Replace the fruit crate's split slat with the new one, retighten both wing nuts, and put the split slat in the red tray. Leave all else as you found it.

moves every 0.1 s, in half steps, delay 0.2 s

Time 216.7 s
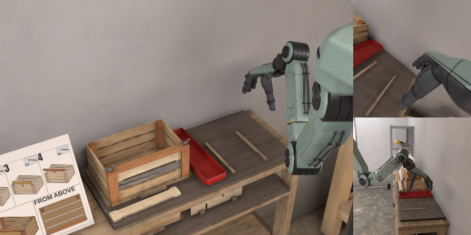C537 R573764635500600500445500583115t519487648i527625649m505626650r484626645e593756543

hold
R500494500
R500482500e500482500
R500466500e500464500
R500452500e501456502
R499448498e500456504
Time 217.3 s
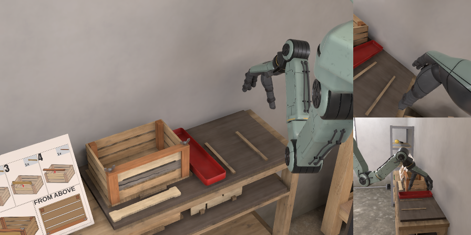C537 R573761636500600500445500583115t519487648i527625649m505626650r484626645e593754543

R500454500e499458503
R500462500e500460500
R500462500e500460500
R500462500e499460498
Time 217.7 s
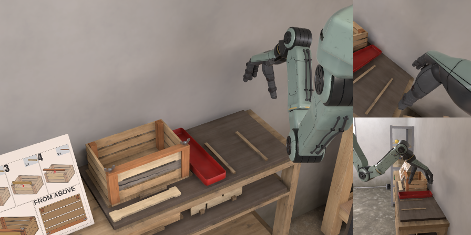C537 R573750635500600500445500583115t519487648i527625649m505626650r484626645e593745544

R500472500e500464494
hold
hold
hold
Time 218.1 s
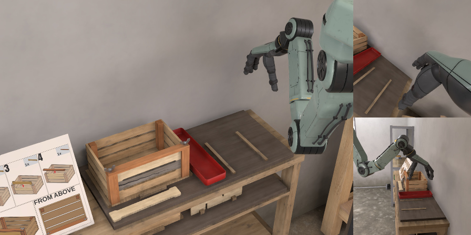C537 R573743635500600500445500583115t519487648i527625649m505626650r484626645e593736543

hold
hold
hold
R502498499
B500500501
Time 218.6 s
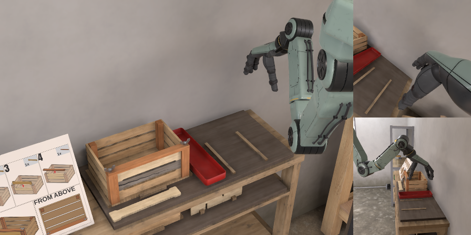C537 R573744636500600500445500583115t519487648i527625649m505626650r484626645e593736543

R501500502 B500500502
R503500501 B499500503
R503500501500502500500 B499500504
R505498502 B499500505
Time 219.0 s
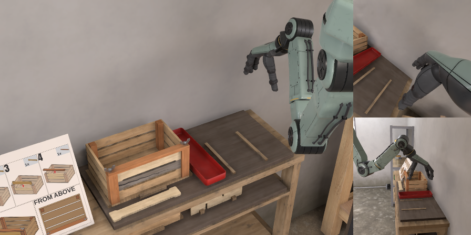C537 R573743636500600500444500583115t519487648i527625649m505626650r484626645e593736543

R508498503 B499500506
R508500503500502500500 B499500507
R510500505 B499500507
R513500506500502500500 B499500507
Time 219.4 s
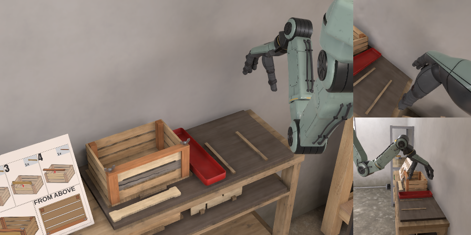C537 R572743635500600500444500583115t519487648i527625649m505626650r484626645e593736543

R515500505500504500500 B499500508
R515500505 B498500509
R515500507500502500500 B498500510
R517500506500504500500 B498500511
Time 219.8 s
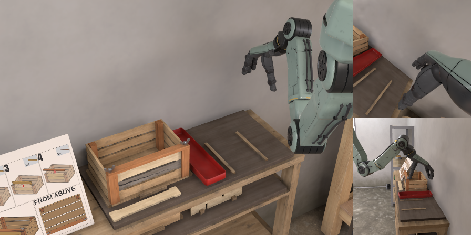C537 R571743635500600500444500583115t519487648i527625649m505626650r484626645e592735543

R520500507 B498500512
R521500509500504500500 B498500512
R523498509500506500500 B498500513
R525500510500506500500 B498500513
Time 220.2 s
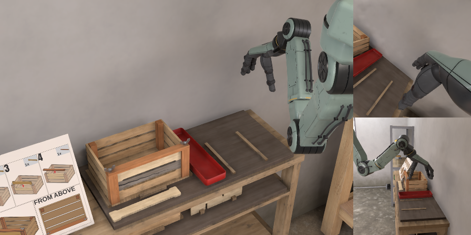C537 R571743635500600500443500582115t519487648i527625649m505626650r484626645e592735543

R527500509502506499500 B498500514
R527500509502506499500 B497500515
R528500511499504498500 B497500516
R530498512499506498500 B497500516
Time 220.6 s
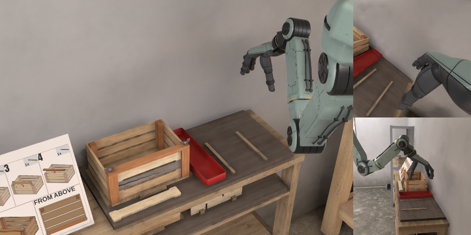C537 R570743635499600500443500582115t519487648i527625649m505626650r484626645e592734542

R530498512500506500500 B497500516
R532500511500506500500 B497500517
R533500513500508500500 B497500518
R533500513500508500500 B497500519
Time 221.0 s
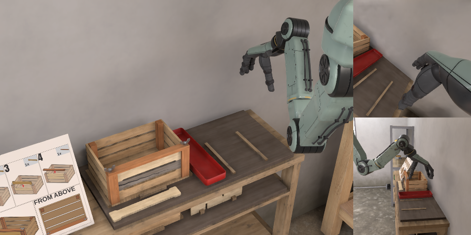C537 R570743635500600500443500582115t519487648i527625649m505626650r484626645e592734542

R535500512500506500500 B497500519
R537500514500506500500 B497500519
R540500515502508499500 B496500520
R541498517502508499500 B496500520
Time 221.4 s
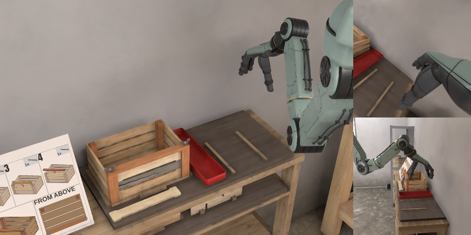C537 R569743635500600499442500582115t519487648i527625649m505626650r484626645e592733541

R540498515500508500500 B497500521
R540500515500508500500 B497500521
R540500515500508500500 B496500522
R542500516499510498500 B496500522
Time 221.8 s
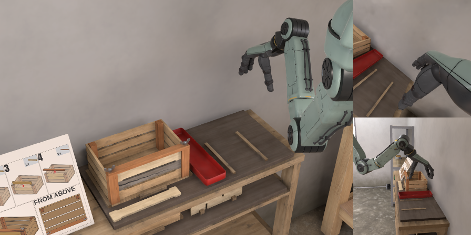C537 R569743635500600500442500582115t519487648i527625649m505626650r484626645e592732541

R544500515499510498500 B496500523
R545500517500508500500 B496500523
R545498517502508499500 B496500523
R548500518502510499500 B496500523
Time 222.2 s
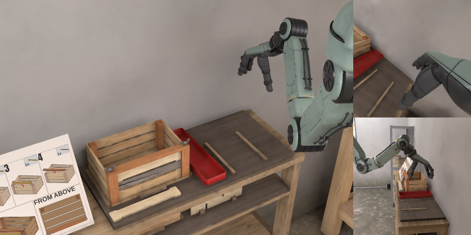C537 R568743634500600499442501582115t519487648i527625649m505626650r484626645e592731540

R546500519500510500500 B496500524
R548500518500510500500 B496500524
R547498516500510500500 B496500524
R549500518500510500500 B496500524
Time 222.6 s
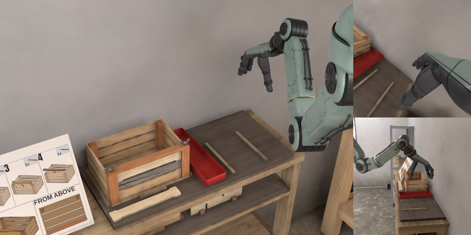C537 R568743634500600500442500582115t519487648i527625649m505626650r484626645e592730539

R548500518502510499500 B495500525
R549500518502510499500 B495500525
R549498518500510500500 B496500525
R550498519499510498500 B496500525
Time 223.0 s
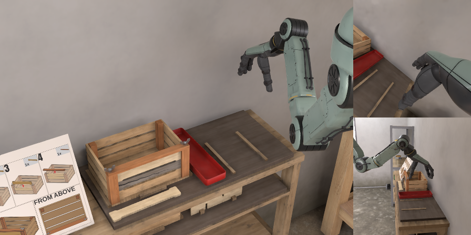C537 R568743634499600500442500582115t519487648i527625649m505626650r484626645e592729538

R550500519499510498500 B496500525
R550500519500510500500 B496500525
R552500519502510499500 B495500525
R551500517502510499500 B495500525
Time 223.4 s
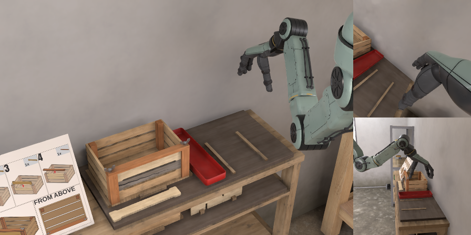C537 R568743634500600499442500582115t519487648i527625649m505626650r484626645e593727538

R552500519500510500500 B496500525
R550500519500510500500 B496500525
R550500519499510498500 B496500525
R550500519499510498500 B496500524
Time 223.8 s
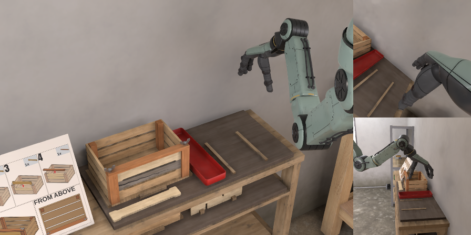C537 R568743634499600500442500582115t519487648i527625649m505626650r484626645e594726537

R550498519502510499500 B496500524
R551500517502510499500 B495500524
R551500515500510500500 B495500525
R549500518500510500500 B496500524
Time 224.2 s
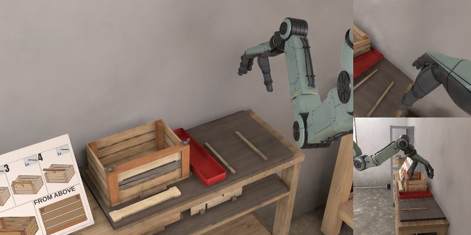C537 R568743635500600500442500582115t519487648i527625649m505626650r484626645e595725536

R548498518500510500500 B496500524
R548498518500510500500 B496500523
R548500518502510499500 B496500523
R549500518502510499500 B496500523
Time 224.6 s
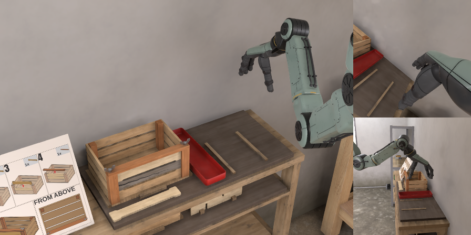C537 R569743634500600500442500582115t519487648i527625649m505626650r484626645e595724536

R549500516500510500500 B496500523
R547500516500510500500 B496500522
R545500517499508498500 B496500521
R547500516499508498500 B496500521
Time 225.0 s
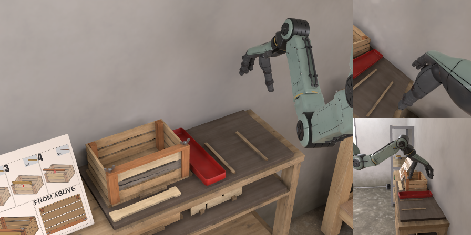C537 R569743634499600500443500582115t519487648i527625649m505626650r484626645e596723535

R544498515500510500500 B497500521
R544498515502510499500 B497500521
R542500514502508499500 B496500520
R542500514500508500500 B496500519
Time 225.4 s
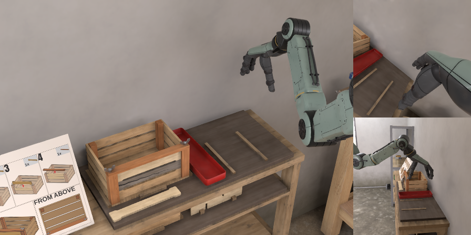C537 R570743635500600499443500582115t519487648i527625649m505626650r484626645e597722535

R542500516500508500500 B497500519
R540500515500508500500 B497500518
R537500514500508500500 B497500518
R537500514500508500500 B497500517
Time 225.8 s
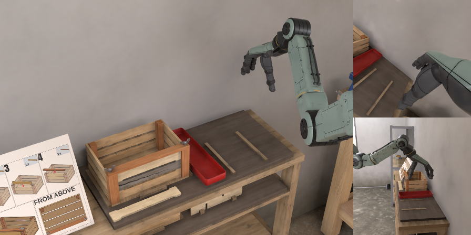C537 R571743635500600500444500583115t519487648i527625649m505626650r484626645e599721535

R537500512500506500500 B497500517
R537498512502506499500 B497500516
R537498512501508497500 B497500516
R535500512499508498500 B498500515
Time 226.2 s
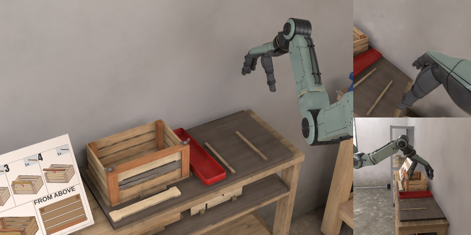C537 R571743635499600499444500583115t519487648i527625649m505626650r484626645e600720534

R532500511500506500500 B498500514
R530500512500506500500 B498500513
R530500510500506500500 B498500513
R529498508500506500500 B498500512
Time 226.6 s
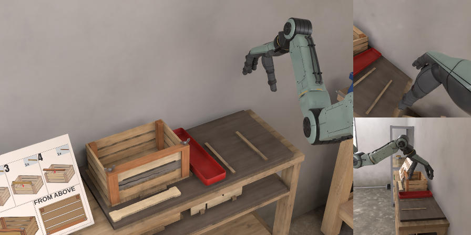C537 R572743635500600500444500583115t519487648i527625649m505626650r484626645e601720534

R529500508 B498500511
R526500507500504500500 B498500510
R522500507500506500500 B498500510
R522500507 B498500509
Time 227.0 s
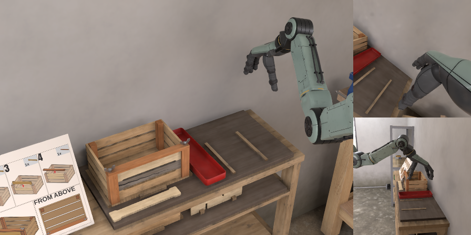C537 R573743635500600500445500583115t519487648i527625649m505626650r484626645e601719534

R520500507502504499500 B498500508
R520498507502504499500 B499500508
R517500504500504500500 B499500507
R515500505 B499500506
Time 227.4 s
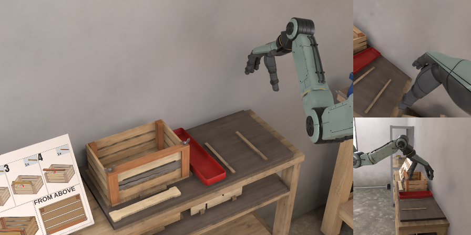C537 R574743636500600500445500584115t519487648i527625649m505626650r484626645e602719534

R515500505500502500500 B499500505
R515498505500502500500 B499500504
R512500504500502500500 B499500504
R510500503500502500500
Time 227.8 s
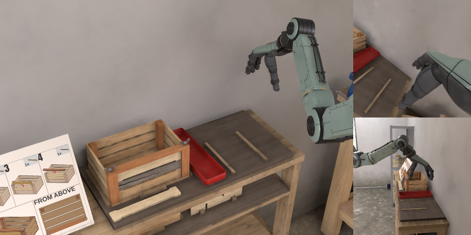C537 R575743636500600500445500584115t519487648i527625649m505626650r484626645e603719534

R507500502500502500500 B500500502
R507498502
R488500496500498500500
R480500493500496500500 B501500501
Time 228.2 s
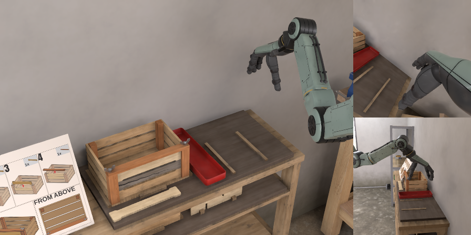C537 R576743636500600500446500584115t519487648i527625649m505626650r484626645e603718534

R492500497 B502500501
R507500502 B504500502
R517500504 B506500503
R519498506500502500500 B507500504
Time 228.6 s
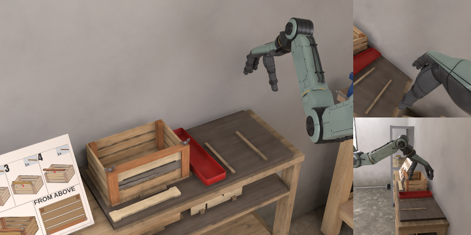C537 R573743635500600500444500583115t519487648i527625649m505626650r484626645e602718534

R522498507 B508500505
R528500506 B510500506
R533500509500502500500 B512500506
R536498510 B512500506
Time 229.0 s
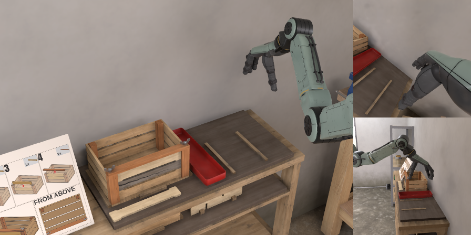C537 R572743635500600500444500583115t519487648i527625649m505626650r484626645e600718534

R538498511500502500500 B513500507
R543500511500504500500 B514500508
R545502511 B515500509
R547500512502502499500 B515500509
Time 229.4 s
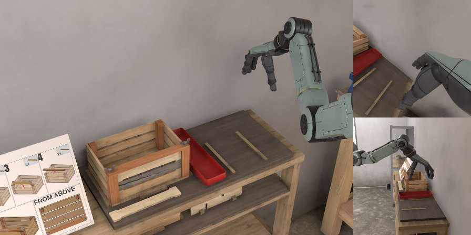C537 R571743635499600500444500583115t519487648i527625649m505626650r484626645e596717533

R548498514502504499500 B516500509
R551498515 B517500509
R551500515499504498500 B516500509
R553500514 B516500509
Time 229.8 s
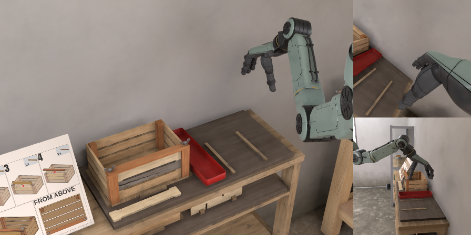C537 R571743635500600500443500582115t519487648i527625649m505626650r484626645e594716532

R553500514500504500500 B516500509
R553498514 B516500509
R548500514500504500500 B515500509
R545500513 B514500509
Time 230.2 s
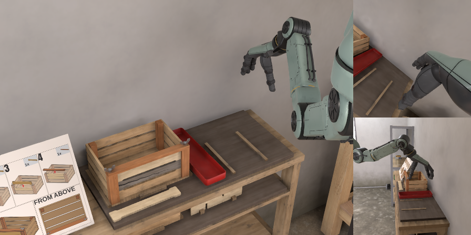C537 R571743635500600500443500582115t519487648i527625649m505626650r484626645e590713532

R545500511500502500500 B513500508
R545498513500504500500 B513500507
R543500511 B512500506
R538500509502504499500 B510500506
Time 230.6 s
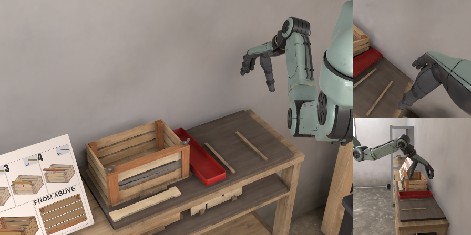C537 R570743635500600500443500582115t519487648i527625649m505626650r484626645e586710531

R531500508 B509500505
R528498506500502500500 B508500504
R524498506 B506500503
R519500504500502500500 B504500503
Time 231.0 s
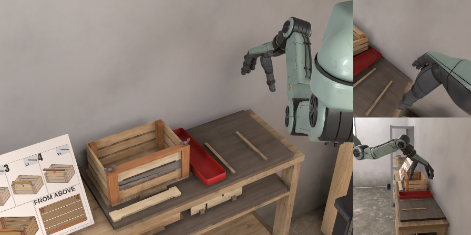C537 R571743635500600500444500583115t519487648i527625649m505626650r484626645e585708530

R514500503 B503500502
R510500503
R507500502
R506500500500502500500
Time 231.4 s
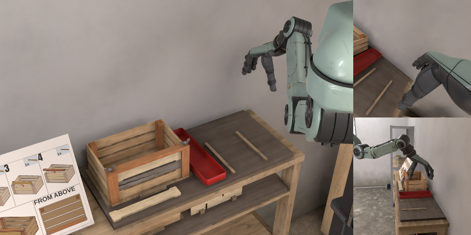C537 R572743635500600500444500583115t519487648i527625649m505626650r484626645e584708530

hold
hold
hold
hold
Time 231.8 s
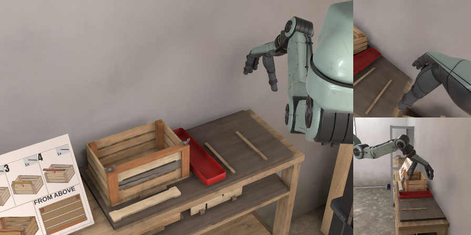C537 R573743635500600500445500583115t519487648i527625649m505626650r484626645e585708530

Ri498500500m500485500r500494501
Ri495500500m500453488r500468498
Ri494500499m502434460r501430472
Ri495500499m503448444r503433442
Rm503477456r507465443
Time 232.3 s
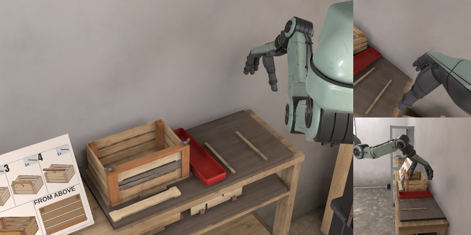C537 R573743635500600500445500583108t519487648i525625649m505604648r484614646e585708530

Rr502494468
Rm500499494r499498491
Rr500499495
hold
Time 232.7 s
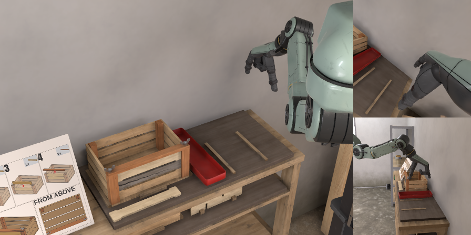C537 R573743635500600500445500583083t520487647i520625648m508553591r487550585e585708530

hold
Rr500500499
hold
hold
hold
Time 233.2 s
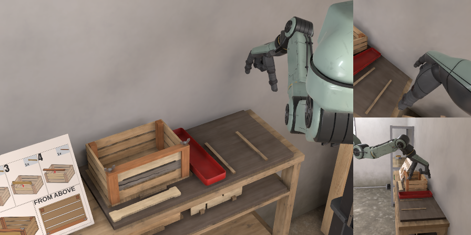C537 R573743635500600500445500583082t520487647i520625648m508552590r487548580e585708530

hold
R479502472500502500500t500502501i499491502
R456506440t500505501i499488502
R440508422500504500500t500508501i500486501
R436506417500504500500t500511501i500489500
R436508415498504501500t500510500i500490500
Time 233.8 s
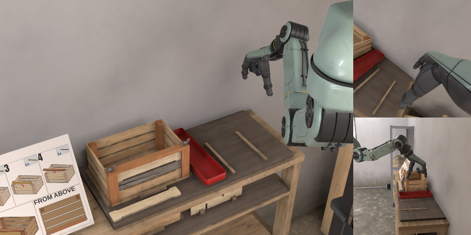C537 R567744627500600500446500584074t520490648i519615650m508552590r487548580e582714525

R436510415498504501500t500507499i500490500
R434510416497504499500t500505499i500489500
R434510416497504499500t500507500i500489500
R434510416498504501500t500509500i500489500
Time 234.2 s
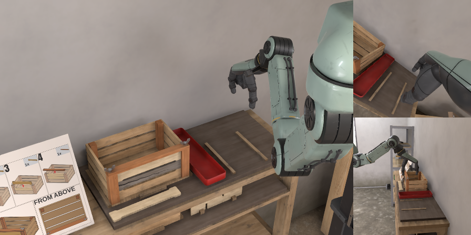C537 R552746609500600501449499586055t520502649i519600650m508552590r487548580e575728511

R436508415498504501500t499511500i500490500
R436508415t500510500i501489500
R436508417498504501500t500511500i501489500
R440508422t500511500i501490500
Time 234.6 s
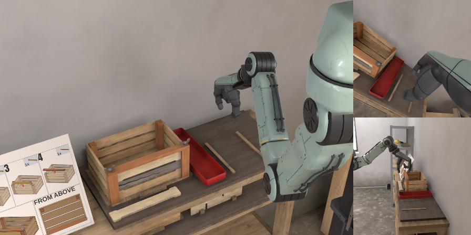C537 R536748589500600501452499588035t519515649i520585650m508552590r487548580e567738494

R449508434498502501500t500511500i500495500
R471504462t500511500i500497500
R491500488t500511500
Rt500503499i500495499
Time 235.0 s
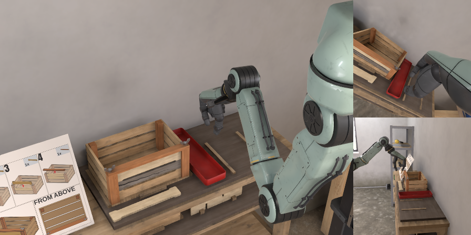C537 R525749576500600501454499589019t519526649i521577650m508552590r487548580e565742485

Rt501514496i502484495m500500497r500500497
Rt500502500i500501500m500501500r500500499
Rt500503500i500499500
Rt501510498i501493498m500500498r500500498
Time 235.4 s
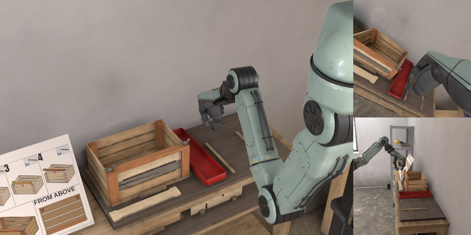C537 R525749576499600500454500589001t520539647i522566647m508552588r487549578e564742484

Rt500499501i499504501m500500501r500500501
R499502503500498500500
R489508506500488500500m500500502
R481516512500474500500
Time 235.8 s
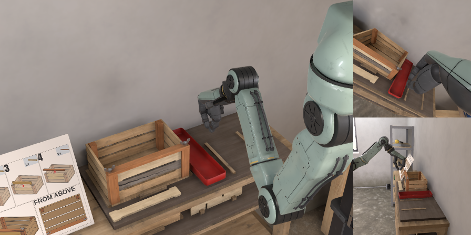C537 R525749576500600500453500588004t520539648i521572649m508553589r487548579e564742484

R476518516500468500500
R474518516500468500500
R476520516500466500500i500501500
R476520516500466500500
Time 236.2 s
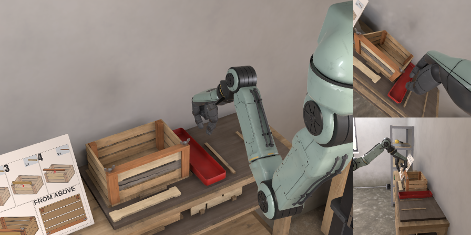C537 R520753579500600500435500576007t519537649i521574650m508553590r487548580e564740489

R476518516501468502500
R476520516501468502500
R476520516501468502500
R476518516500468500500
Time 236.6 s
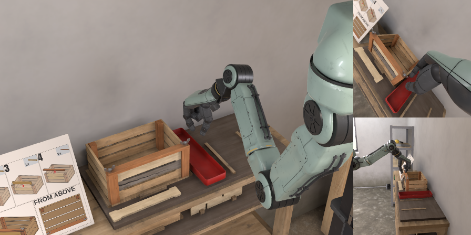C537 R515757582500600500419500559008t519537649i521575650m508553590r487548580e563738493

R476518516500466500500
R473518514501466502500
R475520514501468502500
R479518512500472500500
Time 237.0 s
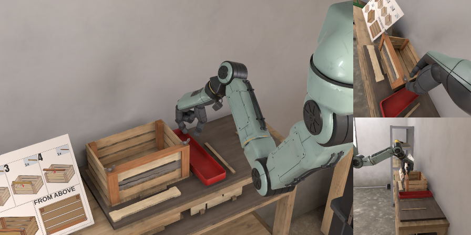C537 R510762586500600500407500536008t519537649i521575650m508553590r487548580e561734501

R488508509500484500500
R497502503501494502500
hold
hold
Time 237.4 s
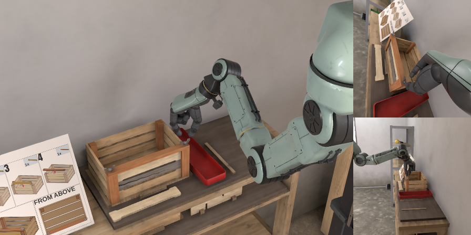C537 R506765588500600500402500520008t519537649i521575650m508553590r487548580e559729507

R500498500
hold
hold
hold
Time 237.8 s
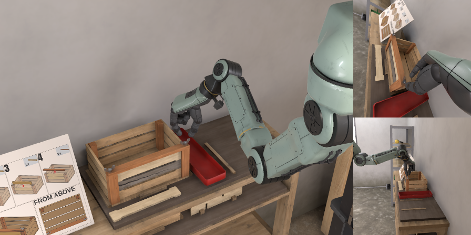C537 R506764588499600500402500520008t519537649i521575650m508553590r487548580e559729507

R499514498
R500528496
R500534494
R499530496500496500500
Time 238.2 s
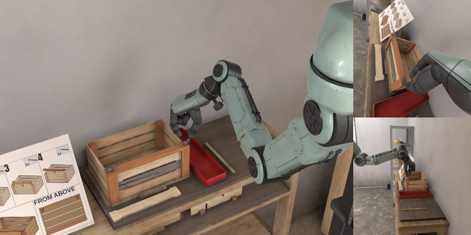C537 R506768588500600500402500520008t519537649i521575650m508553590r487548580e560730506

R499518498500470500500
R500506500502442499500
R499500503500430500500t499501499
R499498503500434500500
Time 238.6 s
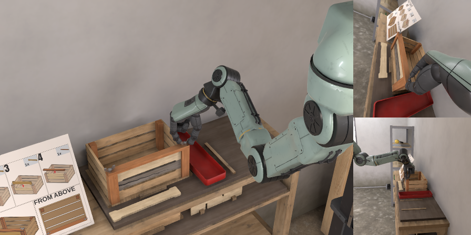C537 R506772587500600500400500498009t521536649i521575650m508553590r487548580e559726511

R500480500500470500500
R500460500500514500500t497501500
R499468498500550500500
R501488497500572500500t499501500
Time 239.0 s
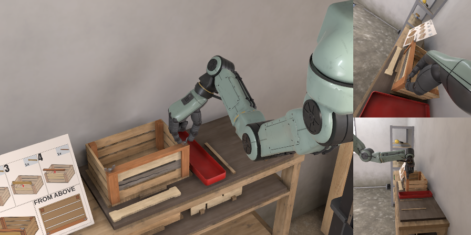C537 R506768588500600500403500476008t519537648i521575650m508553590r487548580e557721517

R501498497500580500500t501500500
R499500498500580500500
R500502500500578500500
R500502500500574500500
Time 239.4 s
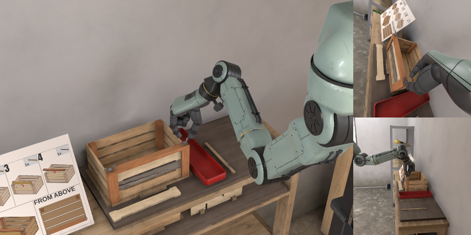C537 R506766587500600500406500533007t519538649i521575650m508553590r487548580e560732503

R499500498502572499500
R499498498502572499500
R499500498502570499500
R500500500502568499500
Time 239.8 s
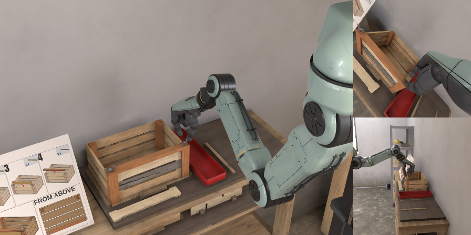C537 R506766587500600499432500574007t519537649i521575650m508553590r487548580e559737494

R500500500502568499500
R499500498499570498500
R499500498499572498500
R498500501501572497500
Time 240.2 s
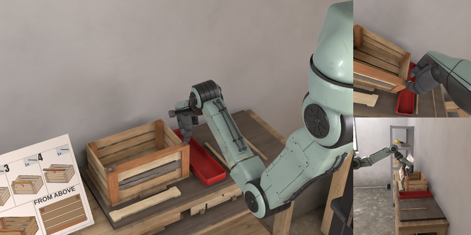C537 R506766587499600500479500598007t519537649i521575650m508553590r487548580e556739488

R498500501501574497500
R497500499499576498500
R497500499499578498500
R500498500499582498500
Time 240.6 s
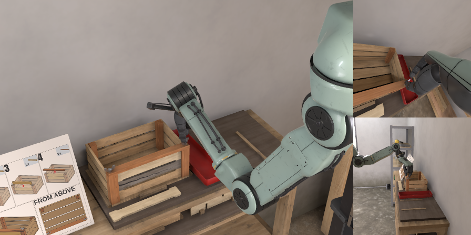C537 R506766587499600500541501591007t519537649i521575650m508553590r487548580e546735491

R500498500499582498500
R498498501499578498500
R497500499499576498500
R500516500499558498500
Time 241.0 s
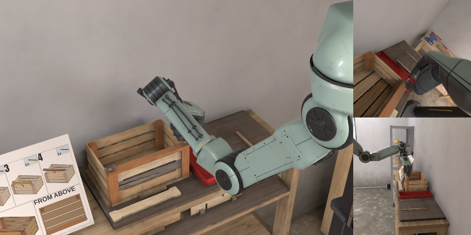C537 R506766587499600501582501557007t519537649i521575650m508553590r487548580e537728498

R500534500497536499500
R501530497497518499500
hold
hold
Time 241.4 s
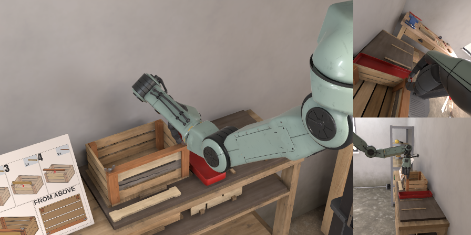C537 R506771587500600500597500522008t519537649i521576650m508553590r487548580e530717507

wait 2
R500498500
R501496497500496500500
R501498497500478500500
R501500497500456500500
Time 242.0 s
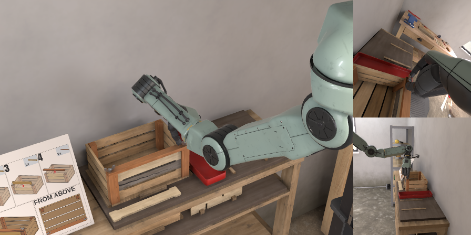C537 R506771587500600500598500522008t519537648i521576650m508553590r487548580e530717507

R501500497500438500500
R502500499500426500500
R502500499502420499500i500499500
R502500499503420501500t499500500
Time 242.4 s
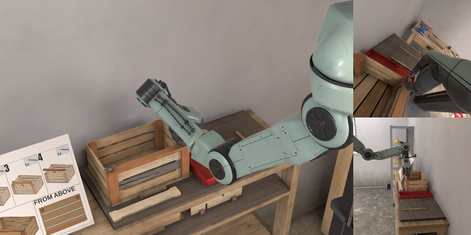C537 R506771586500600499583500556008t520537649i521576650m508553590r487548580e537728498

R502500499501420502500
R500500500501422502500t498500500i500498500
R500500500501426502500
R501502502501430502500
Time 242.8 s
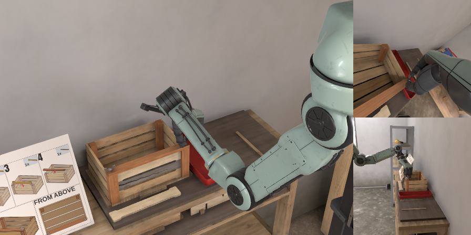C537 R506771586500600500542500591008t520537649i521576650m508553590r487548580e546736490

R501502502501430502500
R500500500501432502500
R502500499501434502500i500498499
R500500500499432503500
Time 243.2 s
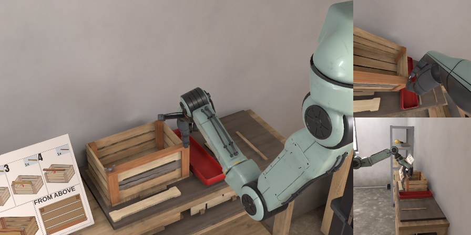C537 R506771587501600500482500598008t519537649i521576651m508553590r487548580e556740486

R500500500499432503500
R501500502498434501500t500501500
R500500500498434501500
R500500500498430501500
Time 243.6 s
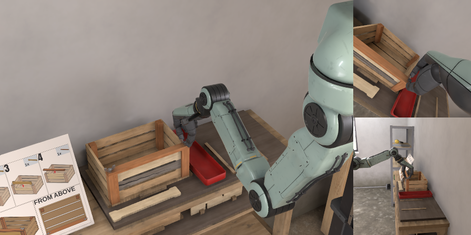C537 R506771587500600500441500580008t519537649i521575650m508553590r487548580e559739489

R500500500498426501500
R500500500498426501500
R500500500499424503500
R500500500500422500500i500499500
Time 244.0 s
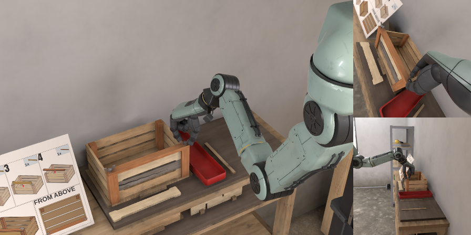C537 R506771587501600500405501532008t519537649i521575650m508553590r487548580e560732503

R501498502500430500500t501500500
R500498500498440501500
R502486499
R502464499500510500500
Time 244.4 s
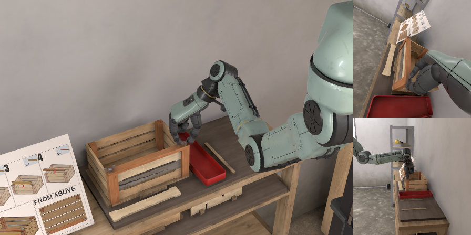C537 R506771587500600500403500477008t520537649i521575650m508553590r487548580e557720518

R502464499500544500500t499501499
R501482497500568500500i500501500
R501498497500580500500t499500500
R499502498500580500500
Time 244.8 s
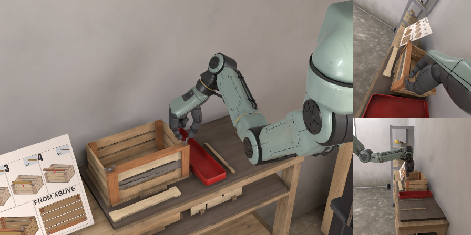C537 R506766587500600500401500484007t520537649i521574650m508553590r487548580e558722515

R498502501500578500500
R500500500502578499500
R499500498502574499500
R499500498502572499500
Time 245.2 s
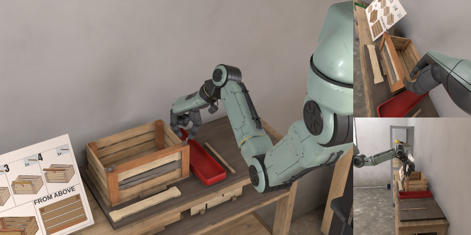C537 R506766587500600499409500542008t519537649i521575650m508553590r487548580e560733501

R500498500502572499500
R500498500502570499500
R498500501502570499500
R498500501502570499500
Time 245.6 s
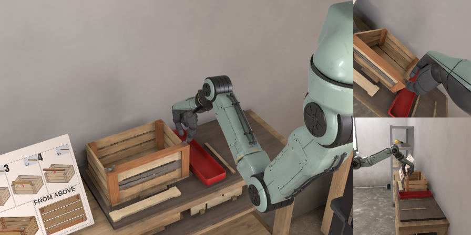C537 R506766586500600499450501587008t519537649i521575650m508553590r487548580e557739489

R499498498502570499500
R499498498502572499500
R498498501502574499500
R498500501501576497500
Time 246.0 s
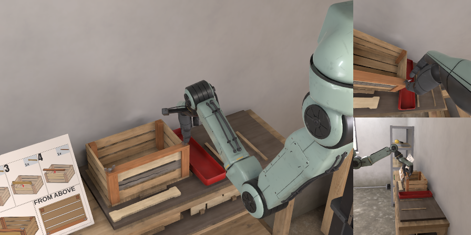C537 R506766586499600499495501600008t519537649i521575650m508553590r487548580e553739487

R498500501501580497500
R498498501501582497500
R498498501499582498500
R498498501499580498500
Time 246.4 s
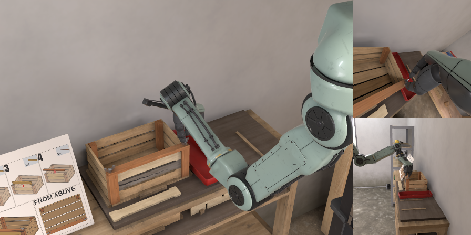C537 R506766586499600500550501587008t519537649i521575650m508553590r487548580e544734492

R498496501501578497500
R500508500501566497500
R500530500500544500500
R500534500500510500500
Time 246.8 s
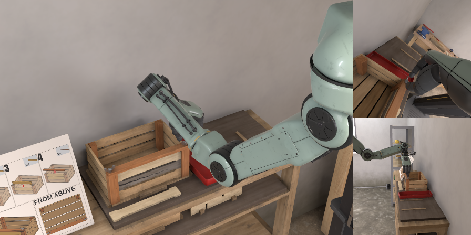C537 R506766586500600500591500542008t519537649i521575650m508553590r487548580e533722503

R502516499500474500500
R501502497500446500500
R499498498500430500500
R500500500500424500500
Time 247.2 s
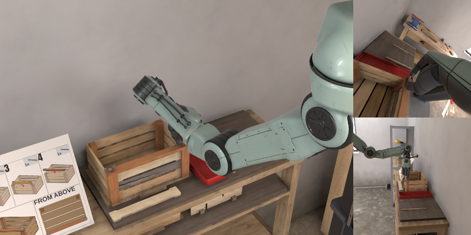C537 R506771587500600500594500533008t519537649i521576650m508553590r487548580e531720505

R502500499500420500500
R502500499501420502500
R502500499503422501500i500498500
R500500500503424501500
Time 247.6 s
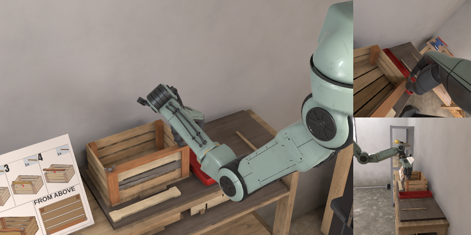C537 R506771586501600499556501583009t520537649i521576650m508553590r487548580e544734491

R500500500501426502500t499501500
R501500502501428502500
R501500502501432502500
R500500500499434503500i500498499
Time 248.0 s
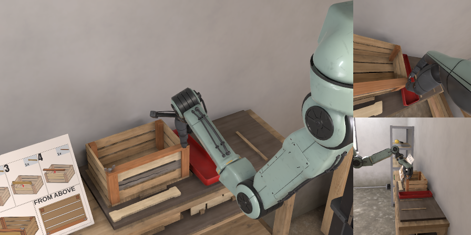C537 R506771586501600500508500600009t520537649i521576651m508553590r487548580e552739487

R500500500499432503500
R500500500501432502500
R500500500501434502500
R500500500498434501500t499501499i500498500
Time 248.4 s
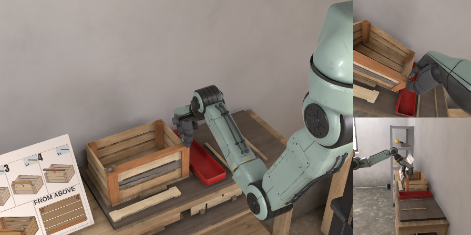C537 R506771587501600500458500591008t519537649i521576650m508553590r487548580e558740487

R500500500498430501500
R501500502498428501500t500501499
R501500502498428501500
R500498500498424501500t500501500
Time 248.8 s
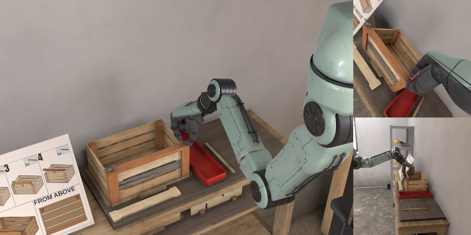C537 R506771587501600501414500551008t519537648i521575650m508553590r487548580e560735498

R500498500498422501500
R500500500498424501500
R500498500498434501500
R502498499498448501500
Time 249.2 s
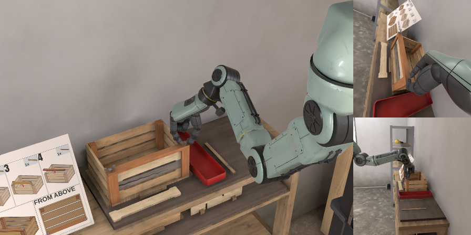C537 R506771587500600500400500495007t520537648i521575650m508553590r487548580e558724513

R500498500500472500500i500499499
Rt499501500
hold
hold
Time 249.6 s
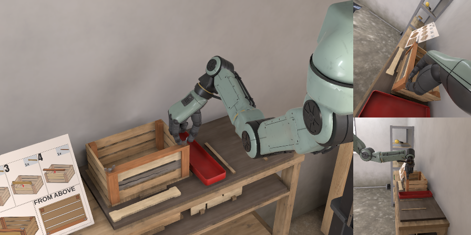C537 R506771587499600500406499465007t520537648i521574650m508553590r487548580e556718520

Ri499500500
Ri500500501
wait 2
R500478500500516500500i500500499
R500460500500536500500
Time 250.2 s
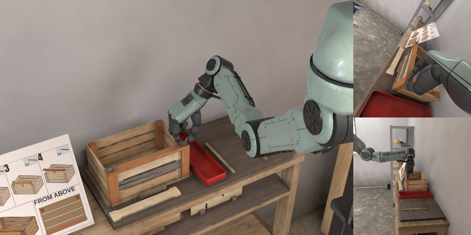C537 R506771587500600500406500465007t520537649i521575651m508553590r487548580e556718520

R502472499500556500500
R503492497500574500500t500499500
R501500497500580500500
R499500498500578500500
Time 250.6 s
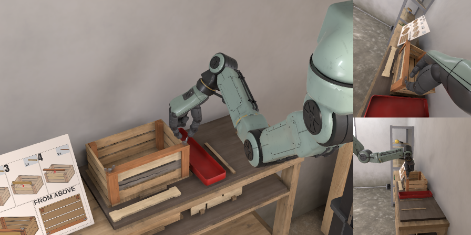C537 R506765587500600500401500490007t519538648i521575650m508553590r487548580e558724514

R499502498500576500500
R499502498502574499500
R500500500502572499500
R500500500502570499500
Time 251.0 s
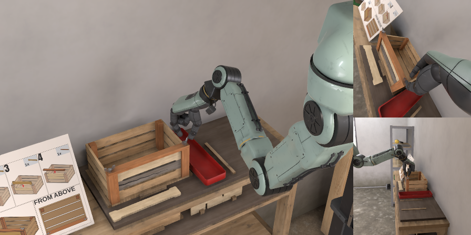C537 R506765587500600499412500548008t519537649i521575650m508553590r487548580e560734499

R499502498502570499500
R499502498502570499500
R498500501502568499500
R498500501499570498500
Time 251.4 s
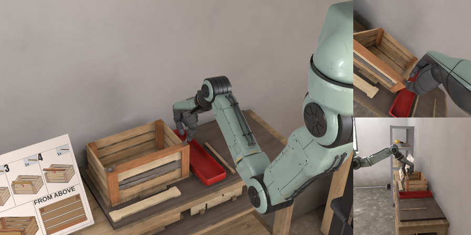C537 R506765586499600500450500586008t519537649i521575650m508553590r487548580e558739490

R499502498499570498500
R499502498501572497500
R498500501501574497500
R498500501499576498500
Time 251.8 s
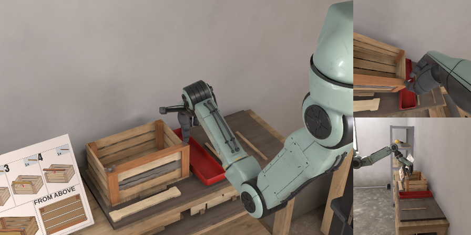C537 R506766586499600500507500600008t519537649i521575650m508553590r487548580e550738488

R500500500499578498500
R500500500499582496500
R497498499499582496500
R497498499499578498500
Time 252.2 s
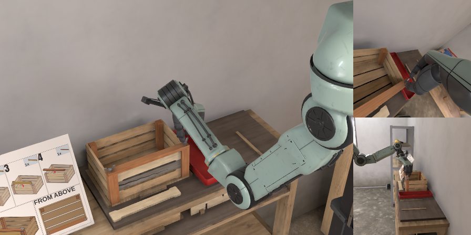C537 R506766586499600500562501579008t519537649i521575650m508553590r487548580e540731495

R497502499499574498500
R500518500499556498500
R502534499497532499500
R502528499497496499500
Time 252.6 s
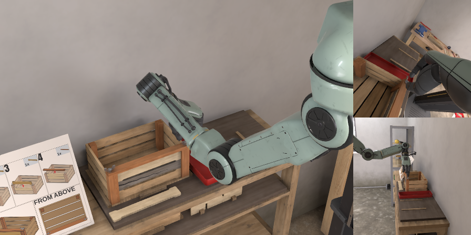C537 R506766586499600501593500537008t519537649i521575650m508553590r487548580e532721504

R500508500500462500500
R501502497500438500500i500500501
R501500497500426500500t501501500i500501500
R501500497500422500500t500505499i500497499m500500499r500500499
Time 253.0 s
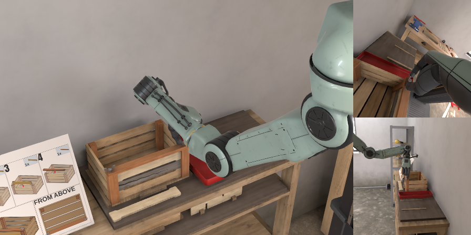C537 R506771587500600500591500542008t519537649i521576650m508553590r487548580e534724501

R500500500500420500500t499508498i501493498m500499496r500500496
R500500500501418502500i501493498
R502500499501422502500i501493498m500500496r500500496
R502500499503426501500i501495499m500500496r500500497
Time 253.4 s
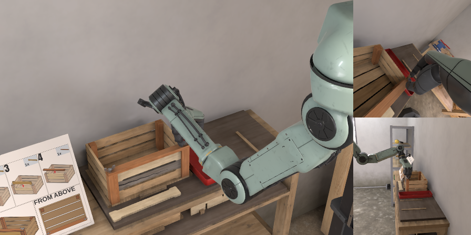C537 R506771586501600499557500582005t520540648i521575650m508553588r487548578e542733493

R502500499503426501500t500502500i501497500m500500496r500500497
R502498499501428502500i500499500m500500496r500500497
R500500500501432502500t499500500m500500496r500501497
R500500500501432502500t499500500i500499500m500501498
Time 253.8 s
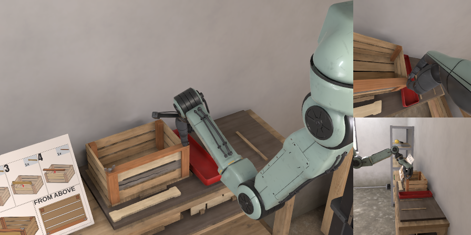C537 R506771586501600500496500600000t520542648i522572649m508552582r487549573e554740486

R500500500499432503500t499499500i500501500m500500501r500501501
R501500502498432501500m500500503r500500503
R501500502500432500500t499499500m500500504r500500504
R500500500499432503500m500500504
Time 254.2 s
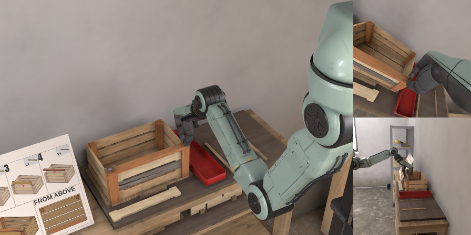C537 R506771587500600500448500585002t520542648i521573649m508553581r487550572e559739489

R500500500499430503500t499499500r500499503
R500500500498428501500m500500502
R500498500498426501500m500500502
R501498502498422501500r500500501
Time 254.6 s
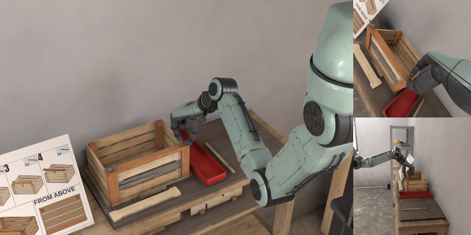C537 R506771587500600500415500553003t520540648i521574649m508552585r487549575e560736496

R500500500498420501500
R500498500498428501500t499501500
R500498500498438501500i500498500m500500499
R500486500500466500500r500500499
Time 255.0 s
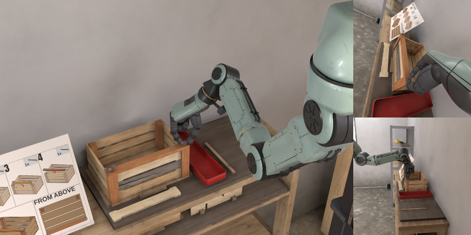C537 R506771587500600500401500490004t520540648i521574649m508552587r487549577e558723514

R500466500500506500500i500499500
R502464499499542498500
R503482497499566498500t500497500i500503500m500500503r500500503
R501496497500578500500
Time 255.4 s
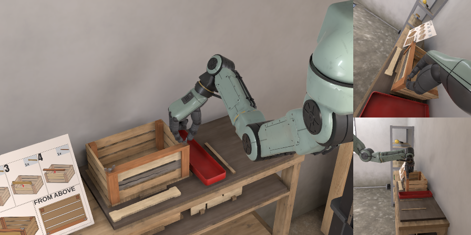C537 R506768587500600500404500473003t519540648i521573650m508552586r487549576e557720518

R499500498501580502500r500500503
R500502500501580502500m499500502
R500502500500576500500
R499500498500572500500
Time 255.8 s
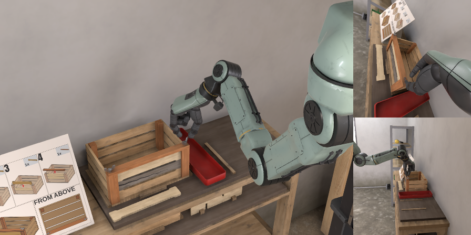C537 R506765587500600500406500534008t519537648i521575650m508552589r487548580e560734501

R499500498502572499500
R499500498502572499500
R500500500502570499500
R500500500502568499500
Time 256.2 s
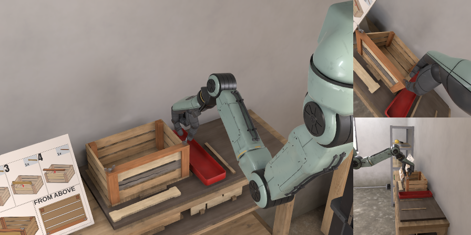C537 R506765587499600499438500579008t519537648i521575650m507552590r487548580e558739490

R498500501501570497500
R497500499501572497500
R499500498502572499500
R500500500500574500500
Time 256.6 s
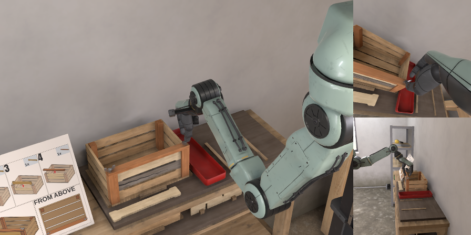C537 R506765587499600500487500599008t519537648i521575650m507552590r487548580e553739487

R498500501499576498500
R498500501499578498500
R498500501499580498500
R498498501499582498500
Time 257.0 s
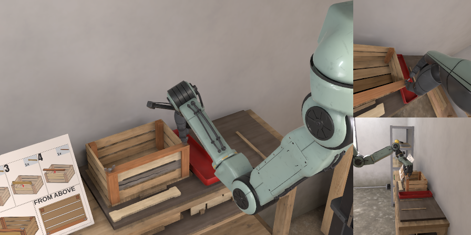C537 R506765586499600500542501591008t519537648i521575650m507552590r487548580e544734492

R499498498499580496500
R500498500499578496500
R500508500499568498500
R500528500499546498500
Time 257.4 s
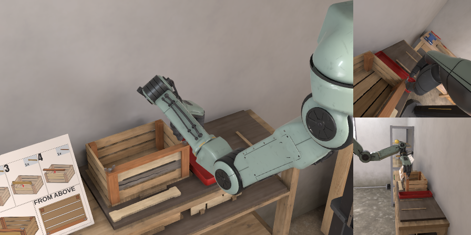C537 R506766586499600500583501556008t519537648i521575650m507552590r487548580e536726499

R500534500499524498500
R502518499
hold
hold
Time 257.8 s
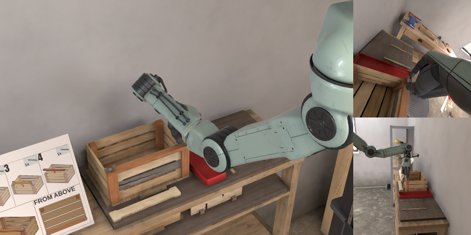C537 R506771587500600500598500522008t519537648i521575650m507552590r487548580e529716508

hold
R500500500500478500500
R498500501500454500500
R501500497500436500500
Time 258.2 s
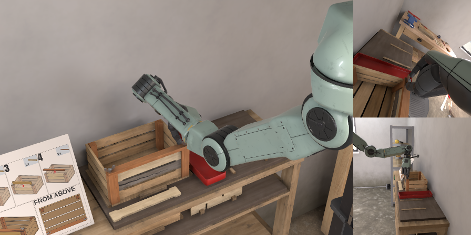C537 R506771586500600500598500522008t519537648i521575650m507552590r487548580e529716508

R501498497501426502500
R501500497501422502500
R500500500502420499500i499498500
R500500500502420499500
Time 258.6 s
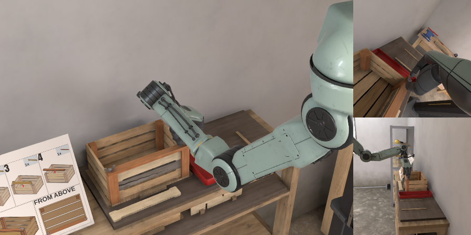C537 R506771586500600499578500562008t520537648i521576650m507552590r487548580e537728498

R502500499501424502500
R502500499501426502500
R500502500501428502500t499501501i500497500
R501502502501430502500t498501501
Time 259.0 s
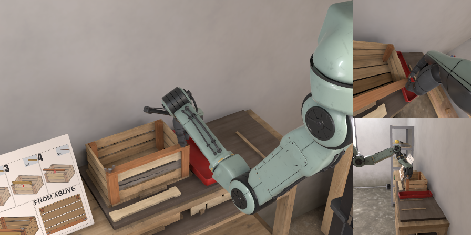C537 R506771586501600500529500596009t520537648i521577650m507552590r487548580e548737488

R501500502499432503500
R502502499499434503500
R500502500499434503500
R500500500499434503500t499501499
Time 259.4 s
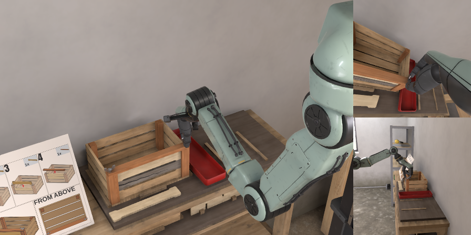C537 R506771587501600500469500595008t519537650i521575651m507552590r487548580e557740487

R501500502498432501500i500498499
R500500500498432501500
R500500500499430503500
R500500500498428501500
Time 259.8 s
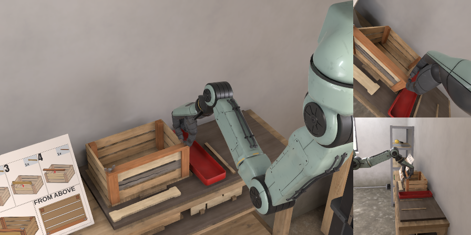C537 R506771587501600500431500572007t519537649i521575651m507552590r487548580e559738491

R500500500498426501500t500501500
R500500500498424501500
R500498500498422501500
R501498502500428500500t501501500
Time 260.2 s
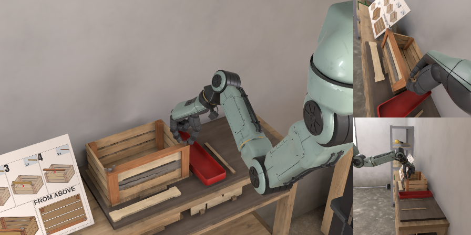C537 R506771587500600500403500525007t519537649i521574650m507552590r487548580e560732503

R500498500500440500500i500500499
R501484497t500500499i499500500
R502464499498510501500
R502466499500544500500
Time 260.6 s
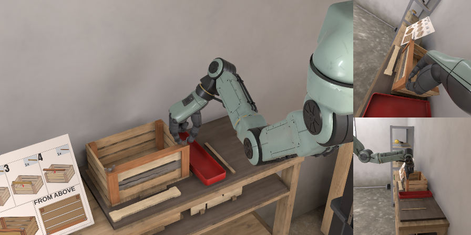C537 R506771587500600500405500469007t520537649i521575650m507552590r487548580e556719518

R501484497500568500500t499500500i500501500
R501498497500580500500
R499500498500580500500
R497500499500578500500
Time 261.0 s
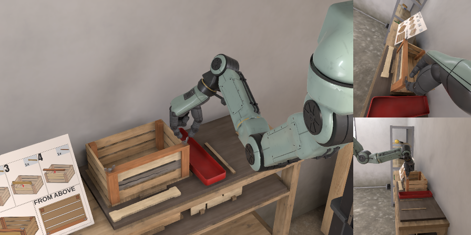C537 R506765587500600500400500498007t520537648i521575650m507552590r487548580e559726511

R500502500500576500500
R500500500502574499500
R500500500502572499500
R499500498502572499500
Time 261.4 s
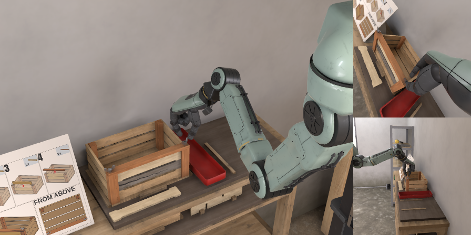C537 R506765587500600499416500555007t519537648i521575650m507552590r487548580e560735498

R499500498502572499500
R500500500502572499500
R498498501502572499500
R497500499502572499500
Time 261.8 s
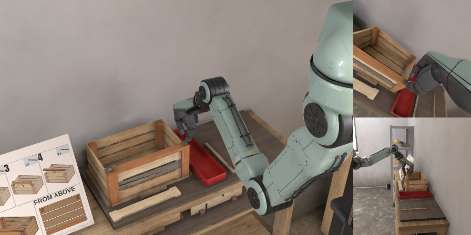C537 R506765586499600499457501590007t519537648i521575650m507552590r487548580e557739489

R498500501501572497500
R500498500501574497500
R500498500501576497500
R498500501501578497500
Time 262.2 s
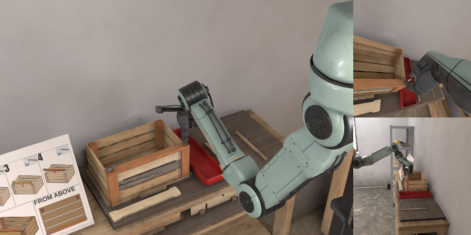C537 R506765586499600499510501599007t519537648i521575650m507552590r487548580e551738488

R498498501501580497500
R498498501499582498500
R498498501499580498500
R498498501499578498500
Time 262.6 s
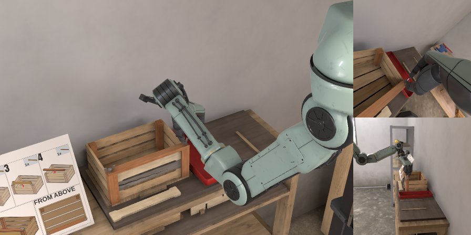C537 R506765586499600500570500571007t519537648i521575650m507552590r487548580e538728497

R500510500499564498500
R500532500500540500500
R501534497500506500500
R502514499500472500500
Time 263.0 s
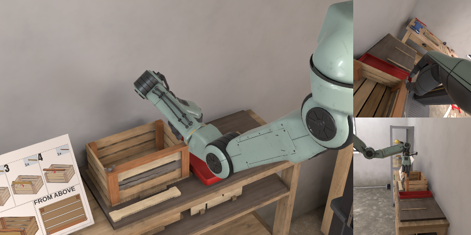C537 R506768587500600500596500527007t519537648i521575650m507552590r487548580e530717507

R499500498500446500500
R501498497500428500500
R502500499502422499500i500499500
R502500499503422501500t500500501
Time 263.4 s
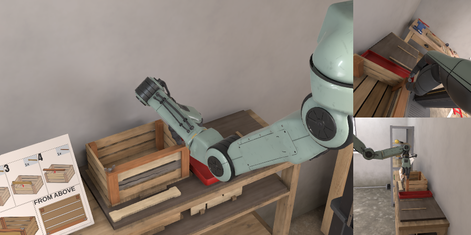C537 R506771586500600499586500551008t520537648i521576650m507552590r487548580e536727499

R500500500501420502500
R501500502500422500500
R501500502501424502500i500498500
R500500500501426502500
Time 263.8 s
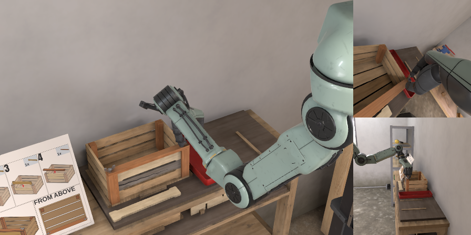C537 R506771586500600499548500588009t520537649i521576650m507552590r487548580e544735491

R500500500501430502500t499501499
R500502500501432502500i500498499
R500502500501432502500t499501499
R500500500499434503500i500498499
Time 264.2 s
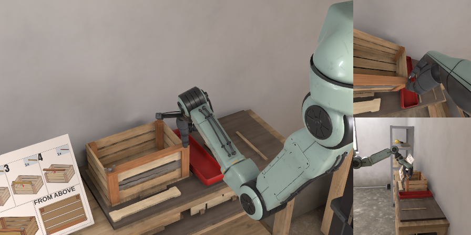C537 R506771586501600500494500600008t520537649i521576651m507552590r487548580e553739486

R500500500499434503500
R501500502499432503500t499501500
R500500500499432503500
R500500500500432500500
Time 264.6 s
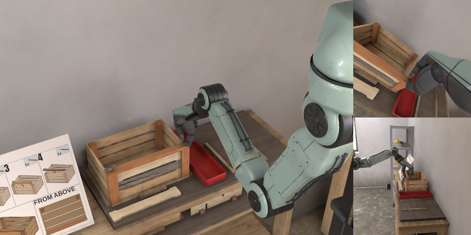C537 R506771587501600500445500584008t519537648i521575650m507552590r487548580e558739489

R500500500500428500500
R500500500498426501500
R501500502498426501500i500499500
R501498502498422501500
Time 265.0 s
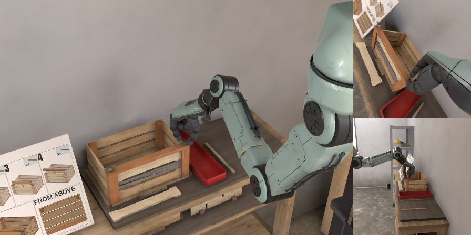C537 R506771587500600501410500544007t519537649i521575650m507552590r487548580e560735498

R502498499498424501500
R500500500497436499500
R500500500499452498500
R500498500500474500500
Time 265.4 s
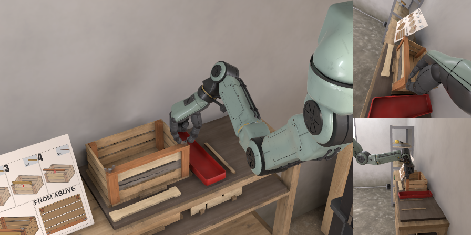C537 R506771587499600500402500481007t519537649i521575650m507552590r487548580e557721517

hold
Ri499500500
Ri499500500
R500494500500504500500i500499500
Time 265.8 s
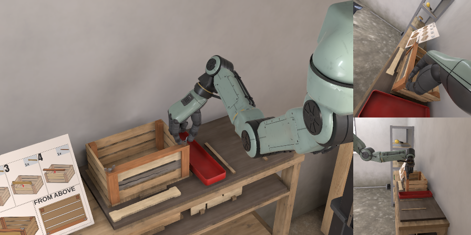C537 R506771587500600500406500465007t519537649i521575650m507552590r487548580e556718520

R500474500500520500500i500499500
R502462499500538500500i500500499
R501474497500560500500i500501500
R501494497500576500500t501500500
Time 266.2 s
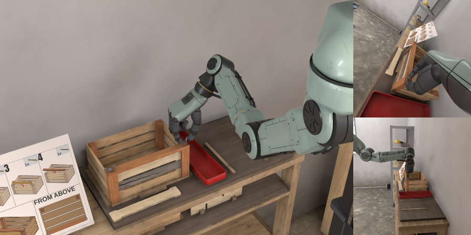C537 R506767587500600500403500475007t519537649i521574650m507552590r487548580e557721516

R501502497500580500500
R499502498500578500500
R497502499500576500500
R499502498500574500500
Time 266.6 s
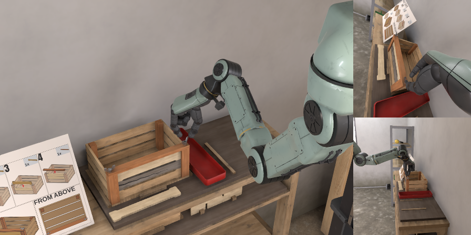C537 R506765587500600500403500523007t519538649i521575650m507552590r487548580e560730505

R500500500502572499500
R500500500502570499500
R499500498502570499500
R499502498501572497500
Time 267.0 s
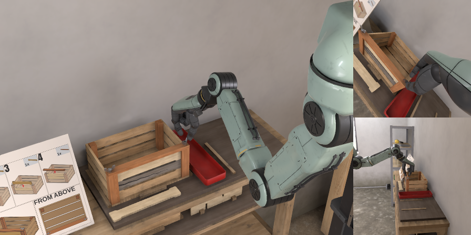C537 R506765587499600499431500572007t520538649i521575650m507552590r487548580e559737493

R500500500501572497500
R498500501502570499500
R497502499501570497500
R499500498501572497500
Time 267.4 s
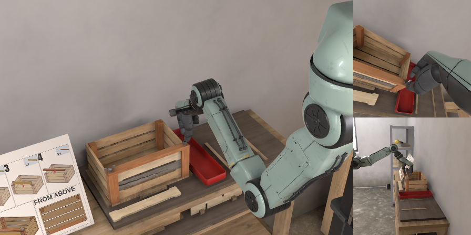C537 R506765587499600499478500598007t520538649i521575650m507552590r487548580e555739488

R500500500499576498500
R497502499499578498500
R497500499499580498500
R498500501499582498500
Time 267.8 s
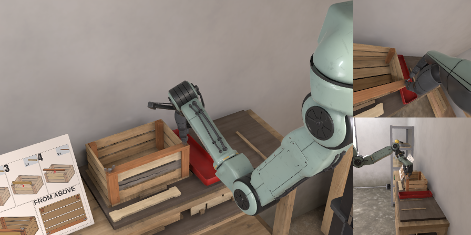C537 R506765586499600500533500594007t520538649i521575650m507552590r487548580e547736490

R498498501499580496500
R500498500499578496500
R500506500499570498500
R500524500499548498500
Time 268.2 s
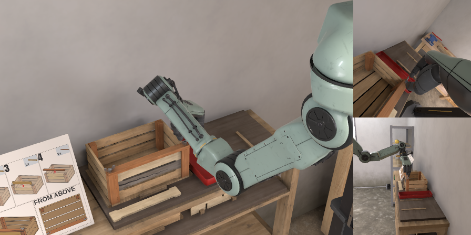C537 R506765587499600500581501558007t520538649i521575650m507552590r487548580e536727499

R501534497497520499500
R501522497498486501500
R500506500500456500500
R501500497500434500500
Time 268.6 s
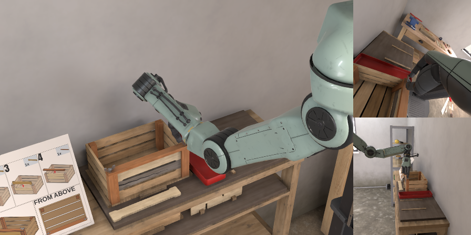C537 R506770586500600500597500525007t520538649i521575650m507552590r487548580e530718507

R501500497500424500500
R502500499502420499500t499499500
R500500500503420501500
R500500500501420502500i500499500
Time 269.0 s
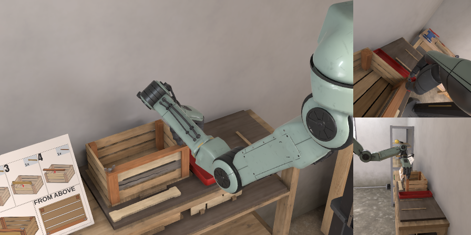C537 R506771586500600499571500570008t521537649i521576650m507552590r487548580e540731494

R502500499501424502500
R502500499501426502500
R500500500501428502500t498500500i500498499
R500500500501430502500t498501500
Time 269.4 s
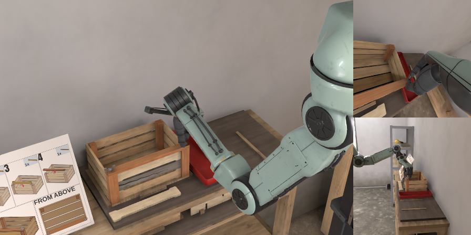C537 R506771586500600500526500596009t520537649i521576651m507552590r487548580e549737488

R500500500501432502500
R502500499501432502500
R502500499500432500500
R501500502498434501500
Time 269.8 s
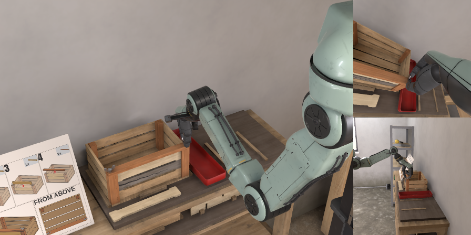C537 R506771587500600500473500596008t519537649i521575650m507552590r487548580e556740486

R501500502499434503500
R500500500499432503500t500501500
R500500500498428501500
R500500500498426501500
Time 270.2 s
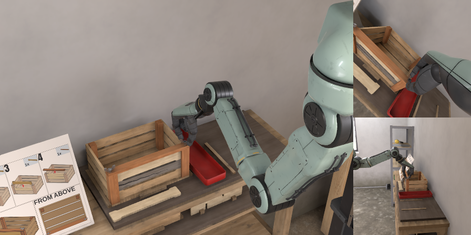C537 R506771587500600501425500566008t519537649i521575650m507552590r487548580e560737494

R500500500498424501500t500501499
R500500500498422501500i500499500
R500498500498422501500
R500498500498430501500
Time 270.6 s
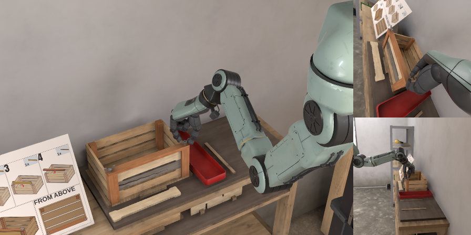C537 R506771587500600501403500522007t519537649i521575650m507552590r487548580e560731504

R500496500498444501500
R500480500498478501500
R500462500500518500500
R501468497499550498500
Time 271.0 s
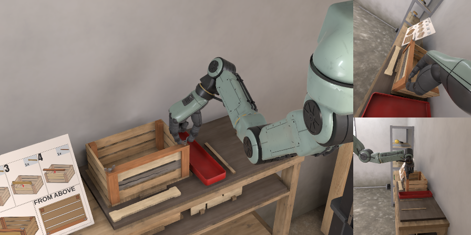C537 R506770587500600500405500469007t520537648i521575650m507552590r487548580e556719519

R501486497499572498500i500501500
R501498497500580500500t500500501
R499502498501580502500
R500502500500578500500
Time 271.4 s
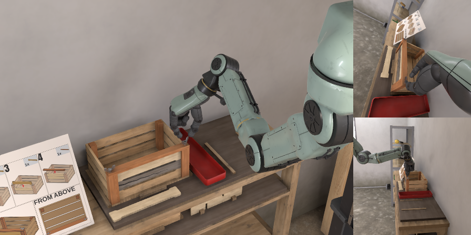C537 R506765587500600500400500502007t519538648i521574650m507552590r487548580e559726511

R500500500502574499500
R499500498502574499500
R499500498502572499500
R500500500502572499500
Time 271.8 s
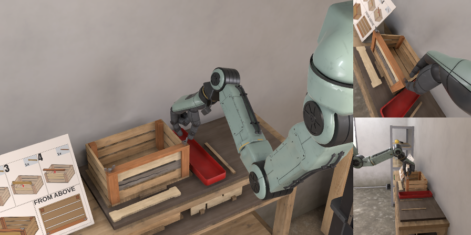C537 R506765587500600499422500562007t519538649i521575650m507552590r487548580e559737494

R500500500502572499500
R500500500502570499500
R498498501502570499500
R499500498501572497500
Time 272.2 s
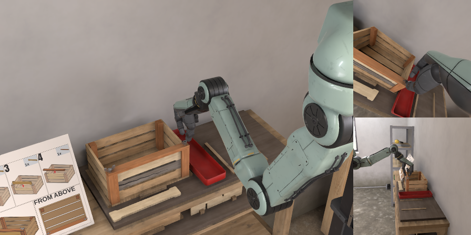C537 R506765586499600499460501592007t519538649i521575650m507552590r487548580e557739489

R499500498501572497500
R498500501502574499500
R498500501499576498500
R498498501499580498500
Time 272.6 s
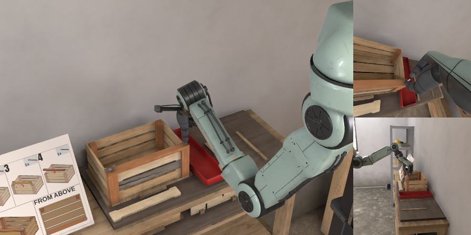C537 R506765586499600500520500598007t519538649i521575650m507552590r487548580e548737489

R498498501501582497500
R498500501499582498500
R500498500499580498500
R500498500499576498500
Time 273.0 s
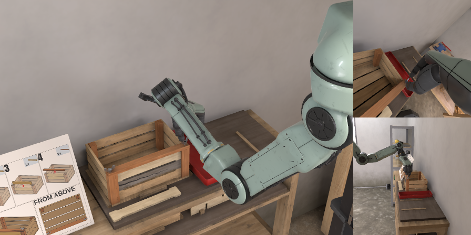C537 R506765586499600500567500574007t519538649i521575650m507552590r487548580e540731495

R500516500499558498500
R500534500499536498500
R501530497500516500500
R499510498500504500500
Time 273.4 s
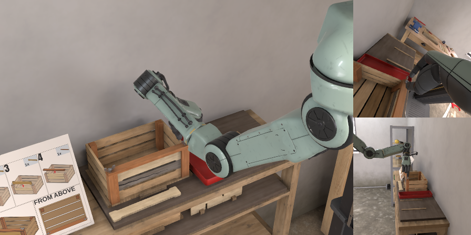C537 R506767587500600501596500529007t519538649i521575650m507552590r487548580e531719506

hold
hold
R500500500500478500500
R500500500500454500500
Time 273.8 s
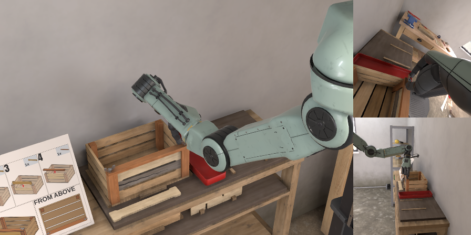C537 R506771586500600500598500522007t519538649i521575650m507552590r487548580e529717507

R502500499500436500500
R502500499500426500500t500500499
R502500499500422500500
R500500500501420502500t500500499
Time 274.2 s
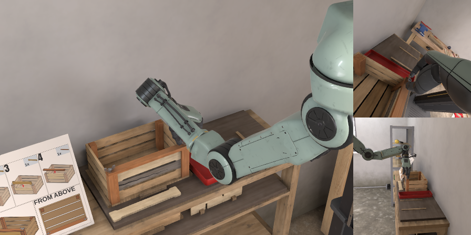C537 R506771586500600500583500556008t520537649i521576650m507552590r487548580e537728498

R500500500501420502500
R502500499503422501500t499500500i500499500
R502500499503426501500
R500500500501428502500
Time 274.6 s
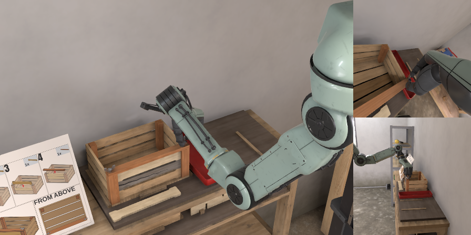C537 R506771586500600499536500593008t520537648i521576650m507552590r487548580e548737488

R501500502500430500500
R501500502501434502500
R500500500499434503500
R502500499498434501500i500499500
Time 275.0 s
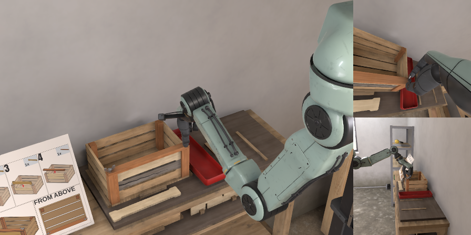C537 R506770587501600500488500599008t520537648i521576650m507552590r487548580e554740486

R501500502500432500500t499501501
R500500500499432503500i500498500
R500502500498432501500
R501500502498430501500
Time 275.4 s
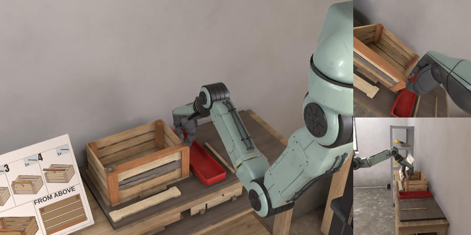C537 R506770587501600501436500576008t519536649i521575650m507552590r487548580e559738491

R502500499498428501500t500501499
R502500499498426501500i500499499
R500500500498424501500
R500500500498422501500
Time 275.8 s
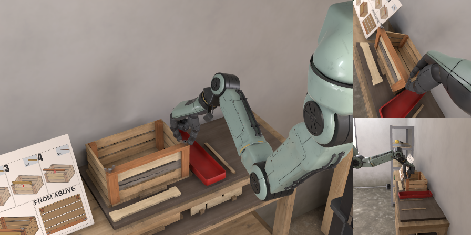C537 R506770587500600501405500532008t519537649i521575651m507552590r487548580e560732503

R500500500498428501500
R500498500499440498500
R502484499499470498500
R502464499500510500500t499501499
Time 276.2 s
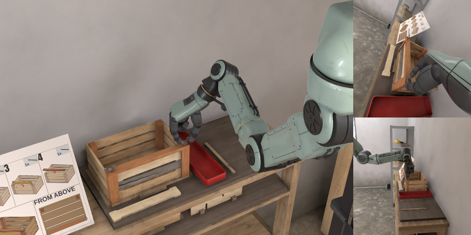C537 R506771587499600500403499477008t520537649i521575650m507552590r487548580e557720518

R502464499500544500500
R501484497498568501500i500501500
R501498497498580501500t500499501
R499502498500580500500
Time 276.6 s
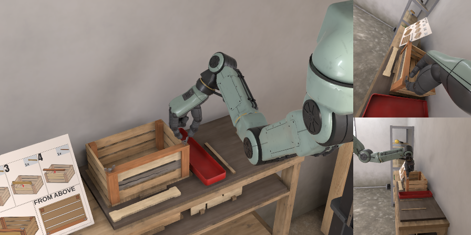C537 R506765587500600500401500484006t519538648i521574650m507552590r487548580e558722515

R497502499502578499500
R499502498502576499500
R499500498500574500500
R502500499500572500500
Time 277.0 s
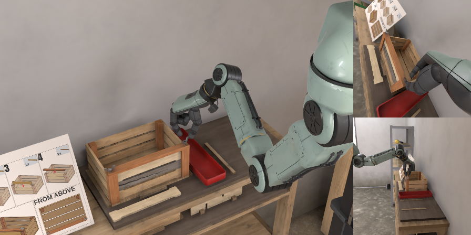C537 R506765587500600500413500548008t519537649i521575650m507552590r487548580e560735497

R500500500502572499500
R499500498502572499500
R499500498502572499500
R498500501502572499500
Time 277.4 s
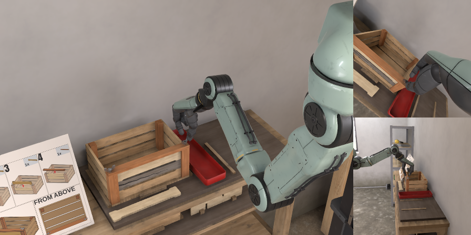C537 R506765587499600499451500587008t519537649i521575650m507552590r487548580e557739489

R498500501501572497500
R500500500501572497500
R500498500501574497500
R499500498499576498500
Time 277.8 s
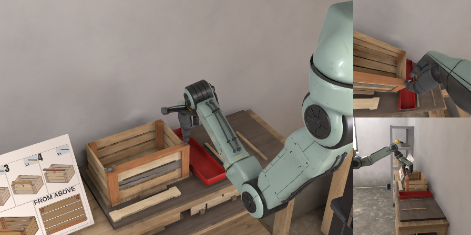C537 R506765586499600500496500600008t519537649i521575650m507552590r487548580e553739488

R497500499499580498500
R498500501501582497500
R498498501501582497500
R498498501499580498500
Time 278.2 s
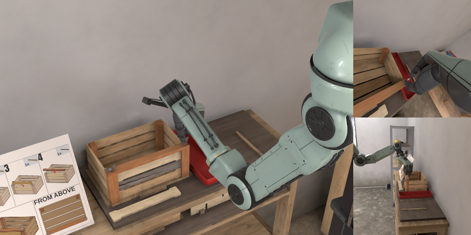C537 R506765586499600499552501586008t519537649i521575650m507552590r487548580e543733492

R498498501499578498500
R500510500501564497500
R500530500499540498500
R502532499500506500500
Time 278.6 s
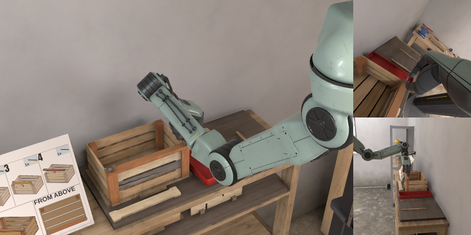C537 R506765587500600500594500535008t519537649i521575650m507552590r487548580e531719506

R502514499500472500500
R501504497500446500500
R499500498500430500500i500500501
R499500498500422500500
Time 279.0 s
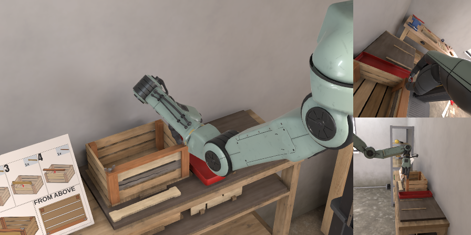C537 R506770587500600500592500539008t520537649i521576650m507552590r487548580e533723502

R502500499501420502500
R502500499501420502500
R502500499503420501500t499501499i500498499
R500500500503424501500
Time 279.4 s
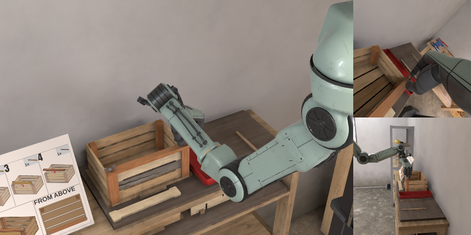C537 R506770586500600499555501584009t520537649i521577651m507552590r487548580e544735491

R501500502501428502500i500498499
R501500502501428502500i500498499
R500500500501430502500
R500500500501432502500i500498500
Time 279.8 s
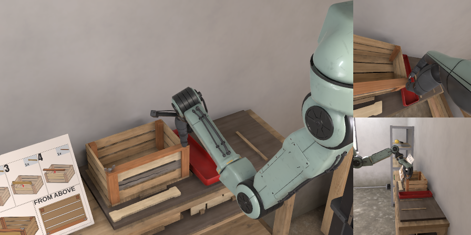C537 R506770586500600500508500600008t520537648i521576650m507552590r487548580e552739487

R500498500501432502500
R500498500499434503500
R501500502498434501500
R501500502498432501500
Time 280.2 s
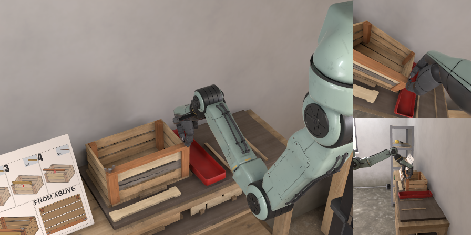C537 R506770587501600501456500590008t519537648i521576650m507552590r487548580e558740487

R500500500499430503500t499501500i500498499
R500500500499428503500
R500500500498426501500
R500498500498424501500
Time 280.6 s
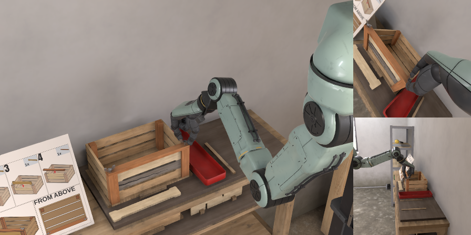C537 R506770587500600500417500556008t519537648i521575650m507552590r487548580e560737495

R500498500498422501500
R502498499498424501500
R503498501498436501500t501500500i500501500
R500498500499452498500
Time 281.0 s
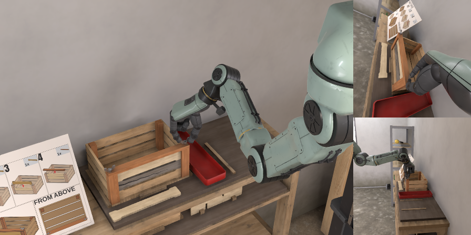C537 R506771587500600500400500501007t519537648i521574650m507552590r487548580e559727510

R499498498499474498500
hold
hold
hold
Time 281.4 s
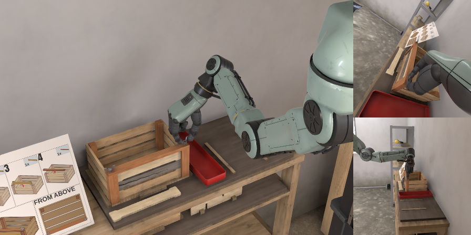C537 R506770587500600500406500465007t520537648i521574650m507552590r487548580e556718520

hold
hold
R500478500500516500500
R500460500500536500500
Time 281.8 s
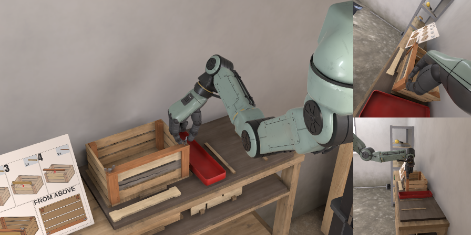C537 R506770587500600500406500465007t520537648i521574650m507552590r487548580e556718520

R502470499500556500500
R501490497500574500500
R501500497500580500500
R499502498501578502500
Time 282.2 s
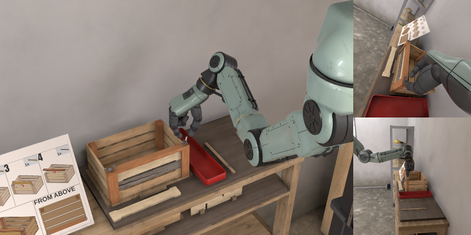C537 R506765587500600500401500489007t520537648i521574650m507552590r487548580e558723514

R497502499501576502500
R499500498502574499500
R499500498502572499500
R499500498502572499500
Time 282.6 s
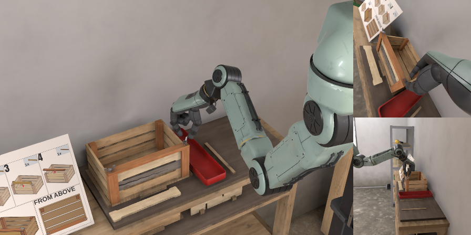C537 R506765587499600499416500554007t520537648i521574650m507552590r487548580e560736496

R500502500502572499500
R500502500501570497500
R499500498499570498500
R497500499500570500500
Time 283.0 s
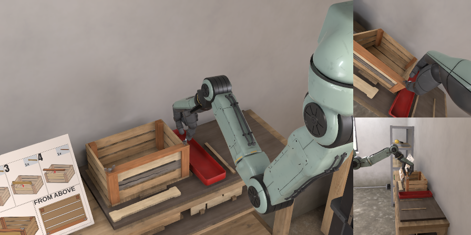C537 R506765587499600500450500587007t520537648i521574650m507552590r487548580e558739490

R498500501501572497500
R500500500501572497500
R497500499501574497500
R497500499499576498500
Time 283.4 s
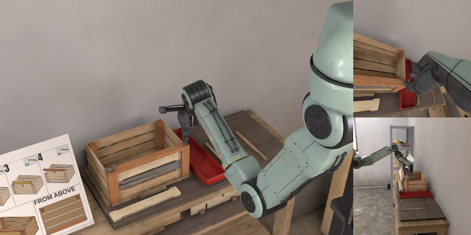C537 R506765587499600500509500600007t520537648i521574650m507552590r487548580e550738488

R498498501499580498500
R500500500499582498500
R497500499499582498500
R499500498499578496500
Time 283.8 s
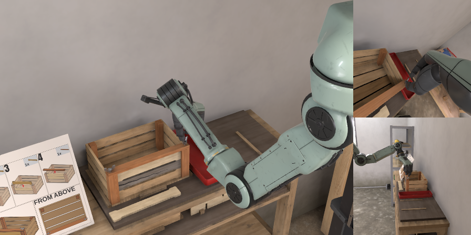C537 R506765587499600500563501577007t520537648i521574650m507552590r487548580e539730495

R499502498499572496500
R500520500497554499500
R500534500498526501500
R502526499500484500500
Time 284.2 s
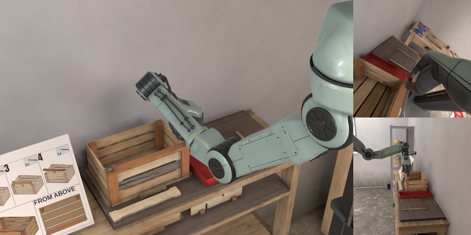C537 R506766587500600501595500531007t520537648i521574650m507552590r487548580e530718506

R500508500500450500500
R500500496500432500500
R500498496500422500500
R502500499500420500500
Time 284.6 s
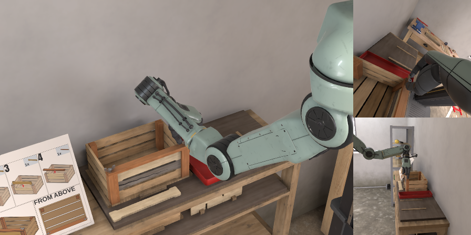C537 R506770587500600500588500548007t520537648i521574650m507552590r487548580e535726500

R503502501500422500500
R503500501503422501500
R500500500503424501500
R502500499501430502500
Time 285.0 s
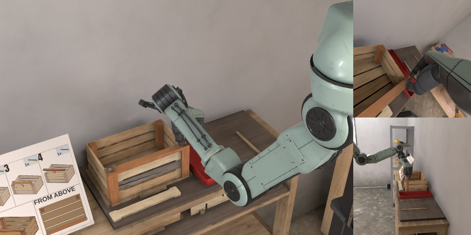C537 R506770587500600499545500589007t520537648i521574650m507552590r487548580e546736489

R502500499501454502500
hold
hold
hold
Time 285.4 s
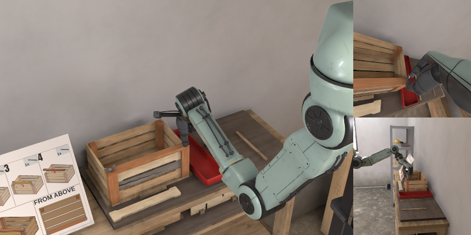C537 R506770586500600500505500600007t520537648i521574650m507552590r487548580e552739486

hold
hold
hold
R500500500500530500500
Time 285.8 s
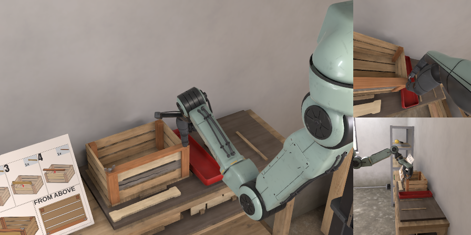C537 R506770587500600500504500600007t520537648i521574650m507552590r487548580e552739486

R498500501500562500500
R496498501500572500500
R498500501499574498500
R500498500499574498500
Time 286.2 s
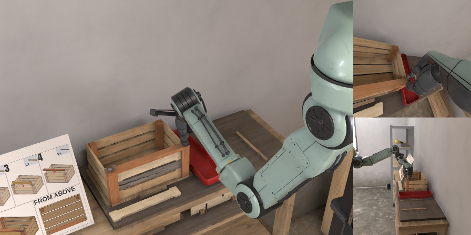C537 R506770587499600500527500596007t520537648i521574650m507552590r487548580e549738488

R501498497499568498500
R507500491499542498500
R513504484
R511504485500502500500
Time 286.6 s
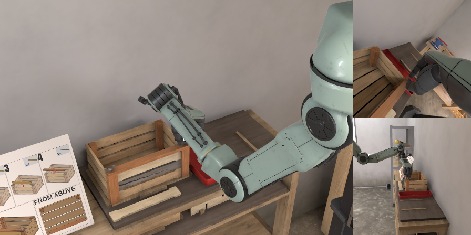C537 R506770586499600500573500569007t520537648i521574650m507552590r487548580e539730496

hold
hold
hold
hold
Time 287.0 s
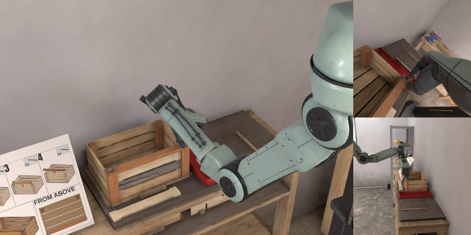C537 R508771584500600501577500564007t520537648i521574650m507552590r487548580e539731495

hold
Rt500503500i500499500
Rt500504500i500497500
Rt500504500
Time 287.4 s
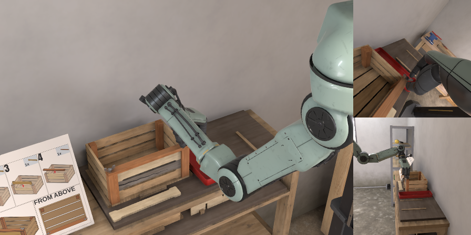C537 R508771584500600500577500564007t520537648i521574650m507552590r487548580e539731495

Rt500504500i500497500
Rt500504500i500497500
hold
Rt499504500i500497500
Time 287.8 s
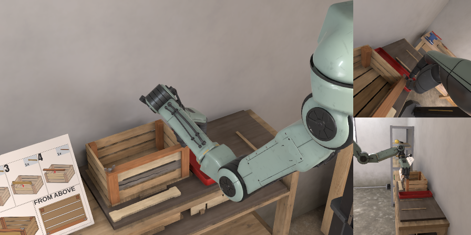C537 R508771584500600500577500564000t520542648i521571650m507552590r487548580e539731495

Ri500497500
Rt500504500i501497500
Rt500504500i500497500
Rt500501500i500499500m500500499
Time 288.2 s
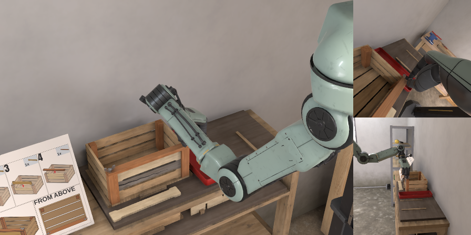C537 R508771584500600500577500564000t519546649i522568650m507552590r487548580e539731495

Rt501504498i501496498m500500498r500500498
Rt501508497i501492497m501499496r500500496
Rt501509497i501491497m501500496
Rm500500496r500500496
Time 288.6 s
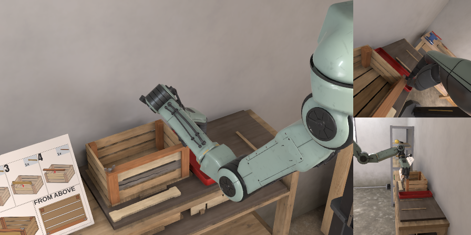C537 R508771584500600500577500564000t519547649i522567650m507552589r487549579e539731495

Rm500500496r500500497
Rm500500496r500500497
Rm500500496r500501497
hold
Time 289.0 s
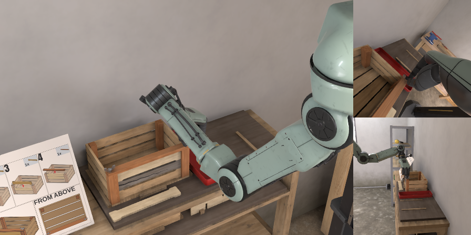C537 R508771584500600500577500564000t519548648i522566650m508552584r487549574e539731495

R500494500m500500496r500501497
R500482500
R500472500m500501497r500501497
R502470499
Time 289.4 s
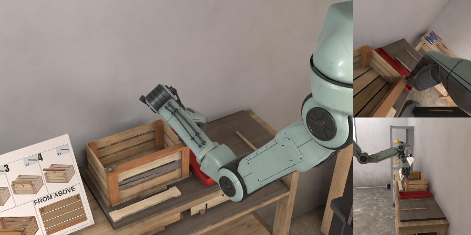C537 R508770584500600500577500564000t519548648i522566650m508552579r487550570e539730495

R502478499
Rm500501499r499501499
R500498500
hold
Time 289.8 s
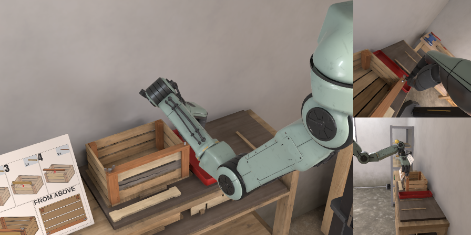C537 R508765584500600501577500564000t519548648i522566650m508554577r487551568e539730496

hold
hold
R515500507500486500500
R534502515500472500500
R544504520500466500500
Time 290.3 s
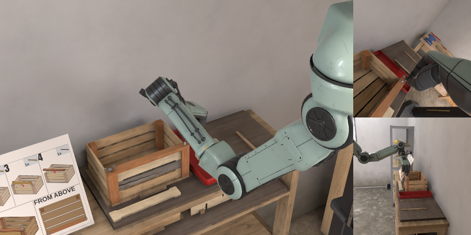C537 R508765584500600500577500564000t519548648i522566650m508554576r486552567e539730496

R545504522500464500500
R545504522500464500500
R542504520502464499500
R542506520502464499500
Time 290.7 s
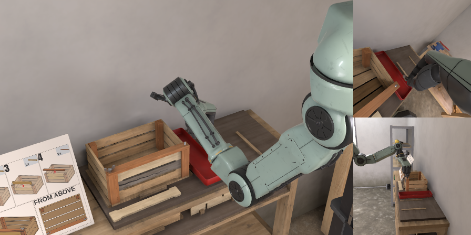C537 R516765588500600500559500581000t519548648i522566650m508554576r486552567e547734493

R545506522501466502500
R546510521501466502500
R548514518500464500500
R548518518500464500500
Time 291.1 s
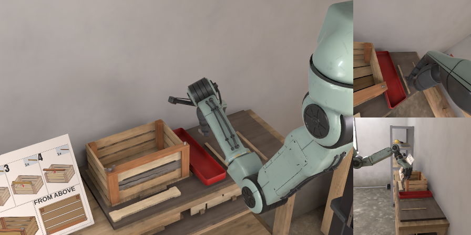C537 R526767593500600500535500594000t519548648i522566650m508554576r486552567e555738490

R549524518501464502500
R551532517501464502500
R553538516502464499500
R555544515502464499500
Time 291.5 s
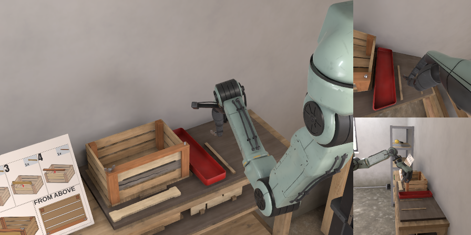C537 R537771597500600499507501600000t519548648i522566650m508554576r486552567e563740489

R556550513501464502500
R556552513501464502500
R557554515500466500500
R557560515500466500500
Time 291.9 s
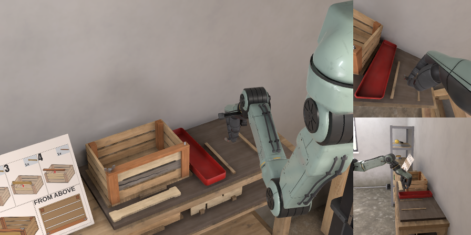C537 R549780600500600500479500598000t519548648i522566650m508554576r486552567e570741488

R554566514500470500500
R541572512502482499500
R523572509502492499500
R508558503
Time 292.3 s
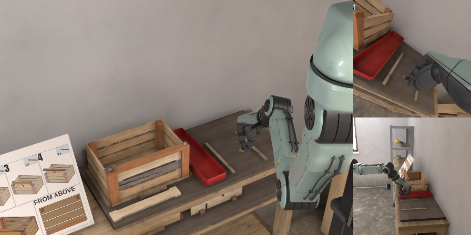C537 R562796604500600499454501589000t519548648i522566650m508554576r486551567e578739494

R502540499
R499520498
hold
hold
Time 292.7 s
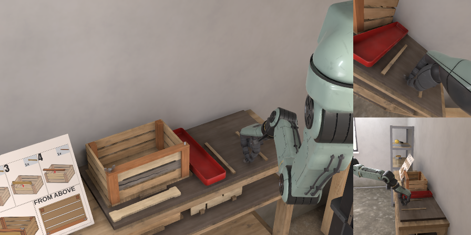C537 R564807604500600500452500588000t519548648i522566650m508554576r486552567e578738495

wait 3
R498502501
hold
hold
Rt501507498i501494498
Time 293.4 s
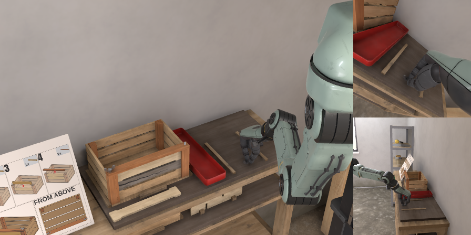C537 R564807604500600500452500588000t519548648i522565650m508554576r486552567e578738495

Rt500502499i500498499
Rt500499500i500501500
hold
Rt500499500i500501500
Rt500499500i500501500
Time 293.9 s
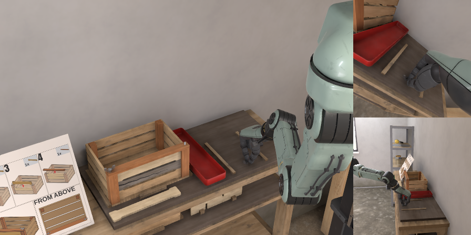C537 R564807604500600500452500588000t519547648i522566650m508554576r486552567e578738495

Rt500497500i499504500
Rt501491500i499509500m500499503r500499503
Rt501489500i499511500m500499504r500499506
Rt501489501i499511501m500499509r501499506
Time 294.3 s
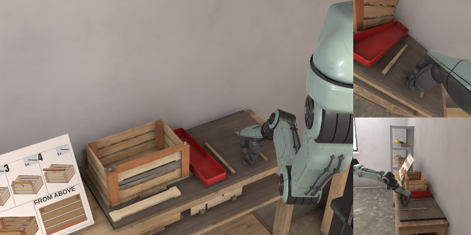C537 R564807604500600500452500588000t519545648i522568649m508554576r486551567e578738495

Rt500492500i498508501m500499505r501499507
Rt500497501i499505501m500499509r501498507
Rt500502500i500498500
Rt500506500i500498500m500500504r500499502
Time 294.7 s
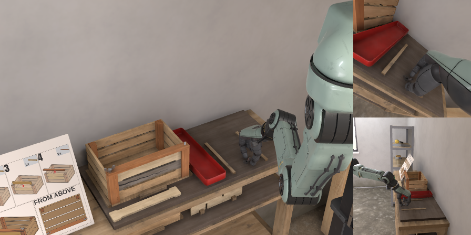C537 R564807604500600500452500588013t520533648i520579650m508552585r487549577e578738495

R500502500t501510498i501494499m500501497r500500498
R500498500t500511497i501491498m500499496r500500496
R499476498t500509498m500500496
R497448497t500505499m500500496r500500496
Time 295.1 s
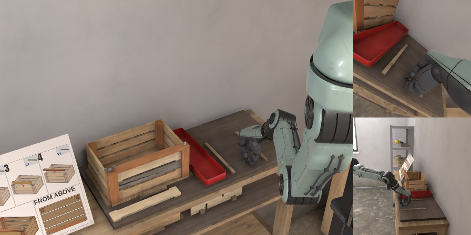C537 R564807604500600500452500588004t520541648i521575649m508552587r487548578e578738495

R482432487500496500500i500498500m500500496r500500497
R463428476498494501500t499491502i499507502m499500506r500500505
R449430466498492501500t499490502i499506502m500500503
R460454473498492501500m500500503
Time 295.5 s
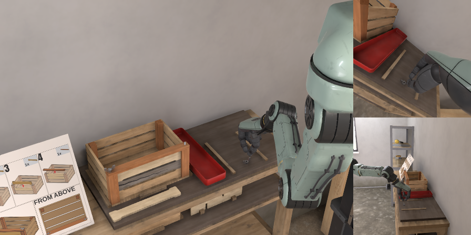C537 R561796602500600501450500587000t520547646i522569648m508552582r487548574e578739493

R483482489m500501502
hold
hold
R492490495500498500500m500500501
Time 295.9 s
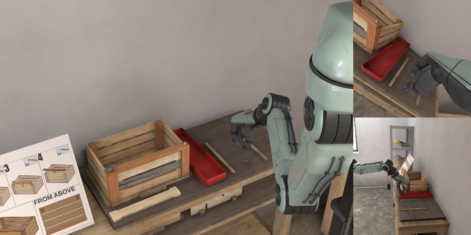C537 R555788598500600500447500585007t519537648i521575650m508552588r487548580e575740490

R480476486500496500500
R460458473500492500500
R445442461500490500500
R437436458500488500500
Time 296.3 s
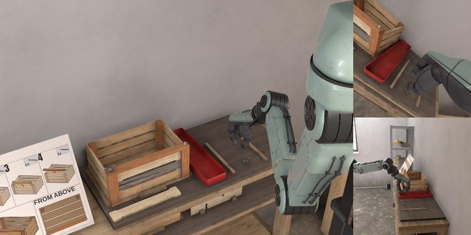C537 R551784596500600500445500584007t519537648i521575650m508552589r487548580e575741489

R433438459498486501500
R427446459498486501500
R420454460498484501500
R413466458498482501500
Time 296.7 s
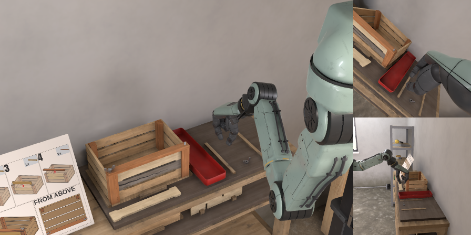C537 R537771587500600500438500578007t519537648i521575650m508552589r487548580e571742486

R410474461498482501500
R407484465498482501500
R405492465498480501500
R405496465501480502500
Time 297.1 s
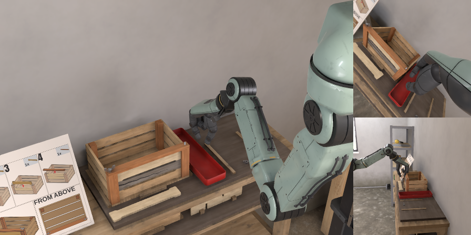C537 R518763579500600500428500569007t519537648i521575650m508552589r487548580e565741486

R405494465501480502500
R405494465499480503500
R405496465499480503500
R405496465500480500500
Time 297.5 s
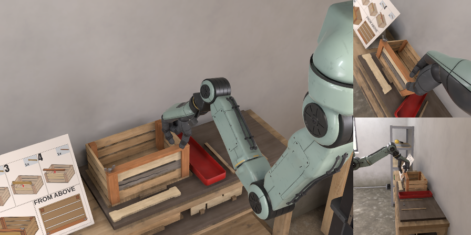C537 R496762572501600500418500557007t519537648i521575650m508552589r487548580e558740487

R405494465500480500500
R406494467501480502500
R406494467501480502500
R407496465499480503500
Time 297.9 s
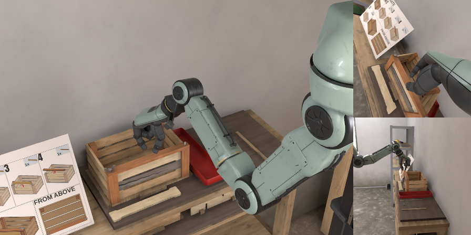C537 R475761564501600500410501544007t519537648i521575650m508552589r487548580e549737489

R407496465499480503500
R415494468501482502500
R428494474501486502500
R460498485501492502500
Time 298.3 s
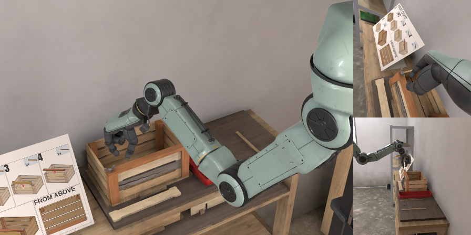C537 R454761557501600500405501530007t519537648i521575650m508552589r487548580e539732492

R490498495
hold
hold
hold
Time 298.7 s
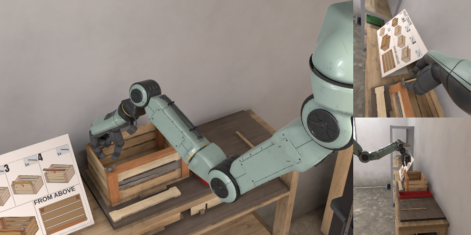C537 R447760554500600500403500525007t519537648i521575650m508552589r487548580e534729493

hold
R497502499
R499500498
B500500499
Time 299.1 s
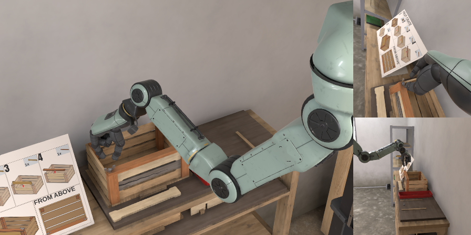C537 R447760555500600500403500525007t519537648i521575650m508552589r487548580e534729493

B500500498
R499500498 B500500497
R497500497500498500500 B500500497
R496500495 B500500496
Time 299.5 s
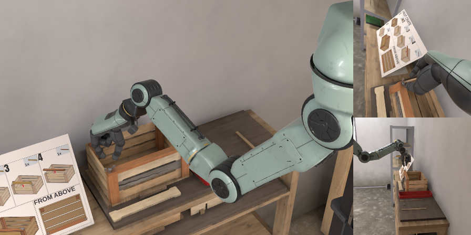C537 R447760555500600500403500525007t519537648i521575650m508552589r487548580e534729493

R498500494 B500500495
R497500493 B501500495
R495500491500498500500 B501500495
R493500488 B500500494
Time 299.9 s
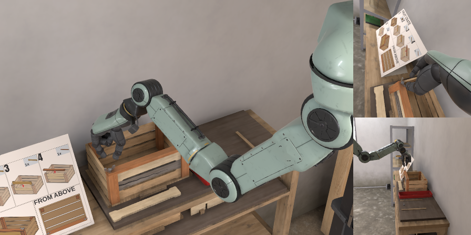C537 R448760556500600500403500526007t519537648i521575650m508552589r487548580e534729493

R493500488500498500500 B500500494
R496500489500498500500 B500500493
R493500488498496501500 B500500492
R491500486 B501500492
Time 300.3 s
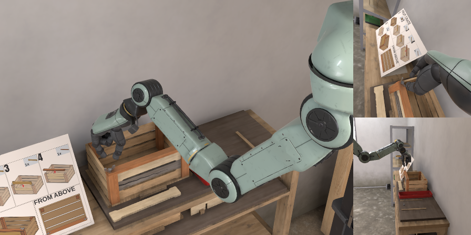C537 R448760556500600500403500526007t519537648i521575650m508552589r487548580e534730493

R490500485500496500500 B501500492
R489500483 B500500491
R491500482500498500500 B500500490
R491498482500496500500 B501500490
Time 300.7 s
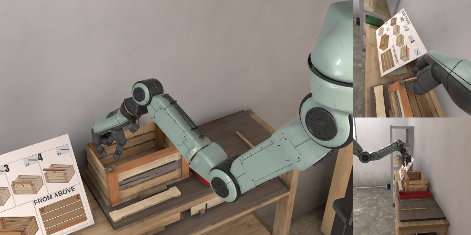C537 R448760556500600500403500525007t519537648i521575650m508552589r487548580e534730494

R488498481500496500500 B501500489
R485500478500496500500 B500500489
R485500478500496500500 B500500488
R487498477500496500500 B501500488
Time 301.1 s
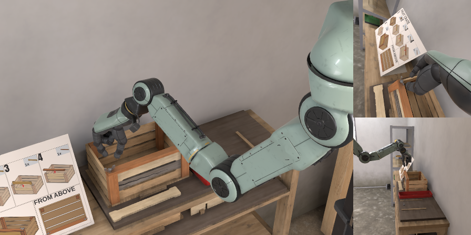C537 R448760557500600500404500526007t519537648i521575650m508552589r487548580e534730494

R487500477500494500500 B501500487
R484502474500494500500 B501500487
R484500474500496500500 B501500486
R484498474500496500500 B501500486
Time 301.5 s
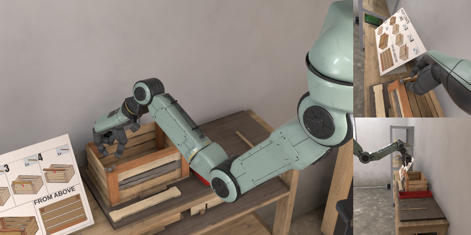C537 R449760557500600500403500526007t519537648i521575650m508552589r487548580e534730494

R483500472500494500500 B500500485
R482500468498494501500 B500500485
R482498468498494501500 B501500485
R482498468500494500500 B501500484
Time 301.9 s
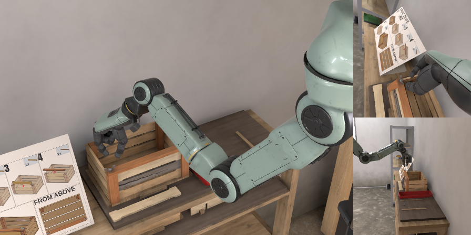C537 R449760558500600500404500527007t519537648i521575650m508552589r487548580e534731494

R482502468500494500500 B501500483
R481502467500492500500 B501500483
R478500465500492500500 B501500483
R478500465500494500500 B501500482
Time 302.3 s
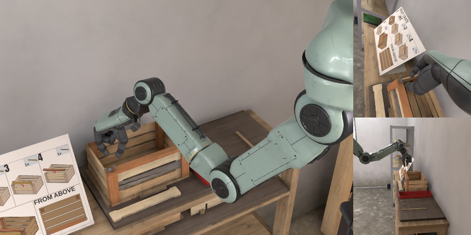C537 R449760558500600500404500527007t519537648i521575650m508552589r487548580e534732495

R478500465500494500500 B501500482
R478500464500492500500 B501500481
R477498462498492501500 B501500481
R477498462498492501500 B501500481
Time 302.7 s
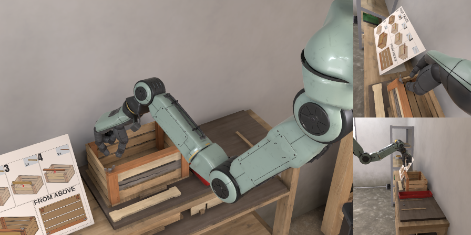C537 R449760558500600500404500527007t519537648i521575650m508552589r487548580e534732495

R477500462500492500500 B501500480
R477500462500492500500 B501500480
R474500461500492500500 B501500480
R474500459500492500500 B501500479
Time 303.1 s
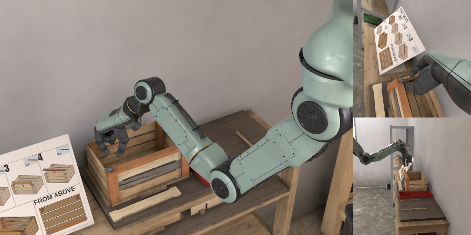C537 R450760559500600500404500527007t519537648i521575650m508552589r487548580e534733496

R473500457500492500500 B501500478
R475500458499492503500 B501500479
R475500456498492501500 B501500479
R472500455500492500500 B501500478
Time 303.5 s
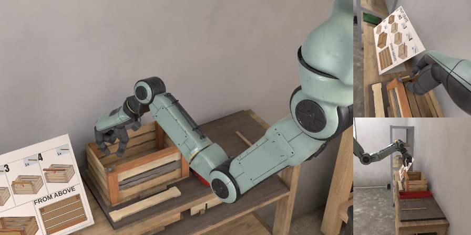C537 R450760559500600500404500527007t519537648i521575650m508552589r487548580e534733496

R470500456500492500500 B501500477
R472500455500490500500 B502500477
R472498455500490500500 B502500478
R471500453498490501500 B501500477
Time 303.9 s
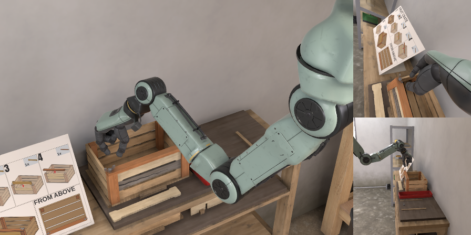C537 R450760559500600500404500528007t519537648i521575650m508552589r487548580e535734497

R471500453498492501500 B501500477
R471500453500492500500 B501500476
R471500453500490500500 B501500476
R471500451500490500500 B501500476
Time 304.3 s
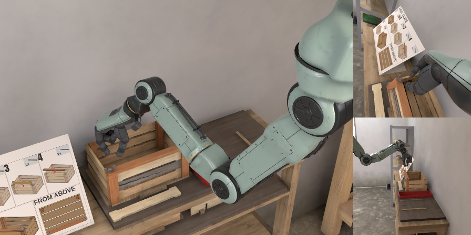C537 R450760559500600500404500528007t519537648i521575650m508552589r487548580e535735497

R468500450500490500500 B501500476
R468500450498490501500 B501500476
R471500451498490501500 B502500476
R471500451500490500500 B502500475
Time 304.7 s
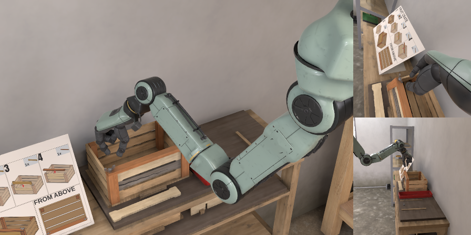C537 R450760559500600500404500528007t519537648i521575650m508552589r487548580e535735498

R469500452500490500500 B501500475
R468500450500490500500 B501500475
R467498448501490502500 B501500475
R467498448499490503500 B501500475
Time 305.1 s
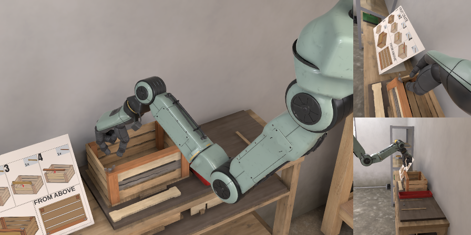C537 R450760559501600500404501528007t519537648i521575650m508552589r487548580e535736499

R467500448498490501500 B502500475
R468500450500490500500 B502500475
R468502450500490500500 B501500475
R469502447498490501500 B501500475
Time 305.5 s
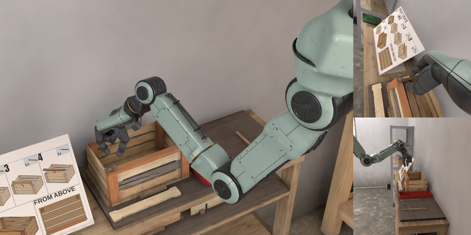C537 R450760559500600500404500528007t519537648i521575650m508552589r487548580e536736499

R469498447498490501500 B501500475
R470498449500490500500 B501500475
R468500450500490500500 B501500475
R467500448500490500500 B502500475
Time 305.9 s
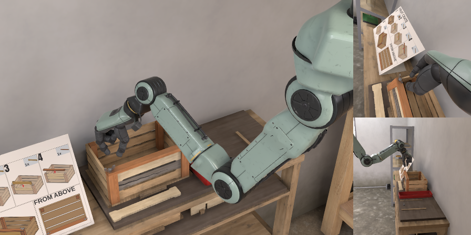C537 R450760559500600500404500528007t519537648i521575650m508552589r487548580e536737500

R467500448500490500500 B502500475
R467500448498490501500 B501500475
R467500448498490501500 B501500475
R469498447500490500500 B501500475
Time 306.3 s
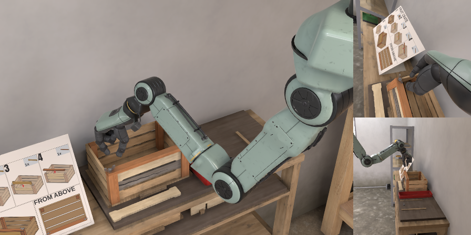C537 R450760559500600500404500528007t519537648i521575650m508552589r487548580e537737500

R470500449500490500500 B501500475
R468500450498490501500 B502500475
R468500450498488501500 B502500475
R468500450500488500500 B501500475
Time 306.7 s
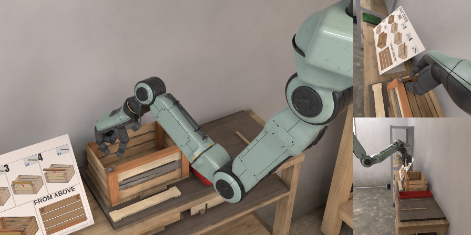C537 R450760559500600500404500528007t519537648i521575650m508552589r487548580e537738501

R468500450500490500500 B501500476
R469500447501490502500 B501500476
R469500447501490502500 B501500476
R471500451498490501500 B501500476
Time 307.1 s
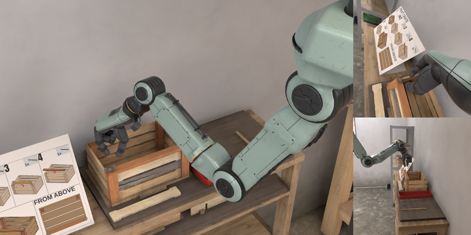C537 R450760558500600500404500527007t519537648i521575650m508552589r487548580e538738502

R469500452498490501500 B502500476
R469500452500490500500 B502500476
R471500451500492500500 B501500477
R471500451498492501500 B501500477
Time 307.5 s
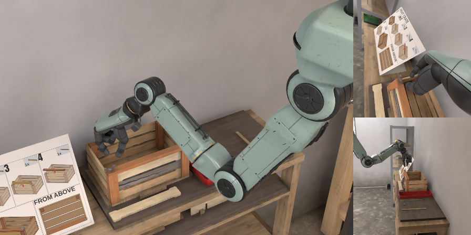C537 R449760558500600500404500527007t519537648i521575650m508552589r487548580e538738503

R471500451498490501500 B501500477
R471500453500490500500 B501500478
R471500453500490500500 B501500478
R470500454500490500500 B501500478
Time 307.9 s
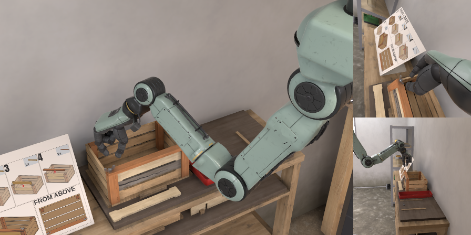C537 R449760558500600500404500527007t519537648i521575650m508552589r487548580e539738503

R472500455500492500500 B501500478
R472498455498492501500 B501500479
R472498455498490501500 B501500479
R473500457500490500500 B501500479
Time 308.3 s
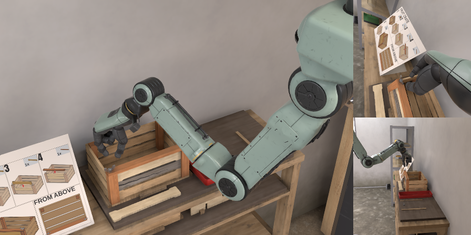C537 R449760558500600500404500527007t519537648i521575650m508552589r487548580e539738504

R475502458500492500500 B502500479
R475500456500492500500 B502500480
R474500459500492500500 B501500481
R474500459498492501500 B500500481
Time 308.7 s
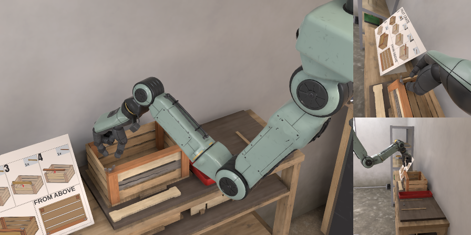C537 R449760557501600500404500527007t519537648i521575650m508552589r487548580e539738504

R475498458499492503500 B501500481
R479498461501492502500 B501500481
R477500462500492500500 B501500482
R475500462500492500500 B501500482
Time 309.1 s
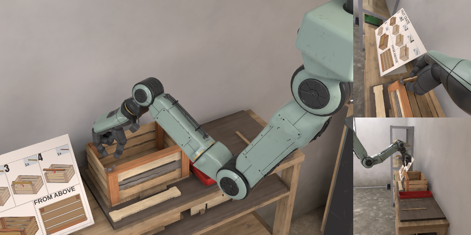C537 R448760557500600500403500526007t519537648i521575650m508552589r487548580e540738505

R477500462500492500500 B501500483
R478500464498494501500 B501500483
R480500465498494501500 B501500483
R481500467500492500500 B501500484
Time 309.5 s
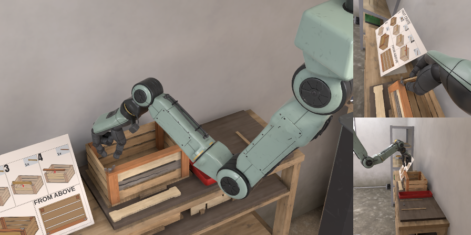C537 R448760556500600500403500526007t519537648i521575650m508552589r487548580e540738505

R478500465500492500500 B501500485
R478500465500494500500 B501500485
R482500468500494500500 B500500485
R482500470500494500500 B500500486
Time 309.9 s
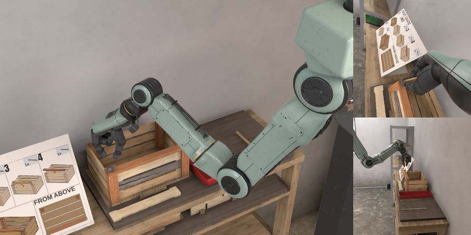C537 R447760556500600500403500525007t519537648i521575650m508552589r487548580e540738506

R482498468498494501500 B501500486
R482498468498494501500 B501500487
R483500472500494500500 B501500487
R484502474500496500500 B501500488
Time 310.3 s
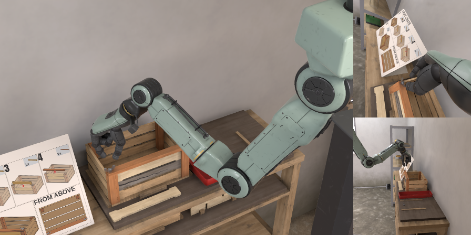C537 R447760555500600500403500525007t519537648i521575650m508552589r487548580e541738506

R484500474500496500500 B501500488
R486500473500494500500 B500500489
R486498475501494502500 B500500489
R487500477501496502500 B500500490
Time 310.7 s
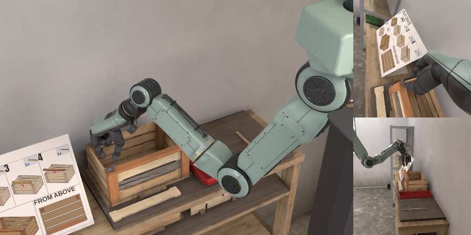C537 R447760555501600500403501525007t519537648i521575650m508552589r487548580e541738506

R488500479498496501500 B501500490
R488500479497496499500 B501500491
R488500479500496500500 B501500492
R488500481500496500500 B500500492
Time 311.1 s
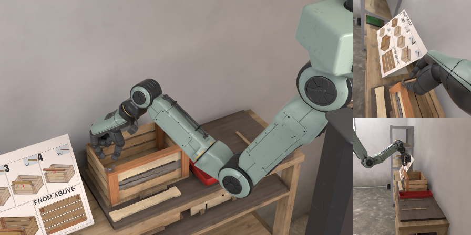C537 R447760555500600500403500525007t519537648i521575650m508552589r487548580e541738506

R491500482500496500500 B500500492
R492498484 B500500493
R490500485500496500500 B500500494
R491500486 B500500494
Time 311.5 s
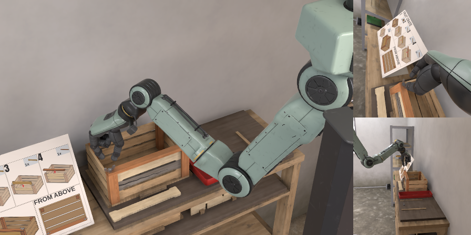C537 R446760554500600500403500525007t519537648i521575650m508552589r487548580e541738507

R493500488500498500500 B501500495
R493500488500498500500 B501500496
R493500488 B500500496
R494500489500498500500 B500500496
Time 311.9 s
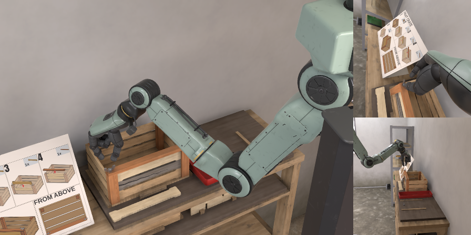C537 R446760553500600500403500524007t519537648i521575650m508552589r487548580e541738507

R495498493 B500500497
R496500495500498500500 B500500498
R498500494
R498500494 B500500499
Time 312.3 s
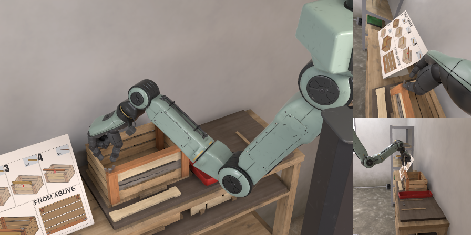C537 R445760553500600500403500524007t519537648i521575650m508552589r487548580e541738507

R498500494
R499500496
R499500498500498500500
hold
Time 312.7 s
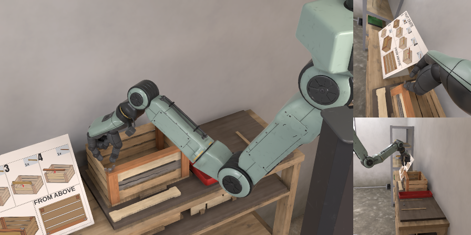C537 R445760552500600500403500524007t519537648i521575650m508552589r487548580e541738506

hold
R507512508500502500500
R513522517500504500500
R511516511
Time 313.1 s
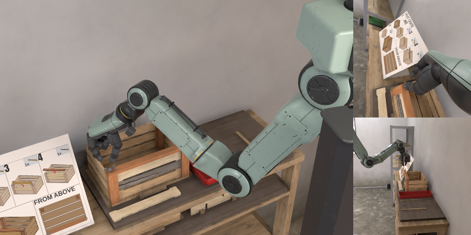C537 R445760552500600500403500523007t519537648i521575650m508552589r487548580e541738506

R504504505
hold
hold
hold
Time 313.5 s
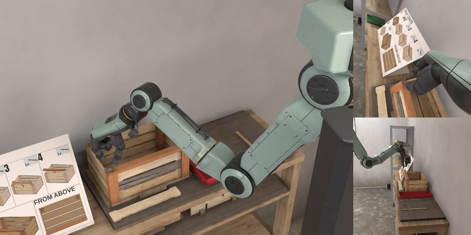C537 R447763554500600500403500524007t519537648i521575650m508552589r487548580e542738506

hold
hold
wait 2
R499514498
R499530498
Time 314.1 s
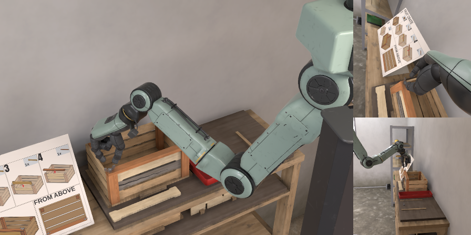C537 R447763554500600500403500524007t519537648i521575650m508552589r487548580e542738506

R502538499
R501534502501496502500
R501520502501470502500
R500506500500444500500
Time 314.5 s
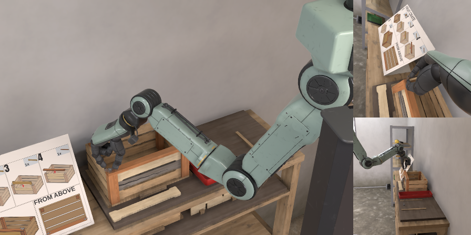C537 R447770554501600500403501524007t519537648i521575650m508552589r487548580e544739505

R500500500500430500500
R500500500498426501500
R500500500497424499500
R500500500499420498500
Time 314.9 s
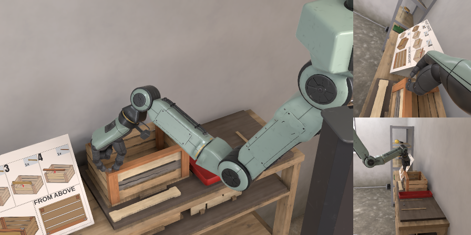C537 R447771554500600501402500481008t520537648i521576650m508552589r487548580e541736511

R500498500500420500500t500500501i500499500
R500498500498424501500
R500498500499428498500
R500484500500458500500
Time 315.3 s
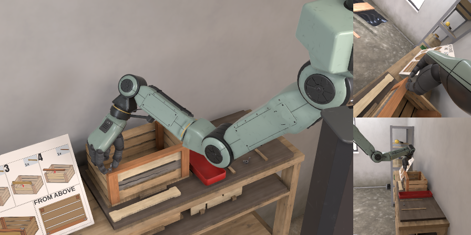C537 R447771554500600500430500429008t520536649i521576650m508552589r487548580e531726522

R500464500500504500500i500498500
R502464499500544500500t499502499
R502482499500568500500t499501499i500499500
R502498499500580500500i500501500
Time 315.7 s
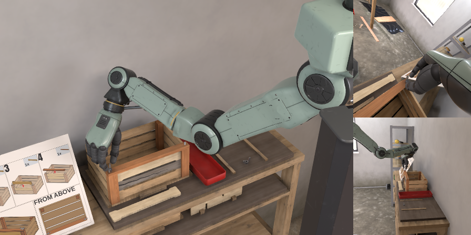C537 R446766554500600500438500422007t520537649i521575650m508552589r487548580e526721526

R500502500500582500500
R500502500500582500500
R500500500501578502500
R502500499501576502500
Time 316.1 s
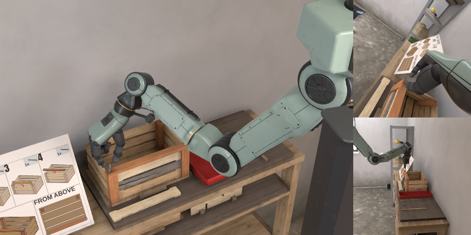C537 R447766554501600500404501471007t519537649i521575650m508552589r487548580e537733516

R501500497501574502500
R500500500503574501500
R498500501502572499500
R497500499502572499500
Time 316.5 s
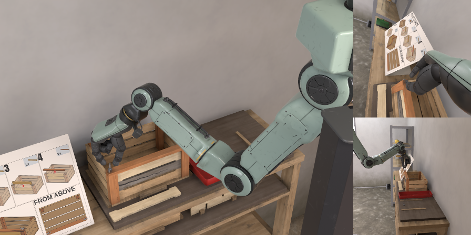C537 R447765554500600499402500520007t519537649i521575650m508552589r487548580e542738508

R499500498503572501500
R502498499503572501500
R500498500502572499500
R498500501502572499500
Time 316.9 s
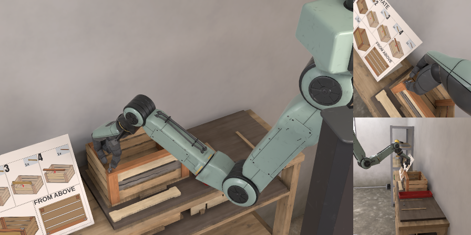C537 R447766554500600499427501568007t519537648i521575650m508552589r487548580e543740500

R498500501502574499500
R499498498502576499500
R499498498502578499500
R500498500502580499500
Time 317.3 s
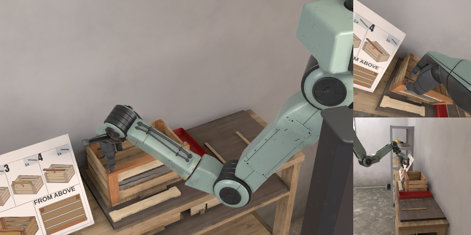C537 R447766554500600499482501598007t519537648i521575650m508552589r487548580e534736497

R498498501501582497500
R498500501501582497500
R498516501502562499500
R500534500500538500500
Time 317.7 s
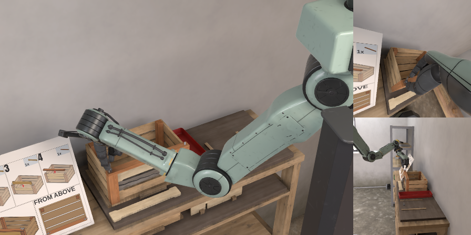C537 R447766554500600500542500591007t519537649i521575650m508552589r487548580e518726499

R502530499499518498500
hold
R500500500500500500500
hold
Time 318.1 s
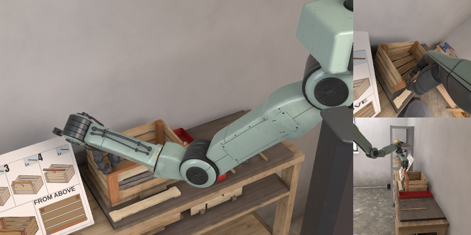C537 R447771554500600500557500582008t519537649i521576650m508552589r487548580e514723501

hold
R500500500500466500500
R500500500500432500500
R502500499500422500500
R503500501501420502500
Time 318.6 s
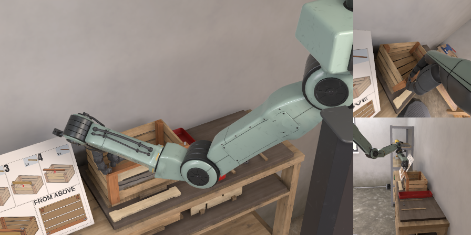C537 R447771554501600500542500591008t519537649i521576650m508552589r487548580e521728499

R503500501501420502500i500498499
R501500502501422502500
R500500500501426502500
R500500500499428503500
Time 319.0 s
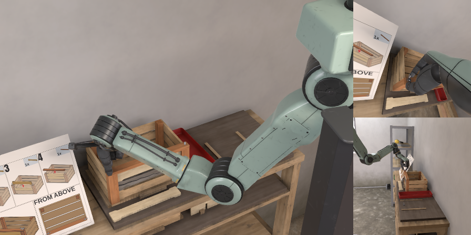C537 R447771554501600500490500600008t520537649i521576650m508552589r487548580e532736497

R500500500498430501500
R500500500500432500500
R500500500501434502500
R500500500499434503500i500498500
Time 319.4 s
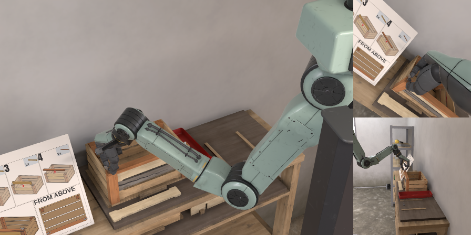C537 R447771554501600500434501575008t519537649i521576650m508552589r487548580e544741499

R500500500498434501500
R500500500498434501500
R500500500498434501500
R500500500500432500500
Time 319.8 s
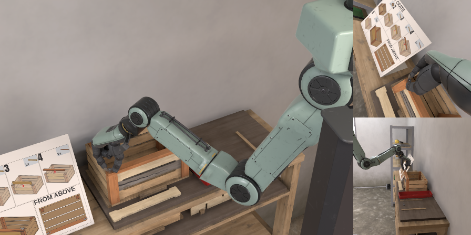C537 R447771554500600500408500539008t519537649i521575650m508552589r487548580e545740502

R500500500500430500500
R500500500498428501500
R500500500497424499500
R500500500499422498500
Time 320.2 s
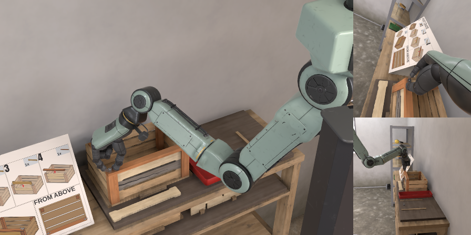C537 R447771554500600501401500488008t519537649i521575650m508552589r487548580e541736511

R500498500500424500500
R500498500500426500500i500499500
R500498500499428498500
R500486500499454498500
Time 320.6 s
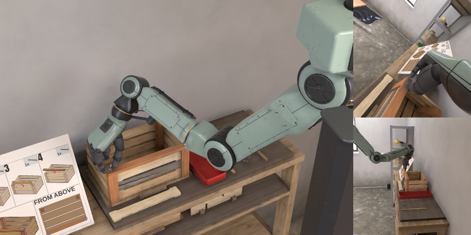C537 R447771554500600501424500435008t519537649i521575650m508552589r487548580e531726522

R500466500500500500500t500501500
R502464499500540500500t500501500i500500499
R504480499500566500500i500501500
R504496499500580500500
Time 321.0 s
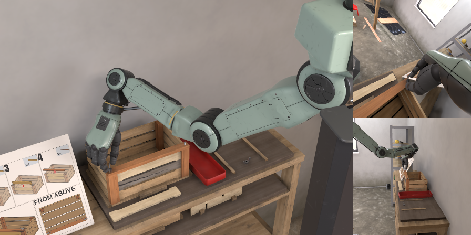C537 R446768554500600500447500415007t519537649i521574650m508552589r487548580e524718528

R500502500500582500500
R498502501501580502500
R500500500501580502500
R502500499501578502500
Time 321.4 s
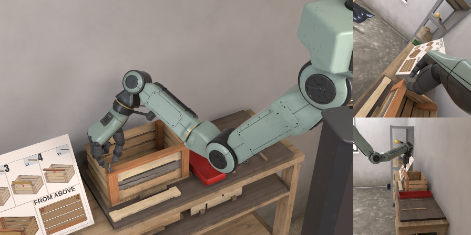C537 R447765554501600500407501462007t520538649i521575650m508552589r487548580e537733516

R501500497501574502500
R500500500501572502500
R500500500502572499500
R500500500502572499500
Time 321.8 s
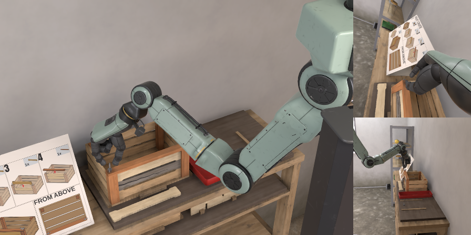C537 R447765554500600499402500519007t520538649i521575650m508552589r487548580e543739506

R499498498503572501500
R499498498503572501500
R500498500502572499500
R500498500502574499500
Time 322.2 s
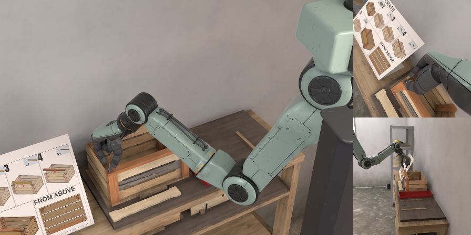C537 R447765554500600499426501567007t520538649i521575650m508552589r487548580e542740499

R498500501502574499500
R498500501502576499500
R497498499502578499500
R499498498502580499500
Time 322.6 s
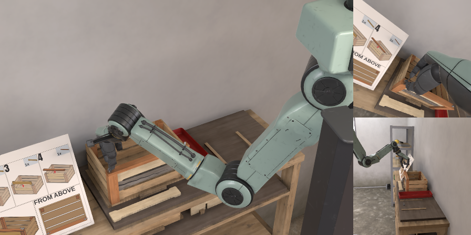C537 R447766554500600499473501596007t520538649i521575650m508552589r487548580e534737497

R500498500501582497500
R498498501499582498500
R498514501500564500500
R500534500502540499500
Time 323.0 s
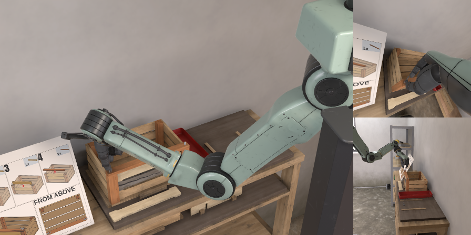C537 R447766554499600500526501597007t520538649i521575650m508552589r487548580e523730498

R502530499501496497500
R502510499499450498500
R503502501500426500500
R503500501501420502500t499499500
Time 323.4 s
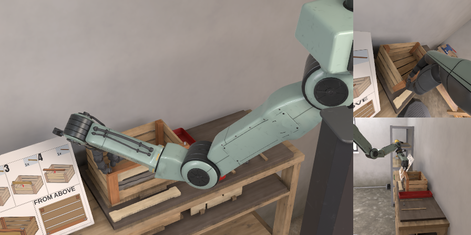C537 R447771554500600500551500586007t520538649i521576650m508552589r487548580e516725500

R500500500501420502500
R501500502501422502500
R501500502501424502500t499500500i500498499
R500500500501428502500
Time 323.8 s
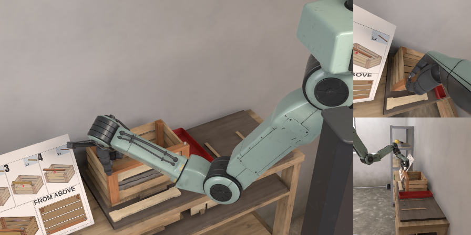C537 R447771554501600500488500599009t520537649i521576650m508552589r487548580e535737497

R500500500498430501500t499501500
R500500500498432501500
R500500500499434503500t500501500i500498500
R500500500499434503500
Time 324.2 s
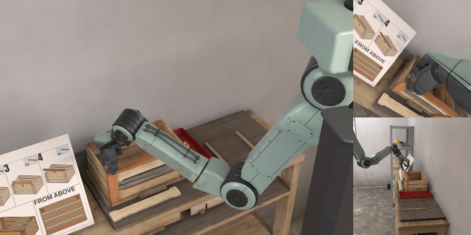C537 R447771554501600500442501582009t519536649i521576650m508552589r487548580e542740498

R500500500501432502500
R500500500500432500500
R500500500498434501500
R500500500498432501500
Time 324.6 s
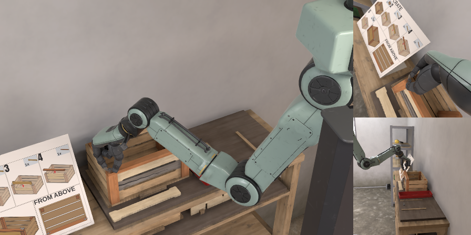C537 R447771554500600501407500537008t519537649i521575650m508552589r487548580e545740504

R500500500500428500500
R500500500500426500500
R500500500497424499500
R500500500497422499500
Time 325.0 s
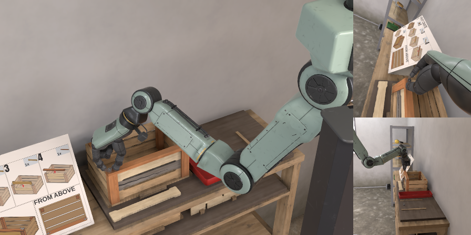C537 R447771554500600501400500491007t519537649i521575650m508552589r487548580e542737510

R500500500500424500500
R500498500500426500500
R500498500499428498500
R500498500499440498500
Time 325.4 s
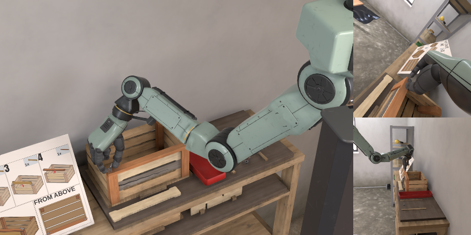C537 R447771554500600500422500437008t520537649i521575650m508552589r487548580e532727522

R500498500500470500500
R500498500500492500500
Rt499500499
hold
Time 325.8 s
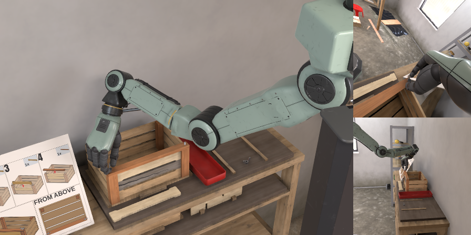C537 R447771554500600500454500411008t520537649i521575650m508552589r487548580e522716529

hold
Rt499501500
hold
Ri500499499
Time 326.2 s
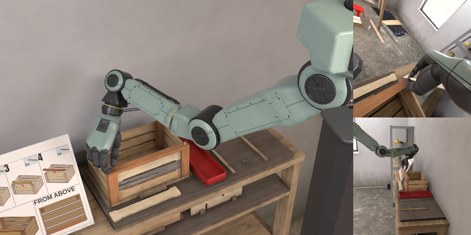C537 R447771554500600500455500411008t520537648i521575650m508552589r487548580e522716529

R500492500500506500500
R500472500500522500500
R501462502500540500500i500501500
R502478499500562500500t500504499i500498500m500500499r500500499
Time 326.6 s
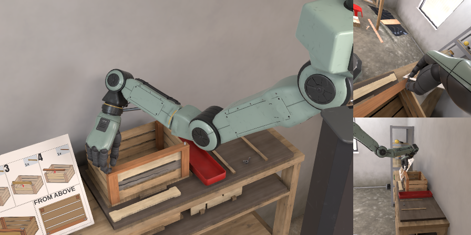C537 R446769554500600500451500413007t520537649i521574649m508552589r487548580e522716529

R503494497500576500500t501507498i501495499m500500496r500500497
R503502497500580500500t501509498i501492498r500500496
R500502500501580502500t500497501i500503501m500500502r500500501
R500502500501578502500i499506502m500500503
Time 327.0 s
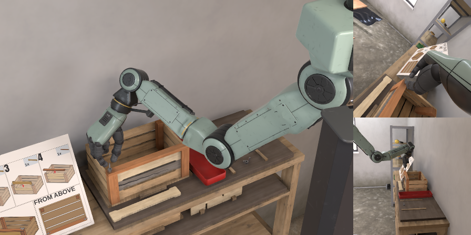C537 R447765554501600500416501446000t520542647i522571649m508552587r487548578e531727522

R499502498500576500500
R499500498500574500500m500500501
R502500499503574501500
R502502499503572501500t500499500
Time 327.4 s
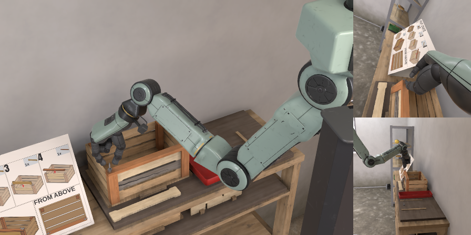C537 R447765554501600499400501503006t519538648i521575650m508552589r487548579e540736511

R499502498502570499500
R499502498502570499500
R499500498502570499500
R499500498502570499500
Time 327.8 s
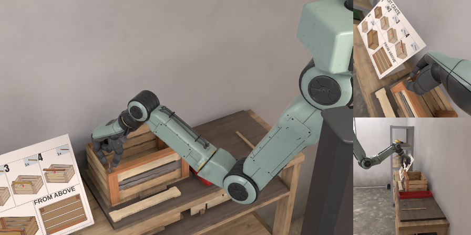C537 R447765554500600499416500555007t519537648i521575650m508552590r487548579e544740502

R497500499502572499500
R499502498501574497500
R500502500501574497500
R498500501501576497500
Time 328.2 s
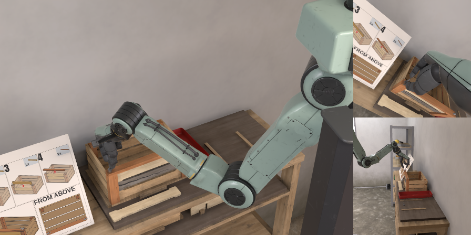C537 R447765554499600500457500590007t519537648i521575650m508552590r487548580e540739498

R497500499499580498500
R499500498499582498500
R499500498501582497500
R499510498501568497500
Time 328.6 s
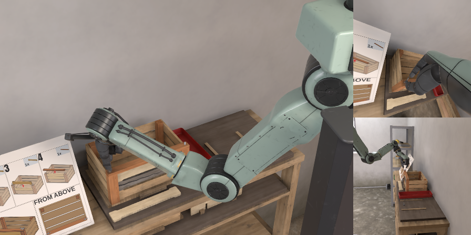C537 R447765554499600499523501597007t519537648i521575650m508552590r487548580e524731498

R500530500499544498500
R502534499499504498500
R502516499499458498500
R502504499499430498500
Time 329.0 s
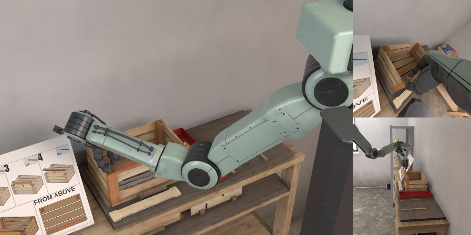C537 R447770554499600500554500584007t519537648i521575650m508552590r487548580e516724500

R502500499500422500500
R500500500501420502500
R501500502501420502500
R501500502501424502500i500498499
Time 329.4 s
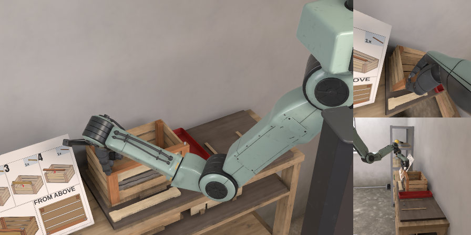C537 R447771554500600500506500600008t520537649i521576651m508552590r487548580e526732497

R500500500501428502500
R500500500500430500500t499501500
R500500500498432501500
R500500500499432503500
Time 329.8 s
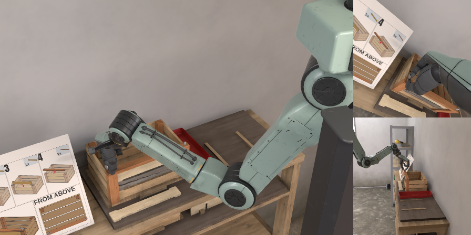C537 R447771554501600500451500587008t520537649i521576650m508552590r487548580e540739497

R500500500499432503500t499501500i500498500
R500500500498434501500
R500500500498434501500
R500500500500434500500
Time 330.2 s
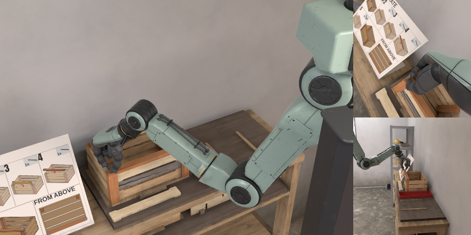C537 R447771554500600500414500551008t519537649i521576650m508552590r487548580e545741500

R500500500500432500500
R500500500498428501500i500498499
R501500502498426501500
R501500502498426501500
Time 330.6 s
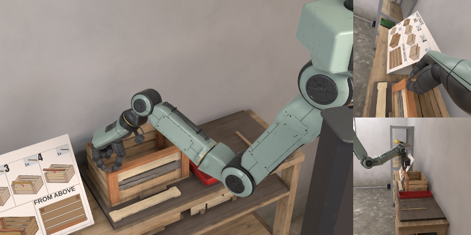C537 R447771554500600501400500501007t519537649i521575650m508552590r487548580e543738507

R500500500499424498500
R500498500499422498500t501500500i500499500
R500498500499424498500
R500498500500428500500
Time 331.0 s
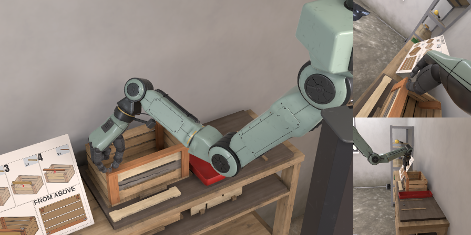C537 R447771554500600501421500439007t519537649i521575650m508552590r487548580e532727521

R500494500498440501500i500499500
R500474500497480499500t499500499
R500460500500524500500
R502474499502558499500
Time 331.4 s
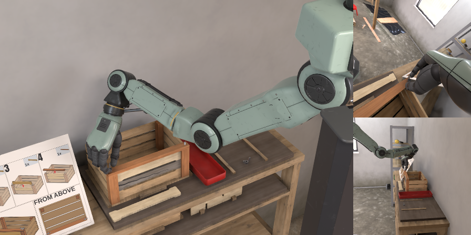C537 R446770554500600500450499413008t521537649i521575650m508552590r487548580e524718528

R504492499500576500500i500501500
R502500499500582500500
R500502500500582500500t500500501
R500502500500580500500
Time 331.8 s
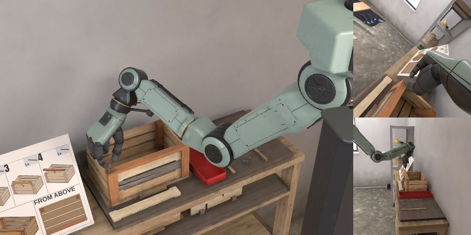C537 R447765554500600500413500450008t519537648i521575650m508552590r487548580e533729520

R500500500501578502500
R502498499503576501500
R501500497503574501500
R500500500503572501500
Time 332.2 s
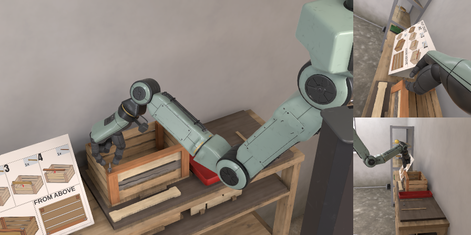C537 R447765554501600499400501500008t519537649i521575650m508552590r487548580e540736512

R500500500502572499500
R500500500502572499500
R500500500503572501500
R500498500503572501500
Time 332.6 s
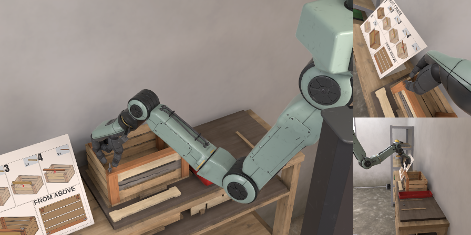C537 R447765554501600499415501552008t519537649i521575650m508552590r487548580e543740503

R499498498502572499500
R497500499502574499500
R498500501502574499500
R498498501502576499500
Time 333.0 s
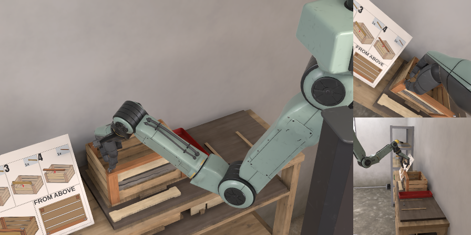C537 R447765554500600499454501589008t519537649i521575650m508552590r487548580e540739498

R500498500502580499500
R500498500501582497500
R498498501499582498500
R498506501502574499500
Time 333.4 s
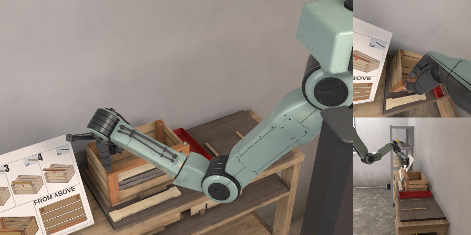C537 R447765554499600500512500599008t519537649i521575650m508552590r487548580e528734497

R500526500501550497500
R502534499499514498500
R502520499500468500500
R502506499500434500500
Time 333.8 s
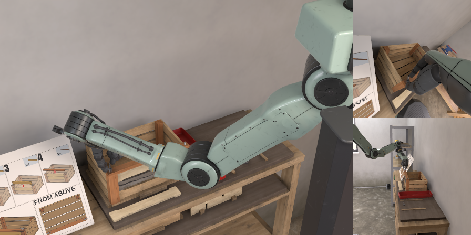C537 R447769554500600500554500584008t519537649i521575650m508552590r487548580e515724500

R502500499500420500500
R501500502501420502500
R501500502501420502500t499501499
R500500500501422502500i500498500
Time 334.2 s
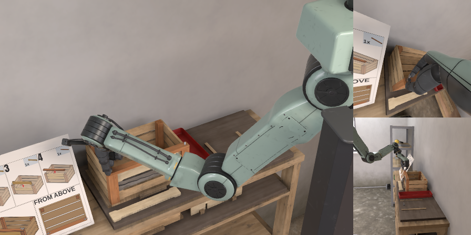C537 R447771554501600500501500600009t520537649i521576650m508552590r487548580e530734497

R500500500501426502500
R501500502501430502500
R500500500499432503500
R500500500498432501500t499501500
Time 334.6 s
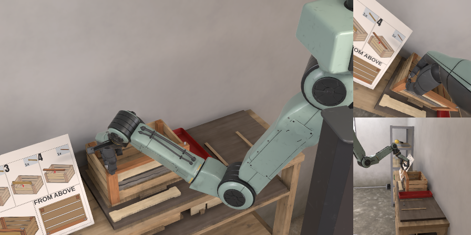C537 R447771554501600500453500588008t520537648i521576651m508552590r487548580e539739497

R501500502498434501500i500498499
R500500500498434501500
R500500500500434500500
R500500500501434502500
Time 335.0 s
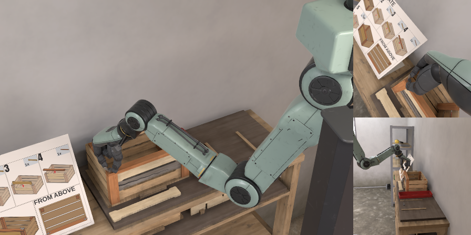C537 R447771554501600500415501553008t519537648i521575650m508552590r487548580e545741500

R500500500498432501500
R501498502498428501500
R500498500498426501500
R500500500498426501500
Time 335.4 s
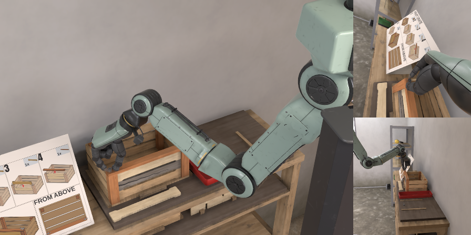C537 R447771554500600501400500503007t519537648i521575650m508552590r487548580e543739507

R500500500499424498500t500500501
R500498500499422498500
R500498500499424498500
R500500500500428500500t500500499i500499500
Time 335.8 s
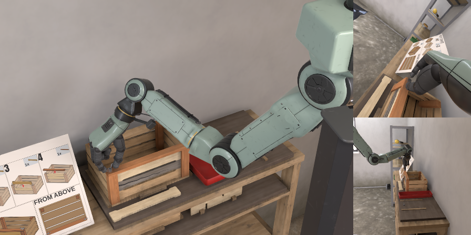C537 R447771554500600501415500448008t519537649i521575650m508552590r487548580e536731518

R500498500498434501500
R500498500497456499500
hold
Rt499501500
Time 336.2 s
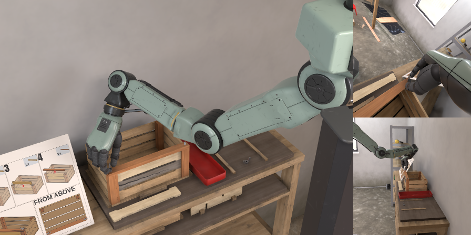C537 R447771554500600499454499411008t520536649i521575650m508552590r487548580e522716529

hold
R500496500
R500480500502514499500t499502500
R500462500502532499500
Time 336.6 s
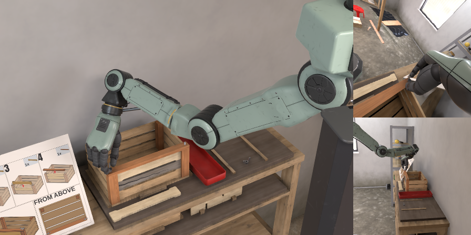C537 R447771554500600499455500411008t520536649i521575650m508552590r487548580e522715529

R503470501501554502500i500501500
R503490501501574502500t500499500i500501500
R502500499498582501500
R501500497498582501500
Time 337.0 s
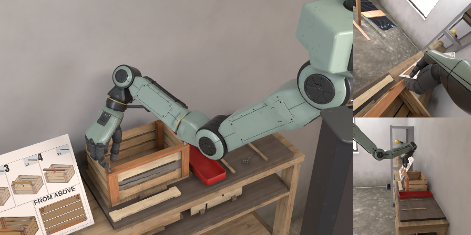C537 R447765554500600501429501429006t519538649i521575650m508552590r487548580e527722526

R499502498500580500500
R499502498502576499500
R502500499503574501500
R502500499503574501500
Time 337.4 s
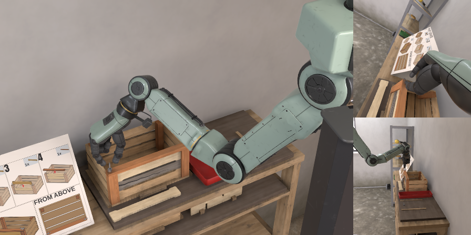C537 R447765554501600499400501490008t519537649i521575650m508552590r487548580e540735512

R500502500500572500500
R500502500500570500500
R498500501503570501500
R499500498502572499500
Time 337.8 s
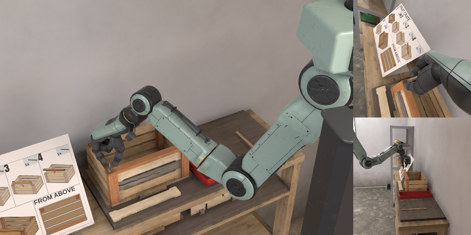C537 R447765554500600499410501544008t519537649i521575650m508552590r487548580e544740503

R499500498502572499500
R499500498502572499500
R499500498501572497500
R500500500501574497500
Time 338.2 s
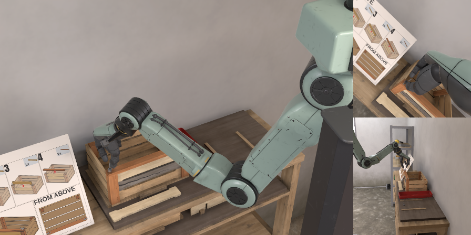C537 R447765554499600499446500584008t519537649i521575650m508552590r487548580e540739498

R498502501501576497500
R499502498501578497500
R499500498501580497500
R499498498501582497500
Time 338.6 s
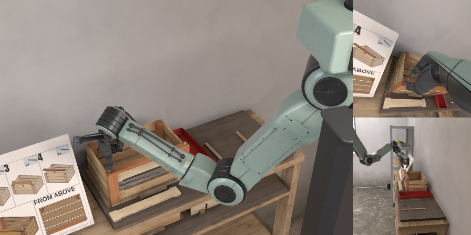C537 R447765554499600499494501600008t519537649i521575650m508552590r487548580e532736497

R498502501501576497500
R500522500499554498500
R502536499499524498500
R503526501499476498500
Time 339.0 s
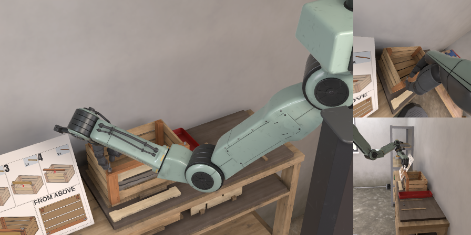C537 R447766554499600500549500587008t519537649i521575650m508552590r487548580e518726499

R500508500499438498500
R502500499500424500500
R502500499501420502500
R500500500501420502500
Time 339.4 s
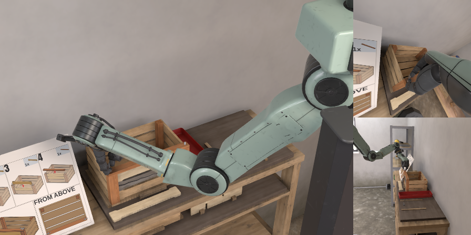C537 R447771554501600500520500598009t520537649i521576650m508552590r487548580e525731498

R500500500501422502500i500498500
R500500500501426502500t499501500
R501500502500430500500
R501500502498432501500
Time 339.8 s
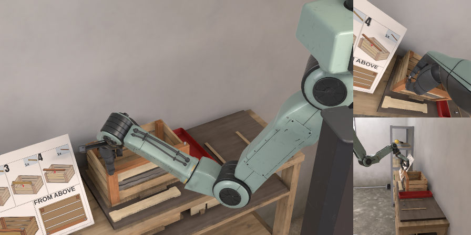C537 R447771554500600500461500592009t520536649i521576650m508552590r487548580e539739497

R500500500499432503500
R500500500499432503500i500498499
R500500500498434501500
R500500500498434501500
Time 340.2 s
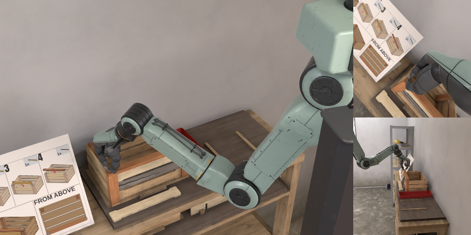C537 R447770554500600500424500565008t519537649i521576650m508552590r487548580e544741499

R500500500498434501500i500498500
R501500502500434500500t500502499
R501500502500430500500
R500500500498428501500
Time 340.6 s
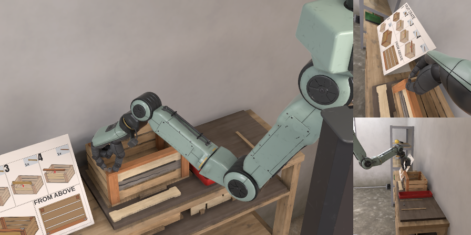C537 R447771554500600501401500513008t520537649i521575650m508552590r487548580e544739506

R500500500497426499500
R501500502499422498500
R500500500499420498500
R500500500497424499500i500499499
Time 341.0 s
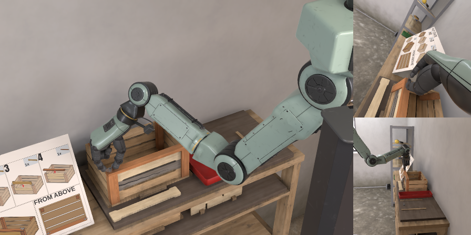C537 R447771554500600501410500457007t520538648i521575650m508552590r487548580e536732517

R500500500497428499500t499500500
R500498500499430498500
R500482500
R500462500499508498500
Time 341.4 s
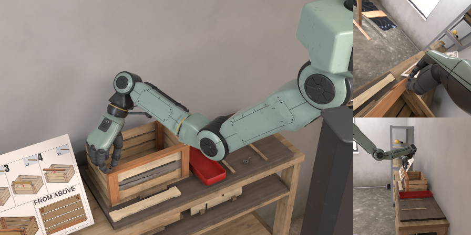C537 R447771554499600500441500419007t520538648i521575650m508552590r487548580e527722525

R502466499499546498500t498501500
R504486499502570499500t499500500i500501500
R504500499500580500500t501500500
R502502499500582500500i500501501
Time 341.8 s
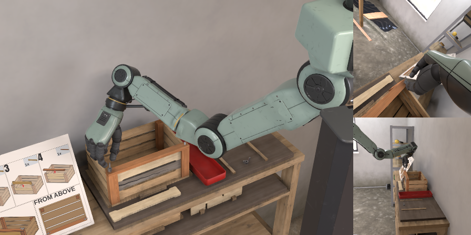C537 R447765554500600500426500432006t519538648i521574649m508552590r487548580e529724524

R500502500500580500500t501500500
R499502498500578500500
R502502499500576500500
R502502499502574499500
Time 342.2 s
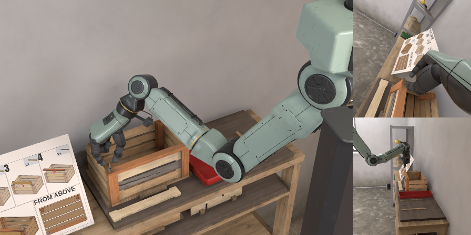C537 R447765554500600500402500480007t520537648i521575650m508552590r487548580e538733515

R500500500502572499500
R499500498502572499500
R499502498502572499500
R500502500502572499500
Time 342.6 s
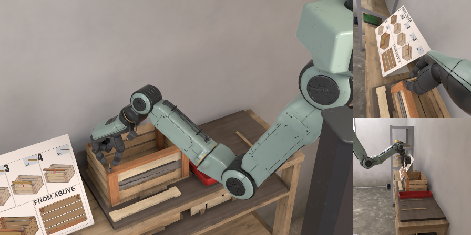C537 R447765554500600499406500535007t520537648i521575650m508552590r487548580e543739506

R500500500502572499500
R500500500502572499500
R500500500502572499500
R499500498501574497500
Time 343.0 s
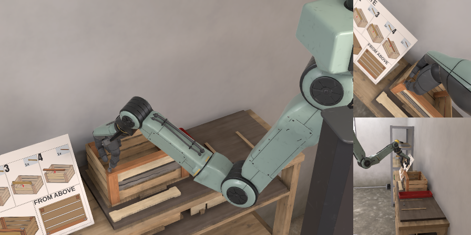C537 R447765554499600499438501579007t520537648i521575650m508552590r487548580e542740499

R499500498501576497500
R498500501501578497500
R498500501501580497500
R500498500501584497500
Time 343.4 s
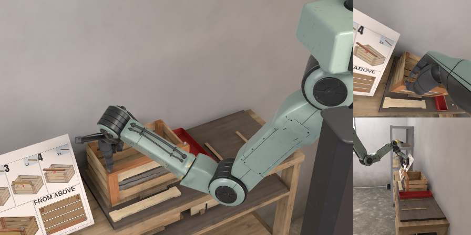C537 R447765554499600499490501600007t520537648i521575650m508552590r487548580e533736497

R500500500501582497500
R499518498501560497500
R500536500501532497500
R502528499501486497500
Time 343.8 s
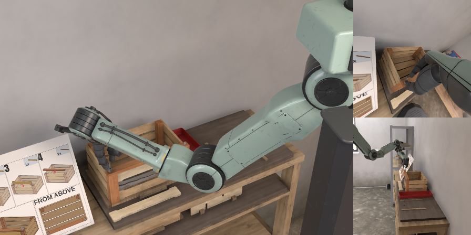C537 R447766554499600500548501588007t520537648i521575650m508552590r487548580e518726499

R502508499500442500500
R502500499500424500500
R502500499500420500500
R500500500500420500500t499500500i500499499
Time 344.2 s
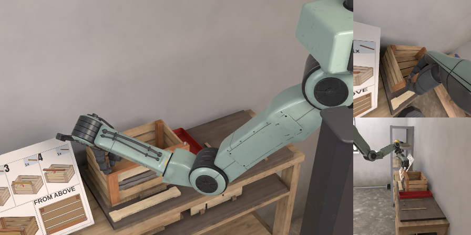C537 R447770554500600500522500597008t520537649i521576651m508552590r487548580e524731498

R501500502501422502500i500498499
R501500502501426502500
R500500500499428503500t499500500
R500500500499430503500
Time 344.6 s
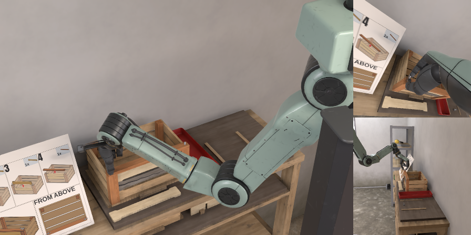C537 R447771554501600500471500596008t520537649i521576650m508552590r487548580e535737497

R500500500501432502500
R500500500501432502500t499500500
R500500500498434501500i500498500
R500498500498434501500
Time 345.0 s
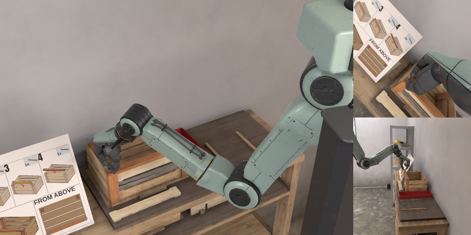C537 R447771554501600501426500567008t520537649i521576650m508552590r487548580e544741498

R500500500498434501500t499501500
R501500502498432501500
R501500502498430501500i500498499
R500500500498428501500
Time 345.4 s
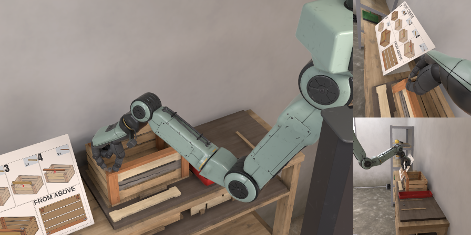C537 R447770554500600500401500516008t519537649i521575650m508552590r487548580e544739506

R500500500500426500500
R501500502499424498500
R500498500499422498500
R500498500497424499500i500499500
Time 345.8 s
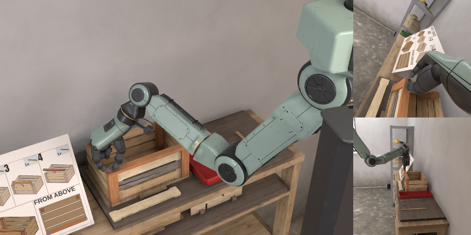C537 R447771554500600501406500467008t519537649i521575650m508552590r487548580e539735514

R500500500497426499500
R500500500499428498500
R500498500500446500500
R500498500500474500500
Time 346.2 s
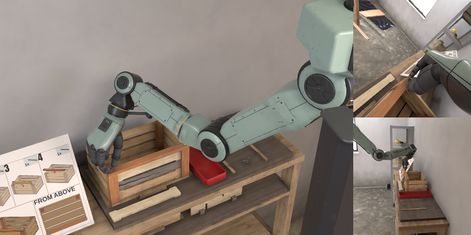C537 R447771554500600500439500421008t519537649i521575650m508552590r487548580e528723525

hold
hold
R500478500501518497500t500502499
R500460500501536497500i500500501
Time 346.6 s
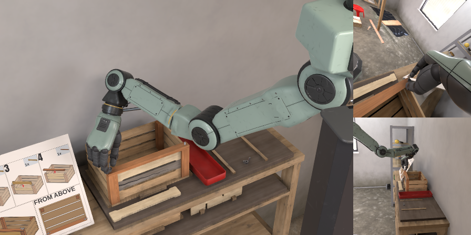C537 R447770554499600500455499411008t519537649i521575650m508552590r487548580e522716529

R502470499500556500500i500501500
R502490499500574500500t500499500
R502502499500580500500
R502502499501582502500
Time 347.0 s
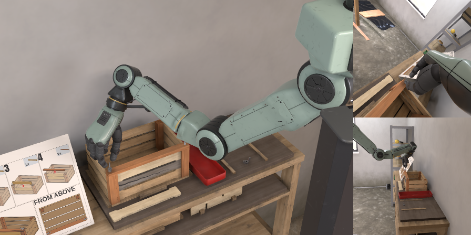C537 R447765554500600500428501430006t520539648i521575650m508552590r487548580e527722525

R500502500501580502500
R500502500500576500500
R502502499500576500500
R501502497501574502500
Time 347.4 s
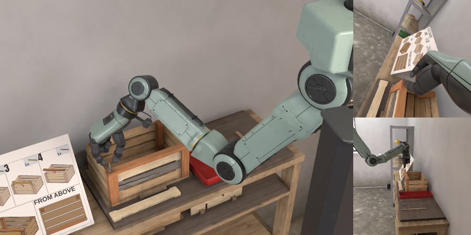C537 R447765554501600499400501491007t519538648i521575650m508552590r487548580e540735512

R502500499503572501500
R500500500502572499500
R499500498502572499500
R499502498502572499500
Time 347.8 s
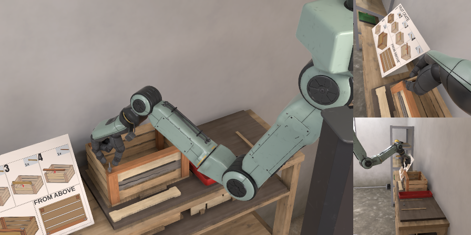C537 R447764554500600499408500539007t519538648i521575650m508552590r487548580e543739505

R500502500502570499500
R500500500502572499500
R500500500501574497500
R500500500501574497500
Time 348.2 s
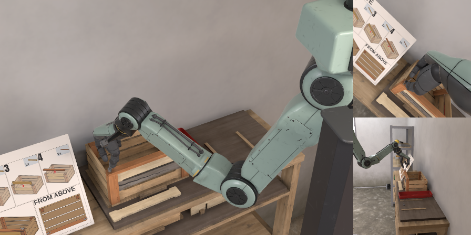C537 R447765554499600499441500581007t519538648i521575650m508552590r487548580e542740499

R497500499501578497500
R499500498501582497500
R500500500501582497500
R500500500501584497500
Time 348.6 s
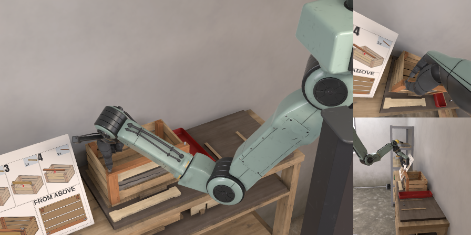C537 R447765554499600499504501600007t519538648i521575650m508552590r487548580e528733498

R500506500501574497500
R500526500501550497500
R500536500499514498500
R502522499500468500500
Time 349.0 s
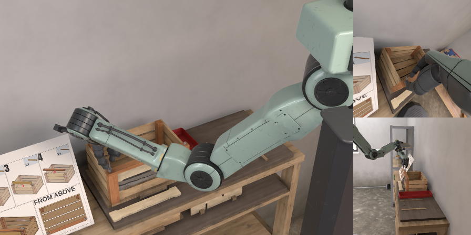C537 R447766554499600500551500586007t519538648i521575650m508552590r487548580e517725500

R502504499500434500500
R502498499500420500500
R502500499501420502500
R500500500501422502500t499500501i500498500
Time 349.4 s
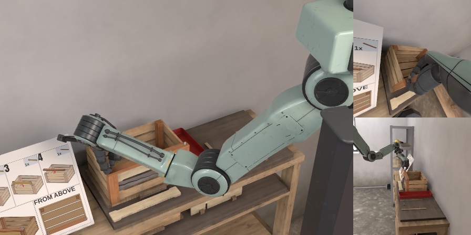C537 R447770554501600499524500597008t520537648i521576650m508552590r487548580e522729498

R501500502501424502500
R501500502501426502500
R500500500501428502500i500498500
R500500500498432501500
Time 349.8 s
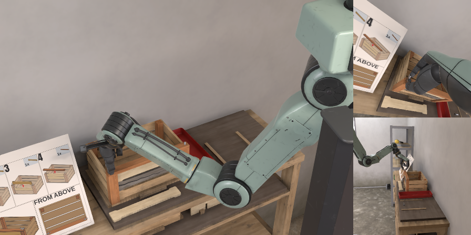C537 R447770554501600500459500591008t520537649i521576650m508552590r487548580e539739497

R501500502498434501500
R501502502499432503500t499500499
R500500500499432503500i500498499
R500500500498434501500t499501499
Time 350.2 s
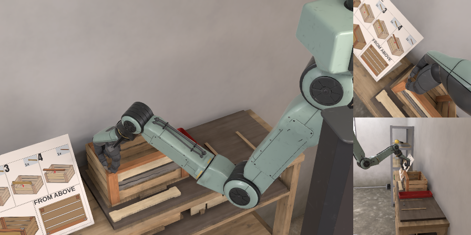C537 R447770554500600500419500558008t520536649i521575651m508552590r487548580e545741500

R500500500498434501500
R501500502498432501500
R501500502500430500500
R500500500500428500500
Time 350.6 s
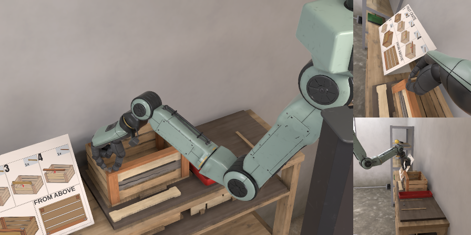C537 R447770554500600500401500517008t519537648i521575650m508552590r487548580e544740505

R500500500497424499500
R501500502497422499500
R501500502499422498500t500501500
R500498500499424498500
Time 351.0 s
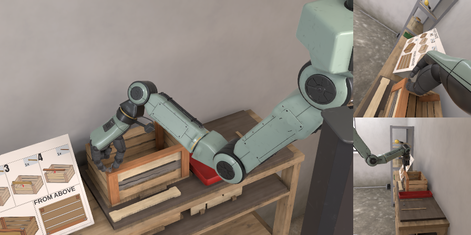C537 R447770554500600501408500461008t519537648i521575650m508552590r487548580e538734515

R500498500499428498500
R500496500499434498500
R500478500497470499500t499501500
R500462500499516498500
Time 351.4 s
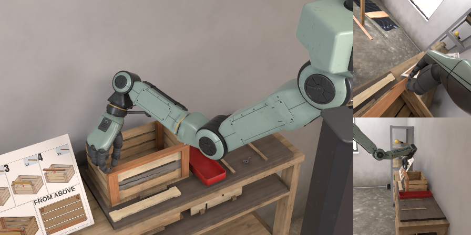C537 R447770554500600501443500418008t520537649i521575650m508552590r487548580e527722526

R502470499500552500500i500501500
R504488499500574500500
R504500499500582500500t500499500
R500502500500582500500
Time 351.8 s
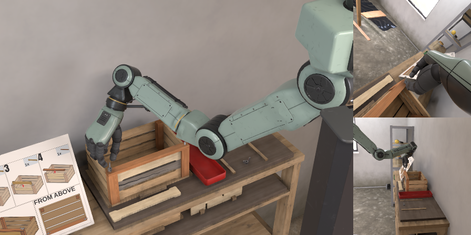C537 R447765554500600500429500429006t519538649i521574650m508552590r487548580e527722526

R499502498500580500500
R499500498500578500500
R502500499501576502500
R502500499503574501500
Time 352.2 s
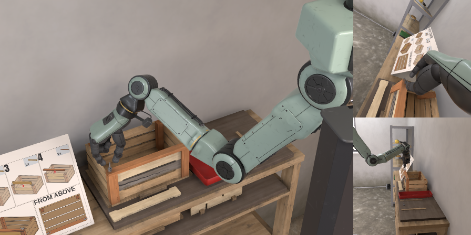C537 R447765554501600499402501483008t519537649i521575650m508552590r487548580e538733515

R500502500502572499500
R500502500502572499500
R500500500502572499500
R499500498502572499500
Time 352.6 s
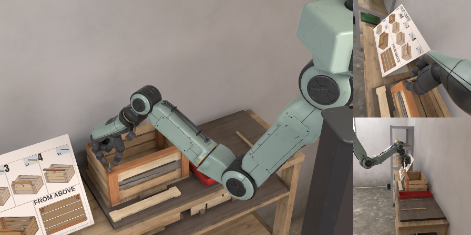C537 R447765554500600499407501537008t519537649i521575650m508552590r487548580e543739505

R499500498502572499500
R500500500502572499500
R500500500502574499500
R498500501502574499500
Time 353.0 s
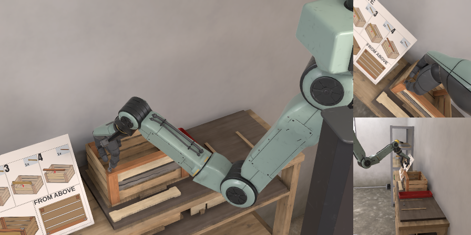C537 R447765554500600499446501584008t519537649i521575650m508552590r487548580e540739498

R498498501502578499500
R500500500501582497500
R499500498501584497500
R497498499501584497500
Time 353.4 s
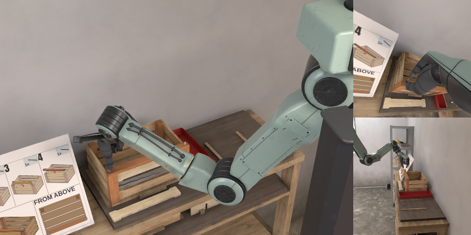C537 R447765554499600499494501600008t519537649i521575650m508552590r487548580e532736497

R498504501501576497500
R500524500501552497500
R502534499502530499500
R502522499
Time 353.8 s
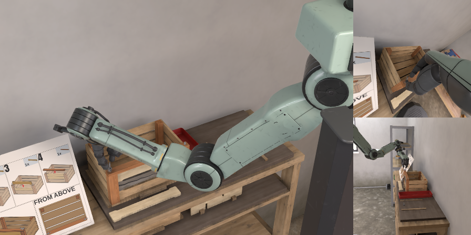C537 R447766554500600500550500587008t519537649i521575650m508552590r487548580e517725500

R502506499500502500500
hold
hold
R498500501500466500500
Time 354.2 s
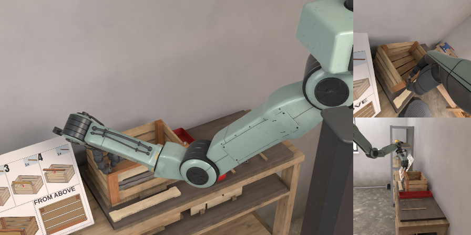C537 R447770554500600500557500582008t519537649i521575650m508552590r487548580e515723500

R499500503500434500500
R503500501500422500500
R502498499500420500500
R500500500501420502500t500501500
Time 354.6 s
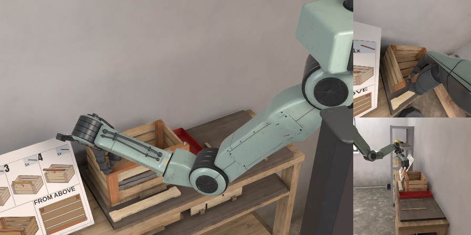C537 R447770554500600500529500596008t519537649i521576650m508552590r487548580e521728499

R501500502501422502500
R500500500501426502500i500498500
R500500500499428503500
R501500502498430501500
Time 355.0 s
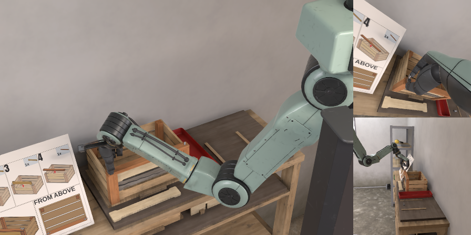C537 R447770554501600500469500595009t520536649i521576650m508552590r487548580e535737497

R501500502500432500500
R500500500501432502500
R500500500499432503500
R500502500498434501500t499501500
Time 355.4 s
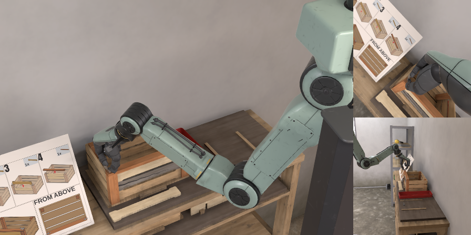C537 R447770554501600501425500566008t520537649i521576650m508552590r487548580e543741499

R500502500498434501500
R500500500498430501500
R500500500500428500500
R500500500499428498500t499501499
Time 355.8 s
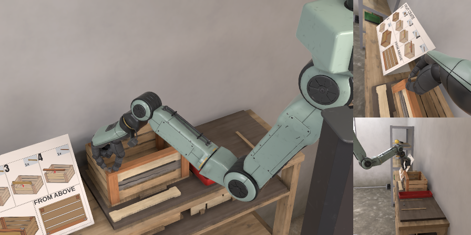C537 R447770554500600500402500520008t520537649i521576650m508552590r487548580e544740504

R500500500497426499500
R501500502498424501500t500499500i500501500
R501500502498446501500
R501498502499478498500
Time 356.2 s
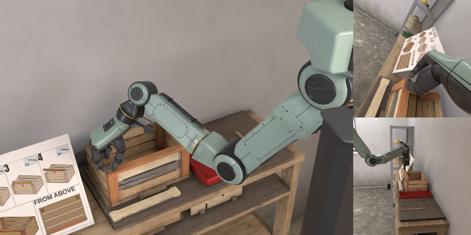C537 R447770554500600501410500457006t519538648i521575650m508552590r487548580e536732517

hold
R501498497500500500500
hold
hold
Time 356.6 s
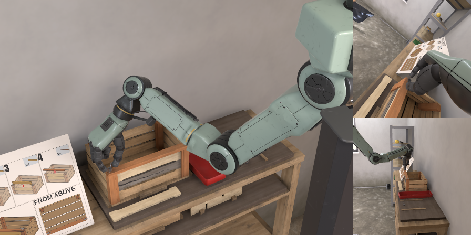C537 R447770554500600500414500448008t519537649i521575650m508552590r487548580e534730519

hold
hold
R500500500500532500500
R502500499500562500500
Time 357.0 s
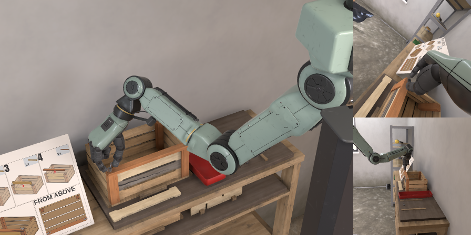C537 R447770554500600500414500449008t519537649i521575650m508552590r487548580e534730519

R504500499500572500500
R502500499500572500500
R499500498500572500500
R498500501503568501500
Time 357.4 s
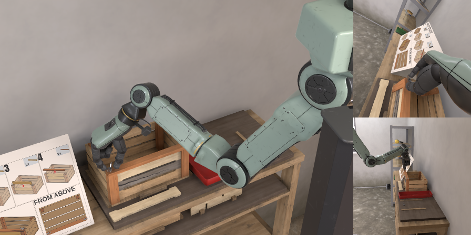C537 R447770554500600499400500490008t519537649i521575650m508552590r487548580e540735512

R502502510503544501500
R506504521
R505504519
hold
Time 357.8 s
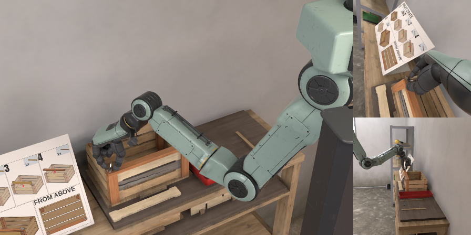C537 R447770555500600500404500530008t519537649i521575650m508552590r487548580e545740505

hold
hold
hold
hold
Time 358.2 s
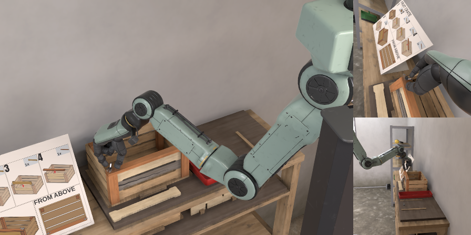C537 R448771557500600500404500529008t519537649i521575650m508552590r487548580e545740505

Rt500503500i500497500
Rt500505500i500495500
Rt500505500i500495500
Rt501505500i501494500
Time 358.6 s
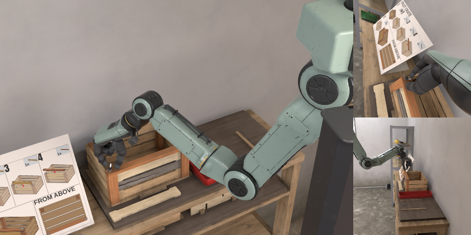C537 R448771557500600500404500529006t519538649i521574650m508552590r487548580e545740505

Rt501505500i501495500
Rt500504500i501494500
Rt500504500i501494500
Rt500505500i500498500
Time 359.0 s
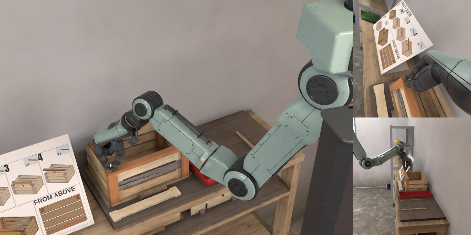C537 R448771557500600500404500529000t520544649i522567651m508552590r487548580e545740505

Rt500503499i500496498
R502500499t500506498i501492497m500500497r500500498
Ri502491497m500499496r500500496
Rt500503498i501494498
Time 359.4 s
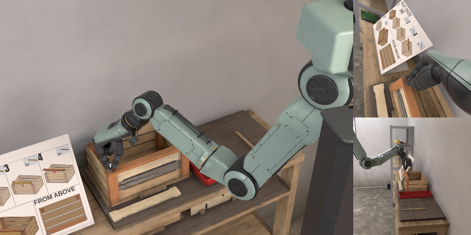C537 R448771557500600500404500529000t520547649i522566651m508552590r487548579e545740505

Rt500503499m500500496r500500496
Rm500500496r500500497
Rr500501497
Rm500501497
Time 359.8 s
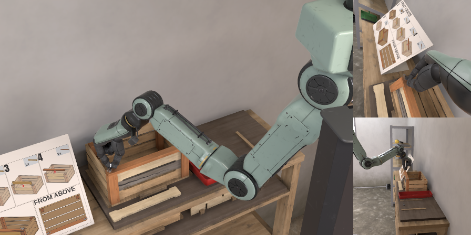C537 R448771557500600500404500529000t520546648i522565650m508552584r487548574e545740505

hold
R500494500
R502482499
R502474499
R500470500
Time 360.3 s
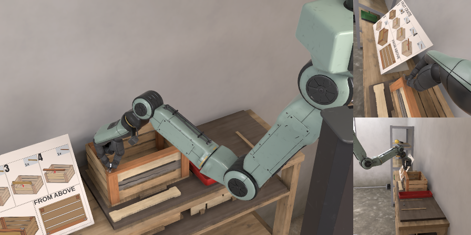C537 R448770557500600500404500529000t520546649i522565650m508553581r487549572e545740505

R500476500
hold
hold
hold
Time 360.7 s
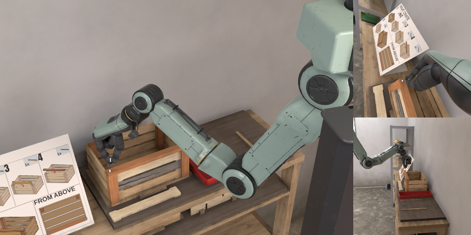C537 R448765557500600500404500529000t519546649i522565650m508553581r487549572e543739506

hold
hold
R524500495500512500500
R550500492500524500500
R569502489500532500500t501504498
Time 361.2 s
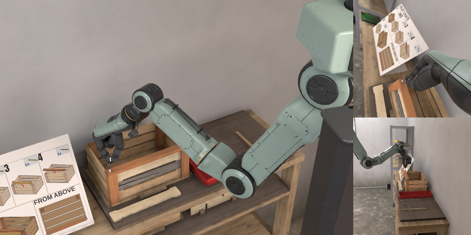C537 R450765557500600500406500533000t519546649i522565650m508553581r487549572e545740505

R574502487500536500500t501506498i501494498m500500499r499501499
R576504486499536498500i501493498m500500498r499501498
R577506488499536498500t501507498i501492498m500501497r500501497
R581512493499536498500t501508497i501491497m500501497r500501497
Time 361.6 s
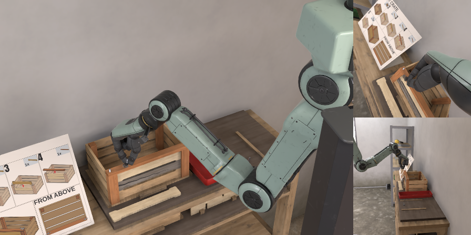C537 R463765554499600500415499553000t520546648i522565650m508553580r486550572e554744499

R587520497501536497500t501510497i502490496
R589532509501532497500
R590544522499526498500m500500499r500501499
R583554533499520498500
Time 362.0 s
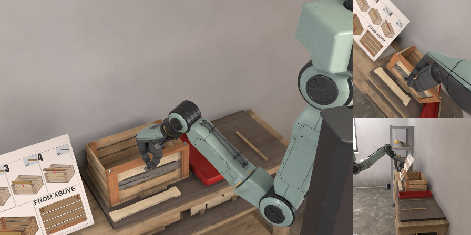C537 R484769553499600500435499576000t520547648i522564650m508554577r486551568e570748487

R577558539499516498500t501508497i501491497
R575562540501514497500t501509497i501490497
R573564541502514499500
R566568539502512499500
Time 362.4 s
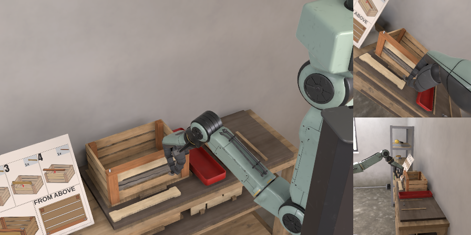C537 R500780560500600499444501583000t519547648i522564650m508554576r486552568e578749482

R555574539502510499500t502509497
R532578533
R512574525
R501560515
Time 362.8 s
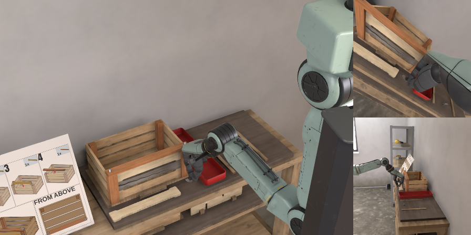C537 R514798569499600499452500587000t520547648i522564650m508554576r486552568e583749476

R500542504
R500520500
Rt501507498i501492497
Rt501504499i501495498
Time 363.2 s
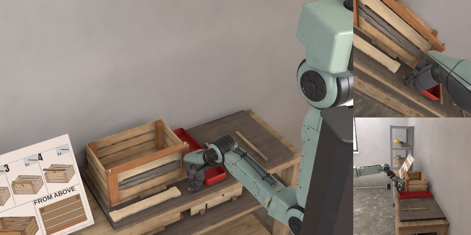C537 R514807571500600500452500587000t520547648i522564650m508554576r486552568e583749476

Rt501503499i500496498m500499502r500499502
Rt501503499i500497499
Rt500501500i500499500m500500501r500500501
R500500500t500501500i500499500m500501498r500501498
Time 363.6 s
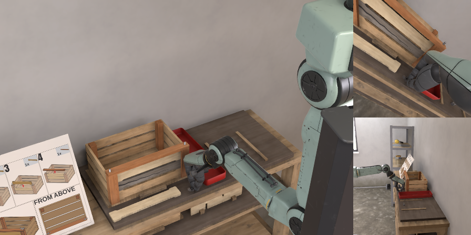C537 R514807571500600500452500587000t520546648i522565650m508553578r486551569e583749476

Rt500499500i500500499m500501498r500501498
Ri500501500
Rt500499500i500501500
Rt500497500i499503500
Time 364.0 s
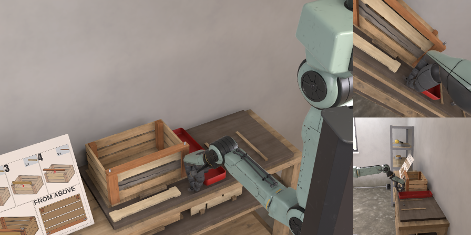C537 R514807571500600500451500587000t519545649i522565650m508554576r486552567e583749476

Rt500493500i499509500m500498503r500498504
Rt500492500i499510500m500499504r500499506
Rt500495500i499507500m500499509r500499506
Rm500501506r500499506
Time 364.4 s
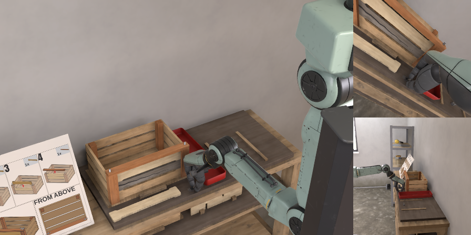C537 R514807571500600500451500587003t519540648i521571650m508553578r486551570e583749476

Rm500500504r500498505
Ri500499500m500500503r500498505
hold
Rm499500503
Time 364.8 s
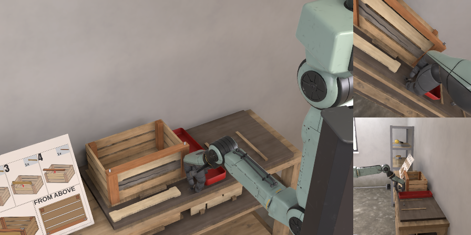C537 R514807571500600500451500587008t519537648i521576650m508553585r486549578e583749476

Rm499500503
hold
R500496500
R500474500
R501448497
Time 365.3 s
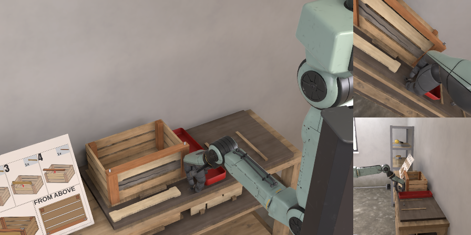C537 R514807571500600500451500587008t519537648i521575650m508552589r486548580e583749476

R506430487
R506420476
R495410476
R480406480
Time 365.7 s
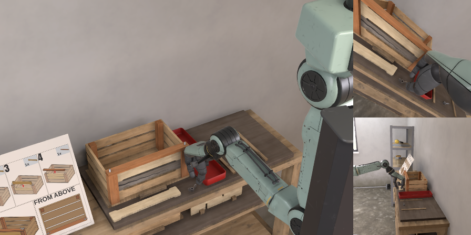C537 R515795569500600500452499587008t519537648i521575650m508553589r486548580e583749475

R466404485
R460406490
R449410496
R438416500
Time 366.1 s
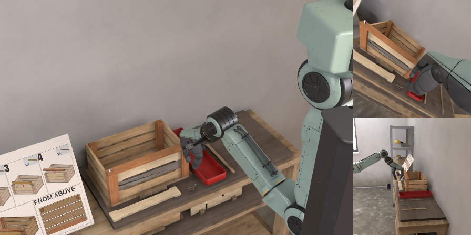C537 R510774565500600501452499588008t519537648i521575650m508553589r486548580e581749478

R427422506
R422428508
R420430509
R423432510
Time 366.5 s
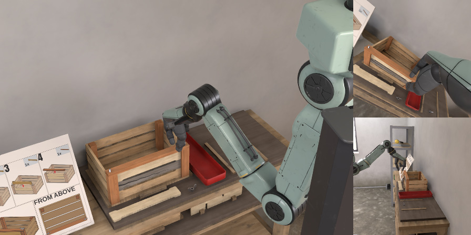C537 R496756565500600501452499588008t519537648i521575650m508553589r486548580e569748491

R433440509
R447452507
R469472503
hold
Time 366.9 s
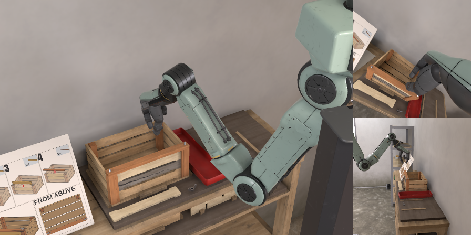C537 R479741568500600500452500587008t519537648i521575650m508553589r486548580e548741505

hold
hold
hold
R500508500e500508500
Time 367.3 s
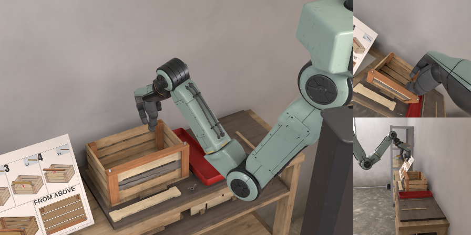C537 R477740568500600500451500587008t519537648i521575650m508553589r486548580e547740505

R500524500e500522500
R500538500e500536500
R500548500e503544497
R500550500e503544497
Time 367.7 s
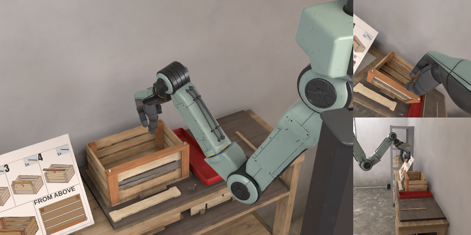C537 R477744568500600500451500587008t519537648i521575650m508553589r486548580e547743505

R500546500e502542499
R500542500e500542500
R500540500e500542500
R500540500e500540500
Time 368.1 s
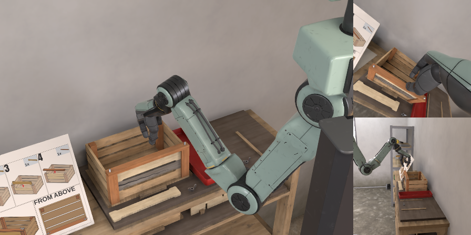C537 R477756568500600500451500587008t519537648i521575650m508553589r486548580e548755505

R500540500e498540501
R502534499e495538504
R502520499e493530505
R500506500
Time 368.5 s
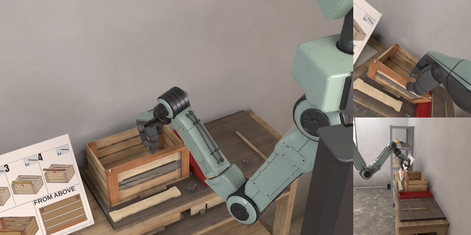C537 R477764568500600500451500587008t519537648i521575650m508553589r486548580e547764505

hold
R500500500
hold
hold
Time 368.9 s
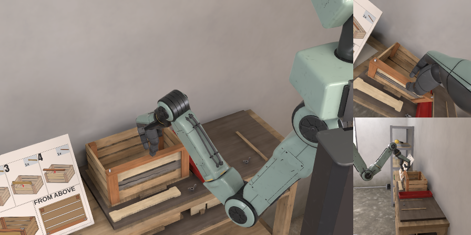C537 R477765568500600500451500587008t519537648i521575650m508553589r486548580e547765505

Ri500502500
Rt500492502i500512502m500500510
Rt500475503i500528503m499509533
Rt500463501i504538500m498541553
Rt501462498i507535497m499569546
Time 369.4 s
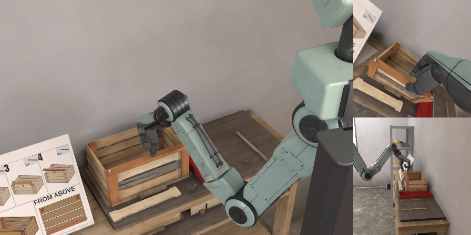C537 R477765568500600500451500587025t519527651i521589653m507553604r486548580e547765505

Rt500474496m502561524
Rt500486497i506510498m502530504
Rm502511499
hold
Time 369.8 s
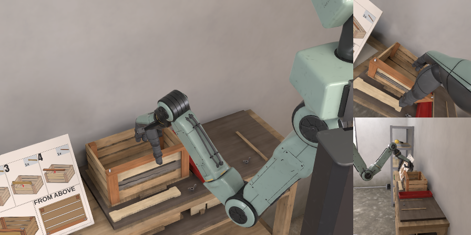C537 R477765568500600500451500587115t519488648i528624650m508622650r486548580e547765505

Rm500503500
R501504502t500503501i500498500m500495500
R498514505t500506501i500494500m500491500
R497522508t500509501i500492500m500489500
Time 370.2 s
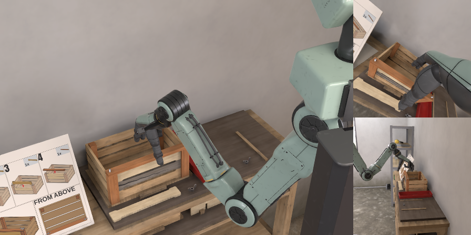C537 R477765568500600500451500587115t519487647i530624650m508626650r486548580e547765505

R497524508500502500500t500510500i500491499m500489500
R497522508t500510500i500491499m500489500
R498522505500500500500t500510500i500491500m500489500
R499520503t500510500i501491500m500490500
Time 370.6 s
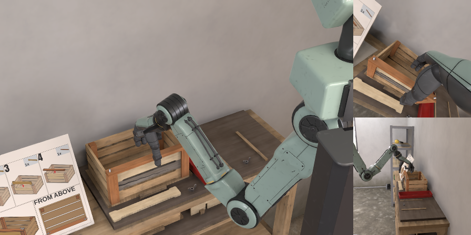C537 R477770570500600500452500588094t519498649i530612650m508611649r486548580e548766505

R499518503t500511500i501490500m500490500
R501518502t500511500i500489500m500489500
R500518500t500511500i500489500m500489500
R500514500t500510500i500489500m500489500
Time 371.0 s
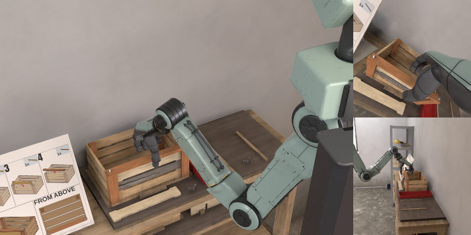C537 R476774570500600500452500588065t519513649i531598650m508596650r486548580e550767503

Rt500509500i500489500m500489500
Rt500509500i500490500m500495500
Rt500510500i500495500m500496500
Rt500499500i500499500m500499500
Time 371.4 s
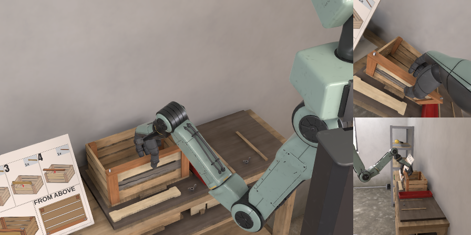C537 R476776570500600500452500588042t519524649i531585650m508584650r486548580e551767503

Rt500503499i500497499m500495499r500500499
Rt500501500i500498500m500498500r500500501
Rt500501500i500499500m500501500r500500501
Rt500504500i500498500m500499500r500500499
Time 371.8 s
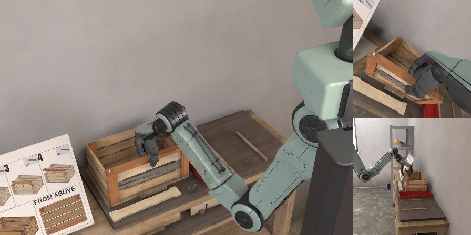C537 R476776570500600500452500588033t519529648i531581650m508580649r486548579e551767503

Rt500502500i499500500m500500501r500500499
Rt500502500i500499500m500499500
Ri500501500m500501500r500500501
hold
Rt500502500i500498500m500497500
Rt500505500i500496500m500496500
Ri500496500m500496500
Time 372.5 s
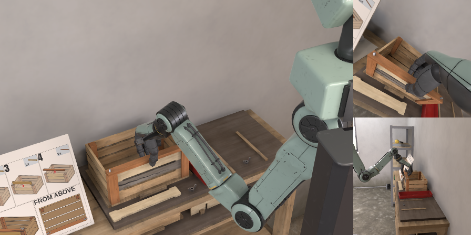C537 R476776570500600500452500588029t519532649i531580650m508580650r486548580e551767503

Rt500504500i500496500m500495500
Rt500499500i500501500
Rt500505498i500498499m500498499r500500499
Rt501513496i499495498m500496497r500500497
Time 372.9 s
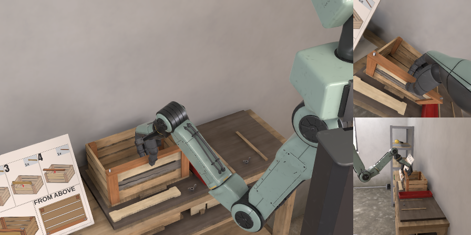C537 R476776570500600500452500588021t520535649i531576650m508576650r486548580e551767503

Rt502520494i499491497m500493496r500500496
Rt502518495i499492498r500500496
Rr500500497
R500500500t501516495m499492497r500500497
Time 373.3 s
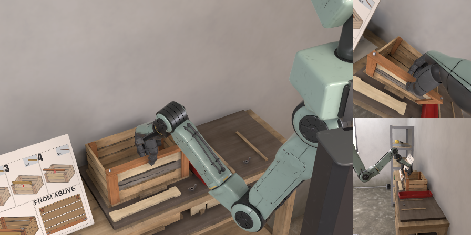C537 R476776570500600500452500588019t520537648i531575649m509576649r486548576e551767503

Rr500501497
hold
R500494500r500501497
R500480500
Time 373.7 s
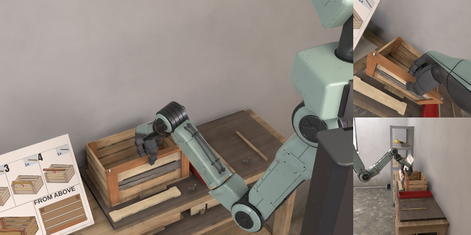C537 R476776570500600500452500588019t520538648i531576649m508576649r486549572e551767503

R500468500r500501497
R500466500
R500470500
Rr500501498
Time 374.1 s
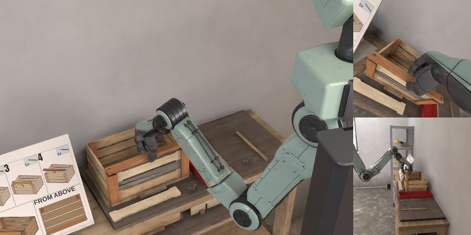C537 R476772570500600500452500588019t520538648i531576650m508576649r486550570e549767504

hold
hold
hold
hold
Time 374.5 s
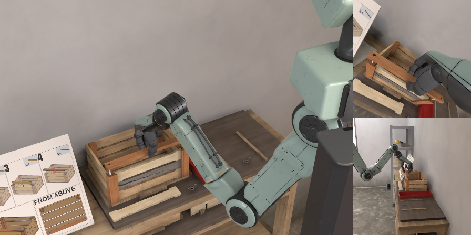C537 R476769570500600500452500588019t520538648i531576650m508576649r486551567e547766505

R488500524501500504500
R472502551505500507500
R461508573
R451514585501498504500
R449516590
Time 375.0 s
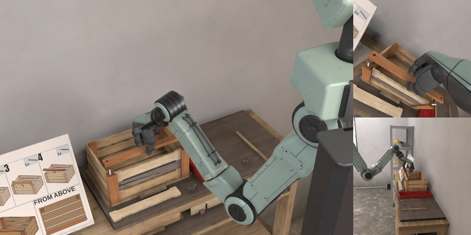C537 R473769576498600501452498588019t520538648i531576650m508576649r486551567e546764508

R452516587
R461518566
R474522544
R488524524
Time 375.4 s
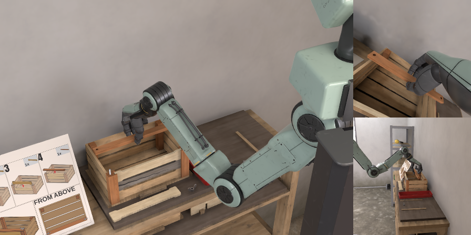C537 R462773597497600501451498587019t520538648i531576650m508576649r486551567e537756520

R495520508
R500512500
hold
hold
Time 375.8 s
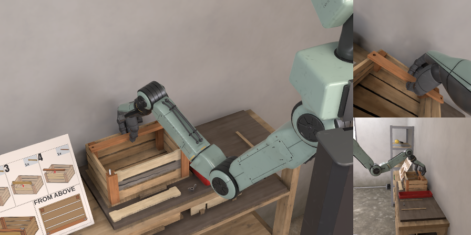C537 R459778601496600501451497587019t520538648i531576650m508576649r486551567e537755521

hold
Rt501508498i499495499m500496499
Rt500501500i500500501m500499500
Rt500499500i500501500m500501500
hold
Rt500499499i500501499m500501499
Rt500499500i500501500m500501500
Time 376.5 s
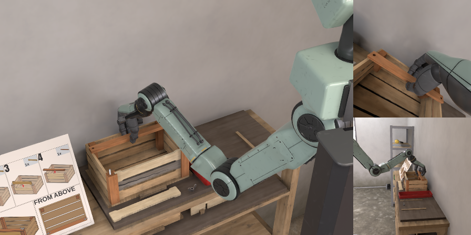C537 R459778601496600502451496587022t520536648i531577650m508577650r486551567e537755521

Rt500495500i500505500m500505500r500500501
R500500500t500494500i500505500m500506500r500498506
Rt500495500i500504500r500497508
Ri500502500r500497508
Rt500499501r500499506
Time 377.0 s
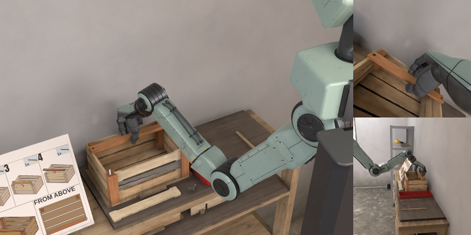C537 R459778601496600502451496587032t519531648i531582650m508583649r486550571e537755521

Rt500499501m500500501r500500504
Rr500501503
hold
Rr500500501
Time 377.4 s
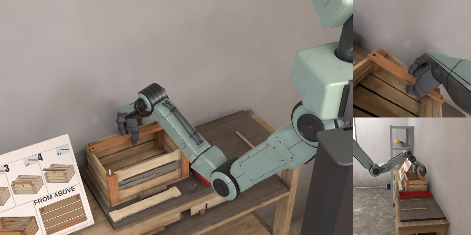C537 R459778601496600502451496587036t519529649i531583650m508584650r486548578e537755521

R500486500
R500460500
R509450484
R526464456499500498500
R540486431499500496500
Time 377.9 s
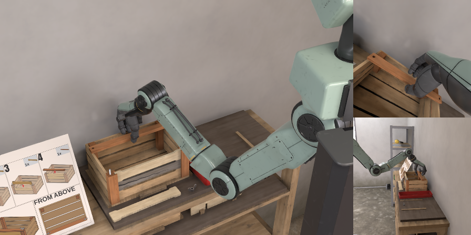C537 R459772601496600502451496587036t519529649i531583650m508584650r486548580e536755522

R547502416496500495500
R551512410496500495500
R552514412
R542522426496500495500
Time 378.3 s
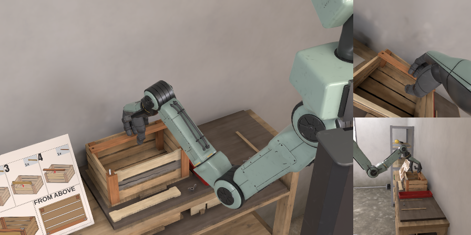C537 R467769588497600501451497587036t519529649i531583650m508584650r486548580e541760515

R528536449
R515548473
R507552491
R502540499
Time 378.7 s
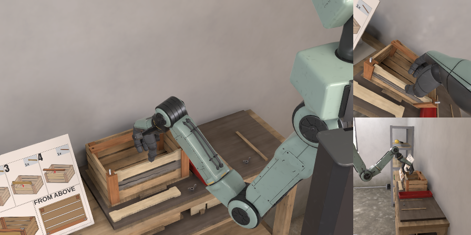C537 R476776571499600500452500587036t519529649i531583650m508584650r486548580e551768502

R500520500
hold
hold
Rt500502500i500499500m500498500
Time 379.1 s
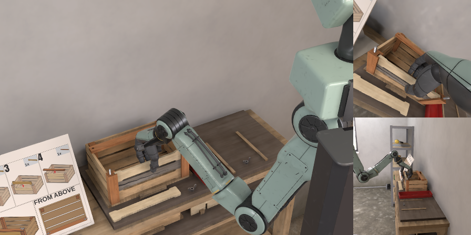C537 R476783570500600499452500587036t519529649i531583650m508584650r486548580e553768501

Rt500505500i500496500m500494500
Rt500505500i500496500
Rt500505500i500496500m500494500
Rt500505500i500496500m500494500
Rt500504500i500496500m500494500
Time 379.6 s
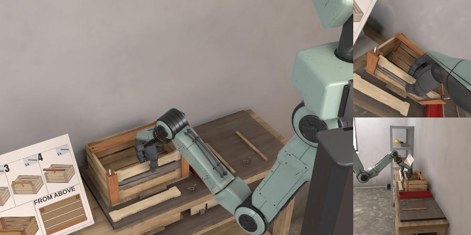C537 R476783570500600499452500587028t519533649i531580650m508579650r486548580e553768501

Rt500504500i500496500m500494500
Rt500504500i500495500m500494500
Rt500505500i500495500m500494499
Rt500505500i500495500m500494499
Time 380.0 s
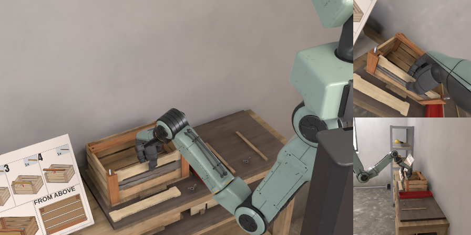C537 R476782570500600499452500587015t519538649i531575650m508571650r486548580e553768501

Rt500505500i500495500m500499500
Rt500500499i500495500
Rt500500499i500495500
Rt500502499i499500500m500498499
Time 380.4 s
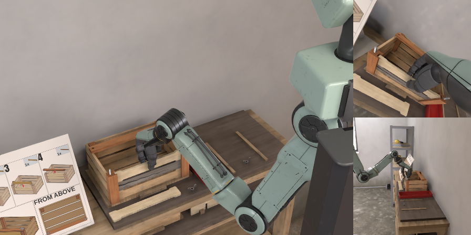C537 R476782570500600500451500587006t520543649i531568650m508567651r486548580e553768501

Rt501509498i499498499m499495498r500500499
Rt501515496i498495497m499493496r500500496
Rt502518495i499492497m499491496
Rr500500496
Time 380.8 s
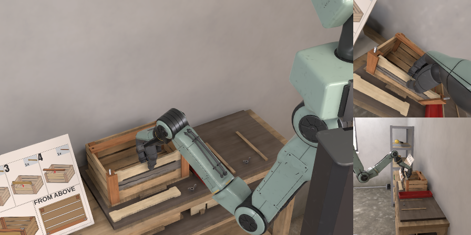C537 R476782570500600499452500587004t520544648i531567650m508567650r486548579e553768501

Rt502516495r500500497
Ri498492497r500500497
Rr500501497
R500496500
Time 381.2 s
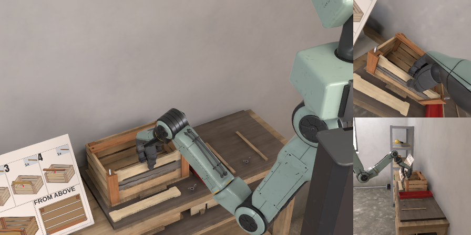C537 R476782570500600500451500587003t520545648i531567650m508567650r486548574e553768501

R500478500t501515495r500501497
R500458500
R500448500r500501497
R500446500
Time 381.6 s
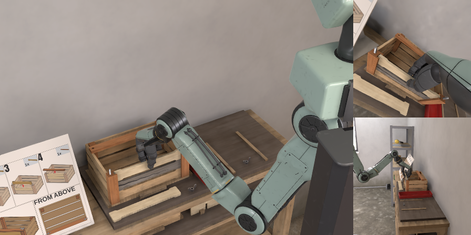C537 R476779570500600500451500587003t519545648i531567650m508567650r486550570e552768502

R497448508
R490458519r500501499
R478492538
R468530555
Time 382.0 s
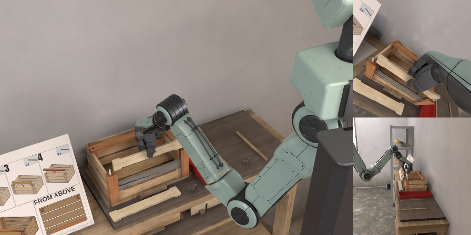C537 R476769571500600500452500587003t519545648i531567650m508567650r486551568e547765506

R475562542
R488580519
R496578506
R501562502
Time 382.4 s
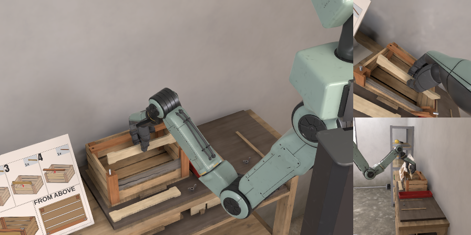C537 R470776581501600499451501587003t519545648i531567650m508567650r486551568e546764509

R500536500
hold
hold
hold
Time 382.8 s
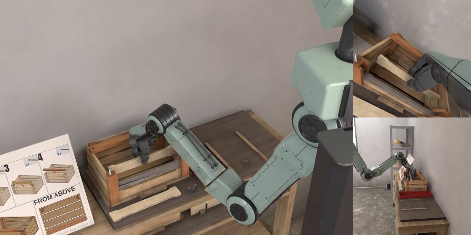C537 R470787581500600499452501587003t519545648i531567650m508567650r486551568e548765507

hold
R499526503504500500500
R497552508507500502500
R492560512
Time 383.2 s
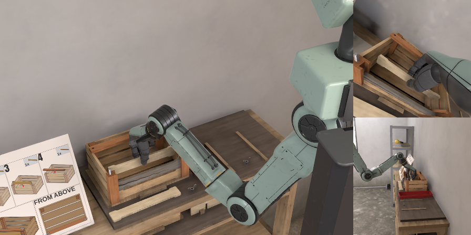C537 R470787581500600499452500587003t519545648i531567650m508567650r486551568e548765507

R489552517503500501500
R494542513
R498532507
R501516502
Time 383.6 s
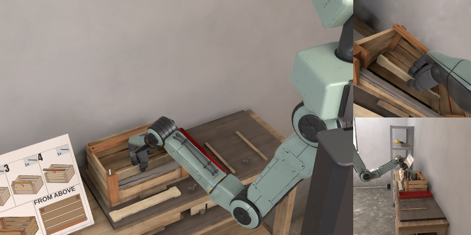C537 R468798584500600503451498587003t519545648i531567650m508567650r486551568e550766505

hold
hold
hold
Rt500511497i499494498m500493497
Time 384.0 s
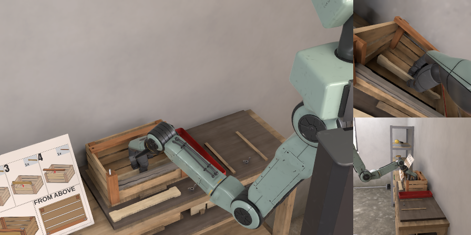C537 R468802585499600503452497587003t519545648i531567650m508567650r486551568e551767505

Rt500504499i500498499m500498499
Rt500499500i500501500m500501500
hold
Ri500501500m500501500
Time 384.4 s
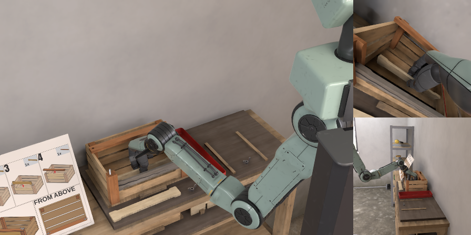C537 R468802585499600503452497587004t519544649i531567650m508567650r486551568e551767505

Rt500499500i500501500m500501500
Rt500497500i500503500m500503500
Rt500493500i500506500m500507500r500499503
Rt500493500i500507500m500508500r500498507
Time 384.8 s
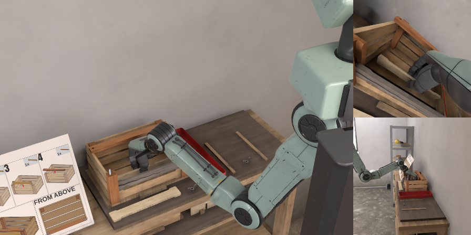C537 R468803585499600503452497587008t519543649i531569650m508569651r486551568e551767505

Rm500505499r500497508
Rt500498500r500498507
R500500500r500499505
hold
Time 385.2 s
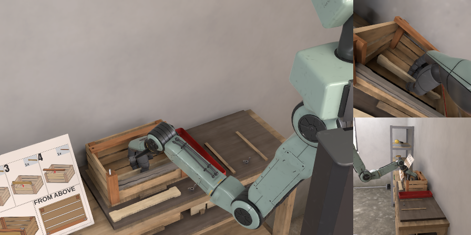C537 R468803585499600503452497587022t519536649i531577650m508577650r486548576e551767505

Rr500500502
hold
hold
R504472494
R508444486
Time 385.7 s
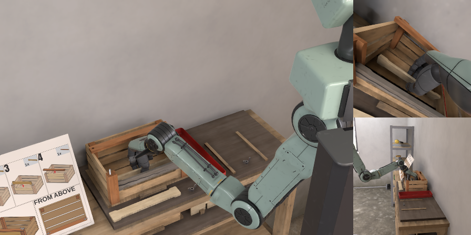C537 R468803585499600503452497587022t519535649i531577650m508577650r486548579e551767505

R509426484
R512420481
R522432462497500499500
R531456447495500498500
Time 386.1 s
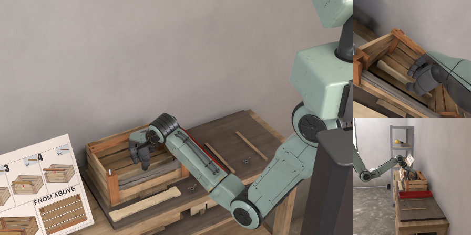C537 R470790582499600504452496587022t519535649i531577650m508577650r486548580e550767505

R530496450494500496500
R520532462495500498500
R510550481
R502548495
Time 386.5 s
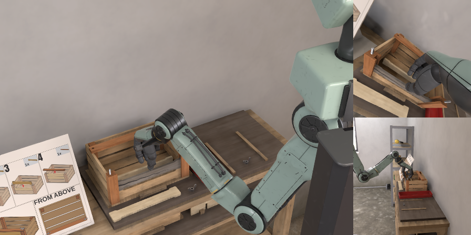C537 R475784572500600501452499588022t519535649i531577650m508577650r486548580e553768501

R502530499
hold
R502500499
R500500500
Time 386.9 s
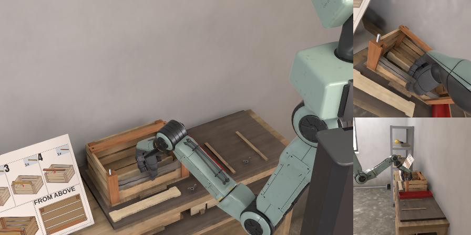C537 R476792570500600500452500588022t519535649i531577650m508577650r486548580e557770498

Rt500502500i500498500m500499500
Rt500506500i500495500m500495500
Ri500495500
Rt500505500i500494500m500495500
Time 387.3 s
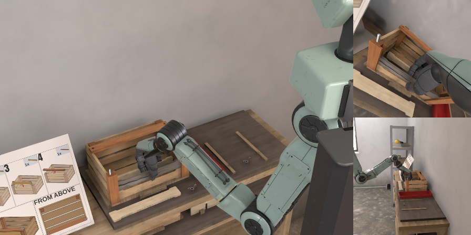C537 R476792570500600500452500588021t519536649i531576650m508576650r486548580e557770498

Rt500505500i500494500m500495500
Rt500505500i500494500m500495500
Rt500505500i500494500m500495500
Rt500500499i500499500m500498500
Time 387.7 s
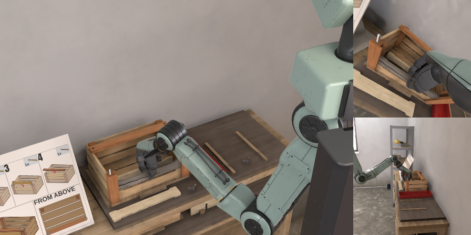C537 R476792570500600500452500588007t519543649i531569650m508569650r486548580e557770498

Rt501507497i499496498m500498498r500500499
Rt501514495i498493497m499496497r500500497
Rt502519494i498491496m499493496r500500496
Rt502517494r500500496
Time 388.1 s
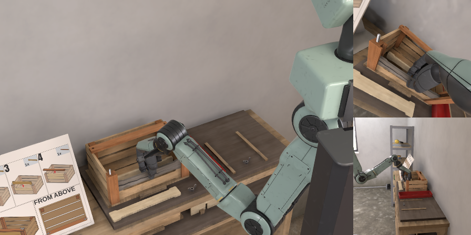C537 R476792570500600500452500588004t519544648i531567650m508567649r486548578e557770498

Rt502516495r500500497
Rr500500497
Rr500501497
R500496500
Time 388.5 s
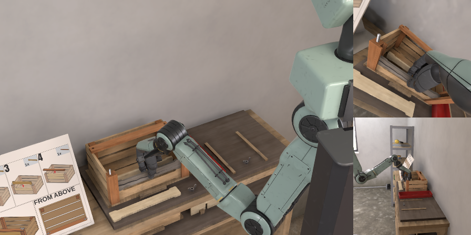C537 R476792570500600500452500588003t519545648i531567650m508567649r486548574e557770498

R500472500m500493497r500501497
R500446500
R500432500r500501497
R500428500
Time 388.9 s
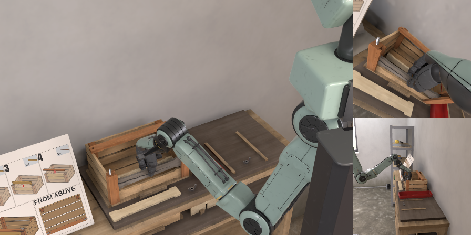C537 R476786570500600500452500588003t519545648i531567650m508567649r486549570e555769499

R500426500
R501424502r500502499
R507424508500494500500
R519428521500486500500
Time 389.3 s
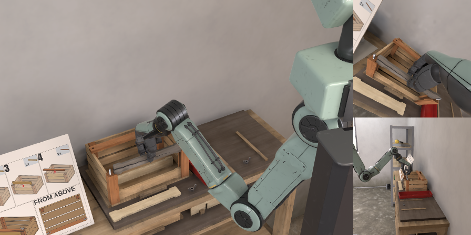C537 R476772570499600500452499588003t519545648i531567650m509568649r486550568e550767503

R537444541500472504500
R555460560500460506500
R563472570501454508500
R563480570501452508500
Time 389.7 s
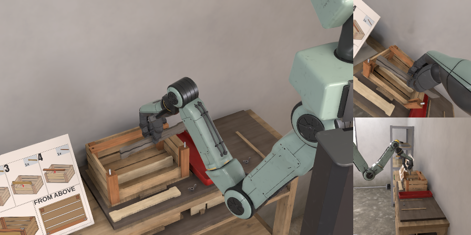C537 R482758576497600501438498579003t519545648i531567650m509568649r486552568e547764511

R562484568501452508500
R566490573501450508500
R573498579501448508500
R570510576502446510500
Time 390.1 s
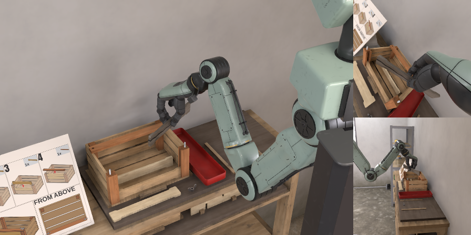C537 R496754592491600500414493551003t519545648i531567650m509568649r486552568e555761525

R558526563502446510500
R544544549502448510500
R524566529503450507500
R511584513503452507500
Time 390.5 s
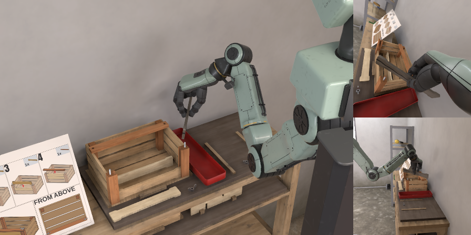C537 R510758607485599496402485512003t519545648i531567650m509568649r486552568e565754539

R504588505503454507500
R503582501503458507500
R501578502502462506500
R501572502502466506500
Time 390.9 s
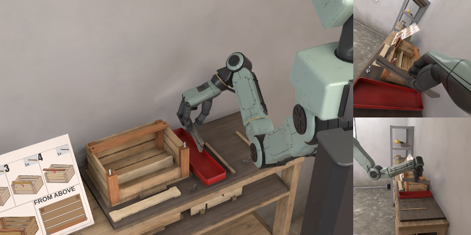C537 R512776609481598491405479475003t519545648i531567650m509568649r486552568e567750545

R500560500503470503500
R500536500503482501500
R500510500
hold
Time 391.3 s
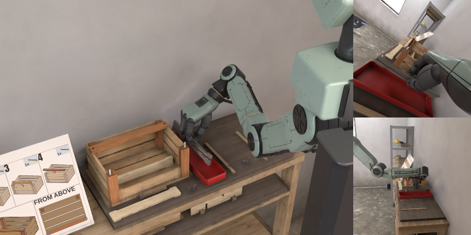C537 R513791609479597487415476453003t519545648i531567650m509568649r486552568e565744551

hold
hold
hold
hold
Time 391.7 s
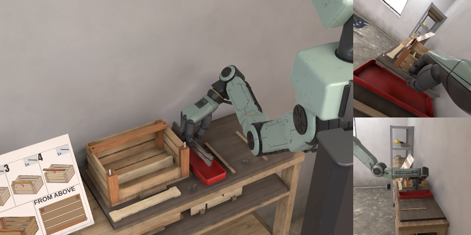C537 R513791609480597488416476452003t519545648i531567650m509568649r486552568e565743552

R499520498501502502500
R499538496502506506500
R499544496
R500538500503502501500
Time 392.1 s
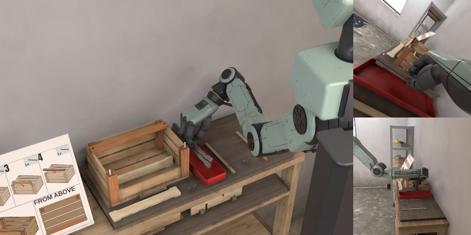C537 R512794609478597488415476453003t519545648i531567650m509568649r486552568e565744551

R500534500503502501500
R500528500
R500516500
hold
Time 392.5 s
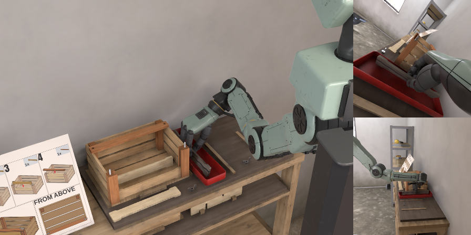C537 R512803609476597490415475455003t519545648i531567650m509568649r486552568e566746550

hold
Rt501508498i499495499m499496499
Rt501500500i500499500m500499500
R500502500t500499500i500501500m500501500
hold
Rt500500499i500501500m500501500
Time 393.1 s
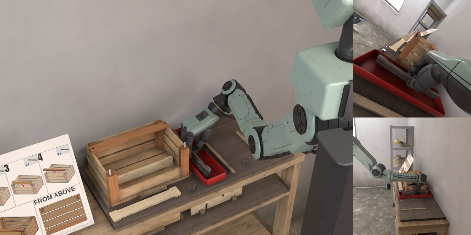C537 R512803609476597490415475455005t519544649i532567650m508568650r486552568e566746550

Rt500499500i500501500m500501500
Rt500495500i500506500m500505500r500500501
Rt500492500i499508500m500508500r500498505
Rt500494500m500506500r500499506
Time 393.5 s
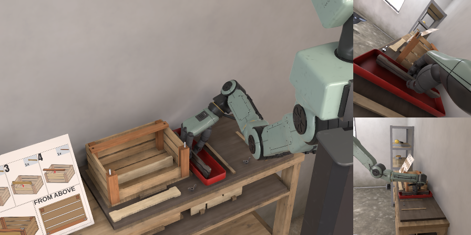C537 R512804609476597490415475455010t519542649i531570650m508571650r486552568e566746550

Rr500499506
Rr500499506
Rr500498505
Rr500498504
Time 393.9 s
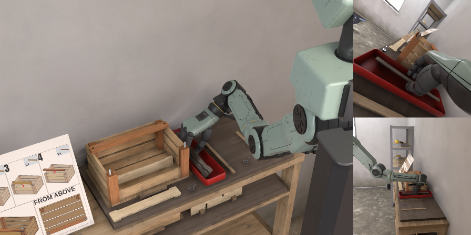C537 R512804609476597490415475455021t519536649i531577650m508576650r486550574e566746550

Rr500499502
hold
hold
R505474502t500497500i500503500m500504500
R513448506t500493500i500507500m500507500
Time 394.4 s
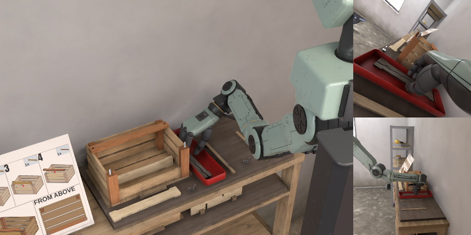C537 R512804609476597490415475455022t519536649i531577650m508576650r486548579e566746550

R517434506t500490500i500509500m500510500
R517428506497502499500t500489500i500510500m500510500
R510418505497514497500t500489500i500511500m500511500
R505410502499524496500t500491500i500509500m500509500
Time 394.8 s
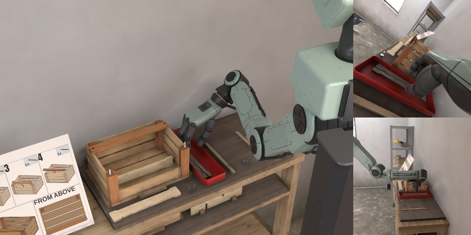C537 R515790610477597490414475455042t519526649i531586650m509587650r486548579e568746550

R499416492498532494500
R492424484496536495500
R484432476496538495500
R472452459497538493500
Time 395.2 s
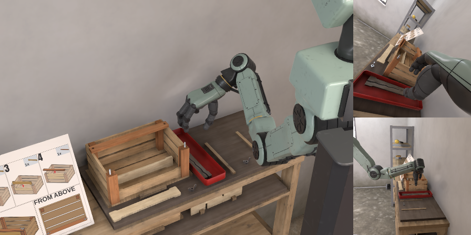C537 R516773610479597494406478473059t519517649i531595650m509595650r486548579e569749546

R460476440495538493500
R451488427495540493500
R445494416497542493500
R442500409497544493500
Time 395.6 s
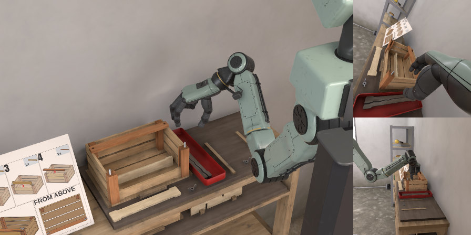C537 R508764598483599498402483506059t519517649i531595650m509596650r486548579e566759532

R440506405498546494500
R442514409498546494500
R445530416497544493500
R450546425495542493500
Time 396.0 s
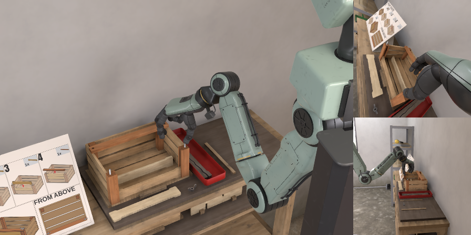C537 R496765580488599501408488537059t519517649i531595650m509596650r486548579e563766517

R454562430495542493500
R457572433497542493500
R459576437498542494500
R459576438498542494500
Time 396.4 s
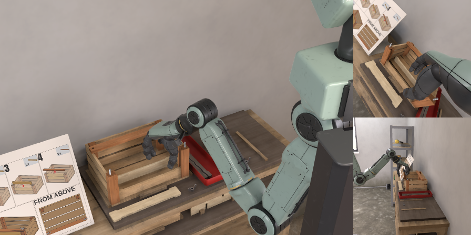C537 R485776564494600500425495565059t519517649i531595650m509596650r486548579e562771500

R465566447498536494500
R473552457498528494500
R484532474499518496500
R494512489
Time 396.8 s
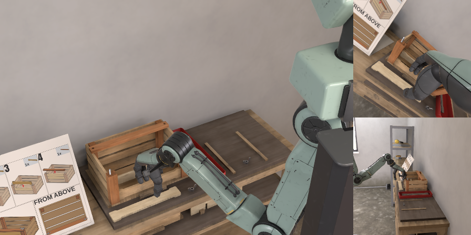C537 R476793550500600500449500586059t519517649i531595650m509596650r486548579e564772489

R499502498500500500500
hold
hold
R498522501500504500500
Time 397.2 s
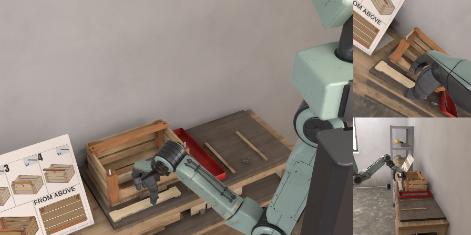C537 R475794549500600500452500587059t519517649i531595650m509596650r486548579e563772489

R497544499500510500500
R499548498500510500500
R500542500500506500500
R501532497
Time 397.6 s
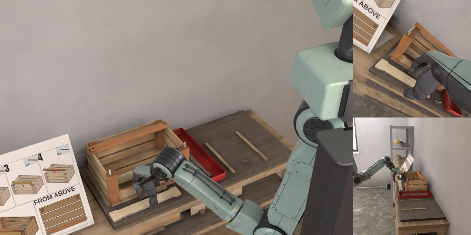C537 R475801549501600500456501590059t519517649i531595650m509596650r486548579e564773488

R502520495
R506510489
R509504484
R512502481
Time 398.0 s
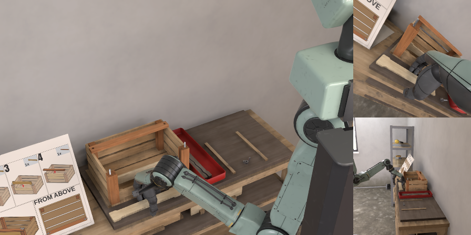C537 R475807548500600500457500590060t519517649i531596650m509596650r486548579e567773487

R512502481i500500499m499499500
R510496486
R505484492
R499464503500498500500
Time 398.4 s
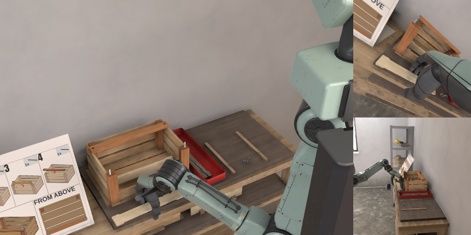C537 R477806544500600500457500590060t519517649i531596650m508596650r486548579e569773485

R494446511500494500500
R493440515498492501500
R495444515500492500500
R497464510m501500500
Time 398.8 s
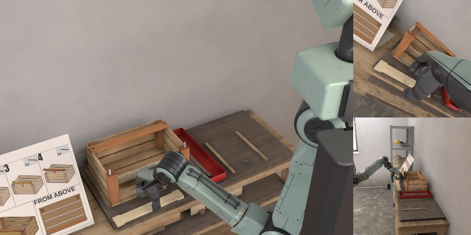C537 R477796546500600500454500589060t519517649i531596649m508595650r486548579e566773487

hold
hold
hold
hold
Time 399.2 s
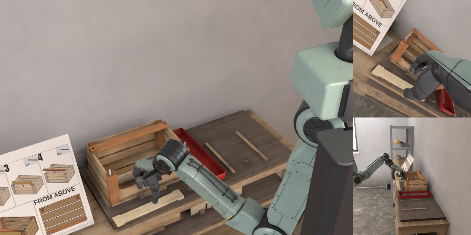C537 R476791547500600500452500588060t519517649i531596649m509595650r486548579e564772488

Rt501499500i500502501m500499500
Rt500493501i497509502m499489496
Rt500483501i494517502m498466475
Rt500475500i491523499m499460453
Rt501478498i493518497m500473450
Ri495510497m501491472
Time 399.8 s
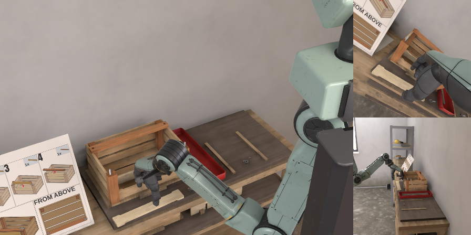C537 R476791547500600500452500588066t519504650i526611652m507569633r486548579e564772488

Rt500496499m501499487
hold
hold
R501514502500498500500t500504501i500496501m500500499
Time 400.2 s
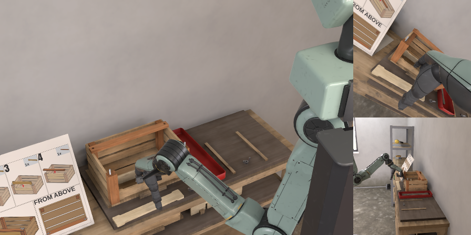C537 R476791547500600500452500588082t520487648i520624649m508552592r486548579e564772488

R501530504498494501500t500507501i500493501
R502534506498494501500t500510501i500490501
R504530505500496500500t500510500i500490500
R503520501i500490500
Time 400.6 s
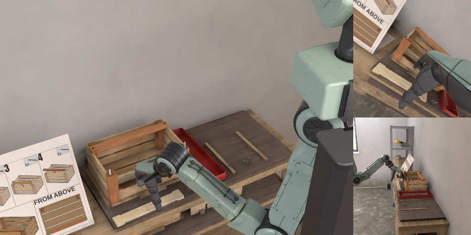C537 R477796547500600499450501586075t520491648i520618650m508552590r486548579e565773488

R500506500500498500500t500505499i500490500
R500500500t500504499i500490498
Rt500507500i500490492
Rt500509499i501490486
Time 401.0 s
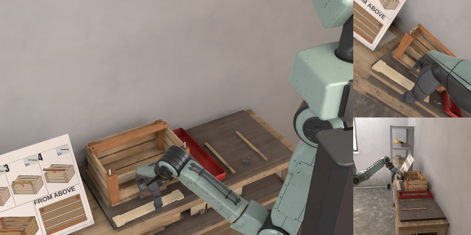C537 R477799548500600499448501586058t520502649i520605650m508552590r486548579e567773487

Rt500510494i502491484
Rt500510487i501497492
Rt502510483i501497495
Rt500505490
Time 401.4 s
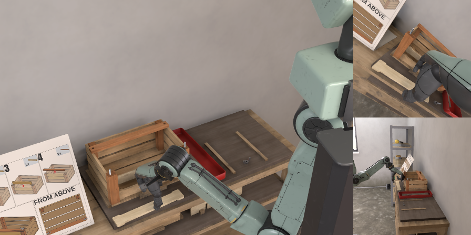C537 R477799548500600499448501586038t520514645i522590633m508552590r486548579e567773487

Rt501504492
Rt500502499i500498499m500500499
Rt500505499i500496499m500500497r500500498
Rt500501498i500501500m500500499r500500501
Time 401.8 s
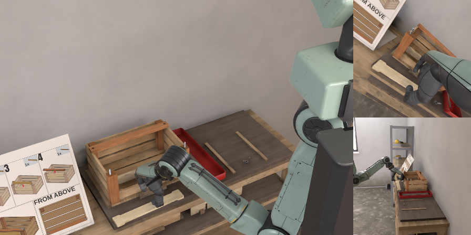C537 R477799548500600499448501586029t521522631i522589630m508552590r486548579e567773487

Rm500500501r500500501
hold
hold
hold
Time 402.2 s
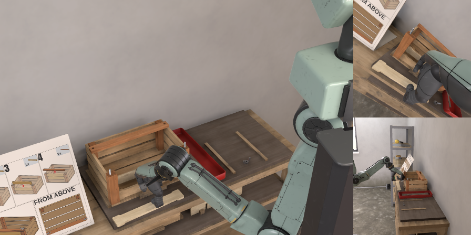C537 R477799548500600499448501586028t522523628i522589630m508552590r486548580e567773487

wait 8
R500516500
R500534500
R500540500
R502536499
R502532499
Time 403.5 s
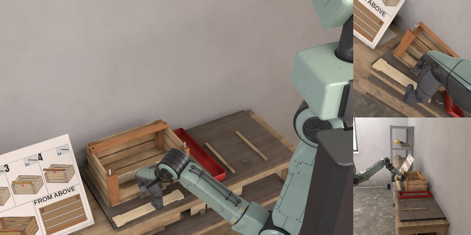C537 R477803548500600499448501586028t522523628i522589630m508552590r486548580e568773487

R500528500
R500526500
R500522500
R500514500
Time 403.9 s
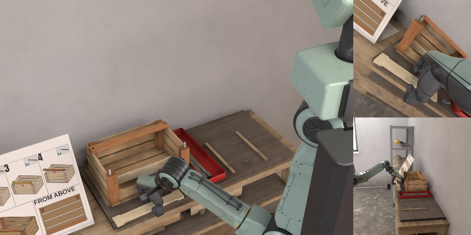C537 R477810548501600499448501586028t522523628i522589630m508552590r486548580e570773486

hold
Ri500500501
hold
Rt500501500i500499501
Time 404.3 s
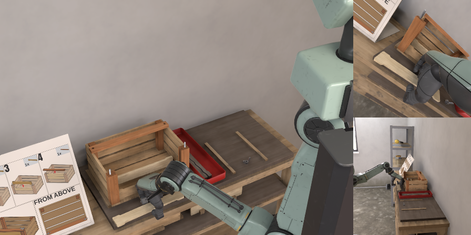C537 R477812548499600501448499586028t522523628i522589630m508552590r486548580e571774485

Rt501504500i501496500
Rt501505500
Ri501496500
Rt500503500i500496501
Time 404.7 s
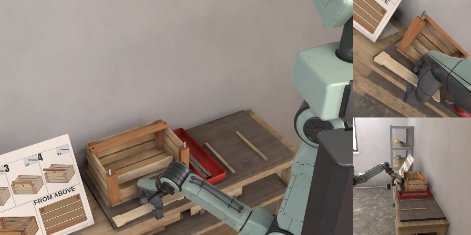C537 R477812548499600501448499586025t522525628i522587630m508552590r486548580e571774485

Rt500502500i500496501
Rt500503500i500496501
Rt500503500i500496501
Rt500503500i501496501
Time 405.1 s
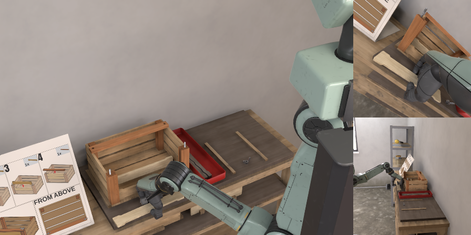C537 R477813548500600500448500586018t522530628i523581630m508552590r486548580e571774485

Rt500499500i500499500
Rt500502499i500498499m500500497r500500498
Rt500504498i500496498m500499496r500500496
hold
Rt500505499i501494499m500500496r500500496
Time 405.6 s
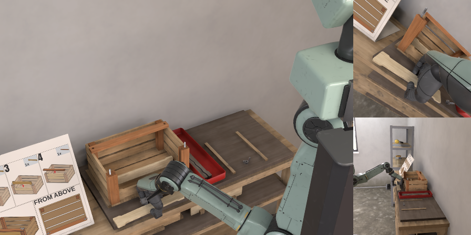C537 R477813548500600500448500586015t522532628i523579630m508552588r486548579e571774485

Rm500500496r500500497
Rm500500496r500500497
Rm500500496r500501497
Rr500498499
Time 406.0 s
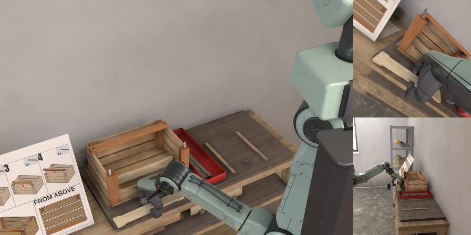C537 R477813548500600500448500586013t522533629i523579630m508552582r486548573e570774485

Ri501495498r500498499
hold
Rr500498499
hold
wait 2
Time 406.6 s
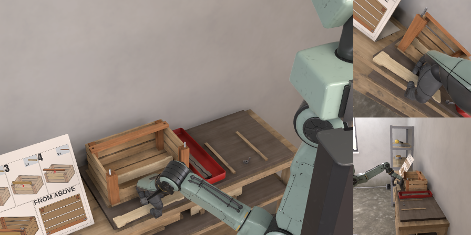C537 R477813548500600499448501586013t522533629i524579630m508552580r486545571e570774485

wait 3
R501496497
R503488497
R501478497
R501472497
R501468497
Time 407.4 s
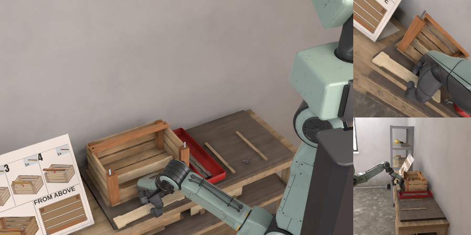C537 R477810547500600499448501586013t522533629i524579630m508552580r486545571e570774485

R501470497
R502480499
hold
R500500500
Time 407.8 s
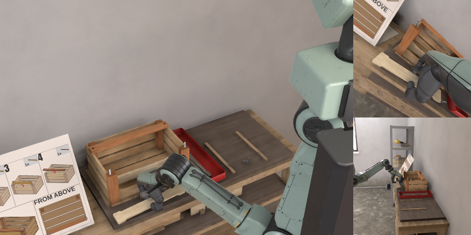C537 R478804547500600499448501585013t522533629i524579630m508552580r486545571e570773486

hold
hold
R498476501504494494500
R496452501508486486500
R494448502515474473500
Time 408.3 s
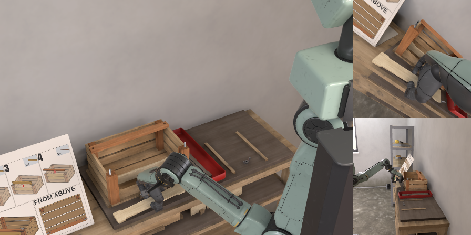C537 R478804547501600500448501585013t522533629i524579630m508552580r486545571e569773486

R493454503522462462500
R492456501525456458500
R493460503524456457500
R494462502524456457500
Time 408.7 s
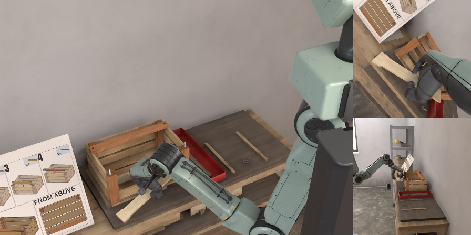C537 R477792548524595519427505568013t522533629i524579630m508552580r486545571e559772489

R494460502524456457500
R496462501524456457500
R498462501526456456500
R498462501526456456500
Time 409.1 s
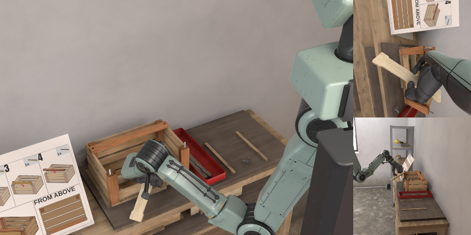C537 R477782550543577547413523543013t522533629i524579630m508552580r486545571e551769490

R499464503524456457500
R500466504524456457500
R501468504524456457500
R502468506527456458500
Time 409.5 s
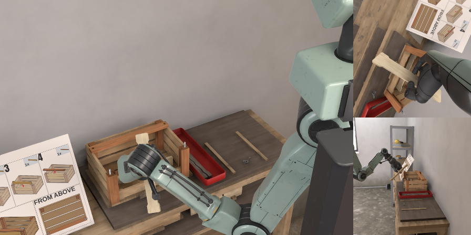C537 R477774552545554571413543522013t522533629i524579630m508552580r486545571e549769489

R504472509527456458500
R506480515524456457500
R504488522524456457500
R504496528526456456500
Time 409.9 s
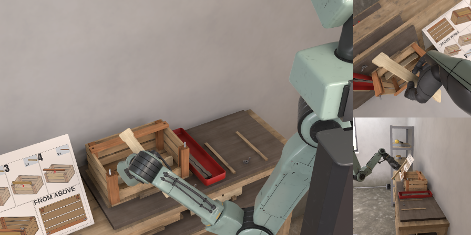C537 R477766554530526592427568505013t522533629i524579630m508552580r486545571e551770487

R504504533526456456500
R504512533527456458500
R505518530525456458500
R507524529524456457500
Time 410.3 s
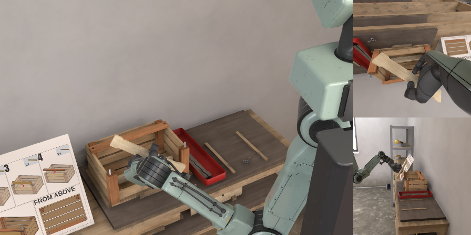C537 R476765562497500600457590499013t522533629i524579630m508552580r486545571e561772485

R506526532525456458500
R504524528523462464500
R506520521518470469500
R504512511511482483500
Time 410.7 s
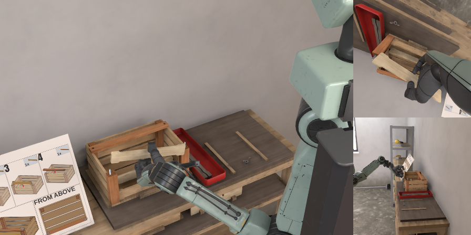C537 R476770568468489594484599506013t522533629i524579630m508552580r486545571e570774484

hold
hold
hold
hold
R500500500
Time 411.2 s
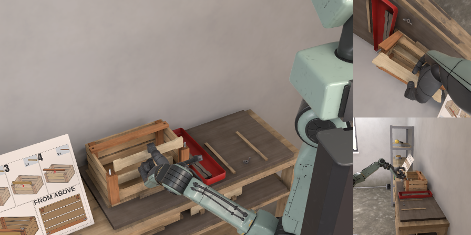C537 R476772570456487589493599511013t522533629i524579630m508552580r486545571e574774482

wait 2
R498508505
R497516508
R498516505
R498512501
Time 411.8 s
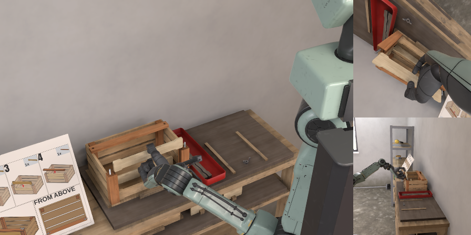C537 R475773570456487589493599511013t522533629i524579630m508552580r486545571e574774483

R500508500
R499504503
hold
R497500503
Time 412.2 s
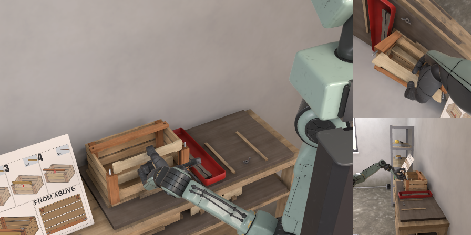C537 R475775571456487589493599511013t522533629i524579630m508552580r486545571e574774483

R499504503
R502508499
R501514497
R499514498
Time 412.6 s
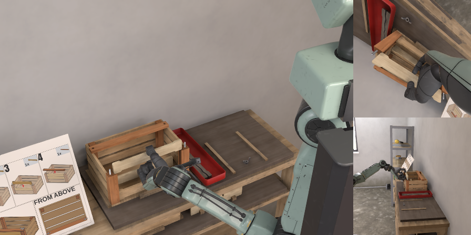C537 R475776571456487589493599511013t522533629i524578630m508552580r486545571e574774483

R500508500
hold
hold
hold
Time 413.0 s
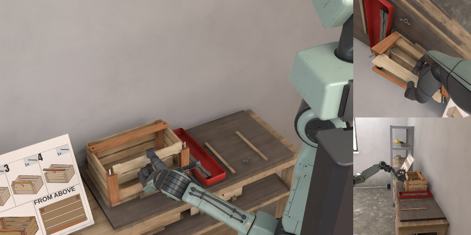C537 R475778571456487589493599511013t522533629i524578630m508552580r486545571e575774482

hold
Rt500502499i500498499
Rt501500500i500499500
Rt500499500i500501500
hold
Rt500498500i500502500
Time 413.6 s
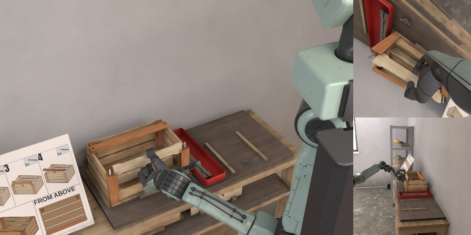C537 R475778571456488589493599511014t523532629i523579630m508552580r486545571e575774482

Rt500498500i500502500
Rt500497500i500503500
hold
Rt500498500
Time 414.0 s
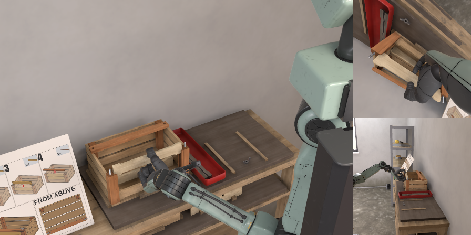C537 R475778571456488589493599511017t523530629i523581630m508552580r486545571e575774482

hold
hold
hold
R502508499499500498500
R502522499494498496500
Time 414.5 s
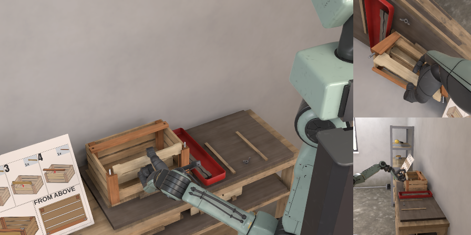C537 R475778571456488589493599511020t522528629i523583630m508552580r486545571e575774482

R503534501492496495500
R501536504492496495500
R503536501491496493500
R503534501491496493500
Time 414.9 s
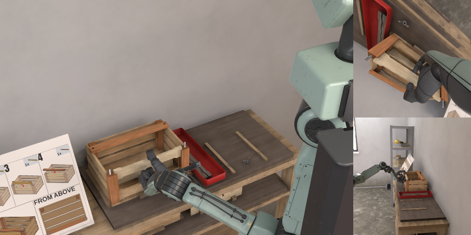C537 R475784571454493589496600506020t522528629i523583630m508552580r486545571e575774482

R503528501494496496500
hold
Ri499503501
hold
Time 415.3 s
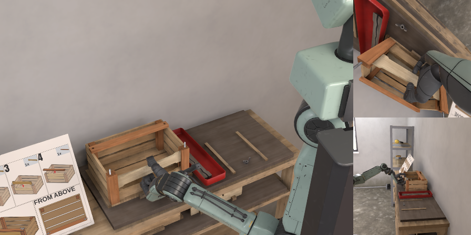C537 R476791571452499588500600501020t522528629i524582629m508552580r486545571e576774482

hold
R498500501500500500500
hold
Rt500499500i500503501m500500503r500501503
Ri499504501m500500506r500502505
R500500500i499505501m500500507r500502505
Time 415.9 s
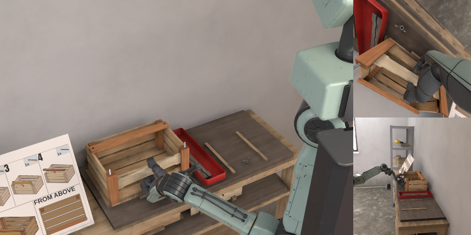C537 R476791571452499588500600501020t522528629i523583630m508552580r486545571e575774482

R502500495m500501506r500502505
R505502492i499503501
R506502489i500500501m500500502r500501503
R508500486i500498500m500500501
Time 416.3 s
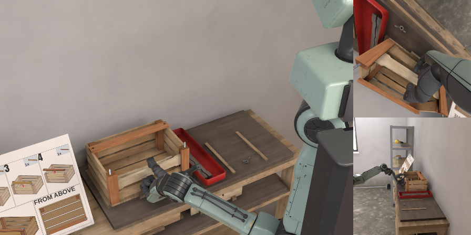C537 R476791571452500588500600501023t522527629i522587630m508552587r486547577e576774482

R510498486m500500501
R514496480498502501500
R518490468499504503500
R517486466495512510500
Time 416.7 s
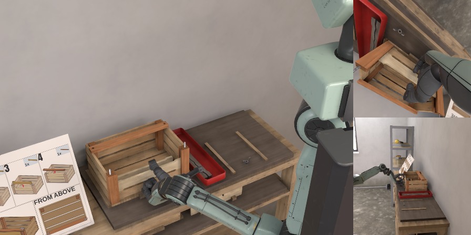C537 R478791567452500588500600500023t522527629i522586631m508552589r486548580e579774480

R509484473487524522500
R501482485482534531500
R494482496479542536500
R490482502478544538500
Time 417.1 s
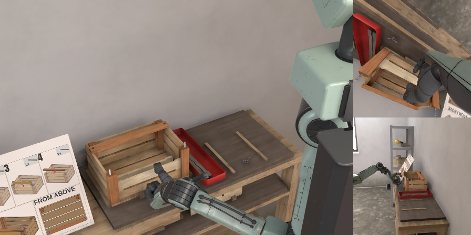C537 R481788561461500592491600496023t522527629i522586631m508552589r486548580e581774480

R487480505478546538500
R489478504476546539500
R489478504476546539500
R490478508476546539500
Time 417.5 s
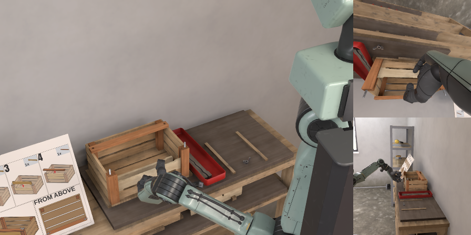C537 R481784561492508599460591489023t522527629i522586631m508552589r486548580e571774483

R490478508477546541500
R490478508477546541500
R493480509478546538500
R493478509478546538500
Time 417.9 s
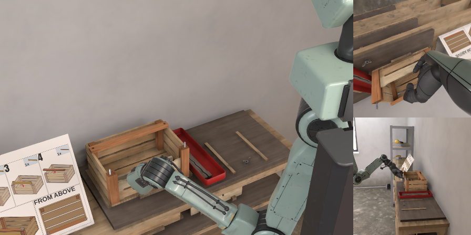C537 R480780562524531592428569496023t522527629i522586631m508552589r486548580e558771488

R494478511476544539500
R494478513477544541500
R496478512477546541500
R497478510476546539500
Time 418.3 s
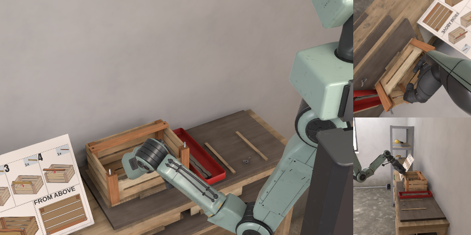C537 R479777564539552576413549511023t522527629i522586631m508552589r486548580e551769492

R498476511476546539500
R499478513479546540500
R501480513479546540500
R501478513476546539500
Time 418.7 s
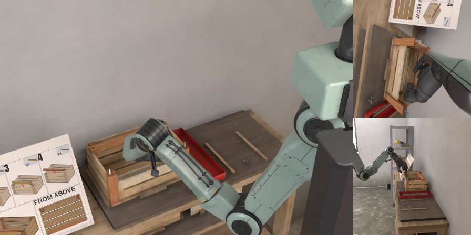C537 R478773565542576550411525537023t522527629i522586631m508552589r486548580e546767497

R501478513476546539500
R502480512478544538500
R504482511479546540500
R504482509480542538500
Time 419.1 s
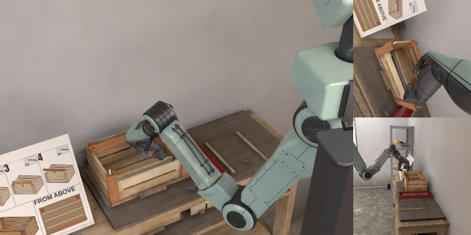C537 R478769567528593523424508564023t522527629i522586631m508552589r486548580e544765502

R503486507481536533500
R502490506487526522500
R501496504495512508500
hold
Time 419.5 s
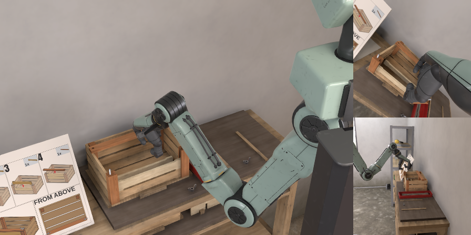C537 R477765568502600501449500586023t522527629i522586631m508552589r486548580e547765505

R500500500500500500500
hold
R500500500t500500501i500501502m500500501
Rt500494509i500509511m499501513
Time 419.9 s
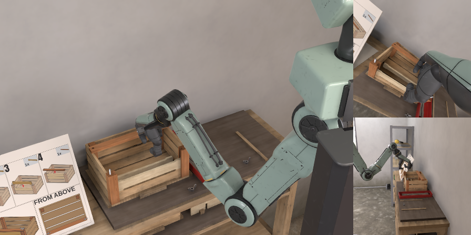C537 R477765568500600499452500588023t522527629i522586631m508552589r486548580e547765506

Rt501480518i501524518m498516539
Rt501468517i506532515m499551555
Rt500469508m501567542
Rt497482501i507509501
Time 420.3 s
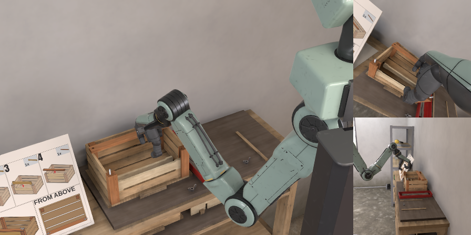C537 R477765568500600499452500587065t523507647i524612650m506570632r486548580e547765506

Rt496492499i504505499m502527502
Rt497497499
hold
Rt500504501i500496500m500494500
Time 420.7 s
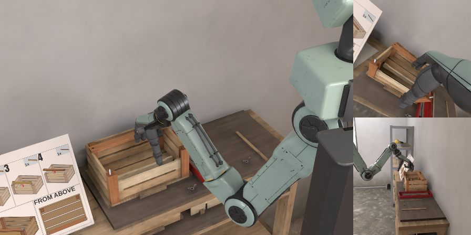C537 R477765568500600500451500587115t520488648i530623650m508623650r486548580e547765506

R499502503t500508501i500491501m500490500
R496506506t500511501i500490500m500488500
R497506508t500511500i500490500m500489500
R498506507t500510500i500490500m500489500
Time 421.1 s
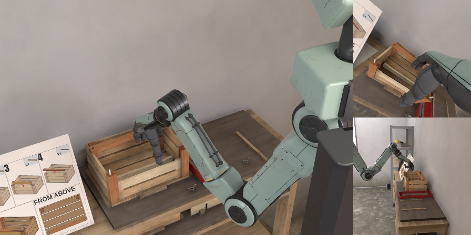C537 R477765568500600500451500587104t520494649i530618650m508617650r486548580e547765506

R498504505t500510500i500490500m500489500
R498504505t500511500i500490500m500490500
R496504506t500511500i500490500m500490500
R496506506t500510500i500489500m500489500
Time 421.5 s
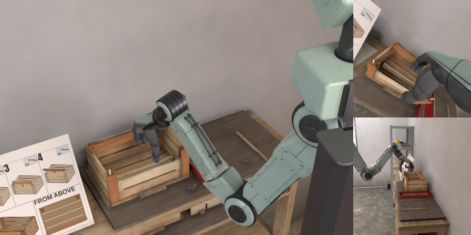C537 R476767570500600499451501587077t520507649i530604650m508603650r486548580e547765506

R498506507t500510500i500489500m500489500
R498506507t500509500i500489500m500489500
R498506505t500509500i500490500m500495500
R496504506t500509500i500495500m500495500
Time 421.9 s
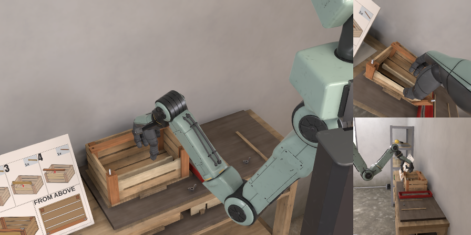C537 R476768571500600499451501587047t520521649i530589650m508587650r486548580e547765506

R496504506t500503500i500497500
R498506505t500503500
R498506505t500503499i500497499m500498499r500500499
R498506505t500501500i500499500m500499500r501500500
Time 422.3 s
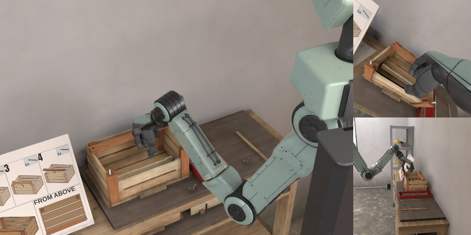C537 R475769573500600499451501587036t520528649i530583650m508583650r486548580e546765507

R496504506t500501500m500501500r501500500
R496506506m500501500r500500501
R498506505r499500500
R500504504
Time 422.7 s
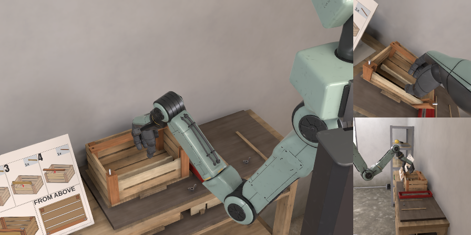C537 R474771574500600499452501587033t520530649i530582650m508583650r487548580e546765507

hold
hold
hold
hold
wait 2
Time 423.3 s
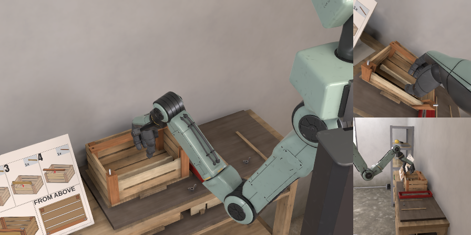C537 R474771575500600500452500587033t520530649i530582650m508582649r486548580e546765507

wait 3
R495512508
R490522514
R490526519
R490526519
R490526519
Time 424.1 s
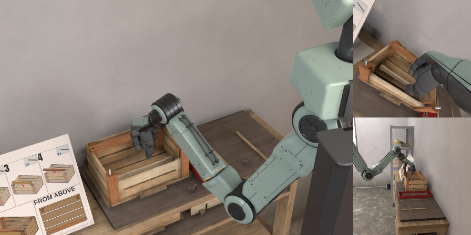C537 R473774577500600499451501587033t520530649i530582650m508582649r486548580e546764508

R491524516
R495514510
hold
R500500500
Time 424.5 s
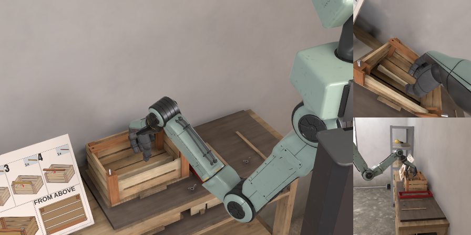C537 R471780581500600499451501587033t520530649i530582650m508582649r486548580e546764508

hold
hold
R498522501t500504500i500496500m500497500
R498546505500502500500m500496500
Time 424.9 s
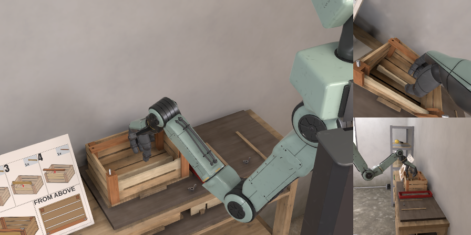C537 R470780581500600499452500587033t520530649i530582650m508582649r486548580e546764508

R497562508m500496500
R494566511503502501500t500504499i500498500m500499500r500500499
R492560514t499500500i500499500r501500500
R491550516t500501500i500499500m500499500
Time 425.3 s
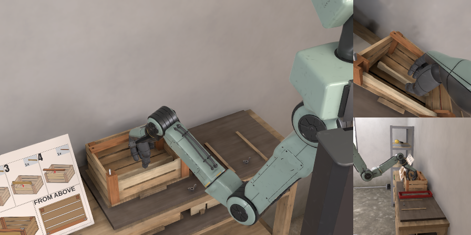C537 R470792583500600500453500588024t520535649i530578650m508578649r486548579e549766506

R494538513t500499500i500501500r500500501
R498530505
R500518500
hold
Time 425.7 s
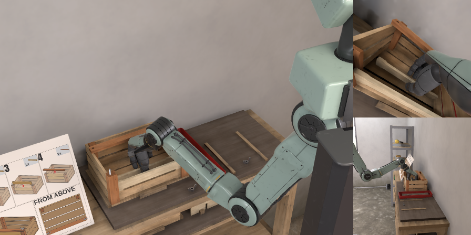C537 R468801585500600500453500588024t520535648i530578650m508578649r487548580e549766506

hold
hold
Rt500501500i500498500m500499500
Rt500504500i500495500m500496500
Ri500495500
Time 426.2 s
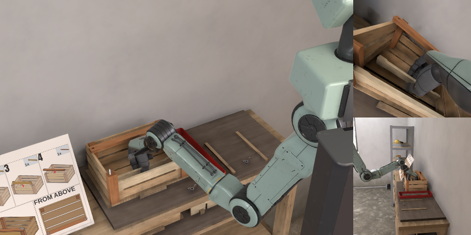C537 R468802585500600500453500588024t520534648i530578650m508577649r486548580e550766506

Rt500503500i500495500m500496500
Rt500503500i500495500m500496500
Rt500503501i500495500m500496501
Rt500503500i500494499m500496500
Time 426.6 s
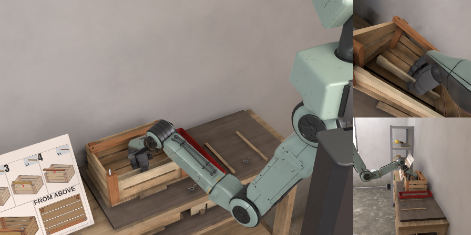C537 R468802585500600500453500588015t520538648i530572650m508573649r486548580e550766506

Rt500504500i500494500m500495500
Rt499505500i500495500m500495500
Rt499500500i500501500m500495500
Rt500503499i500497499m500499499
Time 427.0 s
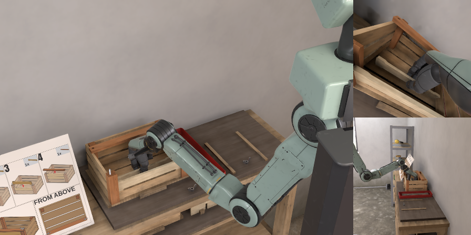C537 R468802585500600500453500588005t520542649i531566651m508567650r486548580e550766506

Rt501510497i499494498m500497498r500500497
Rt502517494i498491497m499495496r500500496
Rt502518494i498491497m499493497
Rr500500496
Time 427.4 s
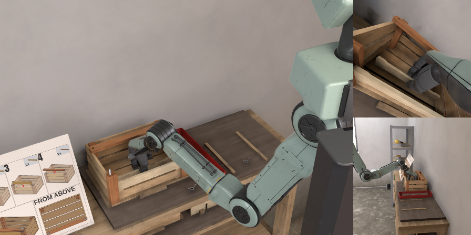C537 R468802585500600500453500588004t520542649i531565650m508566650r486548578e550766506

Rm500492497
Ri498491496r500500497
Rr500501497
hold
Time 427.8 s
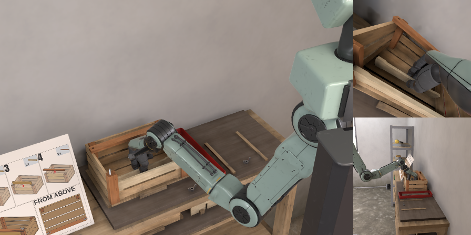C537 R468802585500600500453500588003t519543648i531564650m508566650r487548573e550766506

Rr500497499
Rr500497499
Rr500497499
hold
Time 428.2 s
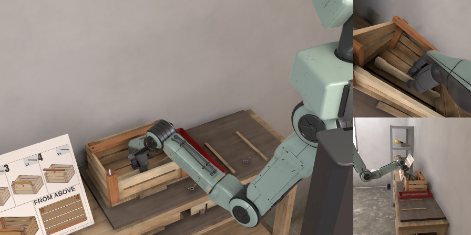C537 R468802585500600500453500588003t519543648i531564650m508566650r487547571e550766506

Rr500499500
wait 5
R502476495
R506452489
R511434483
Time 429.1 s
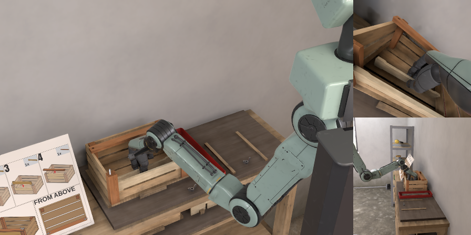C537 R468800585500600500453500588003t519543648i531564650m508566650r487545571e550766506

R511426479498498501500
R509420484
R505420492
R502420495499500498500
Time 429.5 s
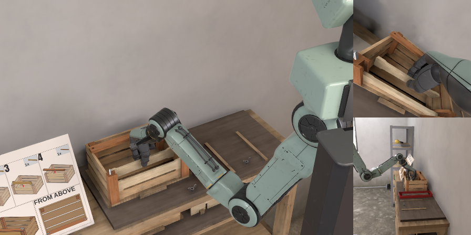C537 R470784581499600501452499588003t519543648i531564650m508566650r487545571e549766507

R505424492
R513446478
R523472464
R525496458
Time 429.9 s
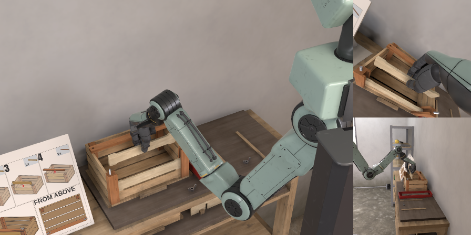C537 R471770579499600501452499588003t519543648i531564650m508566650r487545571e545763509

R522506462
R512508476
hold
R500502500
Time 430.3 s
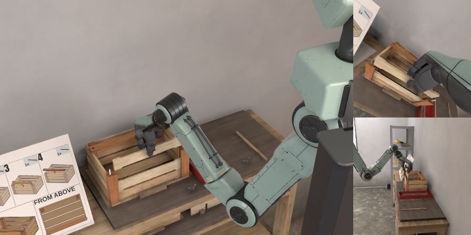C537 R476769570499600501452499588003t519543648i531564650m508566650r487545571e548766505

hold
hold
hold
hold
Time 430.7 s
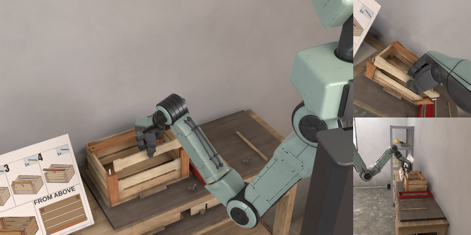C537 R476769570500600500452500588003t519543648i531564650m508566650r487545571e548766505

R500502500502502499500
R500506500506504500500
R500506500509506501500
R500506500507506502500
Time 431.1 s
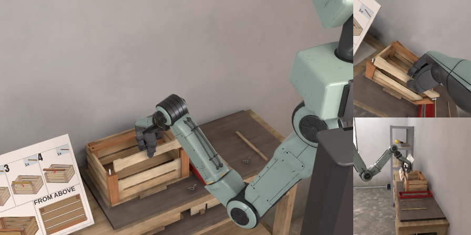C537 R476769570500600501453499588003t519543648i531564650m508566650r487545571e548766505

R502508499504504500500
R501512502
R499508503
R499504503
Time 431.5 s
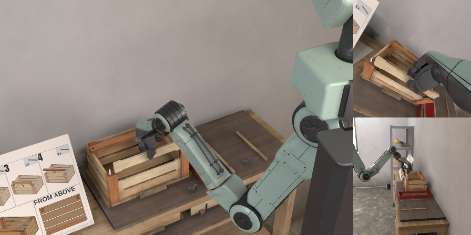C537 R476771570500600506456494590003t519543648i531564650m508566650r487545571e550767502

R499500503
R499500503
R499504503
R500508500
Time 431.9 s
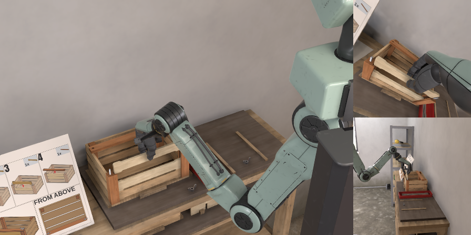C537 R476772571500600506456494590003t519543648i531564650m508566650r487545571e550767502

R501512497
R501514497
hold
hold
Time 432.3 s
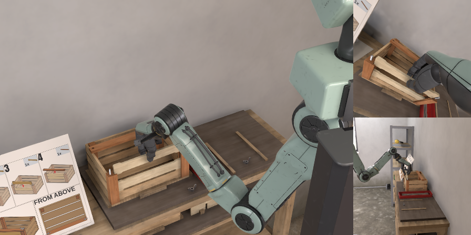C537 R476774571500600506456495590003t519543648i531564650m508566650r487545571e551768501

hold
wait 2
R502514499t500504499i499499499m500498499r500503508
R500528500r500504506
R500532500r500503502
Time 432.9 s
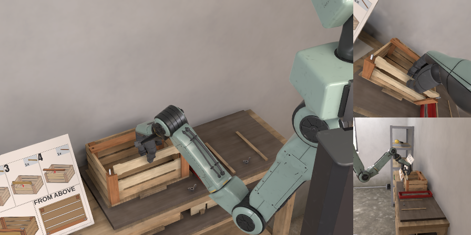C537 R476776571500600506456495590003t519543649i531565650m509566650r487546573e552768500

R500528500i499497500
R500518500r500501498
hold
hold
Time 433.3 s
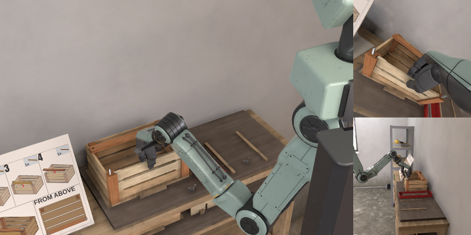C537 R476782571500600506456495590004t519542649i531566650m509566650r487549575e554769499

Rt500504499i500498499r500500499
Rt500501500i500499500m500499500r500499500
Rt500499500i500501500m500501500r500500501
Rr500500501
Rt500499500i500501500m500501500
Rt500499500i500501500m500501500
Rt500497500i500503500m500503500
Rt500494500i500508500m500508500r500500501
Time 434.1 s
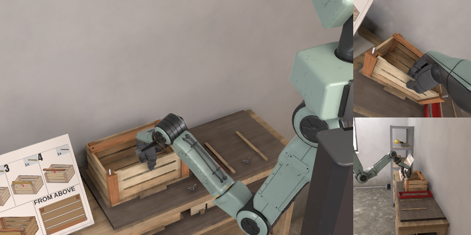C537 R476782571500600506456494590007t519541649i531567651m509568650r487549575e554769499

Rt500492500i500511500m500509500r500499503
Rt500495500r500499504
Rt500499500
Rr500500502
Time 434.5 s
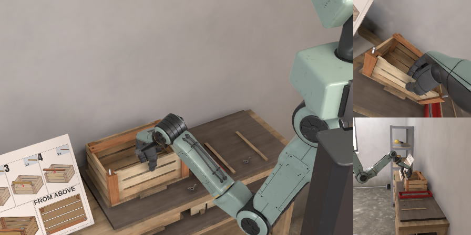C537 R476782571500600506456494590025t519533649i531577651m509577650r487548578e554769499

Ri500500499
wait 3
R500476500t500499500i500501501m499502500
R498450501t500496500i500505501m499505500
R488442519498500501500t500494500i500506500m500507500
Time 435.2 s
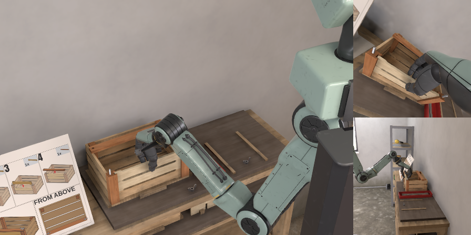C537 R476782571500600506456495590025t519534649i531578650m509578650r487548579e554769499

R475450542496498500500
R463468565496496500500
R453486580496496500500
R453494584496496500500
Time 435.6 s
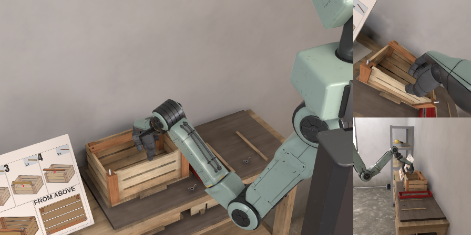C537 R474771575499600505456495589036t519529649i531584650m508584650r487548579e547765505

R454494582497496499500
R459494571498498501500
R466494558499498503500
R482498532
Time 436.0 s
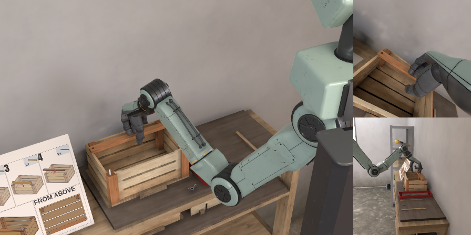C537 R462769595501600500452500588037t519528649i531584650m509585650r487548579e535754522

R495500510
hold
hold
hold
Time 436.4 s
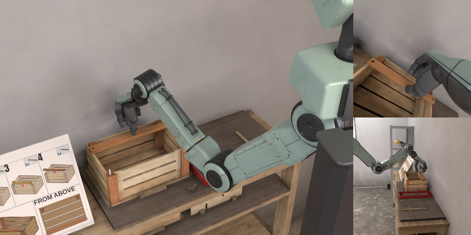C537 R459768601500600500452500588037t519528649i531584650m509585650r487548579e533751525

hold
hold
hold
R500512500
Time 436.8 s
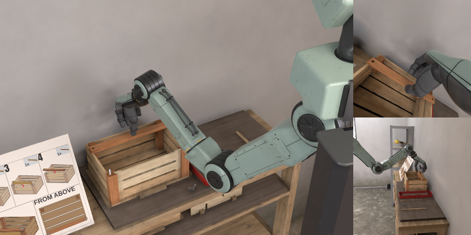C537 R459768601500600500452500588037t519528649i531584650m509585650r487548579e533751524

R500528500
R500532500500498500500
R500528500
R502526499
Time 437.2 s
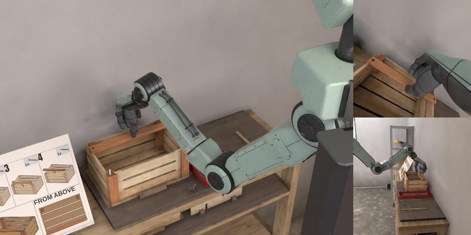C537 R459771601500600500452500588037t519528649i531584650m509585650r487548579e534752524

R502524499
hold
R500502500
R500500500
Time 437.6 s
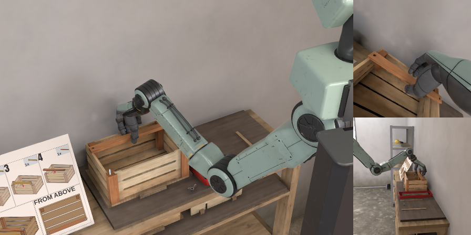C537 R459777601500600500451500587037t519528649i531584650m509585650r487548579e536754522

hold
Rt501504500i500498500m500497500
Rt501507500i500495500m500494500
Rt500507500m500494500
Rt500506500i500495500m500494500
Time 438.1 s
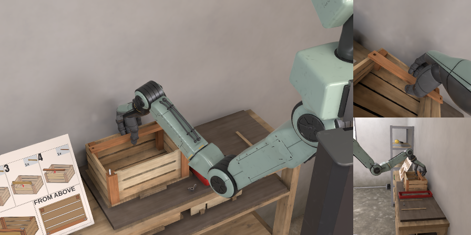C537 R459778601500600500451500587036t519529649i531584650m509584650r487548579e536754522

Rt500505500i500495500m500494500
Rt500505500i500495500m500494500
Rt500500499i500495500m500499499
Rt501508498i499497499m499496498r500500499
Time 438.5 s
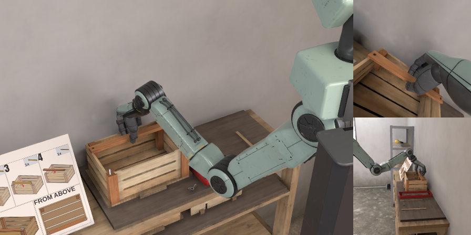C537 R459778601500600500451500587022t519536649i531578650m509577651r487548579e536754522

Rt501516495i499495498m499493496r500500497
Rt502522493i499493497m499490496r500500496
Ri499492497
Ri499491497r500500497
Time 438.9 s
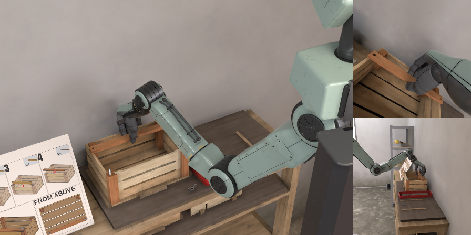C537 R459778601500600500451500587020t519537649i530576650m508576650r487548578e536754522

Rt501519494r500500497
Rr500500497
Rr500501497
Rr500497498
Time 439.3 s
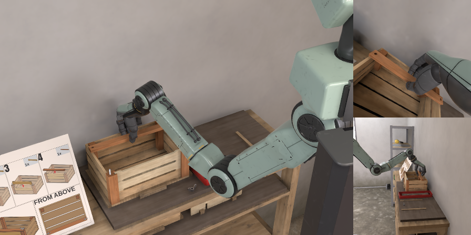C537 R459778601500600500451500587018t520538648i531576650m508576650r487549574e536754522

hold
hold
hold
hold
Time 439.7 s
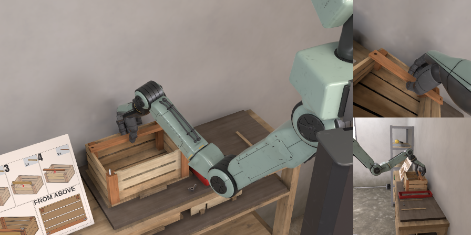C537 R459778601500600500451500587018t520538648i531576650m508576650r487546571e536754522

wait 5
R504478494
R511460483
R524464457
R540476431
R545482421499502498500
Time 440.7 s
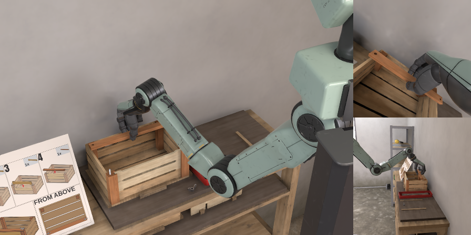C537 R461772598499600501451499587018t520538648i531576650m508576650r487546571e537755520

R545486421
R542494430
R535500440
R529504448
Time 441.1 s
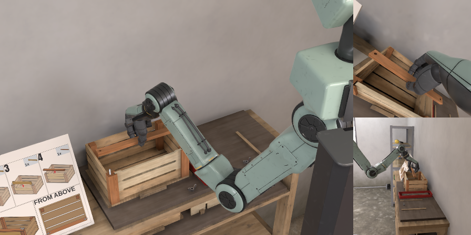C537 R469769583499600501452499588018t520538648i531576650m508576650r487546571e542761513

R525506454
R515504473
hold
hold
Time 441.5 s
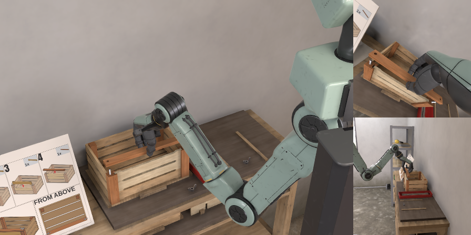C537 R476769571500600501452499588018t520538648i531576650m508576650r487546571e548766505

hold
hold
hold
hold
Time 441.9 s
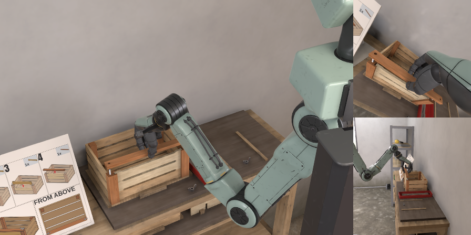C537 R476769570500600500452500588018t520538648i531576650m508576650r487546571e548766505

hold
hold
R499506498503498501500
R499510498505496502500
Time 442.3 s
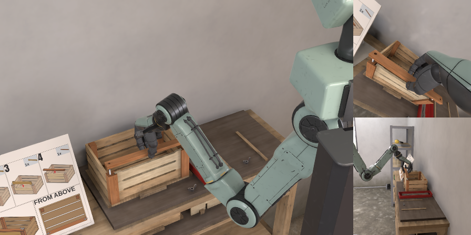C537 R476769570500600500452500588018t520538648i531576650m508576650r487546571e548766505

R499510498
R499508498
R500510500
R500510500
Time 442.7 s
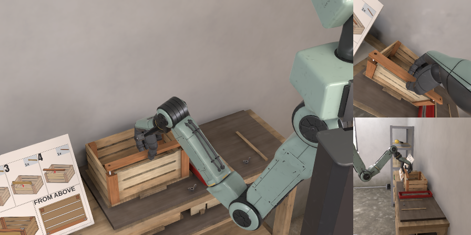C537 R476771570499600503450497587018t520538648i531576650m508576650r487546571e550767503

hold
hold
hold
hold
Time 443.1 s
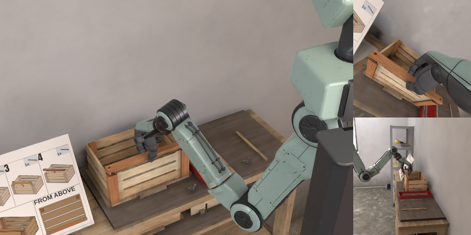C537 R476773570499600502450498587018t520538648i531576650m508576650r487546571e550767503

hold
R500506500t500503499i500499500m500498499r500503508
R500514500t501507499i499498500m500496499r500503505
R500518500t501508498i499497499r500503500
R500516500502500499500r500500496
Rm500495498r500500497
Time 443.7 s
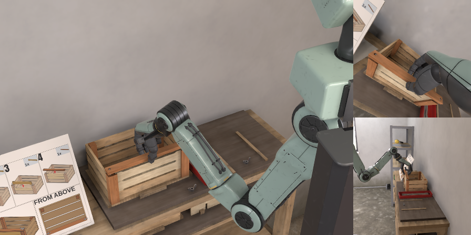C537 R476775570499600502450498587020t520537649i530577650m508576650r487548576e551768502

Rr500501497
hold
Rt500508498r500501497
Rt500506499i500498500m500497499
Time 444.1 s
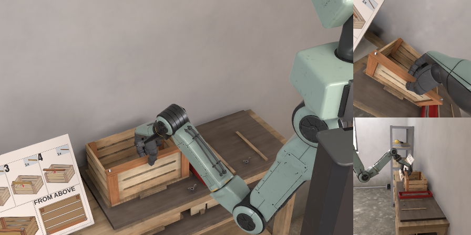C537 R476776570500600503450497587020t520537649i530577650m508576650r487549571e552768501

Rt500502500i500499500m500499500r500500501
Rt500499500i500501500m500501500
hold
Rt500499500i500501500m500501500
Rt500499500i500501500m500501500
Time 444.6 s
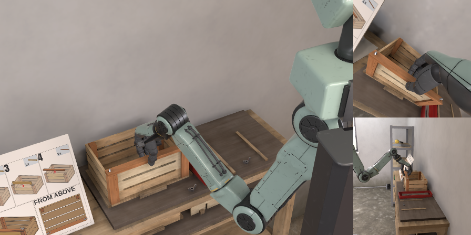C537 R476776570500600503450497587022t520536649i530578650m508577651r487550571e552768501

Rt500497500i500503500m500503500
Rt500493500i500507500m500507500r500499503
Ri500505500m500505500r500499505
Ri500502500r500499506
Rr500500505
Rm500500499
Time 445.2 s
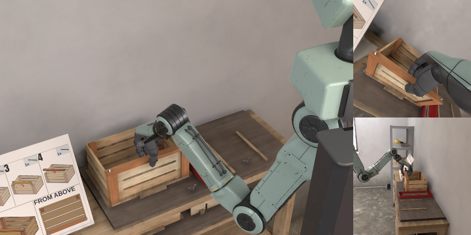C537 R476776570500600503450497587035t519530649i530584650m508583650r487549574e552768501

Rr500500502
hold
hold
R500496500
R500486500e500486500
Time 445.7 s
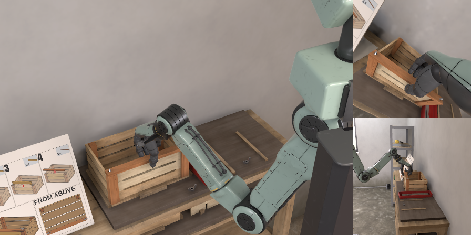C537 R476776570500600503450497587036t519529649i530584650m508583650r487548579e552768501

R500470500e500468500
R500456500e498458501
R501448497e495456504
R502452499e497458503
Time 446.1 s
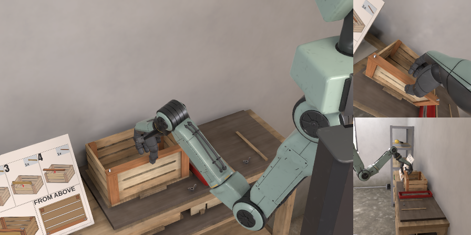C537 R476770570500600503450497587036t519529649i530584650m508583650r487548580e552762502

R500458500e498460501
R500462500e500460500
R500462500e500460500
R500462500e500460500
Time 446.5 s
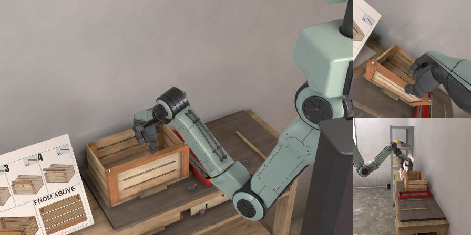C537 R476761570500600503450497587036t519529649i530584650m508583650r487548580e551755502

R500462500e500460500
R500468500e504462499
R500482500e505472496
hold
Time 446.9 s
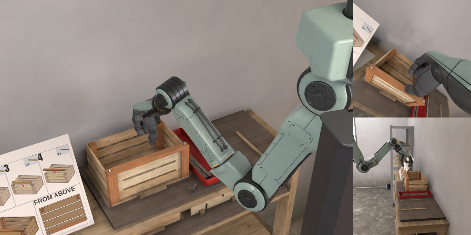C537 R476753570500600503450497587036t519529649i530584650m508583650r487548580e551747502

hold
hold
hold
hold
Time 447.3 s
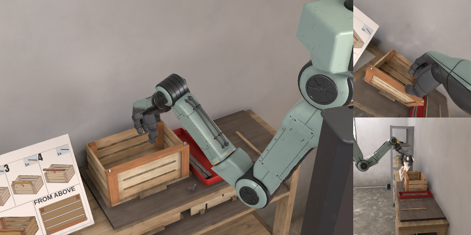C537 R476751570500600503450497587036t519529649i530584650m508583650r487548580e552743501

Rt500498500i500503501m500499500
Rt500489502i498514503m499489493
Rt500474502i496528502m498472470
Rt500466499i493531499m499473454
Rt500471496i493526495m500486456
Ri493514496m501496475
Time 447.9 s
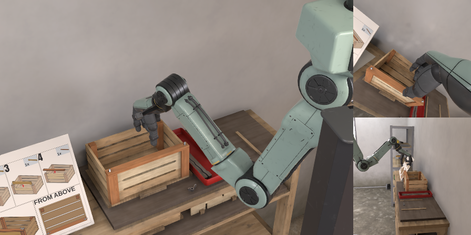C537 R476751570500600503450497587061t519504651i526612652m506556619r487548580e552743501

Rm501498490
Rm501499494
hold
hold
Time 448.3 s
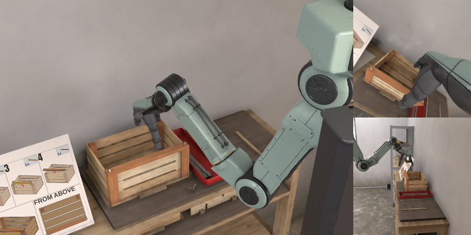C537 R476751570500600503450497587081t519488647i520624649m508552592r487548580e552743501

hold
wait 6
R521508494498496501500t500507502i500498501
R543518488498492501500t500510501i500494501
R551522487500492500500t500513501i500491501
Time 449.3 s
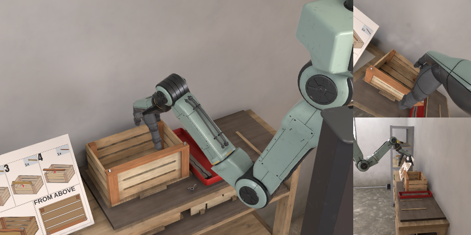C537 R478752569500600503449498586080t519489648i519624649m508553590r487548580e554744500

R551520487499490498500t500512500i500491500
R551522487497490499500t500511500i500491500
R550522485497490499500t500510500i500490500
R550522485497490499500t500511500i500490500
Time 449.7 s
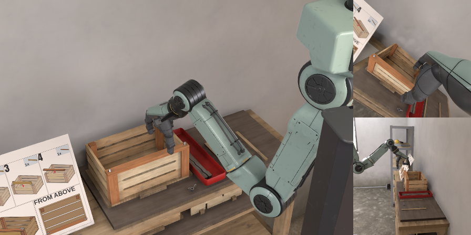C537 R489757566500600502443498582058t519505649i520611650m508553590r487548580e564747495

R551522487498492501500t500511500i500489500
R549522488498492501500t500510500i500490500
R547524489499492498500t500510500i500489500
R546530491499492498500t500509500i500489500
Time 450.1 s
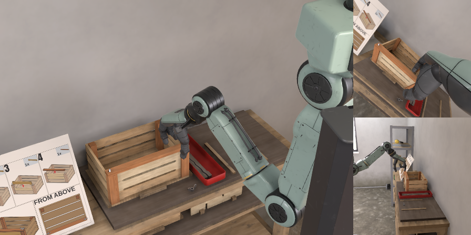C537 R499761563499600501438499579040t519516649i520599650m508553590r487548580e571748489

R542534493497494499500t500509500i500489500
R537538497500494500500t500509500i500489500
R534542500500496500500t500509500i501489500
R531544503500498500500t500503500i500496500
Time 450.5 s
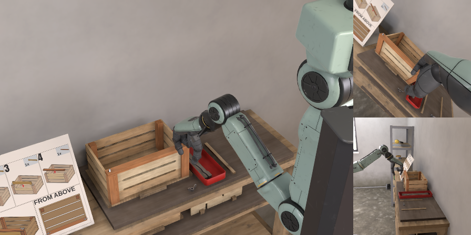C537 R509769561500600500433500574020t519529649i520584650m508552590r487548580e580749480

R523546504t501503499i501495499m500500498r500500499
R517548506t501500500i500499500m499500500r500500501
R514548510t500503500i500496500
R512550510t500503500m500500501r500500501
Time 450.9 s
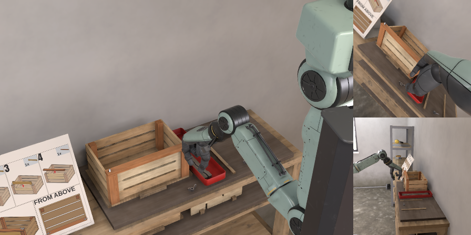C537 R514778562500600500432500574012t520534648i521577650m508553589r487548579e583749476

R509550514t500501500i500499500
R504548516t500504499i501496499m500500499r500500498
R499546515t499500500i500499500m500500501r500500499
R496546517m500500501
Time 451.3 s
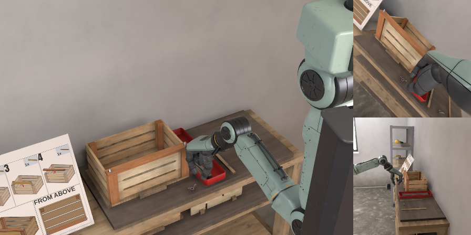C537 R517790565500600500432500574008t520537648i521574650m508552589r487548580e584749473

R493542515t500503499i500497499m500500499r500500499
R495526510t500500501i500501500m500500499r500500501
Rt500501500i500499500
Rt500503499i500497499m500500498r500500499
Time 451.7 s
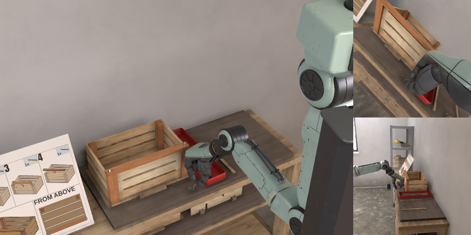C537 R516799568500600500432500574004t519539648i521572649m508552589r487548579e583749475

Rt500501500i500501501m500500501r500500501
Rt500499501r500500501
Rt500498501r500500501
hold
hold
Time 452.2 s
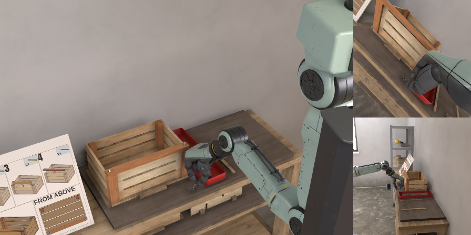C537 R516799568500600500432500574006t519538649i521574651m508552590r487548580e583749475

R495512508499498498500
R490522514
R492526514500498500500
R497526508
R499524503
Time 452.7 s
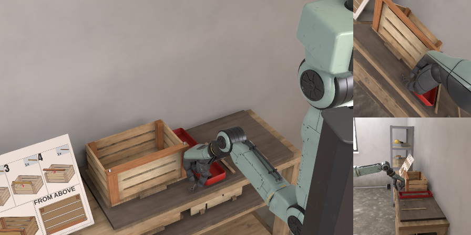C537 R515801569501600500432501573006t519538649i521574651m508552590r487548580e582749477

R499520498
R499510498
hold
hold
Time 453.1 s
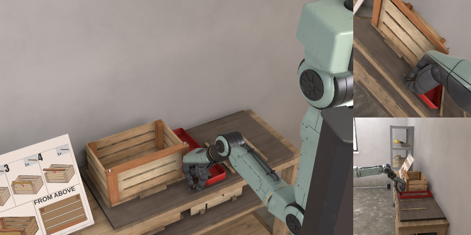C537 R514807570500600500431500573006t519538649i521574651m508552590r487548580e581749478

Rt500504500i500495500
Rt500506500i500494500
Ri501493500
Rt500505500i501493500
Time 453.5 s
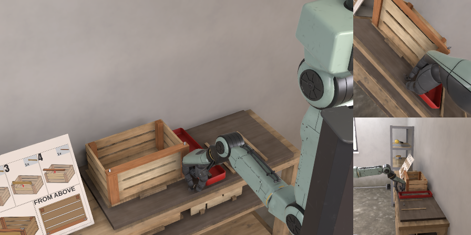C537 R514807571500600500431500573005t519539649i521573651m508552590r487548580e581749478

Rt500505500i501494500
Rt500505500
Rt500502499i500496499
Rt501505498i501492498m500500498r500500498
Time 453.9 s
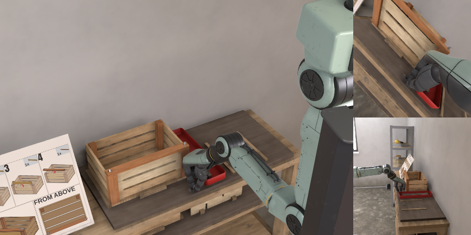C537 R514807570500600500431500573000t519546649i522565651m508552590r487548580e581749478

Rt501509497i502488496m500499496r500500496
Rt501510496i502488496
Rt502511496m500500496r500500496
Rm500500496r500500497
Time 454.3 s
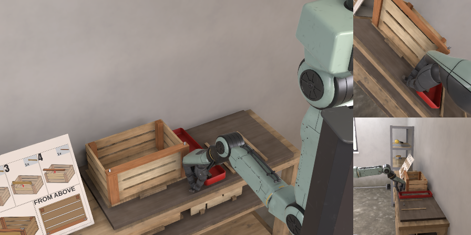C537 R514807570500600500431500573000t519546649i522563651m508552588r487548578e581749478

Rm500500496r500500497
Rm500500496r500501497
hold
R501488497m500500496r500501497
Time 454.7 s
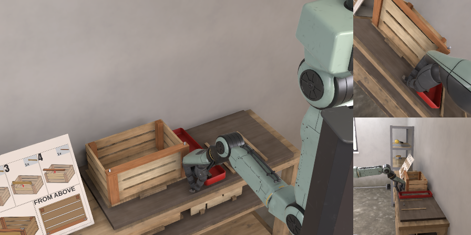C537 R514807570500600500431500573000t519546648i522563651m508552583r487549574e581749478

R505468492
R502450484500494500500m500501497r500501497
R492438479500486500500
R476440477500476500500
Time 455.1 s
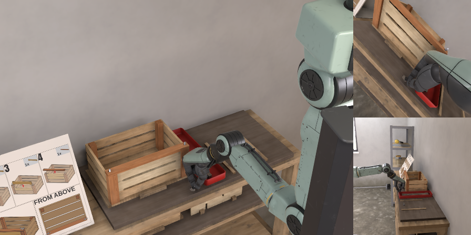C537 R515804570500600500431500573000t519546648i522563651m508552578r487550570e582749477

R465448477500468500500m500501499r500501499
R460452479498466501500
R457454478497464499500
R457454476497464499500
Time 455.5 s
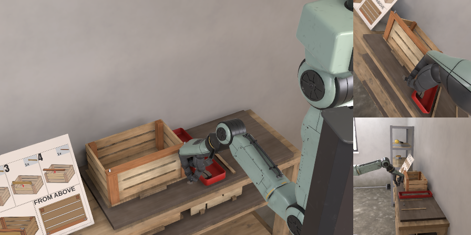C537 R510791565500600501420500560000t519546648i522563651m508553576r487551568e581749478

R458452475498464501500
R459452477498464501500
R459454477498464501500
R455456478498464501500
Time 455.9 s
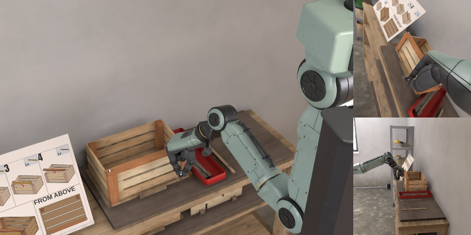C537 R501781559500600500407500537000t519546648i522563651m508554576r487551568e577749485

R454456479498464501500
R446458482500464500500
R434464484500464500500
R422472491498464501500
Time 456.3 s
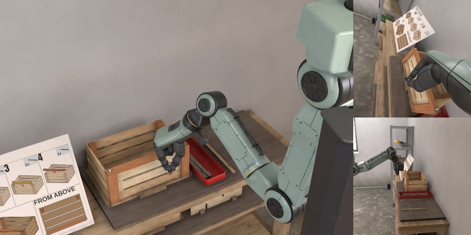C537 R490770554500600500400500507000t519546648i522563651m508554576r487551568e567747496

R409484503498468501500
R403492509498470501500
R399496511498472501500
R400498512501474502500
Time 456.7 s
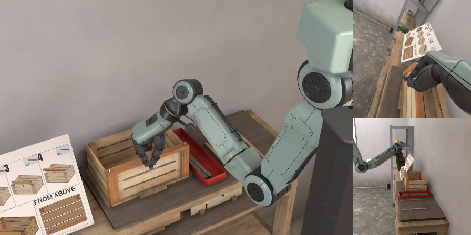C537 R472765553501600500402501481000t519546648i522563651m508554576r487551568e552741509

R402498514501476502500
R420504509501480502500
R446516505501488502500
R472518504501494502500
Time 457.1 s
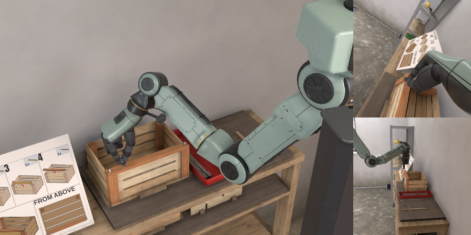C537 R453765556501600500407501464000t519546648i522563651m508554576r487551568e539733517

R490508502
hold
hold
R501500502501500502500
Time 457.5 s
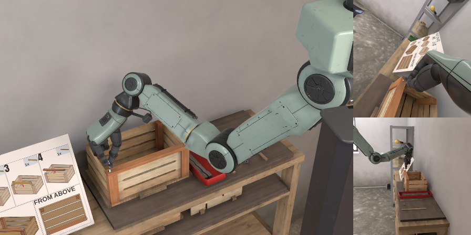C537 R445768557501600500409501458000t519546648i522563651m508554576r487551568e533729520

hold
hold
hold
R499504503491500505500
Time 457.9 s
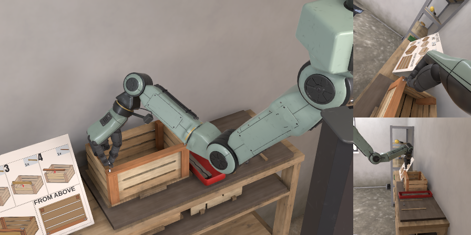C537 R445767557500600500409500458000t519546648i522563651m508554576r487551568e534729520

R496506506484500508500
R495506508482502509500
R495506508484502508500
R498508505489500506500
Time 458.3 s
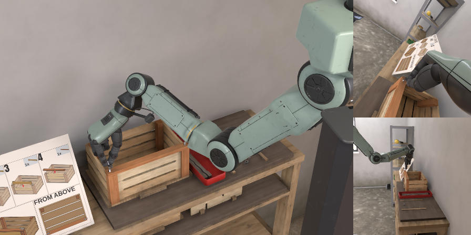C537 R444768558495599491409492459000t519546648i522563651m508554576r487551568e535728522

R501508502
R501506497
R501504497
R501502497
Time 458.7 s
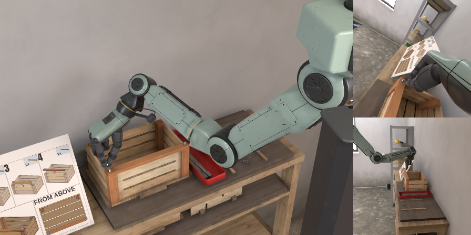C537 R444770558493599486410488459000t519546648i522563651m508554576r487551568e535728524

R503502497t503511497
R503502497
R502502495502500499500
R500500496507500502500
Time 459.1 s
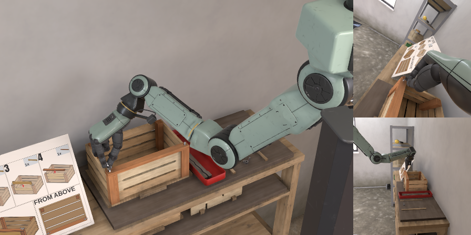C537 R444770558493599487410488459000t519546648i522563651m508554576r487551568e535728523

R501498497510500505500
R501500497511500506500
R501502497510500505500
hold
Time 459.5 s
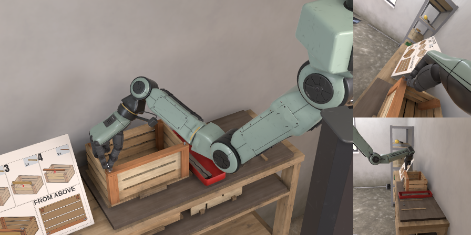C537 R444770557491599492410488459000t520546649i522563651m508554576r487551568e537730521

R500502500503500501500
hold
hold
hold
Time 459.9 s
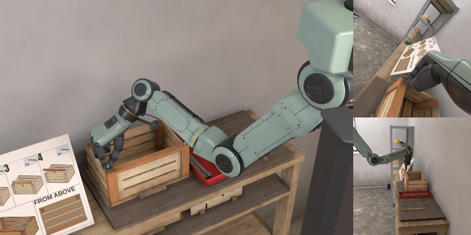C537 R445771557489599496410488458000t520546649i522563651m508554576r487551568e538732519

Rt502505498i501495498
Rt500499500i500499500
Ri500501500
hold
Rt500499500i500501500
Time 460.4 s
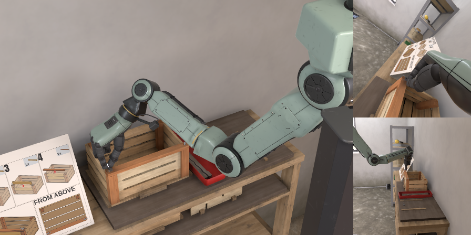C537 R444771557489599496410488458000t520545649i522564651m508554576r487551568e538732519

Ri500501500
Rt500495500i499505500m500500501r500500501
Rt500492500i498510499m500500502r500498505
Rm500499508r500499506
R500498500i499506500m500499505r500499506
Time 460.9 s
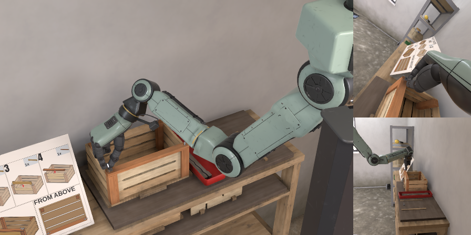C537 R444771557489599496410488458000t519543649i522566651m508554576r487551568e538732519

Rt500499500m500499508r500499506
Rt500501500m500500506r500499505
Rm500500506r500499504
hold
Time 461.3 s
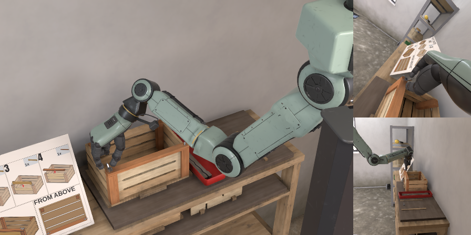C537 R444771557489599496410488458009t519536649i521576650m508552583r487549576e538732519

hold
R502500495502500493500
R506498489504500488500
R508496486505500485500
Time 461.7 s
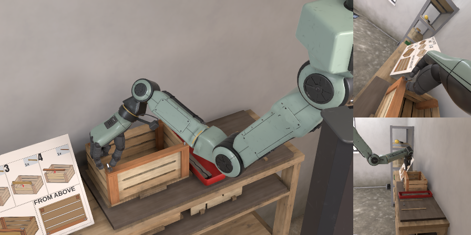C537 R444771557489599496410488458008t519537649i521576650m508552589r487548579e538732519

R506498487505506485500
R503498492503532490500
R503498497501560497500
R504498499500570500500
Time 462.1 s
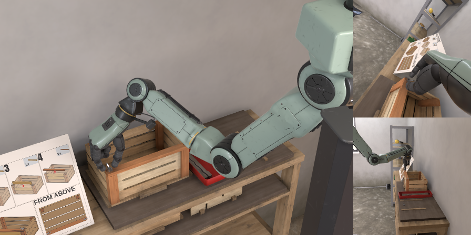C537 R446770555499600499409499460007t519537649i521575650m508552589r487548579e536732518

R502500499501572502500
R500500500503570501500
R498500501502568499500
R498500501502568499500
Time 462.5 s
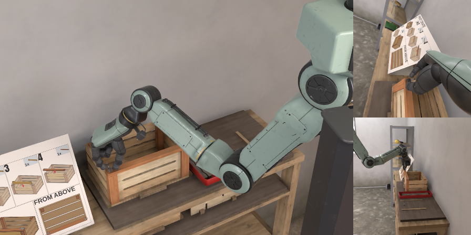C537 R447770554500600499400500508007t519537649i521575650m508552589r487548579e543738508

R500500500502568499500
R500500500500566500500
R499500498500568500500t501500500
R499500498502568499500
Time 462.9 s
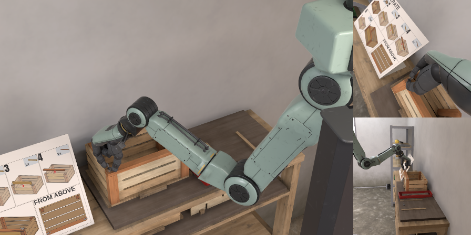C537 R447770554500600499421501562008t519537649i521576651m508552589r487548579e544741500

R500500500502570499500i500499499
R500500500502572499500
R499500498501574497500
R497500499501578497500t502501500
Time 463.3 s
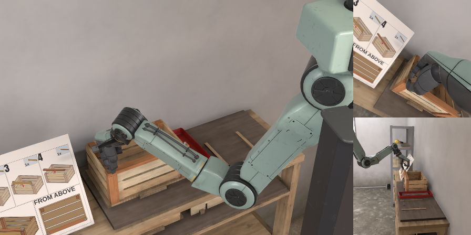C537 R447770554499600499464501593008t519537649i521575650m508552589r487548579e537738497

R497500499501582497500
R497500499499580498500
R498500501499578498500
R500490500499560498500
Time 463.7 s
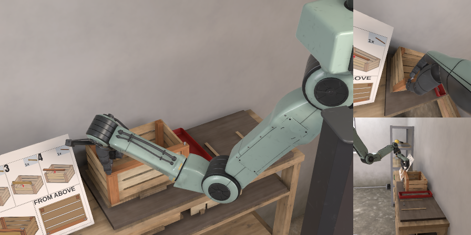C537 R447770554499600500515500599008t519537649i521575650m508552589r487548579e526732497

R500470500499514498500
R500462500499470498500i500500501
R502476499499440498500
R502494499500422500500t499500500
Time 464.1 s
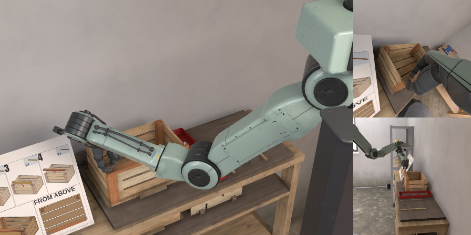C537 R446768554499600500551500586008t520537649i521575650m508552589r487548579e516724500

R503502501500418500500
R501502502500420500500
R501502502500422500500
R500502500500424500500
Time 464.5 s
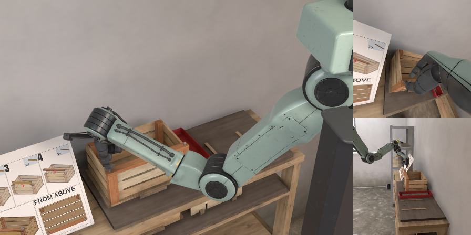C537 R447765554500600500500500600007t520537649i521575651m508552589r487548579e528733498

R502500499499426503500
R501500502499426503500
R501500502499428503500
R501502502498428501500
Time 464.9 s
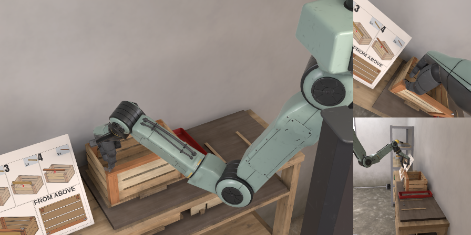C537 R447765554501600500439500579007t519537649i521575651m508552589r487548579e541740499

R501502502498428501500
R498500501498430501500
R498500501498428501500
R501500502498426501500
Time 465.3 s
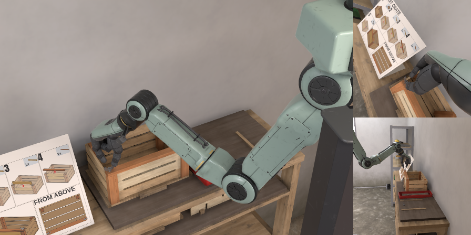C537 R447765554501600500409501542007t519537649i521575651m508552589r487548579e543739503

R501500502498424501500
R499500503498422501500
R498500501497420499500
R500498500497418499500
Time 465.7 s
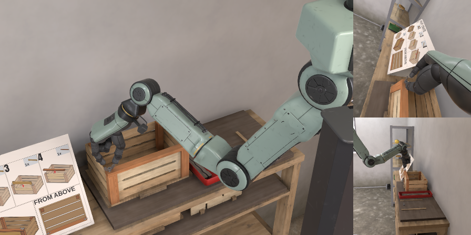C537 R447765554500600501402501480007t519537649i521575651m508552589r487548579e537733515

R501498502497420499500
R500498500497422499500
R499510498497434499500
R500530500498458501500
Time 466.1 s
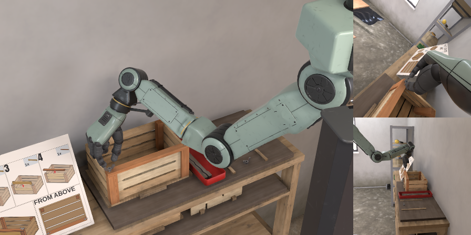C537 R446765555500600501431501427007t519537649i521575651m508552589r487548579e526721526

R500534500498496501500
R500516500500540500500
R503502501500566500500i500500499
R504500500500576500500
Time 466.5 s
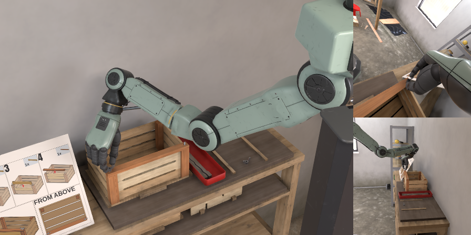C537 R446770554500600500450500414007t519537649i521575651m508552589r487548579e523717528

R502500499500578500500
R500500500500578500500t501500500
R500500500501578502500
R500500500503576501500i499499500
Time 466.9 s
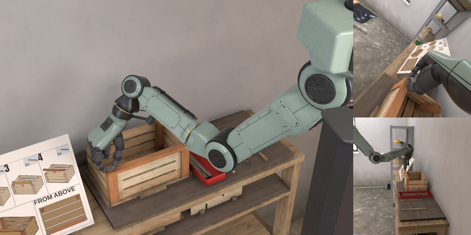C537 R447770554501600500412501452008t519537649i521576650m508552589r487548579e534730519

R502500499503574501500i499499500
R500500500501570502500
R500500500500566500500i500498500
R500500500502566499500
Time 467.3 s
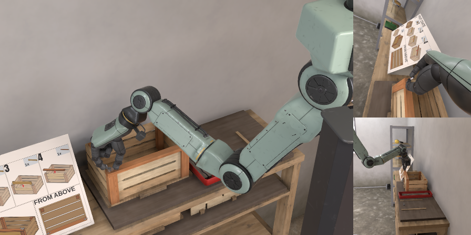C537 R447770554500600500400500509008t519537649i521576650m508552589r487548579e543738508

R499500498502568499500t501501500
R501500497502568499500
R502500499502566499500
R499500498500566500500
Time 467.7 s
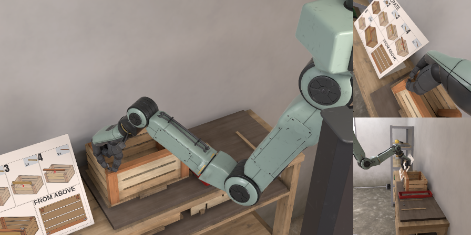C537 R447770554500600499422500562008t519536649i521575650m508552589r487548579e544741499

R499500498499570498500
R499500498501572497500t502501499
R499500498501574497500
R499500498499576498500i500499499
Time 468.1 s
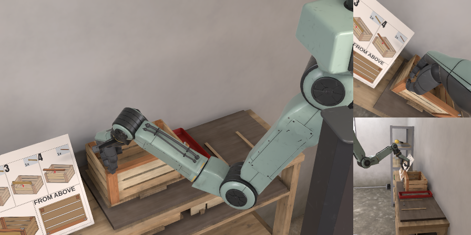C537 R447770554499600499457500590008t519537649i521575650m508552589r487548579e539739497

R497500499499578498500
R497500499499578498500
R497500499499578498500t501501500i500498500
R499498498499570498500t501505499i501495499m500500498r500500498
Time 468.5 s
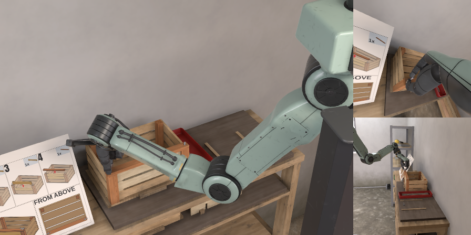C537 R447770554499600500514500599007t520537648i521574650m508552589r487548579e527733497

R500498500499540498500t501509498i501491498m500500496r500500496
Rt501508498i501493498
Rt501504500i500498500m500500496r500500496
Rt501499501i500503501m500500496r500500497
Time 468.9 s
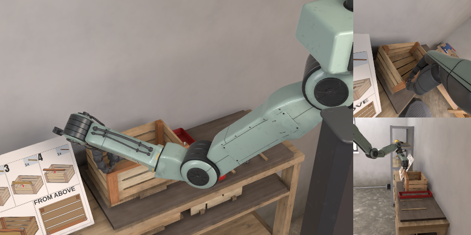C537 R446770554499600501557500582003t519539648i522570649m508553587r487549577e515723500

Rt501500501i500502501m500500496r500501497
hold
R500502500m499500500r500501500
Rm500500502r500500501
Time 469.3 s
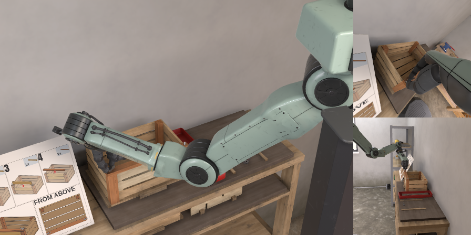C537 R446770554499600500557500582002t519540648i522570649m508553581r487549572e514723501

Rm500500503r500500502
Rm500500503r500499503
hold
Rt501500500i499501501m500500502r500500502
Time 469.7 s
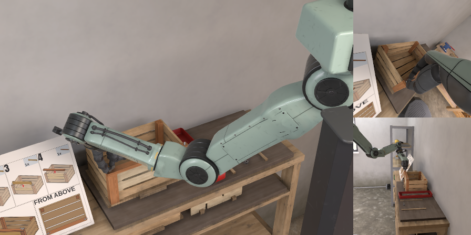C537 R447770554500600500557500582002t519540649i522570649m508553584r487549574e514723501

R500486500500488500500m500500502
R500464500500472500500r500500502
R502466499500450500500t500501500i500501500m500500504r500499504
R502486499500430500500t499497500i499504500m500500503
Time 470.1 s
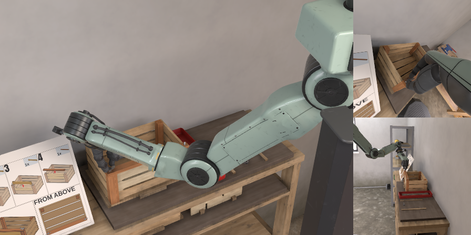C537 R446768554500600500552500586002t520540649i521571650m508552586r487549576e515723500

R503500501500420500500
R503500501500420500500t500497500i500503500
R503502501500422500500
R501502502501424502500i500501500
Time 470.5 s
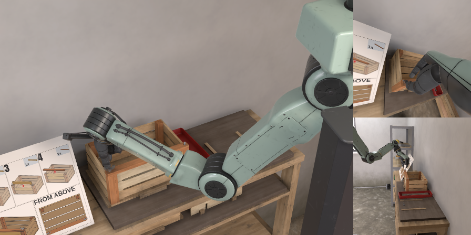C537 R447765554500600499494501600007t519538649i521574650m508553589r487548580e530734498

R501500502501426502500
R500500500501426502500
R500502500498426501500
R501502502498428501500
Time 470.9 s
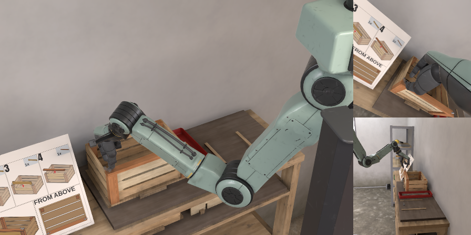C537 R447765554501600500440500580007t520537649i521575650m508553589r487548580e540739499

R501500502499430503500
R501500502499430503500
R501500502498430501500
R500502500498428501500
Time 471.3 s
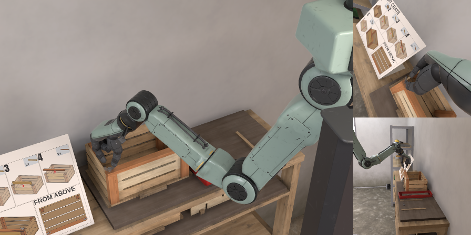C537 R447765554501600501410500543007t520537649i521575650m508553589r487548580e543740502

R500500500498426501500
R501500502497424499500
R499500503497420499500
R498500501497418499500
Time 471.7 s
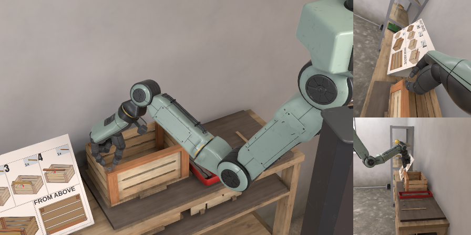C537 R447765554500600501401501489007t520537649i521575650m508553589r487548580e541736510

R500500500497420499500
R500498500497422499500
R500500500497426499500
R500518500497444499500
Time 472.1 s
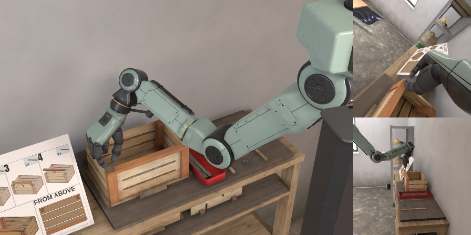C537 R446765554500600501425501434007t520537649i521575650m508553589r487548580e531727522

R500536500498470501500
R502528499500512500500
R502508499500554500500
R504500499500572500500
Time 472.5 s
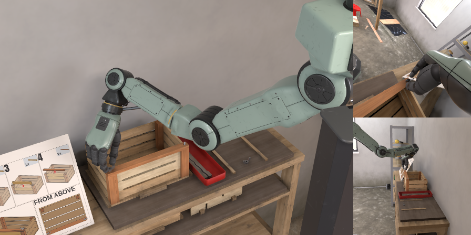C537 R446770554500600500451500413007t520537649i521575650m508553589r487548580e522716529

R504500499500576500500
R500500500500578500500
R500500500501578502500
R500500500501576502500
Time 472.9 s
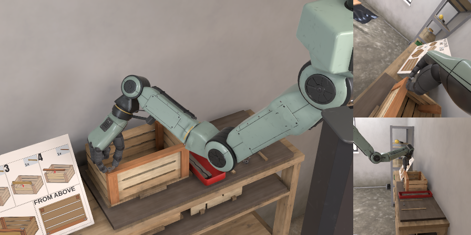C537 R447771554501600500413501451008t519537649i521576650m508553589r487548580e533728521

R500500500503574501500
R500500500502572499500
R500500500500570500500t501501500
R500502500501568502500i499499499
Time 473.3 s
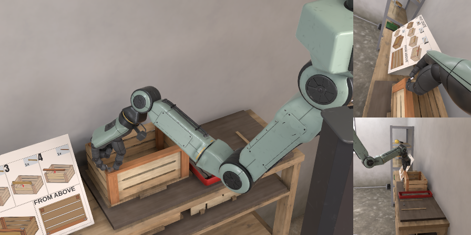C537 R447771554501600499401501513008t519537649i521576650m508553589r487548580e543738507

R500500500502566499500
R501500497502566499500
R501500497502566499500t501501500
R499500498502566499500
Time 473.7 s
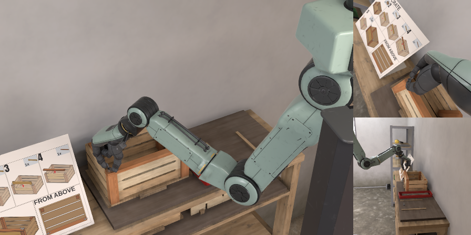C537 R447771554500600499421500561008t519537649i521575650m508553589r487548580e544741500

R500500500502568499500
R500500500501570497500
R499500498499572498500
R499502498499574498500t501501500i499499501
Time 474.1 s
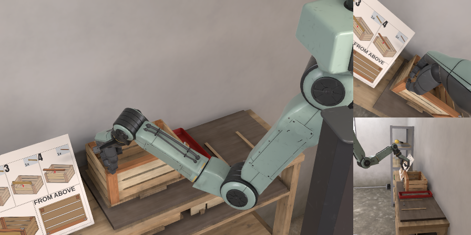C537 R447771554499600500462500592008t519537649i521575650m508553589r487548580e539739497

R499500498499578498500
R499500498501580497500
R499500498501580497500
R500500500499578498500
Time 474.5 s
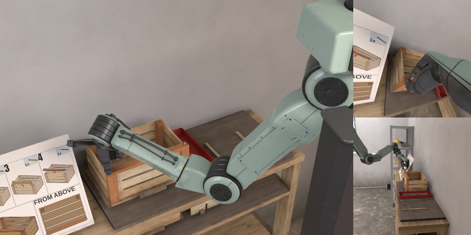C537 R447771554499600500512500599008t519537649i521575651m508553589r487548580e529734497

R500486500497548497500i500500499
R500464500499500496500
R500464500499458498500
R504484499497432499500
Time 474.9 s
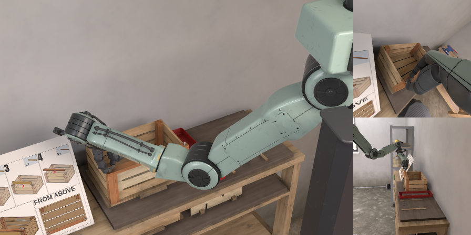C537 R446767554500600500550500587007t520537649i521574650m508553589r487548580e516725500

R504498499499420498500
R502502499500418500500t499500500
R501502502500420500500
R501502502500422500500
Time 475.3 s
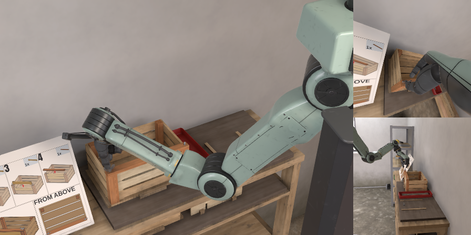C537 R447765554500600500496500600007t520537649i521575650m508553589r487548580e529734497

R500502500499424503500
R502502499499426503500
R503502501498426501500
R501500502498426501500
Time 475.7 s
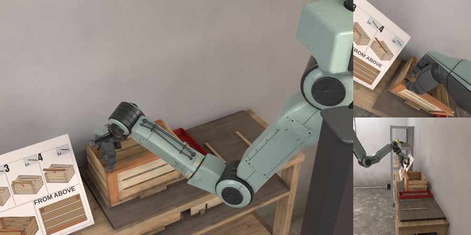C537 R447765554501600500442500581007t519537649i521575650m508553589r487548580e540739499

R498500501498428501500
R498500501499428503500
R500500500499428503500
R502502499498428501500
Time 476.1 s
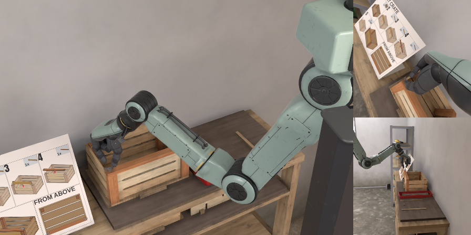C537 R446765554501600500411501545007t519537649i521575650m508553589r487548580e543740502

R501500502498426501500
R499500503498424501500
R498500501497420499500
R500500500497418499500
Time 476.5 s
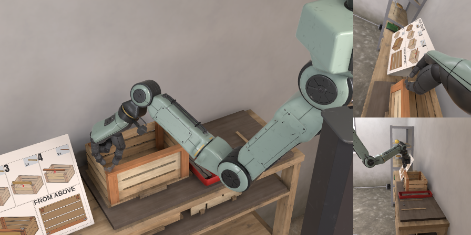C537 R447765554500600501400500491007t519537649i521575650m508553589r487548580e541737510

R500498500498418501500
R500498500498420501500
R500498500497422499500
R500514500497440499500
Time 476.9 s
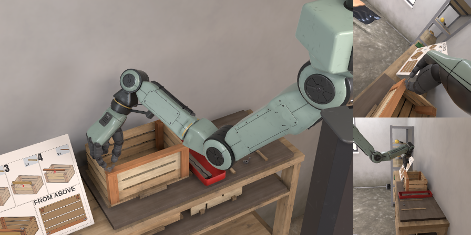C537 R446765554500600501424501435007t519537649i521575650m508553589r487548580e532727521

R500534500498466501500
R500530500500508500500
R500512500500550500500
R502500499500570500500
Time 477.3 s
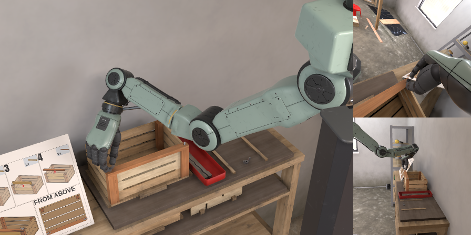C537 R446770554500600500451500413007t519537649i521575650m508553589r487548580e522716529

R502500499500576500500
R502502499500578500500t501500500
R500500500501580502500
R500500500501578502500
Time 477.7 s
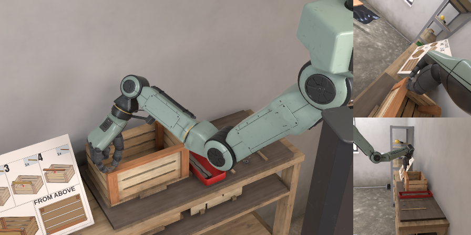C537 R446771554501600500414501449008t518537649i521576650m508553589r487548580e532728521

R502500499501574502500
R502500499502572499500t502500499
R500500500502570499500
R500500500503568501500
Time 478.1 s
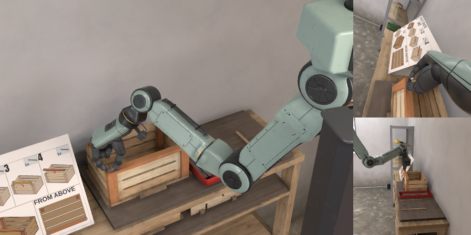C537 R447771554501600499401501512008t519537649i521576650m508553589r487548580e543738507

R502500499503568501500
R501500497500566500500
R499500498500566500500
R500500500502566499500t501501501
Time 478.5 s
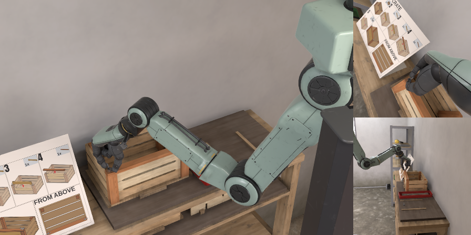C537 R447771554500600499420500560008t520536648i521576650m508553589r487548580e545741500

R500500500501568497500
R499500498501570497500
R499500498501572497500
R499500498499574498500
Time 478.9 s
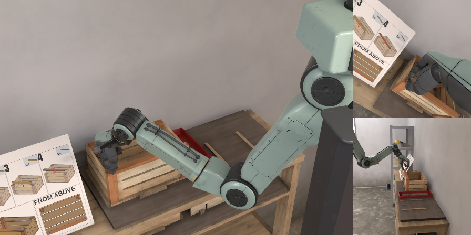C537 R447771554500600499454501589008t520537649i521575650m508553589r487548580e541740498

R500500500499578498500t500501500
R500500500501578497500
R499500498501578497500t500502499
R499500498499580498500
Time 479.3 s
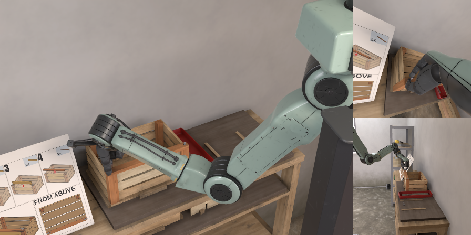C537 R447771554499600499511501599008t520536649i521575650m508553589r487548580e530734497

R500500500499562498500
R500498500499528498500i500500501
hold
hold
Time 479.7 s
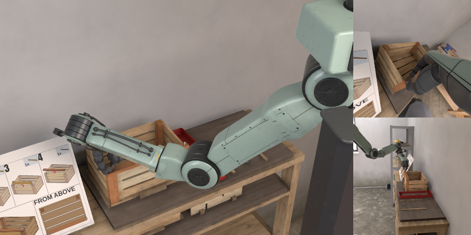C537 R446771554499600501557500582008t519537649i521575650m508553589r487548580e515724500

R500500500499500498500t502502500
R500500500
Ri499499499
hold
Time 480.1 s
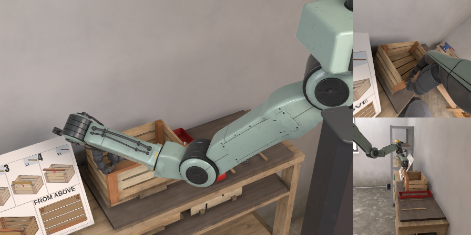C537 R447771554500600500557500582007t519537649i521576651m508553589r487548580e514723501

R500488500500492500500t501501500
R500468500500476500500
R500464500498454501500t501500500
R503482501500434500500t500499500
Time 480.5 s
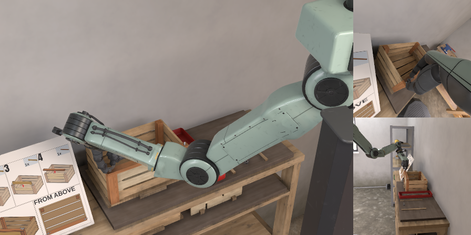C537 R446767554500600500550500587006t520538649i521575650m508553589r487548580e516724500

R504498500500422500500i500501500
R503502501500420500500
R501500502501420502500
R501500502501422502500
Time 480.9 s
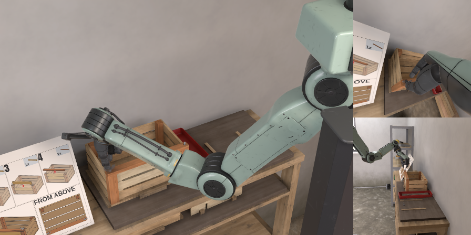C537 R447765554501600499497501600007t520537649i521575650m508553589r487548580e529734498

R500502500501426502500
R500502500499426503500
R503502501498426501500
R501500502498428501500
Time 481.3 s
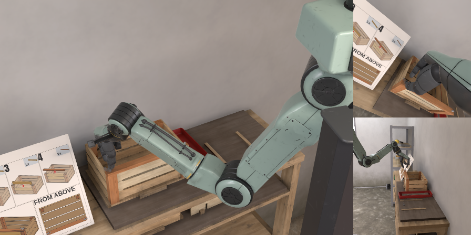C537 R446765554501600500448500586007t520537649i521575650m508553589r487548580e538738498

R501500502499430503500
R501500502499430503500
R500502500498430501500
R500500500498428501500
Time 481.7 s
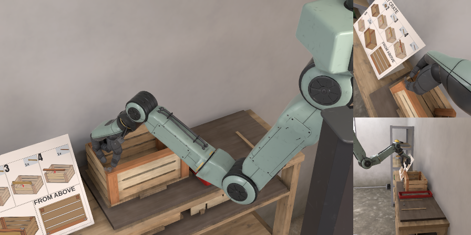C537 R447765554501600501411500546007t520537649i521575650m508553589r487548580e543740502

R501500502498426501500
R499500503498424501500
R498500501497422499500
R500500500497420499500
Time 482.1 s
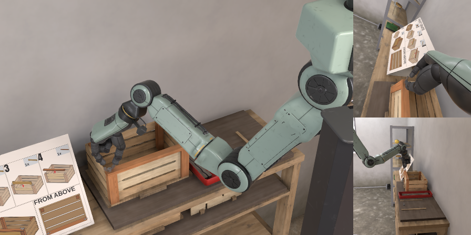C537 R447765554500600501401500484007t520537649i521575650m508553589r487548580e539735513

R500500500497418499500
R501500502497420499500
R500498500497424499500
R500514500497440499500
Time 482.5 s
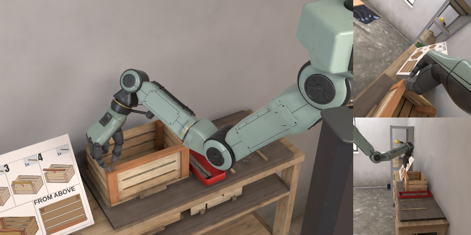C537 R446765554500600501423501436007t520537649i521575650m508553589r487548580e532727521

R499534498497464499500
R502532499500504500500
R500512500500546500500
R502500499500570500500
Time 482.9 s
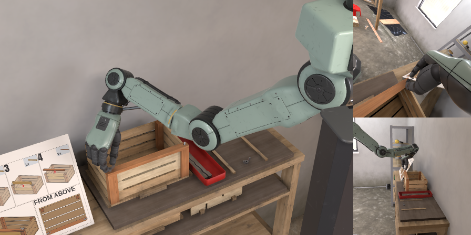C537 R446770554500600500451500413007t520537649i521575650m508553589r487548580e522716529

R502498499500576500500
R502500499501578502500
R500502500501578502500
R502500499500576500500i500499500
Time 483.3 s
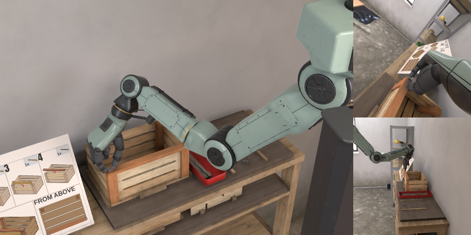C537 R446771554501600500414500448008t519537649i521576650m508553589r487548580e532727521

R502500499500574500500
R500500500503574501500
R500500500502570499500
R499502498502568499500
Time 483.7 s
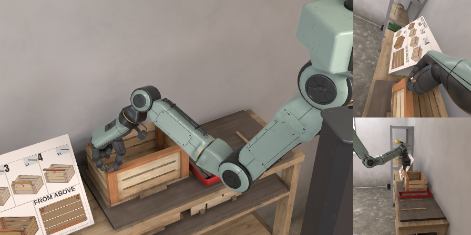C537 R447771554500600499400500504008t519537649i521576650m508553589r487548580e542737510

R500502500502566499500
R500500500502566499500i499499499
R499500498502566499500t501501500
R501500497502566499500i499499499
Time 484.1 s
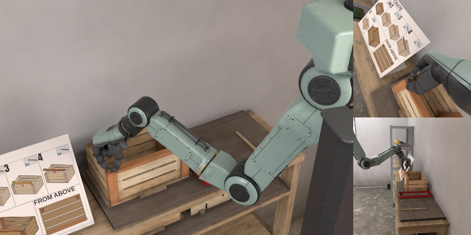C537 R447771554500600499419501559008t519537649i521575650m508553589r487548580e544741501

R500500500502568499500
R500500500501570497500
R499500498501572497500
R499500498501574497500i499499500
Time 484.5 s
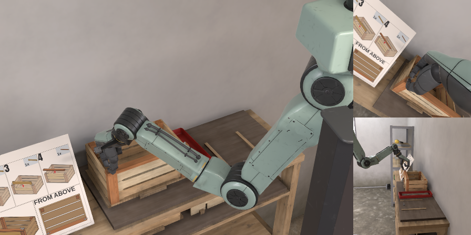C537 R447771554499600499453500588008t519537649i521575650m508553589r487548580e541740498

R500500500499578498500
R500500500499578498500t501501500
R499500498501578497500
R499500498501580497500
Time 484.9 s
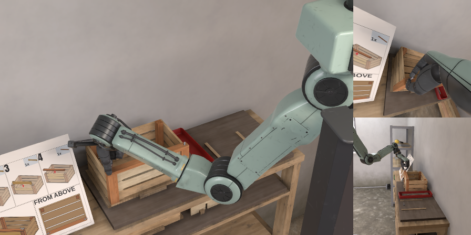C537 R447771554499600499516501599008t519537649i521575650m508553589r487548580e526732498

R499490498499556498500i499499500
R500468500499508496500
R500462500499466498500
R502478499498438501500i499500500
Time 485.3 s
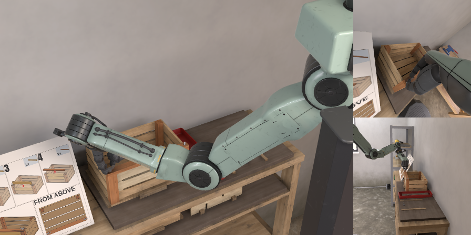C537 R446770554499600500552500585008t519537649i521575650m508553589r487548580e516725500

R504496499499422498500i500501500
R503502501499418498500
R501502502500418500500t500499500
R501502502501420502500
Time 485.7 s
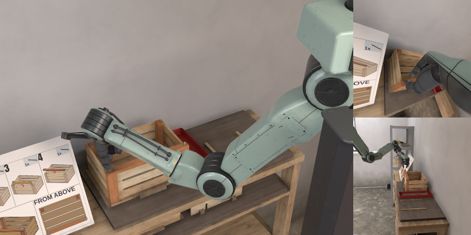C537 R447765554500600500506500600007t520538649i521575650m508553589r487548580e525731498

R502502499501424502500
R502500499500426500500
R500500500498426501500
R499502503498428501500
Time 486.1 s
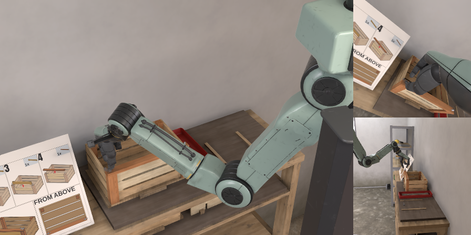C537 R447765554501600500450500586008t520537649i521575650m508553589r487548580e538738498

R501502502498430501500
R500500500499428503500
R500500500499428503500
R501500502498428501500
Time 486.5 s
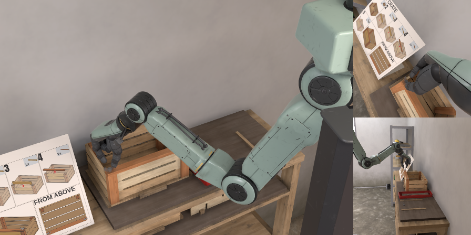C537 R447765554501600501409500541008t520537649i521575650m508553589r487548580e543740503

R501502502498428501500
R498500501498426501500
R498500501497424499500
R501500502497420499500
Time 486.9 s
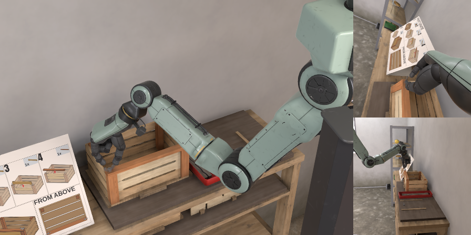C537 R447766554500600501400500494008t520537649i521575650m508553589r487548580e541737510

R500500500498418501500
R500498500498420501500
R498498501497422499500
R498510501497434499500
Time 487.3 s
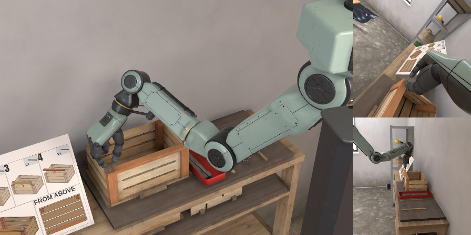C537 R447766554500600501421501439008t520537649i521575650m508553589r487548580e533728521

R499530498497456499500
R502534499499496498500
R503516501500540500500
R504502500501566502500
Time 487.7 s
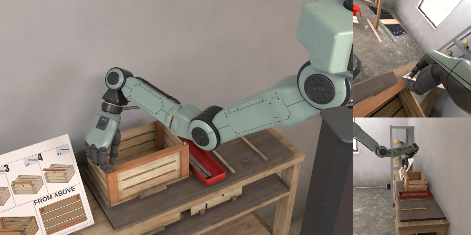C537 R446771554501600500449500414008t520537649i521575650m508553589r487548580e523717528

R504500499501576502500t500501500
R502500499500578500500t500501500
R500500500500578500500
R499500498500576500500
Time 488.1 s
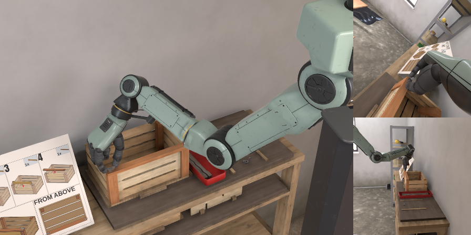C537 R447771554500600500416500446008t519537649i521576650m508553589r487548580e532727522

R500500500501574502500
R500500500503572501500
R500500500503570501500i499499500
R500500500502568499500t501501499
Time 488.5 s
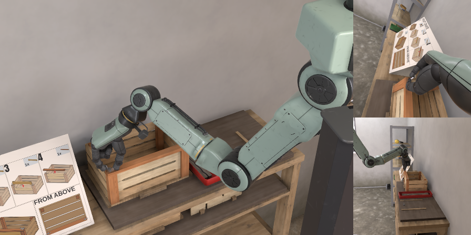C537 R447771554500600499400500500008t519537649i521576650m508553589r487548580e541737511

R500500500500566500500
R500500500500566500500
R500500500502566499500t501501500
R501500497502566499500
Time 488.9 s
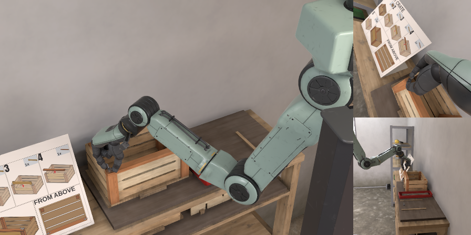C537 R447771554500600499417501556008t519537648i521575650m508553589r487548580e545741501

R501500497502568499500
R500500500502570499500
R500500500500570500500
R500500500499572498500
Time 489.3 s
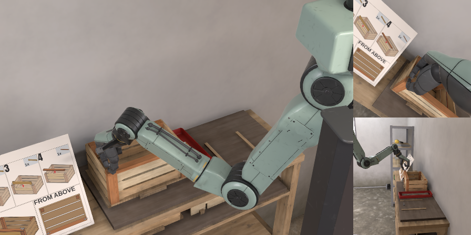C537 R447771554500600500450500587007t519537648i521575650m508553589r487548580e542740498

R500500500499576498500
R499500498499578498500
R497500499501578497500
R500500500501578497500t501500501
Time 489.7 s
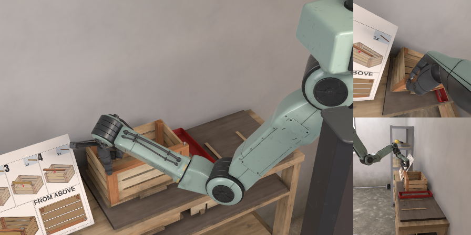C537 R447771554499600499505501600007t519537648i521575650m508553589r487548580e531735497

R500500500499572498500
R500500500499542498500
hold
hold
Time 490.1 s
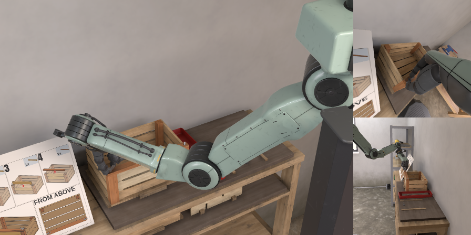C537 R447771554500600501557500582008t519536649i521575650m508553589r487548580e514723501

R500498500498500501500t502501499
Ri500500499
Rt501502499
hold
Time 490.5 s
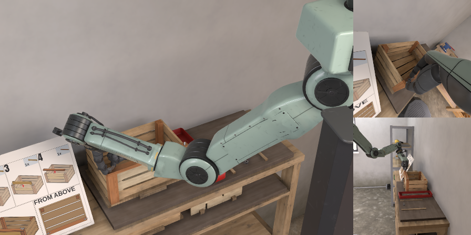C537 R447771554500600500557500582008t520537649i521575650m508553589r487548580e514722501

hold
R500498500
hold
Ri499500501
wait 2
R500496500500498500500
R500478500500484500500
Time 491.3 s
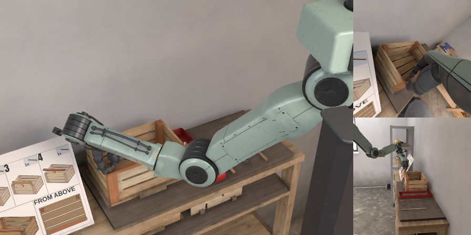C537 R447771554500600500557500582008t519537649i521576650m508553589r487548580e514722501

R500462500500466500500
R502470499500444500500
R502490499500426500500t499499500i500500499
R503500501500420500500
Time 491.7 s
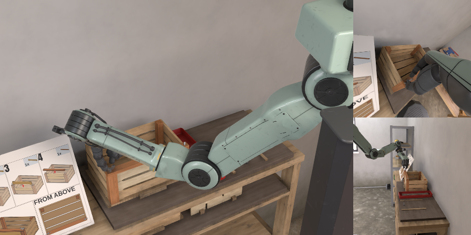C537 R446766554500600500546500589007t520538648i521575651m508553589r487548580e517725500

R503502501501420502500
R503502501501422502500
R501502502500424500500
R501502502500426500500
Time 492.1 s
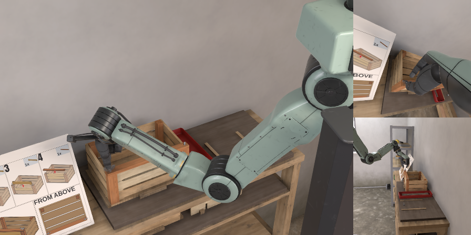C537 R446765554500600500482500598007t519537648i521575650m508553589r487548580e534737497

R501502502499426503500
R503502501499428503500
R501500502499428503500
R500500500498428501500
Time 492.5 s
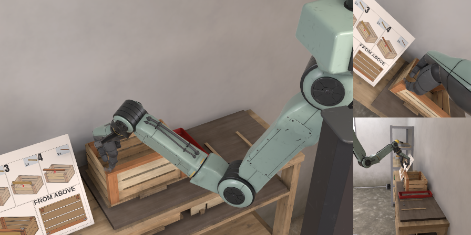C537 R446765554501600500432500573008t519537648i521575650m508553589r487548580e542740500

R500500500498430501500
R501502502498430501500
R501502502498428501500
R499500503498428501500
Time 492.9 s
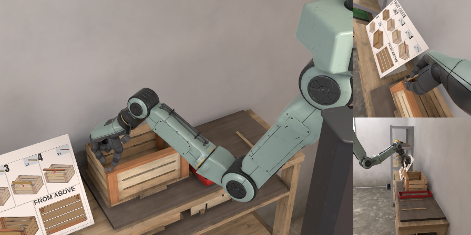C537 R446765554501600501404501527008t519537648i521575650m508553589r487548580e542738506

R501502502497426499500
R500502500497422499500
R500500500498418501500
R500498500497420499500
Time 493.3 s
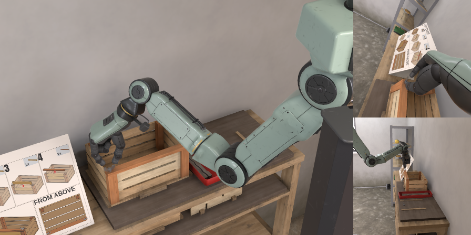C537 R446765554501600501402501478008t519537648i521575650m508553589r487548580e538734514

R500498500497422499500
R500504500497428499500
R500524500497448499500
R502536499
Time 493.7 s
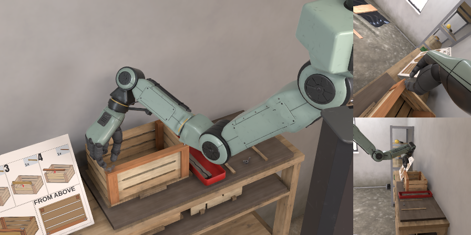C537 R446765555500600501438501422008t519537648i521575650m508553589r487548580e525719527

R502524499500522500500
R503506501500558500500
R504500499500574500500
R502500499500578500500
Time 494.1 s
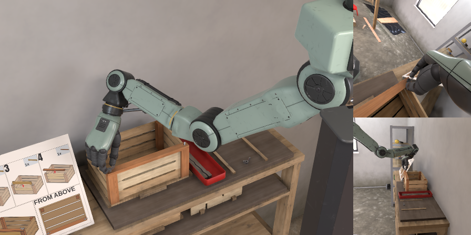C537 R446771554500600500440500420008t519537648i521575650m508553589r487548580e527722525

R500500500500578500500i500499501
R500500500501578502500
R500500500503574501500t502500500
R502500499502572499500
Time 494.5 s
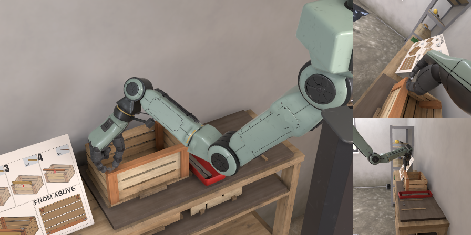C537 R446771554501600499405500467008t518537648i521576650m508553589r487548580e539734514

R502502499500570500500
R500502500501568502500t502501500
R500500500502566499500i500499499
R499500498502566499500
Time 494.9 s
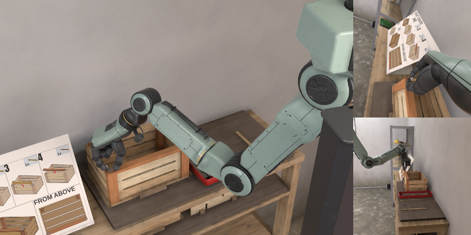C537 R447771554500600499402500522008t519536648i521576651m508553589r487548580e544740505

R499500498502566499500
R499500498502566499500
R499502498502568499500t501502501
R499502498502570499500
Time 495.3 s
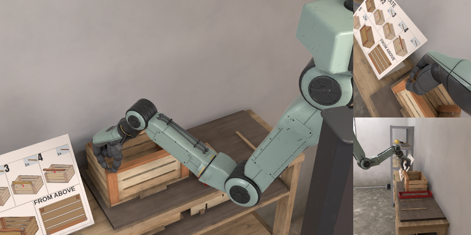C537 R447771554500600499421500562008t520536649i521575650m508553589r487548580e544741500

R499500498501570497500t501502500
R499500498499572498500
R497500499499574498500i499499500
R497500499501578497500
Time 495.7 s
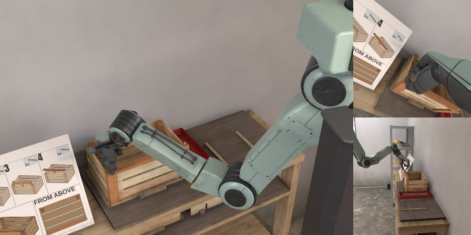C537 R447771554499600500470500595008t520537649i521575650m508553589r487548580e536738497

R499500498501580497500
R499500498499578498500t501502499
R498498501499576496500
R500482500499544496500
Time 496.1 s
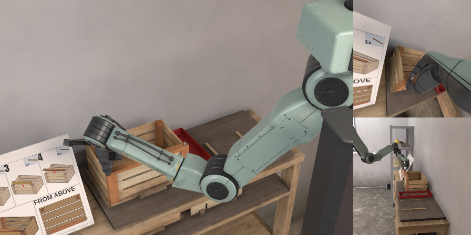C537 R447771554498600500521500598008t519537649i521575650m508553589r487548580e525732498

R500462500499496498500
R502466499499456498500i500501500
R504484499499430498500t501500500
R504498499499420498500t500499500
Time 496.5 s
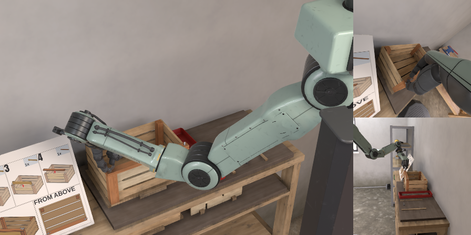C537 R446767554499600500549500587006t520538648i521575650m508553589r487548580e517725500

R502502499499418498500t499499500
R501502502500418500500
R501502502500422500500
R501500502500424500500
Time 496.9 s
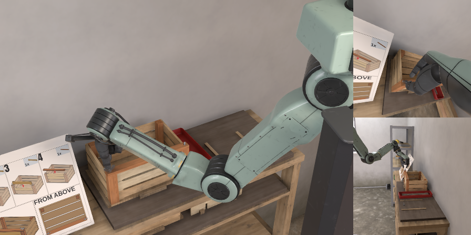C537 R446765554501600500487500599007t520538648i521575650m508553589r487548580e533736497

R500500500498426501500
R502502499498428501500
R500502500499428503500
R500502500498428501500
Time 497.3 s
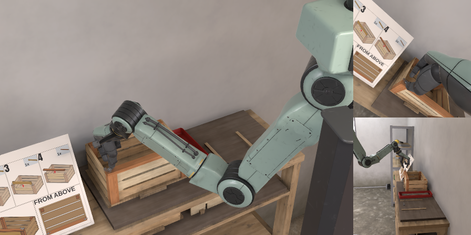C537 R446765554501600500435501576007t519538648i521575650m508553589r487548580e541740500

R501500502498428501500
R501500502498428501500
R501502502498428501500
R498500501498428501500
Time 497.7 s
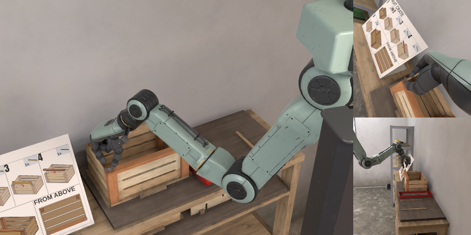C537 R446765554501600501407500537007t519538648i521575650m508553589r487548580e543739504

R500500500497426499500
R500500500497422499500
R501500502498418501500
R500498500498418501500
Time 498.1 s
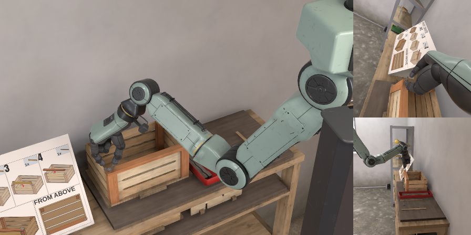C537 R446765554501600501403501476007t519538648i521575650m508553589r487548580e537733516

R500498500497420499500
R500500500497424499500
R500516500497442499500
R499534498499466498500
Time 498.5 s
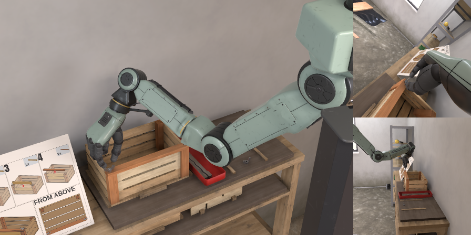C537 R446766555500600501434501425007t519538648i521575650m508553589r487548580e526720527

R500528500500508500500
R502510499500550500500
R504502500500570500500
R503500501500576500500i500499500
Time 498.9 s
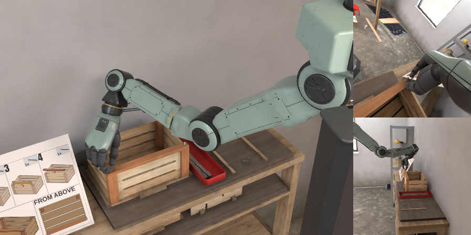C537 R446771554500600500447500415007t519537648i521576650m508553589r487548580e523718528

R502500499500578500500
R499500498501578502500
R500500500501576502500t502500501
R502500499501574502500
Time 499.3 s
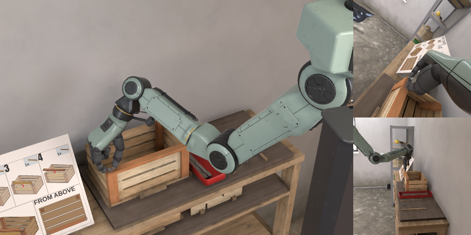C537 R446771554501600500407501463008t518537648i521576651m508553589r487548580e538733515

R502500499502572499500i500498499
R500500500502570499500
R499500498503568501500
R499500498503566501500i499499500
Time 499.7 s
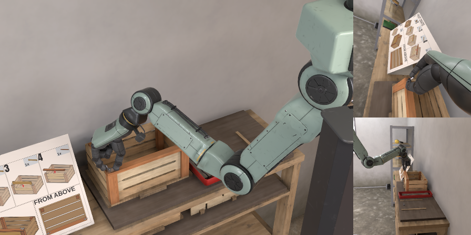C537 R447771554501600499402501518008t519537649i521576650m508553589r487548580e544739505

R502500499500566500500t501501499
R500500500500568500500
R499500498502568499500
R499500498502568499500
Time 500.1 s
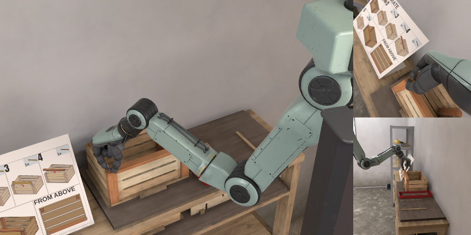C537 R447771554500600499423501564008t520537649i521575650m508553589r487548580e544741499

R499500498501570497500
R499500498501572497500t501501500
R499500498502574499500
R500498500500578500500
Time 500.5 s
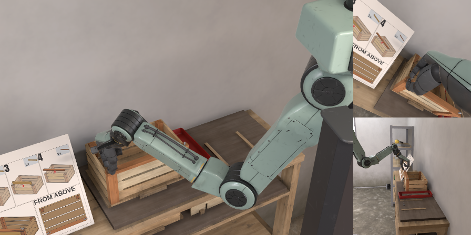C537 R447771554500600499465501594008t519537649i521575650m508553589r487548580e537738497

R498498501499580498500t501501500
R497500499499580496500
R499500498499580498500
R499498498501564497500
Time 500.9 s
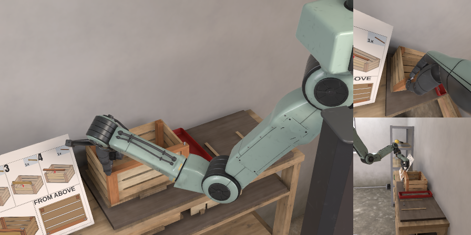C537 R446771554499600500524501597008t519537649i521575650m508553589r487548580e522729498

R500498500501532497500
hold
Rt502501500
Ri499500500
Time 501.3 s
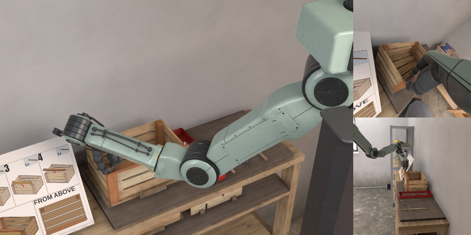C537 R446771554500600501557500582008t519537649i521575650m508553589r487548580e514723500

R500490500497492499500
R500470500498478501500t501502500
R500462500500458500500
R502480499500436500500t499500500i500500499
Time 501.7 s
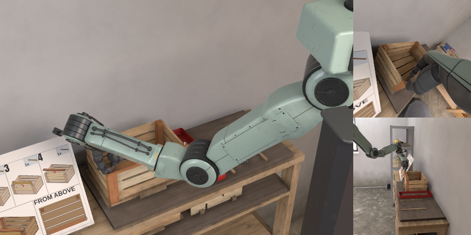C537 R446769554500600500553500585008t520537649i521575650m508553589r487548580e516724500

R502496499500422500500t499499500i500501500
R503500501500420500500i500501500
R501500502501420502500
R501502502501422502500
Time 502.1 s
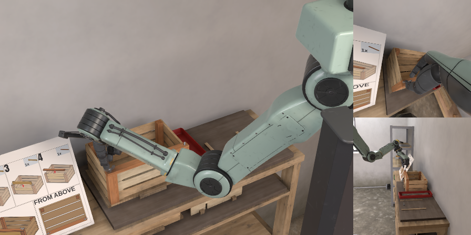C537 R446765554500600499506501600007t520538649i521575650m508553589r487548580e528734498

R503502501501424502500
R502502499501426502500
R500500500498428501500
R501500502498428501500
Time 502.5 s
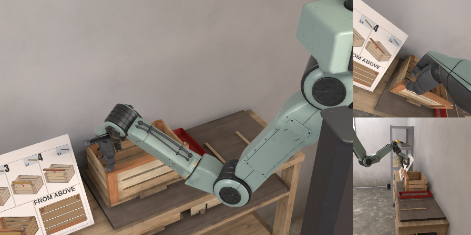C537 R446765554501600500456500590007t520537649i521575650m508553589r487548580e538738498

R501502502499428503500
R501502502499430503500
R501500502498430501500
R500500500498428501500
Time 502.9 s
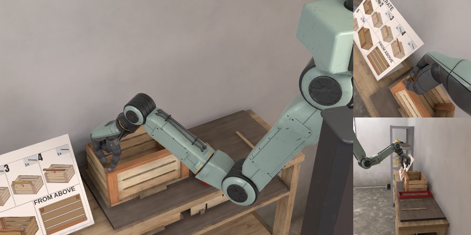C537 R447766554501600500412500547007t520537649i521575650m508553589r487548580e543740503

R498500501498428501500
R498500501498428501500
R500500500497424499500
R501500502497420499500
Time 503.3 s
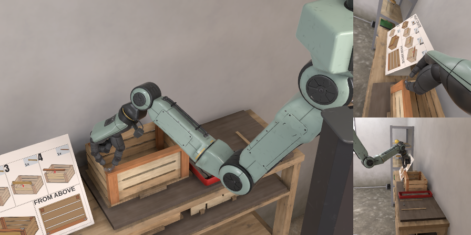C537 R446765554500600501400500494007t520537649i521575650m508553589r487548580e540735512

R499500503497418499500
R500500500497420499500
R500498500497422499500
R500510500497436499500
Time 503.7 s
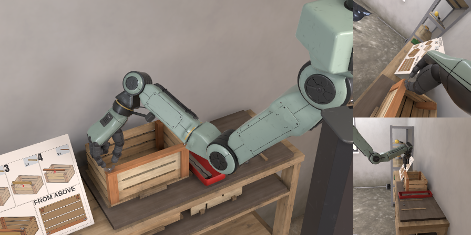C537 R446766555500600501422501438007t520537649i521575650m508553589r487548580e529724524

R499530498497458499500
R501534497500496500500
R502516499500538500500
R503502501500564500500
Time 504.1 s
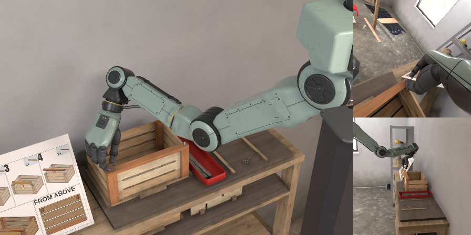C537 R446770554500600500452500412007t520537649i521575650m508553589r487548580e523717528

R503498501500576500500
R502500499501580502500i500499500
R502500499501578502500
R500500500500576500500
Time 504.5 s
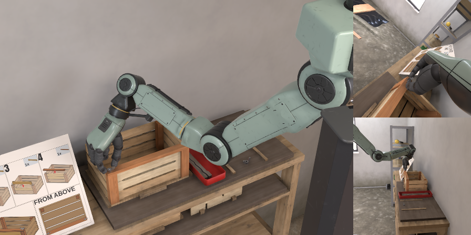C537 R446771555501600500416500446008t519537649i521576650m508553589r487548580e534730519

R500502500502574499500t501500500i500498500
R502500499503572501500
R501500497503570501500
R499502498500568500500
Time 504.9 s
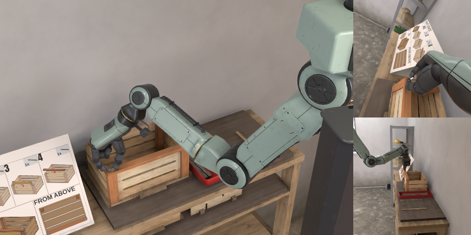C537 R446771555501600500400501501008t519537649i521576651m508553589r487548580e543738508

R500502500500568500500
R500502500502566499500i499498499
R499500498502548499500
R500500500502522499500
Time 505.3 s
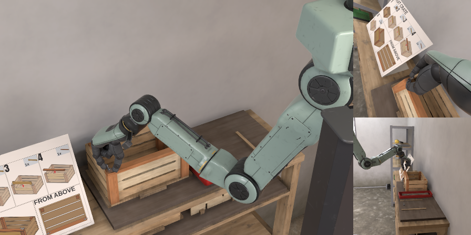C537 R447771554500600499411500545008t519537649i521575651m508553589r487548580e545740502

R500500500t502501500
hold
Ri499500500
hold
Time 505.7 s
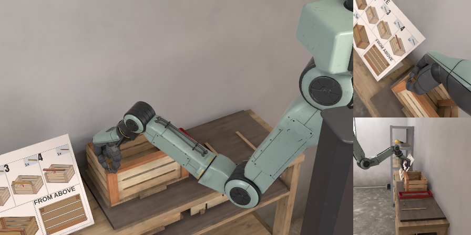C537 R446771554500600500423500564008t519536649i521574650m508553589r487548580e544741500

hold
R502502499t502502499
hold
hold
Rt502501500
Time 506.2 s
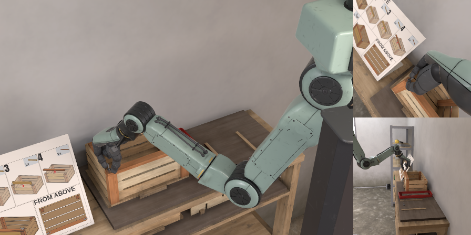C537 R447771554500600500423500564008t519537649i521575650m508553589r487548580e545741500

hold
R500500500500506500500
R500500500500532500500
R499500498500556500500
R499500498500558500500i499500499
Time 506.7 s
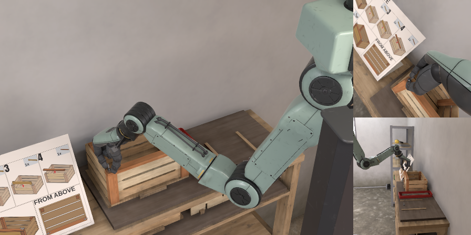C537 R447771554500600500426500567007t520537648i521575650m508553589r487548580e544741499

R499500498500536500500
hold
Rt502501501
hold
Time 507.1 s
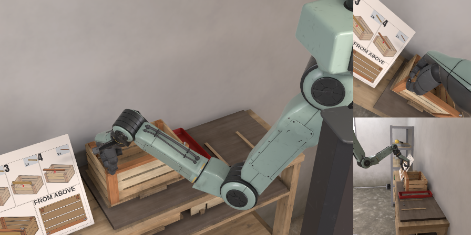C537 R447771554499600500452500588008t519537648i521576650m508553589r487548580e541740497

R500500500501508497500i499499500
R500500500499534498500
R500502500500562500500
R500500500502558499500i499499500
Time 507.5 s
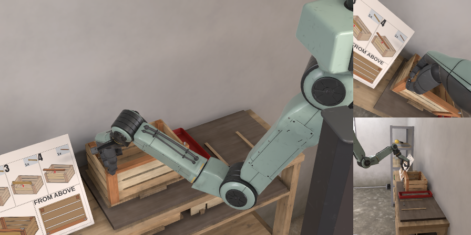C537 R447771554500600500458500591008t519537649i521576650m508553589r487548580e538739497

R500500500502530499500t502501499
Rt503501499
hold
Rt504502499
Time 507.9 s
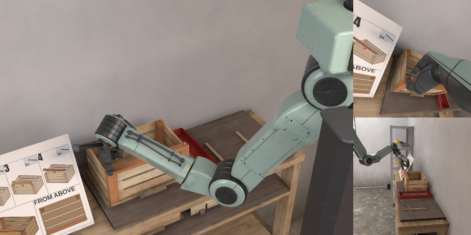C537 R446771554500600500488500599008t518536649i521575650m508553589r487548580e533736497

R500500500500516500500
R499500498500550500500t504502500
R499500498499570498500
R500500500499548498500t505503500
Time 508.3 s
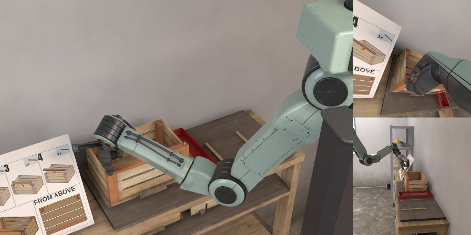C537 R447771554500600500493500600008t518536648i521575650m508553589r487548580e532736497

R502500499500518500500
hold
R502500499t507504500
Ri500499500
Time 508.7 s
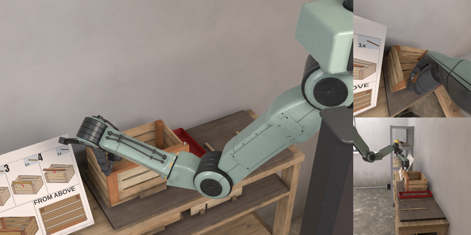C537 R446771554499600500526500596009t518536649i521576650m508553589r487548580e524730498

R500500500499504498500
R500500500499524498500t507504499
R500500500500544500500i499498500
R500500500500536500500t508504499
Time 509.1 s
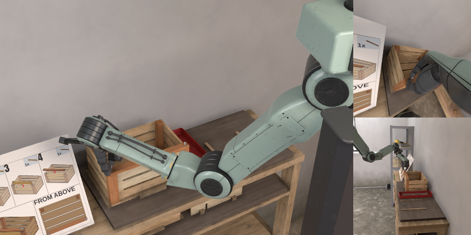C537 R447771554500600500527500596009t518536649i521576650m508553589r487548580e523730498

hold
Rt509505499
hold
R500500500500500500500t509506499i499497499
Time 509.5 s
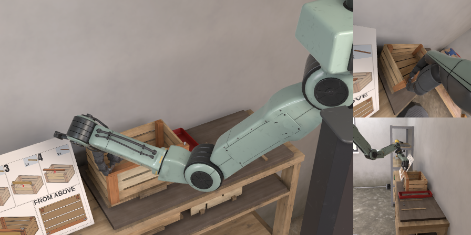C537 R446771554500600500547500588009t518536649i521576651m508553589r487548580e517726499

R500500500500482500500t510507499i499496499
R500500500498460501500
R503488501498456501500t509507499
R501476502501462502500
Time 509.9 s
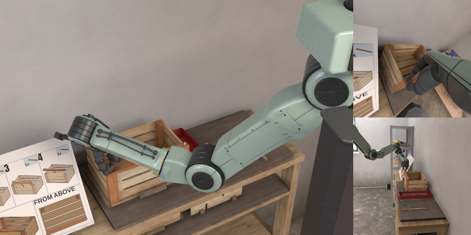C537 R446771554500600500537500593008t520537649i521575651m508553589r487548580e521729498

R498468501501468502500
R501466502500472500500t502504499
R519470512500480500500t495497500i500501500
R542474525500490500500t493495501i500502500
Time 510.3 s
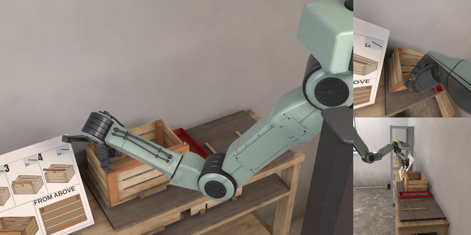C537 R447767554500600500512500599001t527542648i521572650m508553589r487548580e526732498

R564486540500486500500t494495501
R579494549500478500500
R586500553500476500500t498499500
R587500555500474500500
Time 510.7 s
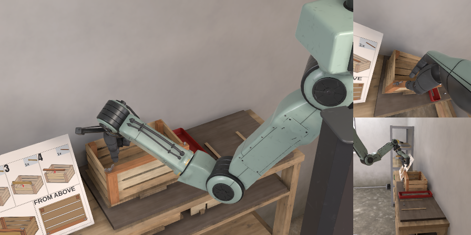C537 R457761560500600500496500600005t521539649i521574650m508553589r487548580e538738499

R585500553500474500500
R586500553500474500500
R586502553500474500500
R587502555500474500500
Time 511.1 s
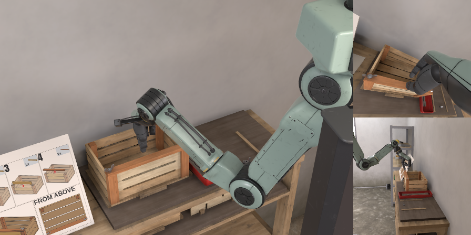C537 R476761572500600500476500597006t519538649i521574650m508553589r487548580e553743500

R587500555502474499500
R586500553502474499500
R586504553500476500500
R585506553500478500500
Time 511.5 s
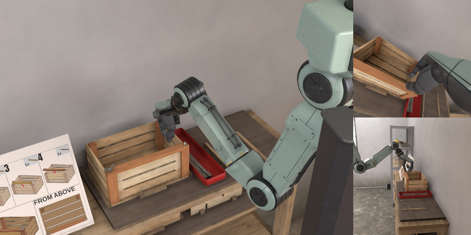C537 R496761583500600500456500590006t519538649i521574650m508553589r487548580e563746501

R585514553499482498500
R584522552499486498500
R581528550502492499500
R579536549502496499500
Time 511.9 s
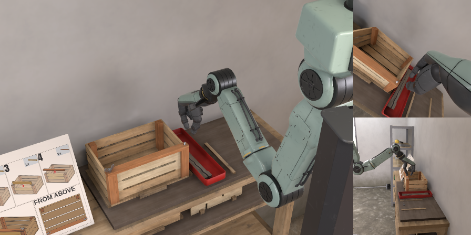C537 R513763593500600499443500582006t519538649i521574650m508553589r487548580e568746504

R578542547
R578542547
R579542549
R579544549
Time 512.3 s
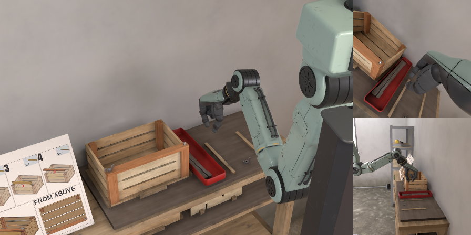C537 R531771604500600500440500580006t519538649i521574650m508553589r487548580e573746506

R578544547
R575542546
R570538542
R558532534
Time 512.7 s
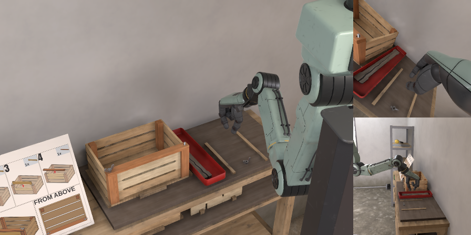C537 R548781615500600499440500580006t519538649i521574650m508553589r487548580e577744511

R534518521
R511506506
hold
hold
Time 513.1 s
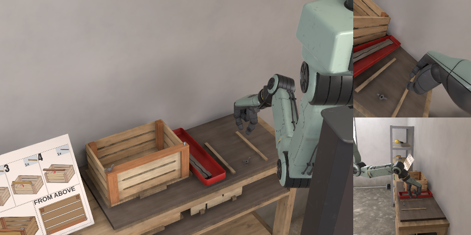C537 R561788622500600499440500580006t519538649i521574650m508553589r487548580e581743516

hold
hold
B497500500
B486500500
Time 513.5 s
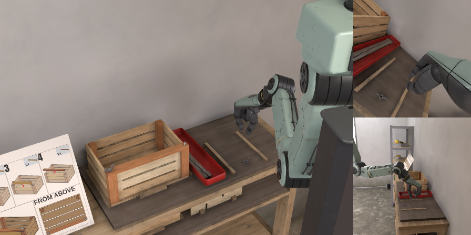C537 R561787622500600500440500580006t519538649i521574650m508553589r487548580e581743516

B472500499
B462500499
B461500499
B468500499
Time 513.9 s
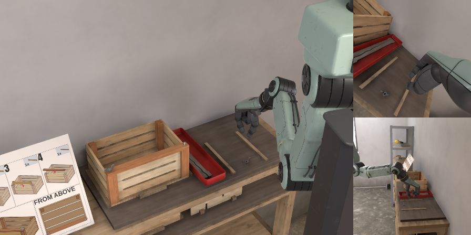C537 R562788617500600499440501580006t519538649i521574650m508553589r487548580e582743510

B481500499
hold
hold
hold
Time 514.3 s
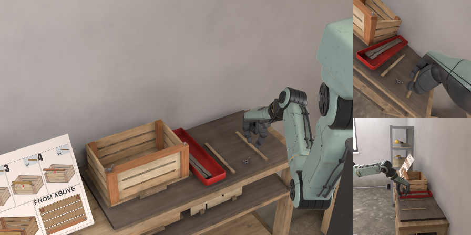C537 R566787601500600501440499580006t519538649i521574650m508553589r487548580e586743496

hold
hold
hold
hold
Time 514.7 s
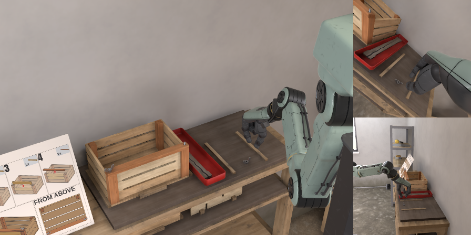C537 R566788603500600500440500580006t519538649i521574650m508553589r487548580e586743497

hold
R497522503
R495542504
R494552502
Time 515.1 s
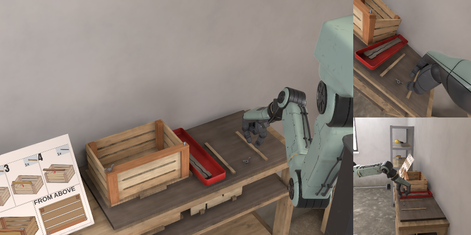C537 R566788603500600500440500580006t519538649i521574650m508553589r487548580e586743497

R493552505500498500500
R494550507
R496546506
R498538501
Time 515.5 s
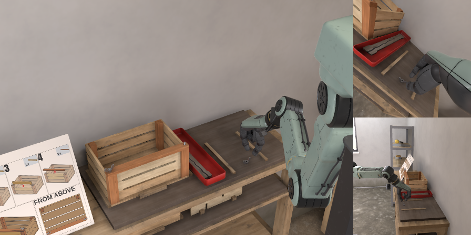C537 R564799604500600499439501580006t519538649i521574650m508553589r487548580e585742498

R499530498
R500518500
R500506500
hold
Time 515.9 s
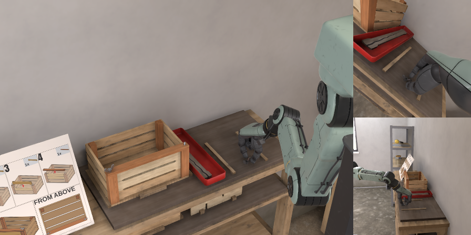C537 R564807605500600499439501579006t519538649i521574650m508553589r487548580e585742498

hold
Rt500503500i500498500
Rt500505500i500497500
Rt500505500i500496500
Rt500505500i500496500
Rt500504500i500496500
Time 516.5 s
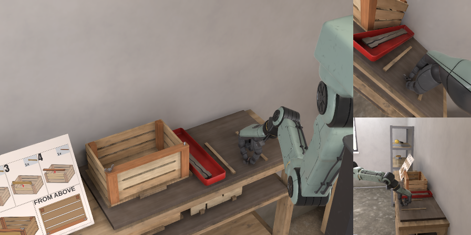C537 R564807605500600500439500580003t519541649i521572650m508553589r487548580e585742498

Rt500504500i501495500
Rt500504500i501495500
Rt500504500i501494500
Rt500501499i500497499
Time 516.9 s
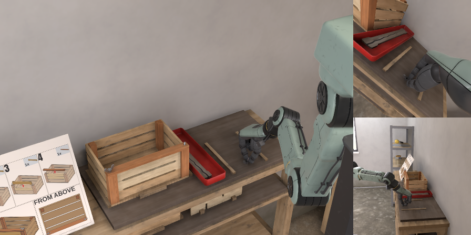C537 R564807605500600500439500580000t520546649i522568650m508553589r487548580e585742498

Rt501505498i501494497m500500498r500500498
Rt501509497i501491496m500500496r500500496
Rt501510497i502491497
Ri502491497m500500496r500500496
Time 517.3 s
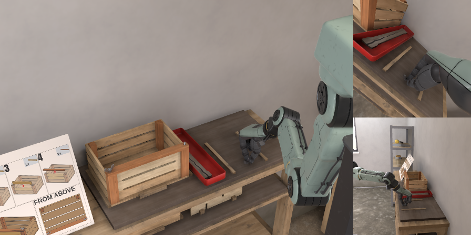C537 R564807605500600500439500580000t519547649i522566650m508553589r487548580e585742498

R500488500i502490497m500500496r500500497
R500466500m500500496r500500497
R490444497500494500500m500500496r500501497
R475432490500484500500
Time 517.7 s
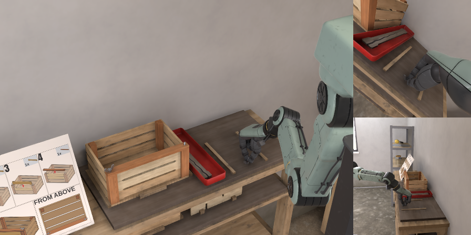C537 R564805605500600500439500580000t520548648i523566650m508553583r487548574e585742498

R458430486500476500500m500500496r500501497
R448434481500468500500
R440438478498464501500m500501497r500501497
R438438479498462501500
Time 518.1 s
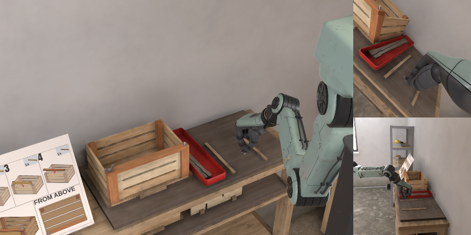C537 R559793603500600500431500573000t519548648i523565650m508553579r487549571e584742498

R436438479498462501500
R438438477498462501500t502509497r500502499
R434440478498462501500
R428446480498462501500
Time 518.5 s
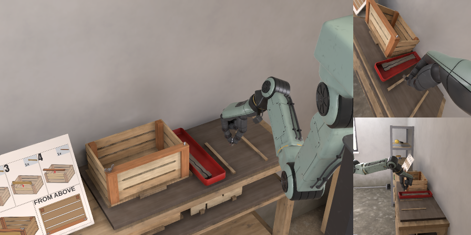C537 R546779598501600501414500551000t519548648i523565650m508554576r487550568e581740503

R418458482498462501500
R407470482498462501500
R402480484498466501500
R401490486498468501500
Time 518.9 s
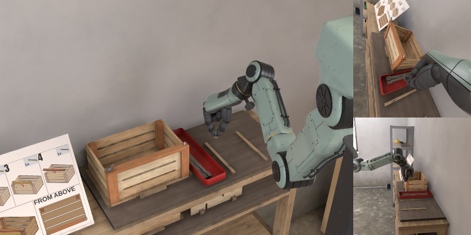C537 R527767593501600500402501521000t520548648i523565650m508554576r487552568e573735512

R417502489499474503500
R444514493501482502500
R471516496501490502500
R490510497
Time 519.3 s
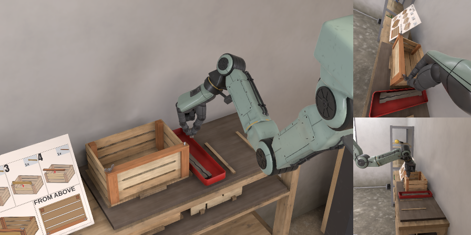C537 R509766591501600500400501501000t520548648i523566650m508554576r487552568e566730517

R500502500
hold
hold
hold
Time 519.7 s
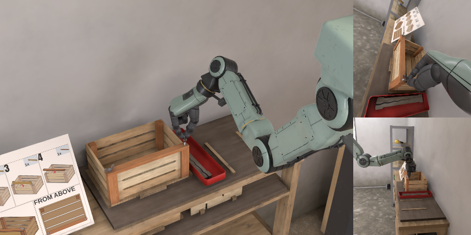C537 R505768591500600500400500496000t520548648i523566650m508554576r487552568e564729518

hold
hold
R503502501496500506500
R503504503491500510500
R502504506488500513500
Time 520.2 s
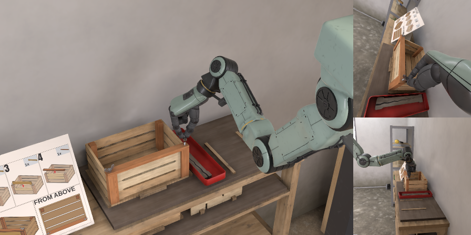C537 R505768591499600500400499496000t520548648i523566650m508554576r487552568e564729518

R501506504490500512500
R503508501495502508500
R502508499
hold
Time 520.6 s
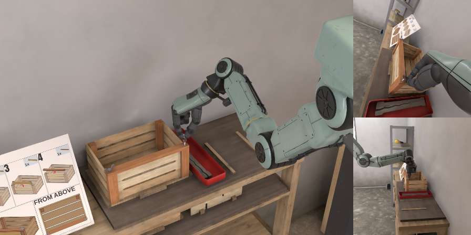C537 R505769591491599492401490497000t520548648i523566650m508554576r487552568e566728520

R499502498
R499502498
R499502496
R500500496
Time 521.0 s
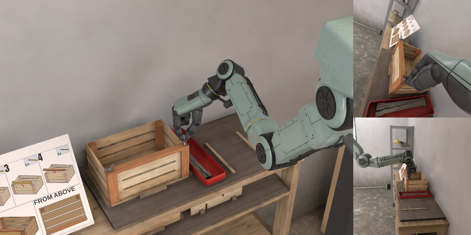C537 R506770591490599492401489497000t520548648i523565650m508554576r487552568e567728520

R500500496
R500500496506500500500
R500500496513500499500
R501502497513500501500
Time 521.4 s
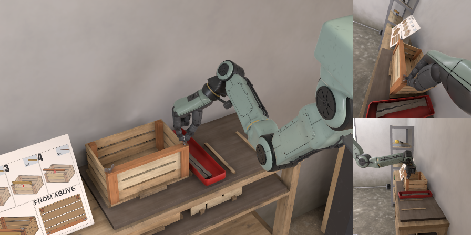C537 R505770590490599494401490497000t520548648i523566650m508554576r487552568e567730518

R499502498511500502500
hold
hold
hold
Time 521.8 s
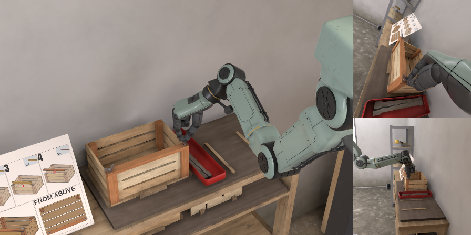C537 R505771590489599502401489496000t520548648i523565650m508554576r487552568e567732515

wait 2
Rt501505498i500495498
Rt501500500i500499500
Rt500499500i500501500
hold
Rt500499500i500501500
Ri500501500
Rt500495500i500505500m500500501r500500501
Rt500492500i499508500m500501504r500498505
Rm500500506r500499506
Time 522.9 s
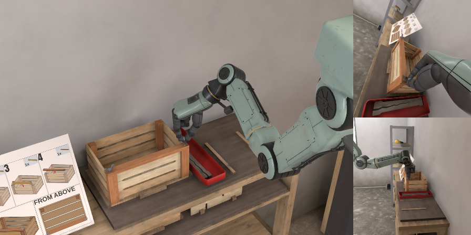C537 R505771590489599502401489496000t520546649i522567651m508554576r487552568e567732515

Rm500499509r500499506
Rr500499506
Rm500500503r500498505
Rm500500503r500498504
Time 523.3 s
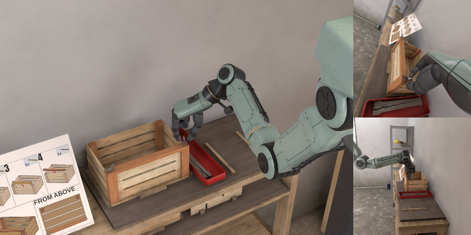C537 R505771590489599502401489496007t520538649i522575651m508553583r487551574e567732515

Rr500499502
hold
Rm500500502
hold
R500498494500500494500i499500499
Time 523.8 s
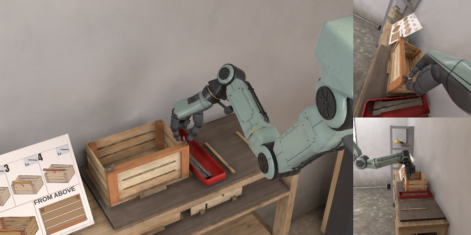C537 R505771590489599502401489496007t520538649i521575651m508553588r487548579e567732515

R499498485497500482500
R498498484495518481500
R496498491496550489500
R500500496499572498500
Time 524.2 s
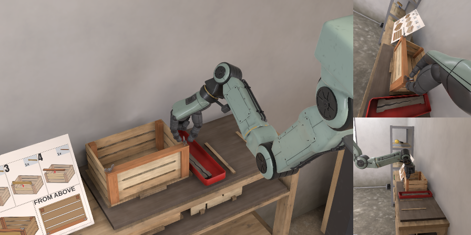C537 R506770588499600500400499502007t520538649i521575650m508553590r487548579e565733513

R501500497502576499500
R501500497502574499500
R499500498503572501500
R498500501503570501500
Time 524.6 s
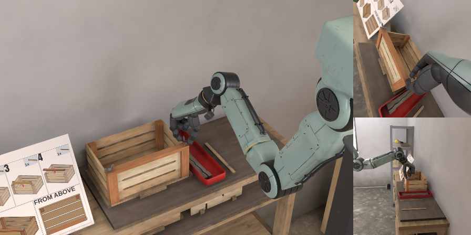C537 R506770587501600499416501555007t520538649i521575650m508553590r487548579e567740501

R498500501500568500500
R500500500500568500500
R500500500502566499500i500500501
R497500499501566497500t501500500
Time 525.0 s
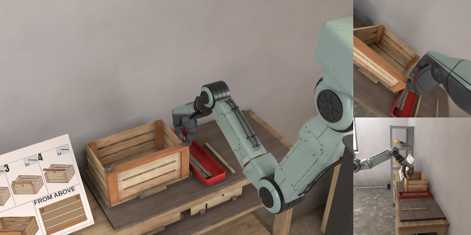C537 R506770587499600499450501586008t519537649i521575650m508553590r487548579e566742494

R497502499501568497500
R498502501499572498500
R498500501500572500500
R497500499501576497500t502501500
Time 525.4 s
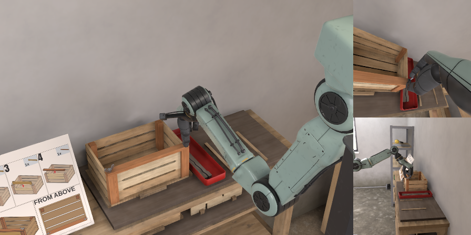C537 R506771587499600500499500600009t518536649i521575651m508553590r487548579e561742492

R497500499499580498500
R496500501499580498500t502502500i500500499
R496500501499582498500
R498494501499570498500t503501500
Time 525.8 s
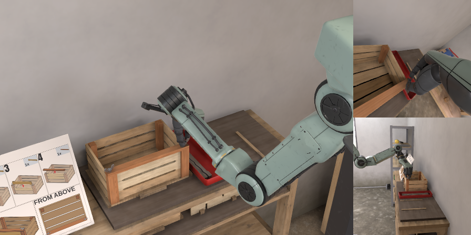C537 R506771587499600500555501584008t518537649i521575651m508553590r487548579e551737497

R498476501499526498500
R499460503499478498500
R502472499497444499500
R504492499498424501500t499500500
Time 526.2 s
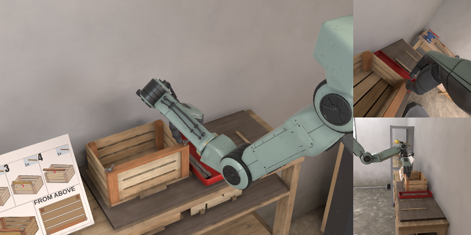C537 R505766587500600501576500565008t521537649i521575650m508553590r487548579e543730504

R502500499500418500500
R500502500500420500500
R500502500500422500500
R501502502501422502500
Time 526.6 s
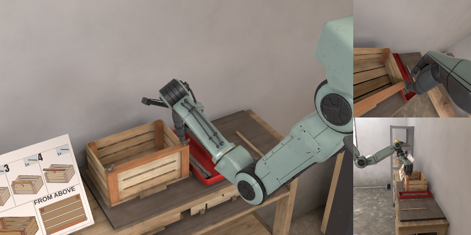C537 R506765587500600499527501596008t520537649i521575650m508553590r487548579e554738496

R500502500501424502500
R502500499501428502500
R500500500499428503500
R499502503499428503500
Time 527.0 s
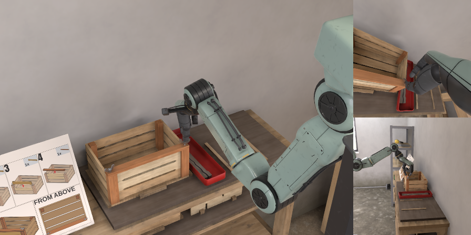C537 R506765587501600500471500596008t520537649i521575650m508553590r487548579e562741494

R499502503499430503500
R501500502499430503500
R503500501498428501500
R501500502498424501500
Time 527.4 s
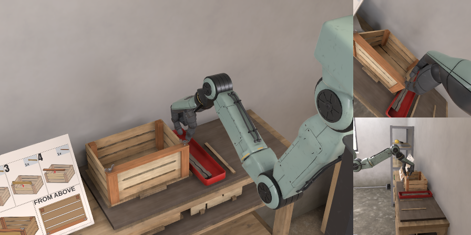C537 R505765587501600500430500572008t520537649i521575650m508553590r487548579e565741497

R500500500498422501500
R500500500498420501500
R498500501498418501500
R499500503498418501500
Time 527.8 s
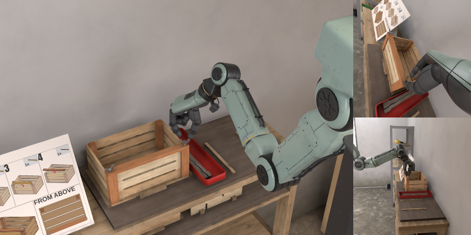C537 R506765587501600501402501521008t520537649i521575650m508553590r487548579e566736508

R500500500498418501500
R500498500498418501500
R500510500497434499500
R499532498497458499500
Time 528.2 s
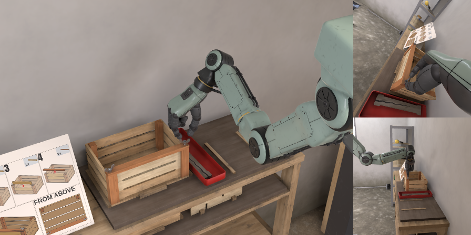C537 R506765587500600501412501453008t520537649i521575650m508553590r487548579e560722526

R499534498498500501500
R500514500500546500500
R502502499500572500500
R502500499500580500500
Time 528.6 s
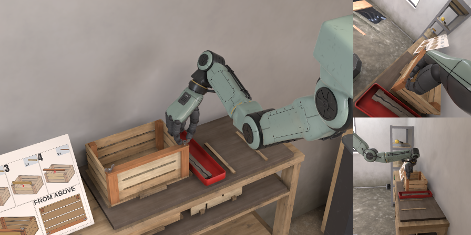C537 R505771587500600500416500445008t520537649i521576650m508553590r487548579e558718529

R502500499500582500500
R500500500501582502500
R500500500503580501500
R500500500502578499500i499499501
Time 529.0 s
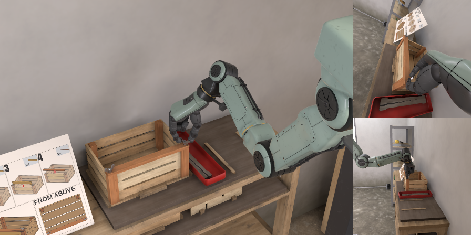C537 R506771587501600499400501503008t519537649i521576650m508553590r487548579e564731516

R500500500502576499500i499499501
R499500498502572499500
R500502500502568499500
R500502500500568500500i500498499
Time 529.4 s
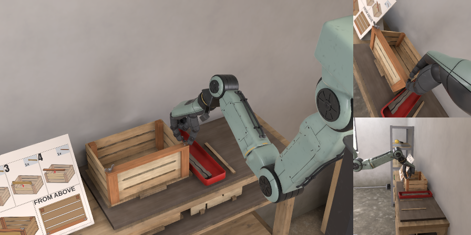C537 R506770587500600499423501564009t519537649i521576651m508553590r487548579e567740498

R499500498500570500500t501501499
R499500498502568499500i500499499
R499502498501568497500
R499500498501570497500
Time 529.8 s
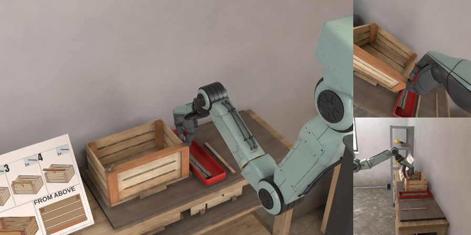C537 R506770587499600499459501591008t519536649i521574650m508553590r487548579e565742493

R497500499501572497500
R497500499499574498500
R498500501499576498500
R498500501499578498500t502502501
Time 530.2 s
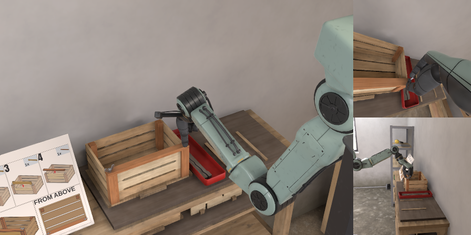C537 R506771587499600500512500599008t519537648i521575650m508553590r487548579e560741492

R497500499499580498500
R496500500499580498500i500501500
R498496501499574498500t503501500
R498478501497532497500
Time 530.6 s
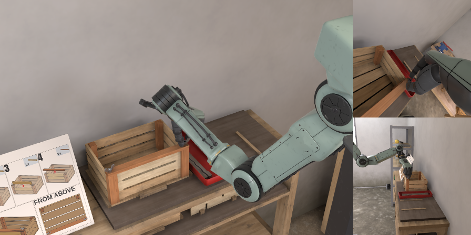C537 R506771587499600501572500570007t519537649i521575650m508553590r487548579e546732501

R498460501497482497500
R502470499499446498500
R504490499500426500500t500500499
R504500499500418500500t499500499
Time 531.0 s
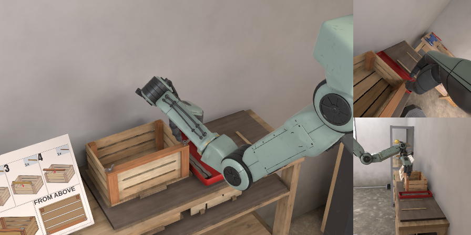C537 R505765587500600500569500573007t521538649i521575650m508553590r487548579e545732502

R502502499500418500500t498499500
R500502500500422500500
R498502501500422500500
R500500500500424500500
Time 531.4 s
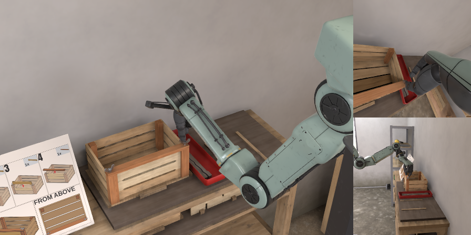C537 R506765587500600500522500598008t520537648i521575650m508553590r487548579e554738496

R502500499499426503500
R500500500499428503500
R501502502501428502500
R501502502498428501500
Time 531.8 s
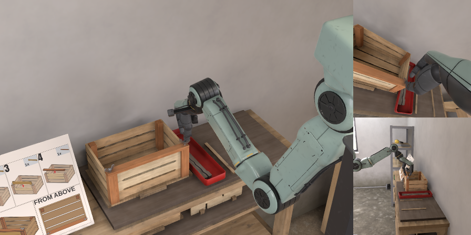C537 R506765587501600500459500591008t519537649i521575650m508553590r487548579e564741494

R500500500498428501500
R500500500499428503500
R501500502498426501500
R501500502498424501500
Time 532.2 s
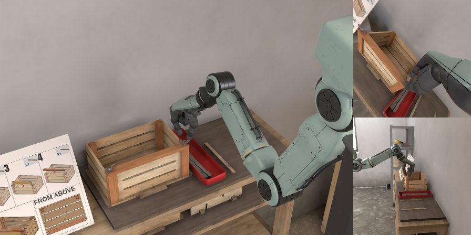C537 R506765587501600500422500562008t519537649i521575650m508553590r487548579e566740499

R498500501498424501500
R498500501498420501500
R500500500498416501500
R500500500498416501500
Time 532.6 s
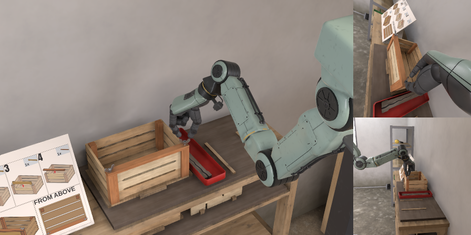C537 R505765587501600501400501502008t519537649i521575650m508553590r487548579e565732514

R500498500497418499500
R500506500497428499500
R497528499498452501500
R499534498498474501500
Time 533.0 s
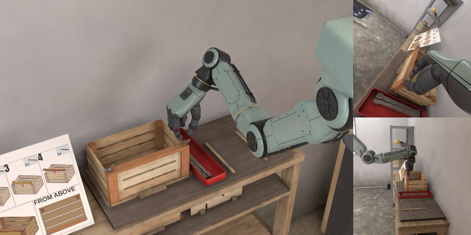C537 R506766587500600501417501445008t519537649i521575650m508553590r487548579e559719529

R502518499
hold
hold
hold
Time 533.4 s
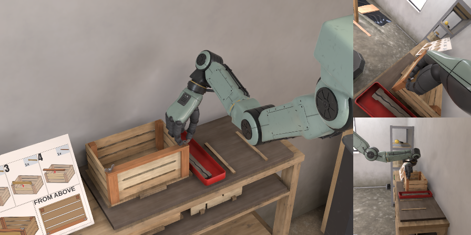C537 R505771587500600500424500435008t519537649i521575650m508553590r487548579e557716531

R500500500500534500500
R500500500500568500500
R502500499500580500500
R502500499500582500500
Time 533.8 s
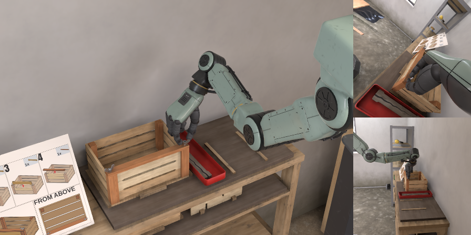C537 R505771587500600500410500457008t519537649i521576650m508553590r487548579e561723525

R500502500501582502500
R498502501503580501500
R500500500502578499500i500499500
R502500499500576500500
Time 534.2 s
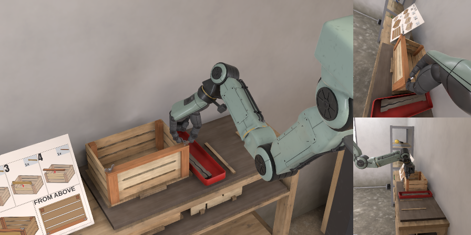C537 R506771587500600500402500518008t519537649i521576650m508553590r487548579e566735510

R500500500500572500500t501501500i499499500
R499500498502570499500
R499502498502568499500
R499502498502568499500
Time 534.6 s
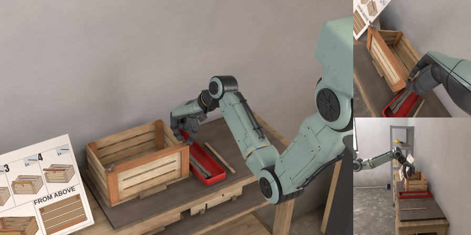C537 R506771587500600499422501563008t519537649i521575650m508553590r487548579e567740500

R499500498502568499500
R499500498500568500500
R497502499499568498500
R497502499499570498500
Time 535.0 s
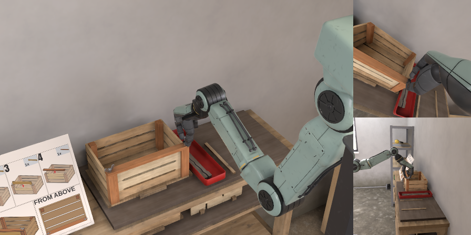C537 R506771587499600500464500593008t519537649i521575650m508553590r487548579e565742493

R497502499499572498500t502501499
R497500499499574498500
R497500499499576498500
R497500499499578498500t503502500
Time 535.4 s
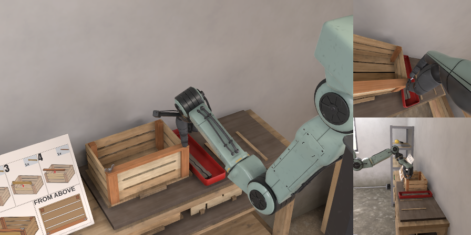C537 R506771587499600500525500597008t519537648i521575650m508553590r487548579e556740494

R498500501497580497500
R496500501497582497500
R496490501499560498500
R498470501499512498500
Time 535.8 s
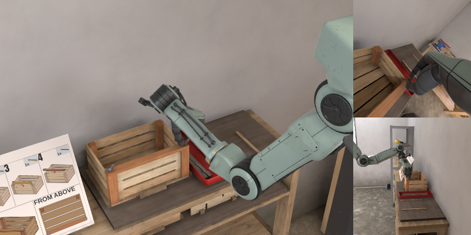C537 R506771587499600501576500565007t519537648i521575650m508553590r487548579e544731503

R502464499497466499500i500501500
R503478497497436499500t501501500
R503494497497420499500t499499500
R502502499499418498500t498499500
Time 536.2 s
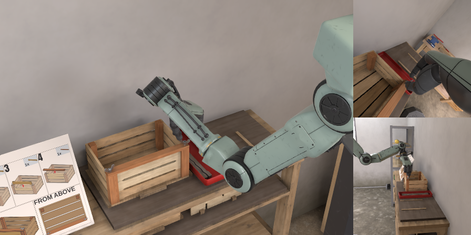C537 R505765587499600500564500577007t521538648i521575650m508553590r487548579e546733501

R500504500500420500500
R500502500500422500500
R500500500500424500500
R502502499498424501500
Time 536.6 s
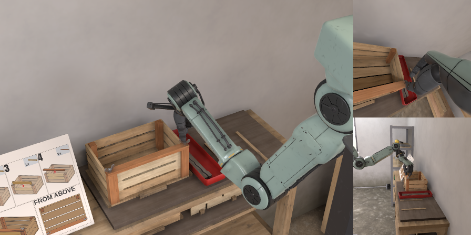C537 R506765587501600500509500600008t520537648i521576650m508553590r487548579e557740494

R502502499499426503500
R500502500499428503500
R501502502498430501500
R501500502498428501500
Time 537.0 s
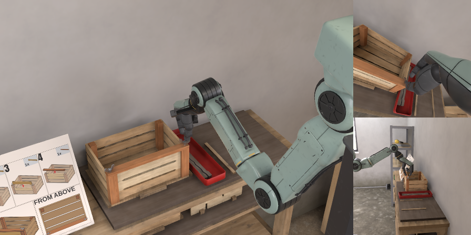C537 R506765587501600500460500592008t520537648i521576650m508553590r487548579e563741494

R498500501499428503500
R500502500499428503500
R501502502498426501500
R500500500498424501500
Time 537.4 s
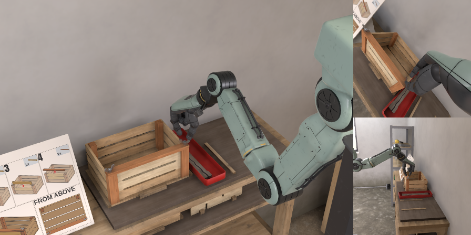C537 R506765587500600501415500552008t520537648i521576650m508553590r487548579e566739502

R500500500498420501500
R500500500498418501500
R501498502497416499500
R500498500497416499500
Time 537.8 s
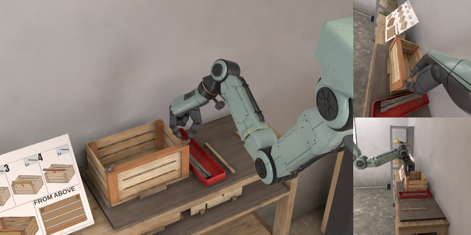C537 R506765587501600501400501503008t520537648i521576650m508553590r487548579e565734512

R497500499498418501500
R497516499498438501500
R499534498497464499500
R501530497497510499500
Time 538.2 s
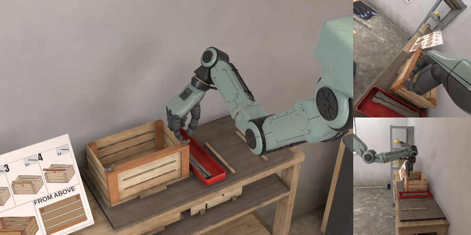C537 R505766587500600501416501445008t520537648i521576650m508553590r487548579e560721527

R503510501500554500500
R504500499500576500500
R502498499501582502500i500499500
R500500500501582502500
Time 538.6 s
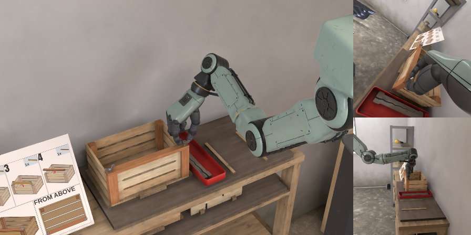C537 R506771587501600500408501461008t520537648i521577650m508553590r487548579e560722526

R500500500500580500500
R500500500502578499500i500498499
R500500500503576501500
R501500497503574501500
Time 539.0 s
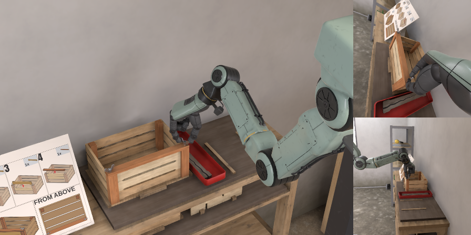C537 R506771587501600499402501522008t519537648i521576650m508553590r487548579e566734511

R501500497502570499500
R500500500500568500500i499500500
R498500501500568500500t501503499i500497499m500500499
R499500498502568499500t502507498i501494498m500499496r500501497
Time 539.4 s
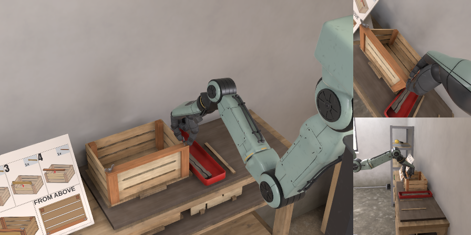C537 R506771587500600499434500575008t519537648i521575650m508553590r487548579e567741496

R499500498501566497500t501509498i501492498r500500496
R499502498499566498500t502509498i501493498m500500496
R498502501499568498500m500500496r500500497
R498502501499570498500i500498500m500500496r500500497
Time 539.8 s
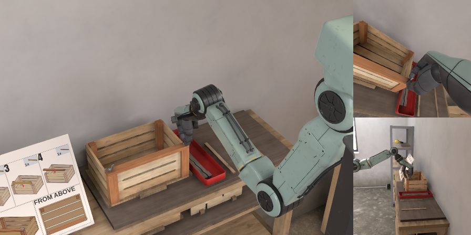C537 R506771587499600500479500598000t519542647i522570648m508552586r487548576e563742492

R498500501499574498500t501502500i500500501m500500496r500500497
R498500501499576498500t501501500i499502501m500500496r500501497
R498502501499578498500t501500501i499503501m500500497r500501497
R498502501499580498500t502499501i499504501m500500499r500501499
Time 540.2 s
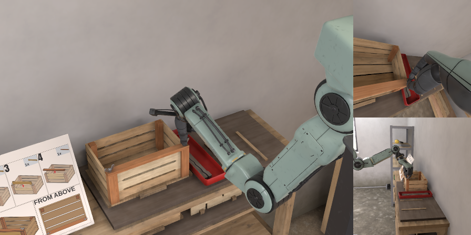C537 R506771587499600500528500596000t518542647i522569649m508553581r487549573e557740494

R496502500499582496500m500500502r500500501
R497496499497570497500t502499500m500500504r500500503
R498476501497526499500i500501500m500500504r500499504
R501460502497478499500i500501500m500500504
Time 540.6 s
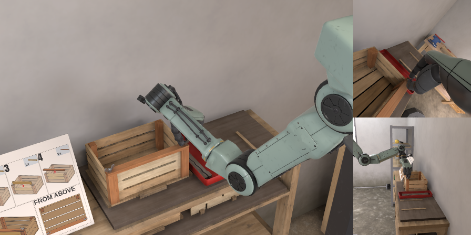C537 R506771587499600501580500559004t518540649i521573650m508552581r487550572e543730504

R504472499497444499500t502499500i500502500m499500506r500499506
R503492497499424498500m499500506
R501500497499418498500m500500503
R500502500500420500500m500500501
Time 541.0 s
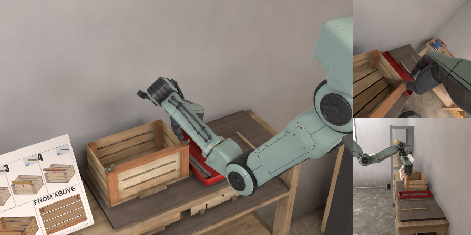C537 R506765587499600500562500579006t519539648i521574650m508552587r487548578e545732502

R501504502500420500500
R500502500500422500500
R500500500498424501500
R502502499499426503500
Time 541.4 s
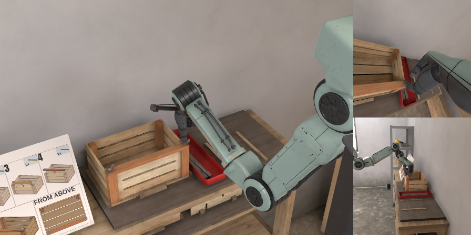C537 R506765587501600500498500600007t519538649i521575650m508552589r487548579e559740494

R500502500499428503500
R500502500498428501500
R500500500500428500500
R500502500499428503500
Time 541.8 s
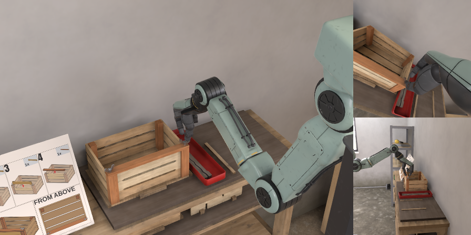C537 R506765587501600500452501588007t519538649i521575650m508552589r487548579e564741494

R501502502499428503500
R501500502498426501500
R500500500498424501500
R498500501498422501500
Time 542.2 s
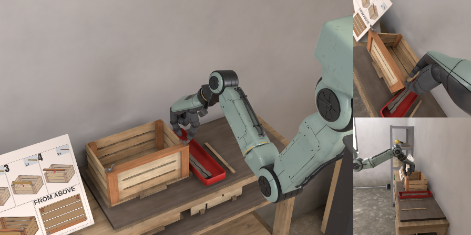C537 R506765587501600501413500550007t519538649i521575650m508552589r487548579e566739501

R498500501498420501500
R501498502498416501500
R500498500497416499500
R500498500497416499500
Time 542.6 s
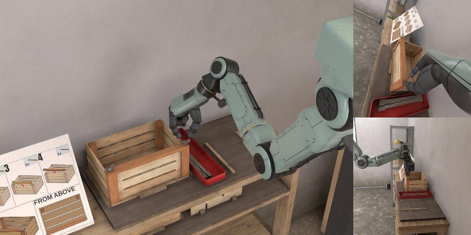C537 R505765587500600501400501493007t519538649i521575650m508552589r487548579e565732514

R499510498498430501500
R499530498498454501500
R499534498497476499500
hold
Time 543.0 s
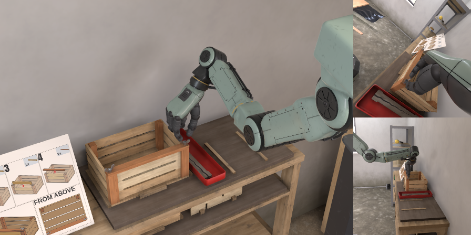C537 R505768587500600501419500441007t519538649i521575650m508552589r487548579e559719529

R502502499
hold
hold
R498500501500534500500
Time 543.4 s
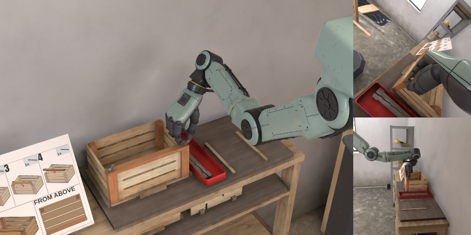C537 R506771587500600500424500435007t519538649i521575650m508552589r487548579e557716531

R499500503500568500500
R502500499501580502500
R502500499501582502500
R502500499500582500500i499500500
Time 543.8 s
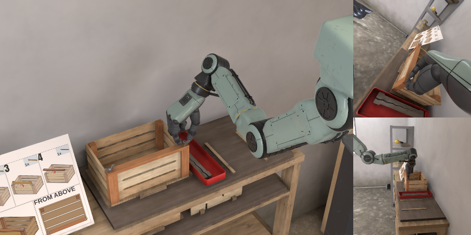C537 R505771587501600500404500471007t519538649i521576650m508552589r487548579e562726522

R500500500502580499500
R500502500503578501500i499499500
R500500500503576501500
R501500497500572500500t501500500
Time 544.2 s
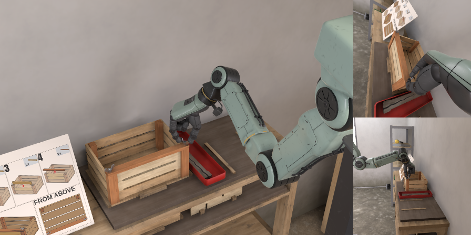C537 R506771587500600499405500532008t519537649i521576650m508552589r487548579e567737506

R499500498500570500500
R500502500502568499500
R499502498502568499500
R499500498502566499500i500499500
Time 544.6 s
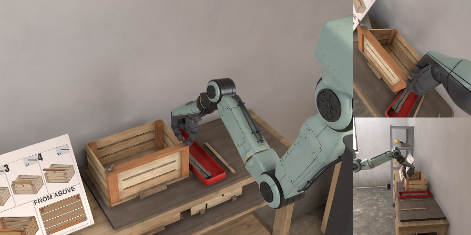C537 R506771587500600499436500577008t519536649i521576650m508552589r487548579e567742495

R499502498499566498500
R497502499499568498500
R497502499499570498500i500498500
R497502499499570498500t502501500
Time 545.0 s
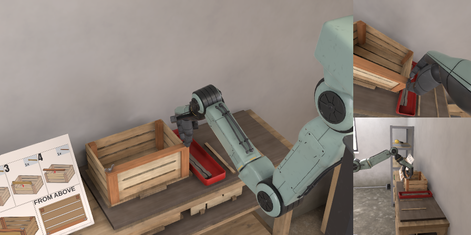C537 R506771587499600499475500597008t519536649i521576650m508552589r487548579e564742492

R497500499499574498500
R497500499499576498500i500499499
R497502499499578498500t502502500
R498502501499580496500i500500499
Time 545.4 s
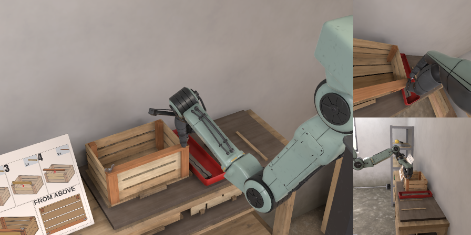C537 R506771587498600500531500595008t519536649i521575651m508552589r487548579e557740494

R496500501497582497500
R497490499497564499500i499502501
R498472501499516498500i500502501
R500462500499470498500t503501500
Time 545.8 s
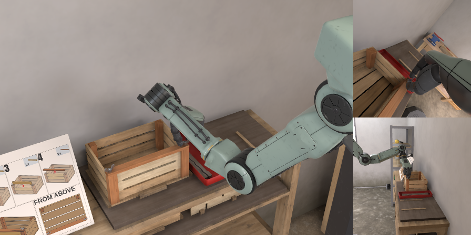C537 R506771587499600501579501562007t519537649i521574649m508552589r487548579e545731502

R503476497497438499500
R503494497497422499500t499500500
R502502499499418498500t498499500
R501502502500418500500
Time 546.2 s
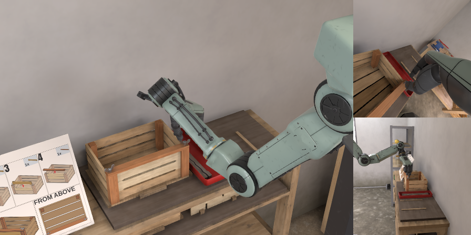C537 R506765587499600500559500580007t521538649i521575650m508552589r487548579e546733501

R500502500500422500500
R500502500500424500500
R502502499498426501500
R502502499498426501500
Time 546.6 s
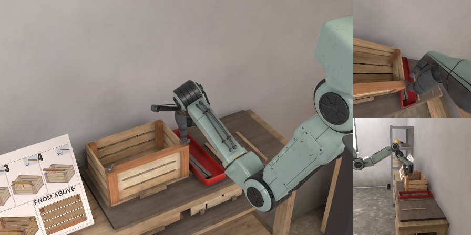C537 R506765587501600500496500600008t520537649i521575650m508552589r487548579e559741494

R500502500499426503500
R501502502499428503500
R501500502501428502500
R500500500498428501500
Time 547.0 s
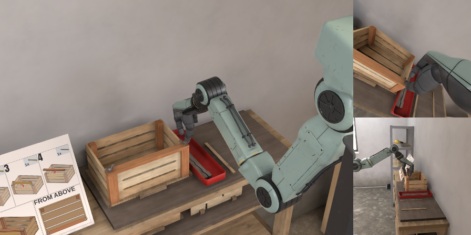C537 R506765587501600500449500586008t520537649i521575650m508552589r487548579e564741494

R500502500498428501500
R499502503498426501500
R500500500498424501500
R500498500498422501500
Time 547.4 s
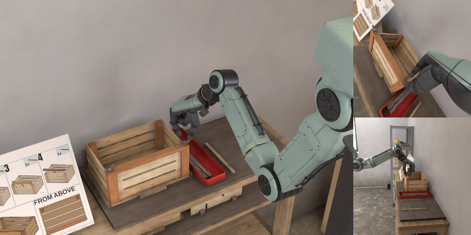C537 R506766587501600501412500547008t520537649i521575650m508552589r487548579e566739502

R500500500498418501500
R500500500498416501500
R500498500497416499500
R498498501497418499500
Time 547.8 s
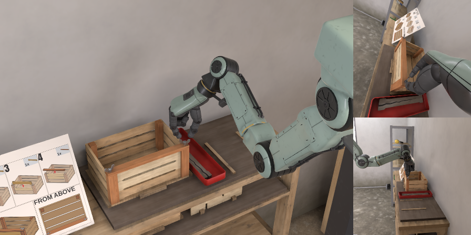C537 R506766587501600501401501489008t520537649i521575650m508552589r487548579e564731515

R497514499496436501500
R499534498498460501500
R502530499499504498500
R502510499500548500500
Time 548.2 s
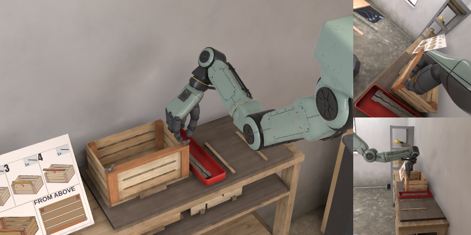C537 R505768587500600500420500440008t520537649i521575650m508552589r487548579e558719529

R504502499500570500500
R502500499500578500500
R500502500501582502500
R500502500501582502500i499498500
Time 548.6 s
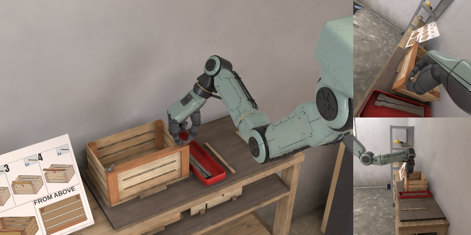C537 R506771587501600500404501472008t519537649i521576651m508552589r487548579e562725523

R500500500500580500500i499498499
R500500500502578499500
R500500500502574499500t501501499
R499500498502570499500
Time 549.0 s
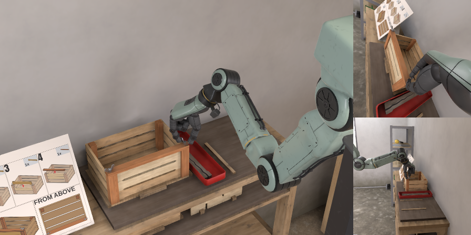C537 R506771587500600499406501533008t519536649i521575650m508552589r487548579e566736508

R500500500502568499500
R500500500502568499500
R499500498502568499500t501502500
R499500498502568499500
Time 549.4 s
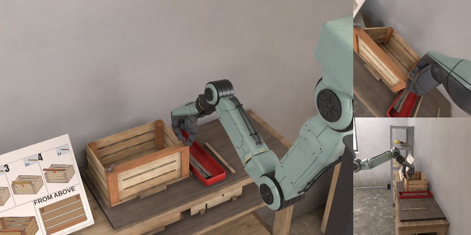C537 R506771587500600499442501581008t519536648i521575650m508552589r487548579e566742495

R499500498500566500500
R497500499499568498500t502502500
R497500499499570498500i499500500
R497500499499572498500
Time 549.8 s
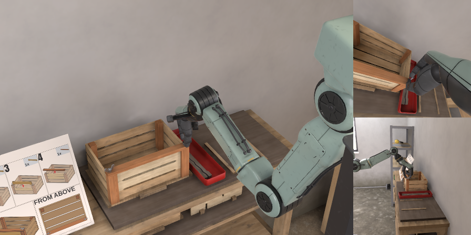C537 R506771587499600500483500599008t519537648i521575650m508552589r487548579e564742492

R498500501499574498500
R498502501499578496500
R497500499499580496500
R496500500499582498500i500501500
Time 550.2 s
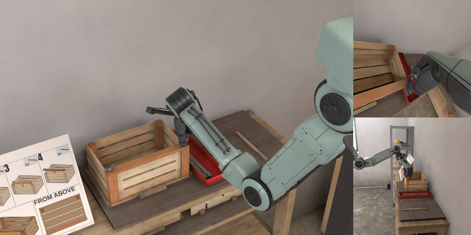C537 R506771587498600500538501592007t519537649i521575650m508552589r487548579e555739495

R496498501499576498500t503501500
R498480501497536499500
R500460500497486499500
R502468499497450499500
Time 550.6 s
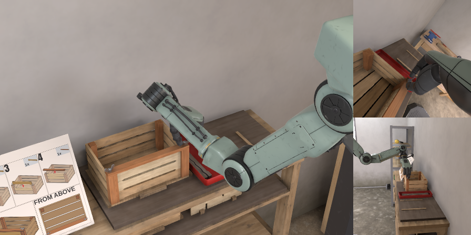C537 R505770587499600501581500558008t520537649i521575650m508552589r487548579e542729504

R503488497499428498500t499500500
R502500499499418498500
R500502500499418498500t498499500
R500502500500420500500
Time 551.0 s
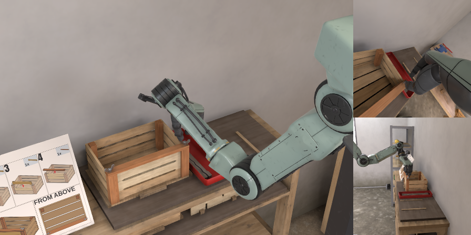C537 R506765587500600500552500586007t521538649i521575650m508552589r487548579e548734500

R500502500500422500500
R502502499500424500500
R502500499499426503500
R500500500499428503500
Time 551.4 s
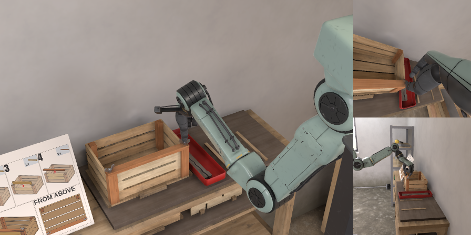C537 R506765587501600500487500599008t520537649i521575650m508552589r487548579e561741494

R501502502498428501500
R501502502498428501500
R498500501499428503500
R500500500499428503500
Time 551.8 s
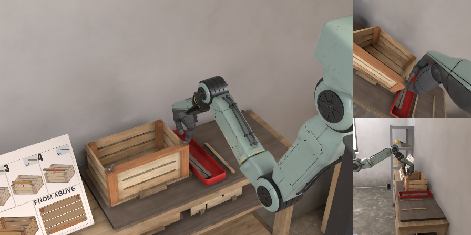C537 R506766587501600500443501582008t520537649i521575650m508552589r487548579e565741495

R500500500498426501500
R501500502498424501500
R499500503498422501500
R500500500498418501500
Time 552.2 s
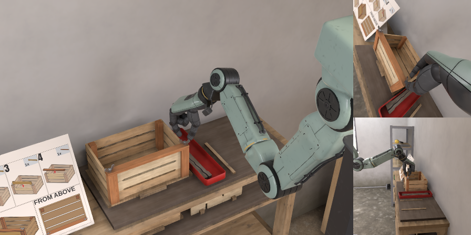C537 R506765587501600500408501540008t520537649i521575650m508552589r487548579e566738503

R500500500498416501500
R500498500498416501500
R500498500498416501500
R498506501498426501500
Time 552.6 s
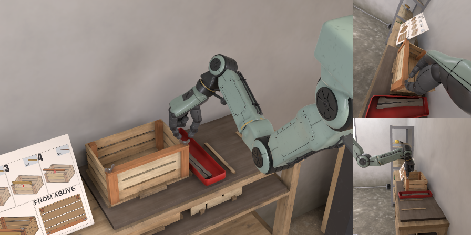C537 R506766587501600501402501479008t520537649i521575650m508552589r487548579e564729518

R497526499498450501500
R499534498497474499500
R501520497499490498500
hold
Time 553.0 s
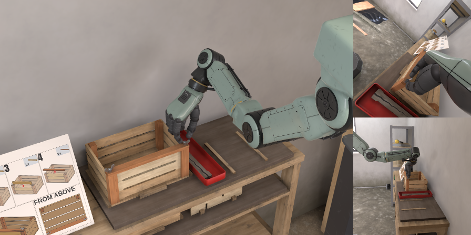C537 R505771587500600500423500437008t520537649i521575650m508552589r487548579e557716531

hold
hold
R501500502500532500500
R501500502500564500500
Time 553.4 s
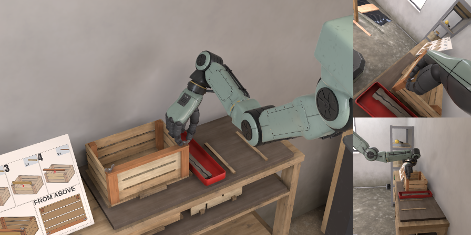C537 R505771587501600500423501436008t520537649i521575650m508552589r487548579e557716531

R502500499501576502500
R502500499501580502500i500499500
R500500500500582500500
R500500500500582500500
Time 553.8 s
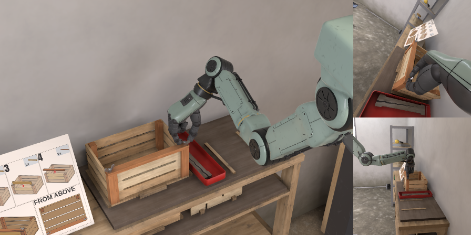C537 R506771587501600500403500477008t519537649i521576650m508552589r487548579e562726522

R500500500503578501500
R500500500503576501500i499499500
R500500500502574499500t501501500
R499500498500570500500
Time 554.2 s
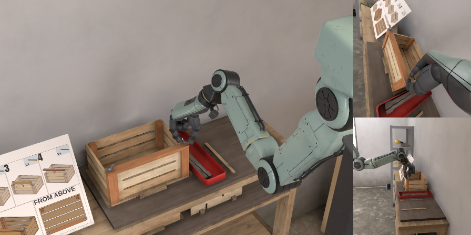C537 R506771587500600499407501537008t519536649i521576650m508552589r487548579e567737506

R499502498500568500500
R500502500502568499500
R499500498502568499500
R499500498502566499500
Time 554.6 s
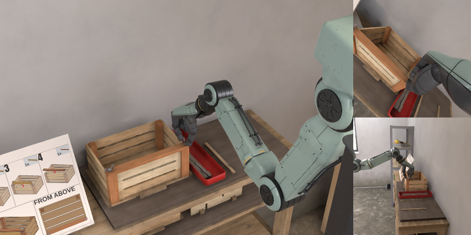C537 R506771587500600499445500584008t519536649i521575650m508552589r487548579e566742494

R499502498499566498500t502502500
R497502499499568498500i500499500
R497502499499570498500
R497502499499574498500
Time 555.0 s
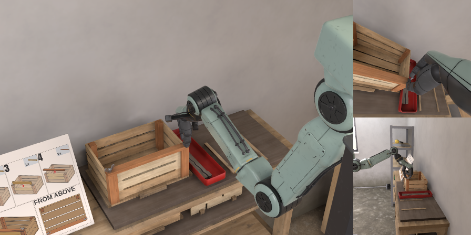C537 R506771587499600500487500599008t519537649i521575650m508552589r487548579e563742492

R498502501499578498500
R498502501499578498500
R496502501497580497500
R496500500497582497500t502502499
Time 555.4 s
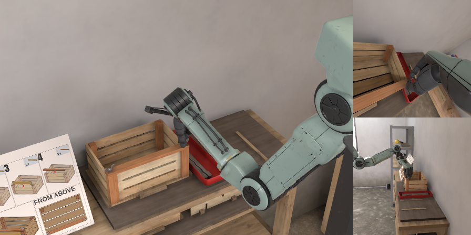C537 R506771587498600501543500590007t519537649i521575650m508552589r487548579e554739495

R498492501499568496500i500501500
R498474501499520498500
R500462500497474499500
R503474497497442499500t502501500
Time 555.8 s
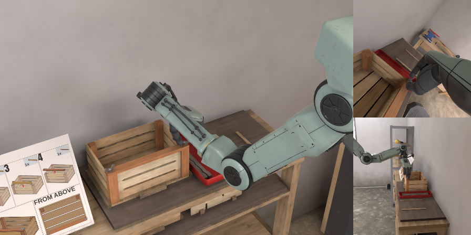C537 R505770587499600501582500558007t519537648i521575650m508552589r487548579e543730504

R504492499497424499500t500499501
R502502499500418500500t499499501
R500502500500418500500
R500502500500422500500
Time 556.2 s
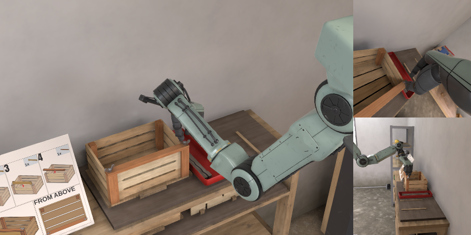C537 R506765587500600500547500588007t521538649i521575650m508552589r487548579e548735499

R500502500500426500500
R502502499501428502500
R500500500499428503500
R500502500498428501500
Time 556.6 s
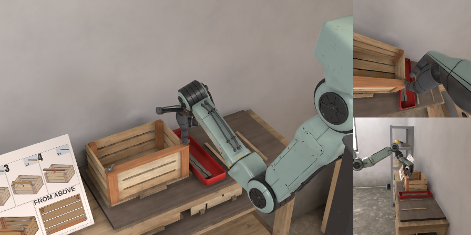C537 R506766587501600500491500600007t520537649i521575650m508552589r487548579e559740494

R501502502498428501500
R501502502499428503500
R500500500499428503500
R500500500498428501500
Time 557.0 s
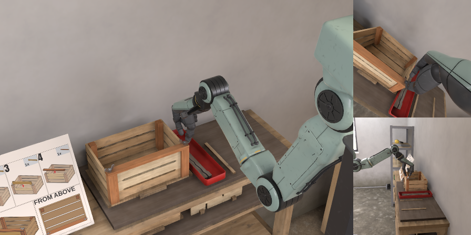C537 R506766587501600500435500576007t520537649i521575650m508552589r487548579e566741497

R500502500498428501500
R499502503498424501500
R499500503498422501500
R500500500496420501500
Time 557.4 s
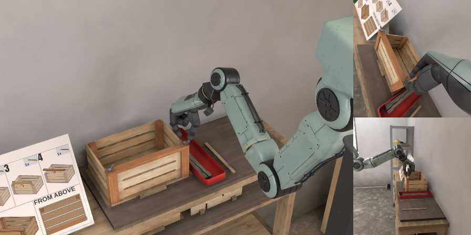C537 R506766587501600501405501530007t520537649i521575650m508552589r487548579e566736507

R500500500496418501500
R500498500498416501500
R500498500497416499500
R499510498497430499500
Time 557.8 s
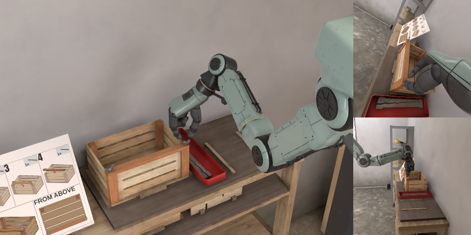C537 R506766587500600501405500469007t520537649i521575650m508552589r487548579e562726522

R497530499498454501500
R499532498498494501500
R502516499500540500500
R504504499500568500500
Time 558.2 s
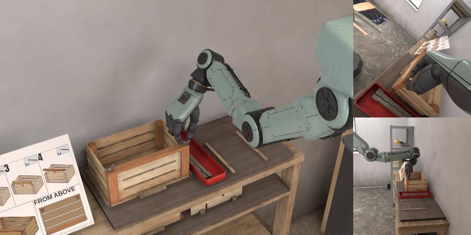C537 R505770587500600500421500438007t520537649i521575650m508552589r487548579e558717530

R502498499500578500500
R500500500500582500500
R500500500500582500500i500498499
R499500498502580499500t500500499
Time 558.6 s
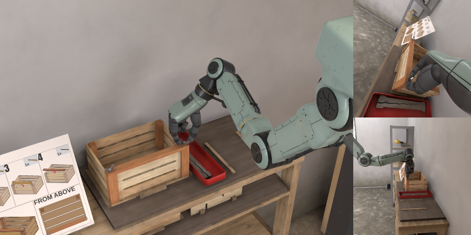C537 R506771587501600500401501485008t519537649i521577651m508552589r487548579e563728520

R499500498503578501500
R502500499503574501500
R502500499500570500500
R500500500500570500500
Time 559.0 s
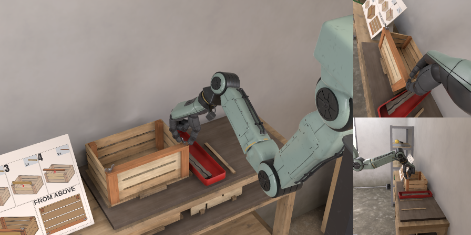C537 R506771587500600499410500544008t519536648i521575650m508552589r487548579e567738504

R498500501502568499500
R499500498502566499500t501501500i499499500
R499500498501566497500
R499502498499568498500
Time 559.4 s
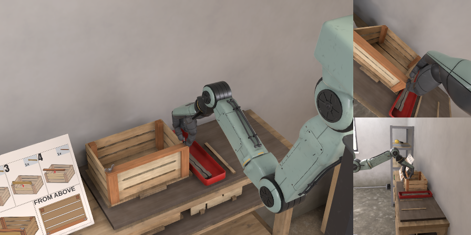C537 R506771587499600499445500583008t519536648i521575650m508552589r487548579e566742495

R497502499499568498500t502501500
R497502499499570498500
R497502499501572497500t502502500
R497500499499574498500
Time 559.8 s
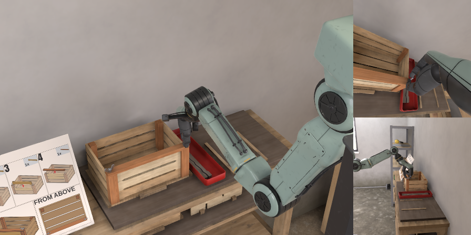C537 R506771587499600500501500600008t519536648i521575650m508552589r487548579e560741492

R497502499499578498500
R498502501499580496500
R496500501497580497500i500501500
R498500501497580499500t503501500
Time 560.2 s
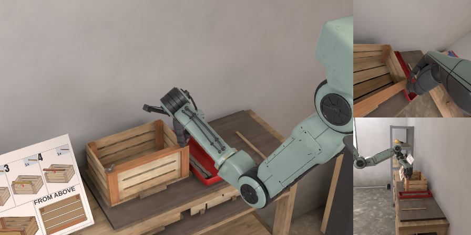C537 R506771587499600501556500583007t519537649i521575650m508552589r487548579e550736498

R498484501
R498462501499496496500
R499466498499456496500
R503486497497430499500t500501500
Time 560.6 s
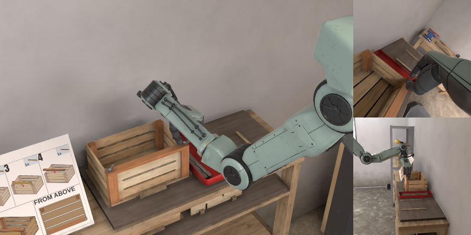C537 R505768587499600501579500561007t521537649i521576650m508552589r487548579e543730504

R504498499498418501500t498500500
R502500499500418500500t498499500
R500502500500420500500
R500502500500422500500
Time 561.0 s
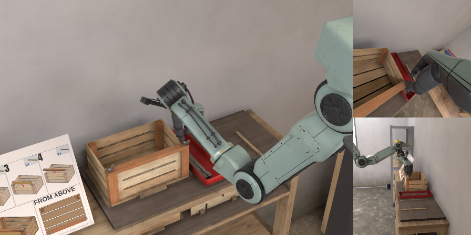C537 R506765587500600500533500594007t520538649i521576650m508552589r487548579e553738496

R500502500500426500500
R502502499500428500500
R502502499498428501500
R501502502498428501500
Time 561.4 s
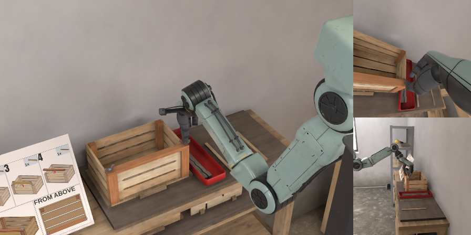C537 R505766587501600500484500599008t520537649i521576650m508552589r487548579e560741494

R501502502499430503500
R500500500499430503500
R500500500498428501500
R499500503498426501500
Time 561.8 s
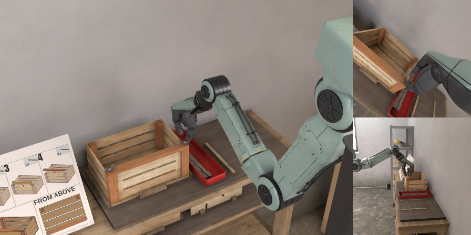C537 R506766587501600500436500576008t520537649i521576650m508552589r487548579e565741496

R499500503498424501500
R500502500498422501500
R500500500498420501500
R500500500498418501500
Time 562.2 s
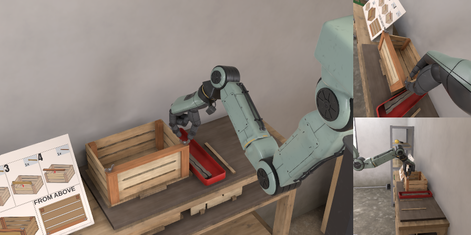C537 R506766587501600501403501523008t520537649i521576650m508552589r487548579e566735509

R501498502498416501500
R500498500498416501500
R500502500497420499500
R499520498497442499500
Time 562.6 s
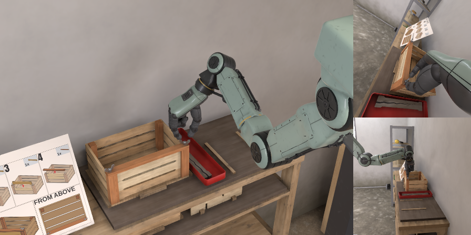C537 R506766587500600501405501469008t520537649i521576650m508552589r487548579e563727520

R499534498498468501500
R499526498498486501500
R500506500500496500500
R502500499
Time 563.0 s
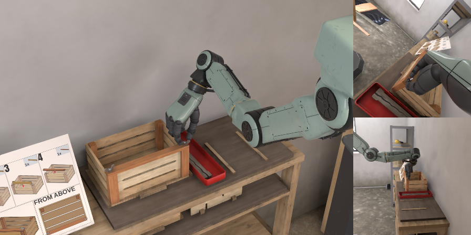C537 R505771587500600500423500436008t520537649i521576650m508552589r487548579e557717530

hold
R500500500500506500500
R500500500500534500500
R500500500500564500500
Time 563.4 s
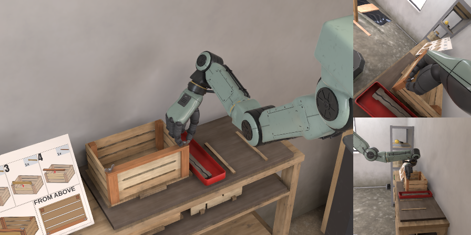C537 R505771587500600500423500436008t520537649i521576650m508552589r487548579e557716531

R502500499500578500500
R502500499500582500500i500499500
R500500500501582502500
R500500500501580502500
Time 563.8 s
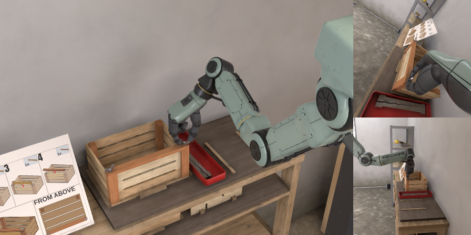C537 R506771587501600500401501487008t519537649i521576650m508552589r487548579e564730517

R500500500502578499500
R500500500502574499500t501501500
R500500500502570499500i499499500
R500500500502568499500
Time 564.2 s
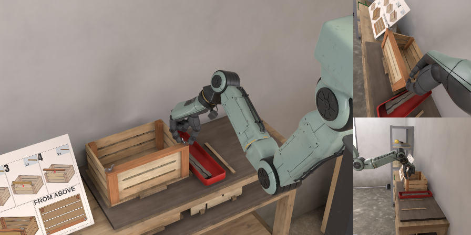C537 R506771587500600499411501545008t519536649i521576650m508552589r487548579e567739503

R499502498502568499500
R499502498502564499500
R500500500500542500500i500499499
hold
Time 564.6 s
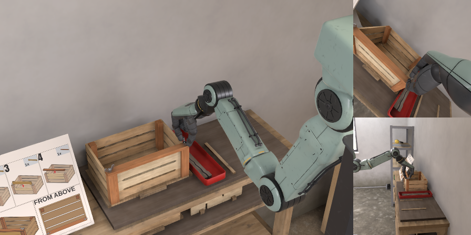C537 R506771587500600500445500583008t519537649i521576651m508552589r487548579e566742494

hold
Rt502502500
R499500498502502499500
R499500498502526499500
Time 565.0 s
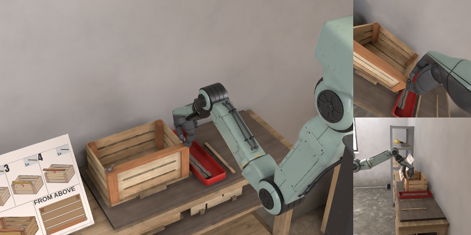C537 R506771587500600499450501587008t519536649i521575650m508552589r487548579e566742493

R499500498500552500500
R497500499500562500500
R498500501500542500500
Ri499499501
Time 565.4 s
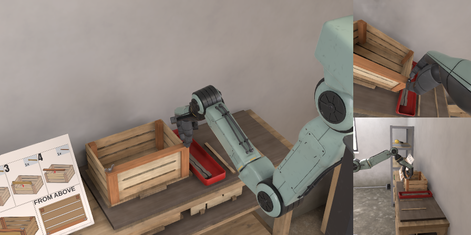C537 R506771587500600500480500598007t519537649i521575650m508552589r487548579e563742492

hold
hold
R498502501500530500500t503502499
R497502499500562500500
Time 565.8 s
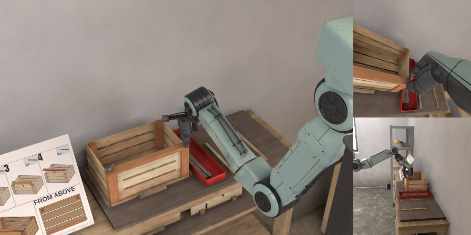C537 R506771587500600500486500599007t518537649i521575651m508552589r487548579e562742492

R497500499499562498500i499500499
R498500501499536498500t503502500
Rt504502500
Rt505502500
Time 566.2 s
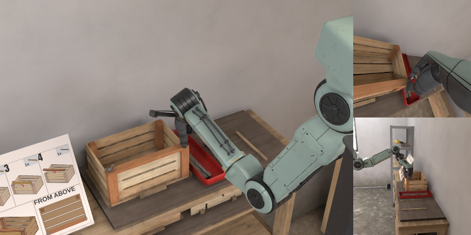C537 R506772587500600500523500597008t518537648i521575650m508552589r487548579e556740494

hold
R498500501500510500500
R498500501500542500500t505503500
R498500501500568500500
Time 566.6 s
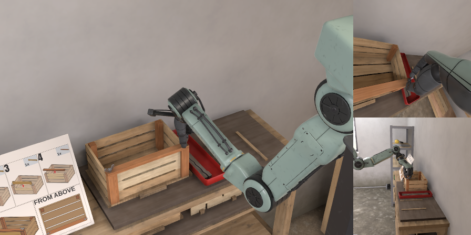C537 R506772587500600499525501597008t518537649i521575650m508552589r487548579e556739494

R498500501502556499500
R498500501501524497500
R498500501499506498500t507503499
R500500500t508503499
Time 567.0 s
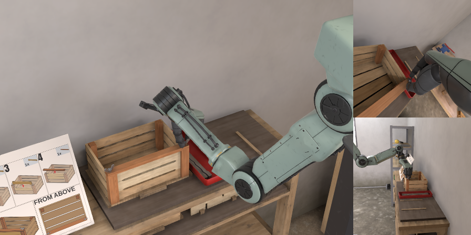C537 R506772587500600500558500581008t517537649i521576650m508552589r487548579e549735499

R500500500500502500500i500499499
R498500501500520500500t509503500
R498500501500542500500
R498498501500538500500t509503500
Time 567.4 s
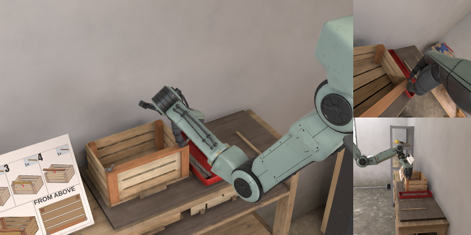C537 R506772587500600500560500580008t518537648i521576650m508552589r487548579e549735499

R498500501499518498500i499499500
Rt510503500
Ri499498500
Rt511501500i499499500
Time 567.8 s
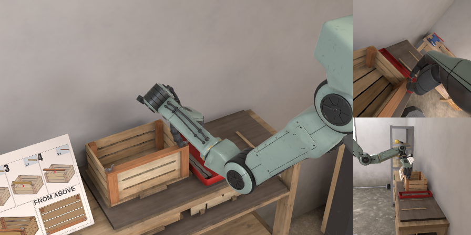C537 R506772587500600500575500566008t518537648i521576650m508552589r487548579e544731503

R499500503500486500500t511497500i498503500
R499500503500464500500t511493500i497508499
R499490503501456502500t510488500i497513499
R501478502501460502500t505486499i498513499
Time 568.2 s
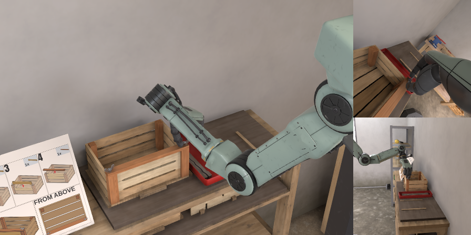C537 R506772587500600500569500573011t521534649i520577650m508552589r487548579e545732502

R502470499500466500500t496487499i499511500
R502468499500470500500t492489500i500509500
R502456495500478500500t492491500i500509500
R504448483500484500500
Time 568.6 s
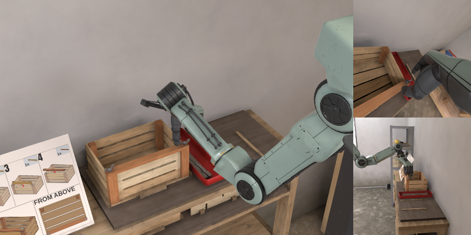C537 R506766587500600500544500590035t526519648i519593649m508552589r487548579e551736498

R509452467500480500500t498497500
R513466450500470500500
R518480440500464500500
R520486439500462500500
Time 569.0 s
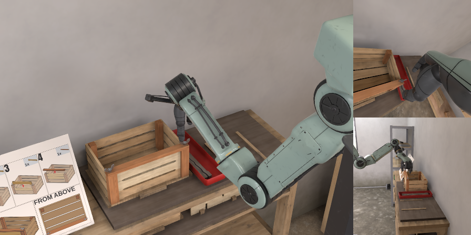C537 R507756582500600500529500596046t520511648i519601649m508552589r487548579e553738496

R518490440498462501500
R518492440497462499500
R518492440497464499500
R518490440498464501500
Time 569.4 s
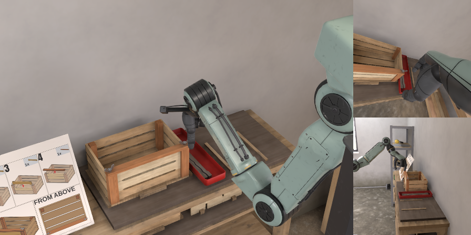C537 R511753568500600500500500600046t520511648i519601649m508552589r487548579e562744486

R518490440498462501500
R518490440498462501500
R518492442497464499500
R515492445497466499500
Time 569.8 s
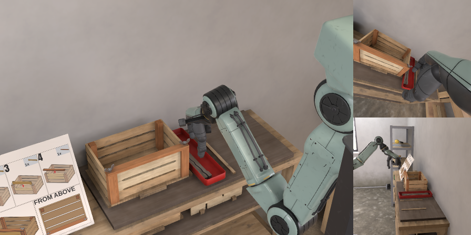C537 R514751554500600501471499596046t520511648i519601649m508552589r487548579e570747477

R510494464498478501500
R503498486498492501500
hold
hold
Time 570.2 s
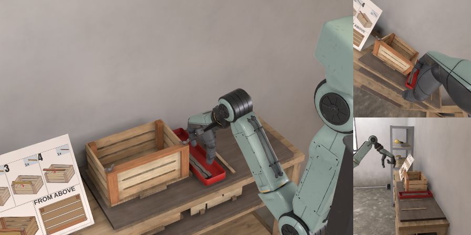C537 R517749545500600500452500588046t519511648i519601649m508552589r487548579e576748471

hold
hold
R502500499
hold
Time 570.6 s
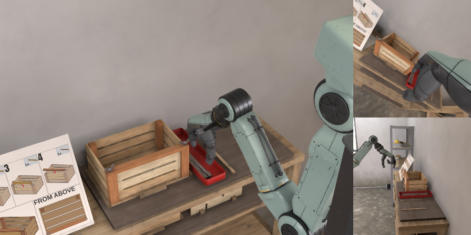C537 R517749545500600500452500588046t519511648i519601649m508552589r487548579e576748471

hold
hold
hold
hold
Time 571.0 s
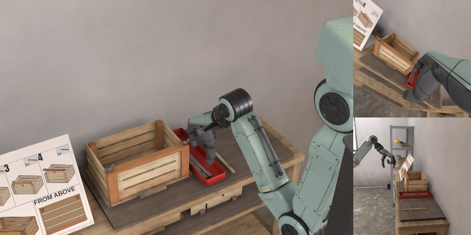C537 R517749545500600500452500588046t519511648i519601649m508552589r487548579e576748471

hold
hold
hold
hold
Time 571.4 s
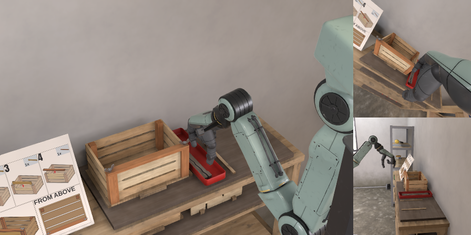C537 R517749545500600500452500588046t519511648i519601649m508552589r487548579e576748471

done
